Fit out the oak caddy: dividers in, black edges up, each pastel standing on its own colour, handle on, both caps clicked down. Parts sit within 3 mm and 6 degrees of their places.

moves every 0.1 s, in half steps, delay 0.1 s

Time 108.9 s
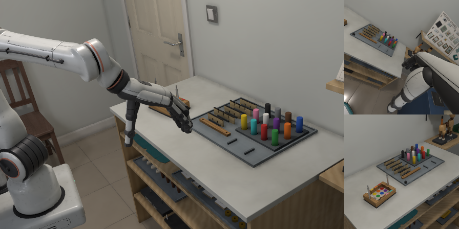C528 R471629475500600501591500541137t521485675i530648677m506649678r482650673l460647646e347559494

hold
R500506500
R500518500e500518500
R500536500e500536500
R500546500e500544500
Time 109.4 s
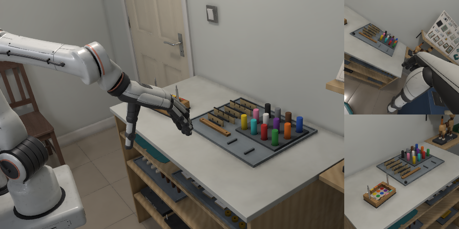C528 R471632475500600501591500541137t521485675i530648677m506649678r482650673l460647646e347561494

R500548500e500542500
R500544500e500542500
R498532501e498542501
R498514501e498528501
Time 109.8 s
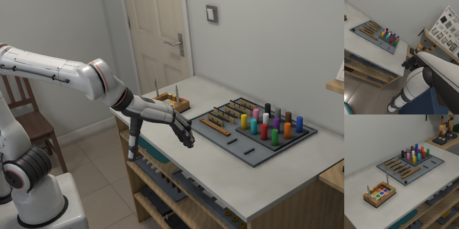C528 R471642475500600501591500541137t521485675i530648677m506649678r482650673l460647646e347570494

hold
hold
R499500498
hold
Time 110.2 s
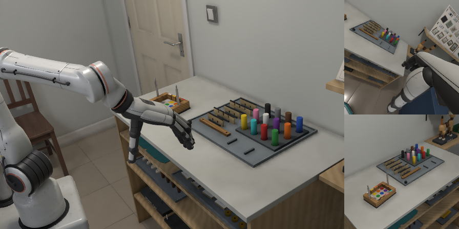C528 R471643476500600501591500541137t521485675i530648677m506649678r482650673l460647646e347574494

hold
R500500500 B506503500
B516508500
B528514500
B539519500
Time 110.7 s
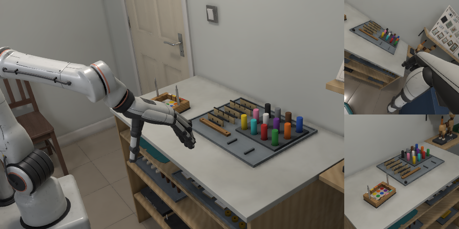C528 R472643477501600501591499541137t521484675i530648677m506649678r482650673l460647646e349574496

B547523500
B553526500
B555527500
B555527500
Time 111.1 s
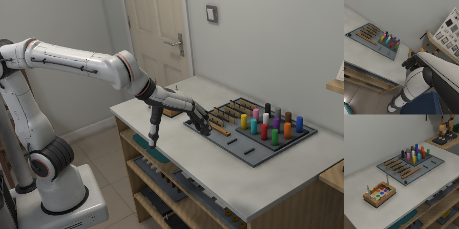C528 R487643495500600501591499541137t521484675i530648677m506649678r482650673l460647646e363574513

B551525499
B545522499
B538518500
B527513500
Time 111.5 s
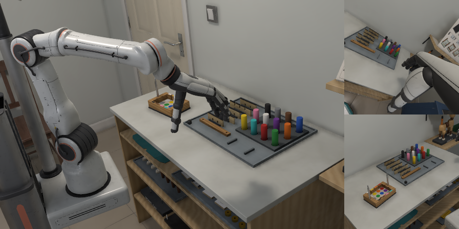C528 R503643514500600500591500541137t521484675i530648677m506649678r482650673l460647646e379574532

B515507500
hold
hold
hold
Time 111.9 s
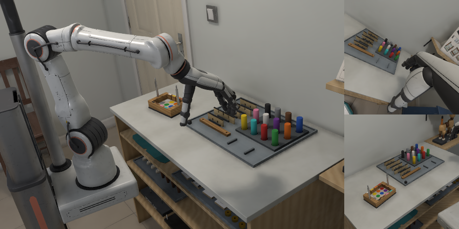C528 R509643521500600500591500541137t521484675i530648677m506649678r482650673l460647646e385574539

hold
hold
Rm500499500
Ri498500500m500483501r500491501l500499501
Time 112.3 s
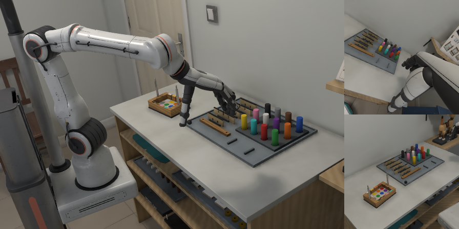C528 R508643520500600501591500541137t521484675i530648677m506649678r482650673l460647646e384574539

Ri495500500m501438481r500454496l502475509
Ri493500499m502419447r502414462l507431500
Ri494500499m503436436r503422433l510411463
Rm502473452r503457429l507438436
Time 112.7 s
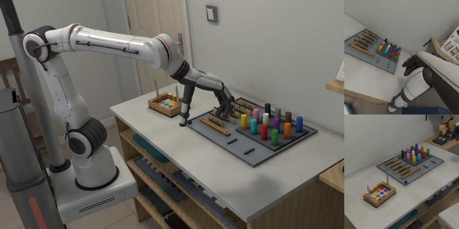C528 R508643520500600501591500541113t521484675i525648677m506588659r483600667l462617655e384574539

Rl503478441
Rm500498491l500501473
Rm500500494l501500495
Rr500500498l501500497
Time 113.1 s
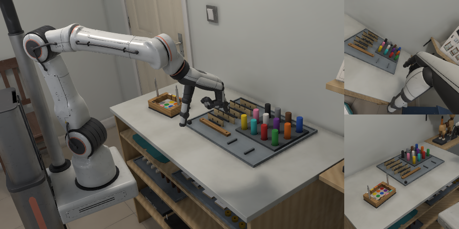C528 R508643520500600501591500541099t521484675i522648676m508561610r486557596l469556588e384574539

R500500503t500504501i499489502l501500496
R503504510t500509501i499483502
R504508522499500498500t500511501i500482501
R507510532t500513500i500487500
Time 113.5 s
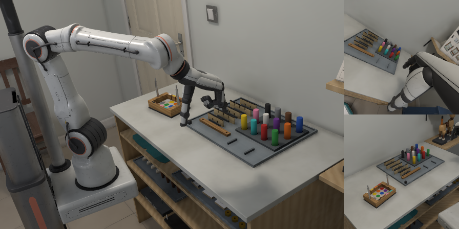C528 R509644521500600501591500541090t522488676i521638678m508562606r486557594l470556585e384574539

R509512541498498497500t500512500i500488500
R511518550498498497500t500513500i500486500
R512520554498498497500t500513500i500487500
R514520557498498497500t500513500i500487500
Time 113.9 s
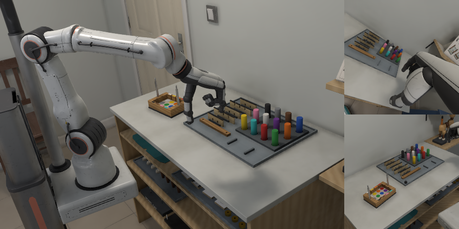C528 R511647530501600499591499542066t522504676i521620678m508562606r486557594l470556585e382574537

R514520560496500495500t500511500i500488500
R512520559498500494500t500511500i500488500
R512520559499498496500t500510500i500488500
R515522559499498496500t500510500i500489500
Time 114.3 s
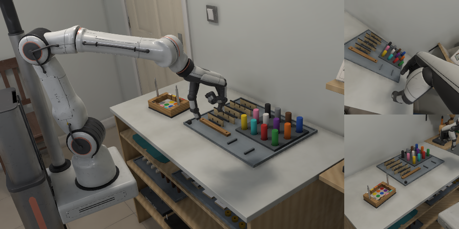C528 R514651543504600496591498542043t522519677i521605678m509561606r486557594l470556585e382574534

R515522559498498494500t500510500i500489500
R512522559t500511500i501488500
R512522559498498497500t500511500i501489500
R512520559498498497500t500511500i500495500
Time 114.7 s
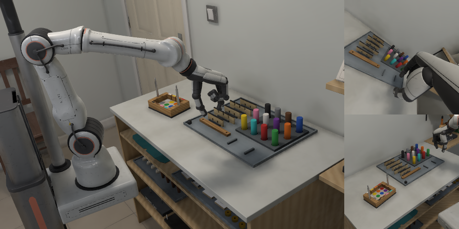C528 R517656556506600494590497543024t522531677i522592678m509561606r486557594l470556585e385573531

R512520559499498496500t500511500i500497500
R512522559499498496500t500511500
R512522559499498496500t500503499i501493499m500500499r500500499l500500499
R514520560499498496500t499500500i500499500m500501500r500500499l500499500
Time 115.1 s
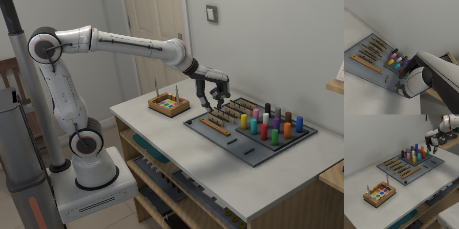C528 R520661568508599491589497545008t522545677i523585678m509561606r486557594l470556585e390573530

R514520557499498496500t499500500i500499500l500499500
R514520557499498496500t501511497i501492497m500500498r500501498l500500498
R512520559498498497500t500502500i499502500m500499500r500500501l500501500
R512520559496498495500t501503499i500498499r500500501
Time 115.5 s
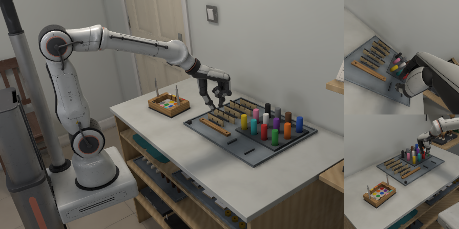C528 R523666581510599490589495546003t521548676i523581678m509562605r486557593l470555584e398572532

R511522557t500506499i500495499m500500497r500500498l501501498
R513520556499498496500t500499501i500504501m500501500r500500501l501500501
R514522557499498496500t500502500i500499500m500500499r500500499l501500500
R512522559499498496500t500495502i499508502m500500502r500500502l500499502
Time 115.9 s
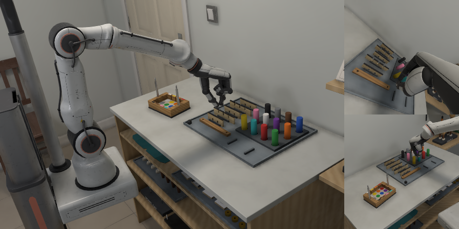C528 R526671594513598487588495547000t522554675i523576676m509562603r486557592l470556583e406572536

R511522557499498496500t500497501m500500501
R513520556499498496500m500500501
R513520556499498496500
R513520556499498496500
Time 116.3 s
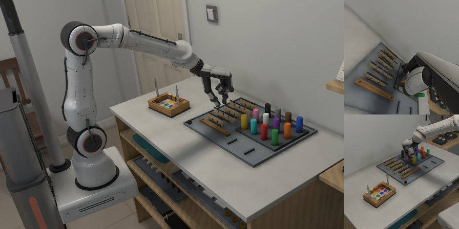C528 R529676607515598485588493548002t522549677i523583678m509562605r486557594l470555585e414574542

R512524554498498497500
R511530547498498497500
R508536537499498496500
R504538522
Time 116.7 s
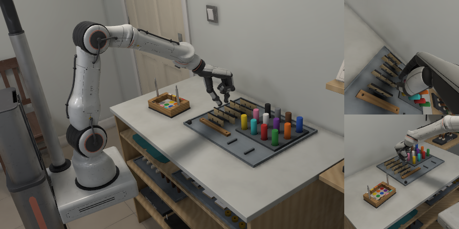C528 R532682619517597483587493549003t522549677i523584678m509562605r486557594l470555585e422576550

R500534510
R498524501
R499516498
hold
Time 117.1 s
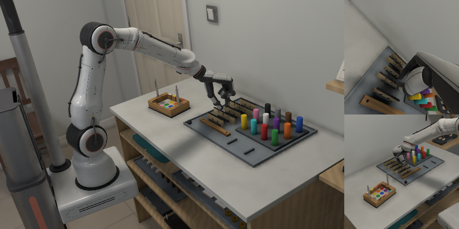C528 R532689623519597483587492549003t522549677i523584678m509562605r486557594l470555585e426578554

hold
hold
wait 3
R498496497
R498496494
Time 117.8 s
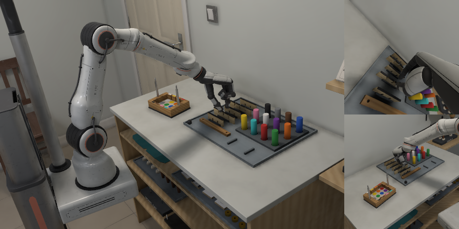C528 R533690623519597483587492549003t522549677i523584678m509562605r486557594l470555585e426579554

hold
hold
R499500498
R502512496
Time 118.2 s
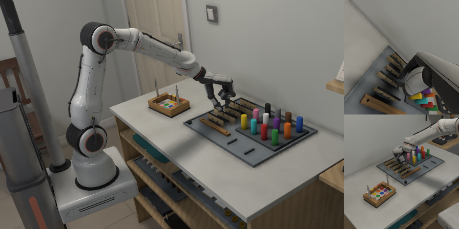C528 R532690622519597484587491549003t522549677i523584678m509562605r486557594l470555585e426578554

R505524494502502499500
R505530494
R502528496t500503500i500498500
R498520497t500506500i500496500
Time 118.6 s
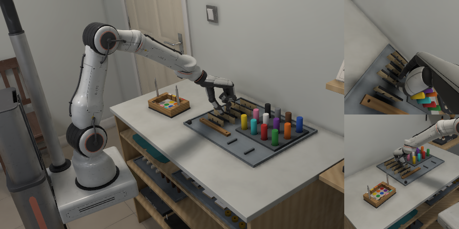C528 R534695622519597484587491549003t522549677i523584678m509562605r486557594l470555585e428579555

R498510497i500495500
R499502498t500505500i501495500
Rt500505500i501495500
Rt500503499i501496499
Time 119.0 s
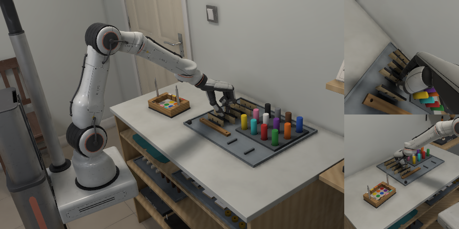C528 R533698622519597484587491549000t522554677i523580678m509562605r486557594l470555585e429580556

Rt501510496i502489496m500500496r500501497l501501497
Rt502517493i503483493r500500496l501501496
Rt502520492i503482492m500500495r500500496
R499494498t502520493i503482493m500500495r500500496l501501496
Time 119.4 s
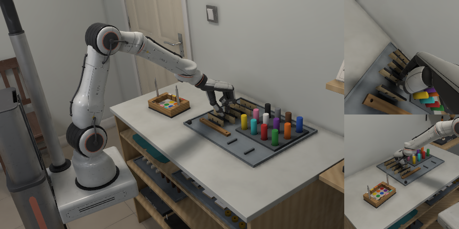C528 R534698622519597484587491549000t522556676i524577678m509562602r486557591l470556582e429580556

R499476498r500500496
R497452500t502518494m500500496r500500496l501501497
R485426507500498500500i502481493m500500496r499501496l500501497
R471416518498498501500
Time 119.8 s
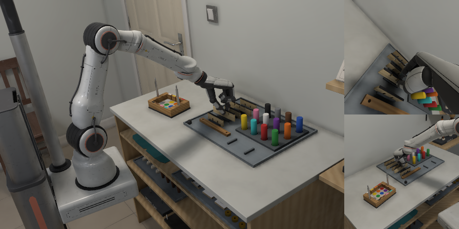C528 R533693622519597484587491549000t522557676i525578678m509562597r486557587l470557578e427579555

R449424532497498502500m500500496r500501496l500501497
R430438544495496504500m500500496r500501496l500501497
R421450551495496504500
R417456553496496505500t503519493m500501497r499502498l500501498
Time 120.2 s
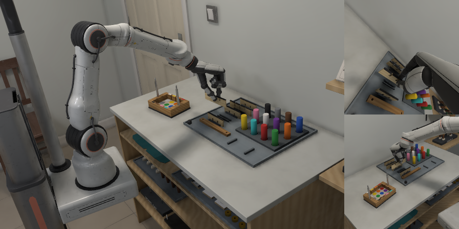C528 R523677628519597483586492551000t522556676i524578678m509562592r486558582l470558575e418576551

R415460553496496505500
R415460553496496505500
R415460553495496506500m500501499r500502499
R415458553495494506500
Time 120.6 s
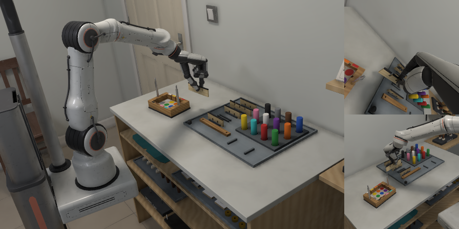C528 R505668640517597481585495553000t522556676i524578678m509563590r486560580l469560573e412574550

R416458555496494505500
R416460555496496505500
R413462554494496505500
R415470553494496505500
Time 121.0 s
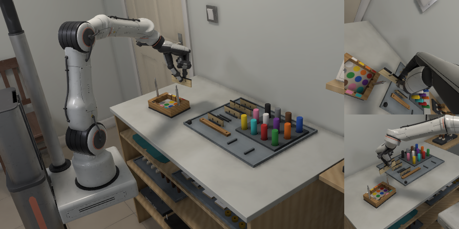C528 R486659651515596478583499556000t522557676i524578678m509564589r486561580l469560573e409574551

R422494550496496505500
R430524544498496504500
R452560529498498504500
R474588515
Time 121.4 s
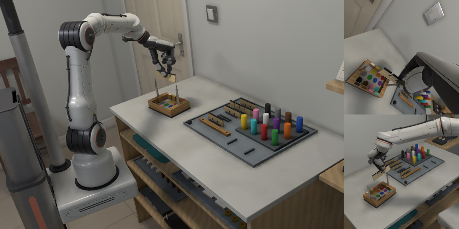C528 R469658662514596476581503559000t522557676i524578678m509564589r486561580l469560573e407576557

R491600505
R496594498501498502500
R499572496
R500550497
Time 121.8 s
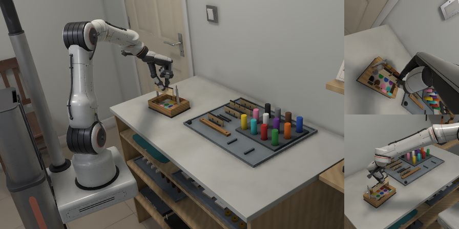C528 R465678664513596474581505559000t522557676i524578678m509564589r486561580l469560573e409578563

R500524497
hold
hold
hold
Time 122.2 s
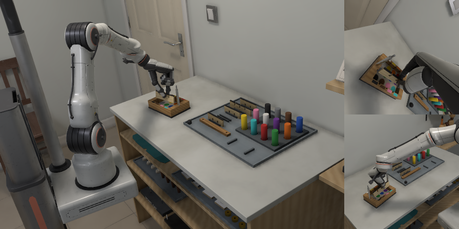C528 R465685664513596475580505559000t522557676i524578678m509564589r486561580l469560573e409579565

R498504501503502498500
R497510502508502497500
R497512502505502496500t504518493
R499508498
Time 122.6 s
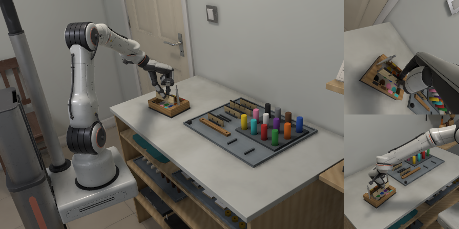C528 R465686665514596477581502559000t522557676i524578678m509564589r486561580l469560573e409579565

R499506498499500498500
R499504498499500498500
R500502500499502498500
R503500500499504498500
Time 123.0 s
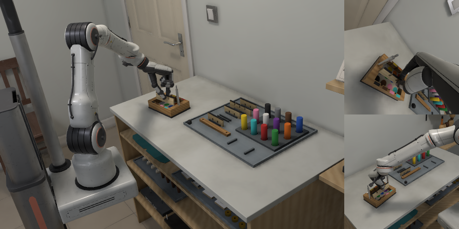C528 R465688665515596477581501558000t522556676i524577678m509564589r486561580l469560573e409579567

R503500500500506500500
R502500499
R499500498502500503500
R496502498504498502500
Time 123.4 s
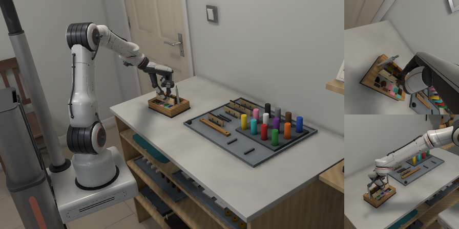C528 R466689666515596476583501556000t522556676i524577678m509564589r486561580l469560573e409580568

R498502497504498502500
R500502497504498502500
R502500499502498503500
R503500500501496502500
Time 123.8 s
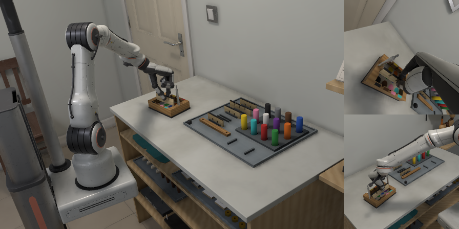C528 R465689666513597479582501557000t522556676i524577678m509564589r486561580l469560573e409579567

R503498500500496500500
R502498499502496499500
R499500496506498495500
R495500491513500490500
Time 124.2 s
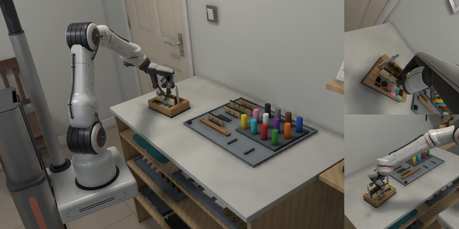C528 R466690666513597480581501559000t522556676i524577678m509564589r486561580l469560573e410579566

R491502489515502486500
R491502489513502487500
R492502493507500492500
hold
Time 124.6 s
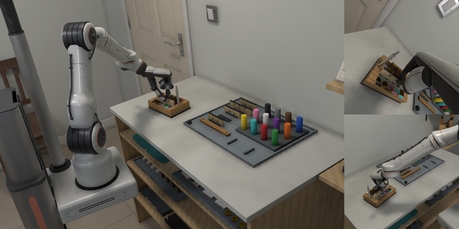C528 R465690665521597489581489558000t522556676i524577678m509564589r486561580l469560573e407577563

hold
hold
hold
R500500497
R502500496t505518494
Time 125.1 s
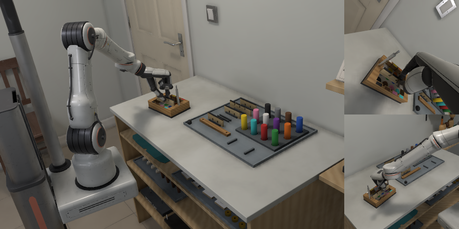C528 R465690665523597489580488558000t522556676i524577678m509564589r486561580l469560573e407577562

hold
hold
hold
R499510498
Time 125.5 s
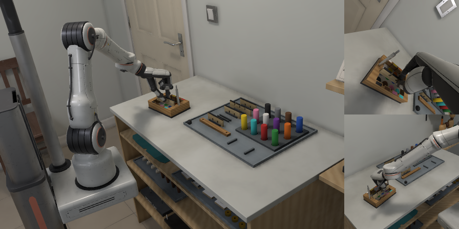C528 R465691665523597489580488558000t522556676i524577678m509564589r486561580l469560573e407577562

R500522497
R500522497
R500514497t503514496i502486495
R499508498t501505499i500495499
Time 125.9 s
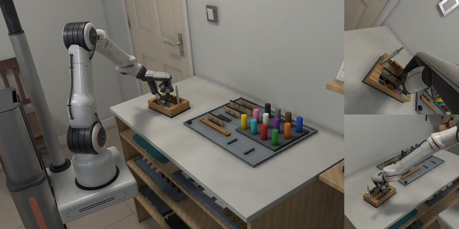C528 R465695665522597489580488558000t522556676i524577678m509564589r486561580l469560573e408578564

R499506498t500499500i500501500
R499504498t500499500i500501500
Rt500498499i500502499
Rt501498500i500502500
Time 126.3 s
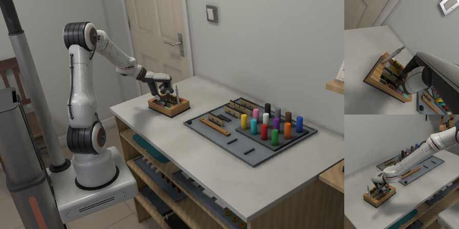C528 R465696665523597489580488558000t522554677i523579679m509564589r486561580l469560573e408578565

Rt501496500i500504500
hold
Rt499497500i499503500m500497504r500497504l501497503
R500496497m500499505r500496505l500498504
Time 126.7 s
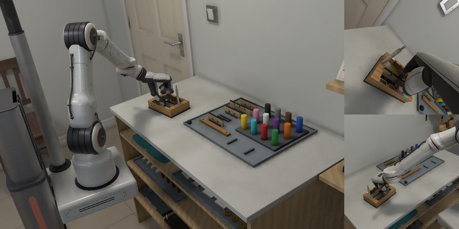C528 R465696665523597489580488558002t523551676i523583678m509564589r486561580l469559573e408578565

Rr500496505
Rm500500503r500498504l500499502
R500498500t500499500m500500503l501500502
Rm500500503r500500503l501500502
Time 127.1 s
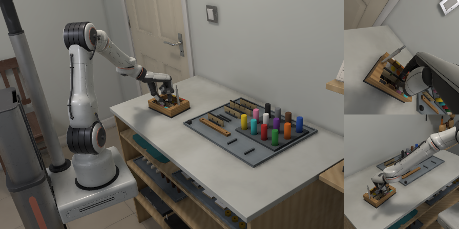C528 R465696665523597489580488558002t522550676i523584678m509562594r486556586l469557577e408578565

Rm500500503r500500503l501500502
R500486497m500500503r500500503l500500502
R500466497m500500503r500500503l500500502
R499440498m500500503r500500503l500500502
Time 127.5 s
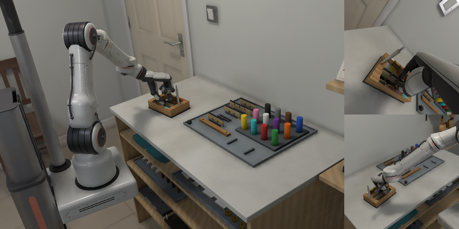C528 R465694665522597489580488558003t522549676i523584678m509562598r486556589l469557579e408578565

R499416498m500500503l500500502
R503400498m499500503r500501502l500500502
R509394495m499500503r500501502l500500502
R525404490500502500500m500500503
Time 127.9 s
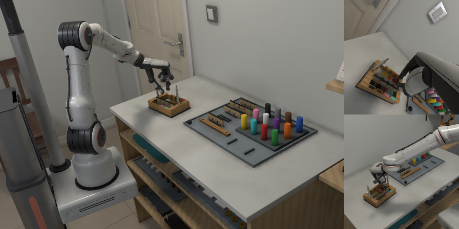C528 R465676665523597490580488558003t522549676i522584678m509562602r486557592l469557582e406575557

R551420481m500500503l501499501
R575450473498504501500l501499501
R591478468l501499501
R597504466497504500500
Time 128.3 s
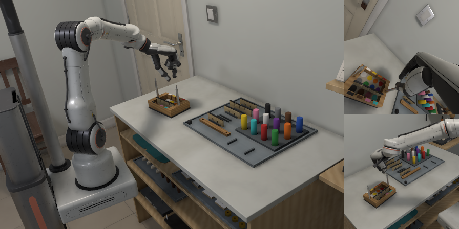C528 R478661661522597489582488557003t522549676i522584678m509562605r486557594l470556584e406574551

R600516463499504498500l500500501
R598518463
R598518463500504497500
R598518463
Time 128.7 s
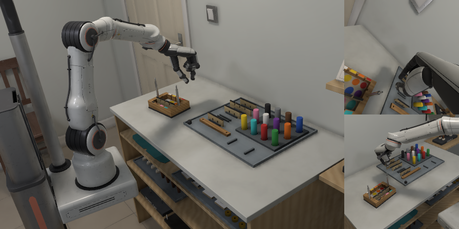C528 R500665653521597487583490555003t522549676i522584678m509562605r486557594l470556584e411575553

R599520464499504498500
R599518464500504500500
R600520463502504499500
R599518461500504497500
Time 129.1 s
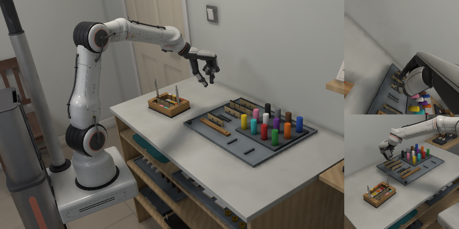C528 R521669646519597486585491553003t522549676i522584678m509562605r486557594l469556585e420578557

R598518463500504497500
R596522464500504497500
R594532465500504497500
R580548469
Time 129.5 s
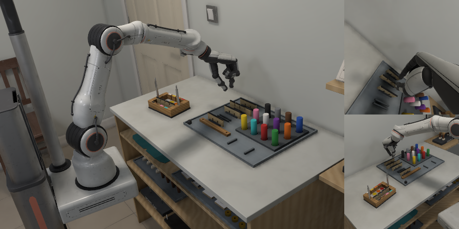C528 R543674639519597485586491550003t522549676i522584678m509562605r486557594l469556585e430582561

R557566479500502497500
R533568487
R512558493
R500536497
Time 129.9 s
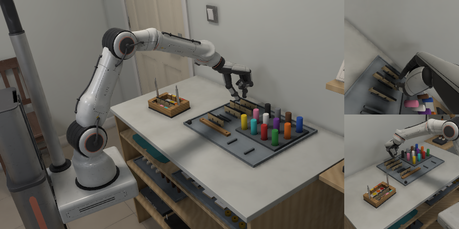C528 R555687635519597484587491549003t522549676i522584678m509562605r486557594l469556585e440588564

R497514500
hold
hold
hold
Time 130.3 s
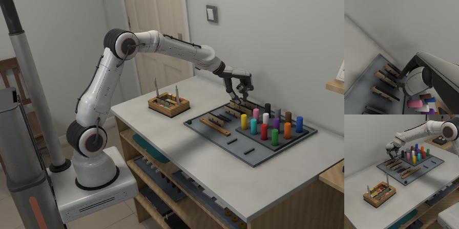C528 R555690635520597484587490549003t522549676i522584678m509562605r486557594l469556585e442589565

hold
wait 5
R497514500
R497528500
R497532500498500501500
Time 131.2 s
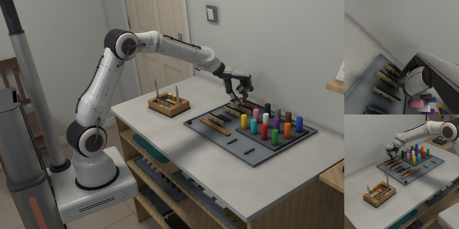C528 R554693635520597484587490549003t522549676i522584678m509562605r486557594l469556585e442589565

R499522498t500502500i500497500
R499514498t500504500i501495500
R499508498i501495500
Rt500504500i501494500
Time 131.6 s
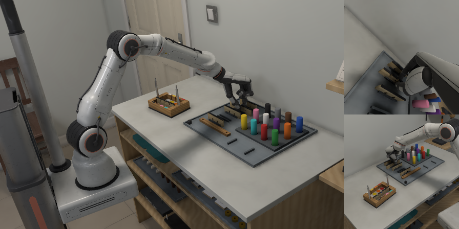C528 R554698636519597484587491549000t522551676i523581678m509562605r486557594l469556585e444591567

Rt499503500i500495500
Rt499503500i500494500
Rt501505498i501493497m500500499r500500499l501500499
Rt502513495i503486494m500499495r500500496l501500496
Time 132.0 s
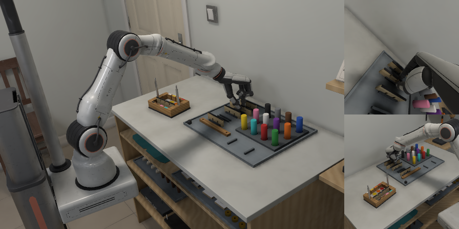C528 R554698636519597484587491549000t521553677i523577679m509562605r486557594l469556585e444591567

Rt503520492i504481491
R498494497t502519493m500500495r500500496l501501496
R499478498m500500495r500500496l501501496
R497456500t501517494r500500496
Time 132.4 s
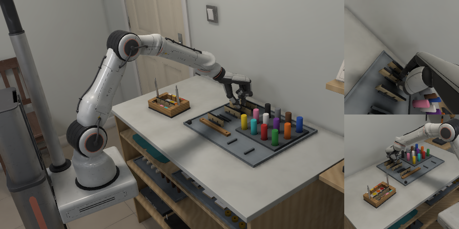C528 R554697636519597484587491549000t522555675i525576678m509562600r486557589l470556580e443591567

R485436504m500500496r500501496l500501497
R469426512m500500496r499501496l500501497
R443438524497498502500
R421462535495496504500t502517494m500500496r499501496l500501497
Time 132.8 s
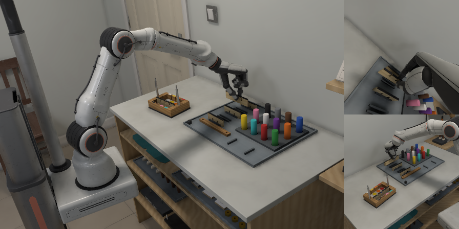C528 R550684638520597484586490549000t522555676i525576678m509562594r486558584l470558576e439587564

R409482540496496505500m500501496l500501497
R405490540496496505500
R405494540496496505500m500502498r500502498
R406494542495496504500
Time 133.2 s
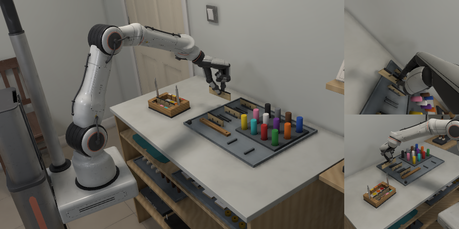C528 R530680646518597482585494552000t522555676i525576678m509563590r486558581l469559573e429583564

R406494542494496505500
R405494540495496506500r500502499
R407494539496496505500
R407492539496496505500
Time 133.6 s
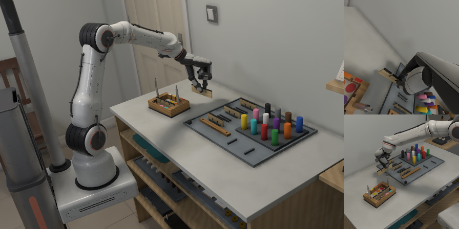C528 R509679655516596479584498555000t522555676i525576678m509564589r486561580l469559572e422581565

R405492540496496505500
R406494542496496505500
R406494542496496505500
R408496541496496505500
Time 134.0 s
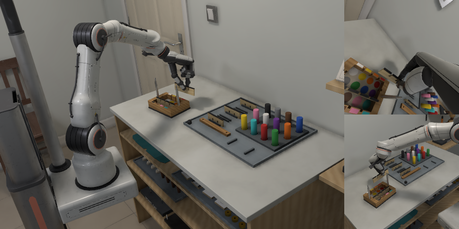C528 R489677664515596477582501557000t522555676i525576678m509564589r486561579l469559572e416580566

R423510534495496504500
R441528525495496504500
R464540512
R485536504
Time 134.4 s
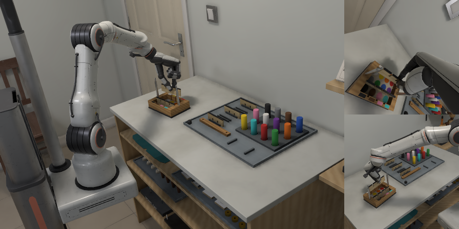C528 R473681671514596474580505560000t522555676i525576678m509564589r486561579l469559572e412581570

R496522498
hold
Rt503517494
hold
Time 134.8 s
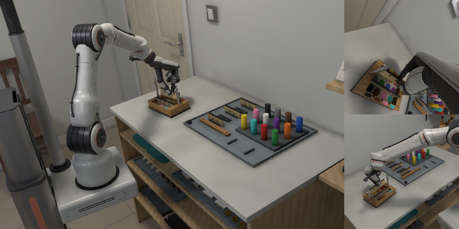C528 R472685671513596474580505560000t522555676i525576678m509564589r486561579l469559572e413582572

hold
R498502497503502498500
R498508497505506496500
R498510497
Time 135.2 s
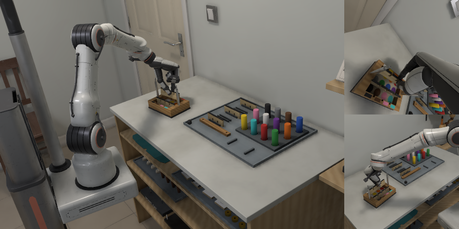C528 R472686671514596475581503559000t522555676i525576678m509564589r486561579l469559572e412582572

R498510497499502498500
R499506498498500497500
R499504498
R500502497499502498500
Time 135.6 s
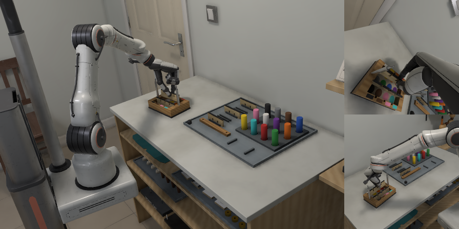C528 R472688671515596475582502557000t522555676i525576678m509564589r486561579l469559572e412583573

R502500499500504500500
R503498500500506500500
R503500500500506500500
R497502500501502502500
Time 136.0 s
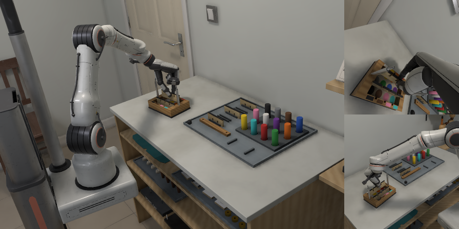C528 R472688671514596474584502555000t522555676i525576678m509564589r486561579l469559572e412583574

R496502498504498502500
R498500497505496504500
R499500498
R500500500501498502500
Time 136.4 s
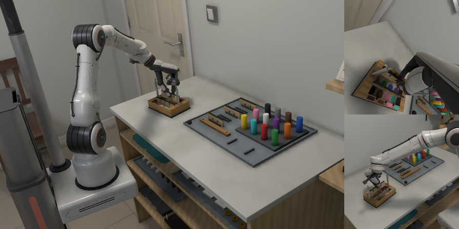C528 R472689672513596476583503556000t522555676i525576678m509564589r486561579l469559572e413583574

R501500502503496500500t504518494i502482493
R501500502503494500500
R500500500502494499500
R496500495506498495500
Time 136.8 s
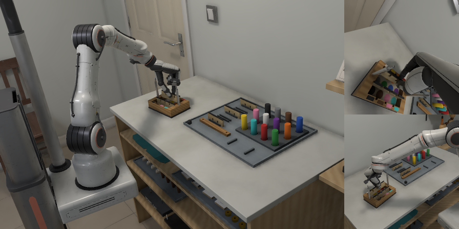C528 R473690672513597478581502558000t522556676i524577678m509564589r486561579l469559572e413583573

R494500489511502491500
R491500489513502487500
R490502490513502487500
R492502493508500491500
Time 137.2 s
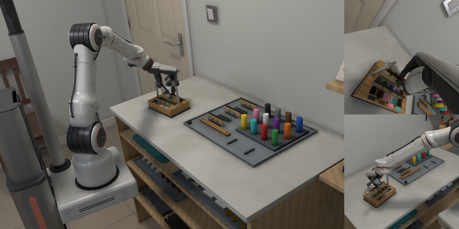C528 R472690671520597485581492558000t522556675i524577678m509564589r486561579l469559572e411581570

R498500497503500498500
hold
hold
R500510497
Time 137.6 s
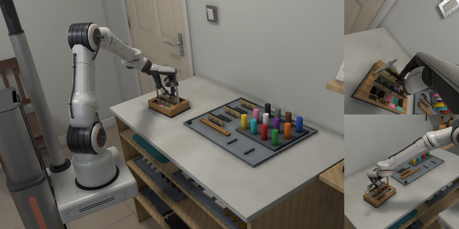C528 R472690671522597488581489557000t522556676i524577678m509564589r486561579l469559572e410580569

R500522497
R499524498
R499516498t503512496i501485495
R500508497t501504499i500495499
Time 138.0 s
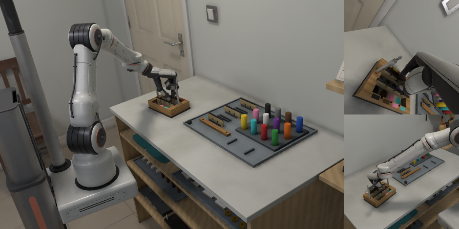C528 R472695671522597487581489557000t522556676i524577678m509564589r486561579l469559572e411581570

R500506497t500499500i500501500
Rt500499500
Rt501499500i501502500
Rt501498500i500502500
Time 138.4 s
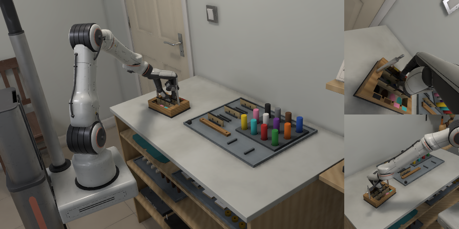C528 R472696671522597488581489557000t522553676i524578679m509564589r486561579l469559572e411581571

Rt501497500i500504500
hold
Ri500502500
Rt500497500
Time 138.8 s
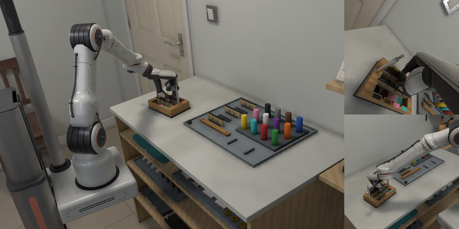C528 R472696671522597487581489557000t522552676i524582678m509564589r486561579l469559572e411581571

R498494497
R498476497
R499450498
R499420498i499502500m500500503r500499502l500499502
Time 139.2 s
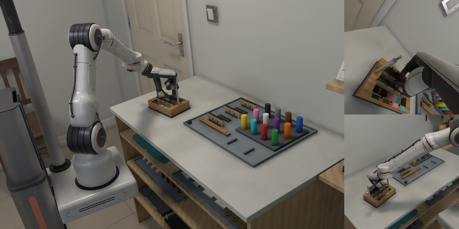C528 R472693671522597487581489557002t522550676i524582678m509564589r486561579l469559572e411581570

R500400497t500500501m500497506r500498506l500499504
R500390497t499500501m500498511r500495507l500498504
R502386499i499501500m500500507r500498508l501498508
R503388498m500501506
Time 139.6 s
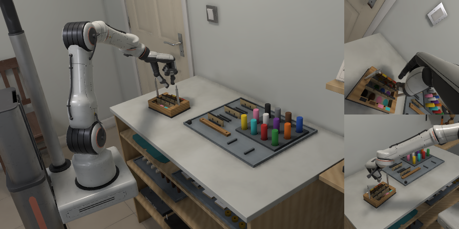C528 R472671671522597488581489557003t522549677i523584679m509562598r486557586l469557576e408577562

R505392494500502500500m500500503r500500506l500500504
R517408479501502502500m500500503r500500503l500500503
R532430460504502505500m500500503r500500503
R552474440508502507500m500500503r500500502
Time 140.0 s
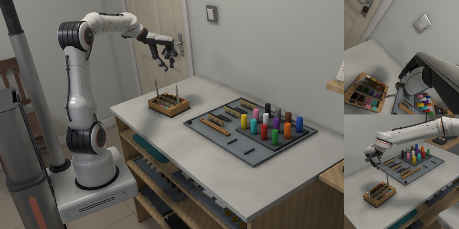C528 R474650668521597489582489557003t521549677i523584678m509562602r486557592l469556583e407575555

R564512426509504508500l501499501
R569540419509504508500m500499502
R567550420510504507500
R565552420510504507500m500500501
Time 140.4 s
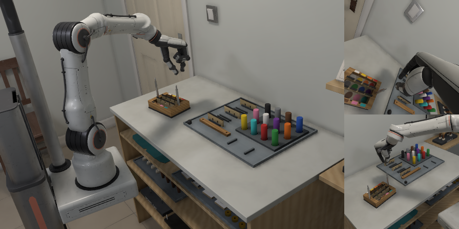C528 R488654653514599495584491554003t521549677i523584678m509562605r486557594l470555584e407573545

R565552420510504507500
R566552422510504507500
R566554419510504507500
R566552419510504507500
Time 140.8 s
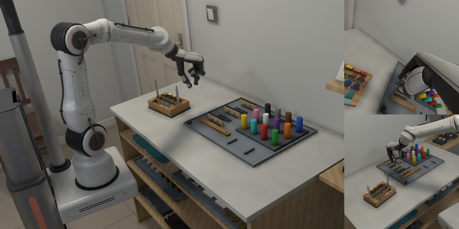C528 R502666637508600502585492551003t521549677i523584678m509562606r486557594l470555584e407573540

R564550423509504505500
R563550424509504505500
R558548428509504505500
R557546430509504505500
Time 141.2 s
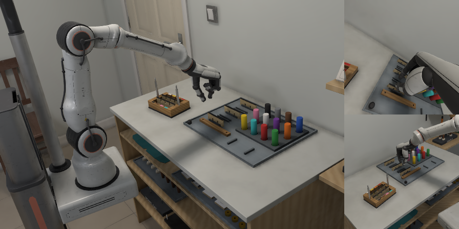C528 R516677621502600510587494549003t521549677i523584678m509562606r486557594l470555584e411573540

R554546433506504505500
R544544446505502504500
R524542466504502502500
R509532485
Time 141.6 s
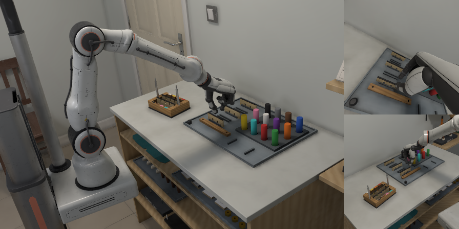C528 R527687610498599515588495547003t521549677i523584678m509562606r486557594l470555584e419575542

R501516494
hold
hold
hold
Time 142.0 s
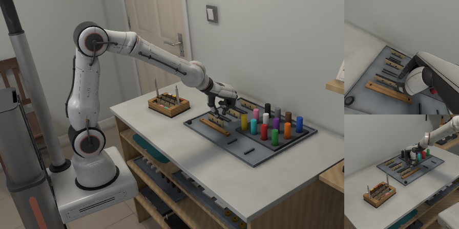C528 R528690608498599515588495547003t521549677i523584678m509562606r486557594l470555584e422575542

hold
hold
R497498502
hold
hold
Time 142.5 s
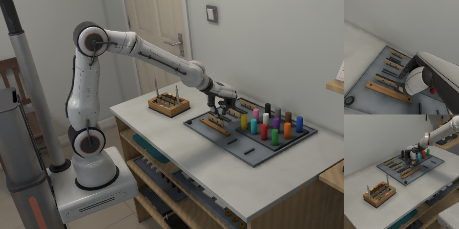C528 R527690609498599515588495547003t521549677i523584678m509562606r486557594l470555584e422575542

hold
R497512500
R496528501
R497532500
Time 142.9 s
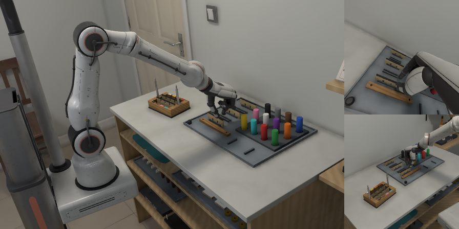C528 R527691609498599515588495547003t521549677i523584678m509562606r486557594l470555584e422575543

R499524498t500503500i500496500
R499512498500500500500t500505500i500494500
R499508498t500505500i500494500
Rt500505500i501493500
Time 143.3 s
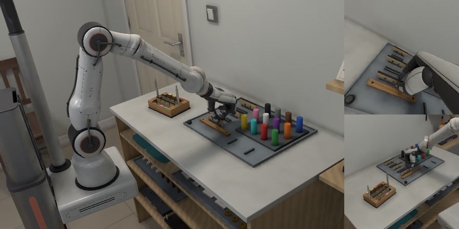C528 R527697609498599515588495547000t521551677i523581679m509562606r486557594l470555584e425576544

Rt500505500i501494500
Rt500504499i501494498m500500499
Rt501511496i502487495m500500496r500501496l500501497
Rt502519492i503481491m500499495r500500496l501501496
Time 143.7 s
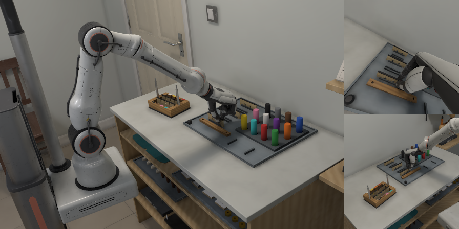C528 R527697609498599515588495547000t521554677i523578680m509562606r486557594l470555584e426576544

Rt502520492i503481491m500500495r500500496
R499494498t502521493i504480492m500500495r499500496l501501496
R499476498t502519493m500500495r499500496
R499454498m500500496r500500496l501501497
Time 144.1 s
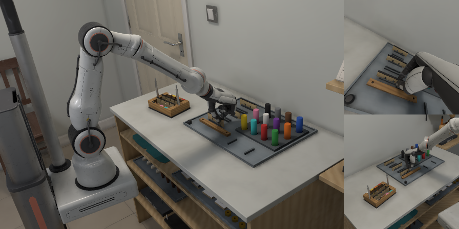C528 R527697609498599515588495547000t521556676i523577678m509562600r486557589l470556580e425576544

R499426498i503478492m500500496r500501496l500501497
R499408498m500500496r500501496l500501497
R499396498
R499394498m500501496r500501497l500501497
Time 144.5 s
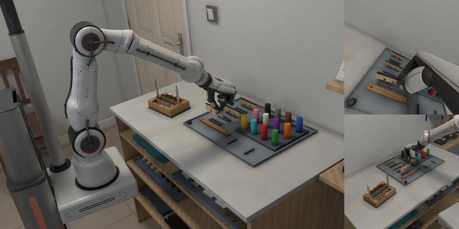C528 R527683609498599515588494546000t522556676i525577679m509562594r486558584l470558576e418574541

R500390500
R497392502m500501497r500502498l500501498
R484400512500508503500
R470410523500516503500t503520493m500501499r499502498
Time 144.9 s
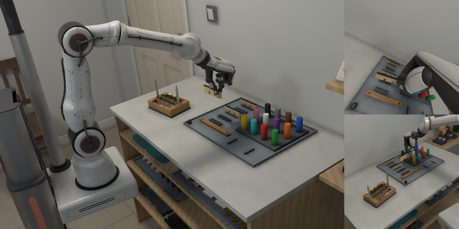C528 R526660609498599515588494546000t522556676i525576679m509563590r486559581l469559573e411573537

R455440537500524503500
R445470547498530504500
R441496551498532504500
R439508552497532502500
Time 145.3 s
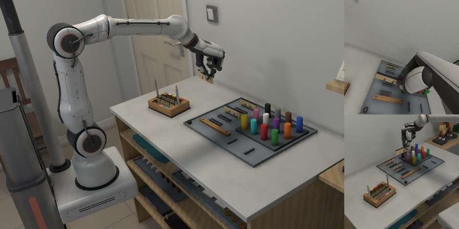C528 R518647616499599515595497530000t522556676i525576679m509564589r486560580l469559572e404572535

R436514552498534504500
R436516554500534503500
R436516554500534503500
R435516553499534506500
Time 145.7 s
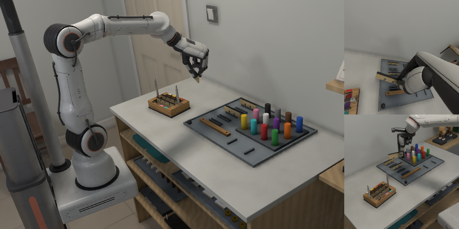C528 R505649627501599515600498504000t522556676i525576679m509564589r486560580l469559572e403572535

R436516552499534506500
R435518553499534506500
R436518554499534506500
R435518553499536506500
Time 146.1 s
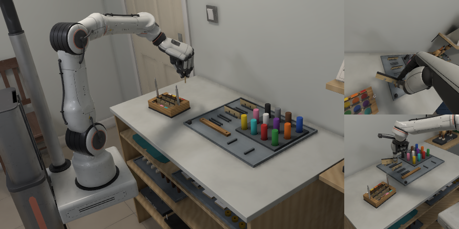C528 R491652639503599514597500477000t522556676i525576679m509564589r486560580l469559572e406573543

R435518553499536506500
R435518553500534507500
R435520553502534506500
R435520553502536506500t504520493
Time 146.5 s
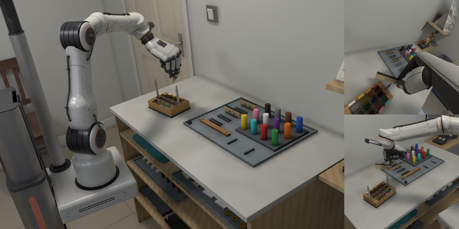C528 R477656650505599514588502452000t522556676i525576679m509564589r486560580l469559572e409576557

R435520553500534507500
R435524550500534507500
R437542549501534504500
R441564545501530504500
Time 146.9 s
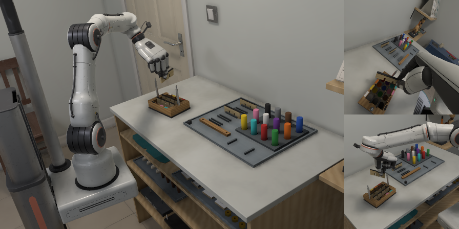C528 R463660662506599513571505430000t522556676i525576679m509564589r486560579l469559572e409582573

R457580533502520506500
R475588520502512506500
R488576507502506503500
R494556499
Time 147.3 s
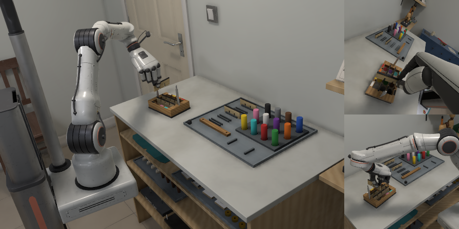C528 R454675669507599513558506418000t522556676i525576679m509564589r486560579l469559572e409590586

R498528497
hold
hold
R498498497
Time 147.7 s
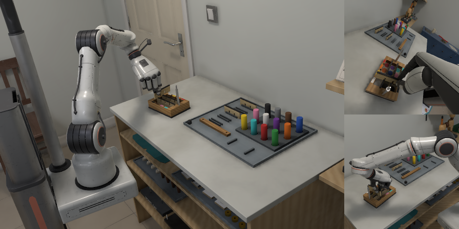C528 R453683670507599513557507418000t522556676i525576679m509564589r486560579l469559572e410591587

hold
R499500498500502500500
R500502497497504500500
R502506499496506498500
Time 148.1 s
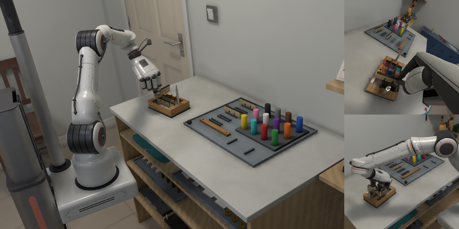C528 R453684670507599513556507418000t522556676i525576679m509564589r486560579l469559572e410591587

R502506499496508498500
R500506497499506498500
R500504497t505520493
R499506496500502500500
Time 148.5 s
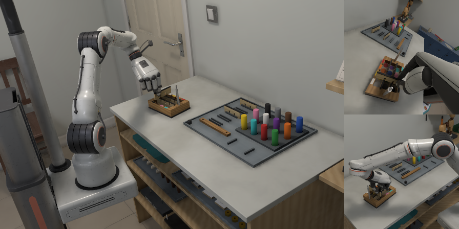C528 R454685670509599510552504415000t522556676i525576679m509564589r486560579l469559572e410594590

R501506494
R504504495498500501500
R502502499497500502500
R500502503496500505500
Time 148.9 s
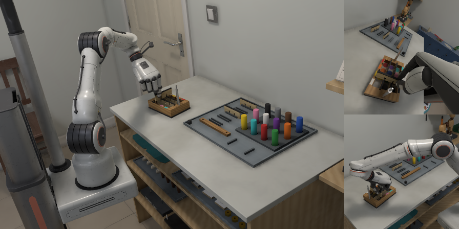C528 R454686669508599509552504415000t523555676i525576679m509564589r486560579l469559572e410594590

hold
hold
hold
hold
hold
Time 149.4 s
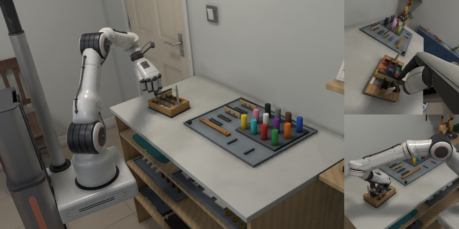C528 R454687670506600508552504415000t523555676i525576679m509564589r486560579l469559572e411595592

R500498497
R502498496
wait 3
R499500498
R499500498498500501500
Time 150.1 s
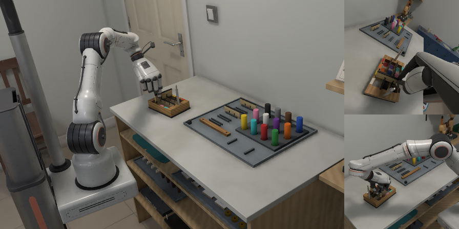C528 R454687669506600508552504415000t523555676i525576679m509564589r486560579l469559572e411595592

R500500497
R504502495498500501500
R504502492
R504502492
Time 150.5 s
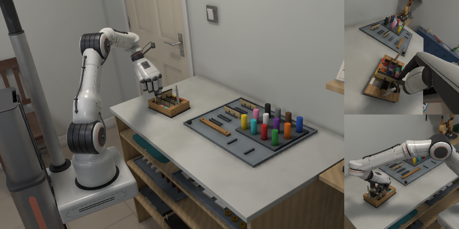C528 R454688669505600507552503415000t523555676i525576679m509564589r486560579l469559572e412596592

R499502498502500499500
R495502504
R497502502502500499500
R500502497503500498500
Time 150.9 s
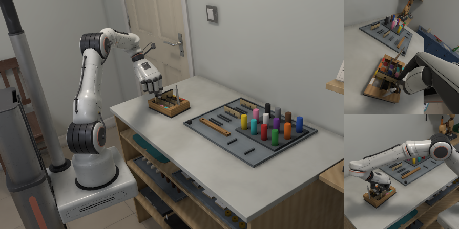C528 R454688669506600507552503415000t523555676i525576679m509564589r486560579l469559572e411596592

R502500493
R502500493
R499502496498500494500
R493504500494500489500
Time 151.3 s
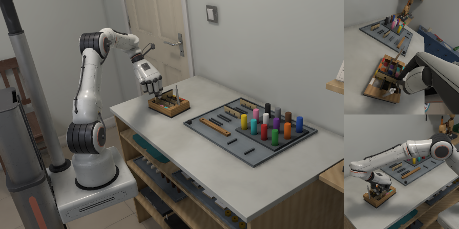C528 R455689669507599509552504415000t523555676i525576679m509564589r486560579l469559572e411595591

R491506505490500487500
R492508503487500487500
R496506501
R499504498
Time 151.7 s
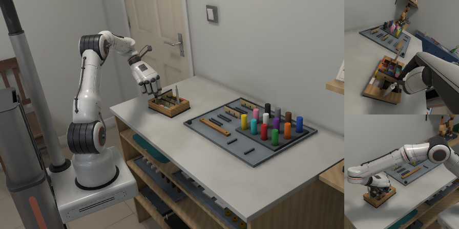C528 R454690669515599502552494415000t523556676i525577679m509564589r486560579l469559572e409599596

R502500499500500500500
R498500501
R497500502
R497500502
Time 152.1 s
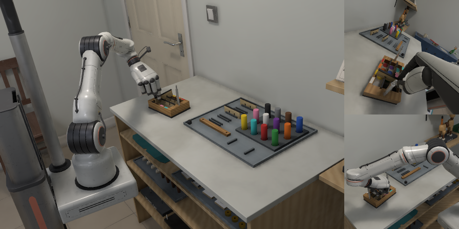C528 R453691670516599501552492415000t523556676i525577679m509564589r486560579l469559572e409600597

hold
R502500499
R502502496
R504502495
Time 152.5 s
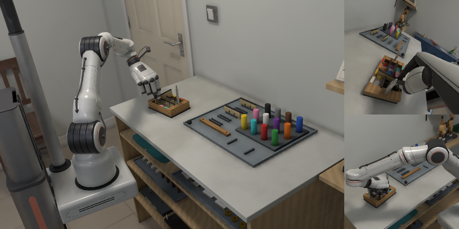C528 R453691670516599501552492415000t523556676i525577679m509564589r486560579l469559572e409600597

Rt504519493
R505500496
R503502498
R500504500
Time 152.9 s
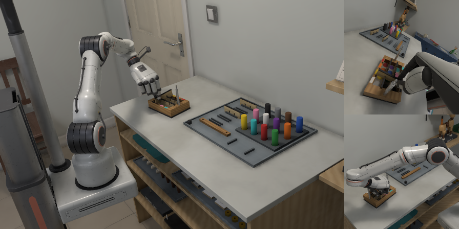C528 R453691670516599501552493415000t523556676i525576679m509564589r486560579l469559572e409600597

hold
R502504499
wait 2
R502488499
R502470499
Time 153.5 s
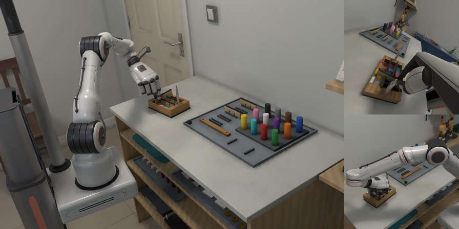C528 R453691670516599501552492415000t523556676i525577679m509564589r486560579l469559572e409600597

R502460499
R500464497
R500478497
hold
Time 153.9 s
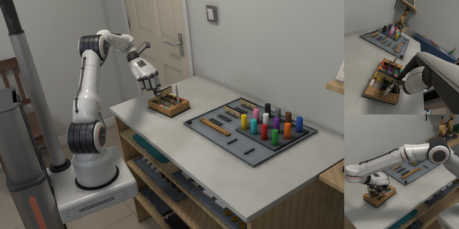C528 R453684670516599501552493415000t524556676i525577679m509564589r486560579l469559572e409598595

hold
hold
R500500497502498503500
R502500496505494506500
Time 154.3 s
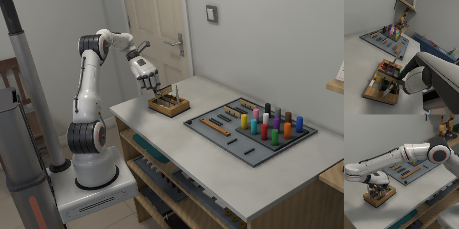C528 R453683670516599501552493415000t524556676i525577679m509564589r486560579l469559572e409598595

R504500495505492509500
R502500493506490511500
R502500496506490511500
R502498496506494508500
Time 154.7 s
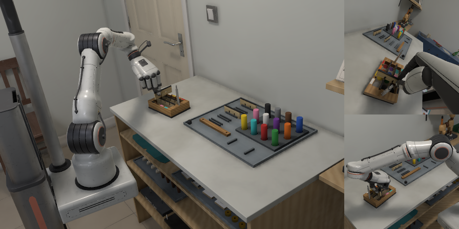C528 R454684670510599505557499418000t524556676i525577679m509564589r486560579l469559572e410595592

R500498497
hold
hold
R499502498
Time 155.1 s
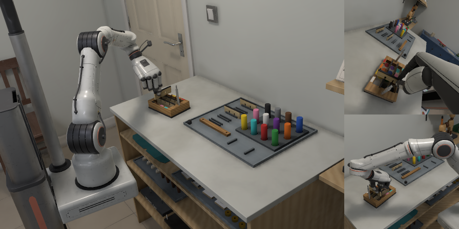C528 R454684670506600508559503419000t524556676i525577679m509564589r486560579l469559572e410593590

R500508497
R501508494
R502506493
R502504496498500504500
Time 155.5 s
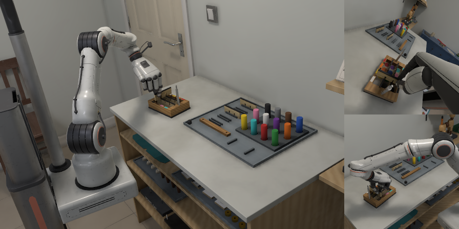C528 R454686669506600508559503419000t524556676i525577679m509564589r486560579l469559572e410594590

R501502502496500505500
R500500503498500504500
hold
hold
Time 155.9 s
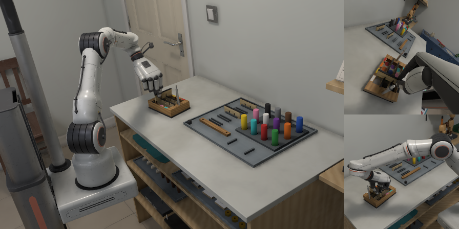C528 R454687670503600506559503419000t524556676i525577679m509564589r486560579l469559572e411595591

hold
R499500498
R499502498498500501500
R500502497
R504502495
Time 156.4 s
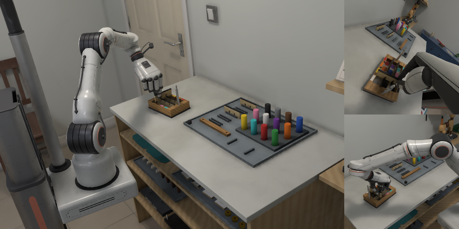C528 R454687670503600505559503419000t524556676i525577679m509564589r486560579l469559572e411595592

R505502494
R504500495
R499500498
R495502504502500499500
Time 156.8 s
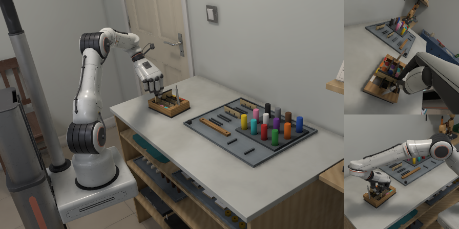C528 R455688669502600505559503419000t524556676i525576679m509564589r486560579l469559572e411595592

R496502501
R499502496500500497500
R504500492502500496500
R502500493t504518494i502478491
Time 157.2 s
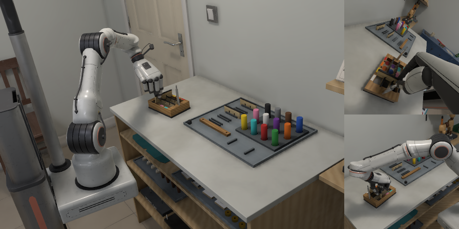C528 R454689670504600506559502419000t524556676i525576679m509564589r486560579l469559572e411595592

R498500497498500494500
R493502500494500489500
R490506503490500487500
R491506502489500489500
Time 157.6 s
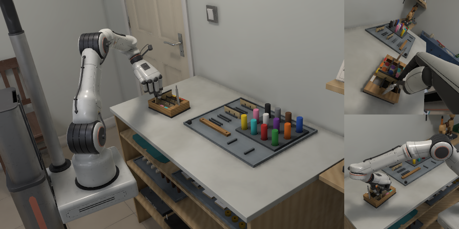C528 R454689669508600505559499420000t523555676i523576679m509564589r486560579l469559572e410596592

R496506501492500493500
R499504498
R499502498
R497500500500500500500
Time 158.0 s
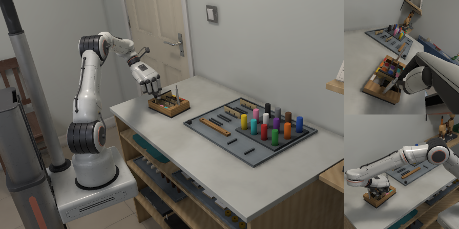C528 R453691670514599499559491420000t523555676i523576678m509564589r486560579l469559572e409599596

R496498501
R496498501
hold
R499498498
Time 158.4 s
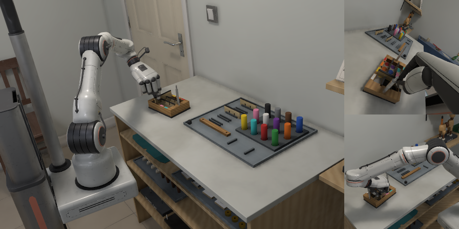C528 R453691670514599499559491420000t523555676i523576678m509564589r486560579l469559572e408600597

R502498496
R504498495
R502498493
hold
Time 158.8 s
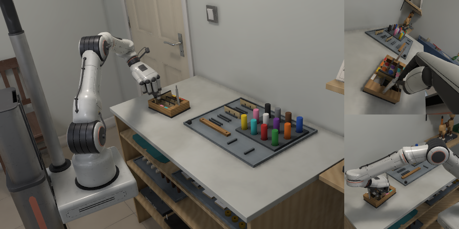C528 R453691670514599499559491420000t523555677i523576678m509564589r486560579l469559572e409599596

R500500497
R497502500
R497502500
Rt504519494i504479492
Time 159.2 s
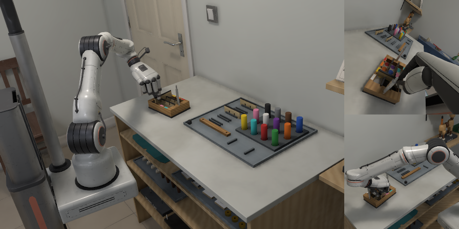C528 R453691670514599499559491420000t523555677i523576678m509564589r486560579l469559572e409599596

hold
hold
R502496496498500501500
R502490496
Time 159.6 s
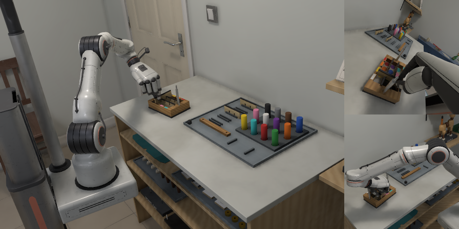C528 R453691670514599499559491420000t523555677i524576679m509564589r486560579l469559572e408599596

R502492496498500501500
R501498494
hold
R500502497
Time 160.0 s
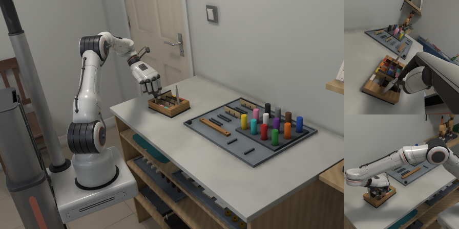C528 R453690670513599498559491420000t524555677i525576679m509564589r486560579l469559572e409599596

R499502498
R497500500
R495498504
R495498504t502520493i502479491
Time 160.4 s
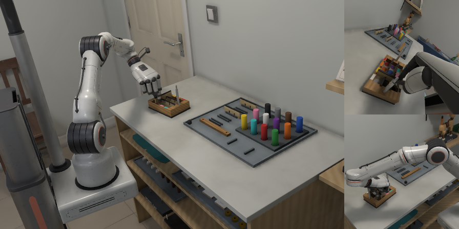C528 R453691670513599498559491420000t524555677i525576679m509564589r486560579l469559572e409600597

hold
R499500498
R501500494
R504500492
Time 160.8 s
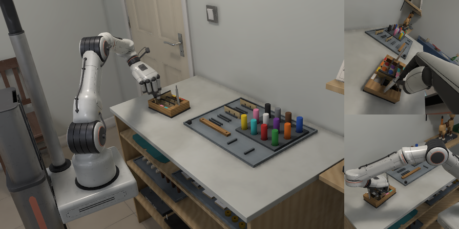C528 R453691670513599498559490420000t523555677i523576678m509564589r486560579l469559572e409600597

R504500492
hold
R500500497
R497502500
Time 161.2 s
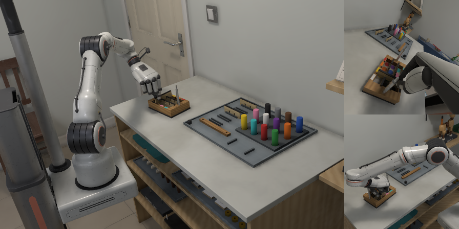C528 R453691670513599498559491420000t523555677i523576678m509564589r486560579l469559572e409600597

hold
R500502500
hold
hold
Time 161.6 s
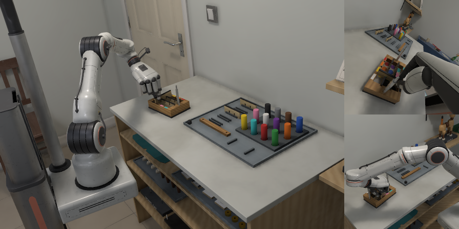C528 R453691670513599498559491420000t522555677i523576678m509564589r486560579l469559572e409600597

R500496497
R502490496498500501500
R504492495
R502498496
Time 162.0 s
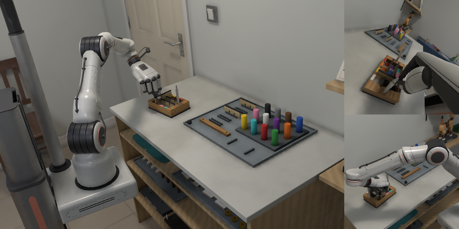C528 R453690670513599497559490420000t522555677i523576678m509564589r486560579l469559572e409600597

R501502494
hold
R499500498
R497500502
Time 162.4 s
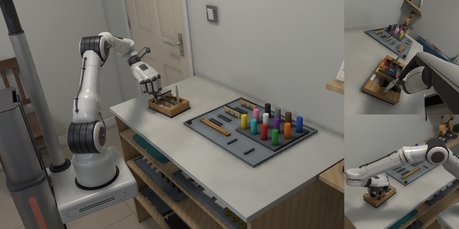C528 R454690670513599497559490420000t523555677i523576678m509564589r486560579l469559572e409600597

R495500504
R494500502
hold
R499498498
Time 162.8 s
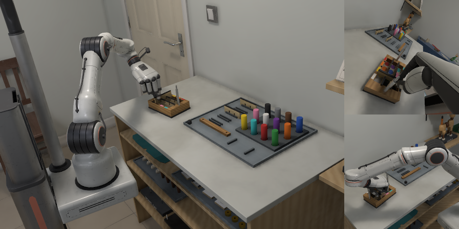C528 R453691670513599497559490420000t523555677i523576678m509564589r486560579l469559572e409601598

R502500496
R504500492
R504498492
R504500495
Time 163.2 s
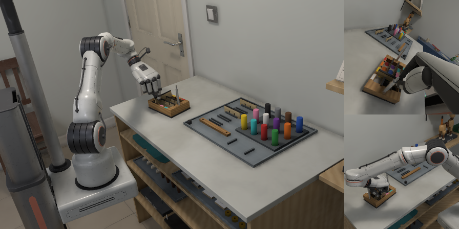C528 R453691670513599497559490420000t523555677i523576678m509564589r486560579l469559572e409600597

R500502497
R497502500
R498502501
hold
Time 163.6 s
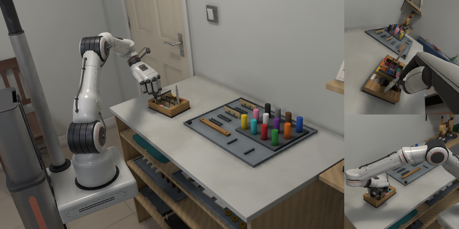C528 R453691670513599497559490420000t522555677i523576678m509564589r486560579l469559572e409600597

hold
hold
R499506498
R499516498t502519493
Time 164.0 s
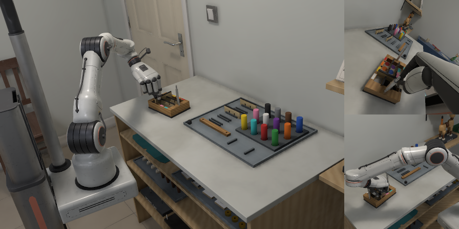C528 R453692670513599497559490420000t522555677i523576678m509564589r486560579l469559572e409601598

R500516497
R500510497t502514495i503484494
R499506496t501505498i501495498
R498506497t500499500i500501500
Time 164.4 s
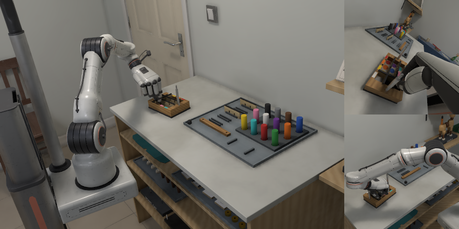C528 R453695670513599497559490420000t522555677i523576678m509564589r486560579l469559572e409602598

R499502498t500499500i500502500
Rt500498500
Rt500498500i499502500
Rt500495500i499506500m500499502r500499502l500499502
Ri499507499m500501505r501496504l500500504
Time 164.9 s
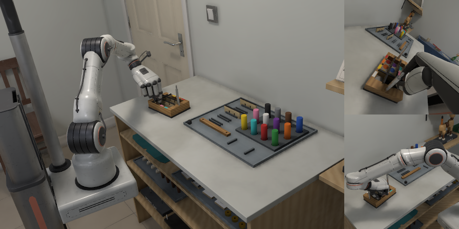C528 R453696670513599497559490420000t522552677i523579679m509564589r486560579l469559572e409602599

Rt499498500i499505500m500498509r500498509l501497507
R500494497m500499505r500499506l502496506
R500476497m500498509r500500504l501498506
R500450497i500499500m499500508r500500503l501499505
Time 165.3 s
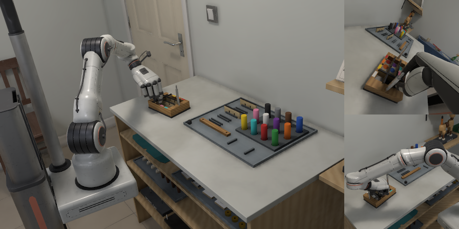C528 R453696670513599497559490420004t521549677i522585678m509562597r486558587l469556579e409602599

R500422497r500500503
R505402496500498500500r500500503
R519396488500492500500m500500501r500500503l500500501
R537404476500484500500r500500503l500500501
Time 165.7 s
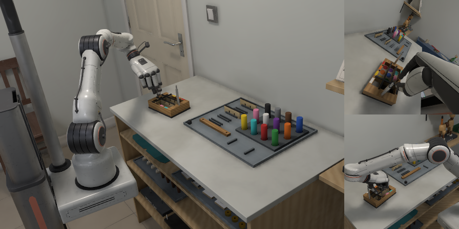C528 R454680670513599498560491420003t521549677i522584678m508562605r486557591l470555584e409598595

R559422465502474499500
R575442457502468499500
R585462452502464499500
R586474451502462499500
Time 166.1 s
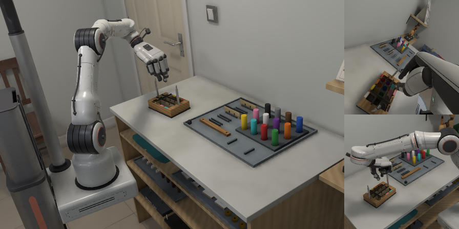C528 R466663664513599501573491432003t521549677i522584678m509562605r486557593l470555585e410587582

R585480450502462499500
R587478448503462498500
R588478450504462499500
R588480450504462499500
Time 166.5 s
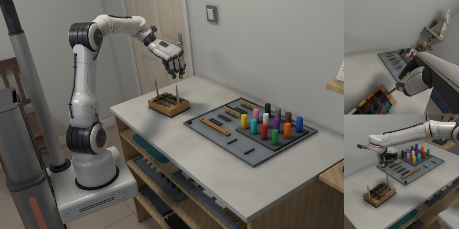C528 R485659654511599506590492456003t521549677i522584678m509562605r486557594l470555585e412579565

R586480451503462498500
R586480451503462498500
R588478450502464499500
R588480450503464500500
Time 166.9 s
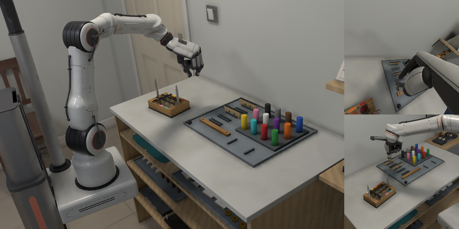C528 R504654645508599510599494484003t521549677i522584678m509562605r486557594l470555585e412575552

R588480450504462499500
R589478449504462499500
R586480451504464499500
R581484455504468499500
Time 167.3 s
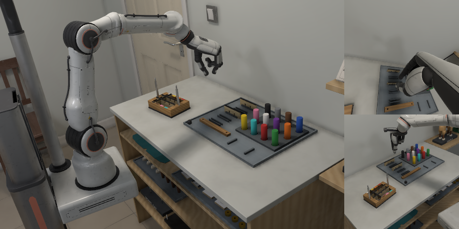C528 R523650635503599513599495513003t521549677i522584678m509562605r486557594l470555585e415574547

R580494456503468498500
R577510459503468498500
R568540463503474500500
R549574472503482500500
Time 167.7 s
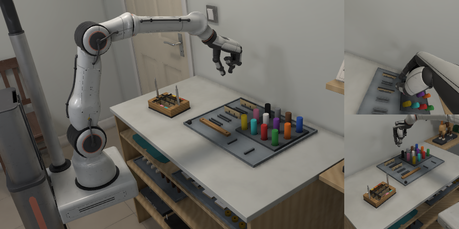C528 R541650626500599514592495538003t521549677i522584678m509562605r486557594l470555585e424576547

R528600484503488500500
R510610493
R500608497
R497606500
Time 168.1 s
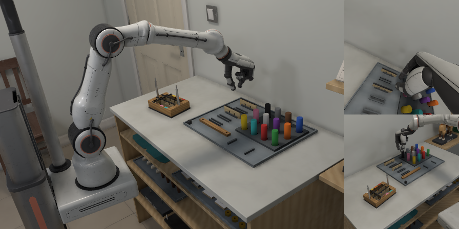C528 R548669622497599515588496547003t521549677i522584678m509562605r486557594l470555585e434580549

R497592500
R497568500
R497538500
R496516498
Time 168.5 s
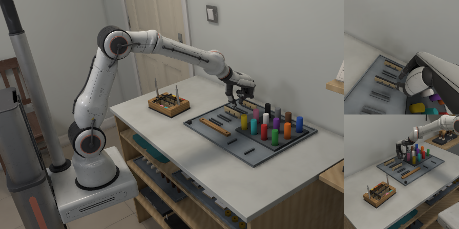C528 R548688622497599515588495547003t521549677i522584678m509562605r486557594l470555585e439583551

hold
hold
hold
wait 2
R498498501
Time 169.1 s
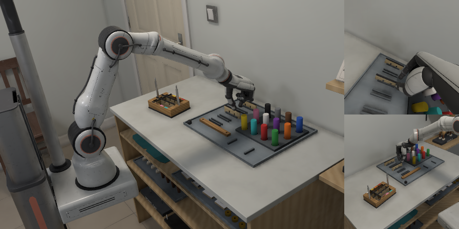C528 R548690622497599515588495547003t521549677i522584678m509562605r486557594l470555585e440583552

hold
hold
hold
R497514500498500501500
R497528500498500504500
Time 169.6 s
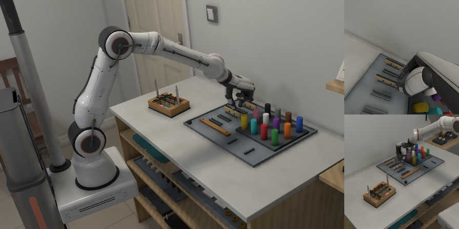C528 R548690623497599515588495547003t521549677i522584678m509562605r486557594l470555585e440584552

R498530501
R499520498498500501500t500503500i500496500
R499512498t500505500i501494500
R499508498t500505500i501494500
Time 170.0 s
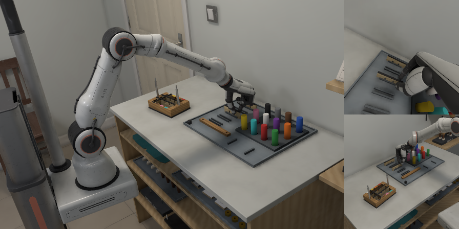C528 R548696623495599514588498547002t521549677i522584679m509562605r486557594l470555585e442585553

Rt500505500i501494500
Rt500505500i501494500
Rt501504499i501494498
Rt501511496i502487495m500500496r500500497l501501497
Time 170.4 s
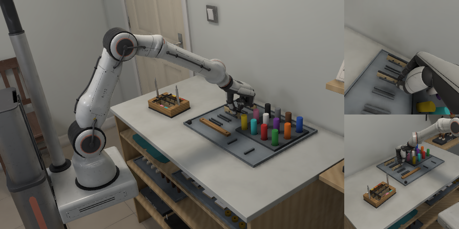C528 R548697623495599514588498547000t521554677i523578679m509562605r486557594l470555585e443586554

Rt502518492i503481491r500500496l501501496
Rt502520493i503481492m500500495r500500496
R499494498t502520493i503480492m500500495r500500496l501501496
R499476498r500500496
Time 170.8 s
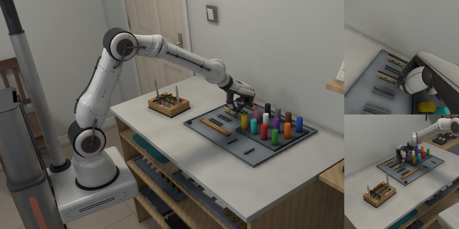C528 R548697623495599514588498547000t521555676i523577678m509562601r486557590l470556581e443586554

R497452500m500500496r500500496l501501497
R490424503500504500500i504479492m500500496r500501496l500501497
R479408509500510500500
R462410516500518500500m500500496r499501496l500500497
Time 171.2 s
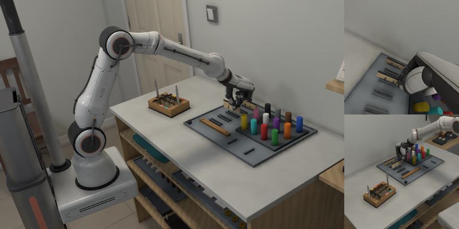C528 R547688623496599514589498546000t521556676i523577678m509562596r486558585l470557577e439583552

R447426523500524503500m500500496r499501496l500501497
R436446529498528504500
R433464531497530502500m500501497r500502498l500501498
R429474532497532502500
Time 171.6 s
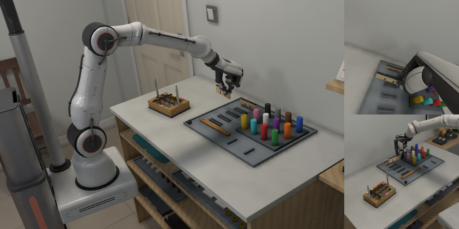C528 R537672628497599515595498530000t521556676i524577678m509562591r486559581l469559574e427578550

R426476535498534504500
R423476534498536504500t503519493m500501499r499502499
R420474537498536504500
R420474537498536504500
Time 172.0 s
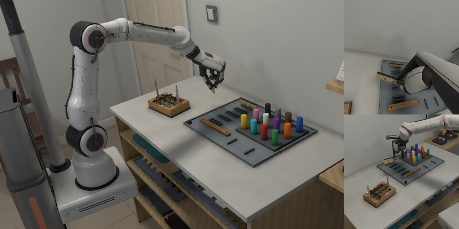C528 R521667635499599515600500504000t521556676i524577678m509564589r486560580l469559573e418575550

R418474538498536504500
R420476537498536504500
R420476537499538506500
R420476537499536506500
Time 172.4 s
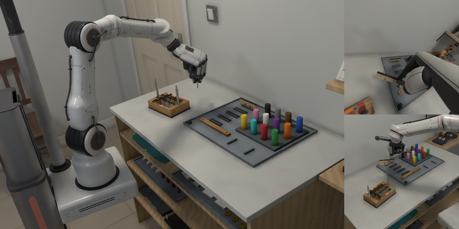C528 R504661643502599515597502476000t522556676i524577678m509564589r485561580l469559573e414575553

R418476538499536506500
R420478537499536506500
R420478537499536506500
R418478535501538504500
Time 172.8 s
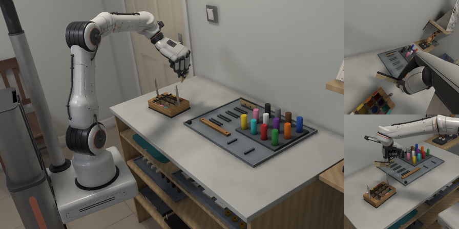C528 R487656651504599514587504450000t522556676i524577678m509564589r485561580l469559573e412577560

R418480535501538504500
R421492535499534506500
R426516535499532506500
R438546528501528504500
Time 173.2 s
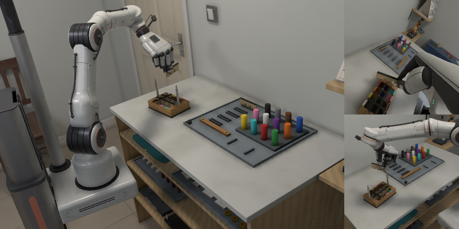C528 R469652659506599514569506428000t522556676i524577678m509564589r485561580l469559573e411581571

R459578516501518504500
R478598507501510504500
R490604500
R496592498
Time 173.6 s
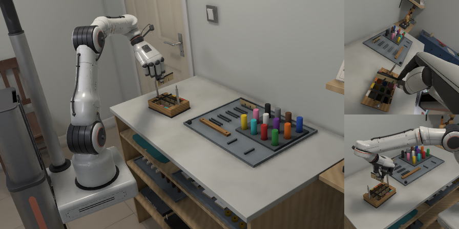C528 R460667663507599513557507418000t522556676i524577678m509564589r485561580l469559573e411586579

R498568497
R499540496
R499516496
R500502497
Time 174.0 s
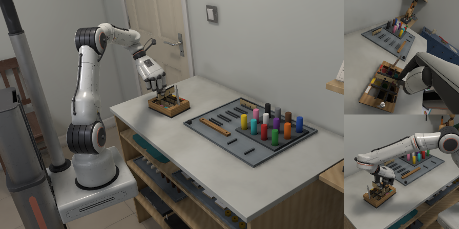C528 R459683663506599513557507418000t522556676i524577678m509564589r485561580l469559573e411588582

Rt504519494
hold
R499498498500502500500
R499502498500506500500
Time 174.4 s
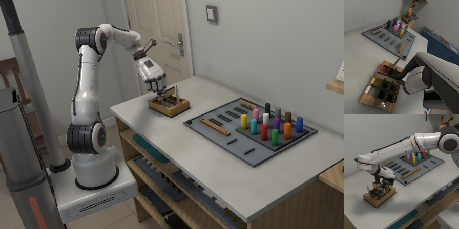C528 R460683663506599513557508418000t522556676i524577678m509564589r485561580l469559573e411588582

R500506497500508500500
R500506497500506500500
R500504497500504500500
R499506498
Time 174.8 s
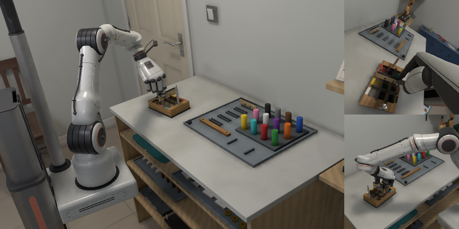C528 R460684663506599513553507416000t522556676i524577679m509564589r485561580l469559573e412589584

R499506496
R502506493
R504504495
R502502499498500504500
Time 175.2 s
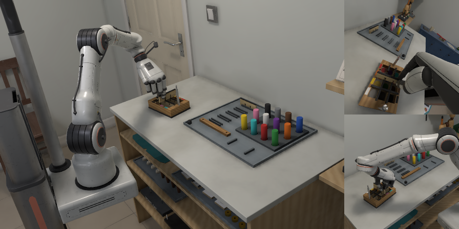C528 R460686663507599513553507415000t522556676i524577679m509564589r485561580l469559573e412589584

R498502501496502505500
hold
hold
hold
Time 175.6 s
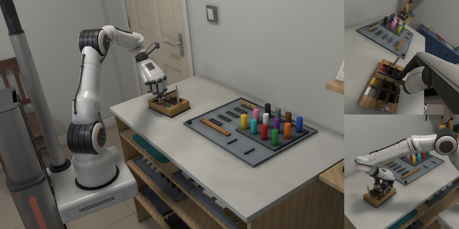C528 R460687663504599511552507415000t522556676i524577679m509564589r485561580l469559573e413591586

hold
hold
R500498497
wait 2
R499498498498500501500
R499500498
R502502496498500501500
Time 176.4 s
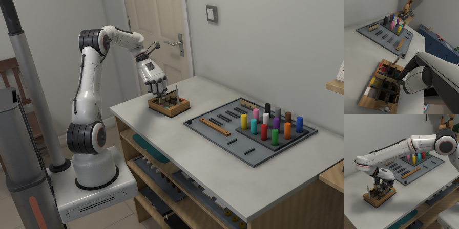C528 R460687663504599510552507415000t522556676i524577679m509564589r485561580l469559573e413591586

R504502495
R504502495
R502502493
R499500498
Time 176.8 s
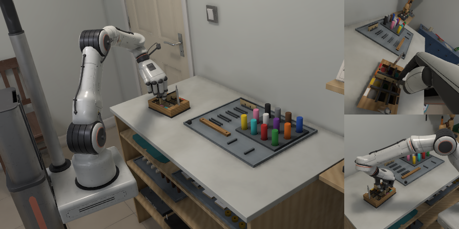C528 R461688662503599510552506415000t522556676i524577679m509564589r485561580l469559573e414591586

R495500504502500499500
R497502502
R499502496503500498500
R504502492
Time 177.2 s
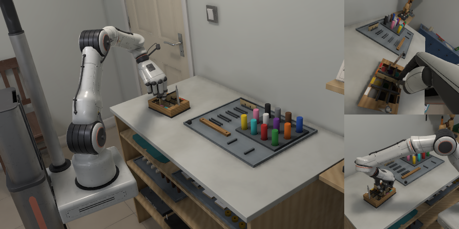C528 R460689663504599510552507415000t522556676i524577679m509564589r485561580l469559573e413591586

hold
R498502497498500494500t505519493
R493504500493500488500
R491506502489500486500
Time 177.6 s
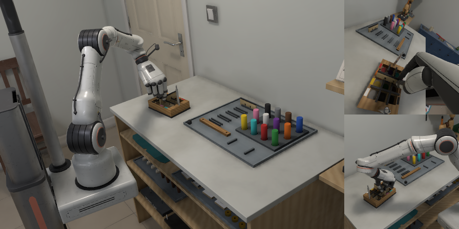C528 R460689662508599510552505415000t522556676i524577679m509564589r485561580l469559573e413591586

R494508502489500489500
R497506502492500493500
R500504500
R500502500
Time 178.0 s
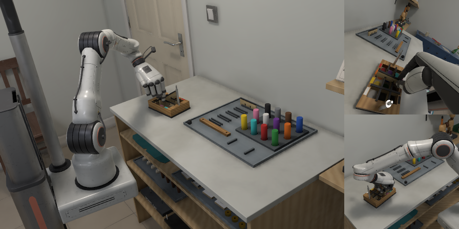C528 R459690663515599504552496415000t522556676i524577679m509564589r485561580l469559573e411594590

R498502501
R497502502
R497502502
hold
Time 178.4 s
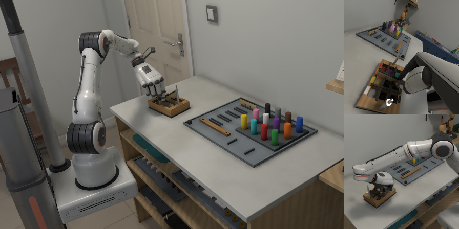C528 R459690663515599504552496415000t523556676i524577679m509564589r485561580l469559573e411594591

R502500499
R503500498
R505502496
R505502496
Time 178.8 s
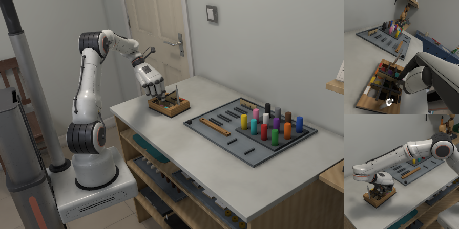C528 R459691663515599504552496415000t523556676i524577679m509564589r485561580l469559573e411594591

R505502496
R502504499
R500506500
hold
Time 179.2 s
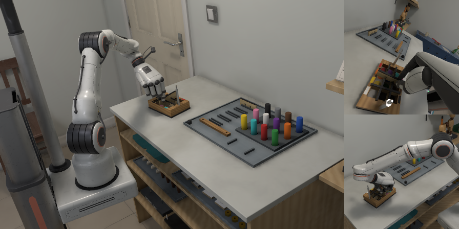C528 R459691663515599504552496415000t523556676i524577679m509564589r485561580l469559573e411594591

hold
hold
R503490500
R503480500
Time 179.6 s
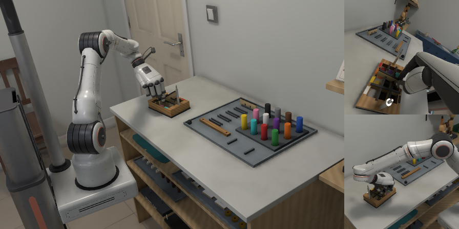C528 R459691663515599504552496415000t523556676i524577679m509564589r485561580l469559573e411594591

R502472499
R500470497
R499472498
R499478498
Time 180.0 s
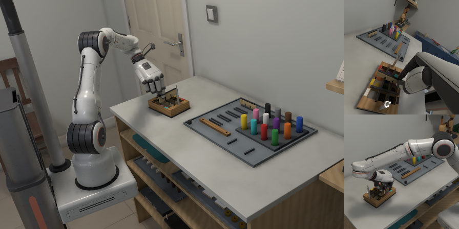C528 R459685663514599504552496415000t523556676i524577679m509564589r485561580l469559573e411593589

R499486498
hold
hold
hold
R502498496501498504500
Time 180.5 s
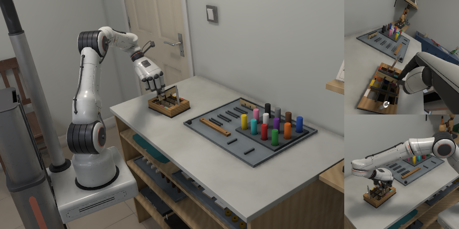C528 R459683663514599504552496415000t523556676i524577679m509564589r485561580l469559573e411593589

R502500496503494508500
R505502496504494512500
R504502495504494515500
R504500495504494512500
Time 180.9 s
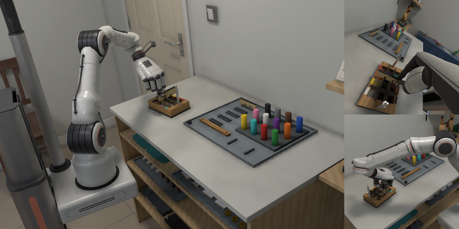C528 R459684663509599506555500416000t523556676i524577679m509564589r485561580l469559573e412592587

R502498496503496508500
R502498496501498504500
R500500497
hold
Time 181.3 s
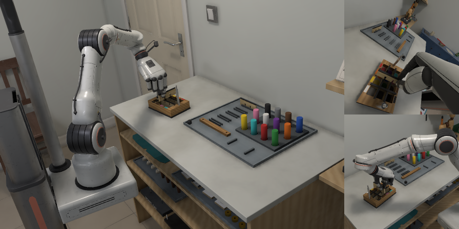C528 R460684663502600507557505418000t523556676i524577679m509564589r485561580l469559573e413591586

hold
R499502498
R500508497
R501510494
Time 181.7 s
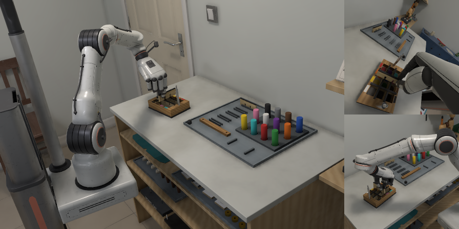C528 R460685663502600507557505418000t523556676i524577679m509564589r485561580l469559573e413591586

R502506493
R502502496497500502500
R501502502496498505500
R500502503498500504500
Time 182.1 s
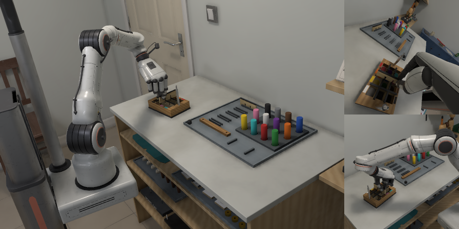C528 R460687663500600506557505418000t523556676i524577679m509564589r485561580l469559573e413591586

hold
hold
R499500498498500501500
hold
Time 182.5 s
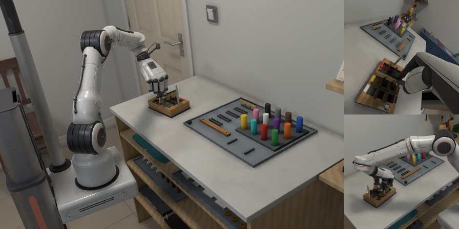C528 R460687663499600505557505418000t523556676i524577679m509564589r485561580l469559573e414592587

R502502499498500501500
R502502496
R504502492
hold
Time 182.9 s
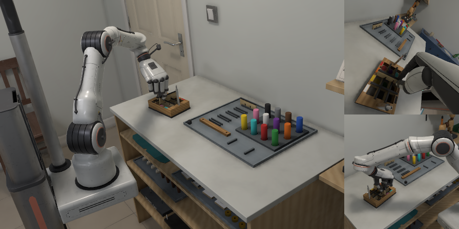C528 R460688663498600504557504418000t523556676i524577679m509564589r485561580l469559573e414593588

R500500500
R495502504502500499500
R496502501
R499500496503500498500
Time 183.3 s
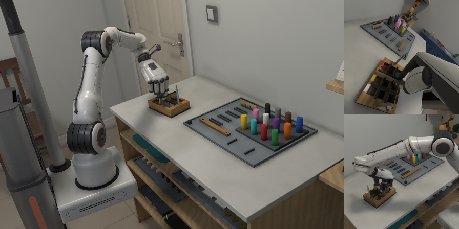C528 R460689663499600505557505418000t523556676i524577679m509564589r485561580l469559573e414593588

R502500493
R502500493500500497500
R498502497497500492500
R493504500494500489500
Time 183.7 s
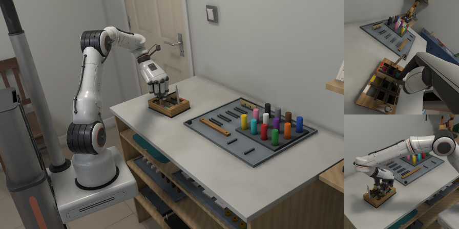C528 R461689663501600505557504418000t523556676i524577679m509564589r485561580l469559573e414592588

R491506502490500487500
R494506502489500489500
R496506501492500493500
R499504498t503518493
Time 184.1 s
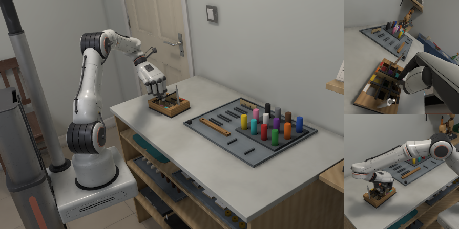C528 R459690663509600499558494418000t523556676i524577679m509564589r485561580l469559573e412595592

R498500497
R497500500
R497498502
R495498504
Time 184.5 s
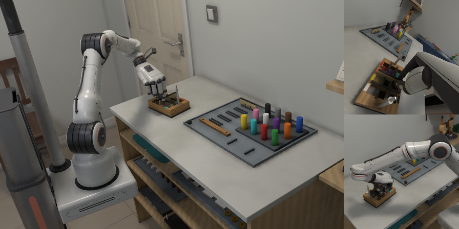C528 R459691664509600498557493418000t523556676i524577679m509564589r485561580l469559573e412596593

R497498500
hold
R502500496500500500500
R504500495
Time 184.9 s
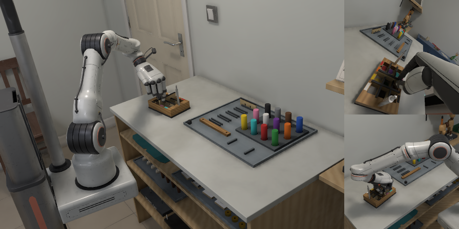C528 R459691664509600498557493418000t523555676i524577678m509564589r485561580l469559573e412597593

R502498493
R501498494
R500500497
R498502501
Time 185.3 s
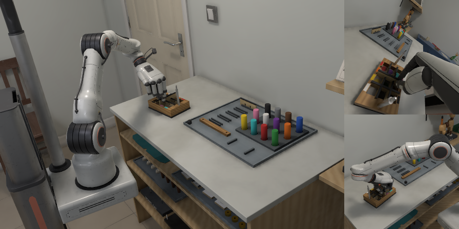C528 R459691663509600498557493418000t523555676i524576678m509564589r485561580l469559573e412596593

hold
hold
hold
R500506497
R498516497502500499500
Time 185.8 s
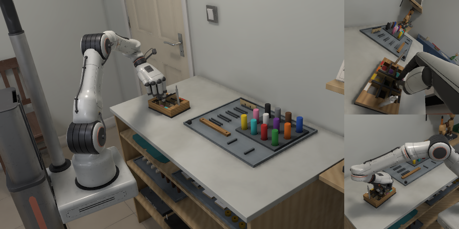C528 R459692664509600498557493418000t523555676i524576678m509564589r485561580l469559573e412597593

R498516497
R499508498t502514496i501484494
R500506497t501505499i501495498
R500506497t500499500i500501500
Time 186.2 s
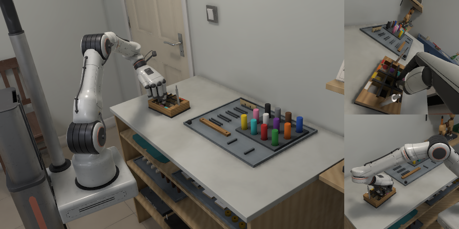C528 R459695664510599498557493418000t523555676i524576678m509564589r485561580l469559573e412597594

Rt501499500
Rt500498500i500502500
Rt500498500i500502500
Rt500495500i499506500m500499502r500499502l500499502
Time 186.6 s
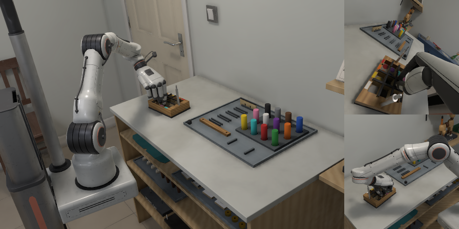C528 R459696664510599498557493418000t522553677i524578679m509564589r485561580l469559573e412598594

Ri499506500m500500503r500500505l500500504
Rt499496500m500498510r500497508l500498504
Ri499502500m500499506r500499504l501497507
R499496498t499496501m500499510r501496506l501498505
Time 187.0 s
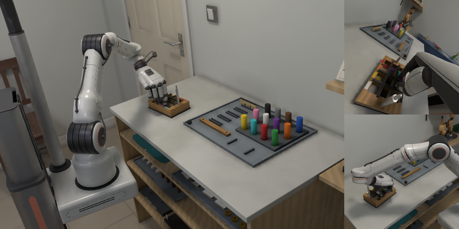C528 R459696663510599498557493418002t522550676i523584678m509563593r486560584l468558576e412597594

R499478498m500500508r500498507l501501504
R499454498t499495501l501500502
R499426498t499499500r500500503l501500502
R500406497t500501500m500500501r500501501
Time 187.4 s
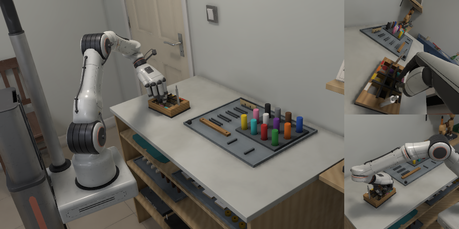C528 R459691664510599498557493418006t521547677i523585678m509562604r486557592l469557582e412596593

R505396496500498500500t500503500l500499502
R512398493500494500500
R534408489499486498500m500500501
R559424482499478498500l501500501
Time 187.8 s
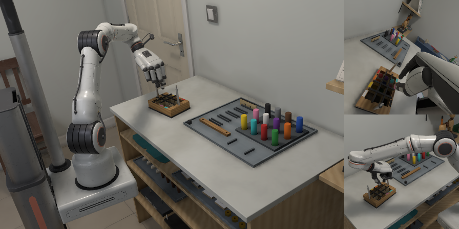C528 R460670663510600499559494420004t521549677i523585678m509562605r486557594l469556584e411591587

R579454475502472499500
R591478470502466499500
R594494471500464497500
R595500472502464496500
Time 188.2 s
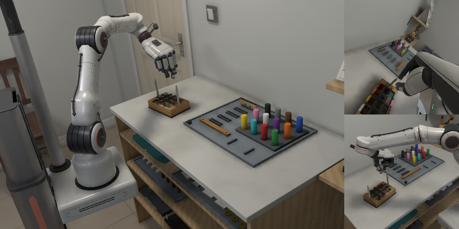C528 R477659659510600502575494434004t521549677i523585678m509562606r486557594l470556585e414585578

R594504471503464498500
R595504470503462498500
R595502470505462496500
R595502470505464496500
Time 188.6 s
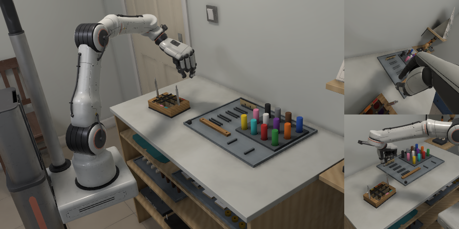C528 R498660654509599505590494457004t521549677i523585678m509562606r486557594l470556585e417581568

R595502470503464498500
R596504471503464498500
R596504471506464498500
R597504468506464498500
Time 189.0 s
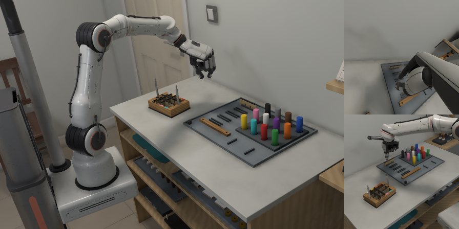C528 R518660649507599509598494483004t521549677i523585678m509562606r486557594l470556585e421579561

R597502468505464496500
R596502471505464496500
R595502472504466499500
R595504470504466499500
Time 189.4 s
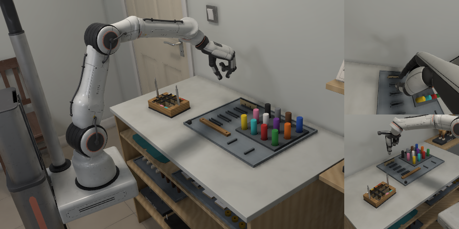C528 R539661644504599512599494511003t521549677i523585678m509562606r486557594l470556585e429581559

R594512471506466498500
R591524470506468498500
R577550476503472498500
R561576481503478498500
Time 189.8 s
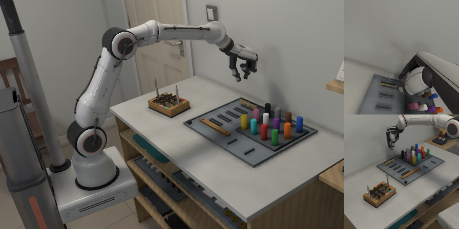C528 R559664639500599514593495536003t521549677i523585678m509562606r486557594l470556585e443588559

R536590488504488499500
R517592492504496499500
R503578498503500498500
R499558498
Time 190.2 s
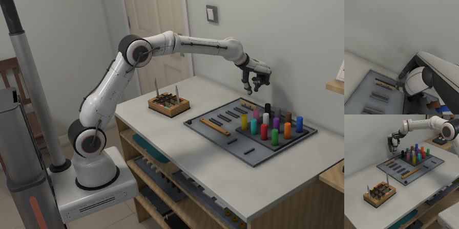C528 R568682636498599515588495547003t521549677i523585678m509562606r486557594l470556585e454596560

R498530497
hold
hold
hold
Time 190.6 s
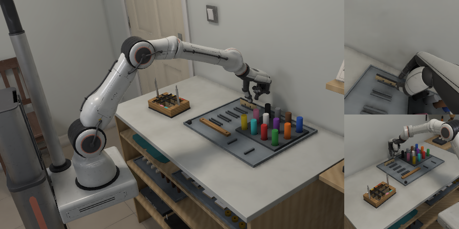C528 R568690636499599516588493546003t521549677i523585678m509562606r486557594l470556585e455597561

hold
hold
hold
R498498501
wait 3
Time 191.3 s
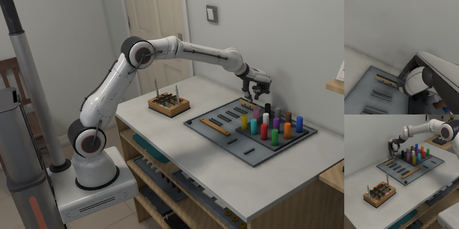C528 R568690637499599516588493546003t521549677i523585678m509562606r486557594l470556585e455597561

R499514498498500501500
R499528498498500504500
R499530498
R499522498t500504500i500496500
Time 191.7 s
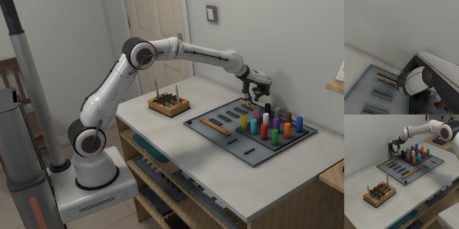C528 R568693637498599515588495546003t521549677i523585678m509562606r486557594l470556585e457598562

R499514498t500506500i500494500
R499508498t500506500i500494500
Rt500506500i501494500
Rt500503500i501495500
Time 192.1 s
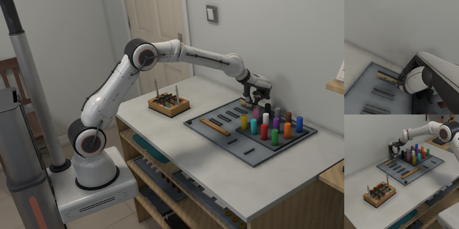C528 R569697637497599515588495546000t521554677i523580679m509562606r486557594l470556585e458600562

Rt501507497i502492497m500500498r500500499l500500499
Rt502515494i503485493m500499495r500500496l500500496
Rt502521492i503480491l501500496
Rm500500495r500500496l501501496
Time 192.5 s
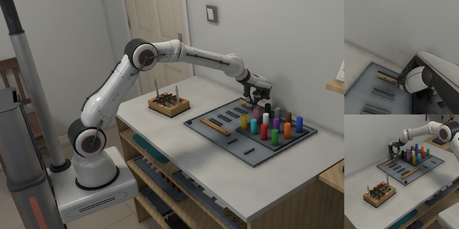C528 R569697637497599515588495546000t522555677i524578678m509562604r486557592l470556583e458600562

R497494500t502519493m500500495r500500496l501501496
R497476500r500500496
R496454498m500500496r500501496l501501497
R490428500500502500500m500500496r500501496l500501497
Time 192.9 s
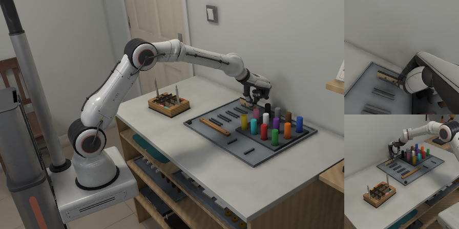C528 R568696637497599515588495546000t521557676i523578678m509562597r486557587l470557578e457599562

R478412501500508500500
R456412509498518501500m500500496r499501496l500501497
R434424513497526502500m500500496l500501497
R419446517497530502500
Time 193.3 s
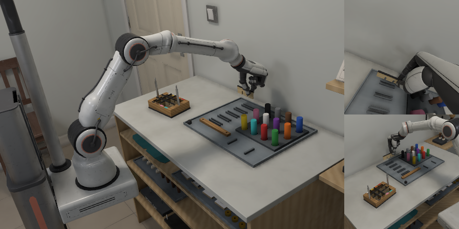C528 R563679638498599516591495540000t521557676i523578678m509562593r486558583l470558575e449592560

R412466517498534504500m500501497r500502498l500501498
R409480517498536504500
R411482518498536504500
R408482518496536505500
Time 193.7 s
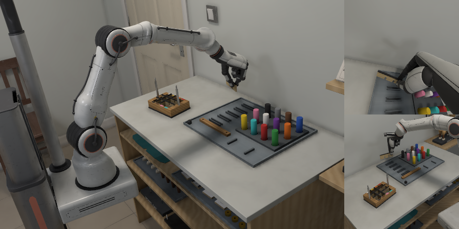C528 R545671641500599516599497516000t521557676i523578678m509563589r486560580l469559572e435583559

R409484517496534505500
R408484518498534504500
R411482518498534504500
R412482517498536507500
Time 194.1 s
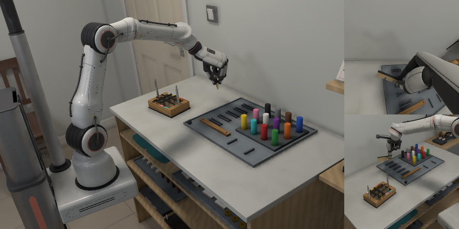C528 R526667645502599515599499489000t521557676i523578678m509563589r486560580l469559572e424579559

R409484517498536507500
R409484517499534506500
R409484517499534506500
R411484516499536506500
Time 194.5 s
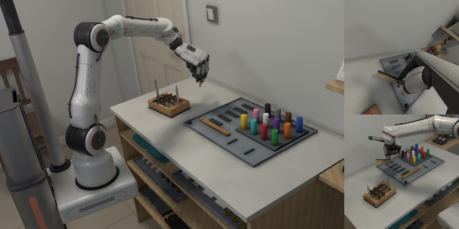C528 R507663649504599515593502463000t521557676i523578678m509563589r486560580l469559572e418578561

R409484517499536506500
R408482518499536506500
R409486517499534506500
R409496517499534506500
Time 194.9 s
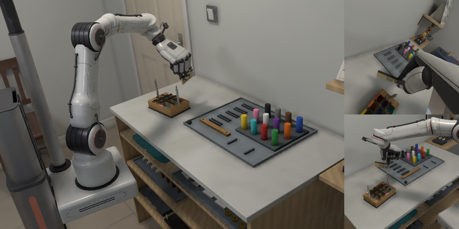C528 R487659652506599514579504439000t521557676i523578678m509563589r486560580l469559572e414579565

R414510516501534504500
R427540513501530504500
R445570510501522504500
R466590506501512504500
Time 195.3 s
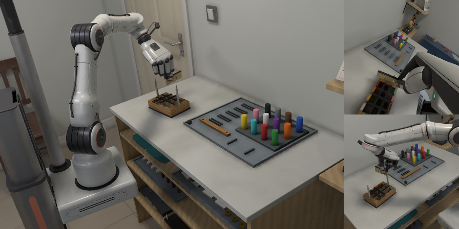C528 R470662656508599514562506422000t521557676i523578678m509563589r486560580l469559572e412582572

R486590501501504504500
R495572496
R499546496
R499520496
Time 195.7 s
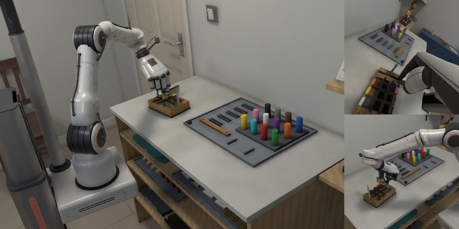C528 R465680657507599513557507418000t521557676i523578678m509563589r486560580l469559572e412585577

R499506496
R499498498
hold
hold
R500504497502502499500
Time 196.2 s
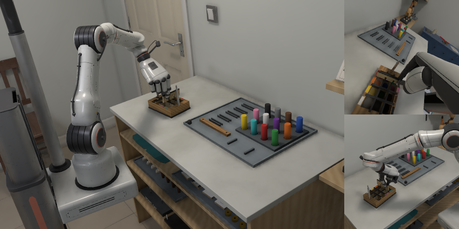C528 R465683657506599513557507418000t521557676i523578678m509563589r486560580l469559572e413585578

R500510497503502500500
R500512497
R500508497
R501504494
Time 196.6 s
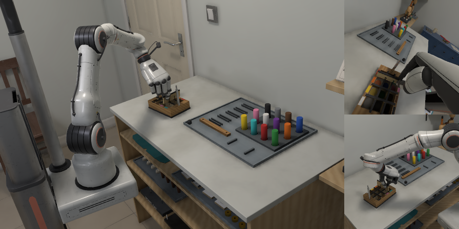C528 R465685657506599514556508418000t521557676i523578678m509563589r486560580l469559572e413585578

R502504493
R502504496498500501500
R500504503496500505500
Rt503518494m500501500r499501499
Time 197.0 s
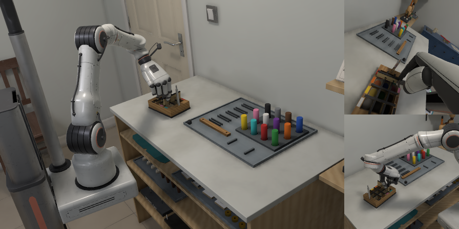C528 R466687656506599514556508418000t521557676i523578678m509563589r486560580l469559572e413586578

hold
hold
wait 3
R499498496
hold
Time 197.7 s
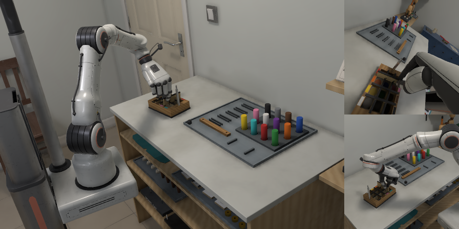C528 R465687657504599513556508418000t521557676i523578678m509564589r485561579l469559572e414586579

R500498497
hold
hold
R499500498498502501500
R500500500
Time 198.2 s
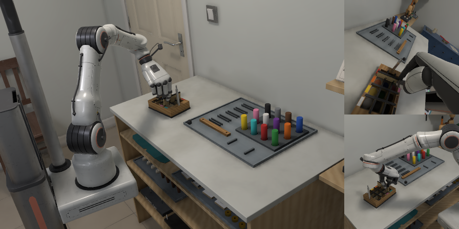C528 R465687657504599513556508418000t521557676i523578678m509564589r485561579l469559572e414586579

R503502498498500501500
R504502495
R505502494
R504500495
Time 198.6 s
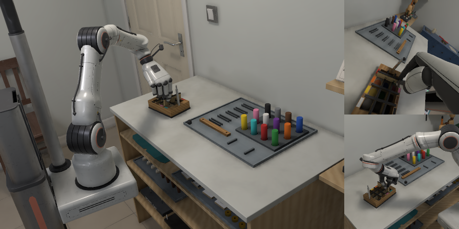C528 R466688656503599511556508417000t521557676i523578678m509564589r485561579l469559572e414587580

R499500498
R495502504502500499500
R496504501
R501502494502500499500
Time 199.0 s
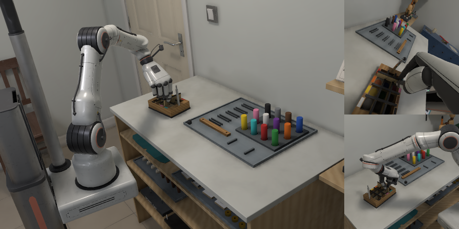C528 R466689657504599512556508417000t521557676i523578678m509564589r485561579l469559572e414587580

R504500492502500499500
R502500493500500497500
R498502497498500494500
R494504499494500489500
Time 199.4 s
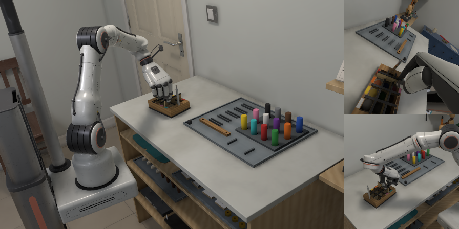C528 R466689656505599513556508417000t521556676i523577678m509564589r485561579l469559572e414587580

R491506502490500487500
R492508503487500487500
R496506501
R499504498498500497500t504519493
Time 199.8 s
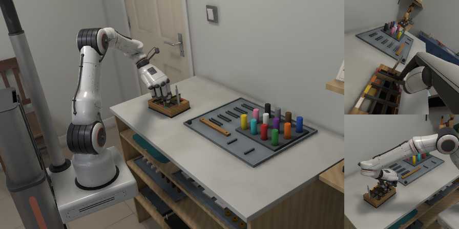C528 R465691657513599506556497417000t521556676i523577678m509564589r485561579l469559572e413589584

R499500498
R498500501
R497498502
R497498502
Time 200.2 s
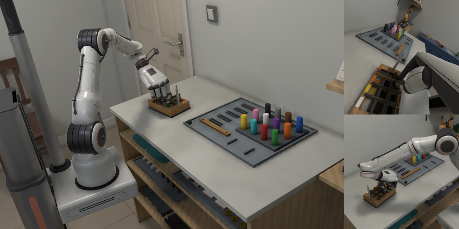C528 R465691657514599505556496417000t522557676i523578678m509564589r485561579l469559572e412590585

hold
hold
R501498494
R502500493
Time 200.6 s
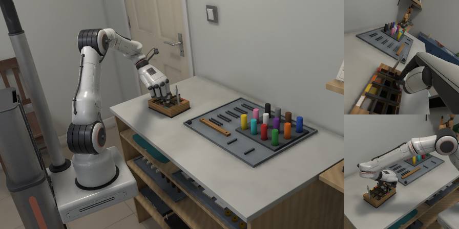C528 R465691657514599505556496417000t522557676i523578678m509564589r485561579l469559572e412590585

R504500495
hold
R500500497
R499500498
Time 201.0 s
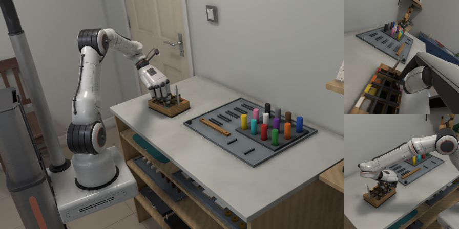C528 R465691657514599505556496417000t522556676i523578678m509564589r485561579l469559572e412590585

R497500500
hold
hold
hold
R500508497
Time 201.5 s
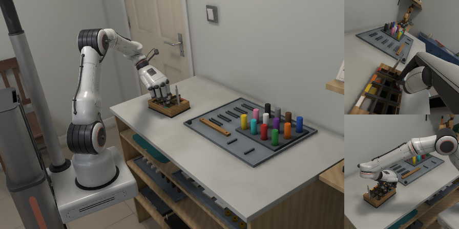C528 R465692657514599505556496417000t522557676i523578678m509564589r485561579l469559572e412590585

R500516497
R500516497502500499500
R499510498t503514496i503485495
R498506497t501505499i501495499
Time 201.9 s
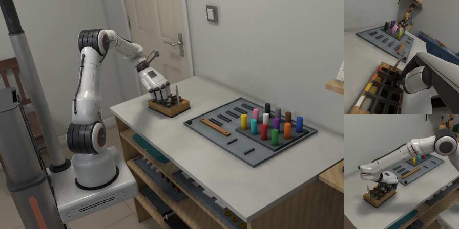C528 R465695657515599506556496417000t522557676i523578678m509564589r485561579l469559572e412591586

R500506497t500499500i500501500
Rt500499500
Rt500498499i499502499
R499500498t500498500i499502500
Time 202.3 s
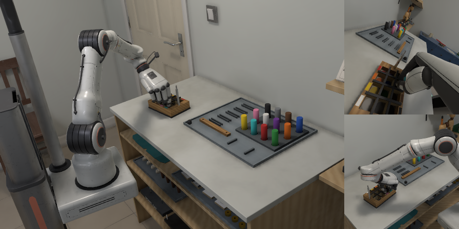C528 R465696657515599506556497417000t521554677i523579678m509564589r485561579l469559572e413591586

Rt500495500i499505500m500499502r500499502l500499502
Rt500495500m500501505
Rm500499507r500497509l500499506
Rm499498511r500498506l501497509
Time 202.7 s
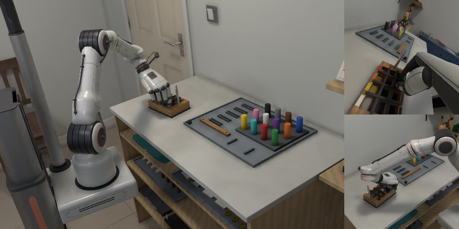C528 R465696657515599506556497417001t522552676i522584678m509564593r485560581l468559573e413591587

R499494498t500493501i500502500
R499476498t500486501i499507500m499501505r500500503l501500504
R499454498t500479501i499512500m500500503l501500502
R499426498t499479500m500500503r500500503l501500502
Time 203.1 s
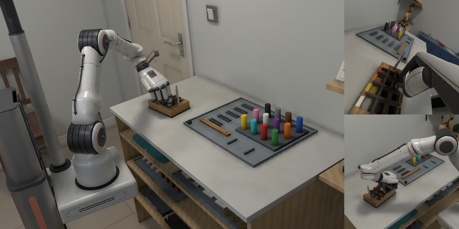C528 R465693657515599506556497417010t522545676i522588678m509563602r486558588l469556582e412591586

R499406498m500499502r500500503
R500394497t500501500m500499502r500500503l501499502
R500392497t501506500r500500503
R500392497t501507501
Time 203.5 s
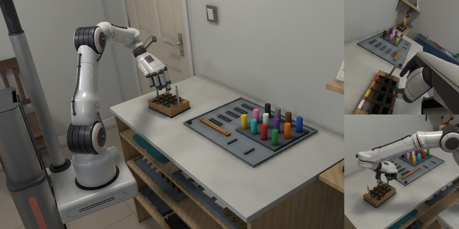C528 R465673657514599506556497417028t521530676i522596678m509562605r486558592l470555584e411587580

R505394496t500504500
R517400489497496500500
R533410477498492501500
R558438460498488501500
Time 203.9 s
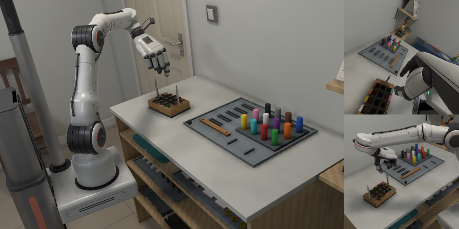C528 R467651656514599506558497419022t522536677i522596678m509561606r486558593l470555585e411584576

R579470449498484501500
R588498444497480502500
R587514443500480503500
R589522442498480501500
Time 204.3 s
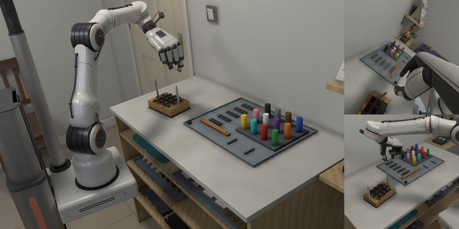C528 R484646646510599506568498427022t522536677i522596678m509561606r486558593l470555585e413580567

R590524440498480501500
R589524442498480501500
R586522441498480501500
R588522440497480500500
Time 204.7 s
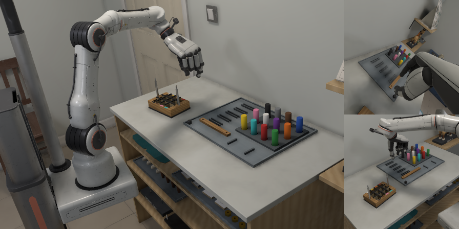C528 R504651634507600506579499438022t522536677i521596678m509561606r486558593l470555585e416578559

R589522442499480498500
R589524442499480498500
R586524441498480501500
R589524442498480501500
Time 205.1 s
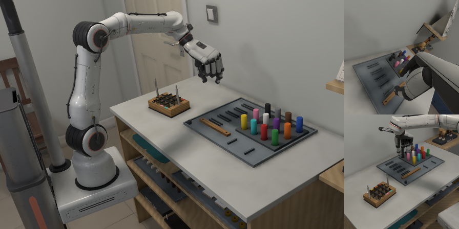C528 R523657622504600505587499451022t522536677i521596678m509561606r486558593l470555585e420577555

R590524440497480500500
R587522443499480498500
R587522443499480498500
R589524442499480498500
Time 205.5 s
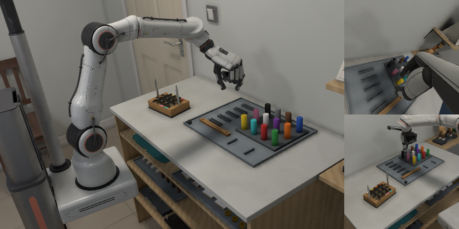C528 R542662610501600504594500466022t522536677i521596678m509561606r486558593l470555585e427579553

R589524442499480498500
R587524443496480498500
R586526444496480498500
R575536450499484498500
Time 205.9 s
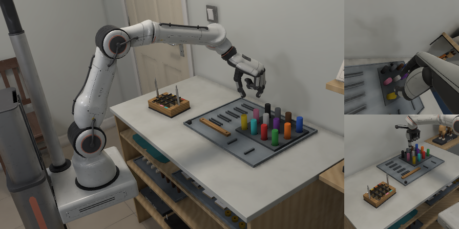C528 R562668599499600501598501481022t522536677i521596678m509561606r486558593l470555585e437583552

R561548458500488497500
R536550475500492497500
R513542490
R502522499
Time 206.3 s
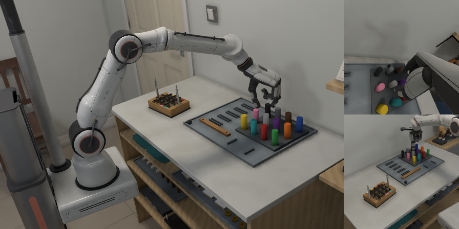C528 R573677592499600501599501490022t521536676i521596678m509561606r486558593l470555585e447588551

hold
hold
hold
hold
hold
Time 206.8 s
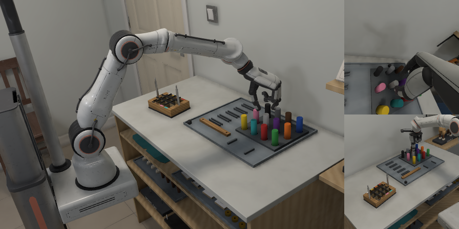C528 R573679592500600501599500489022t522536676i521596678m509561606r486558593l470555585e448588552

R497498500
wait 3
R499516498
R497532500
R497534500
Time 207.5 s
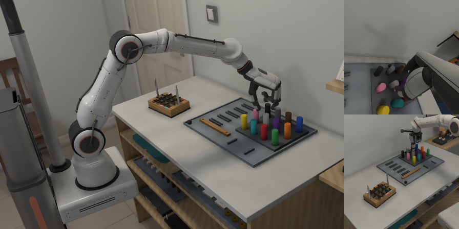C528 R573681592500600501599500489022t522536676i521596678m509561606r486558593l470555585e448588552

R499524498t500502500i500497500
R499516498t500504500i500495500
R499510498t500504500i500495500
Rt500504500i500494500
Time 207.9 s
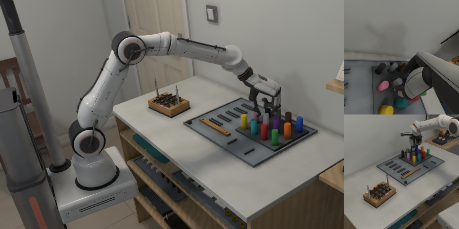C528 R573687592500600501599500489020t522537677i522594678m509561606r486558593l470555585e449589552

Rt500504500i500494500
Ri500494500
Rt500504500i501494500
Rt500504500i501494500
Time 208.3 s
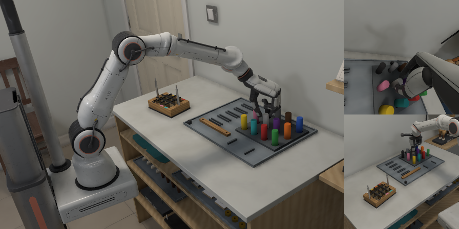C528 R573687592500600501599500489011t522542677i522587678m509561606r486558593l470555585e450590552

Rt499501500i500497499
R497494500t500505499i501494498m500500498r500500499l500501498
R497476500t500509497i501491496m500499495r500500496l501500496
R497452500t501509497i501492497l501501496
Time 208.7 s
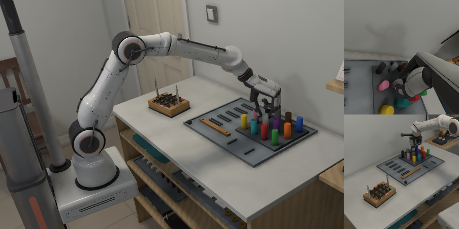C528 R573687592500600501599500489010t521542677i522585678m509561606r486558593l470555585e449589552

R488424507500496500500t501510498i501491498m500500495r500500496l501501496
R476410518500494500500t501509498i501492498m500500495r500500496l501501496
R455416537500490500500r500501496
R437436553500486500500m500500496r500501496l500501497
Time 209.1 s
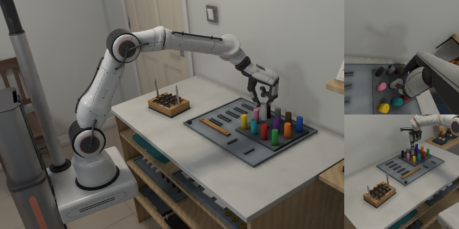C528 R571673594500600501600500492009t521543677i522584678m509561599r486557588l470557579e444586551

R426462565498484501500m500500496r500501496l500501497
R420480569498484501500
R417490572501482502500t501508498m500500496r500501496l500501497
R417492572501482502500m500500496l500501497
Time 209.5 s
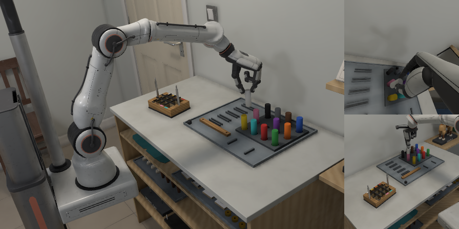C528 R555664607501600500600499503009t521543677i522584678m509561595r486558583l470558575e433580551

R415492573500482503500
R417492572500482503500m500501497r499502498l500501499
R417492572501480502500
R417492572501480502500
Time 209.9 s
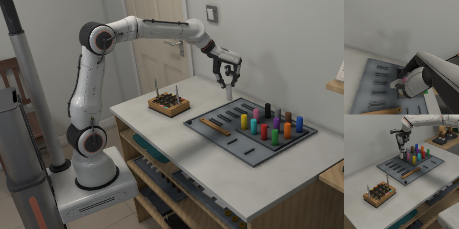C528 R537662623501600500599499516009t521543677i522584678m509562591r486559580l469559573e425577551

R414492572502482503500m500502499r500501499
R415492570502482503500
R417492572501482502500
R418490571501482502500
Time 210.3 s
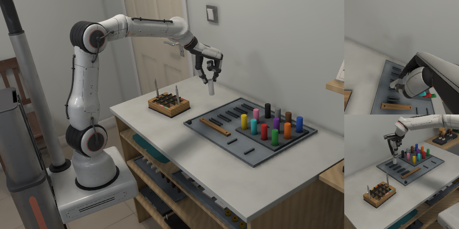C528 R518660639501600500595499530010t521543677i522584678m509564589r486561579l469559572e418576551

R417492572500482503500
R417492572500482503500
R417492572502482503500
R417490572502480503500
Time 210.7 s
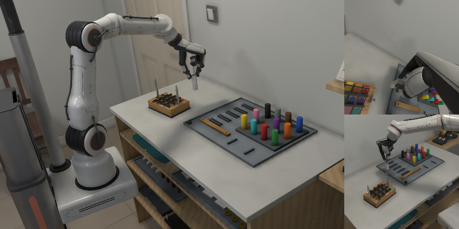C528 R500659655500600499591500542010t521543677i522584678m509564589r486561579l469559572e414575553

R420492569501480502500
R418492571501482502500
R418490571502482503500
R420492569502482503500
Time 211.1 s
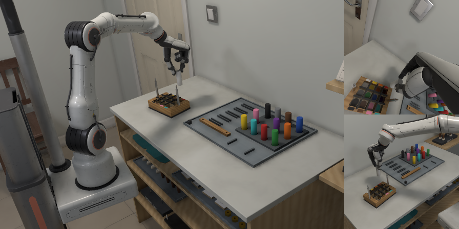C528 R482657671500600499584500555010t521543677i522584678m509564589r486561579l469559572e412576557

R428508561501484502500
R441524548501488502500
R465536527501492502500t502509498i501493498
R486538511
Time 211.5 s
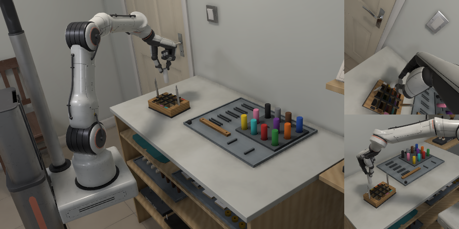C528 R466659684500600499577501564010t521543677i522584678m509564589r486561579l469559572e411578563

R497524500
hold
R502496496503500500500
hold
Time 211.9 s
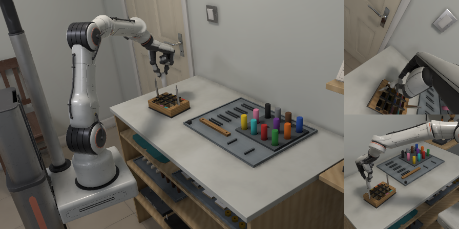C528 R464665686499600499576501565010t522543677i522585678m509564589r486561579l469559572e411579565

hold
R499516498
R502536499
R502552499499500498500
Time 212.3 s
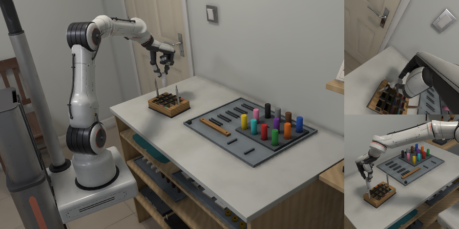C528 R464666686499600500576500565010t522543677i522585678m509564589r486561579l469559572e411579565

R500556497
R498556497
R498550497
R499538496
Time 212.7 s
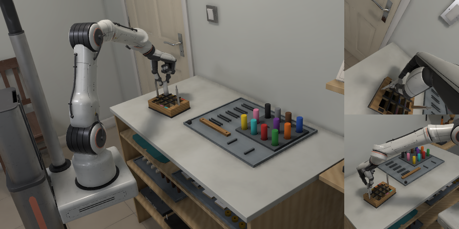C528 R465678686500600499576501566010t522543677i522585678m509564589r486561579l469559572e412580568

R500526497t501506499i501494499
R500514497t500502500i500498500
R499506498t500499500i500501500
Rt500498500
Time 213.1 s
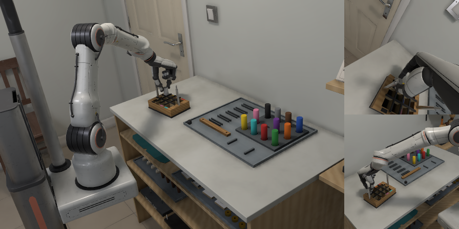C528 R465685686500600499576500565010t522543677i522585679m509564589r486561579l469559572e413581570

Rt500498500i500502500
Rt500498500i499502500
R500498497t500498500i499503500
Rt500499500i499504500m500500503r500499502l500499502
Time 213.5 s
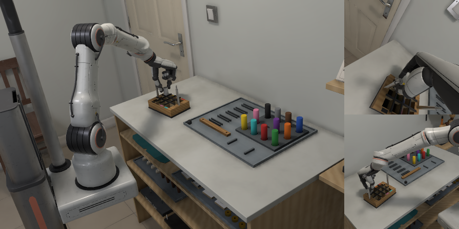C528 R464686686500600499576500565014t522541677i522587679m509564589r486561579l469559572e413581570

Rt500501500m500498509r500495505l501497507
Rm500499506r500497509l501498505
R500496497t499502500i500500499m499498509r500499505l501498508
Rm499501506r500500503l501499506
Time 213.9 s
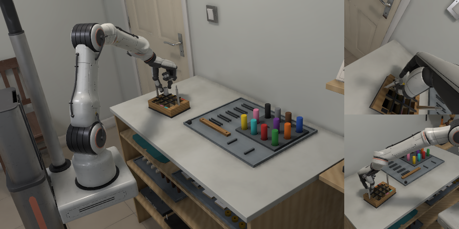C528 R465686686500600499576500565015t522541677i521592679m510563596r486557586l469557578e413581570

Rm499502505r500500503
R500498497m500500503
Rm500499504r500500503
R500488497t500494500i500505500r500500503l501500501
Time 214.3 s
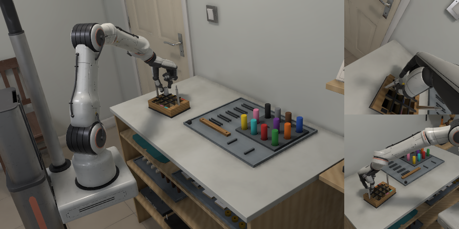C528 R465685686500600499576500565014t521542677i522591678m509563602r486557590l469556584e413581570

R499466498i500506500r500500503
R505442494m500500501r500500503
R515424486m500500501
R534428472500504500500
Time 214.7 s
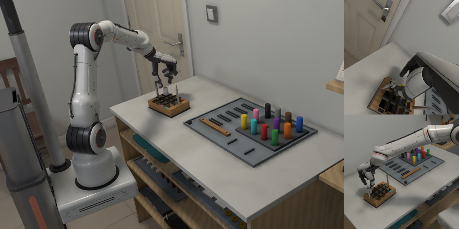C528 R466677685500600500576500565022t521536677i522597678m509562605r486557593l470556585e412580568

R557450456500508500500
R576478444498508501500
R585492440498508501500
R587498436500510500500
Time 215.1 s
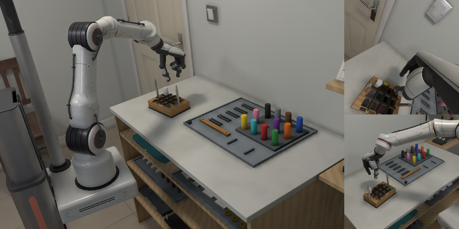C528 R479668676500600499579501562023t521536677i522597678m509562606r486557594l470556585e413578562

R587500436502510499500
R585500437500510500500
R584500438499510498500
R585502437499510498500
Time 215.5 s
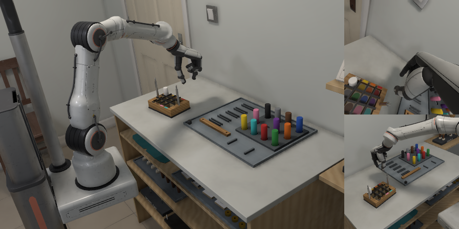C528 R498668663499600500583501556023t521536677i522597678m509562606r486557594l470556585e417577558

R585500437500510497500
R585500437500510497500
R584500435499510498500
R584500435499510498500
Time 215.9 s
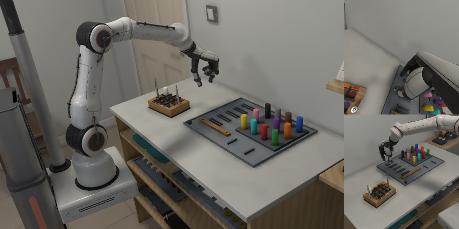C528 R518669650499600500587501550023t521536677i522597678m509562606r486557594l470556585e422578556

R584500438502510499500
R585500437500510497500
R585500437499510498500
R584500438499512498500
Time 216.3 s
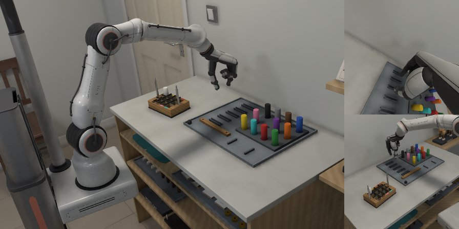C528 R537669637499600500590501543023t521536677i522597678m509562606r486557594l470556585e429580556

R584500435500512497500
R584500435500510497500
R584500438500508497500
R585500437500510497500
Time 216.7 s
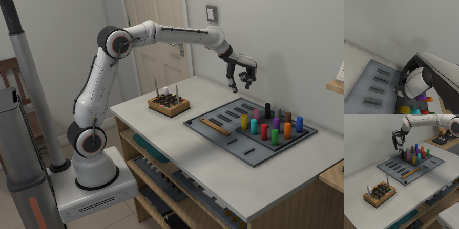C528 R556670623499600500593501536023t521536677i522597678m509562606r486557594l470556585e438584555

R585500437500510497500
R584500438499510498500
R582500439499510498500
R576510444500510497500
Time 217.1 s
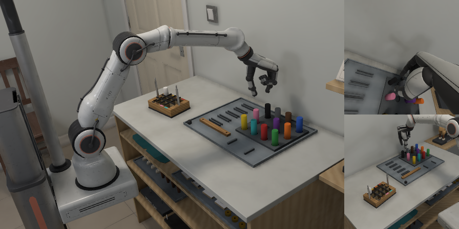C528 R575670610499600500596501529023t521536677i522597678m509562606r486557594l470556585e450590555

R563526451500508497500
R544536466500506497500
R522540483
R505528496
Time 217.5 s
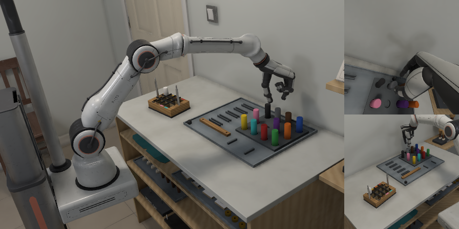C528 R588676601499600501597501524023t521536677i522597678m509562606r486557594l470556585e460598553

R497512500
hold
R497498500
hold
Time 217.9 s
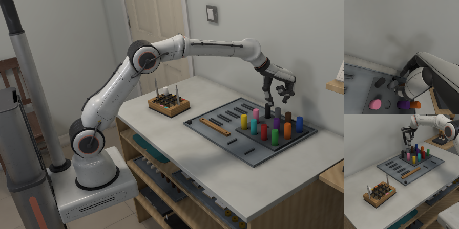C528 R588679601500600501597500524023t521536677i522597678m509562606r486557594l470556585e461599553

hold
hold
R496498501
hold
hold
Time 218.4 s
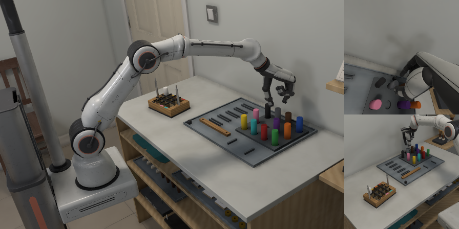C528 R588679601500600501597500524023t521536677i522597678m509562606r486557594l470556585e461599554

hold
R499514498
R499530498
R499534498
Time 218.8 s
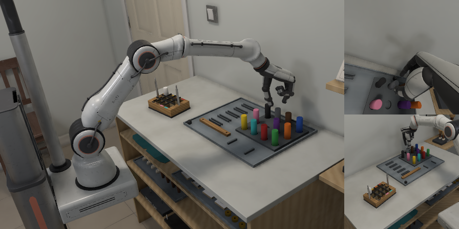C528 R588681602500600501597500524023t521536677i522597678m509562606r486557594l470556585e461599554

R499524498t500504500i499498500
R498516497t500506500i499496500
R496510498t500506500i500496500
Rt500506500i500495500
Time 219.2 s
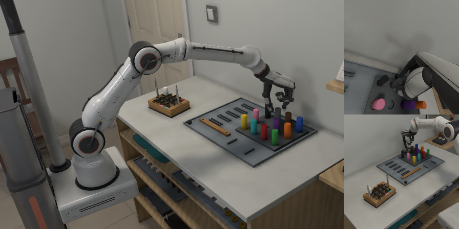C528 R588687601500600501597500524019t521539677i521596678m509562605r486557594l470556585e462600554

R500498500t500505500i500495500
Rt500505500i500495500
Rt500505500i500495500
Rt500502500i501495500
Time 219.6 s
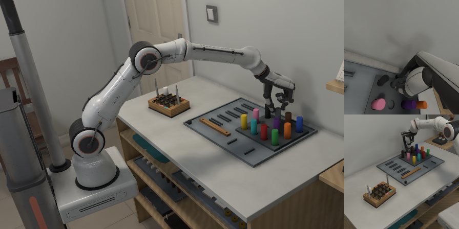C528 R588687602500600501597500524010t521545677i522590678m509562605r486557594l470556585e462600554

Rt500503499i500497499
R497496500t501507498i501494498m500500497r500501497l500500498
R497476500t501510497i501492497m500499495r500500496l501500496
R496452501r500500496
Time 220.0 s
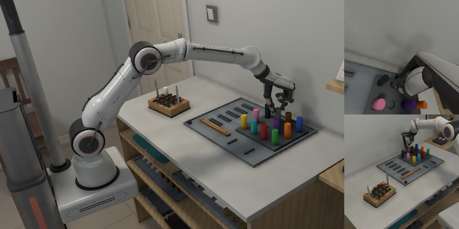C528 R588687602500600501597500524008t521546677i522589678m509562605r486557593l470556584e462600554

R488424504i501492498m500500495r500500496l501501496
R475412514498502501500m500500495r500500496l501501496
R454416528498504501500r500500496
R432436542500504500500t500508498m500500496r500501496l500501497
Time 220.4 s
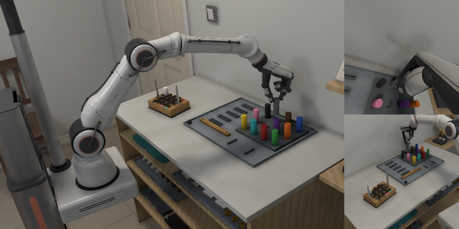C528 R585673603500600500597500524007t522547677i522589678m509562599r486557588l470557579e458596554

R415460550500506500500m500500496r499501496l500500497
R407478556498506501500
R406488558500506503500m500500496r499501496l500501497
R406492558500506503500
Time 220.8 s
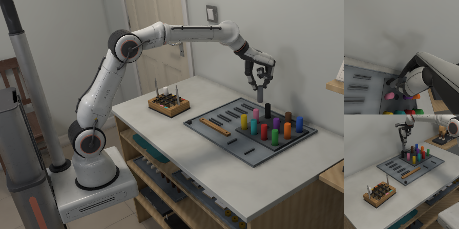C528 R568664613501600501598499519007t521547677i522589678m509562594r486558583l470557575e445587555

R406492555498506501500m500501497r500502498l500501498
R404494559498506501500m500502498r500502499l500501499
R406492558500506503500
R407494556500506503500m500501499r499502499l500501499
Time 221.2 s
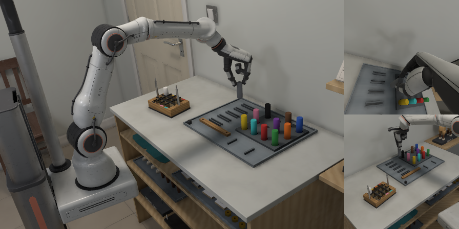C528 R548662625502600500599498514007t521547677i522589678m510563590r486559580l469559573e432581556

R407492556501506502500
R404492556501506502500
R406492555500506503500
R407494556500506503500
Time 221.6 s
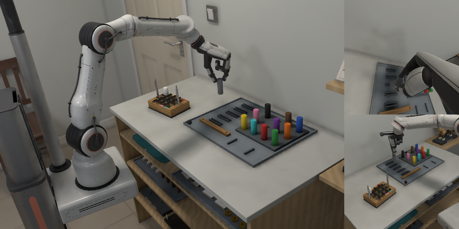C528 R528660638502600501600498509008t521547677i522589678m510564589r485561579l468560572e423578556

R407492556500504503500
R406492555500504503500
R404492556500506503500
R407494556498506501500
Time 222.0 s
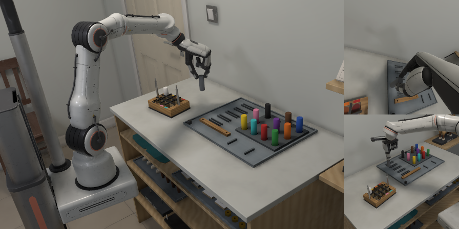C528 R508659650501600501600499505008t521547677i522589678m510564589r485561579l468560572e417577558

R409492555498506501500
R407492556501506502500
R406492555501506502500
R406494555500506503500
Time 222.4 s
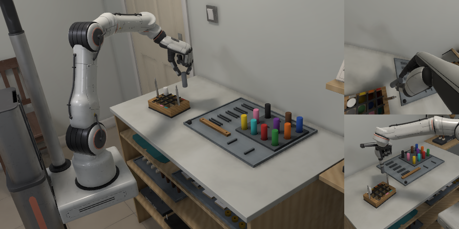C528 R487658662502600501600498500008t521547677i522589678m510564589r485561579l468560572e413578563

R407494556500506503500
R412496556500504503500
R419510549500504503500
R435526537501504502500
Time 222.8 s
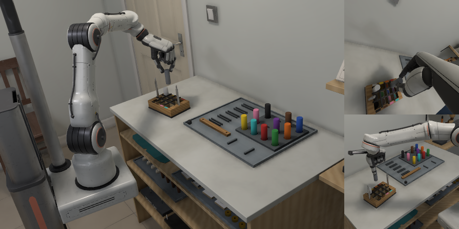C528 R467656674502600501600498495008t521547677i522589678m510564589r485561579l468560572e409581570

R463536521
R485536507
R497524500500500503500
hold
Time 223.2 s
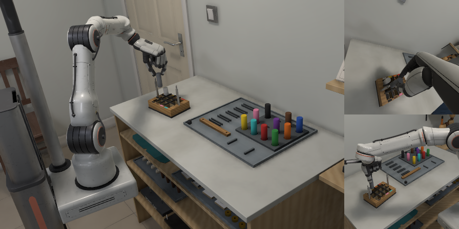C528 R458663680502600501600498493008t521547677i522589678m510564589r485561579l468560572e407583576

hold
hold
hold
hold
R500498497
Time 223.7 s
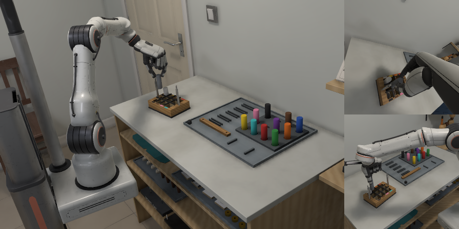C528 R458664680501600500600499493008t521547677i522589678m510564589r485561579l468560572e408584576

R502498496t501507498
hold
hold
hold
R498516497500500497500
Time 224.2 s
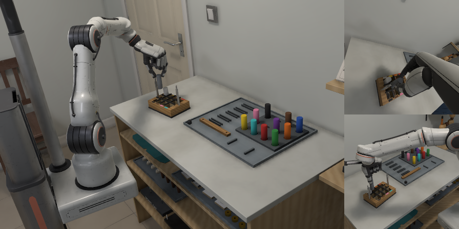C528 R458664680501600500600499493008t522547677i522588678m510564589r485561579l468560572e408584576

R495536496
R496552498500500497500
R499556498
R499558496
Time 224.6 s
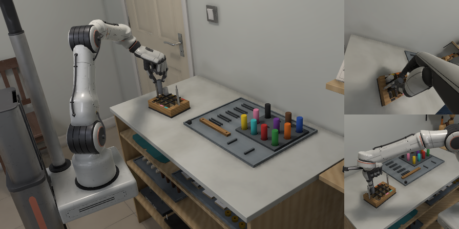C528 R458673680503600500600497493008t522547677i522588678m510564589r485561579l468560572e407584577

R499552496
R499538496
R499524496t501506499i501494499
R499514496t500502500i500498500
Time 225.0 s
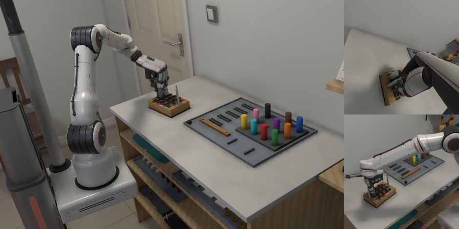C528 R458684680503600500600497493008t522547677i522588678m510564589r485561579l468560572e408586580

R500508497t500499500i500501500
Rt500499500
Rt500498500i500502500
Rt500498500i500502500
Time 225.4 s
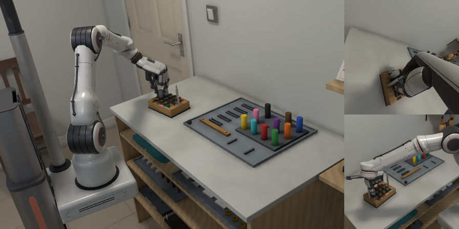C528 R458685679503600501600497493011t522545677i522590678m510564589r485561579l468560572e408586580

hold
R499494498t500497500m500500503r500499502l500499502
R499476498t500492500i499506500m500498507r500498506l501498505
R500452497m500496508r500498505l502496506
R508424491m499499509r500498509l501499505
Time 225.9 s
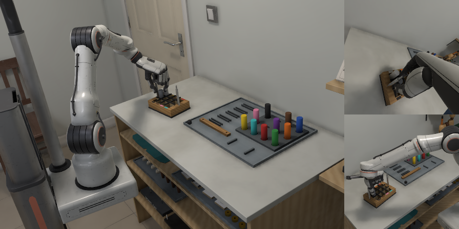C528 R458684680503600500600497493016t521541677i522593678m510563592r485560582l468559574e408586580

R518410481500498500500r500500505l500500502
R538414464500496500500m499501506r500501505l500500502
R556434444498494501500m500500503r500500503l501500502
R570464431498494501500m500500503r500500503
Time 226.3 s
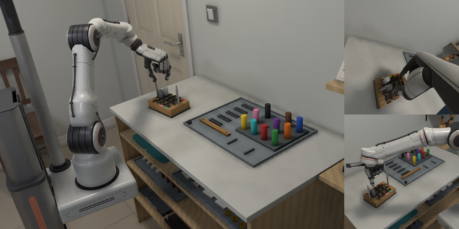C528 R462666676503600501600497495023t521536677i521598678m509562601r486559589l469557579e408582572

R578484425500492500500m500501503l501500502
R579498422500492500500r500499502l500500502
R579500422500494500500l500500502
R579502422500494500500m500500501l500500502
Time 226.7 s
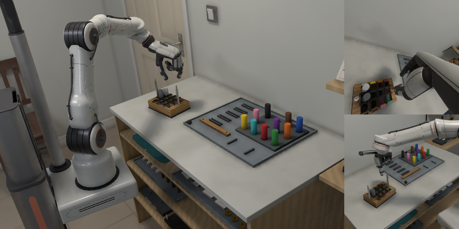C528 R479662660502600501600498501023t521536677i521598678m509562605r486558593l469557582e410577560

R579500422500492500500
R577500423499492498500l501499501
R580500423500494497500l501499501
R580502423500494497500
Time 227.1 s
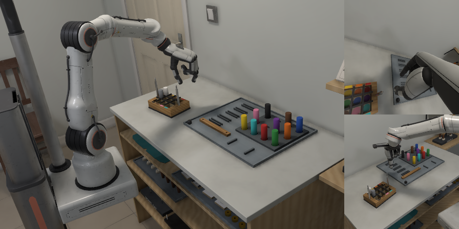C528 R496662644501600500600499507023t521536677i521598678m509562605r486557594l469556584e411574550

R579500422500492500500
R579500422500492500500
R579500422500494497500
R579500422500494497500
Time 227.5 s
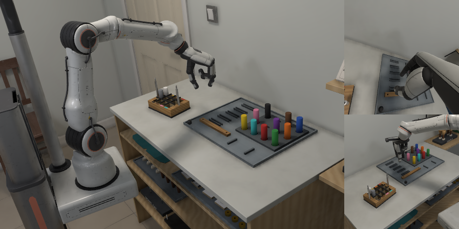C528 R514663628500600501599500513023t521536677i521598678m509562605r486557594l470556584e413574546

R580500421499494498500
R580502421499494498500
R578504425499492498500
R577508426502492499500
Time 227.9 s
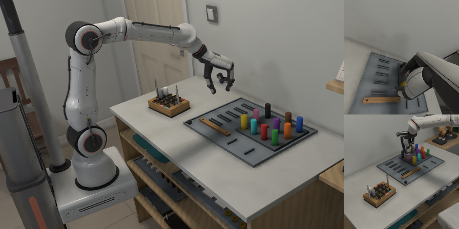C528 R532664611500600500598500518023t521536677i521598678m509562605r486557594l470556584e417574544

R573516428502494499500
R559542439499496498500
R543564457499496498500
R520566477
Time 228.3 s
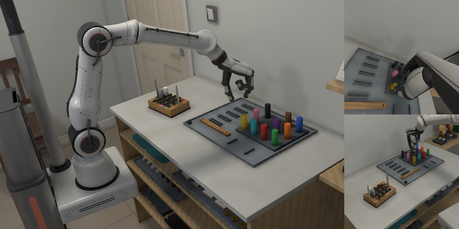C528 R548668597499600501597501524023t521536677i521598678m509562605r486557594l470556584e426577544

R504548492
R497524500
hold
hold
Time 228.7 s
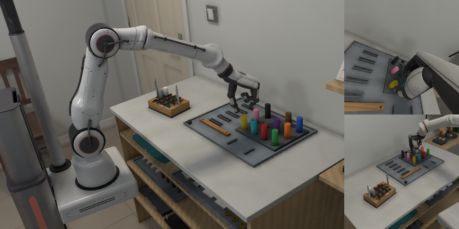C528 R551679594499600501597500525023t521536677i521598678m509562605r486557594l470556584e431578545

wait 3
R497498500
hold
R497498500
hold
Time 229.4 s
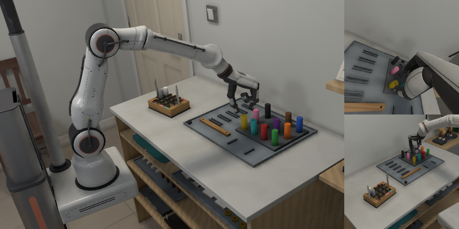C528 R551679594500600500597500524023t521536677i521598678m509562605r486557594l470556584e431578545

hold
R497516500
R497532500
R496536498
R499524498t500504500i500495500
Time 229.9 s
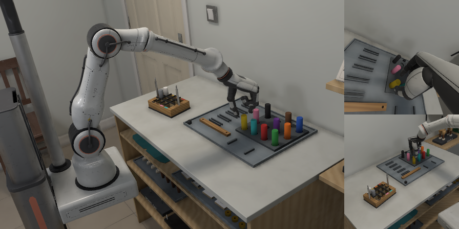C528 R551684594500600500597500524023t521536677i521598678m509562605r486557594l470556584e432579545

R498516497t500506500i500493500
R499508498i500493500
R499502498t500505500i501493500
Rt500505500i501493500
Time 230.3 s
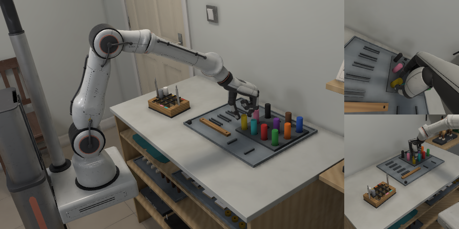C528 R551687594500600500597500524014t521541677i521592679m509562605r486557594l470556584e433579546

Rt500505500i501493500
Rt500505500i501493500
Rt500503499i500495499
Rt501507497i501492497m500500497r500500497l501500498
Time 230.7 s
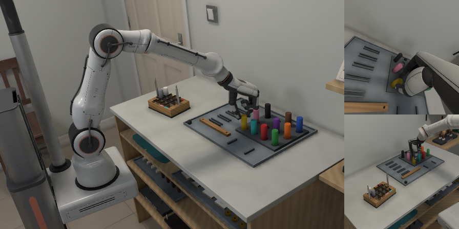C528 R551687594500600500597500524009t521544678i522587680m509562605r486557594l470556584e433579546

R498496497t501511497i501490496m500499495r500500496l501501496
R497478500t501511497i501491497r500500496
R496454501t501509498m500500495r500500496l501501496
R487430513i501492498m500500495r500500496l501501497
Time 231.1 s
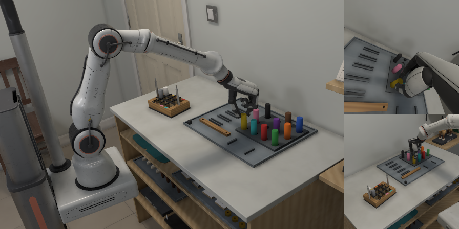C528 R550685594500600500597500524008t522545677i522585678m509561601r486557590l470557581e433579545

R472420529500498500500t500508498r500501496l501501497
R452436549500496500500m500500496r500501496l500501497
R437458566500494500500m500500496r500501496l500501497
R429476575498494501500m500500496r500501496l500501497
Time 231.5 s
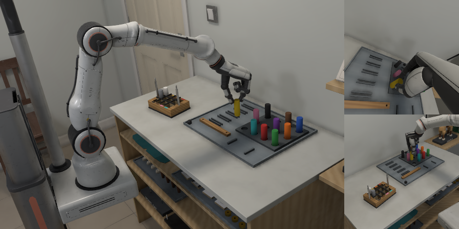C528 R543671602501600501597499526008t521545677i522586679m509562596r486558585l470558576e425576544

R426480577501494502500t501508498i501492498m500500496r500501496l500501497
R426484577501494502500m500501496l500501497
R429484575501494502500r499502498
R427486576501494502500
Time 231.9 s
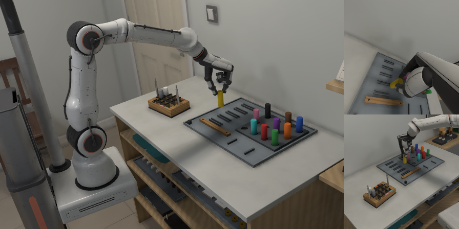C528 R527667619501600500595499530009t521545677i522586679m509562591r486559581l469559573e417574545

R426484577501494502500m500501499r499502499
R426484577500494503500
R427484576500494503500
R429486575501494502500
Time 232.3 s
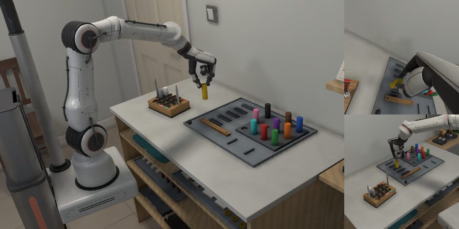C528 R511663636501600500594500534009t521545677i522586679m509564589r486561580l469559572e413574546

R429484575501494502500
R429484575501494502500
R427484576501494502500
R427484576501494502500
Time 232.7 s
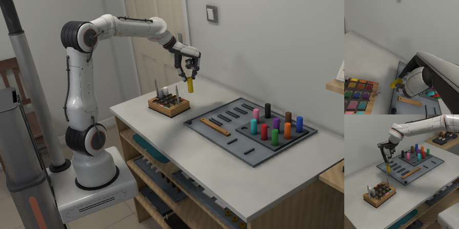C528 R495661653501600500593500538009t521545677i522586679m509564589r486561580l469559572e412574550

R427482576501494502500
R429484575501494502500
R432486572501494502500
R439504562501494502500
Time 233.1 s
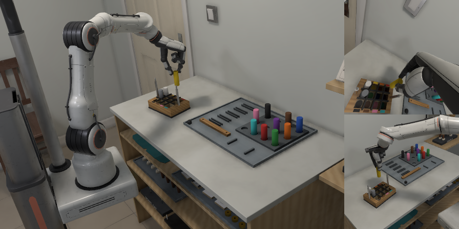C528 R479657670500600500591500541009t521545677i522586679m509564589r486561580l469559572e411576556

R451520551
R472532526501498502500
R489534509
R497522500
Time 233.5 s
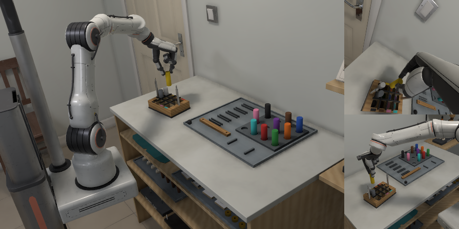C528 R470662679500600499590500543009t521545677i522586679m509564589r486561580l469559572e411578563

hold
R500498497
hold
hold
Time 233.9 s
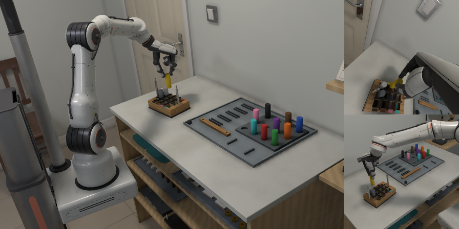C528 R470664679500600500590500544009t521545677i522586679m509564589r486561580l469559572e411578564

hold
R501498494
hold
hold
R500496497
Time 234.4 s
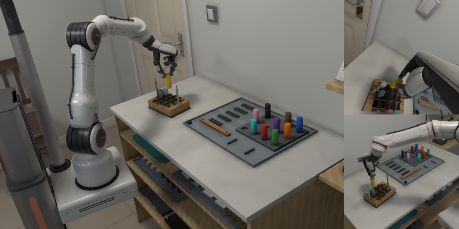C528 R470664679500600500590500544009t521545677i522586679m509564589r486561580l469559572e411578564

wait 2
R499516498502500499500
R497536500502500496500
R496552498
R498556497
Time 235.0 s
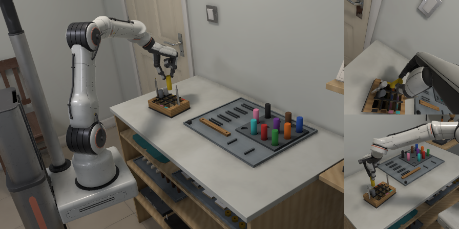C528 R470668679501600501590499544009t521545677i522586679m509564589r486561580l469559572e411579564

R500556497
R500550497
R499538496
R499524496t501506499i501494498
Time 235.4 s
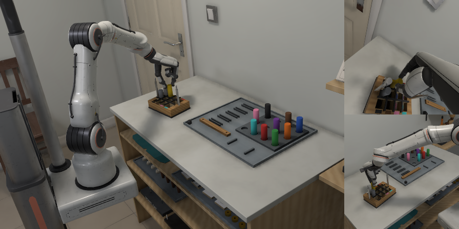C528 R470681679501600501590499544009t521545677i522586679m509564589r486561580l469559572e412580568

R499514498t500502499i500498499
R499508498t500499500i500501500
Rt500499500i500501500
R500498497t500498500i500502500
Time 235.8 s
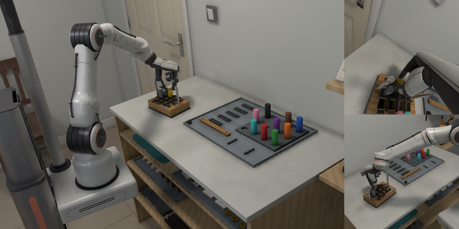C528 R470685679501600501590498543011t521544677i522587679m509564589r486561580l469559572e412581569

Rt500498500i499502500
Rt500496500i499504500
Rt500498500
R499494498t501500500i500503500m500497505r500499502l501498505
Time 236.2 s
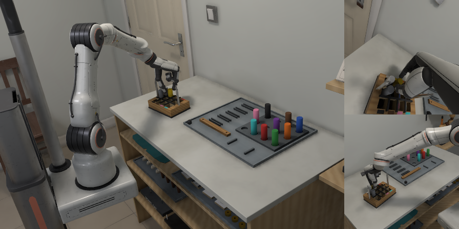C528 R470685679502600501590498544014t521541677i521589679m509564589r486561580l469559572e412581569

R499476498t500496500i500506500m500498510r501497509l500498504
R500452497m500499507r501498506l500497508
R505426491i500504499m500500505r501499504l500499505
R513412480m499500503r500500503l500500505
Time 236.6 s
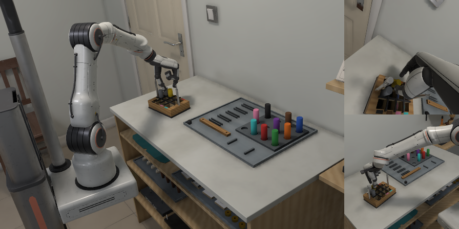C528 R470680679502600501590498544020t521537677i521596679m510561597r486558587l469557577e412580567

R531416461500502500500l501500502
R548436441500506500500m500500503r499500503l501500502
R561464425500508500500m500500503r499500503l501500502
R565488420498506501500m500500503l500500502
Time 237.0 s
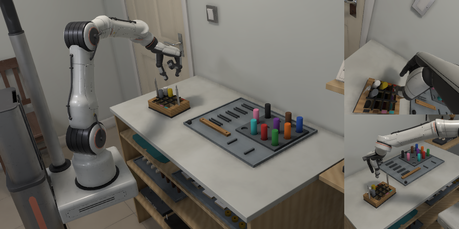C528 R477664671502600501591498542022t521536677i522597678m509561600r486558589l469556582e411576558

R568500418498506501500m500500503r500500503l500499502
R569504416500508500500m500501503
R567504416500508500500r500499502l501499501
R567504416499508498500
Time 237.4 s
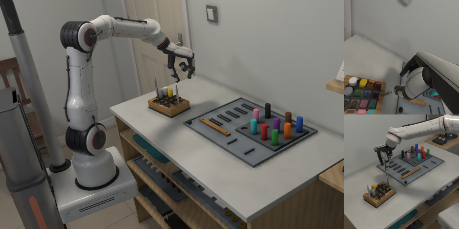C528 R492663654501600501593499537022t521536677i522598678m509561604r486558593l469556584e411574550

R568504418499508498500
R568506415499508498500
R568504415499508498500
R567504416499508498500
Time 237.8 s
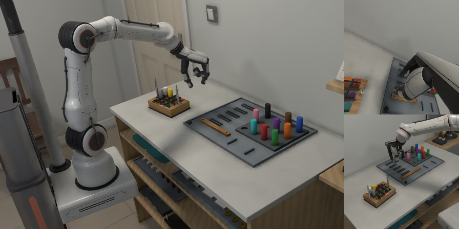C528 R507664637501600501595499532023t521536677i522598678m509562605r486557594l470555585e411574545

R568506418499508498500
R568506418499508498500
R569504416500508500500
R567504416500508500500
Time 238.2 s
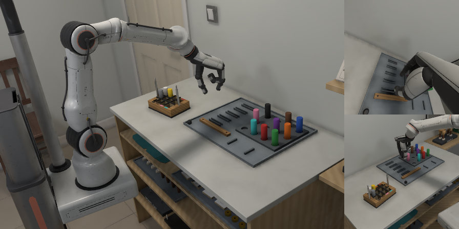C528 R522666619501600501596499527023t521536677i522598678m509562605r486557594l470555585e413574543

R567504416499508498500
R567504416499508498500
R566504419499508498500
R568506418499508498500
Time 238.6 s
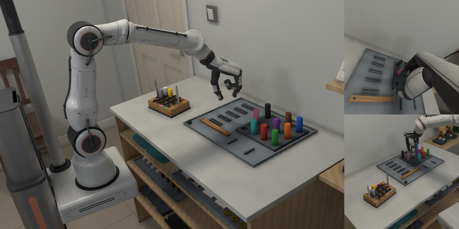C528 R538667601500600501598500521023t521536677i522598678m509562605r486557594l470555585e419574542

R568506418499508498500
R567504416499508498500
R567504416499508498500
R566504419499508498500
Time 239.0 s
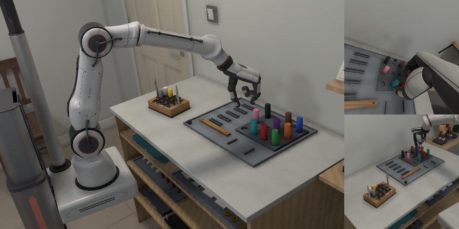C528 R553669583499600501599500516023t521536677i522598678m509562605r486557594l470555585e427577541

R568506418499508498500
R566508419498508497500
R555520430498508497500
R544532443499506498500
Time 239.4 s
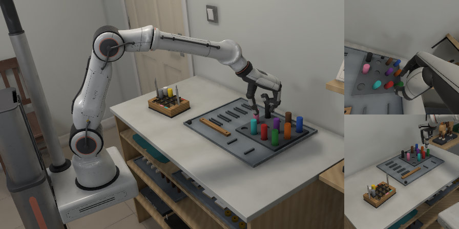C528 R568670566499600501599501510023t521536677i522598678m509562605r486557594l470555585e438580539

R527540466
R509538488500502497500
R499522498
hold
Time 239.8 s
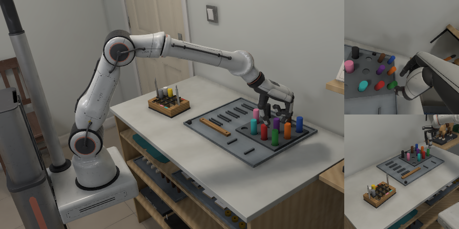C528 R575678558499600501600501507023t521536677i522598678m509562605r486557594l470555585e445584538

hold
hold
hold
hold
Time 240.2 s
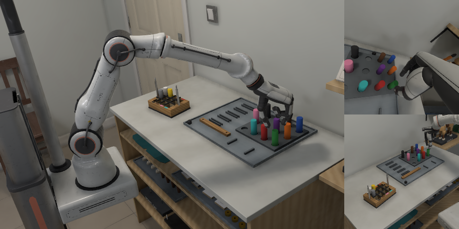C528 R575679558500600501600500507023t521536677i522598678m509562605r486557594l470555585e445584538

R497498502
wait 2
R497498500
hold
R497500500
R496514498
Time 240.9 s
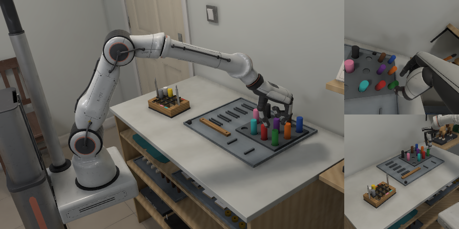C528 R575679558500600501600500507023t521536677i522598678m509562605r486557594l470555585e444584538

R496530498
R497534500
R497526500t501504500i500498500
R497514500t501506500i500496500
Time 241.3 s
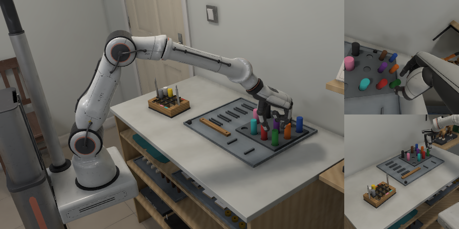C528 R575685558500600501600500507023t521536677i522598678m509562605r486557594l470555585e446585538

R499508498
Rt500505500i500496500
Rt500504500i500496500
Rt500504500i500496500
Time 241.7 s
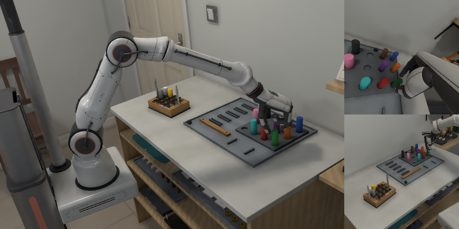C528 R575687558500600501600500507015t522542677i522594678m509562605r486557594l470555585e447585538

Rt500504500i500496500
Rt500505500i500496500
Rt499505500i500495500
R497494500t500502499i500498499
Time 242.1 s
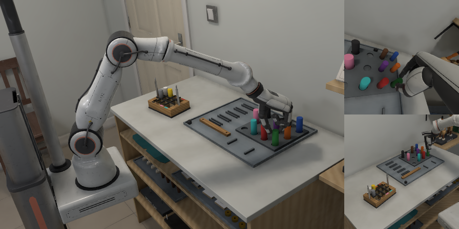C528 R575687558500600501600500507009t522546677i522590678m509562605r486557594l470555585e447585538

R497476500t500505498i500494498m500500498r500501498l500500498
R497452502t501508497i501492497m500499495r500500496l501500496
R490424510r500500496l501501496
R479408521m500500495r500500496l501501496
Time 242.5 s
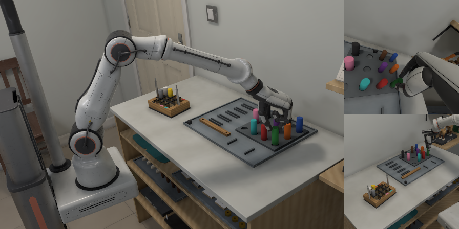C528 R574683558500600501600500507007t521547677i522589678m509562603r486557592l470555583e445584538

R461412541m500500495r500500496l501501496
R444430558498502501500r500501496
R433454570m500500496r500501496l500501497
R426472577500502500500m500500496r500501496l500501497
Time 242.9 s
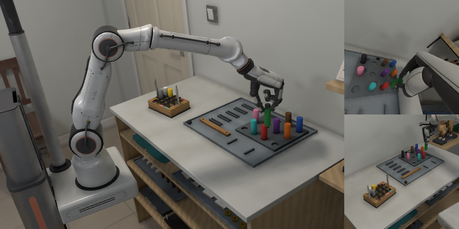C528 R567665566501600501600499506007t522547676i522589678m509562597r486557587l470557578e434579539

R423482580501502502500m500500496r500501496l500501497
R424484581500502503500m500500496r500501496l500501497
R422484583500502503500
R421484581501502502500t501507498m500501497r499502498l500501498
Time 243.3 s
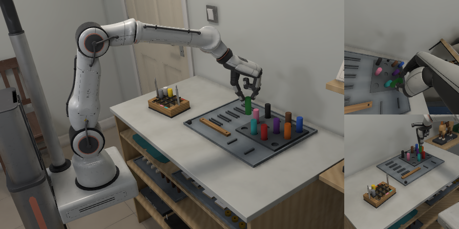C528 R551660583501600500600499504007t522547676i522589678m510562592r486558582l470558574e422575541

R423484580501502502500
R422484583500502503500m500502498r499502499l500501499
R422484583500502503500
R424486579
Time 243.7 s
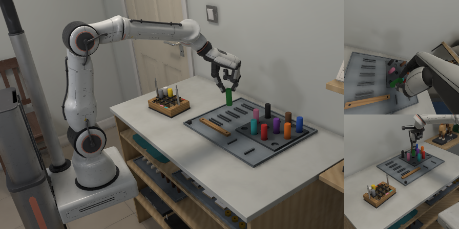C528 R534657601501600500600499502007t522547676i522589678m510563589r486560580l469559573e414573541

R424486579501502502500
R423486580
R423486580501502504500
R423484580501502504500
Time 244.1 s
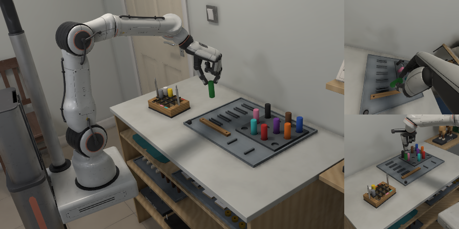C528 R517653618502600500600498500008t522547676i522589678m510564589r486561580l469560572e410573542

R424484581501502502500
R425484580501502502500
R423486580
R423486580500502503500
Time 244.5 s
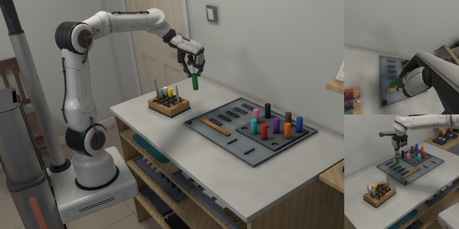C528 R500650635502600501600498497008t522547676i522589678m510564589r486561580l469560572e409573545

R423486580500502503500
R424486581501502502500
R424486579501502502500
R424490579
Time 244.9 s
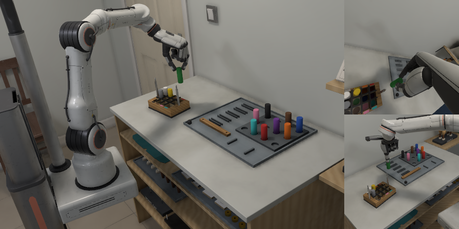C528 R484647653502600500600499495008t522547676i522589678m510564589r486561580l469560572e409575554

R429506575502502503500
R433530570
R451560551500502503500
R470578530
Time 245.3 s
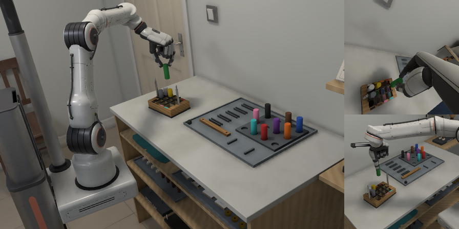C528 R467649669501600501600499493008t522547676i522589678m510564589r486561580l469560572e409579565

R487572513
R496552501
R499522496
hold
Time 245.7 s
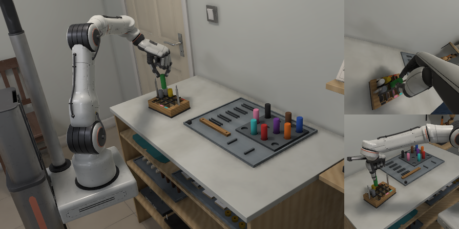C528 R463663674500600500600500493008t522547676i522589678m510564589r486561580l469560572e409581571

hold
R500498497
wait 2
R500498497
R502498496
hold
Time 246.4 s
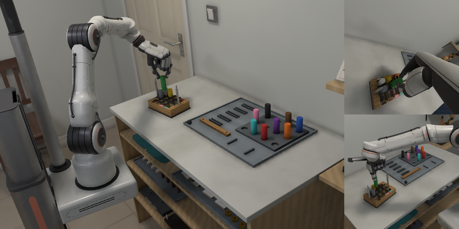C528 R463664674500600500600500493008t522547676i522589678m510564589r486561580l469560572e409581571

hold
hold
R498518497502500499500
R496538495
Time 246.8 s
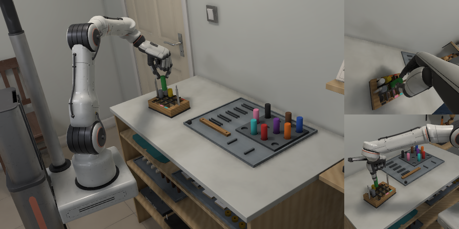C528 R464664673500600501600500493008t522547676i522589678m510564589r486561580l469560572e409581571

R496552495
R499556498
R499558498
R499550496
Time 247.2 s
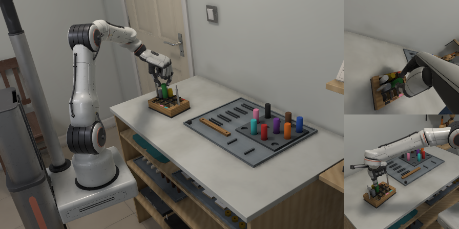C528 R463677673500600501600500493008t522547676i522589678m510564589r486561580l469560572e409582573

R499536496
R499526496t501505499i501495499
R498514497t500502500i500498500
R499506496t500499500i500501500
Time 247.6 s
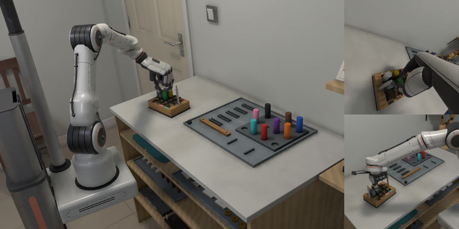C528 R463685673500600501600500493008t522547676i522589678m510564589r486561580l469560572e410583575

R500502497t500499500i500501500
Rt500499500i500501500
Ri500501500
hold
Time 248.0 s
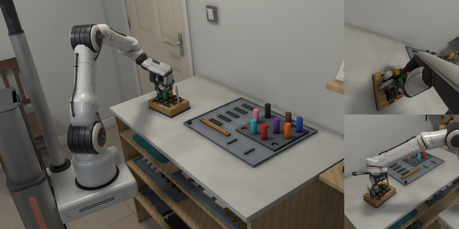C528 R463685673500600501600500493011t522545677i522591678m510564589r486561580l469560572e410583575

R499494498t500499500i500501500
R499476498t500491500i500507500m500498504r500499502l501498503
R502452496i500506500m500499506r501495505l500498504
R513430490m499497511r500497509l501497508
R528422484500502500500t500497500m499498510r500499506l500499505
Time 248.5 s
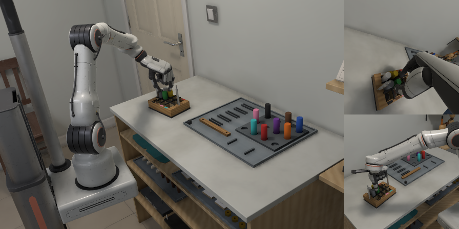C528 R463680673501600501600500493019t522539677i522596678m510562592r486559582l469558575e409582574

R555438470500506500500i499500500m499500509r500500504
R580466456500508500500m500502505r500500503l501500502
R592488449500510500500m500501503r500500503l501500502
R595500447500510500500m500501502r500500503l501500502
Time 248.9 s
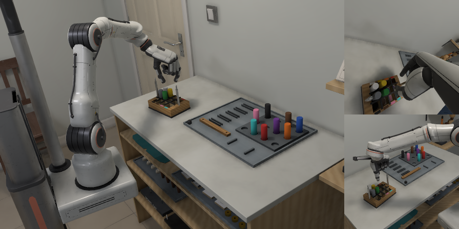C528 R475668667500600501599500489022t521536677i521598678m509561603r486557589l469557580e411580568

R595502447499510498500m500500502r500500503l500500502
R595502447499508498500r500500503l500500502
R595500447499508498500
R594502448499510498500l501499501
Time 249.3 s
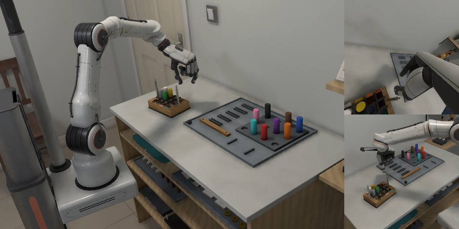C528 R496668656500600501598500483023t521536677i521598678m509561605r486557593l469556583e417580566

R594500448500510497500l501499501
R594500448500510497500
R594500445500510497500
R595502447500510497500
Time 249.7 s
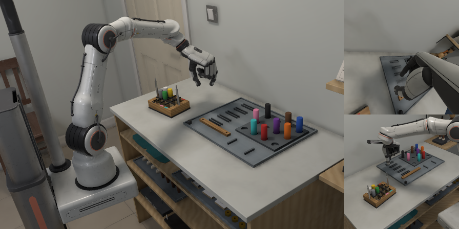C528 R517669646500600501597501476022t521536677i521598678m509561605r486557594l470556584e425582566

R595502447500510497500
R594500448499510498500
R594500448499508498500
R594500448500508497500
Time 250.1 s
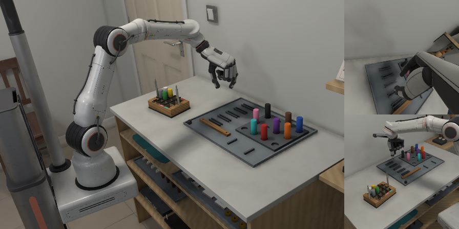C528 R538669635499600500595501469022t521536677i521598678m509561605r486557594l470556584e435586567

R595502447500510497500
R595502447500510497500
R594502448500510497500
R592502449500510497500
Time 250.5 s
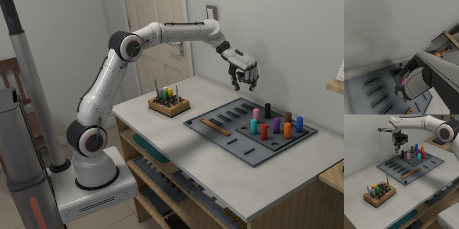C528 R559670624499600500593501462022t521536677i521598678m509561605r486557594l470556584e446593568

R581516455500508497500
R565532463500506497500
R539540478
R514536492
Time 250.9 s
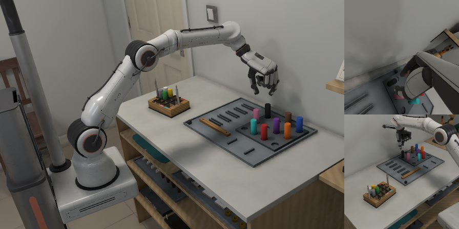C528 R577674614499600501590501457022t521536677i521598678m509561605r486557594l470556584e458604569

R500522500
hold
hold
hold
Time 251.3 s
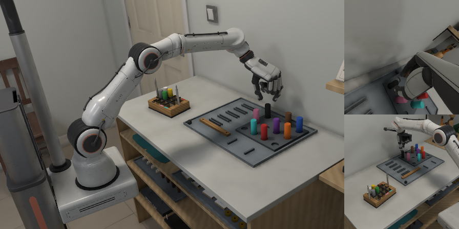C528 R580679613500600501590500456022t521536677i521598678m509561605r486557594l470556584e460605569

R499498498
hold
R499506498
R499524498
R499534498
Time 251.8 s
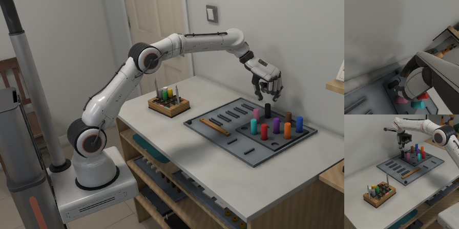C528 R580681614500600501590500457022t521536677i521598678m509561605r486557594l470556584e460605569

R499530498
R499518498t500505500i500495500
R498512497
Rt500505500i500495500
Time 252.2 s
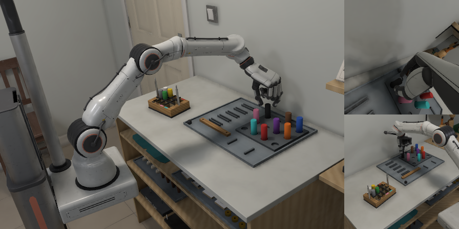C528 R580687614500600501590500456019t521538677i521596678m509561605r486557594l470556584e460607569

R499500498t500505500i500495500
Ri500495500
Rt500504500i501495500
Rt500504500i501495500
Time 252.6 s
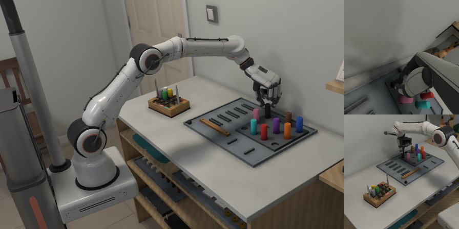C528 R580687614500600501590500457011t522544677i522590678m509562605r486557594l470556584e461607569

Rt500504500i501495500
Rt500502499i500497499
Rt500506498i500494498m500500497r500501497l500500498
Rt501510497i501491497m500499495r500500496l501500496
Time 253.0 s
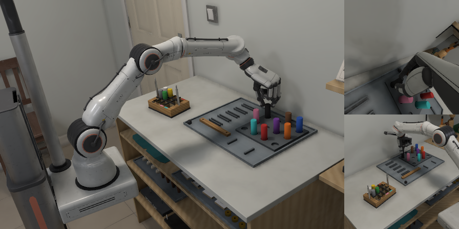C528 R580687614500600501590500457009t522545677i522588678m509562605r486557594l470556584e461607569

Rr500500496
Rt501510497i502490497m500500495r500500496l501501496
R498498497i501490497m500500495r500500496l501501496
Rr500500496
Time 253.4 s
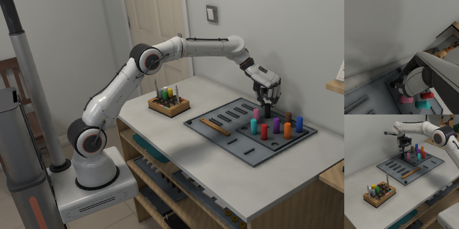C528 R580687614500600501590500457007t522546676i523587678m509561599r486557589l470556580e461607569

Rm500500496r500501496l500501497
R499494498m500500496r500501496l500501497
R497476500t500509498i501492498m500500496r499501496l500501497
R496454501t500508498m500500496r499501496l500501497
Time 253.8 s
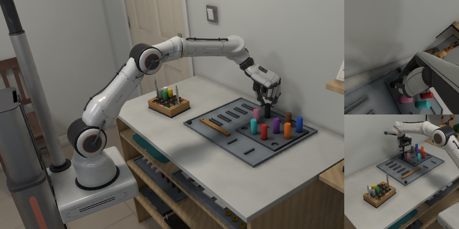C528 R580687613500600501590500456007t522546676i522587678m509562594r486558584l470558575e460606569

R482430506m500501496
R465420514500502500500r500502498l500501498
R441432525i501492498m500502498l500501499
R420452537498504501500r500502499
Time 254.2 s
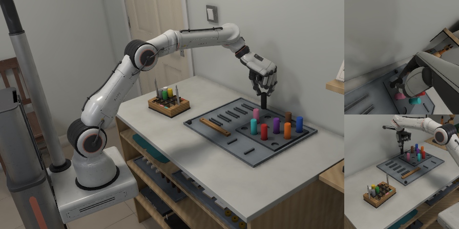C528 R575672616501600501590500456008t521546676i522587678m509563590r486559580l469559573e457602569

R407468544r499502499
R406476545
R405480543500502503500
R406478545500504503500
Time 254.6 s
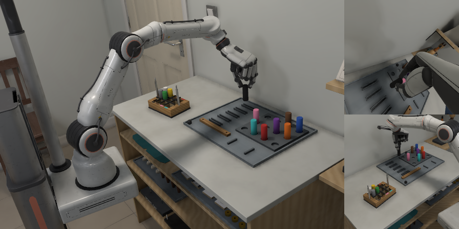C528 R555666625501600501589499454009t521546676i522587678m510564589r485561580l469559572e445593569

R407478544500504503500
R405478543
R405478543500502503500
R406478545501504502500
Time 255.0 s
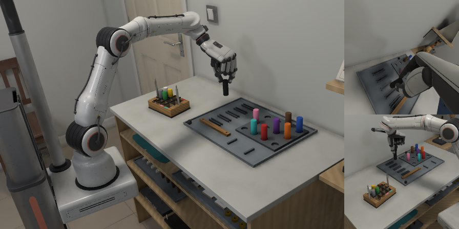C528 R534661635501600501588499452009t521546676i522587678m510564589r485561580l469559572e435587569

R406480545
R406480542500502503500
R406480542500504503500
R406478545
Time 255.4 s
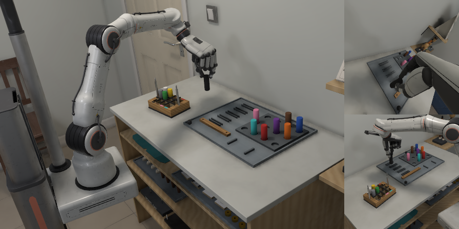C528 R514657645501600501587500450009t521546676i522587678m510564589r485561580l469559572e426584570

R406478545500502503500
R406478542500502503500
R406478542500504503500
R407478544
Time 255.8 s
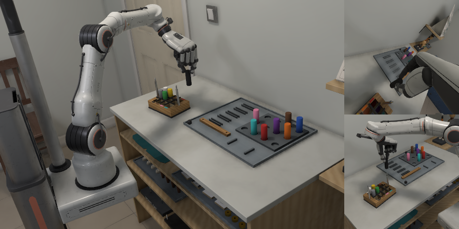C528 R493652654501600501585500448009t521546676i522587678m510564589r485561580l469559572e419583572

R406478545500502503500
R405480543500502503500t501507499
R403482544500504503500
R406486545
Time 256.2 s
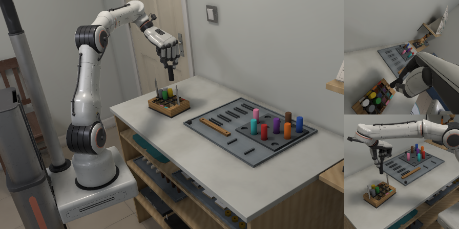C528 R473648664501600501584500446009t521546677i522587678m510564589r485561580l469559572e414585576

R412506543501502502500
R418530538501502502500
R441558528
R464576515
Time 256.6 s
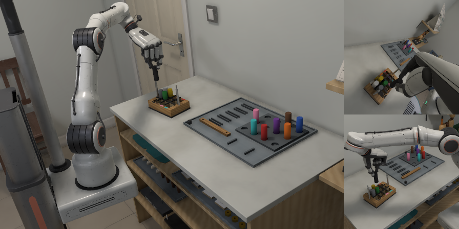C528 R454651673501600501583500444009t522546677i522587678m510564589r485561580l469559572e409588583

R485568504500500503500
R496546498
R500522497
hold
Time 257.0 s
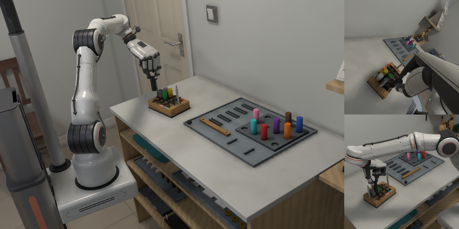C528 R451664674500600500583500444009t522546677i522587678m510564589r485561580l469559572e407590586

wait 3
R500498497
hold
R502498496
hold
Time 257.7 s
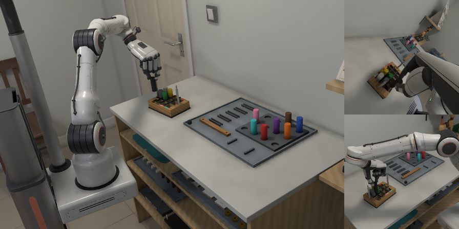C528 R451664674500600501583501444009t522546677i522587678m510564589r485561580l469559572e408590586

hold
hold
R500516497501500502500
R502536496502500503500
R502552496
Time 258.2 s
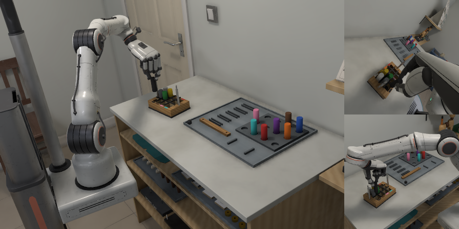C528 R451666674499600501583501444009t522546677i522587678m510564589r485561580l469559572e408590586

R500556497
R499556498
R498550497
R496538495
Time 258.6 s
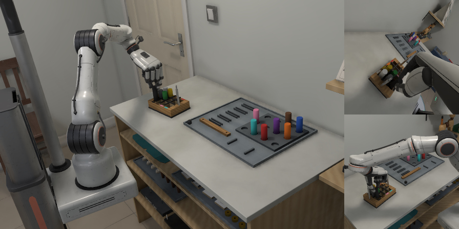C528 R452678674498600501583502444009t522546677i522587678m510564589r485561580l469559572e408591587

R498524497t500506498i501494498
R500514497t500502500i500498500
R500508497t500499500i500501500
Rt500499500i500501500
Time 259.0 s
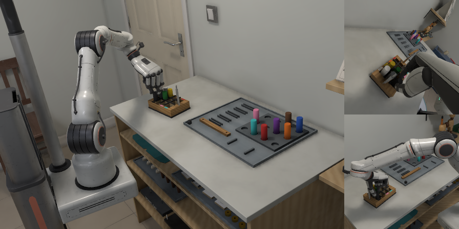C528 R452685674498600501583502444009t522545677i522587678m510564589r485561580l469559572e408592588

Rt500498500i500502500
Rt500498500i499503500
Rt500497500
hold
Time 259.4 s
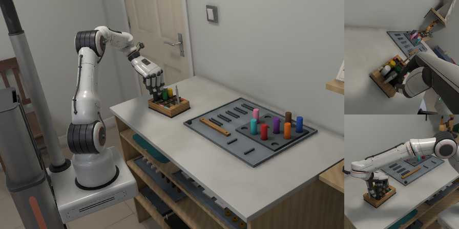C528 R452685674498600501583502444013t521543677i522589678m510564589r485561580l469559572e408592588

R499494498i500501500m500500503r500499502l500499502
R499476498t500494500i500506500m500500506r501499505l500497507
R502452496m500499506r501495507l500498505
R510424493m499498510r501498509l501496505
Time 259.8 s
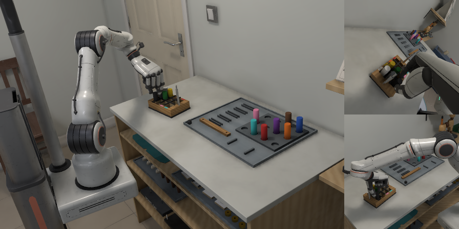C528 R451684674498600501583502444017t521540677i521593678m510564592r486560582l468558574e408592588

R521408484m499500506r499500506l501499506
R545416470500498500500m499502505r499501505
R568440458500496500500m500500503l501501504
R585468447500494500500m500500503r500500502l501500502
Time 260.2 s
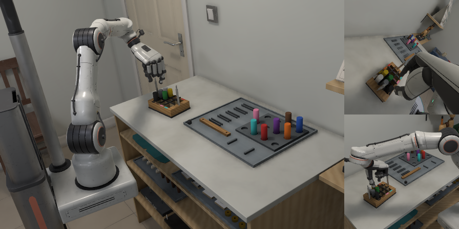C528 R456666671498600502583502445024t521535677i521598678m509563600r486558591l469555582e409588582

R592490442499494498500r500499502
R595502440499494498500m500500503
R593504441499494498500
R593504441500494497500
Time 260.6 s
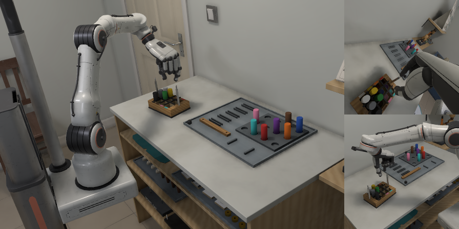C528 R476663659498600501586503449024t521535677i522598678m509562603r486557593l470555584e414583574

R592506442500494497500m500500501
R593504441500496497500
R593504441500496497500
R595504440500494497500
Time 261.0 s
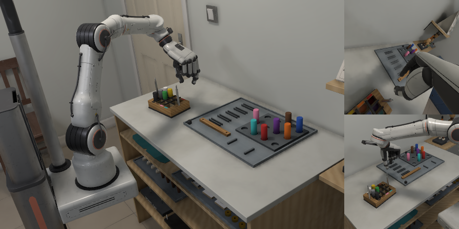C528 R497664647498600501588503453024t521535677i522598678m509562605r486557594l470555584e419581567

R593504441500494497500
R593506441500494497500
R593506441500494497500
R592504442500496497500
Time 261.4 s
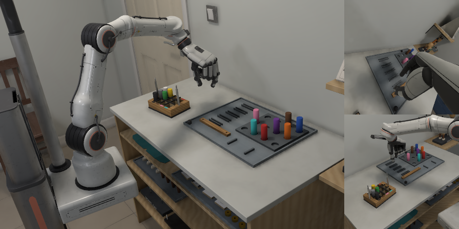C528 R518665635498600501590502457023t521535677i522598678m509562605r486557594l470555584e425581564

R593504441499496496500
R593506441499494496500
R595506440500494497500
R593504441500494497500
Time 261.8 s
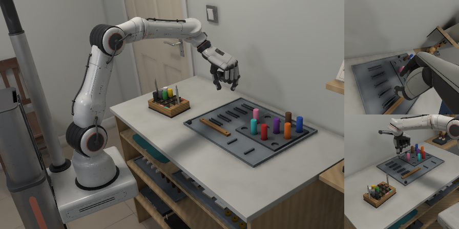C528 R539667623499600501592502461024t521535677i522598678m509562605r486557594l470555584e432583562

R593504441500494497500
R594504442500496497500
R594506442500496497500
R594506442500494497500
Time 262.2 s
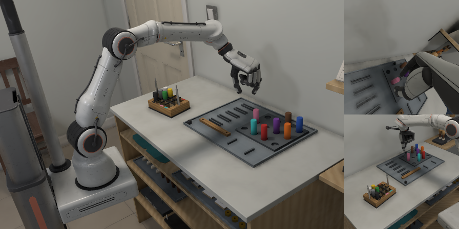C528 R560668610498600501594502465024t521535677i522598678m509562605r486557594l470555584e443588560

R594506442502494496500
R593506441502494496500
R592508442499494496500
R582520449499496496500
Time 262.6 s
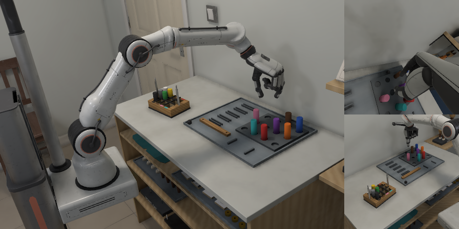C528 R581669598498600501595502470024t521535677i522598678m509562605r486557594l470555584e455596558

R568534460500498497500
R542542475502498496500
R515540491
R500524500500500497500
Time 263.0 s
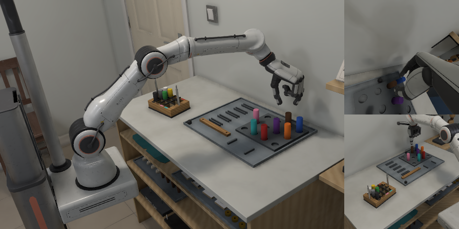C528 R596676590499600500596501473024t521535677i522598678m509562605r486557594l470555584e466606557

R498508501
hold
hold
hold
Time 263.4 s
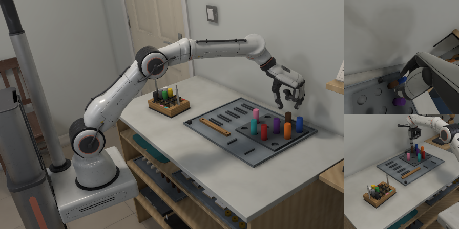C528 R596679589500600500596500473024t521535677i522598678m509562605r486557594l470555584e466606557

hold
R498498501
R497498502
hold
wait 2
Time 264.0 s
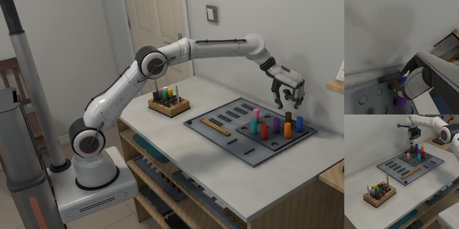C528 R596679590500600500596500472024t521535677i522598678m509562605r486557594l470555584e466606557

R498516497
R498532494
R498536494
R498524497t500504500i500496500
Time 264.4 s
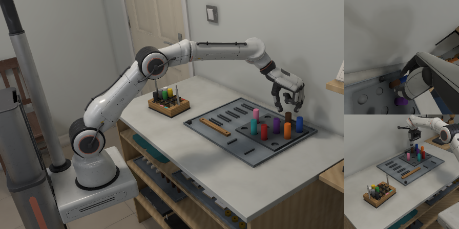C528 R596684589500600500596500473024t521535677i522598678m509562605r486557594l470555584e466607557

R497514500t500506500i500493500
R497508500t500506500
Rt500506500i500493500
R499500498t500505500i500493500
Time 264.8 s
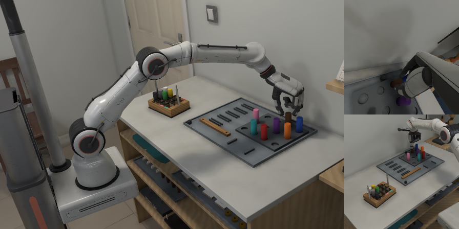C528 R596687589500600500596500473015t521541677i522591679m509562605r486557594l470555584e467607557

Rt500505500i501493500
Rt500505500
Rt500504498i500495498
Rt501508497i501492497m500500496r500501497l500501497
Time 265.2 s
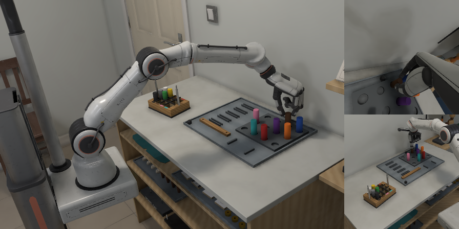C528 R596687589500600500596500472009t521544678i522587679m509562605r486557594l470555584e467607557

R497494500t501510496i502489496r500500496l501501496
R497474500t501510497i501491497m500500495r500500496
R496452501t501509498m500500495r500500496l501501496
R482428509i501492498r500500496
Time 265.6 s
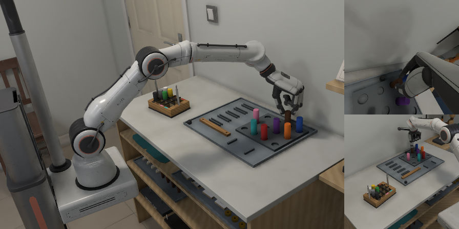C528 R596684589500600501596500472009t521545676i522586678m509562601r486557590l470556581e466607557

R463420521500498500500t501508498m500500496r500501496l501501497
R438432535500496500500m500500496r500501496l500501497
R419456545
R408470551500496503500i501492498m500500496r500501496l500501497
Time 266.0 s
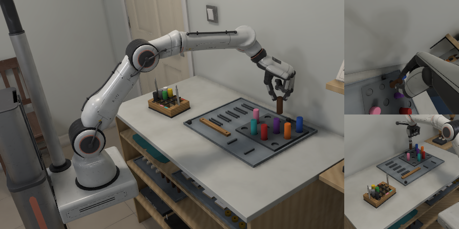C528 R586670595501600501597500474009t521544676i522586678m509563596r486558585l470558576e459599557

R406476552500496503500m500500496r500501496l500501497
R406480552498496501500m500500496l500501497
R406480552498496501500m500501496r499502498
R406480552500496503500
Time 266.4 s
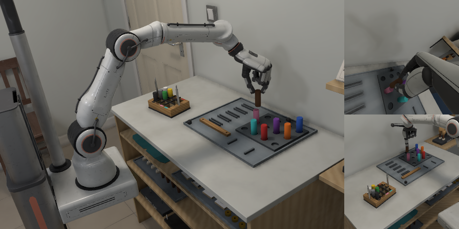C528 R565665606501600500597499477009t521544676i522586678m509563591r486559581l469559573e445588557

R407480554501496504500
R406480552500496503500
R406480552501494502500
R406480552
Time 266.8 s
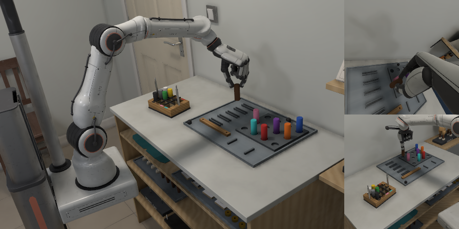C528 R545661618501600500598499480009t521544676i522586678m510564589r485560580l469559572e432581556

R407480554500496503500
R407480554500496503500
R406480552500496503500
R406480552500496503500
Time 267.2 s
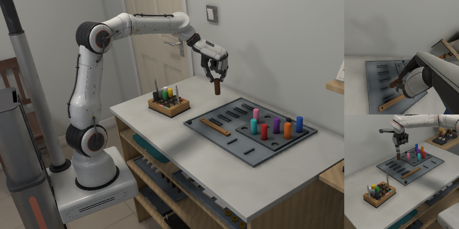C528 R525657630501600501598499482009t521544676i522586678m510564589r485560580l469559572e422578555

R406480552500494503500
R406480552
R405480553500496503500
R407480554500496503500
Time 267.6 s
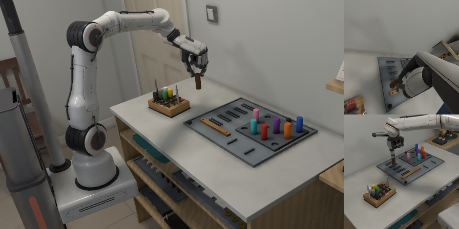C528 R504653641501600500599499485009t521544676i522586678m510564589r485560580l469559572e415576554

R409480552501496502500
R406480552501494502500
R406480552
R409482552500496503500
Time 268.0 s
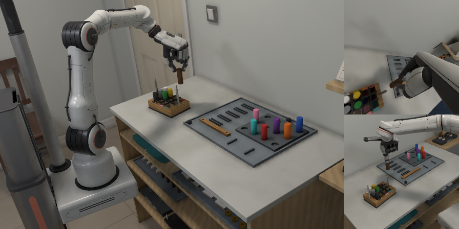C528 R484648652501600500599499489009t521544676i522586678m510564589r485560580l469559572e410575555

R407488554500494503500
R409504552t502508499r500501499
R417528546500496503500
R442558532
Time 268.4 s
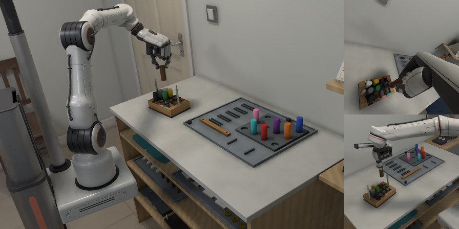C528 R464648664501600500600499491010t522544677i522586678m510564589r486561580l469559572e407576560

R465576520502498503500
R485570507
R494548499
R499524498
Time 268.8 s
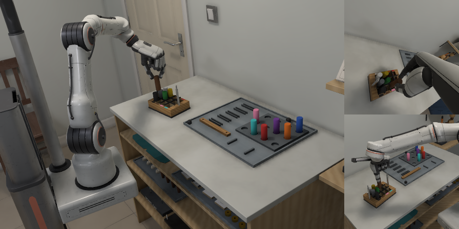C528 R457662668500600500600500493009t522544677i522586678m510564589r486561580l469559572e406578565

R500508497
hold
hold
hold
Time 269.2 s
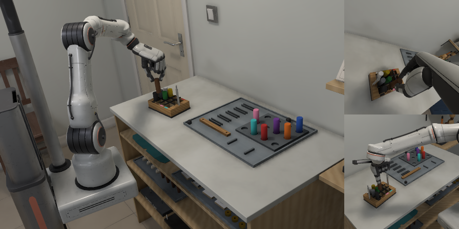C528 R457665668500600501600500493009t522544677i522586678m510564589r486561580l469559572e406578565

hold
hold
R502498496
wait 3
R500516497
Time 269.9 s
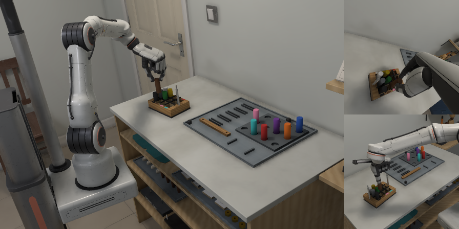C528 R457665667500600501600500493009t522544677i522586678m510564589r486561580l469559572e406578565

R501536494498500501500
R501552494
R500556497
R500556497
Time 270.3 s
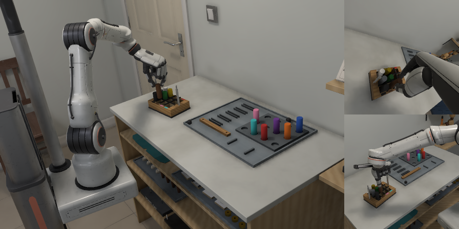C528 R457673667499600500600501493009t522544677i522586678m510564589r486561580l469559572e407579567

R499550496
R499538496
R499526496t501506498i501494498
R499514498t500502499i500498499
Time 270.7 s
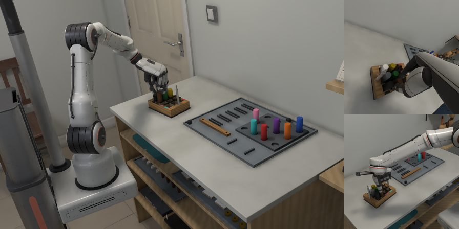C528 R457684667499600500600501493010t522544677i522586678m510564589r486561580l469559572e407580570

R499506498t500499500i500501500
Rt500499500i500501500
Rt500498500i500502500
Rt500497500i499502500
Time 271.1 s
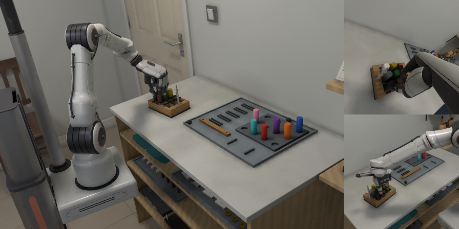C528 R457685667499600500600501493012t522543677i522588679m510564589r486561580l469559572e407581570

R500500497t500496500i499504500
Rt500499500m500500503r500499502l500499502
R500494497m500496506r500496505l501496504
R500474497t500496500i500506500m499500508r500497509l500499506
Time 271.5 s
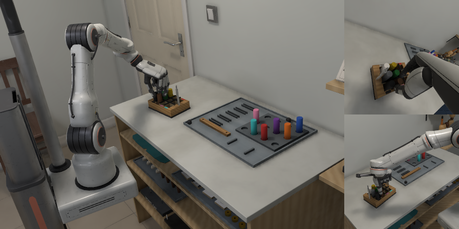C528 R457685667499600500600501493017t522540677i522591678m510564590r486560581l469559573e407581571

R500450497m500497508r500499506l501499504
R508424491m499501510r500500504l500501505
R518408481500502500500r500500503l501498506
R541418461501504502500r500500503
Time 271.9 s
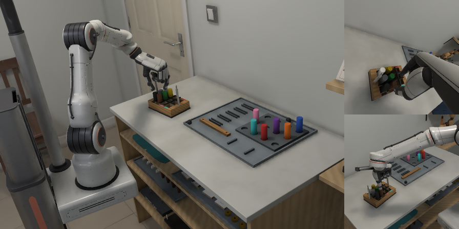C528 R459673666499600500600501493022t522536677i522597679m509561602r486558588l469557580e407579567

R563442444500506500500m500500502r500500503l501499504
R579470432500508500500m500500502r500500503
R582492427500510500500r500500503
R584506425499510498500
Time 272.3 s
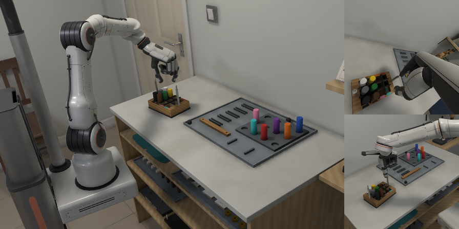C528 R473663654499600501599502488023t522536677i522597679m509561605r486557592l470556585e408576557

R584508425499510498500
R584506425499510498500
R583506424499510498500
R583508424499510498500
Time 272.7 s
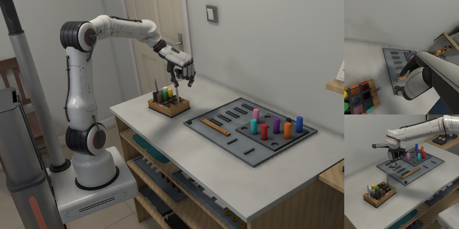C528 R491664638498600501598502481023t522536677i522597679m509562605r486557594l470556585e410575552

R584508425500510497500
R584506425499510496500
R585506424498510497500
R585508424499510498500
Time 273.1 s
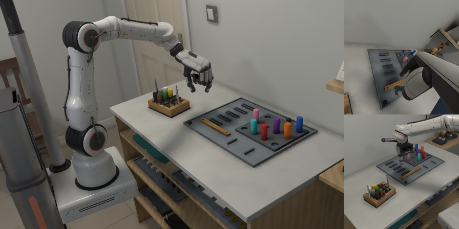C528 R510666623499600501596502474023t522536677i522597679m509562605r486557594l470556585e413574549

R584508425500510497500
R581508425500510497500
R582506427499510496500
R582506427498510497500
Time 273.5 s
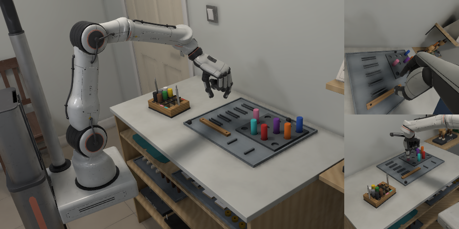C528 R529668607498600501594502467023t522536677i522597679m509562605r486557594l470556585e419575549

R584508425499510498500
R584508425500510497500
R582510427499510496500
R572520437499508496500
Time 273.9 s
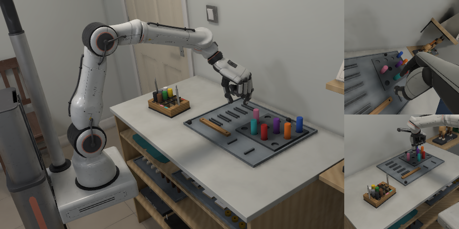C528 R547670591499600501592502460023t522536677i522597679m509562605r486557594l470556585e428578549

R558534448500506497500
R536542468499504498500
R515542486
R503526498
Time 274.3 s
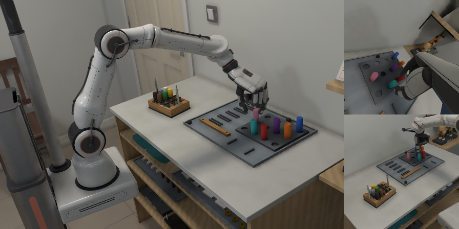C528 R558677582499600501590502457023t522536677i522597679m509562605r486557594l470556585e437582549

hold
hold
R497498500
R497502500
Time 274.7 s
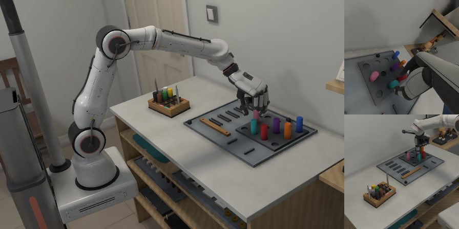C528 R559679582500600501590501456023t522536677i522597679m509562605r486557594l470556585e438582550

R500516500
R500530500
R499532498
R497526500t500504500i500495500
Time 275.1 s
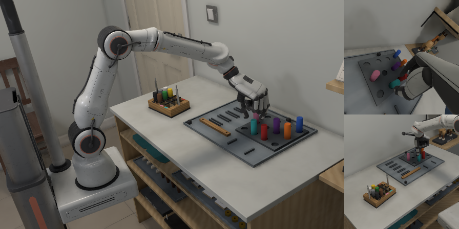C528 R559684582500600501590501456023t522536677i522597679m509562605r486557594l470556585e439583550

R499516498500502497500t500506500i500493500
R499508498
R499502498500500500500t500505500i500493500
Rt500505500i500493500
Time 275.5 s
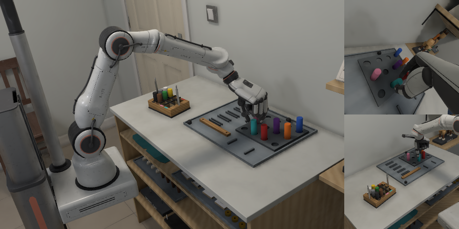C528 R559688582500600501590500456014t522541677i522591679m509562605r486557594l470556585e440584551

Ri500493500
Rt500505500i501492500
Rt500504499i501495498m500500499l500500499
Rt500508498i501492497m500500496r500500497l501500497
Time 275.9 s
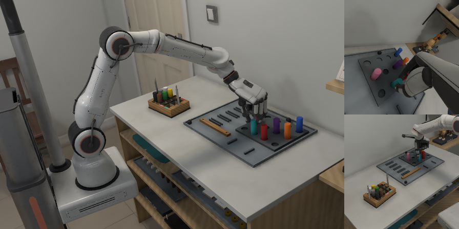C528 R559688582500600501590500456009t522544678i522586680m509562606r486557594l470556585e440584551

R499496498t500511496i501490496m500499495r500500496l501501496
R499476498i501491497m500500495r500500496l501501496
R496454501t500509497m500500495r500500496l501501496
R483432511500502500500t501508498m500500495r500500496l501501497
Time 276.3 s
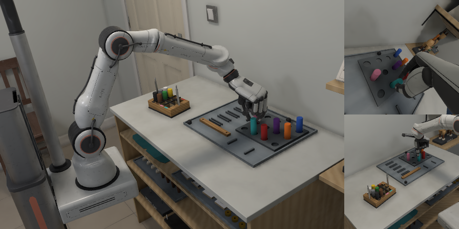C528 R559684582500600501590500456008t521544676i522585678m509562601r486557590l470557581e440583551

R470424523m500500496r500501496l500501497
R449434542500504500500i501492498m500500496r500501496l500501497
R430458557500506500500m500500496r500501496l500501497
R419476565498506501500m500500496r500501496l500501497
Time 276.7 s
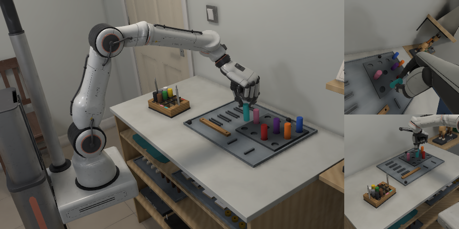C528 R550671589501600501589500454009t522544676i522585678m509562595r486558585l470558576e433580550

R417484566500506503500t501508498m500500496r499501496l500501497
R418484568500508503500m500501496l500501497
R417486566500508503500r499502498
R417486566501506502500
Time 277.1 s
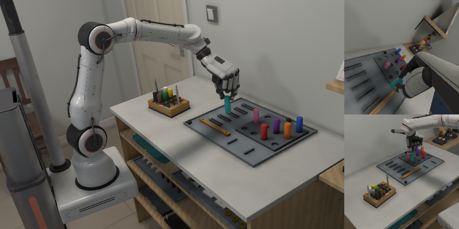C528 R533667603501600500586499449009t522544676i522585679m509563590r486559580l469559573e425577551

R417486566501506502500
R416484568500506503500
R417484566501506504500
R417484566501506504500
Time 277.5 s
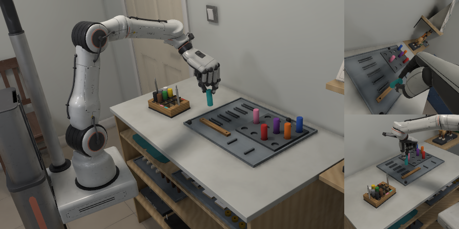C528 R515664617501600500583499444009t522544676i522585679m509563590r485560580l469559572e419577554

R417486566500508503500
R417486566500508503500
R417486566501506502500
R417486566502506503500
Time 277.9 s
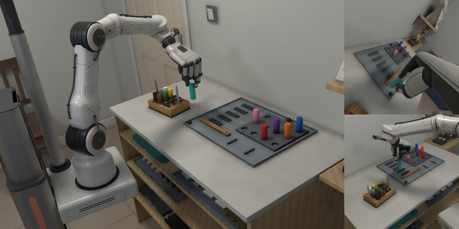C528 R497660632501600500580499440009t522544676i522585679m509563590r485560580l469559572e416577559

R417486566501506504500
R417486566500506503500
R420490564501506502500
R432504555501506502500
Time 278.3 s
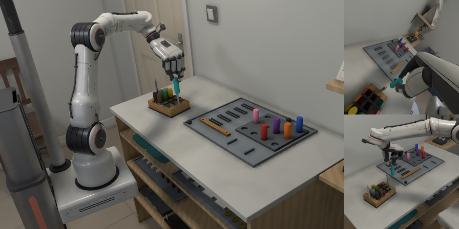C528 R479657646501600500577500436009t522544676i522585679m509563590r485560580l469559572e414580566

R446520544500504503500
R468534524
R485538509502502503500
R496524498
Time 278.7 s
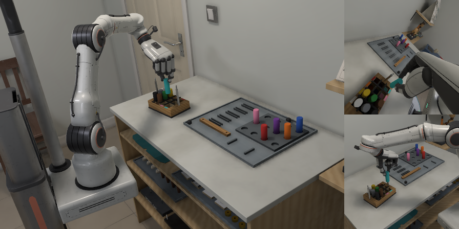C528 R469662654500600500575500434009t522544676i522585679m509563590r485560580l469559572e412583574

hold
hold
R499498498
hold
hold
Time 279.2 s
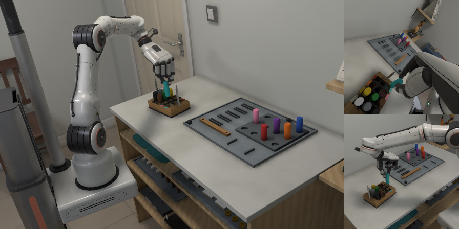C528 R469664654499600501575501433009t522544676i522585679m509563590r485560580l469559572e413583574

R500516497
R500536497
R500552497
R499558498
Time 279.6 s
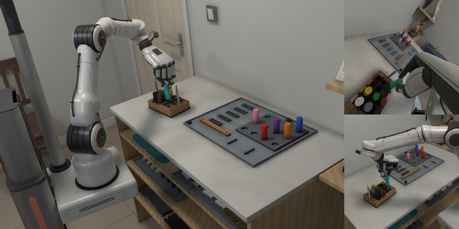C528 R469670654499600501575501433009t522544676i522585679m509563590r485560580l469559572e413584575

R499556496
R498550497
R499536496
R499524498t500506499i501494498r500501499
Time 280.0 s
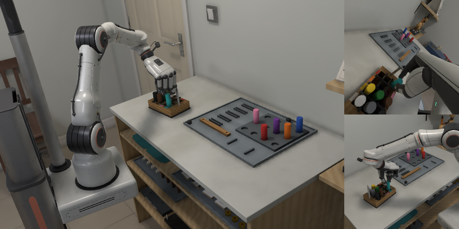C528 R469682654499600501575501433009t522544676i522585679m509563590r485560580l469559572e414585578

R500514497t500502500i500498500r500500499
R500508497t500499500i500501500r500499500
Rt500499500r500499500
R499500498t500498500i500502500
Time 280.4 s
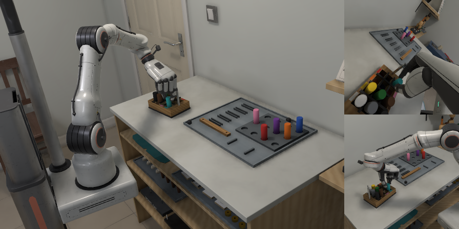C528 R469685654499600501575501433011t522543677i522586679m509563590r486560580l469559572e414586579

Rt500498500i499503500r500501500
Rt500497500i499504500
Rt500498500i499504500m500500503r500499502l500499502
R500494497t500501500m500500506r500498506l500498505
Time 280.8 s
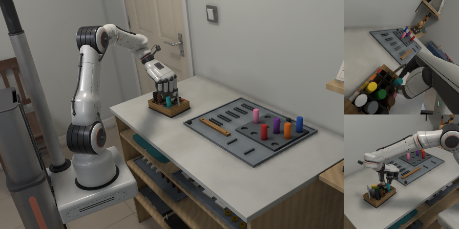C528 R469686654499600501575501433016t521540677i521590679m509563590r486560580l469559572e414586579

R499476496t500496500i500506500m500499506r500499505l500498504
R500454497i500506499m500499510r500498509l501498507
R508428494500498500500i500504499r500499507l501500505
R519410485500496500500m500500507r500499507
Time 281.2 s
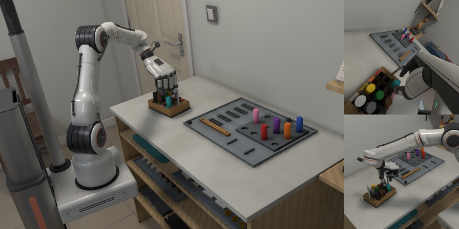C528 R469679654499600501575501434022t521536677i522596678m509562599r486557588l469557579e414585577

R544414471498490501500l500500502
R567436459497486502500m499500503r500500502l500500502
R585466450496484501500
R591490445496482501500r500500501l501499502
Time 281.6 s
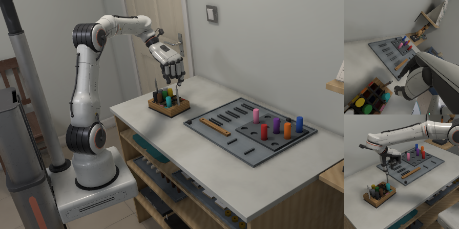C528 R481663648498600500580501440023t521536677i521597678m509562604r486557593l469557582e414581570

R594502442496480501500m500500501
R596506441496480501500
R594506442497480500500l500499501
R594506442497480500500
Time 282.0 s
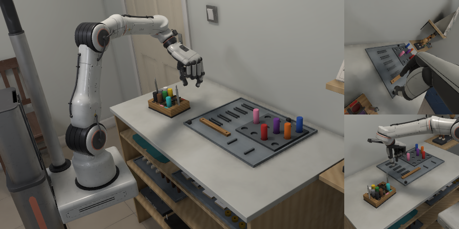C528 R502663636496600496588501453023t521536677i522597678m509561605r486557594l470556584e419580564

R593506441497480500500
R594506442496480498500
R593506444496480498500
R593506444496482498500
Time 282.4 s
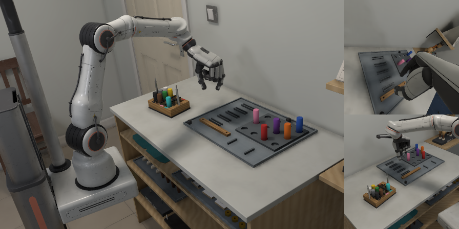C528 R523665624496600492594501467023t521536677i522597678m509561605r486557594l469555585e424580560

R594506442498482497500
R593506441499480498500
R594506442498480497500
R593506444498480497500
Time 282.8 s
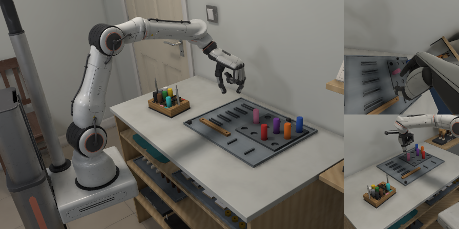C528 R544666612496599489598502481023t521536677i522597678m509561605r486557594l469555585e431581558

R593508444496480498500
R594506442496480498500
R594506442498480497500
R594506442498482497500
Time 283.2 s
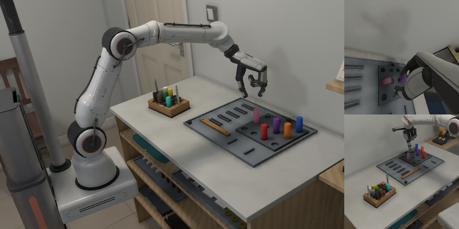C528 R564668600498599485600502497023t521536677i522597678m509561605r486557594l469555585e442586556

R593508444498482497500
R594508442496480495500
R594508442496480495500
R591508445498482497500
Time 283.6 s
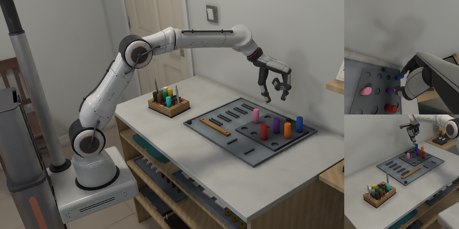C528 R585669588501598482599501511023t521536677i522597678m509561605r486557594l469555585e454594554

R583520451498482497500
R569534459499484496500
R543544474
R519542488500498497500
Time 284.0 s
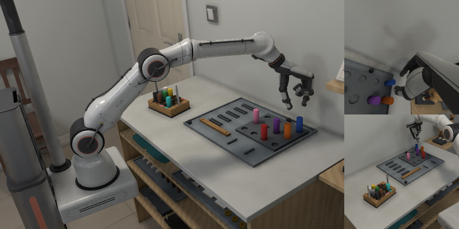C528 R602674578504598480597501523023t521536677i522597678m509561605r486557594l469555585e468606551

R503526500500498497500
R498510501
hold
hold
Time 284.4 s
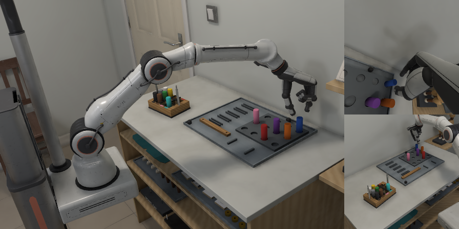C528 R604679578505598480597500524023t521536677i522597678m509561605r486557594l469555585e470609551

hold
hold
hold
R496500501
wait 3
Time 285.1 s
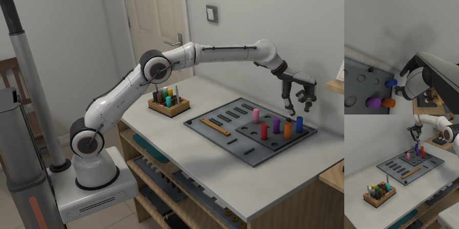C528 R604679578505598480597500524023t521536677i522597678m509561605r486557594l469555585e470608551

R497514500
R499530498
R499536498
R499526498t500504500i500498500
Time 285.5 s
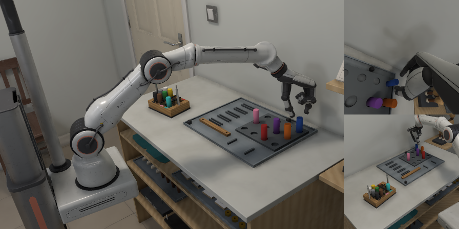C528 R603683578505598480597500524023t521536677i522597678m509561605r486557594l469555585e470609551

R497514500t500506500i500495500
R497508500
Rt500505500i500495500
Rt500505500i500495500
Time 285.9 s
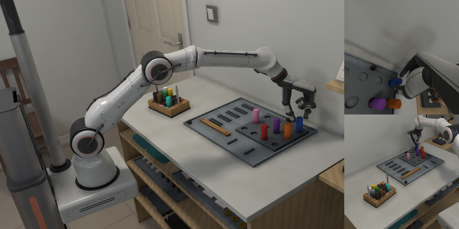C528 R604687578505598480597500524016t521541677i522594678m509561605r486557594l469555585e470609551

Ri500495500
Rt500505500i500495500
Rt500505500i500495500
Rt500502499i500498499
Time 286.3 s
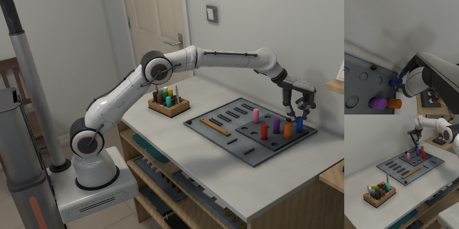C528 R604687578505598480597500524009t521545677i522589678m509561605r486557594l469555585e470609551

R499494498t500505498i500494498m500500498r500500498l501501498
R497476500t501509497i501491497m500500495r500500496l501501496
R494452502r500500496
R481428512m500500495r500500496l501501496
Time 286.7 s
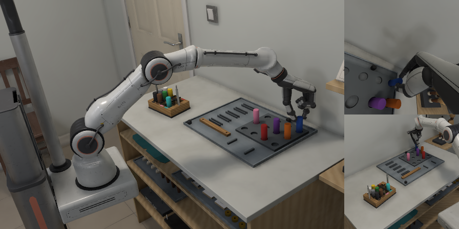C528 R603686578505598480597500524008t521546677i522588678m509562603r486557592l470556583e470609551

R463420524m500500496r500500496l501501496
R439432539500498500500t500508498i501493498m500500496r500500496
R421456551500496500500m500500496r500501496l500501497
R411472558498496501500m500500496r500501496l500501497
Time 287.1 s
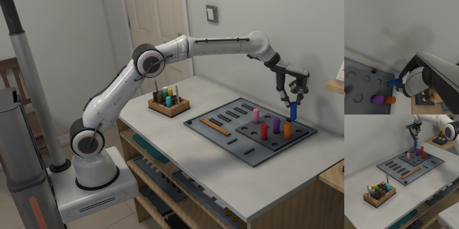C528 R596671583506598481597499525008t521546677i522588678m509562598r486557587l470557578e463600551

R410478560498496501500m500500496r500501496l500501497
R409480562500496503500m500500496r499501496l500501497
R408480561500496503500m500500496l500501497
R408480561500496503500
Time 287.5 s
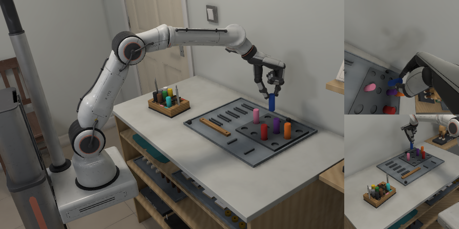C528 R577666596507598481596499528008t521546677i522588678m509562593r486558582l470558574e448589553

R408480561500496503500m500501497r500502498l500501499
R411480561500496503500
R411480561500496503500
R410478560501496502500
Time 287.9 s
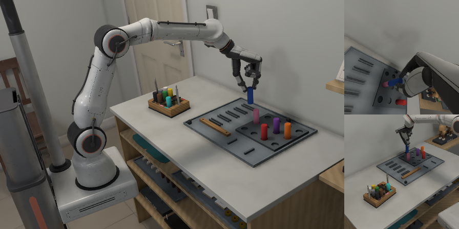C528 R557662609508598480595499531008t521546677i522588678m509563589r486560580l469560572e435582553

R408480561502496503500
R408480561501496504500
R410480560500496503500
R410480560500496503500
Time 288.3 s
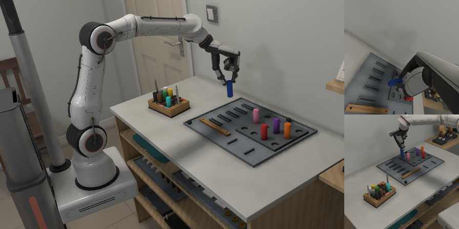C528 R537657622508598481594499534008t521546677i522588678m509563589r486560580l469560572e424578552

R410480560500496503500
R412480560500496503500
R411480561501496502500
R410478560501496502500
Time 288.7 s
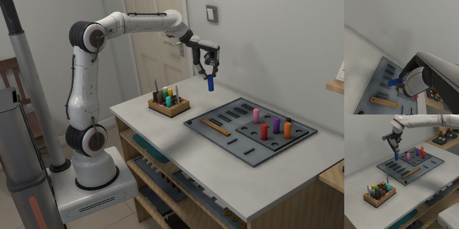C528 R517653635508598481593499537008t521546677i522588678m509563589r486560580l469560572e417576552

R408478561500496503500
R410480560500496503500
R410480560501494502500
R410480560
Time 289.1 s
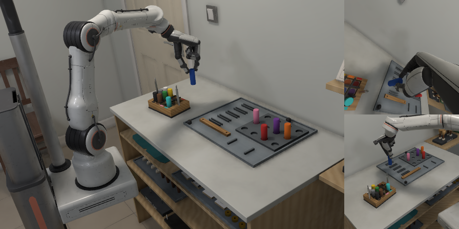C528 R498649648509598481592499539008t521546677i522588678m509563589r486560580l469560572e412575553

R410484560500496503500
R416502558500496503500
R422528553500496503500
R441556538
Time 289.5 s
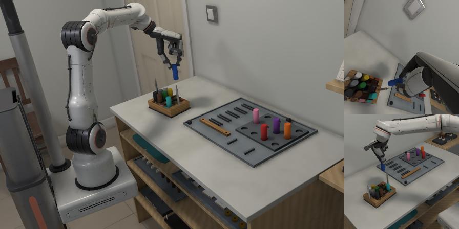C528 R478647661510598482591499542008t521546677i522588678m509563589r486560580l469560572e409576557

R464576522501498502500
R486570508
R496550501
R499524496
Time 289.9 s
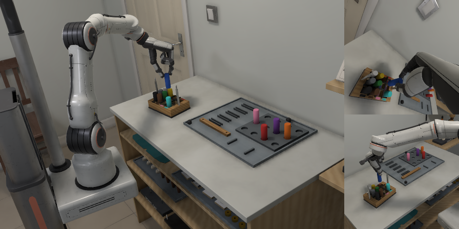C528 R469661667510598481590499544008t521546677i522588678m509563589r486560580l469560572e409577562

R500506497
hold
hold
hold
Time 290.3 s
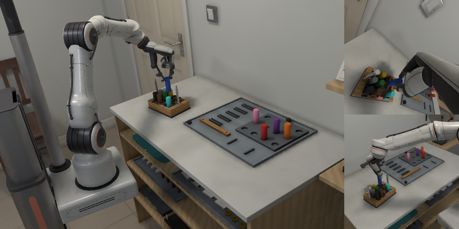C528 R469664668509598482590500544008t521546677i522588678m509563589r486560580l469560572e409578563

Rt502507498m500501500r499501499
R499496496
R501496494
hold
hold
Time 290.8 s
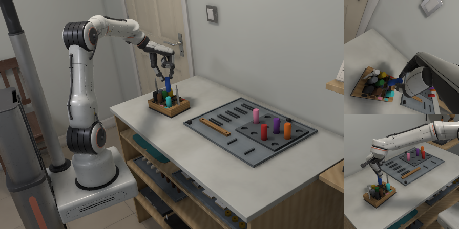C528 R469664667509598482590500544009t522546676i522588678m509564589r485561579l469560572e409577562

hold
R499518498
R498538497498500501500
R498552497
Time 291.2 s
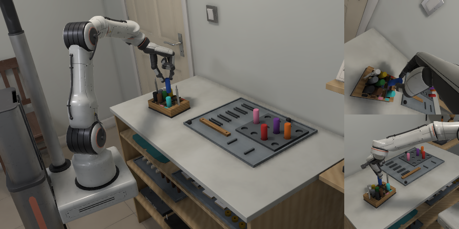C528 R469667667509598482590500544009t522546676i522588678m509564589r485561579l469560572e409578563

R499556498
R500558497
R499552496
R499538496
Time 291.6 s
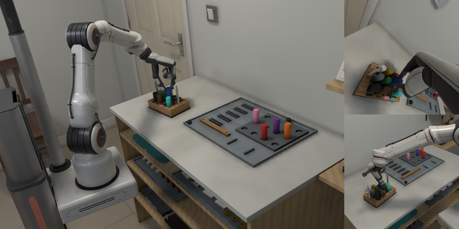C528 R469680667509598481590501544009t522546676i522588678m509564589r485561579l469560572e410579566

R499526498t500506499i501495499
R499514498t500502500i500498500
R499508498t500499500i500501500
Rt500498500i500501500
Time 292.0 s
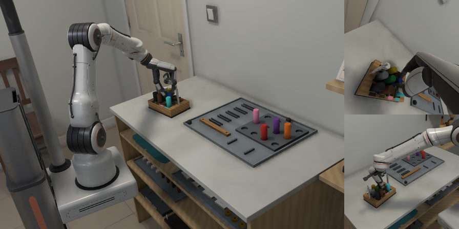C528 R469685667509598481590500543010t522546677i522589678m509564589r485561579l469560572e410580569

Rt500498500i500502500
hold
Rt500499500
Rt500499500m500499502r500499501l500499501
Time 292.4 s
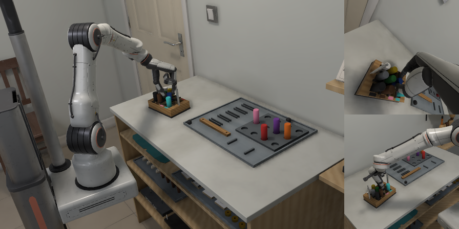C528 R469685667509598481590500543012t522544677i522590678m509564589r485561579l469560572e410580569

R500496497t500498500m500497505r500499505l501497504
R500478497t500493500i500506500m500498511r500498505l502495506
R500456497i499506500m500498510r501498510l500499506
R507428492m500500504l500499504
R516412485501502502500t500498500m499500503r500500505l501500502
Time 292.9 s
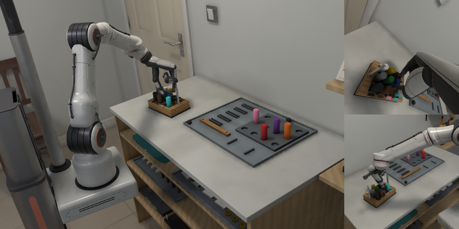C528 R469681667509598481590500544019t522538677i522595678m509561598r486558586l469556578e410579567

R540416469503504500500m499500503r499500503l501500502
R564434456504508502500m499501506r499500503l501500502
R578466445504510502500m500500503l500500502
R586488438504510502500m500501503l500500502
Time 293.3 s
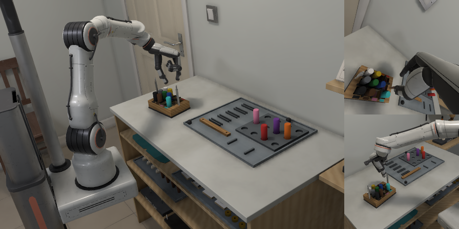C528 R477664662507598483591500541022t522536677i521598679m509561602r486557592l470556581e410577559

R588502437504510502500l500500503
R590506436506510501500m500501502
R588508434506512501500
R587508436506512501500
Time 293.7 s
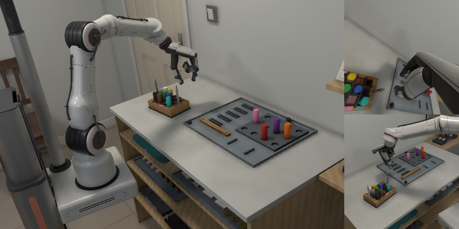C528 R497664649504599486594501534022t522536677i521598679m509562605r485558593l469556584e414576555

R588508437504510499500
R590506436506510498500
R588506434506510498500
R588508434504510499500
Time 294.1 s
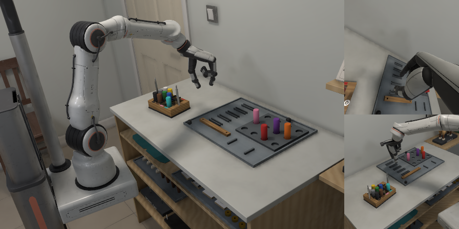C528 R516666636502600490596501526022t522536677i521598679m509562605r485558593l469556584e418576553

R588508434504512499500
R588506437506512498500
R587508436506510498500
R588508437506510498500
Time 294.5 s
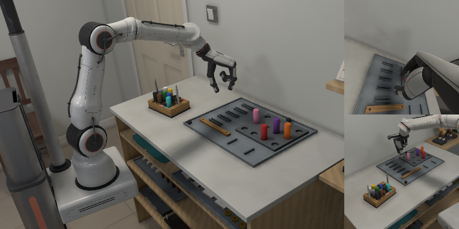C528 R536668623500600494598501518022t522536677i521598679m509562605r485558593l469556584e426578553

R588508437506512498500
R585508437506510498500
R577520443503510498500
R563536454503508498500
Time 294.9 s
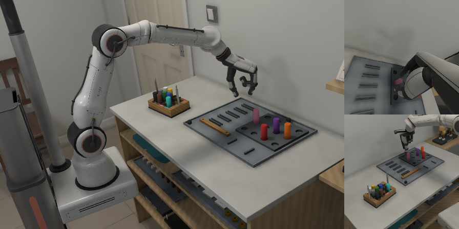C528 R556670610499600499599501511022t522536677i521598679m509562605r485558593l469556584e436582552

R536544472
R515540486
R500522500500502497500
R498508501
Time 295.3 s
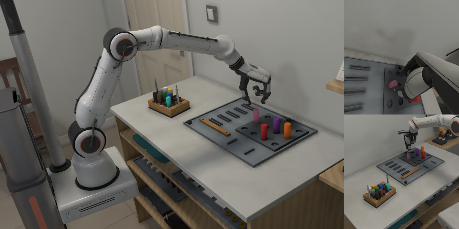C528 R565678603499600501600501508022t522536677i521598679m509562605r485558593l469556584e443586553

R497500500
hold
hold
hold
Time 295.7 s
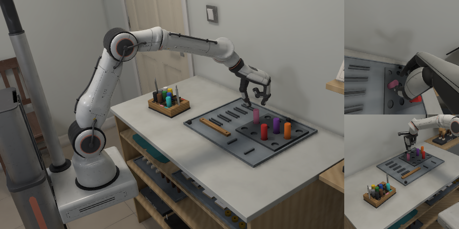C528 R565680603500600501600500507022t522536677i521598679m509562605r485558593l469556584e443586553

R497498500
hold
R497498500
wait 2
R500516500
R500530500
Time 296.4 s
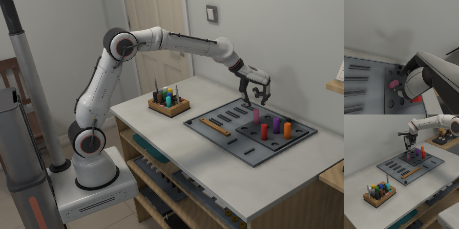C528 R565680604500600501600500507022t522536677i521598679m509562605r485558593l469556584e443586553

R499534498
R499524498t499503500i500495500
R499514498t499505500i500493500
R497508500t500505500i501493500
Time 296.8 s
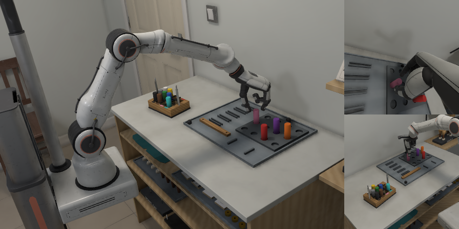C528 R565687604500600501600500507020t521538677i521596679m509562605r485558593l469556584e445587554

R497504500t500505500i500492499
Rt500504500i500493500
R499498498t500504500i500493500
Rt500505500i500499500
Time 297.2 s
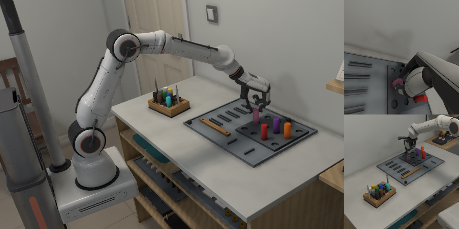C528 R565688604500600501600500507010t521543677i522587679m509562606r485558593l469556584e445587554

Rt501503499i501496498m500500499
Rt501507498i501493497m500500496r500500497l501500497
R499494498t501509497i502489497r500500496l501501496
R499478498i501491498m500500495r500500496
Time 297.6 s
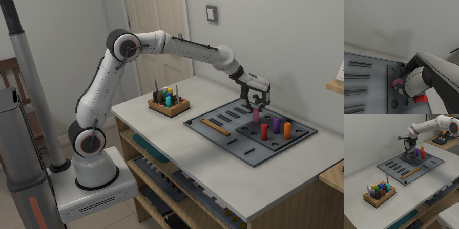C528 R565688604500600501600500507009t522544677i522586678m509562603r485557592l470556583e445587554

R496454498m500500495r500500496l501501496
R485430507t500508498r500501496
R468418517m500500496r500501496l501501497
R445430530500502500500m500500496r500501496l500501497
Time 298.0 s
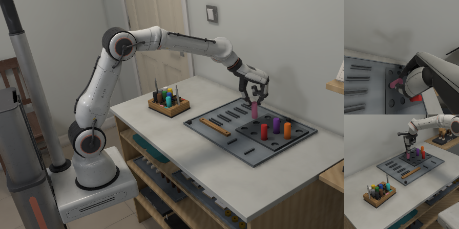C528 R563677605500600501600500507009t521544676i522585678m509563598r486558587l470557578e442585553

R426450542
R414464549498502501500t501507498i501492497m500500496r500501496l500501497
R411470551500504503500m500500496r500501496l500501497
R412474550500504503500i501493498m500500496l500501497
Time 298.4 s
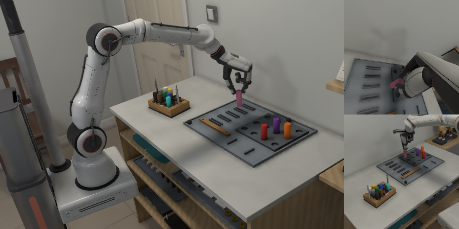C528 R547666614501600501600499504009t521544677i522585678m509563594r486559583l469559575e431579552

R409474550500504503500m500501496r500502498
R409474550
R409474550500502503500
R409476550500504503500
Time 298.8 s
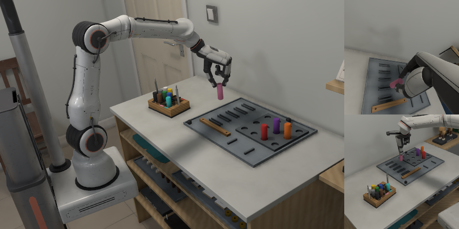C528 R527661625501600501600499502010t521544676i522585678m509564589r486560580l469560573e420576550

R409474550
R411474551500502503500
R411474551500504503500
R411474551
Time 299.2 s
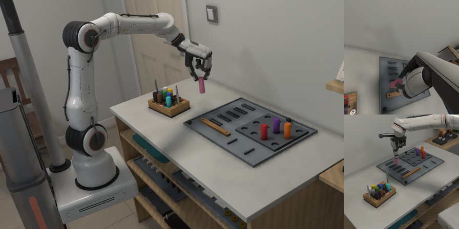C528 R508655636501600501600499499010t521544676i522585678m509564589r486561580l469560573e413575549

R409474550500502503500
R409474550500502503500
R411476551500504503500
R411476551
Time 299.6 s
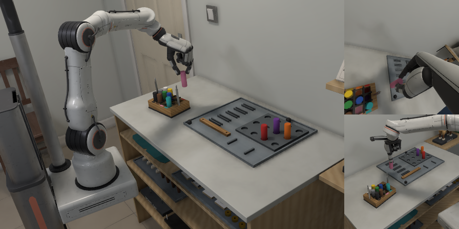C528 R488650647501600501600499496010t521544676i522585678m509564589r486561580l469559573e409574550

R411482551500502503500
R415502548501502502500
R422526543501502502500
R443556531500502503500
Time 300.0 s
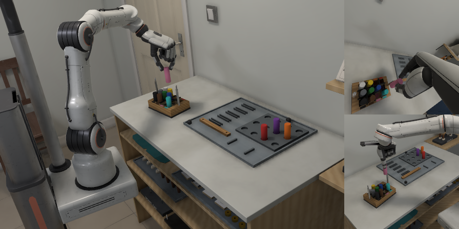C528 R470649658501600501600499494010t521544676i522585678m509564589r486561580l469559573e407575554

R466574518
R486568505
R494548499
R499522498
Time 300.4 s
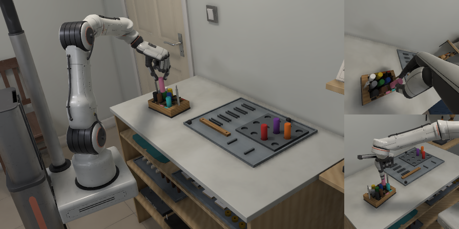C528 R463663661500600501600500493010t521544676i522585678m509564589r486561580l469559573e407576559

hold
hold
hold
R500498497
R502498496
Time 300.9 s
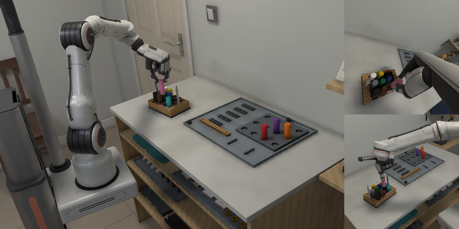C528 R463664661500600501600500493010t521544676i522585678m509564589r486561580l469559573e407576560

hold
hold
R500498497
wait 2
R500518497
R500538497
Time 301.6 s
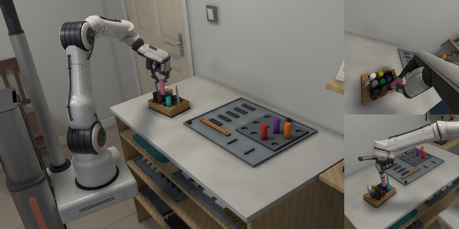C528 R463664661500600501600500493010t521544676i522585678m509564589r486561580l469559573e407576560

R500552497498502501500
R502554499
R500558497500500500500
R499552496
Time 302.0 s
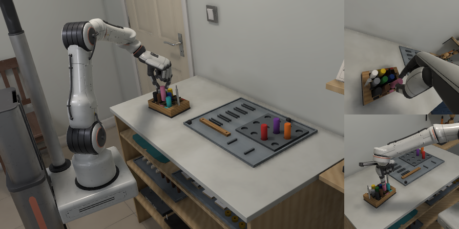C528 R463675661499600500600501493010t521544676i522585678m509564589r486561580l469559573e408578563

R499536496
R499526496t501506499i501494499r499501499
R499514496t500502500i500498500r500500499
R499508498t500499500i500501500r500499500
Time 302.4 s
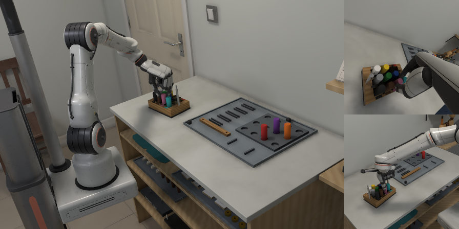C528 R463684661499600500600501493010t521544676i522586678m509564589r486561580l469560573e408579566

Rt500499500r501500500
Rt500498500i500502500
Rt500498500i499503500
Rt500498500r499500500
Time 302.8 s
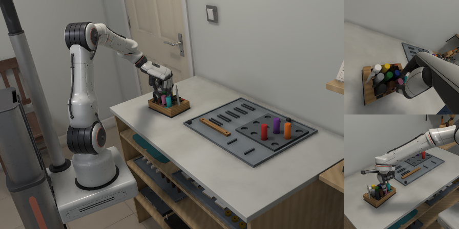C528 R463685661499600500600501493012t521542677i522587679m509564589r487561580l469560572e408579566

hold
R500494497t500499500
R500476497t501493500i500508500m500499506r500500504l501498504
R500450497r500498505l500498504
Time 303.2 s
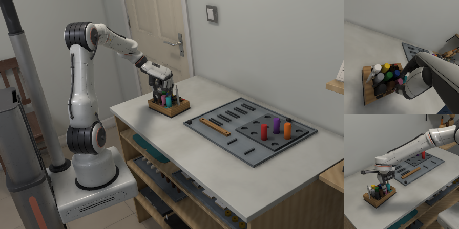C528 R463685661499600500600501493015t521540677i521589679m509564589r486560580l469560572e408579566

R502422496t500496500m500498511r500496506l501497508
R507404492m499500506r500498508l500499505
R521400479t500501500m499502506l500500504
R539414462500498500500t500501500m500500503r500500506l500500502
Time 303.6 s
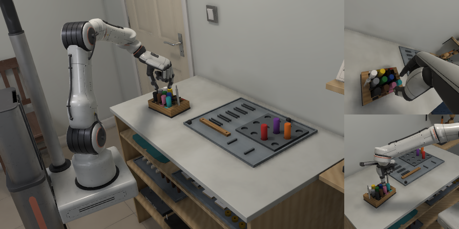C528 R464670660499600501600501493024t521535677i522598679m509562599r486557587l469556580e407577561

R560444444m500500503l501500502
R575476430499498498500m500500503l501500502
R581498425499496498500m500500503r500500501l501500502
R581508422500496500500l500499502
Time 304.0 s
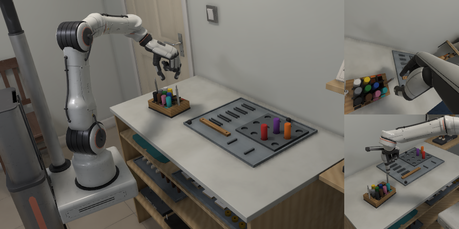C528 R476657649499600501600501494024t521535677i522598679m509562602r486557593l469557582e407574551

R580510423m500499502
R581512422499498498500l500499501
R581512422500496497500
R580512423
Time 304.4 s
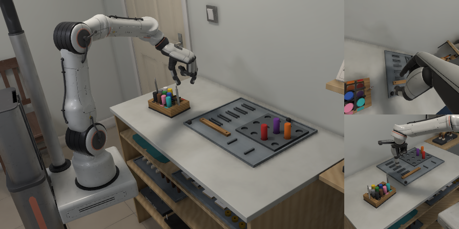C528 R494660633499600500600501497023t521536677i522598679m509562605r486557593l469556584e408573544

R581512422500498497500
R581512425
R583512424499498498500
R583512424500496497500
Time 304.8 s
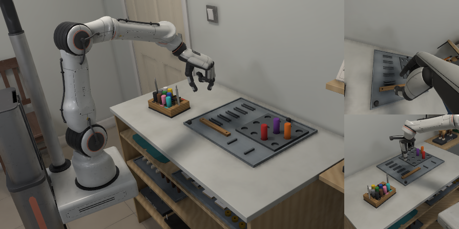C528 R512662617499600501600501500023t521536677i522598679m509562605r486557594l469555584e409573541

R581512422
R580512423500498497500
R583512424
R583514424499498496500
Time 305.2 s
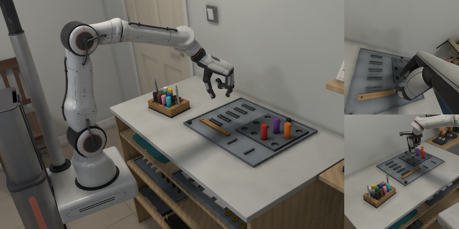C528 R530665601499600501600501502023t521536677i522598679m509562605r486557594l469555584e414574541

R583514424499498496500
R580512423499498498500
R583512424500496497500
R581514425
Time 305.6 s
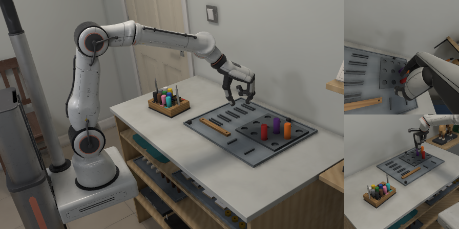C528 R549668585499600501600501505023t521536677i522598679m509562605r486557594l469555584e424576542

R572526432500498497500
R558540445
R534546466
R513542487
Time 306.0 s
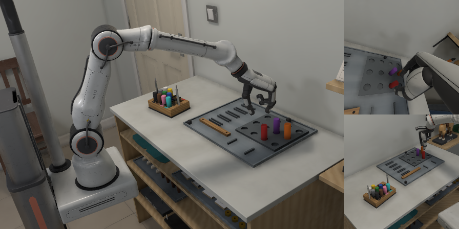C528 R565674571499600501600501507023t521536677i522598679m509562605r486557594l469555584e436580541

R500524497
R498508501
hold
hold
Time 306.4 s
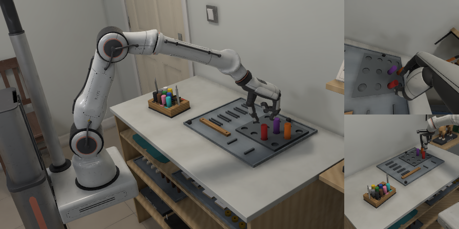C528 R567679570500600501600500507023t521536677i522598679m509562605r486557594l469555584e439581541

R499498498
hold
R499508498
R500524500
R497534500500498500500
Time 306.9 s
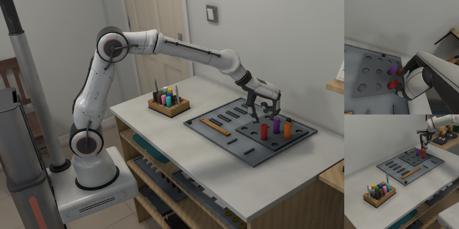C528 R567680570500600501600500507023t521536677i522598679m509562605r486557594l469555584e439581541

R497530500
R497520500t500505500i500493499
R499510498
R499506498t500505500i500493500
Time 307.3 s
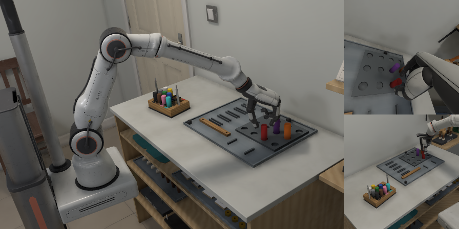C528 R567687570500600501600500507022t521536677i522597679m509562605r486557594l469555584e441582541

Rt500504500i500495500
Rt500504500i500496500
Rt500504500i500494500
Rt500504500i500495500
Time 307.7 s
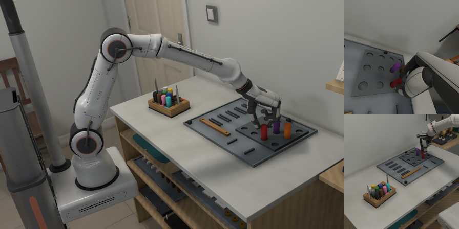C528 R567688570500600501600500507012t522542677i522589678m509562605r486557594l469555584e442583541

Rt499500500i500499500
Rt500504499i500497499m500500499r500500499l501500499
Rt501508497i501493497m500500496r500501496l501501497
Rt501511497i501491497m500499495r500500496l501501496
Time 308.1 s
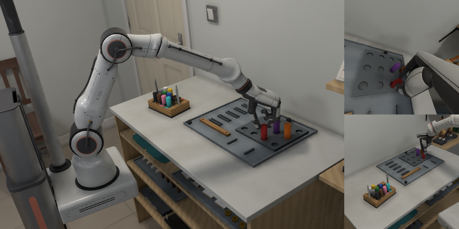C528 R567688570500600501600500507010t521543677i522587678m509562605r486557593l470555584e442583541

R496498501m500500495r500500496l501501496
Ri502491498m500500495r500500496l501501496
Rm500500495r500500496
Rm500500496r499501496l500501497
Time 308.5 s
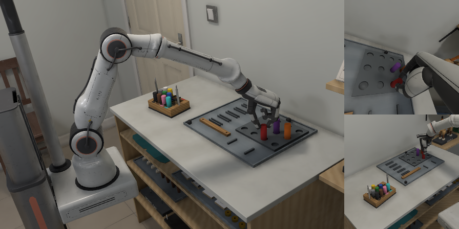C528 R567688570500600501600500507008t521545676i522586678m509562600r486557588l470557579e441582541

Rm500500496r499501496l500501497
R497494500m500500496r500501496l500501497
R497476500
R497454502t501508498i500492497m500500496r500501497l500501497
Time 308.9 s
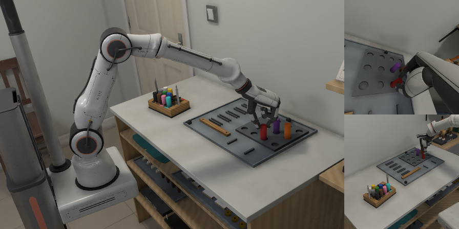C528 R567687570500600501600500507008t521545676i523586678m509562594r486558583l470558575e441582541

R487432513m500501497
R474422528500498500500i500493498m500501497r499502498
R455436550500494500500m500502498
R440460569498490501500t502507498r499502499
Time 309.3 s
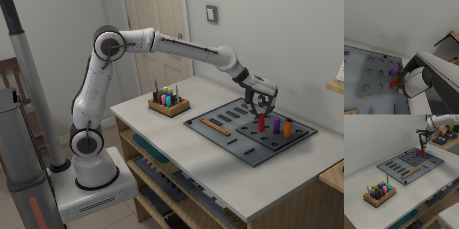C528 R564675573501600501600499508009t521545676i522586678m510563590r486559580l469559573e435579541

R431478578500490503500
R428484581501490502500
R428486581501490502500
R430486579501492502500
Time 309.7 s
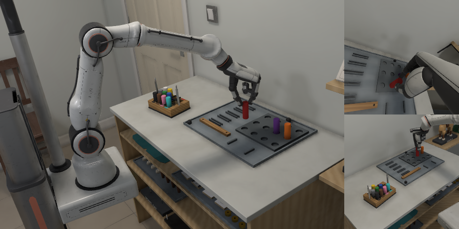C528 R550668589501600501599499515009t522545676i522586678m510564589r485560580l469559573e425576542

R430486579500492503500
R430488579500490503500
R428488581501490502500
R428486581501490502500
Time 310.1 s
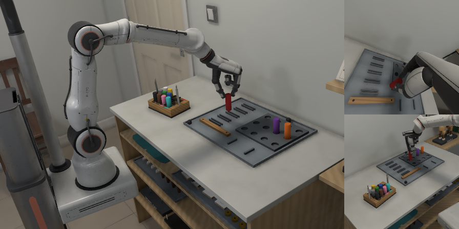C528 R535666606500600500598500521009t522545676i522586678m510564589r485560580l469559573e418574543

R430486579501490502500
R430486579502490503500
R431486578502490503500
R431484578501490502500
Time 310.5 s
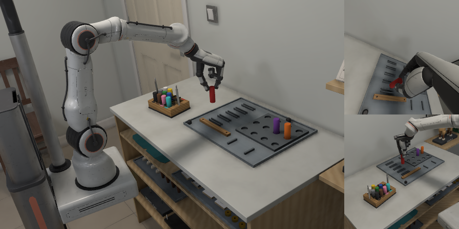C528 R519663624500600500596500528009t522545676i522586678m510564589r485560580l469559573e413574543

R430486579501490502500
R430486579501490502500t500507499r500501499
R430486579501490502500
R431486578501490502500
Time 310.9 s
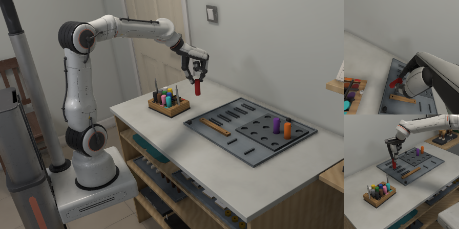C528 R504660641500600500594500535009t522545676i522586678m510564589r485560580l469559573e411574546

R430486577502490503500
R433488574501492502500
R442504565501492502500
R453522551501494502500
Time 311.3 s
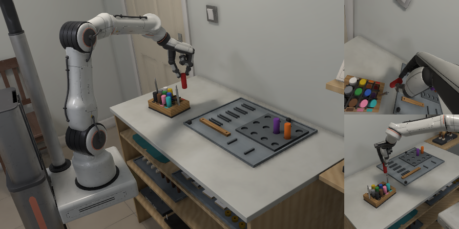C528 R488657658500600500591500541009t522545677i522586678m510564589r486561579l469559572e411574551

R474534528501496502500
R490534510
R499522498
hold
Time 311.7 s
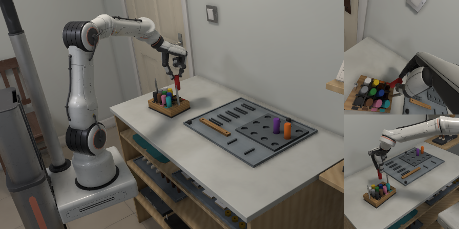C528 R481664666500600500590500544009t522545677i522586678m510564589r486561579l469559572e411576556

R500496497
R500498497501500502500
hold
hold
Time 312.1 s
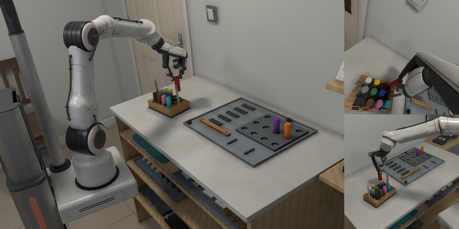C528 R482665666499600500590501544009t522545677i522586678m510564589r486561579l469559572e411576556

hold
hold
hold
R499496496
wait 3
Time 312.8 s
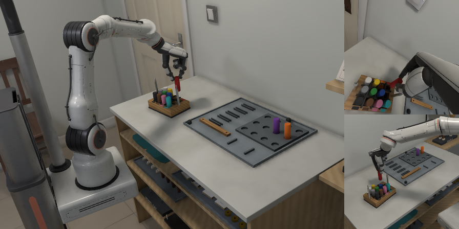C528 R482665666499600501590501544009t522545677i522586678m510564589r486561579l469559572e411576556

R500516497
R500536497500500497500
R500552497
R500556497
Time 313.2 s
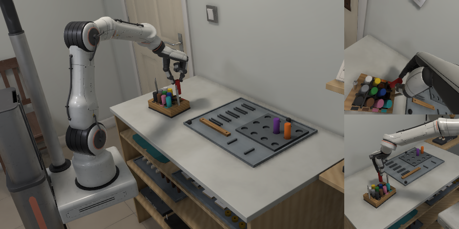C528 R482670666500600501590500544009t522545677i522586678m510564589r486561579l469559572e412576557

R499558496
R499550496
R499536498
R499526498t500505499i501494499
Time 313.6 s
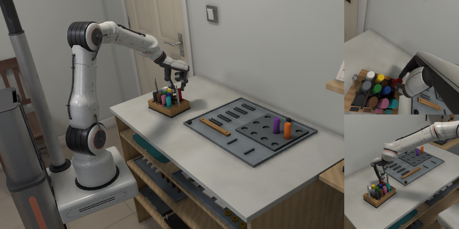C528 R482682666500600501590500544009t522545677i522586678m510564589r486561579l469559572e413577560

R500514497t500502500i500498500
R500506497t500499500i500501500
Rt500499500
Rt500498500i500502500
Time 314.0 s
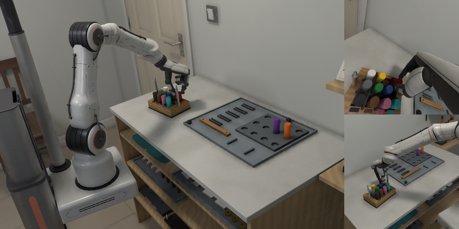C528 R482685666500600501590500544011t521544677i522587679m510564589r486561579l469559572e414578561

Rt500498500i499503500
Rt500498500
hold
R498494497i500502500m500498507r500498506l501497504
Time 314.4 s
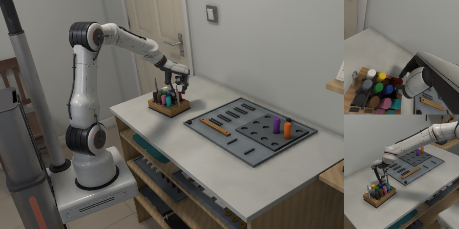C528 R482685666500600501590500544015t521541677i521590678m510564589r486561579l469559572e414578561

R498476497t500495500i500507500m500499506r500498505l501497508
R500452497m499498511r500497510l500498505
R502424499m499500506l500499503
R505408494m499501506r500500505l501500502
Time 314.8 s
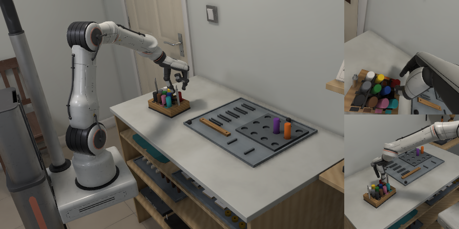C528 R482679666500600501590499544021t521537677i522597679m509562598r486558587l469556579e413577560

R518402481500498500500m500500503r500500503l501500502
R534412466498496501500m500500503r500500503l501500502
R555440447498494501500m500500503l500500502
R571468435500494500500m500500503r500500502l500500502
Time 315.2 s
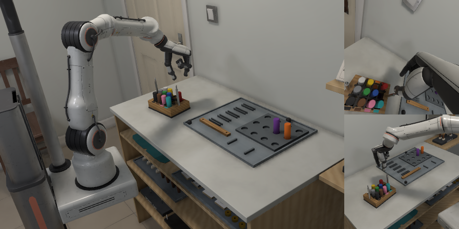C528 R487659661500600501589500545023t521536677i522598679m509562602r486557592l470556581e411575553

R579494429500494500500m500500503l500500503
R579506426500492500500
R579512426500492500500
R578512427502494499500
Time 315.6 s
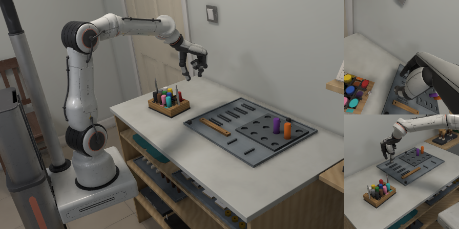C528 R505659646499600501586500551023t521536677i522598679m509562605r486558594l469556584e413574548

R578512425500494497500
R578512425499494498500
R579510426499494498500
R579510426500494500500
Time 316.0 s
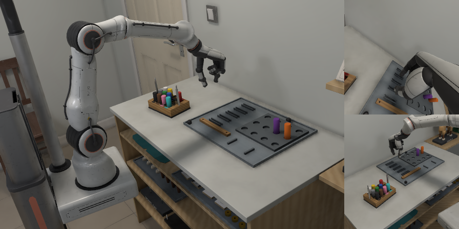C528 R522662631499600501583500555023t521536677i522598679m509562605r486558594l469556584e417575546

R578510427502494499500
R578512427500492497500
R577512426499492498500
R578512425499494498500
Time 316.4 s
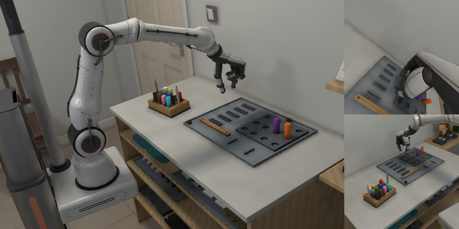C528 R540664615499600501580500560023t521536677i522598679m509562605r486558594l469556584e426577546

R578512427500494497500
R576512429500494497500
R578510427499494498500
R578510427500494500500
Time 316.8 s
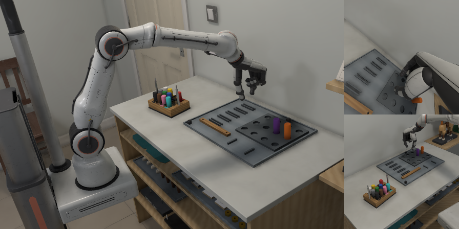C528 R558667600500600501577500564023t521536677i522598679m509562605r486558594l469556584e438581545

R576512429500494500500
R575514430500494497500
R567526436500494497500
R552538450500496497500
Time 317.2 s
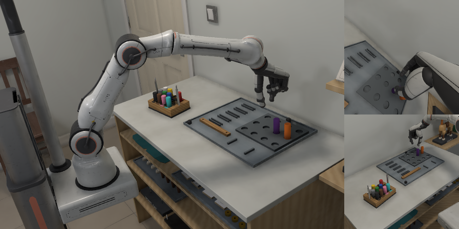C528 R575670585500600501573500568023t521536677i522598679m509562605r486558594l469556584e452589542

R529544472499498498500
R510538490
R500522497
hold
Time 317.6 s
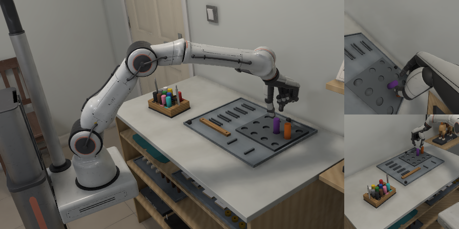C528 R581679580499600501572500569023t521536677i522598679m509562605r486558594l469556584e461596540

hold
hold
hold
hold
R497498502
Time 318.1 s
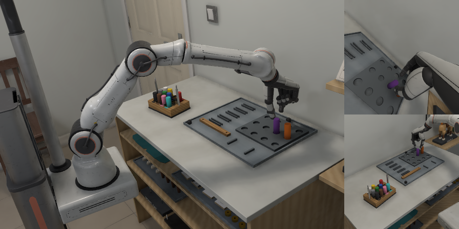C528 R582680579500600500572500569023t521536677i522598679m509562605r486558594l469556584e460596540

hold
R497498502
hold
R497498500
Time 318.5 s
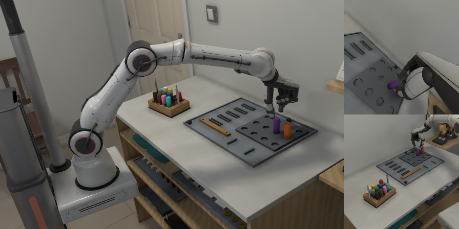C528 R581680580500600500572500569023t521536677i522598679m509562605r486558594l469556584e460596540

hold
R496506498
R496522498
R496532498
R497528500
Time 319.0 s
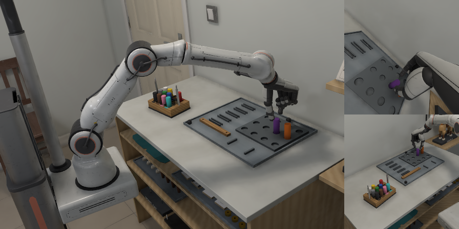C528 R581683580500600500572500569023t521536677i522598679m509562605r486558594l469556584e460596540

R497520500t501506500i500493500
R497512500
Rt500506500i500493500
Rt500505500i501492500
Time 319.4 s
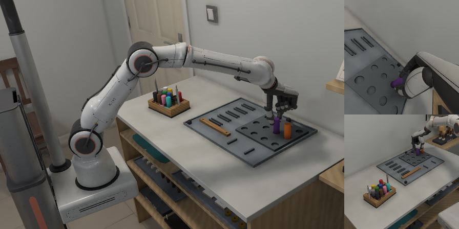C528 R581687580500600500572500569015t522541677i522592679m509562605r486558594l469556584e461597540

R499498498t499504500i500493500
Rt500505500i501492500
Rt500502499i500496499
Rt501506498i501493497m500500498r500500498l501500499
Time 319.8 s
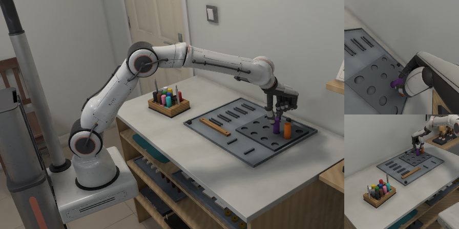C528 R581687580500600500572500569009t521544677i522586680m509562605r486558594l469556584e461597540

Rt501510497i501490496m500499495r500500496l501501496
Rt501512497i501490497r500500496
R497494500t501511497m500500495r500500496l501501496
R497474500t501509498i501491498m500500495r500500496l501501497
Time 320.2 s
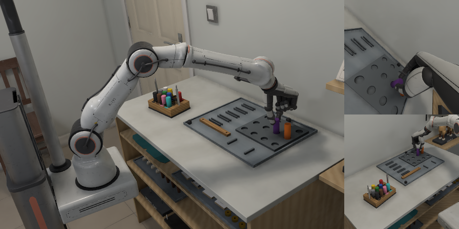C528 R581687580500600500572500569008t521544677i522585678m509561601r486558590l470557581e461597540

R495450504500498500500r500500496l501501497
R483426513500496500500m500500496r500501496l500501497
R464416525500492500500t501508498i501492497m500500496r500501496l500500497
R441424545500488500500m500500496r500501496l500501497
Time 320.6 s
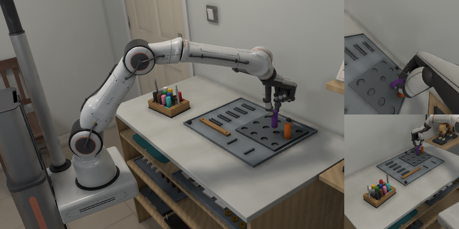C528 R578676582500600501571499571008t521544677i522585679m509562596r486558585l470558577e459594540

R424448559500486500500m500500496r499501496l500501497
R414466566501484502500m500501496l500501497
R413470567500482503500r499502498
R413472567500482503500
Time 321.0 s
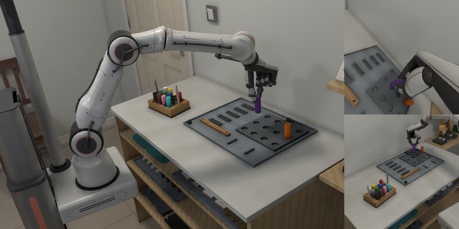C528 R562665594501600501563499578009t521544677i522585678m509563591r486559581l469559573e447586542

R413470567500482503500m500501498r500502498
R413470567501482502500
R413470567501482502500
R414472566500482503500
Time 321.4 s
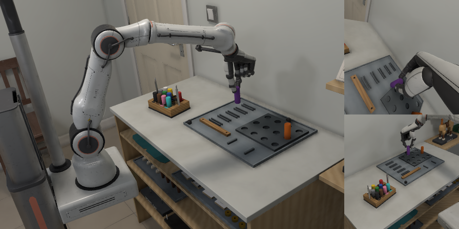C528 R543659609501600501552499586009t521544677i522585678m509564589r486561579l469559572e435580544

R413472567500482503500
R413472567501482502500
R412470566501482502500
R413470567501482502500
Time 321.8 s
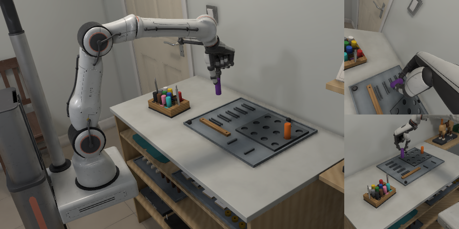C528 R524653623501600500540499592009t521544677i522585678m509564589r486561579l469559572e425576544

R414470566500482503500
R414470566500484503500
R413470567501484502500
R412470566501482502500
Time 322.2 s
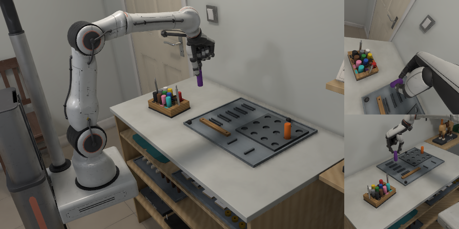C528 R505647637501600499528500596009t521544677i522585678m509564589r486561579l469559572e418575545

R415470563501482502500
R414476566501482502500
R416488565502484503500
R424520556502484503500
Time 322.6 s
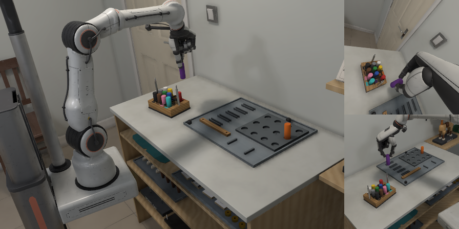C528 R486642652501600499515501599009t521544677i522585678m509564589r486561579l469559572e414574545

R440554544501488502500
R464582525501494502500
R485590509503496500500
R497578500
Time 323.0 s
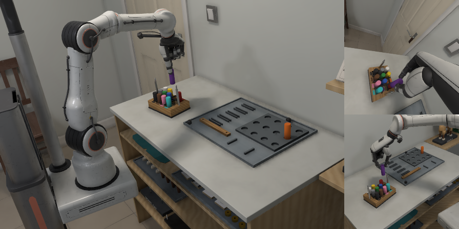C528 R475654660500600499507501600009t521544677i522585678m509564589r486561579l469559572e413574548

R502552496
R501528494
hold
hold
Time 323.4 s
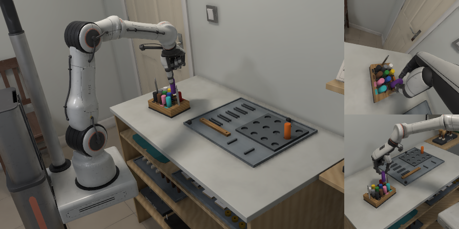C528 R475665661500600500507500600009t521544677i522585678m509564589r486561579l469559572e415575550

hold
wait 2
R502498496
hold
hold
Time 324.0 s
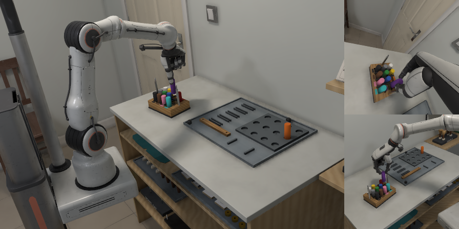C528 R475665660500600500507500600009t521544677i522585678m509564589r486561579l469559572e415575550

R499496496
hold
Ri501493498
R499500498497500500500
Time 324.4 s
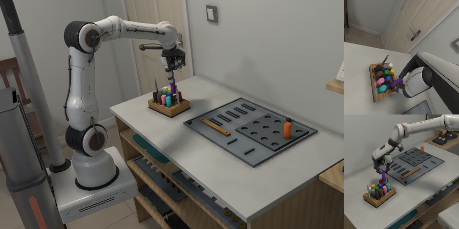C528 R475664660500600500507500600009t521544677i522585678m509564589r486561579l469559572e414575550

R494504499495500496500
R493514500495500496500
R494530499
R499544498
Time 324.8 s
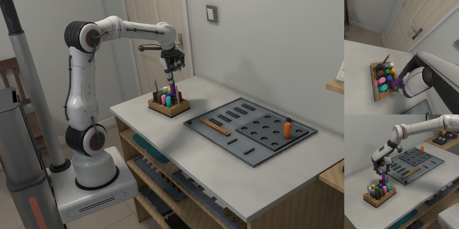C528 R474667660502600497507503600009t521544677i522586678m509564589r486561579l469559572e415575550

R499552496
R499552496
R500550497
R500540497
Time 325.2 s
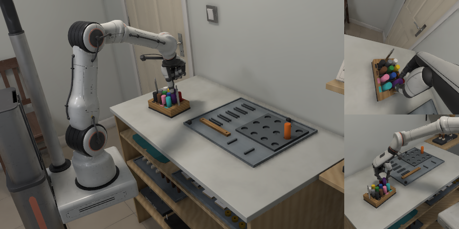C528 R475679660502600497507503600009t521544677i522586678m509564589r486561579l469559572e417576553

R499528496
R499516496t500504499i500496499
R500510497t501500500i500499500
Rt500499500i500501500
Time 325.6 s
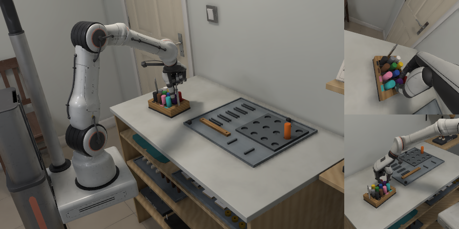C528 R475685660502600497507503600010t521544677i522586678m509564589r486561579l469559572e418577555

R498500497t500498500i500502500
Rt500498500i500503500
Rt500497500
Rt500498500i499502500
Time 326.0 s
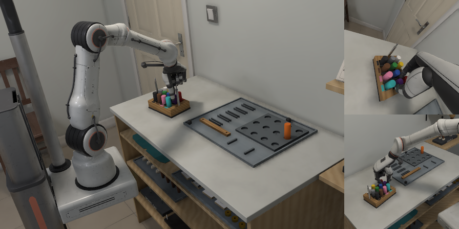C528 R475685660502600497507503600013t521542677i522589678m509564589r486561579l469559572e418577555

Rt500500499
R500486497t500497500i499505500m500500503r500499502l500499502
R500464497t500495500i500507500m500499507r501498506l500498505
R507438492m500496508r501498505
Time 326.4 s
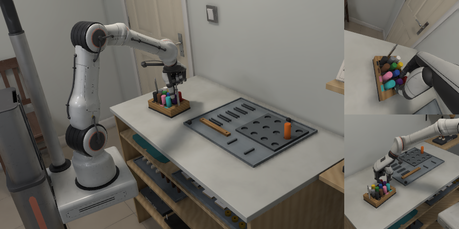C528 R475684660502600497507503600017t521539676i521592678m510564590r486560580l469559573e418577555

R519420483500502500500m499499509r500498509l501498508
R539428465500506500500r499500506l501499505
R561452445500510500500m499501506r499500505l500500504
R579480432500510503500m500499505r500500503l500500502
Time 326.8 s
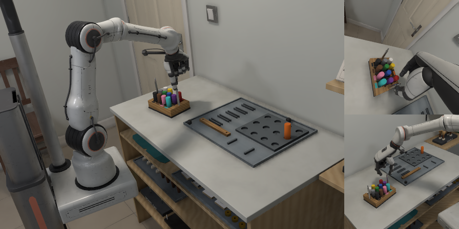C528 R481669655502600498510502599023t521536677i522597679m509562600r486558590l469556581e416575550

R585496427500512503500m500500503r500500503l500500502
R585502427500512500500m500501503l501500502
R584502425500512500500m500501502r500499502l501500502
R585502424500512500500l501499501
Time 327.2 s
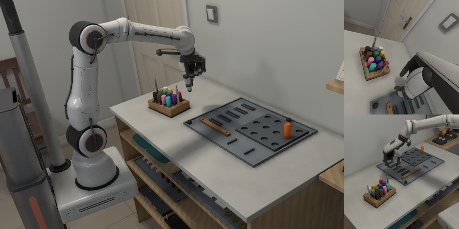C528 R499668640501600498518501598023t521536677i522597679m509562604r486558593l469556583e419575547

R587502426499512498500
R585502427499512498500
R583500428499512498500
R582502427500514500500
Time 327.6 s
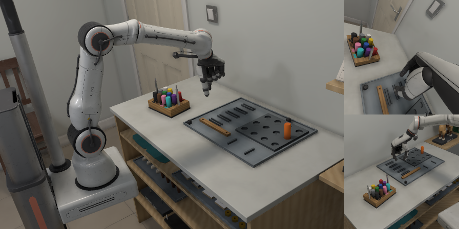C528 R519668625500600499527501596023t521535677i522597679m509562605r486557594l470555584e425577546

R585502427500514500500
R585502427499512498500
R583502428499512498500
R582500427502512499500
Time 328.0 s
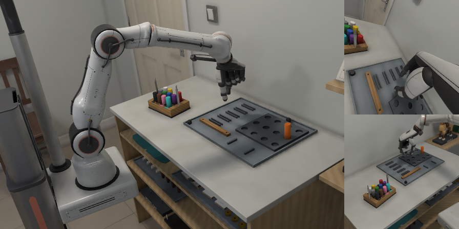C528 R538669609500600499536501593023t521535677i522597679m509562605r486557594l470555584e435580545

R584500425500512497500
R582502427499512498500
R582502429499512498500
R583502428500514497500
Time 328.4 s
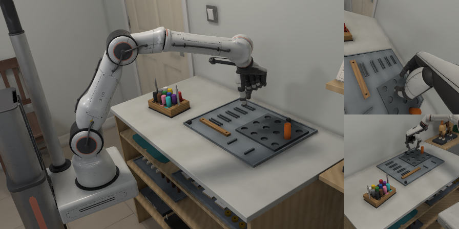C528 R556670594499600500545501590023t521535677i522597679m509562605r486557594l470555584e446585542

R583500428500514497500
R583500428502512499500
R582502429502512499500
R579510432500512497500
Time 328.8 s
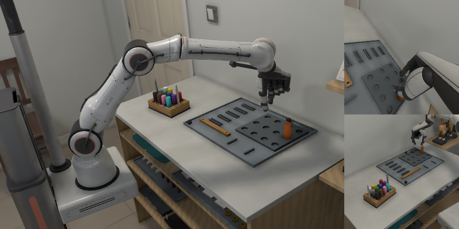C528 R576670578499600501553500585023t521535677i522597679m509562605r486557594l470555584e459594538

R567524443500510497500
R547534459499508498500
R523542480
R505530496
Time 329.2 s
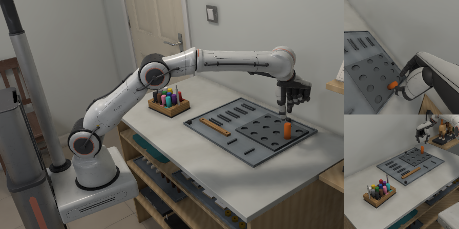C528 R589676567499600501559500581023t521535677i522597679m509562605r486557594l470555584e470606534

R498514501
hold
hold
hold
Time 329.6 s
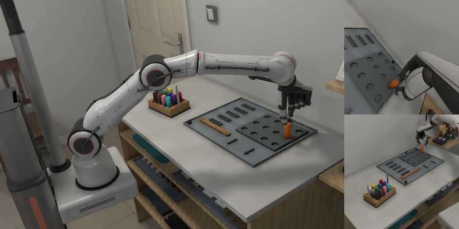C528 R589679567500600501559500581023t521535677i522597679m509562605r486557594l470555584e471607534

hold
R497498502
R496498505
hold
R497498500
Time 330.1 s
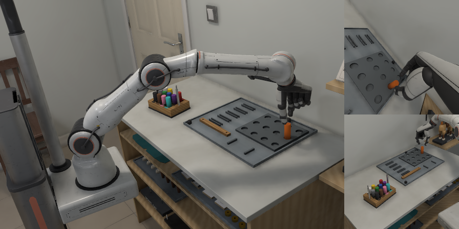C528 R589679568500600501559500581023t521535677i522597679m509562605r486557594l470555584e471607534

hold
hold
R497514500
R499530498
R499534498
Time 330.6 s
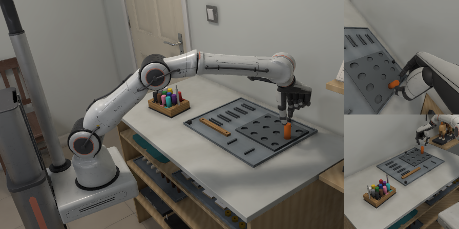C528 R589682568500600501559500581023t521535677i522597679m509562605r486557594l470555584e471607534

R499524498t500503500i499496500
R497514500t500505500i500493500
R497508500t500505500
R497502500t500505500i501492499
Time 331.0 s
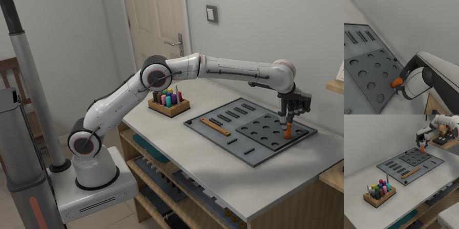C528 R589687568500600501559500581017t521539677i521593679m509562605r486557594l470555584e472608534

Rt500504500i500493500
Rt500504500i500494500
Rt500504500i500495500
Rt500502500
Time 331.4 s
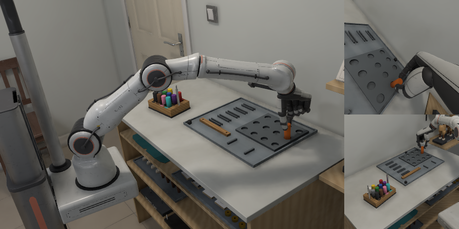C528 R589687568500600501559500581010t521543677i522586679m509562605r486557594l470555584e472608534

Rt500506498i501493497m500500498r500500498l500501498
R497496500t501509497i502490496m500499495r500500496l501500496
R497478500r500500496l501501496
R495452504t501510498i501492498m500500495r500500496l501501496
R484428515502498499500t501509498m500500495r500500496l501501496
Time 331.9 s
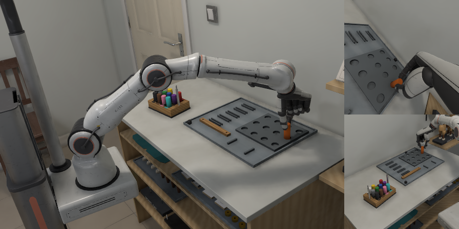C528 R589686568500600501559500581009t521543676i523584678m509561601r486557590l470556581e471608534

R466422528500496500500r500500496
R448438547500494500500m500500496r500501496l500501497
R432462565500492500500t501508498m500500496r500501496l500501497
R421478574498492501500m500500496r499501496l500501497
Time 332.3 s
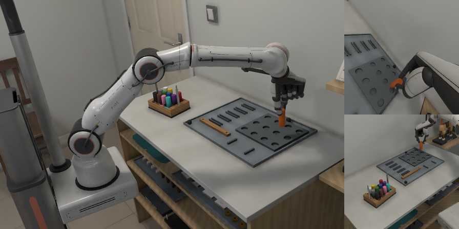C528 R583671573501600501557499582009t521544676i522585678m509562596r486557586l470557577e465600536

R421484574498492501500i501492498m500500496r499501496l500501497
R419486575500490500500m500501496
R421488574501490502500r500502498l500501498
R422486573500492503500
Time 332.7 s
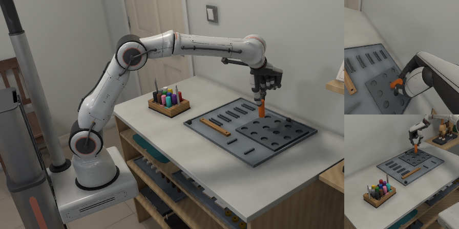C528 R565668590501600500551499586009t521543676i522585678m509562591r486558581l469559573e451589541

R422486573500492503500m500501499r500502499
R419486572501490502500
R421486571501490502500
R422486573501492502500
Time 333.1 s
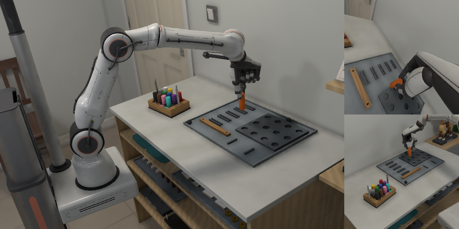C528 R548665606500600500545500589010t521544676i522585678m509564590r486560580l469559572e440582544

R422486573501492502500
R422488573500492500500
R422486573500490500500
R421486571501490502500
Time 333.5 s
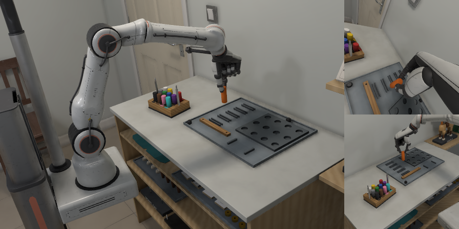C528 R531663622500600500540500592010t521544676i522585678m509564589r486560580l469559572e430578546

R421486571501492502500
R422486573501492502500
R422486573501490502500
R423486570501490502500
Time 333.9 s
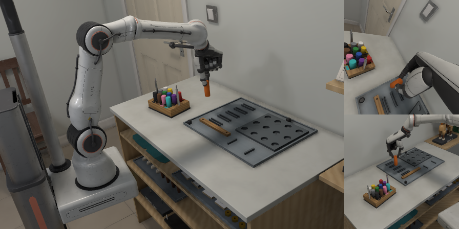C528 R513661638500600500534500594010t521544676i522585678m509564589r486560580l469559572e423576548

R423486570501492502500
R421486571503492500500
R419486572503492500500
R421486571501492502500
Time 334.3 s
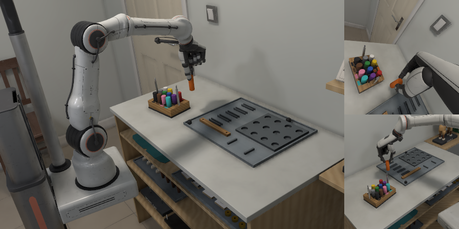C528 R496658654500600500527500596010t521544676i522585678m509564589r486560580l469559572e419576550

R425488570501490502500
R434504561503492500500
R445522547503494500500
R468534524
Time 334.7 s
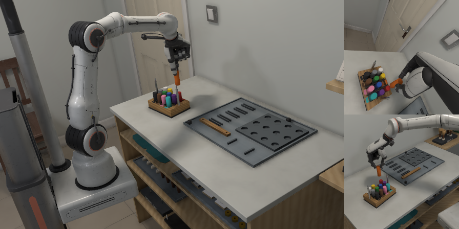C528 R480657669500600499521501598010t521544676i522585678m509564589r486560580l469559572e417576554

R489536509
R497522500
hold
hold
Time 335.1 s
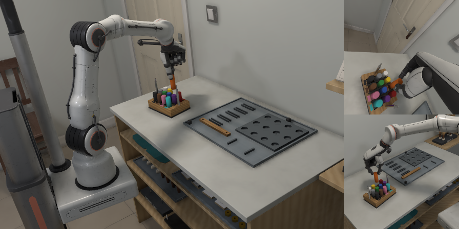C528 R475664673500600500520500598010t521544676i522585678m509564589r486560580l469559572e417577556

hold
hold
R500498497
R501498494
R502498493
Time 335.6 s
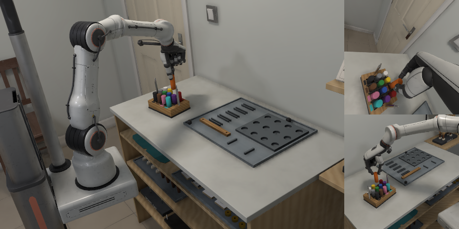C528 R475664673500600500520500598010t521544676i522585678m509564589r486560580l469559572e417577556

R501498494
hold
hold
R500516500
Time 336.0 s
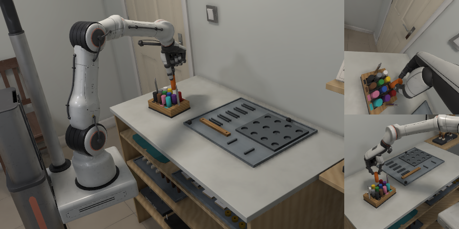C528 R476664672500600500520500598010t521544676i522585678m509564589r486560580l469559572e417577556

R498536501
R498554501
R499558498
R501558494
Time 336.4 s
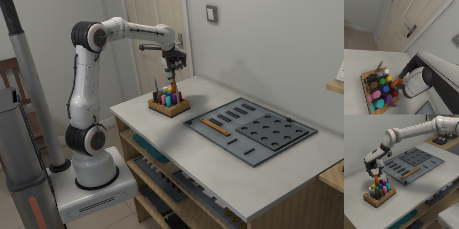C528 R476671673499600500520500598010t521544676i522585678m509564589r486560580l469559572e418578558

R502550496
R500538497
R500524497t501506499i501494499r499501499
R500514497t500502500i500498500r500501500
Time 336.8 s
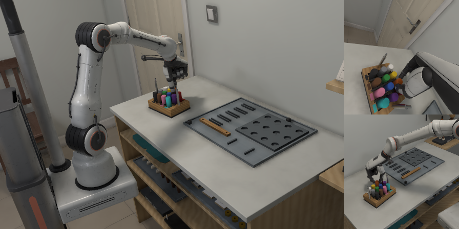C528 R476683673499600500520500598010t521544676i522585678m509564589r486560580l469559572e420579561

R499508498t500499500i500501500r500499500
Rt500499500r500499500
R498500497t500498500i500502500
Rt500498500i499503500
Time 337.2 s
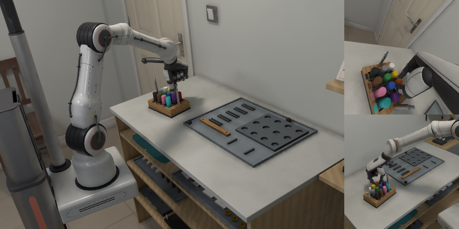C528 R476685673500600500520500598012t521542677i522586679m509564589r486560580l469559572e421579562

Rt500497500
Rt500501500i500499500
R499484498t501496500i500505500m500499502r500500502l500499502
R499464498t501494500i500509500m500500503r500499502
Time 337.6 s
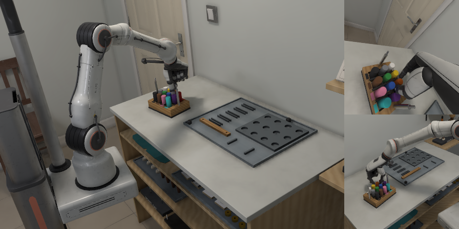C528 R476685673500600500520500598015t521540677i522589679m509564589r486559580l469559572e421579562

R500462497i499509499m500498510r500498508l500499506
R500476497t500498500m500499506r500499506l502496506
R498490497m499499510r500499505l501498508
Rm499500507r500500503
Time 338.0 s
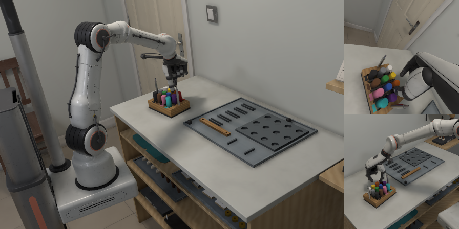C528 R476679673500600500520500598024t522534677i521597678m510562597r486558586l469557577e420578560

Ri500499500m499500507r500500503l500501504
R500498497r500500503l501500503
Rr500500503
Rt500498500i500502501
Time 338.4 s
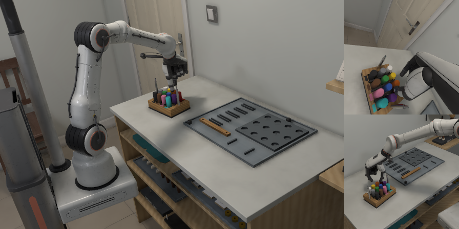C528 R476679673500600500520500598023t522535677i521598678m509561604r486558590l470556583e419578560

Rt499487502i499516503
Rt499470503i499534502
Rt500463501i500538499r500500501
Rt501464497i501533495r500500502
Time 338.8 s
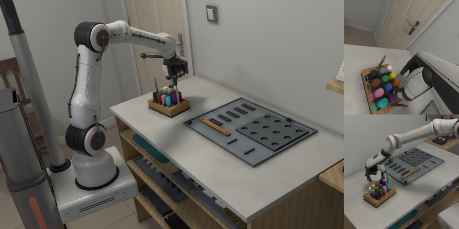C528 R476679673500600500520500598045t521522679i521615681m509562605r486558592l470556585e420578560

Rt501476495
hold
Ri500503499
hold
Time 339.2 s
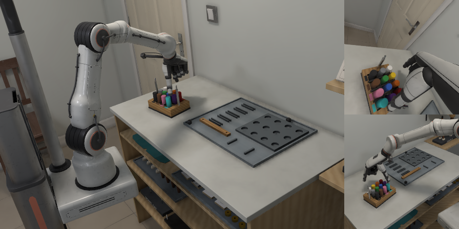C528 R476679673500600500520500598098t522486676i522647676m508562605r486557594l470556585e420578560

hold
R504500489500502500500t500511502i500489502
R511502479500506500500t500516502i500483502
R518504468500510500500t500516501i500484501
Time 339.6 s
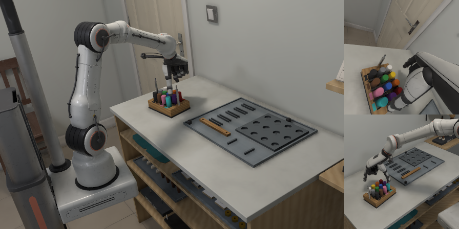C528 R477679672500600500521500598091t522490676i521642678m508562605r486557594l470556585e419578559

R524504459500512500500t500511500i500488500
R528504451500514500500t499510500i500489500
R531506446500516500500t499513500i500488500
R533510442499518498500t500512500i500488500
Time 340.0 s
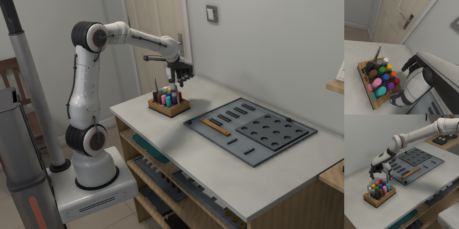C528 R483681663499600501531500595066t522506677i522624678m508562605r486557594l470556585e419577556

R534508443499518498500t500510500i500488495
R534508443499518498500t500508498i500488487
R536508442499520498500t500509492i502488480
R533508442500518500500t500510486i502490484
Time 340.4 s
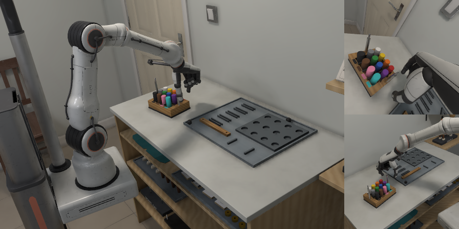C528 R490683651500600501544500590043t521520676i522606669m508562605r486557594l470556585e417575551

R535508440500518500500t501508485i502490491
R535508440499518498500t500503492i500497498
R533510442499518498500t501506490i500496499
R533508442499518498500t501508494i500498500
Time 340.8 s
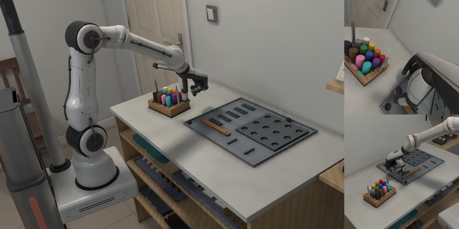C528 R498685639500600501556499583029t522529661i524597657m508562605r486557594l470556585e416574547

R536508442497518500500t500502500i500497499
R536510442497518500500t500506501i501491497m500500497r500500497l500500498
R534512443499518498500t501500499i500499500m500500501r499500500l500499500
R533510442499520498500t501501496l500500501
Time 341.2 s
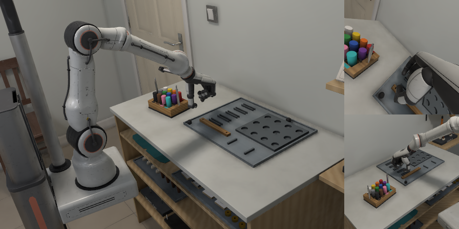C528 R507688626499600501567500574020t522536658i525591655m508561603r486557592l470556584e416574544

R533508442499520498500t501499497r500500502l500500501
R534508443499518498500t500502499i500499500
R534510443499516498500t501503500i500501500
R531518448497516500500i500501500
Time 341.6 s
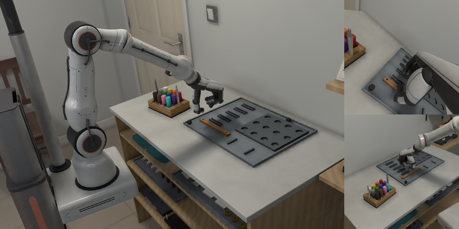C528 R514690614500600502577499564020t524537655i524594656m508561606r486557594l470555585e416574542

R524526456497514500500i500501500
R517534469499510498500
R510536480
R504530492499502498500
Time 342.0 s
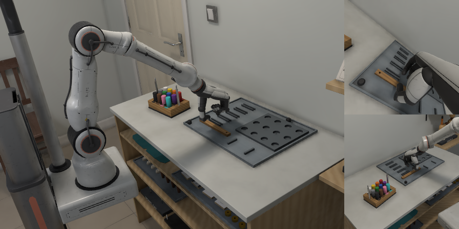C528 R519696606500600501583500556019t524539655i524595657m508561606r486557594l470555585e419574542

R500522497
R499510498
hold
hold
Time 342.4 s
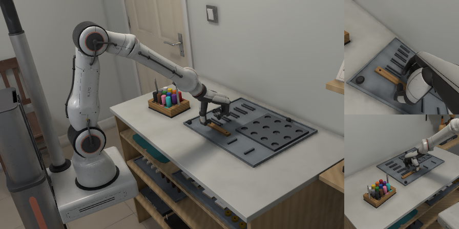C528 R520700606500600501583499556019t524539655i524595657m508561606r486557594l470555585e422575544

hold
hold
hold
R497498500
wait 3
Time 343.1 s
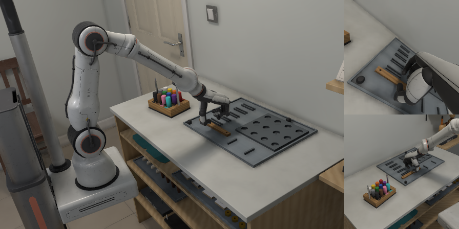C528 R520700606500600501583499556019t524539655i524595657m508561606r486557594l470555585e421575544

R497516500
R497532500501500502500
R497534500
R499524498t500502500i500497500
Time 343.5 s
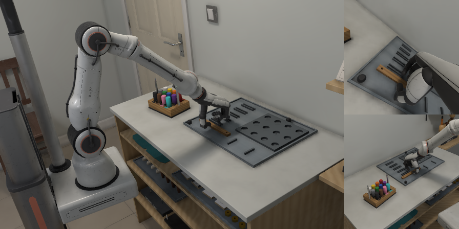C528 R519705606499600501583500556019t524539655i524595657m508561606r486557594l470555585e423576545

R499516498t500505500i500495500
R496516498
hold
Ri500497502
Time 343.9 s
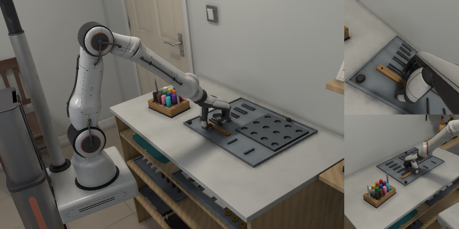C528 R520706606501600502583498556012t524543655i525591655m508561606r486557594l470555585e425576546

Rt500501500
Rt500496500
Ri500497502
hold
hold
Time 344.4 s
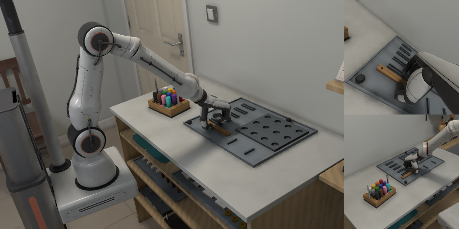C528 R520706607501600502583498556014t524541655i525590655m509561606r486557594l470555585e425577546

Ri500497502
hold
hold
Ri500496501
hold
hold
Ri500497502
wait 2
Ri500496501
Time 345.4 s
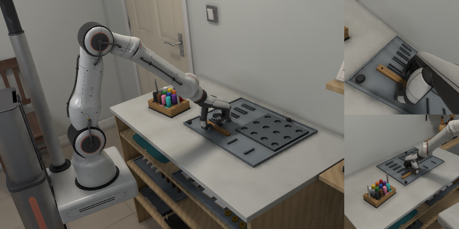C528 R520706607501600502583498556013t524539655i525587656m509561606r486557594l470555585e425577546

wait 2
Ri500497501
Ri501497501
R492512493t500501500i500509501
R492500493t500499500i499513501
R494488495i498515502
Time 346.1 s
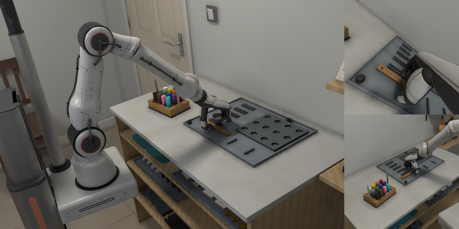C528 R520706606501600502583498556012t524540655i526585655m509561606r486557594l470555585e425577546

R504480492i497511502
R509480485i499501500
R513488477i500496500
R513496477
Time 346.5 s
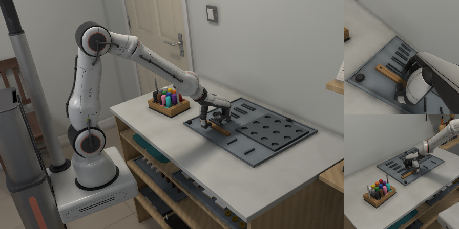C528 R520703605500600501583499556021t524538655i523599657m508561606r486557594l470555585e423576544

R508500484i500497500
R504500489
R501500494
hold
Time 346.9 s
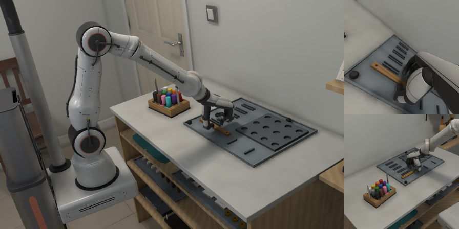C528 R523703601500600501583500556019t524538655i524595657m508561606r486557594l470555585e424576543

hold
R500510500499500498500
R500520500
R499520498
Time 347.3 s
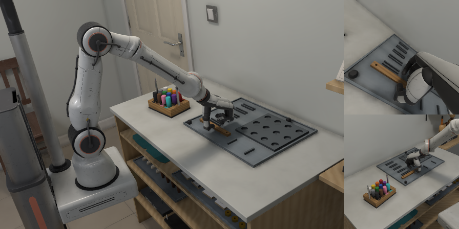C528 R523705601500600501583499556019t524538655i524595657m508561606r486557594l470555585e425576544

R499516498t500502500i501497500
R499510498t500504500i501494500
R499508498
Rt500503500i500494500
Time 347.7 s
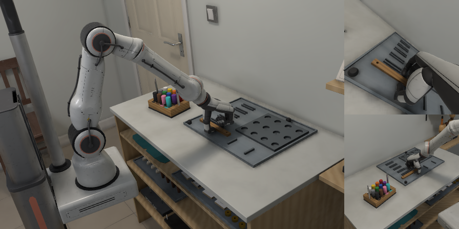C528 R523708601500600501583499556015t524541655i525592657m508561606r486557594l470555585e427577545

Rt500502500i500494500
Rt500502500
Rt500503500i501494500
Rt500503500i501494500
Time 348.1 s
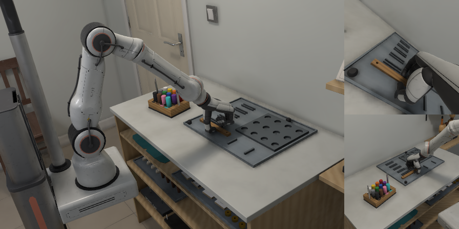C528 R523708601501600501583499556010t525544655i525588657m509561606r486557594l470555585e427577545

Rt500504500
Rt500501499i500498499m500501500
Rt501505497i501494497m500501497r500500497l501501497
R496500498t501509495i502490494m500499495r500500496l501501496
R497478500t501510496i502489495m500500495r500500496
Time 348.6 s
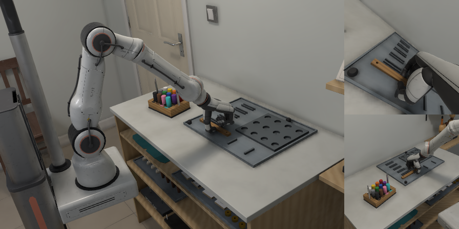C528 R523708601500600501583499556007t525546654i526585656m509562604r486557593l470556583e427577545

R498450501t501510496i502489495m500500495r500500496l501501496
R497420502m500500495r500500496
R494402505m500500496r500500496l501501497
R483396521m500500496r500501496l500500497
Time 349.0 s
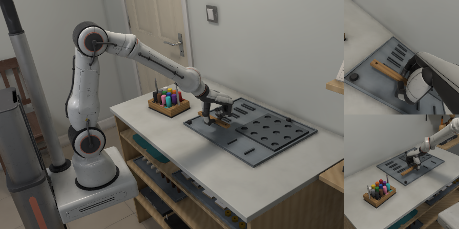C528 R522696602501600501583499556005t525546654i526584656m509561597r486557587l470557579e422575543

R471404538498498501500m501500496r500501496l500500497
R454420555498496501500m501500496r499501496l500501497
R444434571501494502500m500501496r499501496l500501497
R437452579501494502500
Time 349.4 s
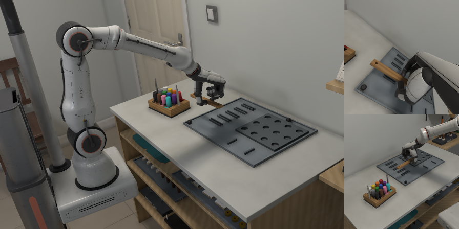C528 R515677611501600500582499557005t525546654i526584656m510562592r486558583l470558575e410573538

R433460584m500502498r500502498l500501498
R432464585501496502500
R432464585501494502500
R433464584501494502500m500501499r499502499
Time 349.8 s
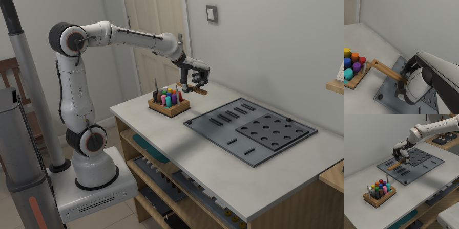C528 R501668629501600500580499559006t525546654i526584656m509564590r486560580l469559573e406572537

R432464582501494502500
R432464582501494502500
R433466584501494502500
R435472583502494503500
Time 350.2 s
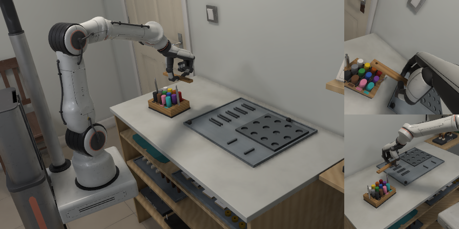C528 R486661647501600500578499563007t525546654i526584656m509565589r485561580l469559572e405572539

R437482579504494502500
R446512564
R460542546501496502500
R479554521
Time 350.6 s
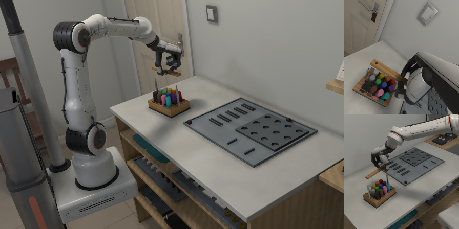C528 R473660663501600500576499565007t525546654i526584656m509565589r485561580l469559572e407573546

R494546505
R500526497
hold
hold
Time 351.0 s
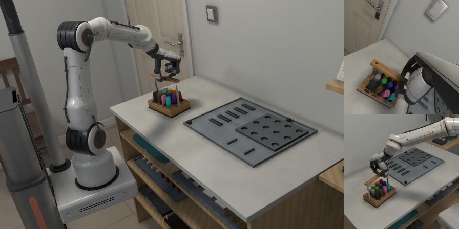C528 R471669665500600500575500566007t525546654i526584656m509565589r485561580l469559572e408574550

hold
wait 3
R502498496
hold
hold
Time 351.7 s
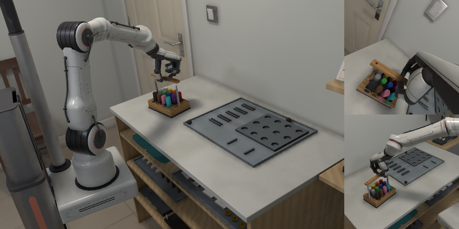C528 R471669665500600501575500566007t525546654i526584656m509565589r485561580l469559572e408574550

hold
R498506497500502500500
R498514497500506500500
R498516497
R499512498
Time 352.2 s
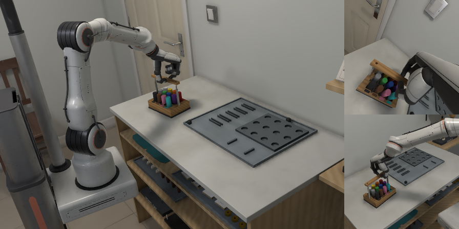C528 R471671665500600501577500564007t525546654i526584656m509565589r485561580l469559572e408574550

R499510498
R498508497
R499504496
R500500497
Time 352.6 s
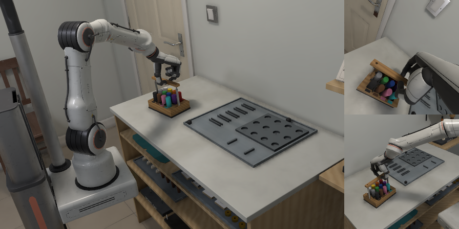C528 R471673665500600501577500564007t525546654i526584656m509565589r485561580l469559572e409574551

hold
hold
R499504498
R499510498501500502500
R500512497
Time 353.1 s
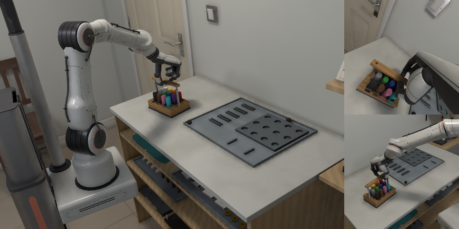C528 R471674665500600501577500564007t525546654i526584656m509565589r485561580l469559572e409574551

R500508497t501508497i501492496
R500506497t500503499i500497499
R500506497t500499500i500501500
Rt500499500
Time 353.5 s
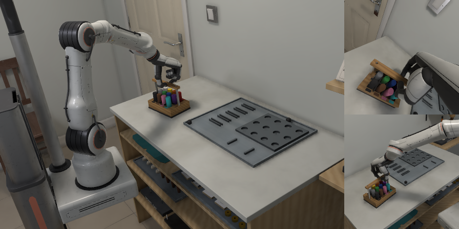C528 R471676665499600501577500564007t525546654i526584656m509565589r485561580l469559572e409575552

Rt500498500i500502500
Rt500498500i500502500
R499498498t500494501i499507500m500499502r500499502l500499502
Rt500493500i499508500m500499508r500500505l500499504
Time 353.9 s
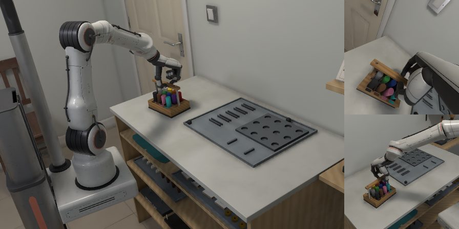C528 R471677665499600501577500564011t525544654i526587657m509565589r485561580l469559572e409575552

Rt500496500r500497508l500498504
Ri499503500m500500508r500499504l501498508
R500494497t500503500i500499500m499499508r501496506l501499505
R500476497i500498500m499499507r500498507l500500504
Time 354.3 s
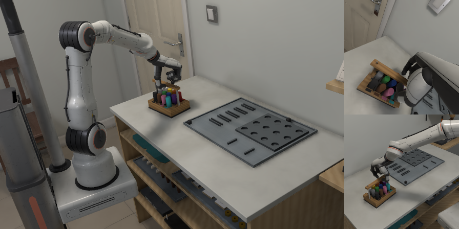C528 R471677665499600501577500564020t525538654i525594657m509563597r486559587l469557578e409575552

R501454494t500503500i500497500m500499506l501499504
R507440482500506500500t500503499i500498499m500500502l501499503
R513444467500514500500t500501500i500499500m500500502l501499503
R524474446500522500500t499501500i500497499m499500500l501500500
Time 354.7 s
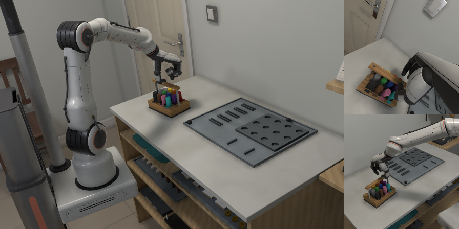C528 R472669664499600501578500562014t525542654i525592657m509562605r486557593l469556584e408574549

R532508427500530500500t500504499i501493498m500500496r500501496l501500497
R538534415497534500500t500499500i500499500m500500501r500501500l501500500
R539544409497538500500i499502501m500500502r500500501l500500501
R540548408497538500500m500500503
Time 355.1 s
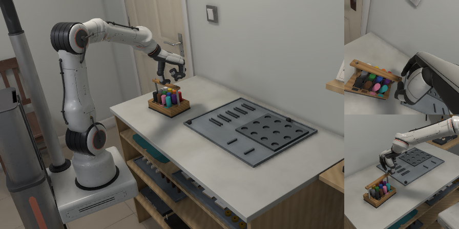C528 R478669650499600502589500545009t525544654i525588655m509562602r486557592l470556582e405573542

R539548409499538498500t500499501
R537554414499536498500
R535564420497534500500
R527576436497526500500
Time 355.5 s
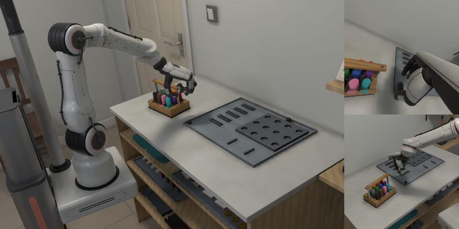C528 R487679631500600502598500518014t525541655i524592657m509562605r486557594l469556584e405572540

R517584457497518500500
R509574475
R503552490
R499526496499502498500
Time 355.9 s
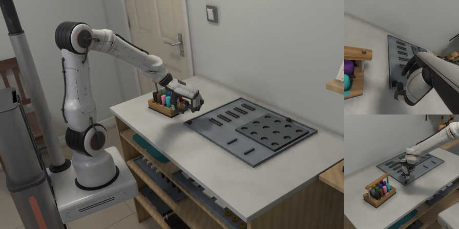C528 R492696621499600501600501504014t525542655i524592657m509562605r486557594l469556584e409573545

hold
hold
hold
R500512497
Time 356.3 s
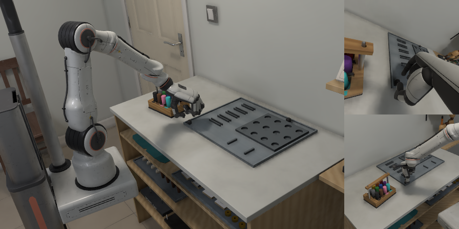C528 R492699621500600501600500503014t525542655i524592657m509562605r486557594l469556584e411574547

R500526497
R503530498
R506524498
R510512497
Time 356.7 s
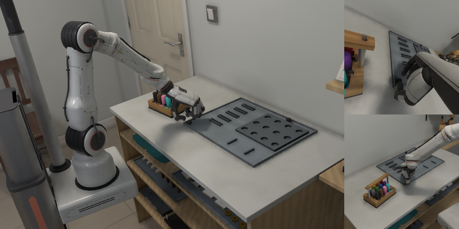C528 R492704621500600500600500503014t525542655i524592657m509562605r486557594l469556584e413574550

R516502498
R520498500
R520498500
R520498497
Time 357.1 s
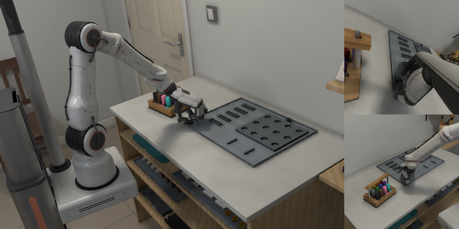C528 R496706621499600500600500503014t525542655i524592657m509562605r486557594l469556584e415575552

R519498498
hold
R499498498
hold
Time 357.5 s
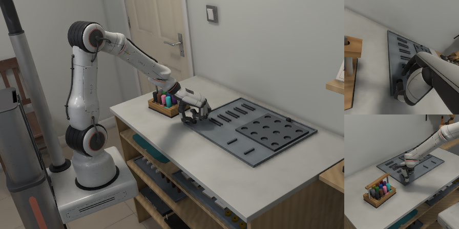C528 R499706621499600500600501503014t525542655i524592657m509562605r486557594l469556584e417576553

hold
R499498498
hold
hold
R496504498
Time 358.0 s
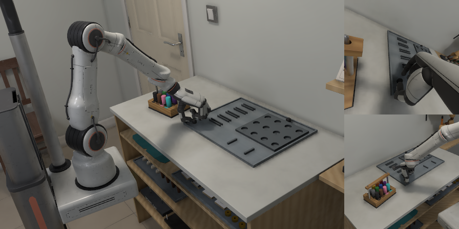C528 R499705621500600501600500503014t525542655i524592657m509562605r486557594l469556584e416576552

R494510499t500504500i501497500
R494512499t500506500i501494500
R497508500
Ri501494500
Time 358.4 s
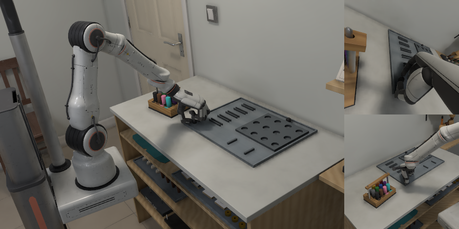C528 R498708621500600500600500503008t525546655i525588657m509562605r486557594l469556584e417576553

R500500497t500497499i500499499
Rt500500498i500496498m500500498r500500498l501500499
Rt500504497i500494496m500499495r500500496l501500496
Rt501507497i501493497r500500496
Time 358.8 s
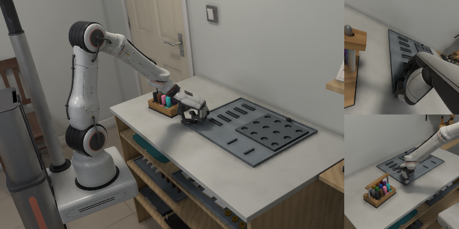C528 R498708621500600500600500503007t525545654i525585656m509562604r486557593l470556584e417576554

Rm500500495r500500496l501501496
Rt501508498i501494498m500500495r500500496l501501496
Rr500501496
R499494498m500500496r500501496l500501497
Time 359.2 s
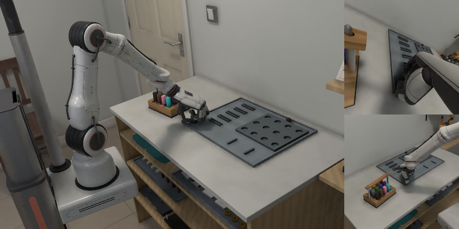C528 R498708621500600500600500503005t525547653i526584656m509561597r486557588l470557578e417576554

R499478498i501492497m500500496r500501496l500501497
R498456501m500500496r500501496l500501497
R495430509500498500500m500501496r500501496l500501497
R489414521500496500500
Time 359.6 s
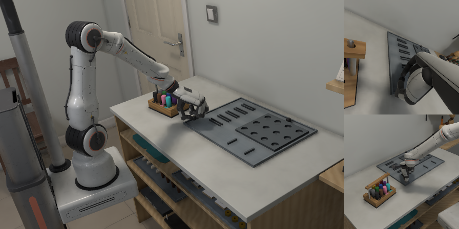C528 R498702622500600501600500503005t525547654i525584656m509561593r486558583l470558575e415575551

R479414539500492500500m500502498r499502498l500501498
R470422556500488500500
R464428568498488501500m500502498r499502499
R462434572500486503500
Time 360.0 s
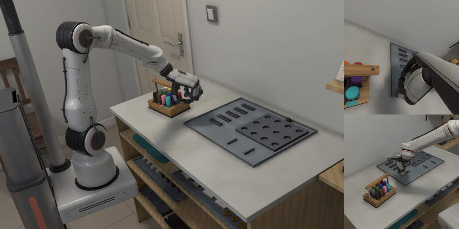C528 R492684632501600501600499510006t525547654i525584656m509563590r486559580l469559573e409573546

R462438572501486502500
R463440569501486502500r500501499
R466448561501488502500
R474462548501490502500
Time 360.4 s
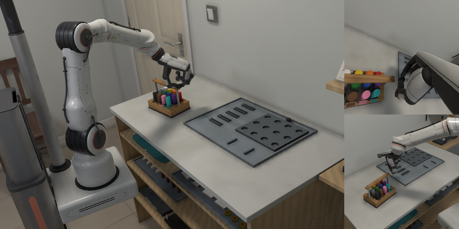C528 R484670647500600500598500520006t525547654i525584656m509564589r486560580l469559572e408574548

R483488531501492502500
R492508516
R498512504
R499504498
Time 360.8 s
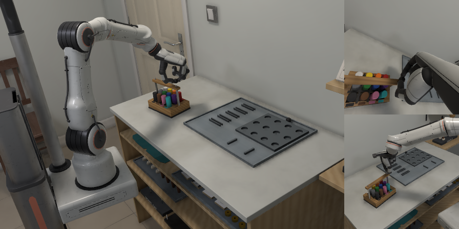C528 R481669654500600500597500524006t525547654i525584656m509564589r486561580l469559572e409574551

hold
hold
R500506497500500497500
R499514498501500494500
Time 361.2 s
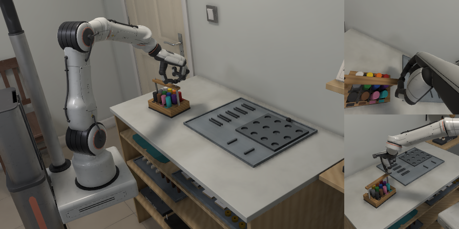C528 R481669654500600501597500524006t525547654i525584656m509564589r486561580l469559572e409574551

R497516500
R499512498500500497500
R500510497
R500508497
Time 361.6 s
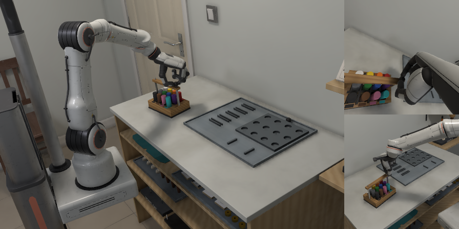C528 R481673654502600501597497524006t525547654i525584656m509564589r486561580l469559572e409574551

R500504497
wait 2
Rt501505498i501494497
Rt500502499i500498499
Rt500499500i500501500
Rt500499500
Rt500498500i500502500
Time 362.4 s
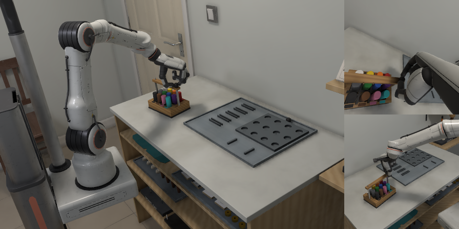C528 R481674654503600501597497524008t524546654i525585657m509564589r486561580l469559572e409574552

Rt500498500i500502500
Rt500496500i499504500
hold
Rt500499501i499503500m500498507r500500504l501498505
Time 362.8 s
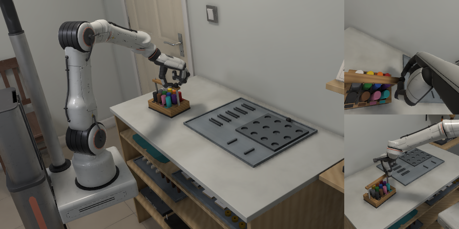C528 R481674654503600501597497524013t524543654i525589657m509564589r486561580l469559572e409574552

Rm500497510r500498505l500498504
Ri500501500m500498512r500497510l501497509
R500488497500500503500m500500509r500499506l500499505
R502478496499500506500t500504500i501497500m500500507r500499509l501499507
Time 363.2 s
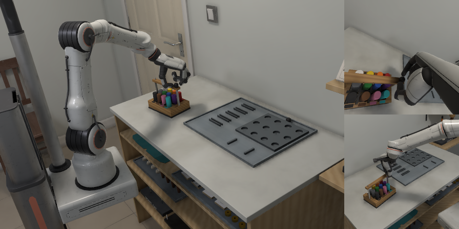C528 R481674654502600501597498524013t524542655i524591657m509561600r486558587l469556579e409574552

R502474496t500505500i501495500r500499505
R500478497
R499484498t500503500i500495500
R499492498t500502500i500495500
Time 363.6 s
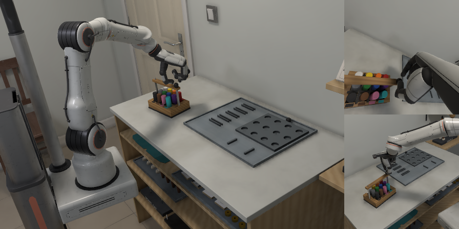C528 R481669654500600500597500524006t525547655i525587657m509561605r486557594l470556584e409574551

Rt500502500i500495500
Rt500503500i501494500
R500500497t500504500i501494500
R500502497t500504500i501494500
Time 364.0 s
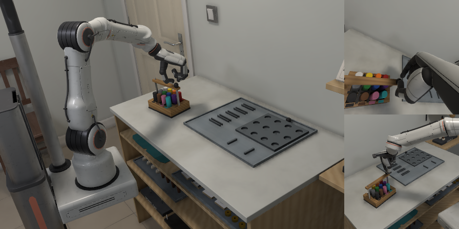C528 R481668654500600500597500524000t525550655i526581657m509561605r486557594l470556584e409574551

Rt500504500i501494500
R499502498t500504500
R499504498t500504499i500498499
R499508498t500505499
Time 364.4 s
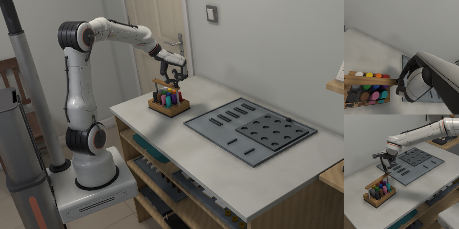C528 R481669654500600500597500524000t525555655i527574657m509561605r486557594l470556584e409574551

R499518496t500501500i500499500
R499526496t501505498i501494498m500500499r500500499l501500499
R499534496t502512494i502487494m500500496r500500496l501501497
R499542496t503519490i503482489m500499495l501501496
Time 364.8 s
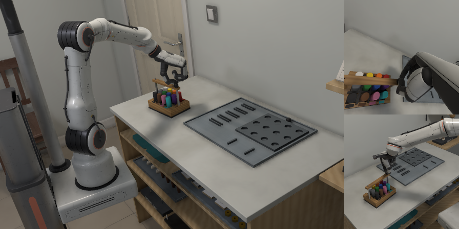C528 R481670654501600501597499524000t524556653i527573655m509561605r486557593l470556584e409574551

R499544496m500500495r500500496
Rm500500495r500500496l501501497
R501530494497500502500i503484492m500500495r500500496l501501497
R501516494i502485493m500500497l500500498
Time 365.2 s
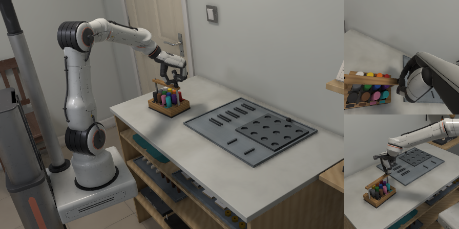C528 R481671654501600502597499524000t524557651i528571653m509561598r486557588l470557579e409574551

R501504494t502510496i501492496m500500501r499500500l501500500
R501494494t501496500i498508501m500500506r500500503l500500502
R502488496t501486502i497518503m500500507l500499502
R500486497t500486503i497518503m499501507r500500503l500499502
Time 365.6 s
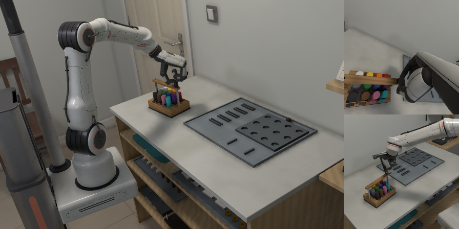C528 R481670654500600501597500524000t524556652i527575654m509561600r486557588l470557579e409574551

Rt500489502m499500503r500500503l500499502
Rt500496501m500501502r500500503l500500502
Rm500500501r500500503l500500502
Rr500500503l500500503
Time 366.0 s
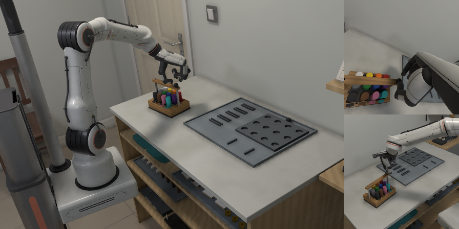C528 R481669654500600501597500524013t524542655i524591657m509562605r486557592l469556582e409574551

hold
hold
Rl501499501
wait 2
R500502497
R500504497
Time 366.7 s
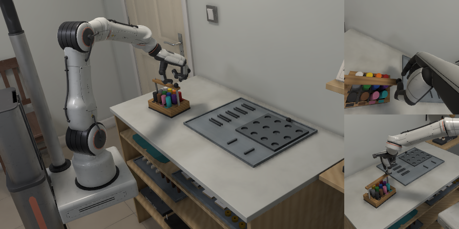C528 R481669654500600501597500524013t524542655i524591657m509561605r486557594l470555585e409574551

R499510498
R499516498t500503500i501497500
R500518497t500505500i501495500
R500514497i501495500
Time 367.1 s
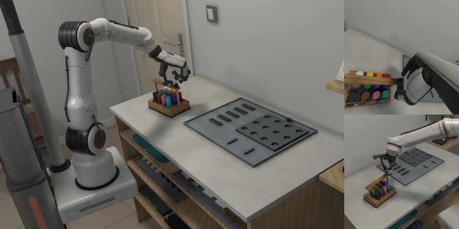C528 R481671654500600500597500524012t524543655i525591657m509561605r486557594l470555585e409574551

R500508497t500503500i500494500
Rt500498500i500494500
R500502497i500498500
Rt500501499i500498498m500500499r500501499l500500499
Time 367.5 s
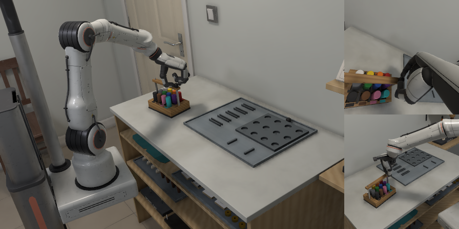C528 R481673654500600501597500524006t524546655i525585657m509561605r486557594l470555585e409575552

Rt501506498i501496497m500500496r500500496l500501497
Rt501508497i501494496m500500495l501501496
R499496498i501494497m500500495r500500496l501501496
R500494497t500507497i501493497m500500495r500500496l501501496
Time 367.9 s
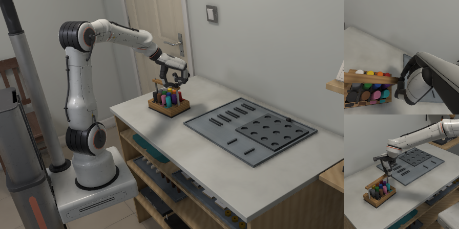C528 R481674654500600501597500524006t525546654i526584656m509562602r486557591l470556582e409575552

R500490497t500507498m500500496r500500496
R500488497m500500496r499500496l501501497
R500488497t500508497i501492497m500500496r499501496l500501497
hold
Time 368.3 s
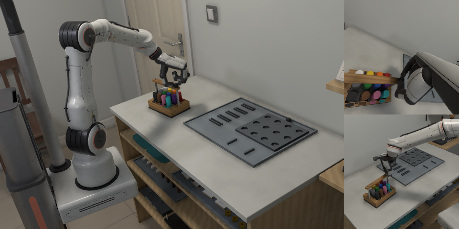C528 R481673654500600500597500524005t525546654i525583656m509562596r486557587l470557578e409575552

Rm500500496r500501496l500501497
hold
Rt500506498i501495498m500501498
R498496497t500502499i500498499m500500501r500500501l500500501
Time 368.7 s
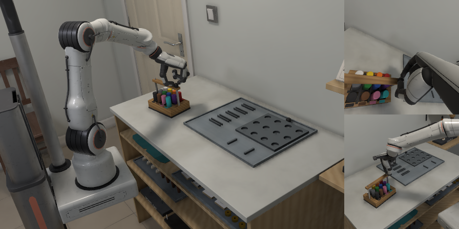C528 R481672654500600501597500524004t525547655i526582656m509562592r486558582l469558574e409574552

R498494497t500499500i500501500m500500502r500500502
R500494497t500498500i500501500
R500494497t500497500i500502500
Rt500495500i499506500m500500503r500500502l500499502
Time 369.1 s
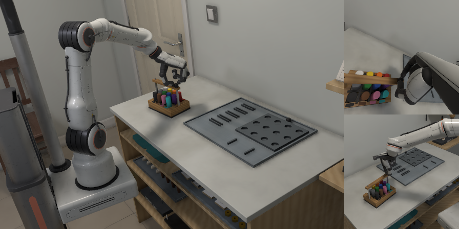C528 R481672654500600500597500524005t525546655i526583656m509562593r486558584l469558575e409574551

Rt500494500i499509500m500500507r500499503l501498505
Rt500497500i499507500m500500509l500499504
Rm500500508r500500503l500500504
Rm500500505r500500503l500500502
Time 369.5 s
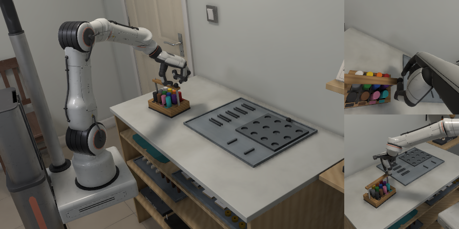C528 R481671654500600501597500524015t525541655i525591656m509562599r486557587l469557579e409574551

R499494498m500500503l500500502
R500476497r500500503l500500502
R504454495t500501500i500499500r500500503
R519442488502506499500r500500503l501500502
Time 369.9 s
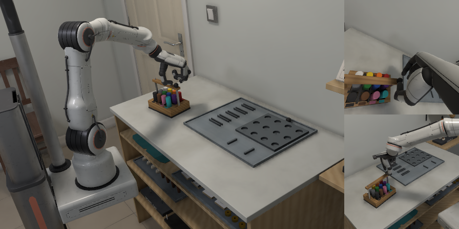C528 R481669654500600501597500524015t524541655i524592657m509561604r486557590l469557582e409574551

R540442479503512500500m500500501r500500503l501499501
R567470469504520502500l501499501
R585500460506526501500
R596522454507528500500l500499501
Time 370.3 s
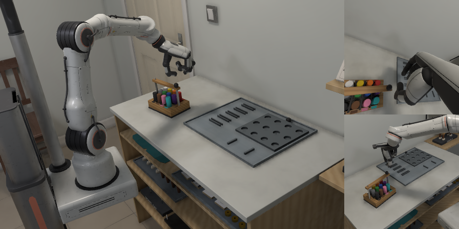C528 R489659650500600503599500516014t525542655i524592657m509561605r486557593l470556584e409574549

R597526453507528500500
R597528453507530500500
R596528454506530498500
R595530452508530497500
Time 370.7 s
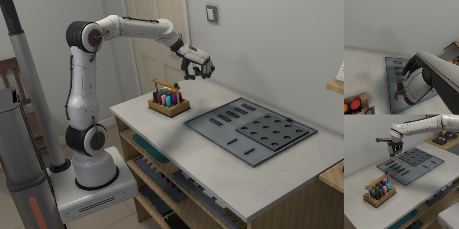C528 R510664641499600508600501494014t525542655i524592657m509561605r486557594l469555585e416576553

R595528452506528495500
R595528452506528495500
R596530454506530495500
R596530454506530495500
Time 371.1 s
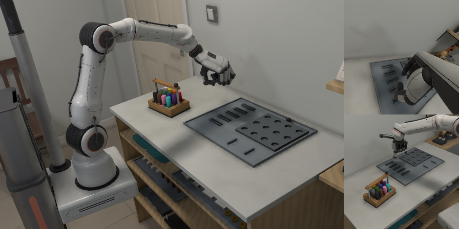C528 R532670632502599513596501473014t525542655i524592657m509561605r486557594l469555585e426579558

R596530454506530495500
R591528455505530494500
R591528455505530494500
R594528455505530494500
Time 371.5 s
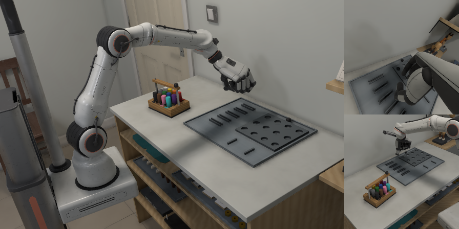C528 R553677623507598517588501453014t525542655i524592657m509561605r486557594l469555585e438586562

R596530454505528494500
R594528455505528494500
R594528455504530492500
R593528456504530492500
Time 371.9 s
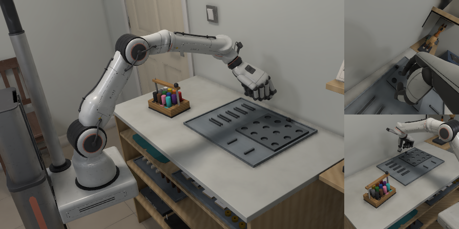C528 R574683614514597518576502435014t525542655i524592657m509561605r486557594l469555585e452597566

R593532456504530492500
R582542462504526492500
R565552470502520493500
R538552481501512494500
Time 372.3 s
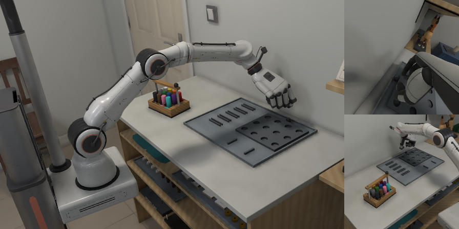C528 R594690605521596518560501420014t525542655i524592657m509561605r486557594l469555585e467614568

R514542492
R502522499
hold
R497500500
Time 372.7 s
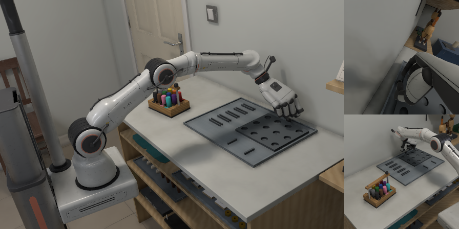C528 R600699603524596517556500417014t525542655i524592657m509561605r486557594l469555585e471622569

hold
R499502498
R502514499
R505532496500502500500
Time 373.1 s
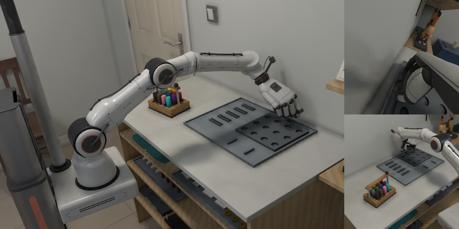C528 R600699603524596517556500417014t525542655i524592657m509561605r486557594l469555585e471622569

R502538496
R498532497t500502500i500497500
R497516500t500505500i501495500
R499510498i501495500
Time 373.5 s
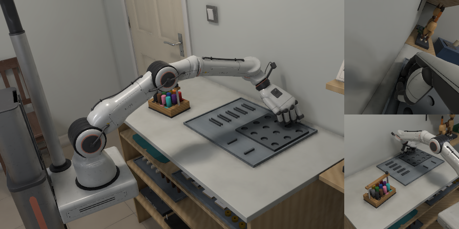C528 R601707603524596516555500417013t525542655i524591657m509561605r486557594l469555585e473625570

Ri501495500
Rt499502500i500495500
Rt500499499i500499499
Rt500502498i500496498m500501497r500501497l501501498
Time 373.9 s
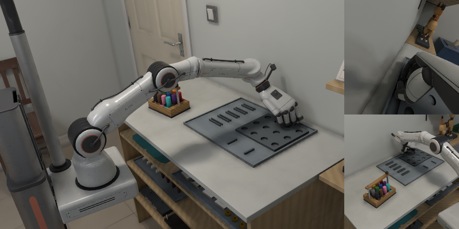C528 R601708603525596516555500417007t525546655i525586657m509561605r486557594l469555585e473626570

Rt501505497i501494496m500499495r500500496l501501496
Rt500504498i500496498m500500495r500500496
Rt500503499i500497499m500500495r500500496l501501496
Rm500500495r500500496l501501497
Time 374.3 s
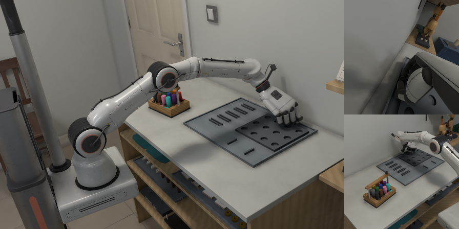C528 R601708603524596516555500417006t525546654i525584655m509561601r486557590l470556581e473626570

Rt500503500m500500496r499500496l500501497
Rm500500496r499501496l500500497
R497498500m500501496r500501496l500501497
hold
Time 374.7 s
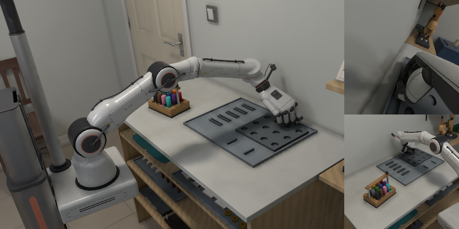C528 R601708603524596516555500417006t525546654i525585656m509561596r486557586l470557577e473626570

Rm500501498r500502498l500501498
R497500500
hold
Rm500501499r499501499
R499488498t500505498i501495498m500501498r499502498l500500499
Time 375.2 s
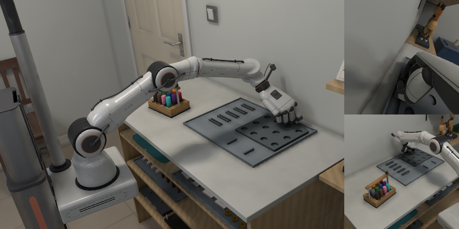C528 R600708603524596516555500417007t525546654i525585656m509563592r486559582l469559574e473626570

R499466498l500501498
R490438503500498500500t500503499i500497499m500500498r500501498
R474418512500494500500m500500499r500500499l501500500
R451422525500488500500m500500501
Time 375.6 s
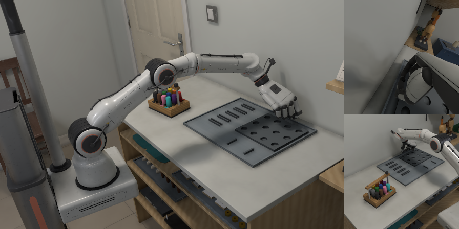C528 R599699603524596517556500417007t524546654i525584656m509564590r486561580l469560573e471623570

R427444539500482500500m500500501
R413466547500478500500t501504498i501496498
R408478551501476502500t501505498m500500499l500500499
R408482551500476503500t501506498i501495498r500501499
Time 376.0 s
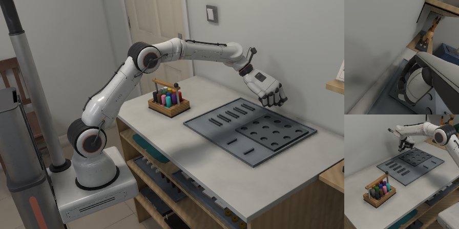C528 R583688613522595520568500426007t525546654i525584656m509564591r486561580l469559573e459605568

R408482551500476503500t501507498i501494498
R406480552501476502500t501508497i501493497
R406480552501476502500m500500499
R408482551501476502500i501492497
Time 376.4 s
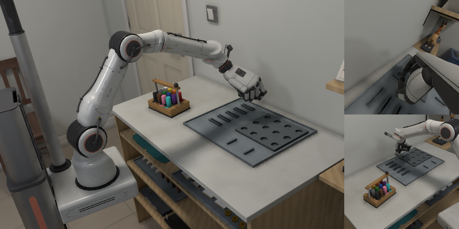C528 R562685624519595524580500439006t525547654i525584656m509564590r486561580l469559572e445592566

R406482552500474503500
R408482551500474503500
R409482552501476502500
R409482552501476502500
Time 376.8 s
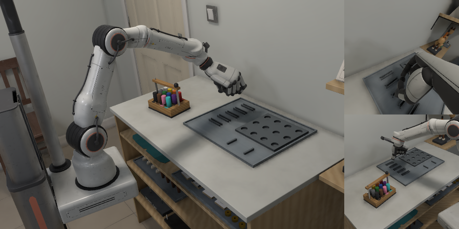C528 R541681636514596526590499456006t525547654i525584656m509564589r486561580l469559572e433584563

R409480552500476503500
R407480554500474503500
R409482552501476502500
R408480551501476502500
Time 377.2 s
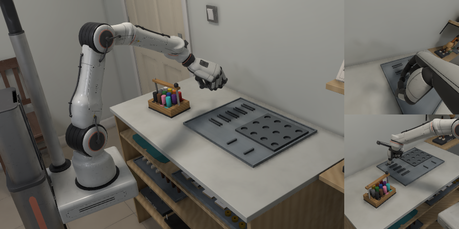C528 R521678647509596528596499472006t525547654i525584656m509564589r486561580l469559572e423579560

R409480552501474502500
R409482552502474503500
R409482552501476504500
R407480554501476502500
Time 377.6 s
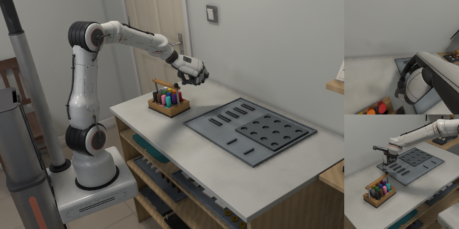C528 R500674659504596529600499490006t525547654i525584656m509564589r486561580l469559572e415577557

R409480555501474502500
R410480554501474502500
R409480552501476502500
R407482554501476502500
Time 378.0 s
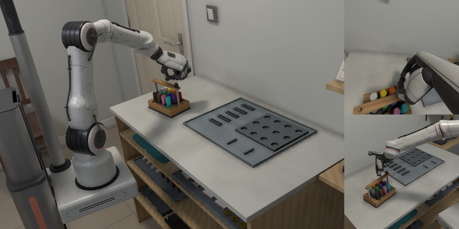C528 R480670671499596529600499509006t525547654i525584656m509564589r486561580l469559572e410575555

R409482555500474503500i501493497
R412482553500476503500t500508497
R423484547501478502500
R441494535502482503500
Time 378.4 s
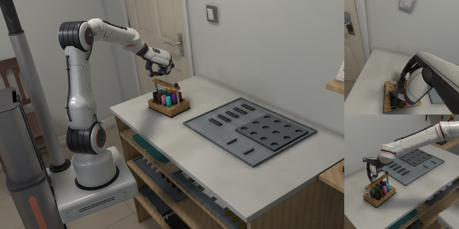C528 R460667682493596528597499526006t525547654i525584656m509564589r486561580l469559572e407575556

R465512520502490503500t501508497
R486518508501496502500
Rt501507498i501494498
Rt501504499i501496499
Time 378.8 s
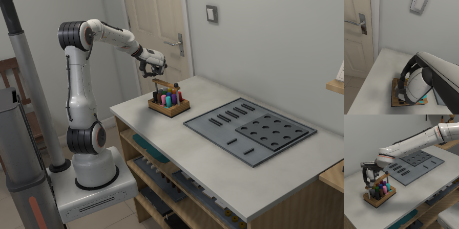C528 R453669686491596528595500532006t524547654i525584656m509564589r486561580l469559572e406576558

Ri501497499m500500501
R499498498r500500501l501500501
R499504498m500500502r500499501
R502512499503500500500
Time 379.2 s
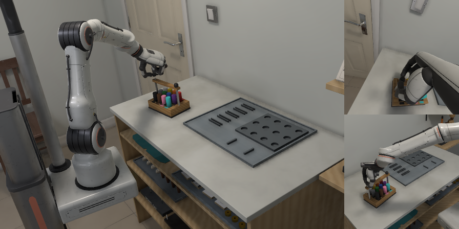C528 R453669686491596528595500532006t525547655i526584657m509564590r486561580l469559573e406576558

R502518499
R502516499
R502510499
R500504497
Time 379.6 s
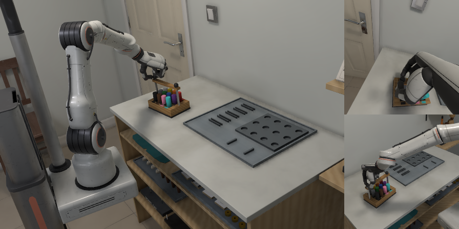C528 R453673686490595529595500532007t525546655i526584657m509564591r486560581l469559573e407576559

hold
hold
Rt501503499i500497499
Rt500501500i500499500
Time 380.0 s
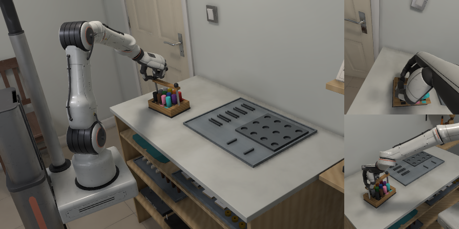C528 R453673686491595529595500532006t525547655i526584657m509564591r486560581l469559573e407576559

Rt500499500i500501500
Rt500499500i500501500
Rt500498500i500502500
Rt500497500i500502500
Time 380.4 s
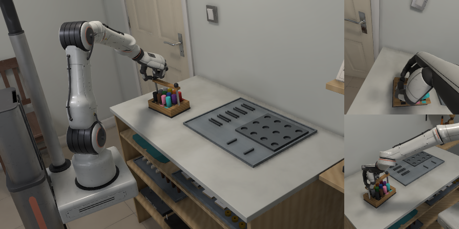C528 R453673686491595529595500532009t524545655i526586657m509564591r486560581l469559573e407576559

Rt500495499i499506499m500499502r500499502l500499502
Rt500497499i499504499m500499507r500497504l501498505
Rt500499500m500500508r500497509l500498504
Rt500501500m499500509l502497505
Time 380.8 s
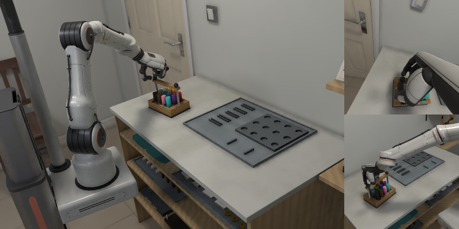C528 R453673686491595529595500532015t524541654i525591656m509562595r486558584l469557576e407576559

R500496497499500498500m499499508r500500506l501497504
R502488496493500498500t500501500r500500503l501498504
R504480495488500497500t500503500i500497500m500500504r500500504l500501505
R502474496481500495500t500505500i501495500
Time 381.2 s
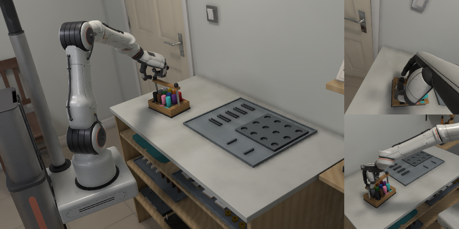C528 R453672686492596526595499532013t525542654i525591656m509561604r486557591l470554581e407576559

R500476500475500494500
R498482501474500492500t500503500i501495500
R498492501475498491500t500502500i500495500
R498496501482498493500i500495500
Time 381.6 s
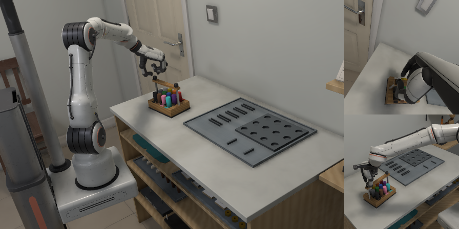C528 R454668685497600508595500533006t525547654i526586657m509562605r486557594l470556585e407578565

R500498500489500496500t500502500i500495500
R499500498493500498500t500503500i501495500
R499500498t500504500i501495500
R500502497500500500500t500504500i501495500
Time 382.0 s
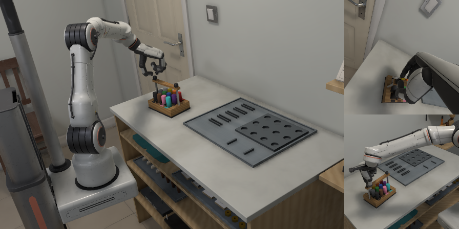C528 R454668685500600500594500533000t525550654i526580657m509562605r486557594l470556585e407580570

R500502497t500504500i500495500
R500504497t500504500i500496500
R499508498t500504500
R499516498t500504500
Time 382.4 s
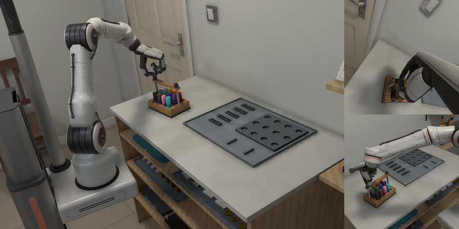C528 R454669685500600501594500533000t525554655i527575657m509562605r486557594l470556585e407580570

R498526497t500504500i500499500
R499534496t500499500
R499540496t501506497i501493497m500500498r500500498l501500498
R499542496t502513494i502487493m500499495r500500496l501500496
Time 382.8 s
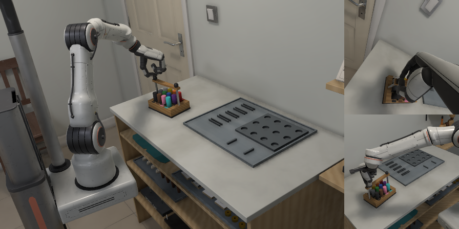C528 R454670685500600502594499533000t524556653i527574655m509562606r486557594l470556585e407580570

Rt503520491i503482490r500500496
R499526496m500500495r500500496l501501496
R502512496t503518493i501486493m500500496r500500497
R501500494t503510496i500492496m500500499r500500499l501500499
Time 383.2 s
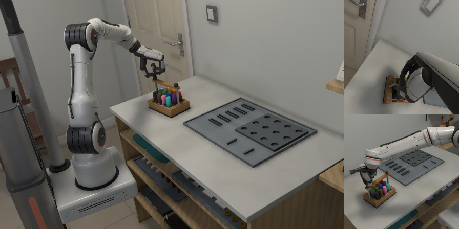C528 R453671685500600502594500533000t523557651i528571653m509562600r486557589l470556580e407581570

R501490494t502496501i499508501m500500504r500500503l500500502
R502486496t501486503i497518503m500500503l500499505
R500484497t501485503i498518503m500500503l500499505
R500492497t500489502i498513502m500500503r499500503l500500503
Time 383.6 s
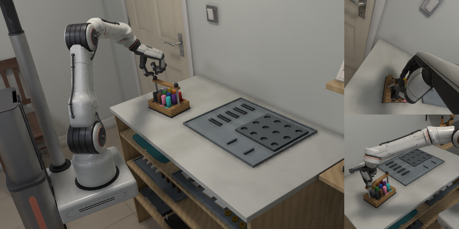C528 R454669685500600501594500533001t524550654i526583655m509562602r486557591l470556583e407581570

Rl500500501
Rm500501503
hold
hold
hold
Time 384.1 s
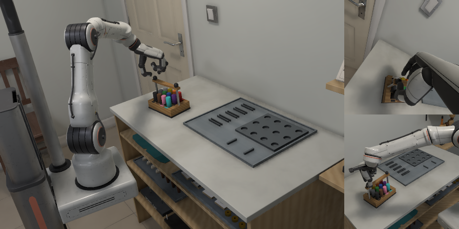C528 R454668685500600501594500533013t524542655i525591656m509562605r486557593l470556585e407580570

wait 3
R500500497
R500504497
R499510498
R498516497t500504500i500498500
R499518496t500506500i500495500
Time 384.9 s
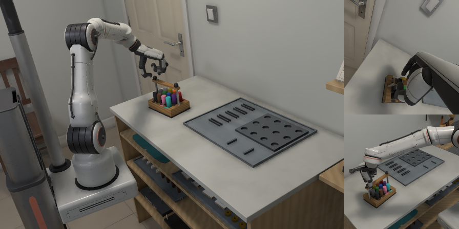C528 R454670685500600500594500533013t524543655i525591656m509562605r486557593l470556585e407581570

R500514497
R502508499i501495500
R500504497t500497500i501495500
Ri500495500
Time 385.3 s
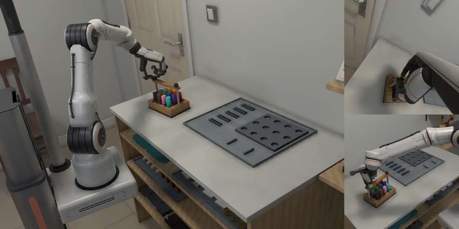C528 R453673685500600501594500533006t524547654i525586657m509562605r486557593l470556585e407581571

Rt500498500i499500500
Rt501503499i500499499m500500499r500501499l500500499
Rt501507498i501497498m500499495r500500496l501500496
R499496498t501508497i501494497
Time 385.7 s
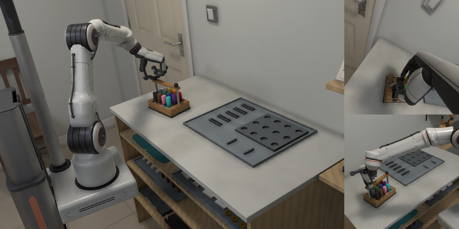C528 R454673685500600501594500533007t524545654i525585656m509562605r486557593l469556584e407581571

R499492498m500500495r500500496l501501496
R500490497t501507497i501493497m500500495r500500496l501501496
R500488497r500501496
Rm500500496r500501496l501501497
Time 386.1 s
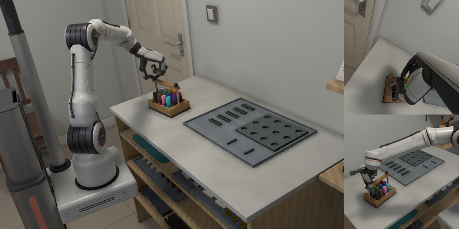C528 R454672685500600501594500533005t525547654i525584656m509562598r486557587l470557579e407581571

R500494500t500508498m500500496r500501496l500501497
Rm500500496r500501496l500501497
Ri501493497m500500496r500501496l500501497
Rt501506497i501495498r500501498
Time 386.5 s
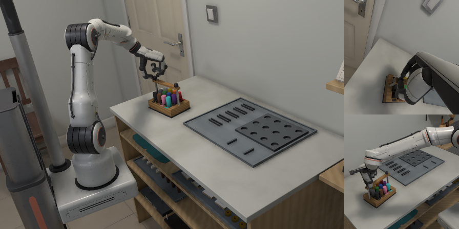C528 R454672685500600500595500533004t524547655i525583656m509562593r486558583l469558575e407581570

R499494498t500502499i500498499m500500501r500500501l500500501
Rt500499500i500501500m500500503r500499502
R499492498501500502500t500498500
Rt500497500i500502500m500500501r500500501
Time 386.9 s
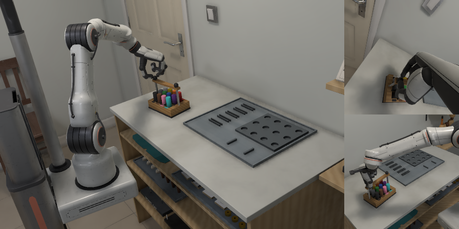C528 R453672685499600501594500533005t524547655i525584657m509562594r486557583l469558575e407581570

Rt500496500i499504500m500500501r500500501l501499501
R500500497t500494500i499508500m500500505r500499503l501498504
Rt500496500m500500508r500498504l501498504
Rm500500508r500499503l501498504
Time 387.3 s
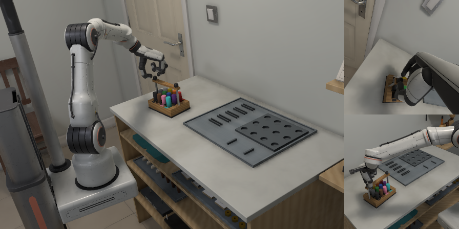C528 R453671685499600501595501533013t524542655i525590657m509561597r486557585l470557578e407581570

Rm500500506r500500503l501498504
Rr500500503l500500502
R500498497m499500502r500500503l500500503
Rr500500503
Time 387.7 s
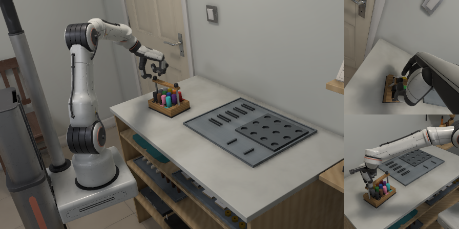C528 R453671685499600501595501533015t524541655i524593657m509561604r487556590l470555582e407581570

Rl500500502
R500498497r499501502l500500502
Rr499501502
hold
R500488497
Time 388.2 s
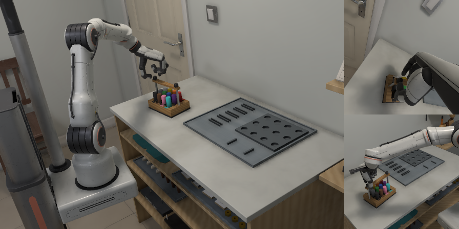C528 R454671685499600501595501533015t524541655i524593657m508561605r486557593l470555585e407581570

R499468496
R496446488t500495500i499505500
R489430473t498489504i498511504
R478432451t495487511i497513510
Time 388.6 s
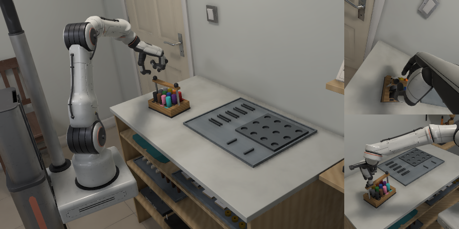C528 R453663684499600501595501533019t524538655i524595657m508561605r486557594l470555585e407579568

R468452429t495491510
R463474412t499495506i499504506
R460486405t501498501
R458492403497500500500t501500500
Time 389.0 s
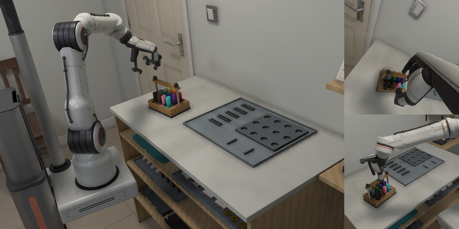C528 R446654668499600502594500533036t520527665i521607667m508561605r486557594l470555585e403574552

R458494403t500499500
R463494410t500499500
R466496420
R475504438
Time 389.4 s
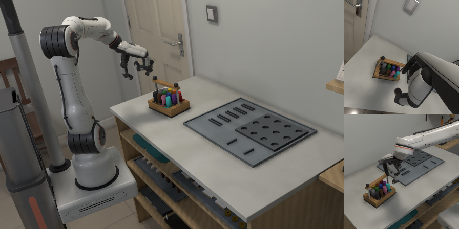C528 R438653648500600502594499533037t521526665i521607667m508561605r486557594l470555585e400572532

R485518464
R495522484
hold
R500502497
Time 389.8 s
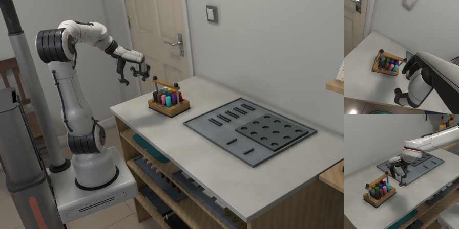C528 R435656641500600501594500533038t521526665i521607667m508561605r486557594l470555585e400572523

hold
hold
R500498497
hold
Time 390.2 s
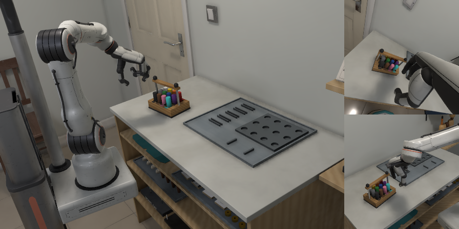C528 R435656641499600501594500533038t521526665i521607667m508561605r486557594l470555585e400572524

hold
hold
hold
hold
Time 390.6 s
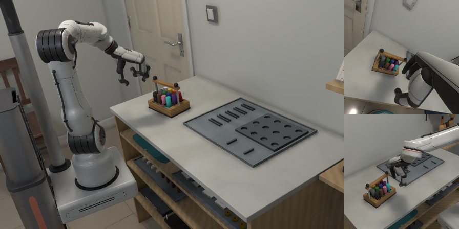C528 R435656641499600501594500533038t521526665i521607667m508561605r486557594l470555585e400572524

done
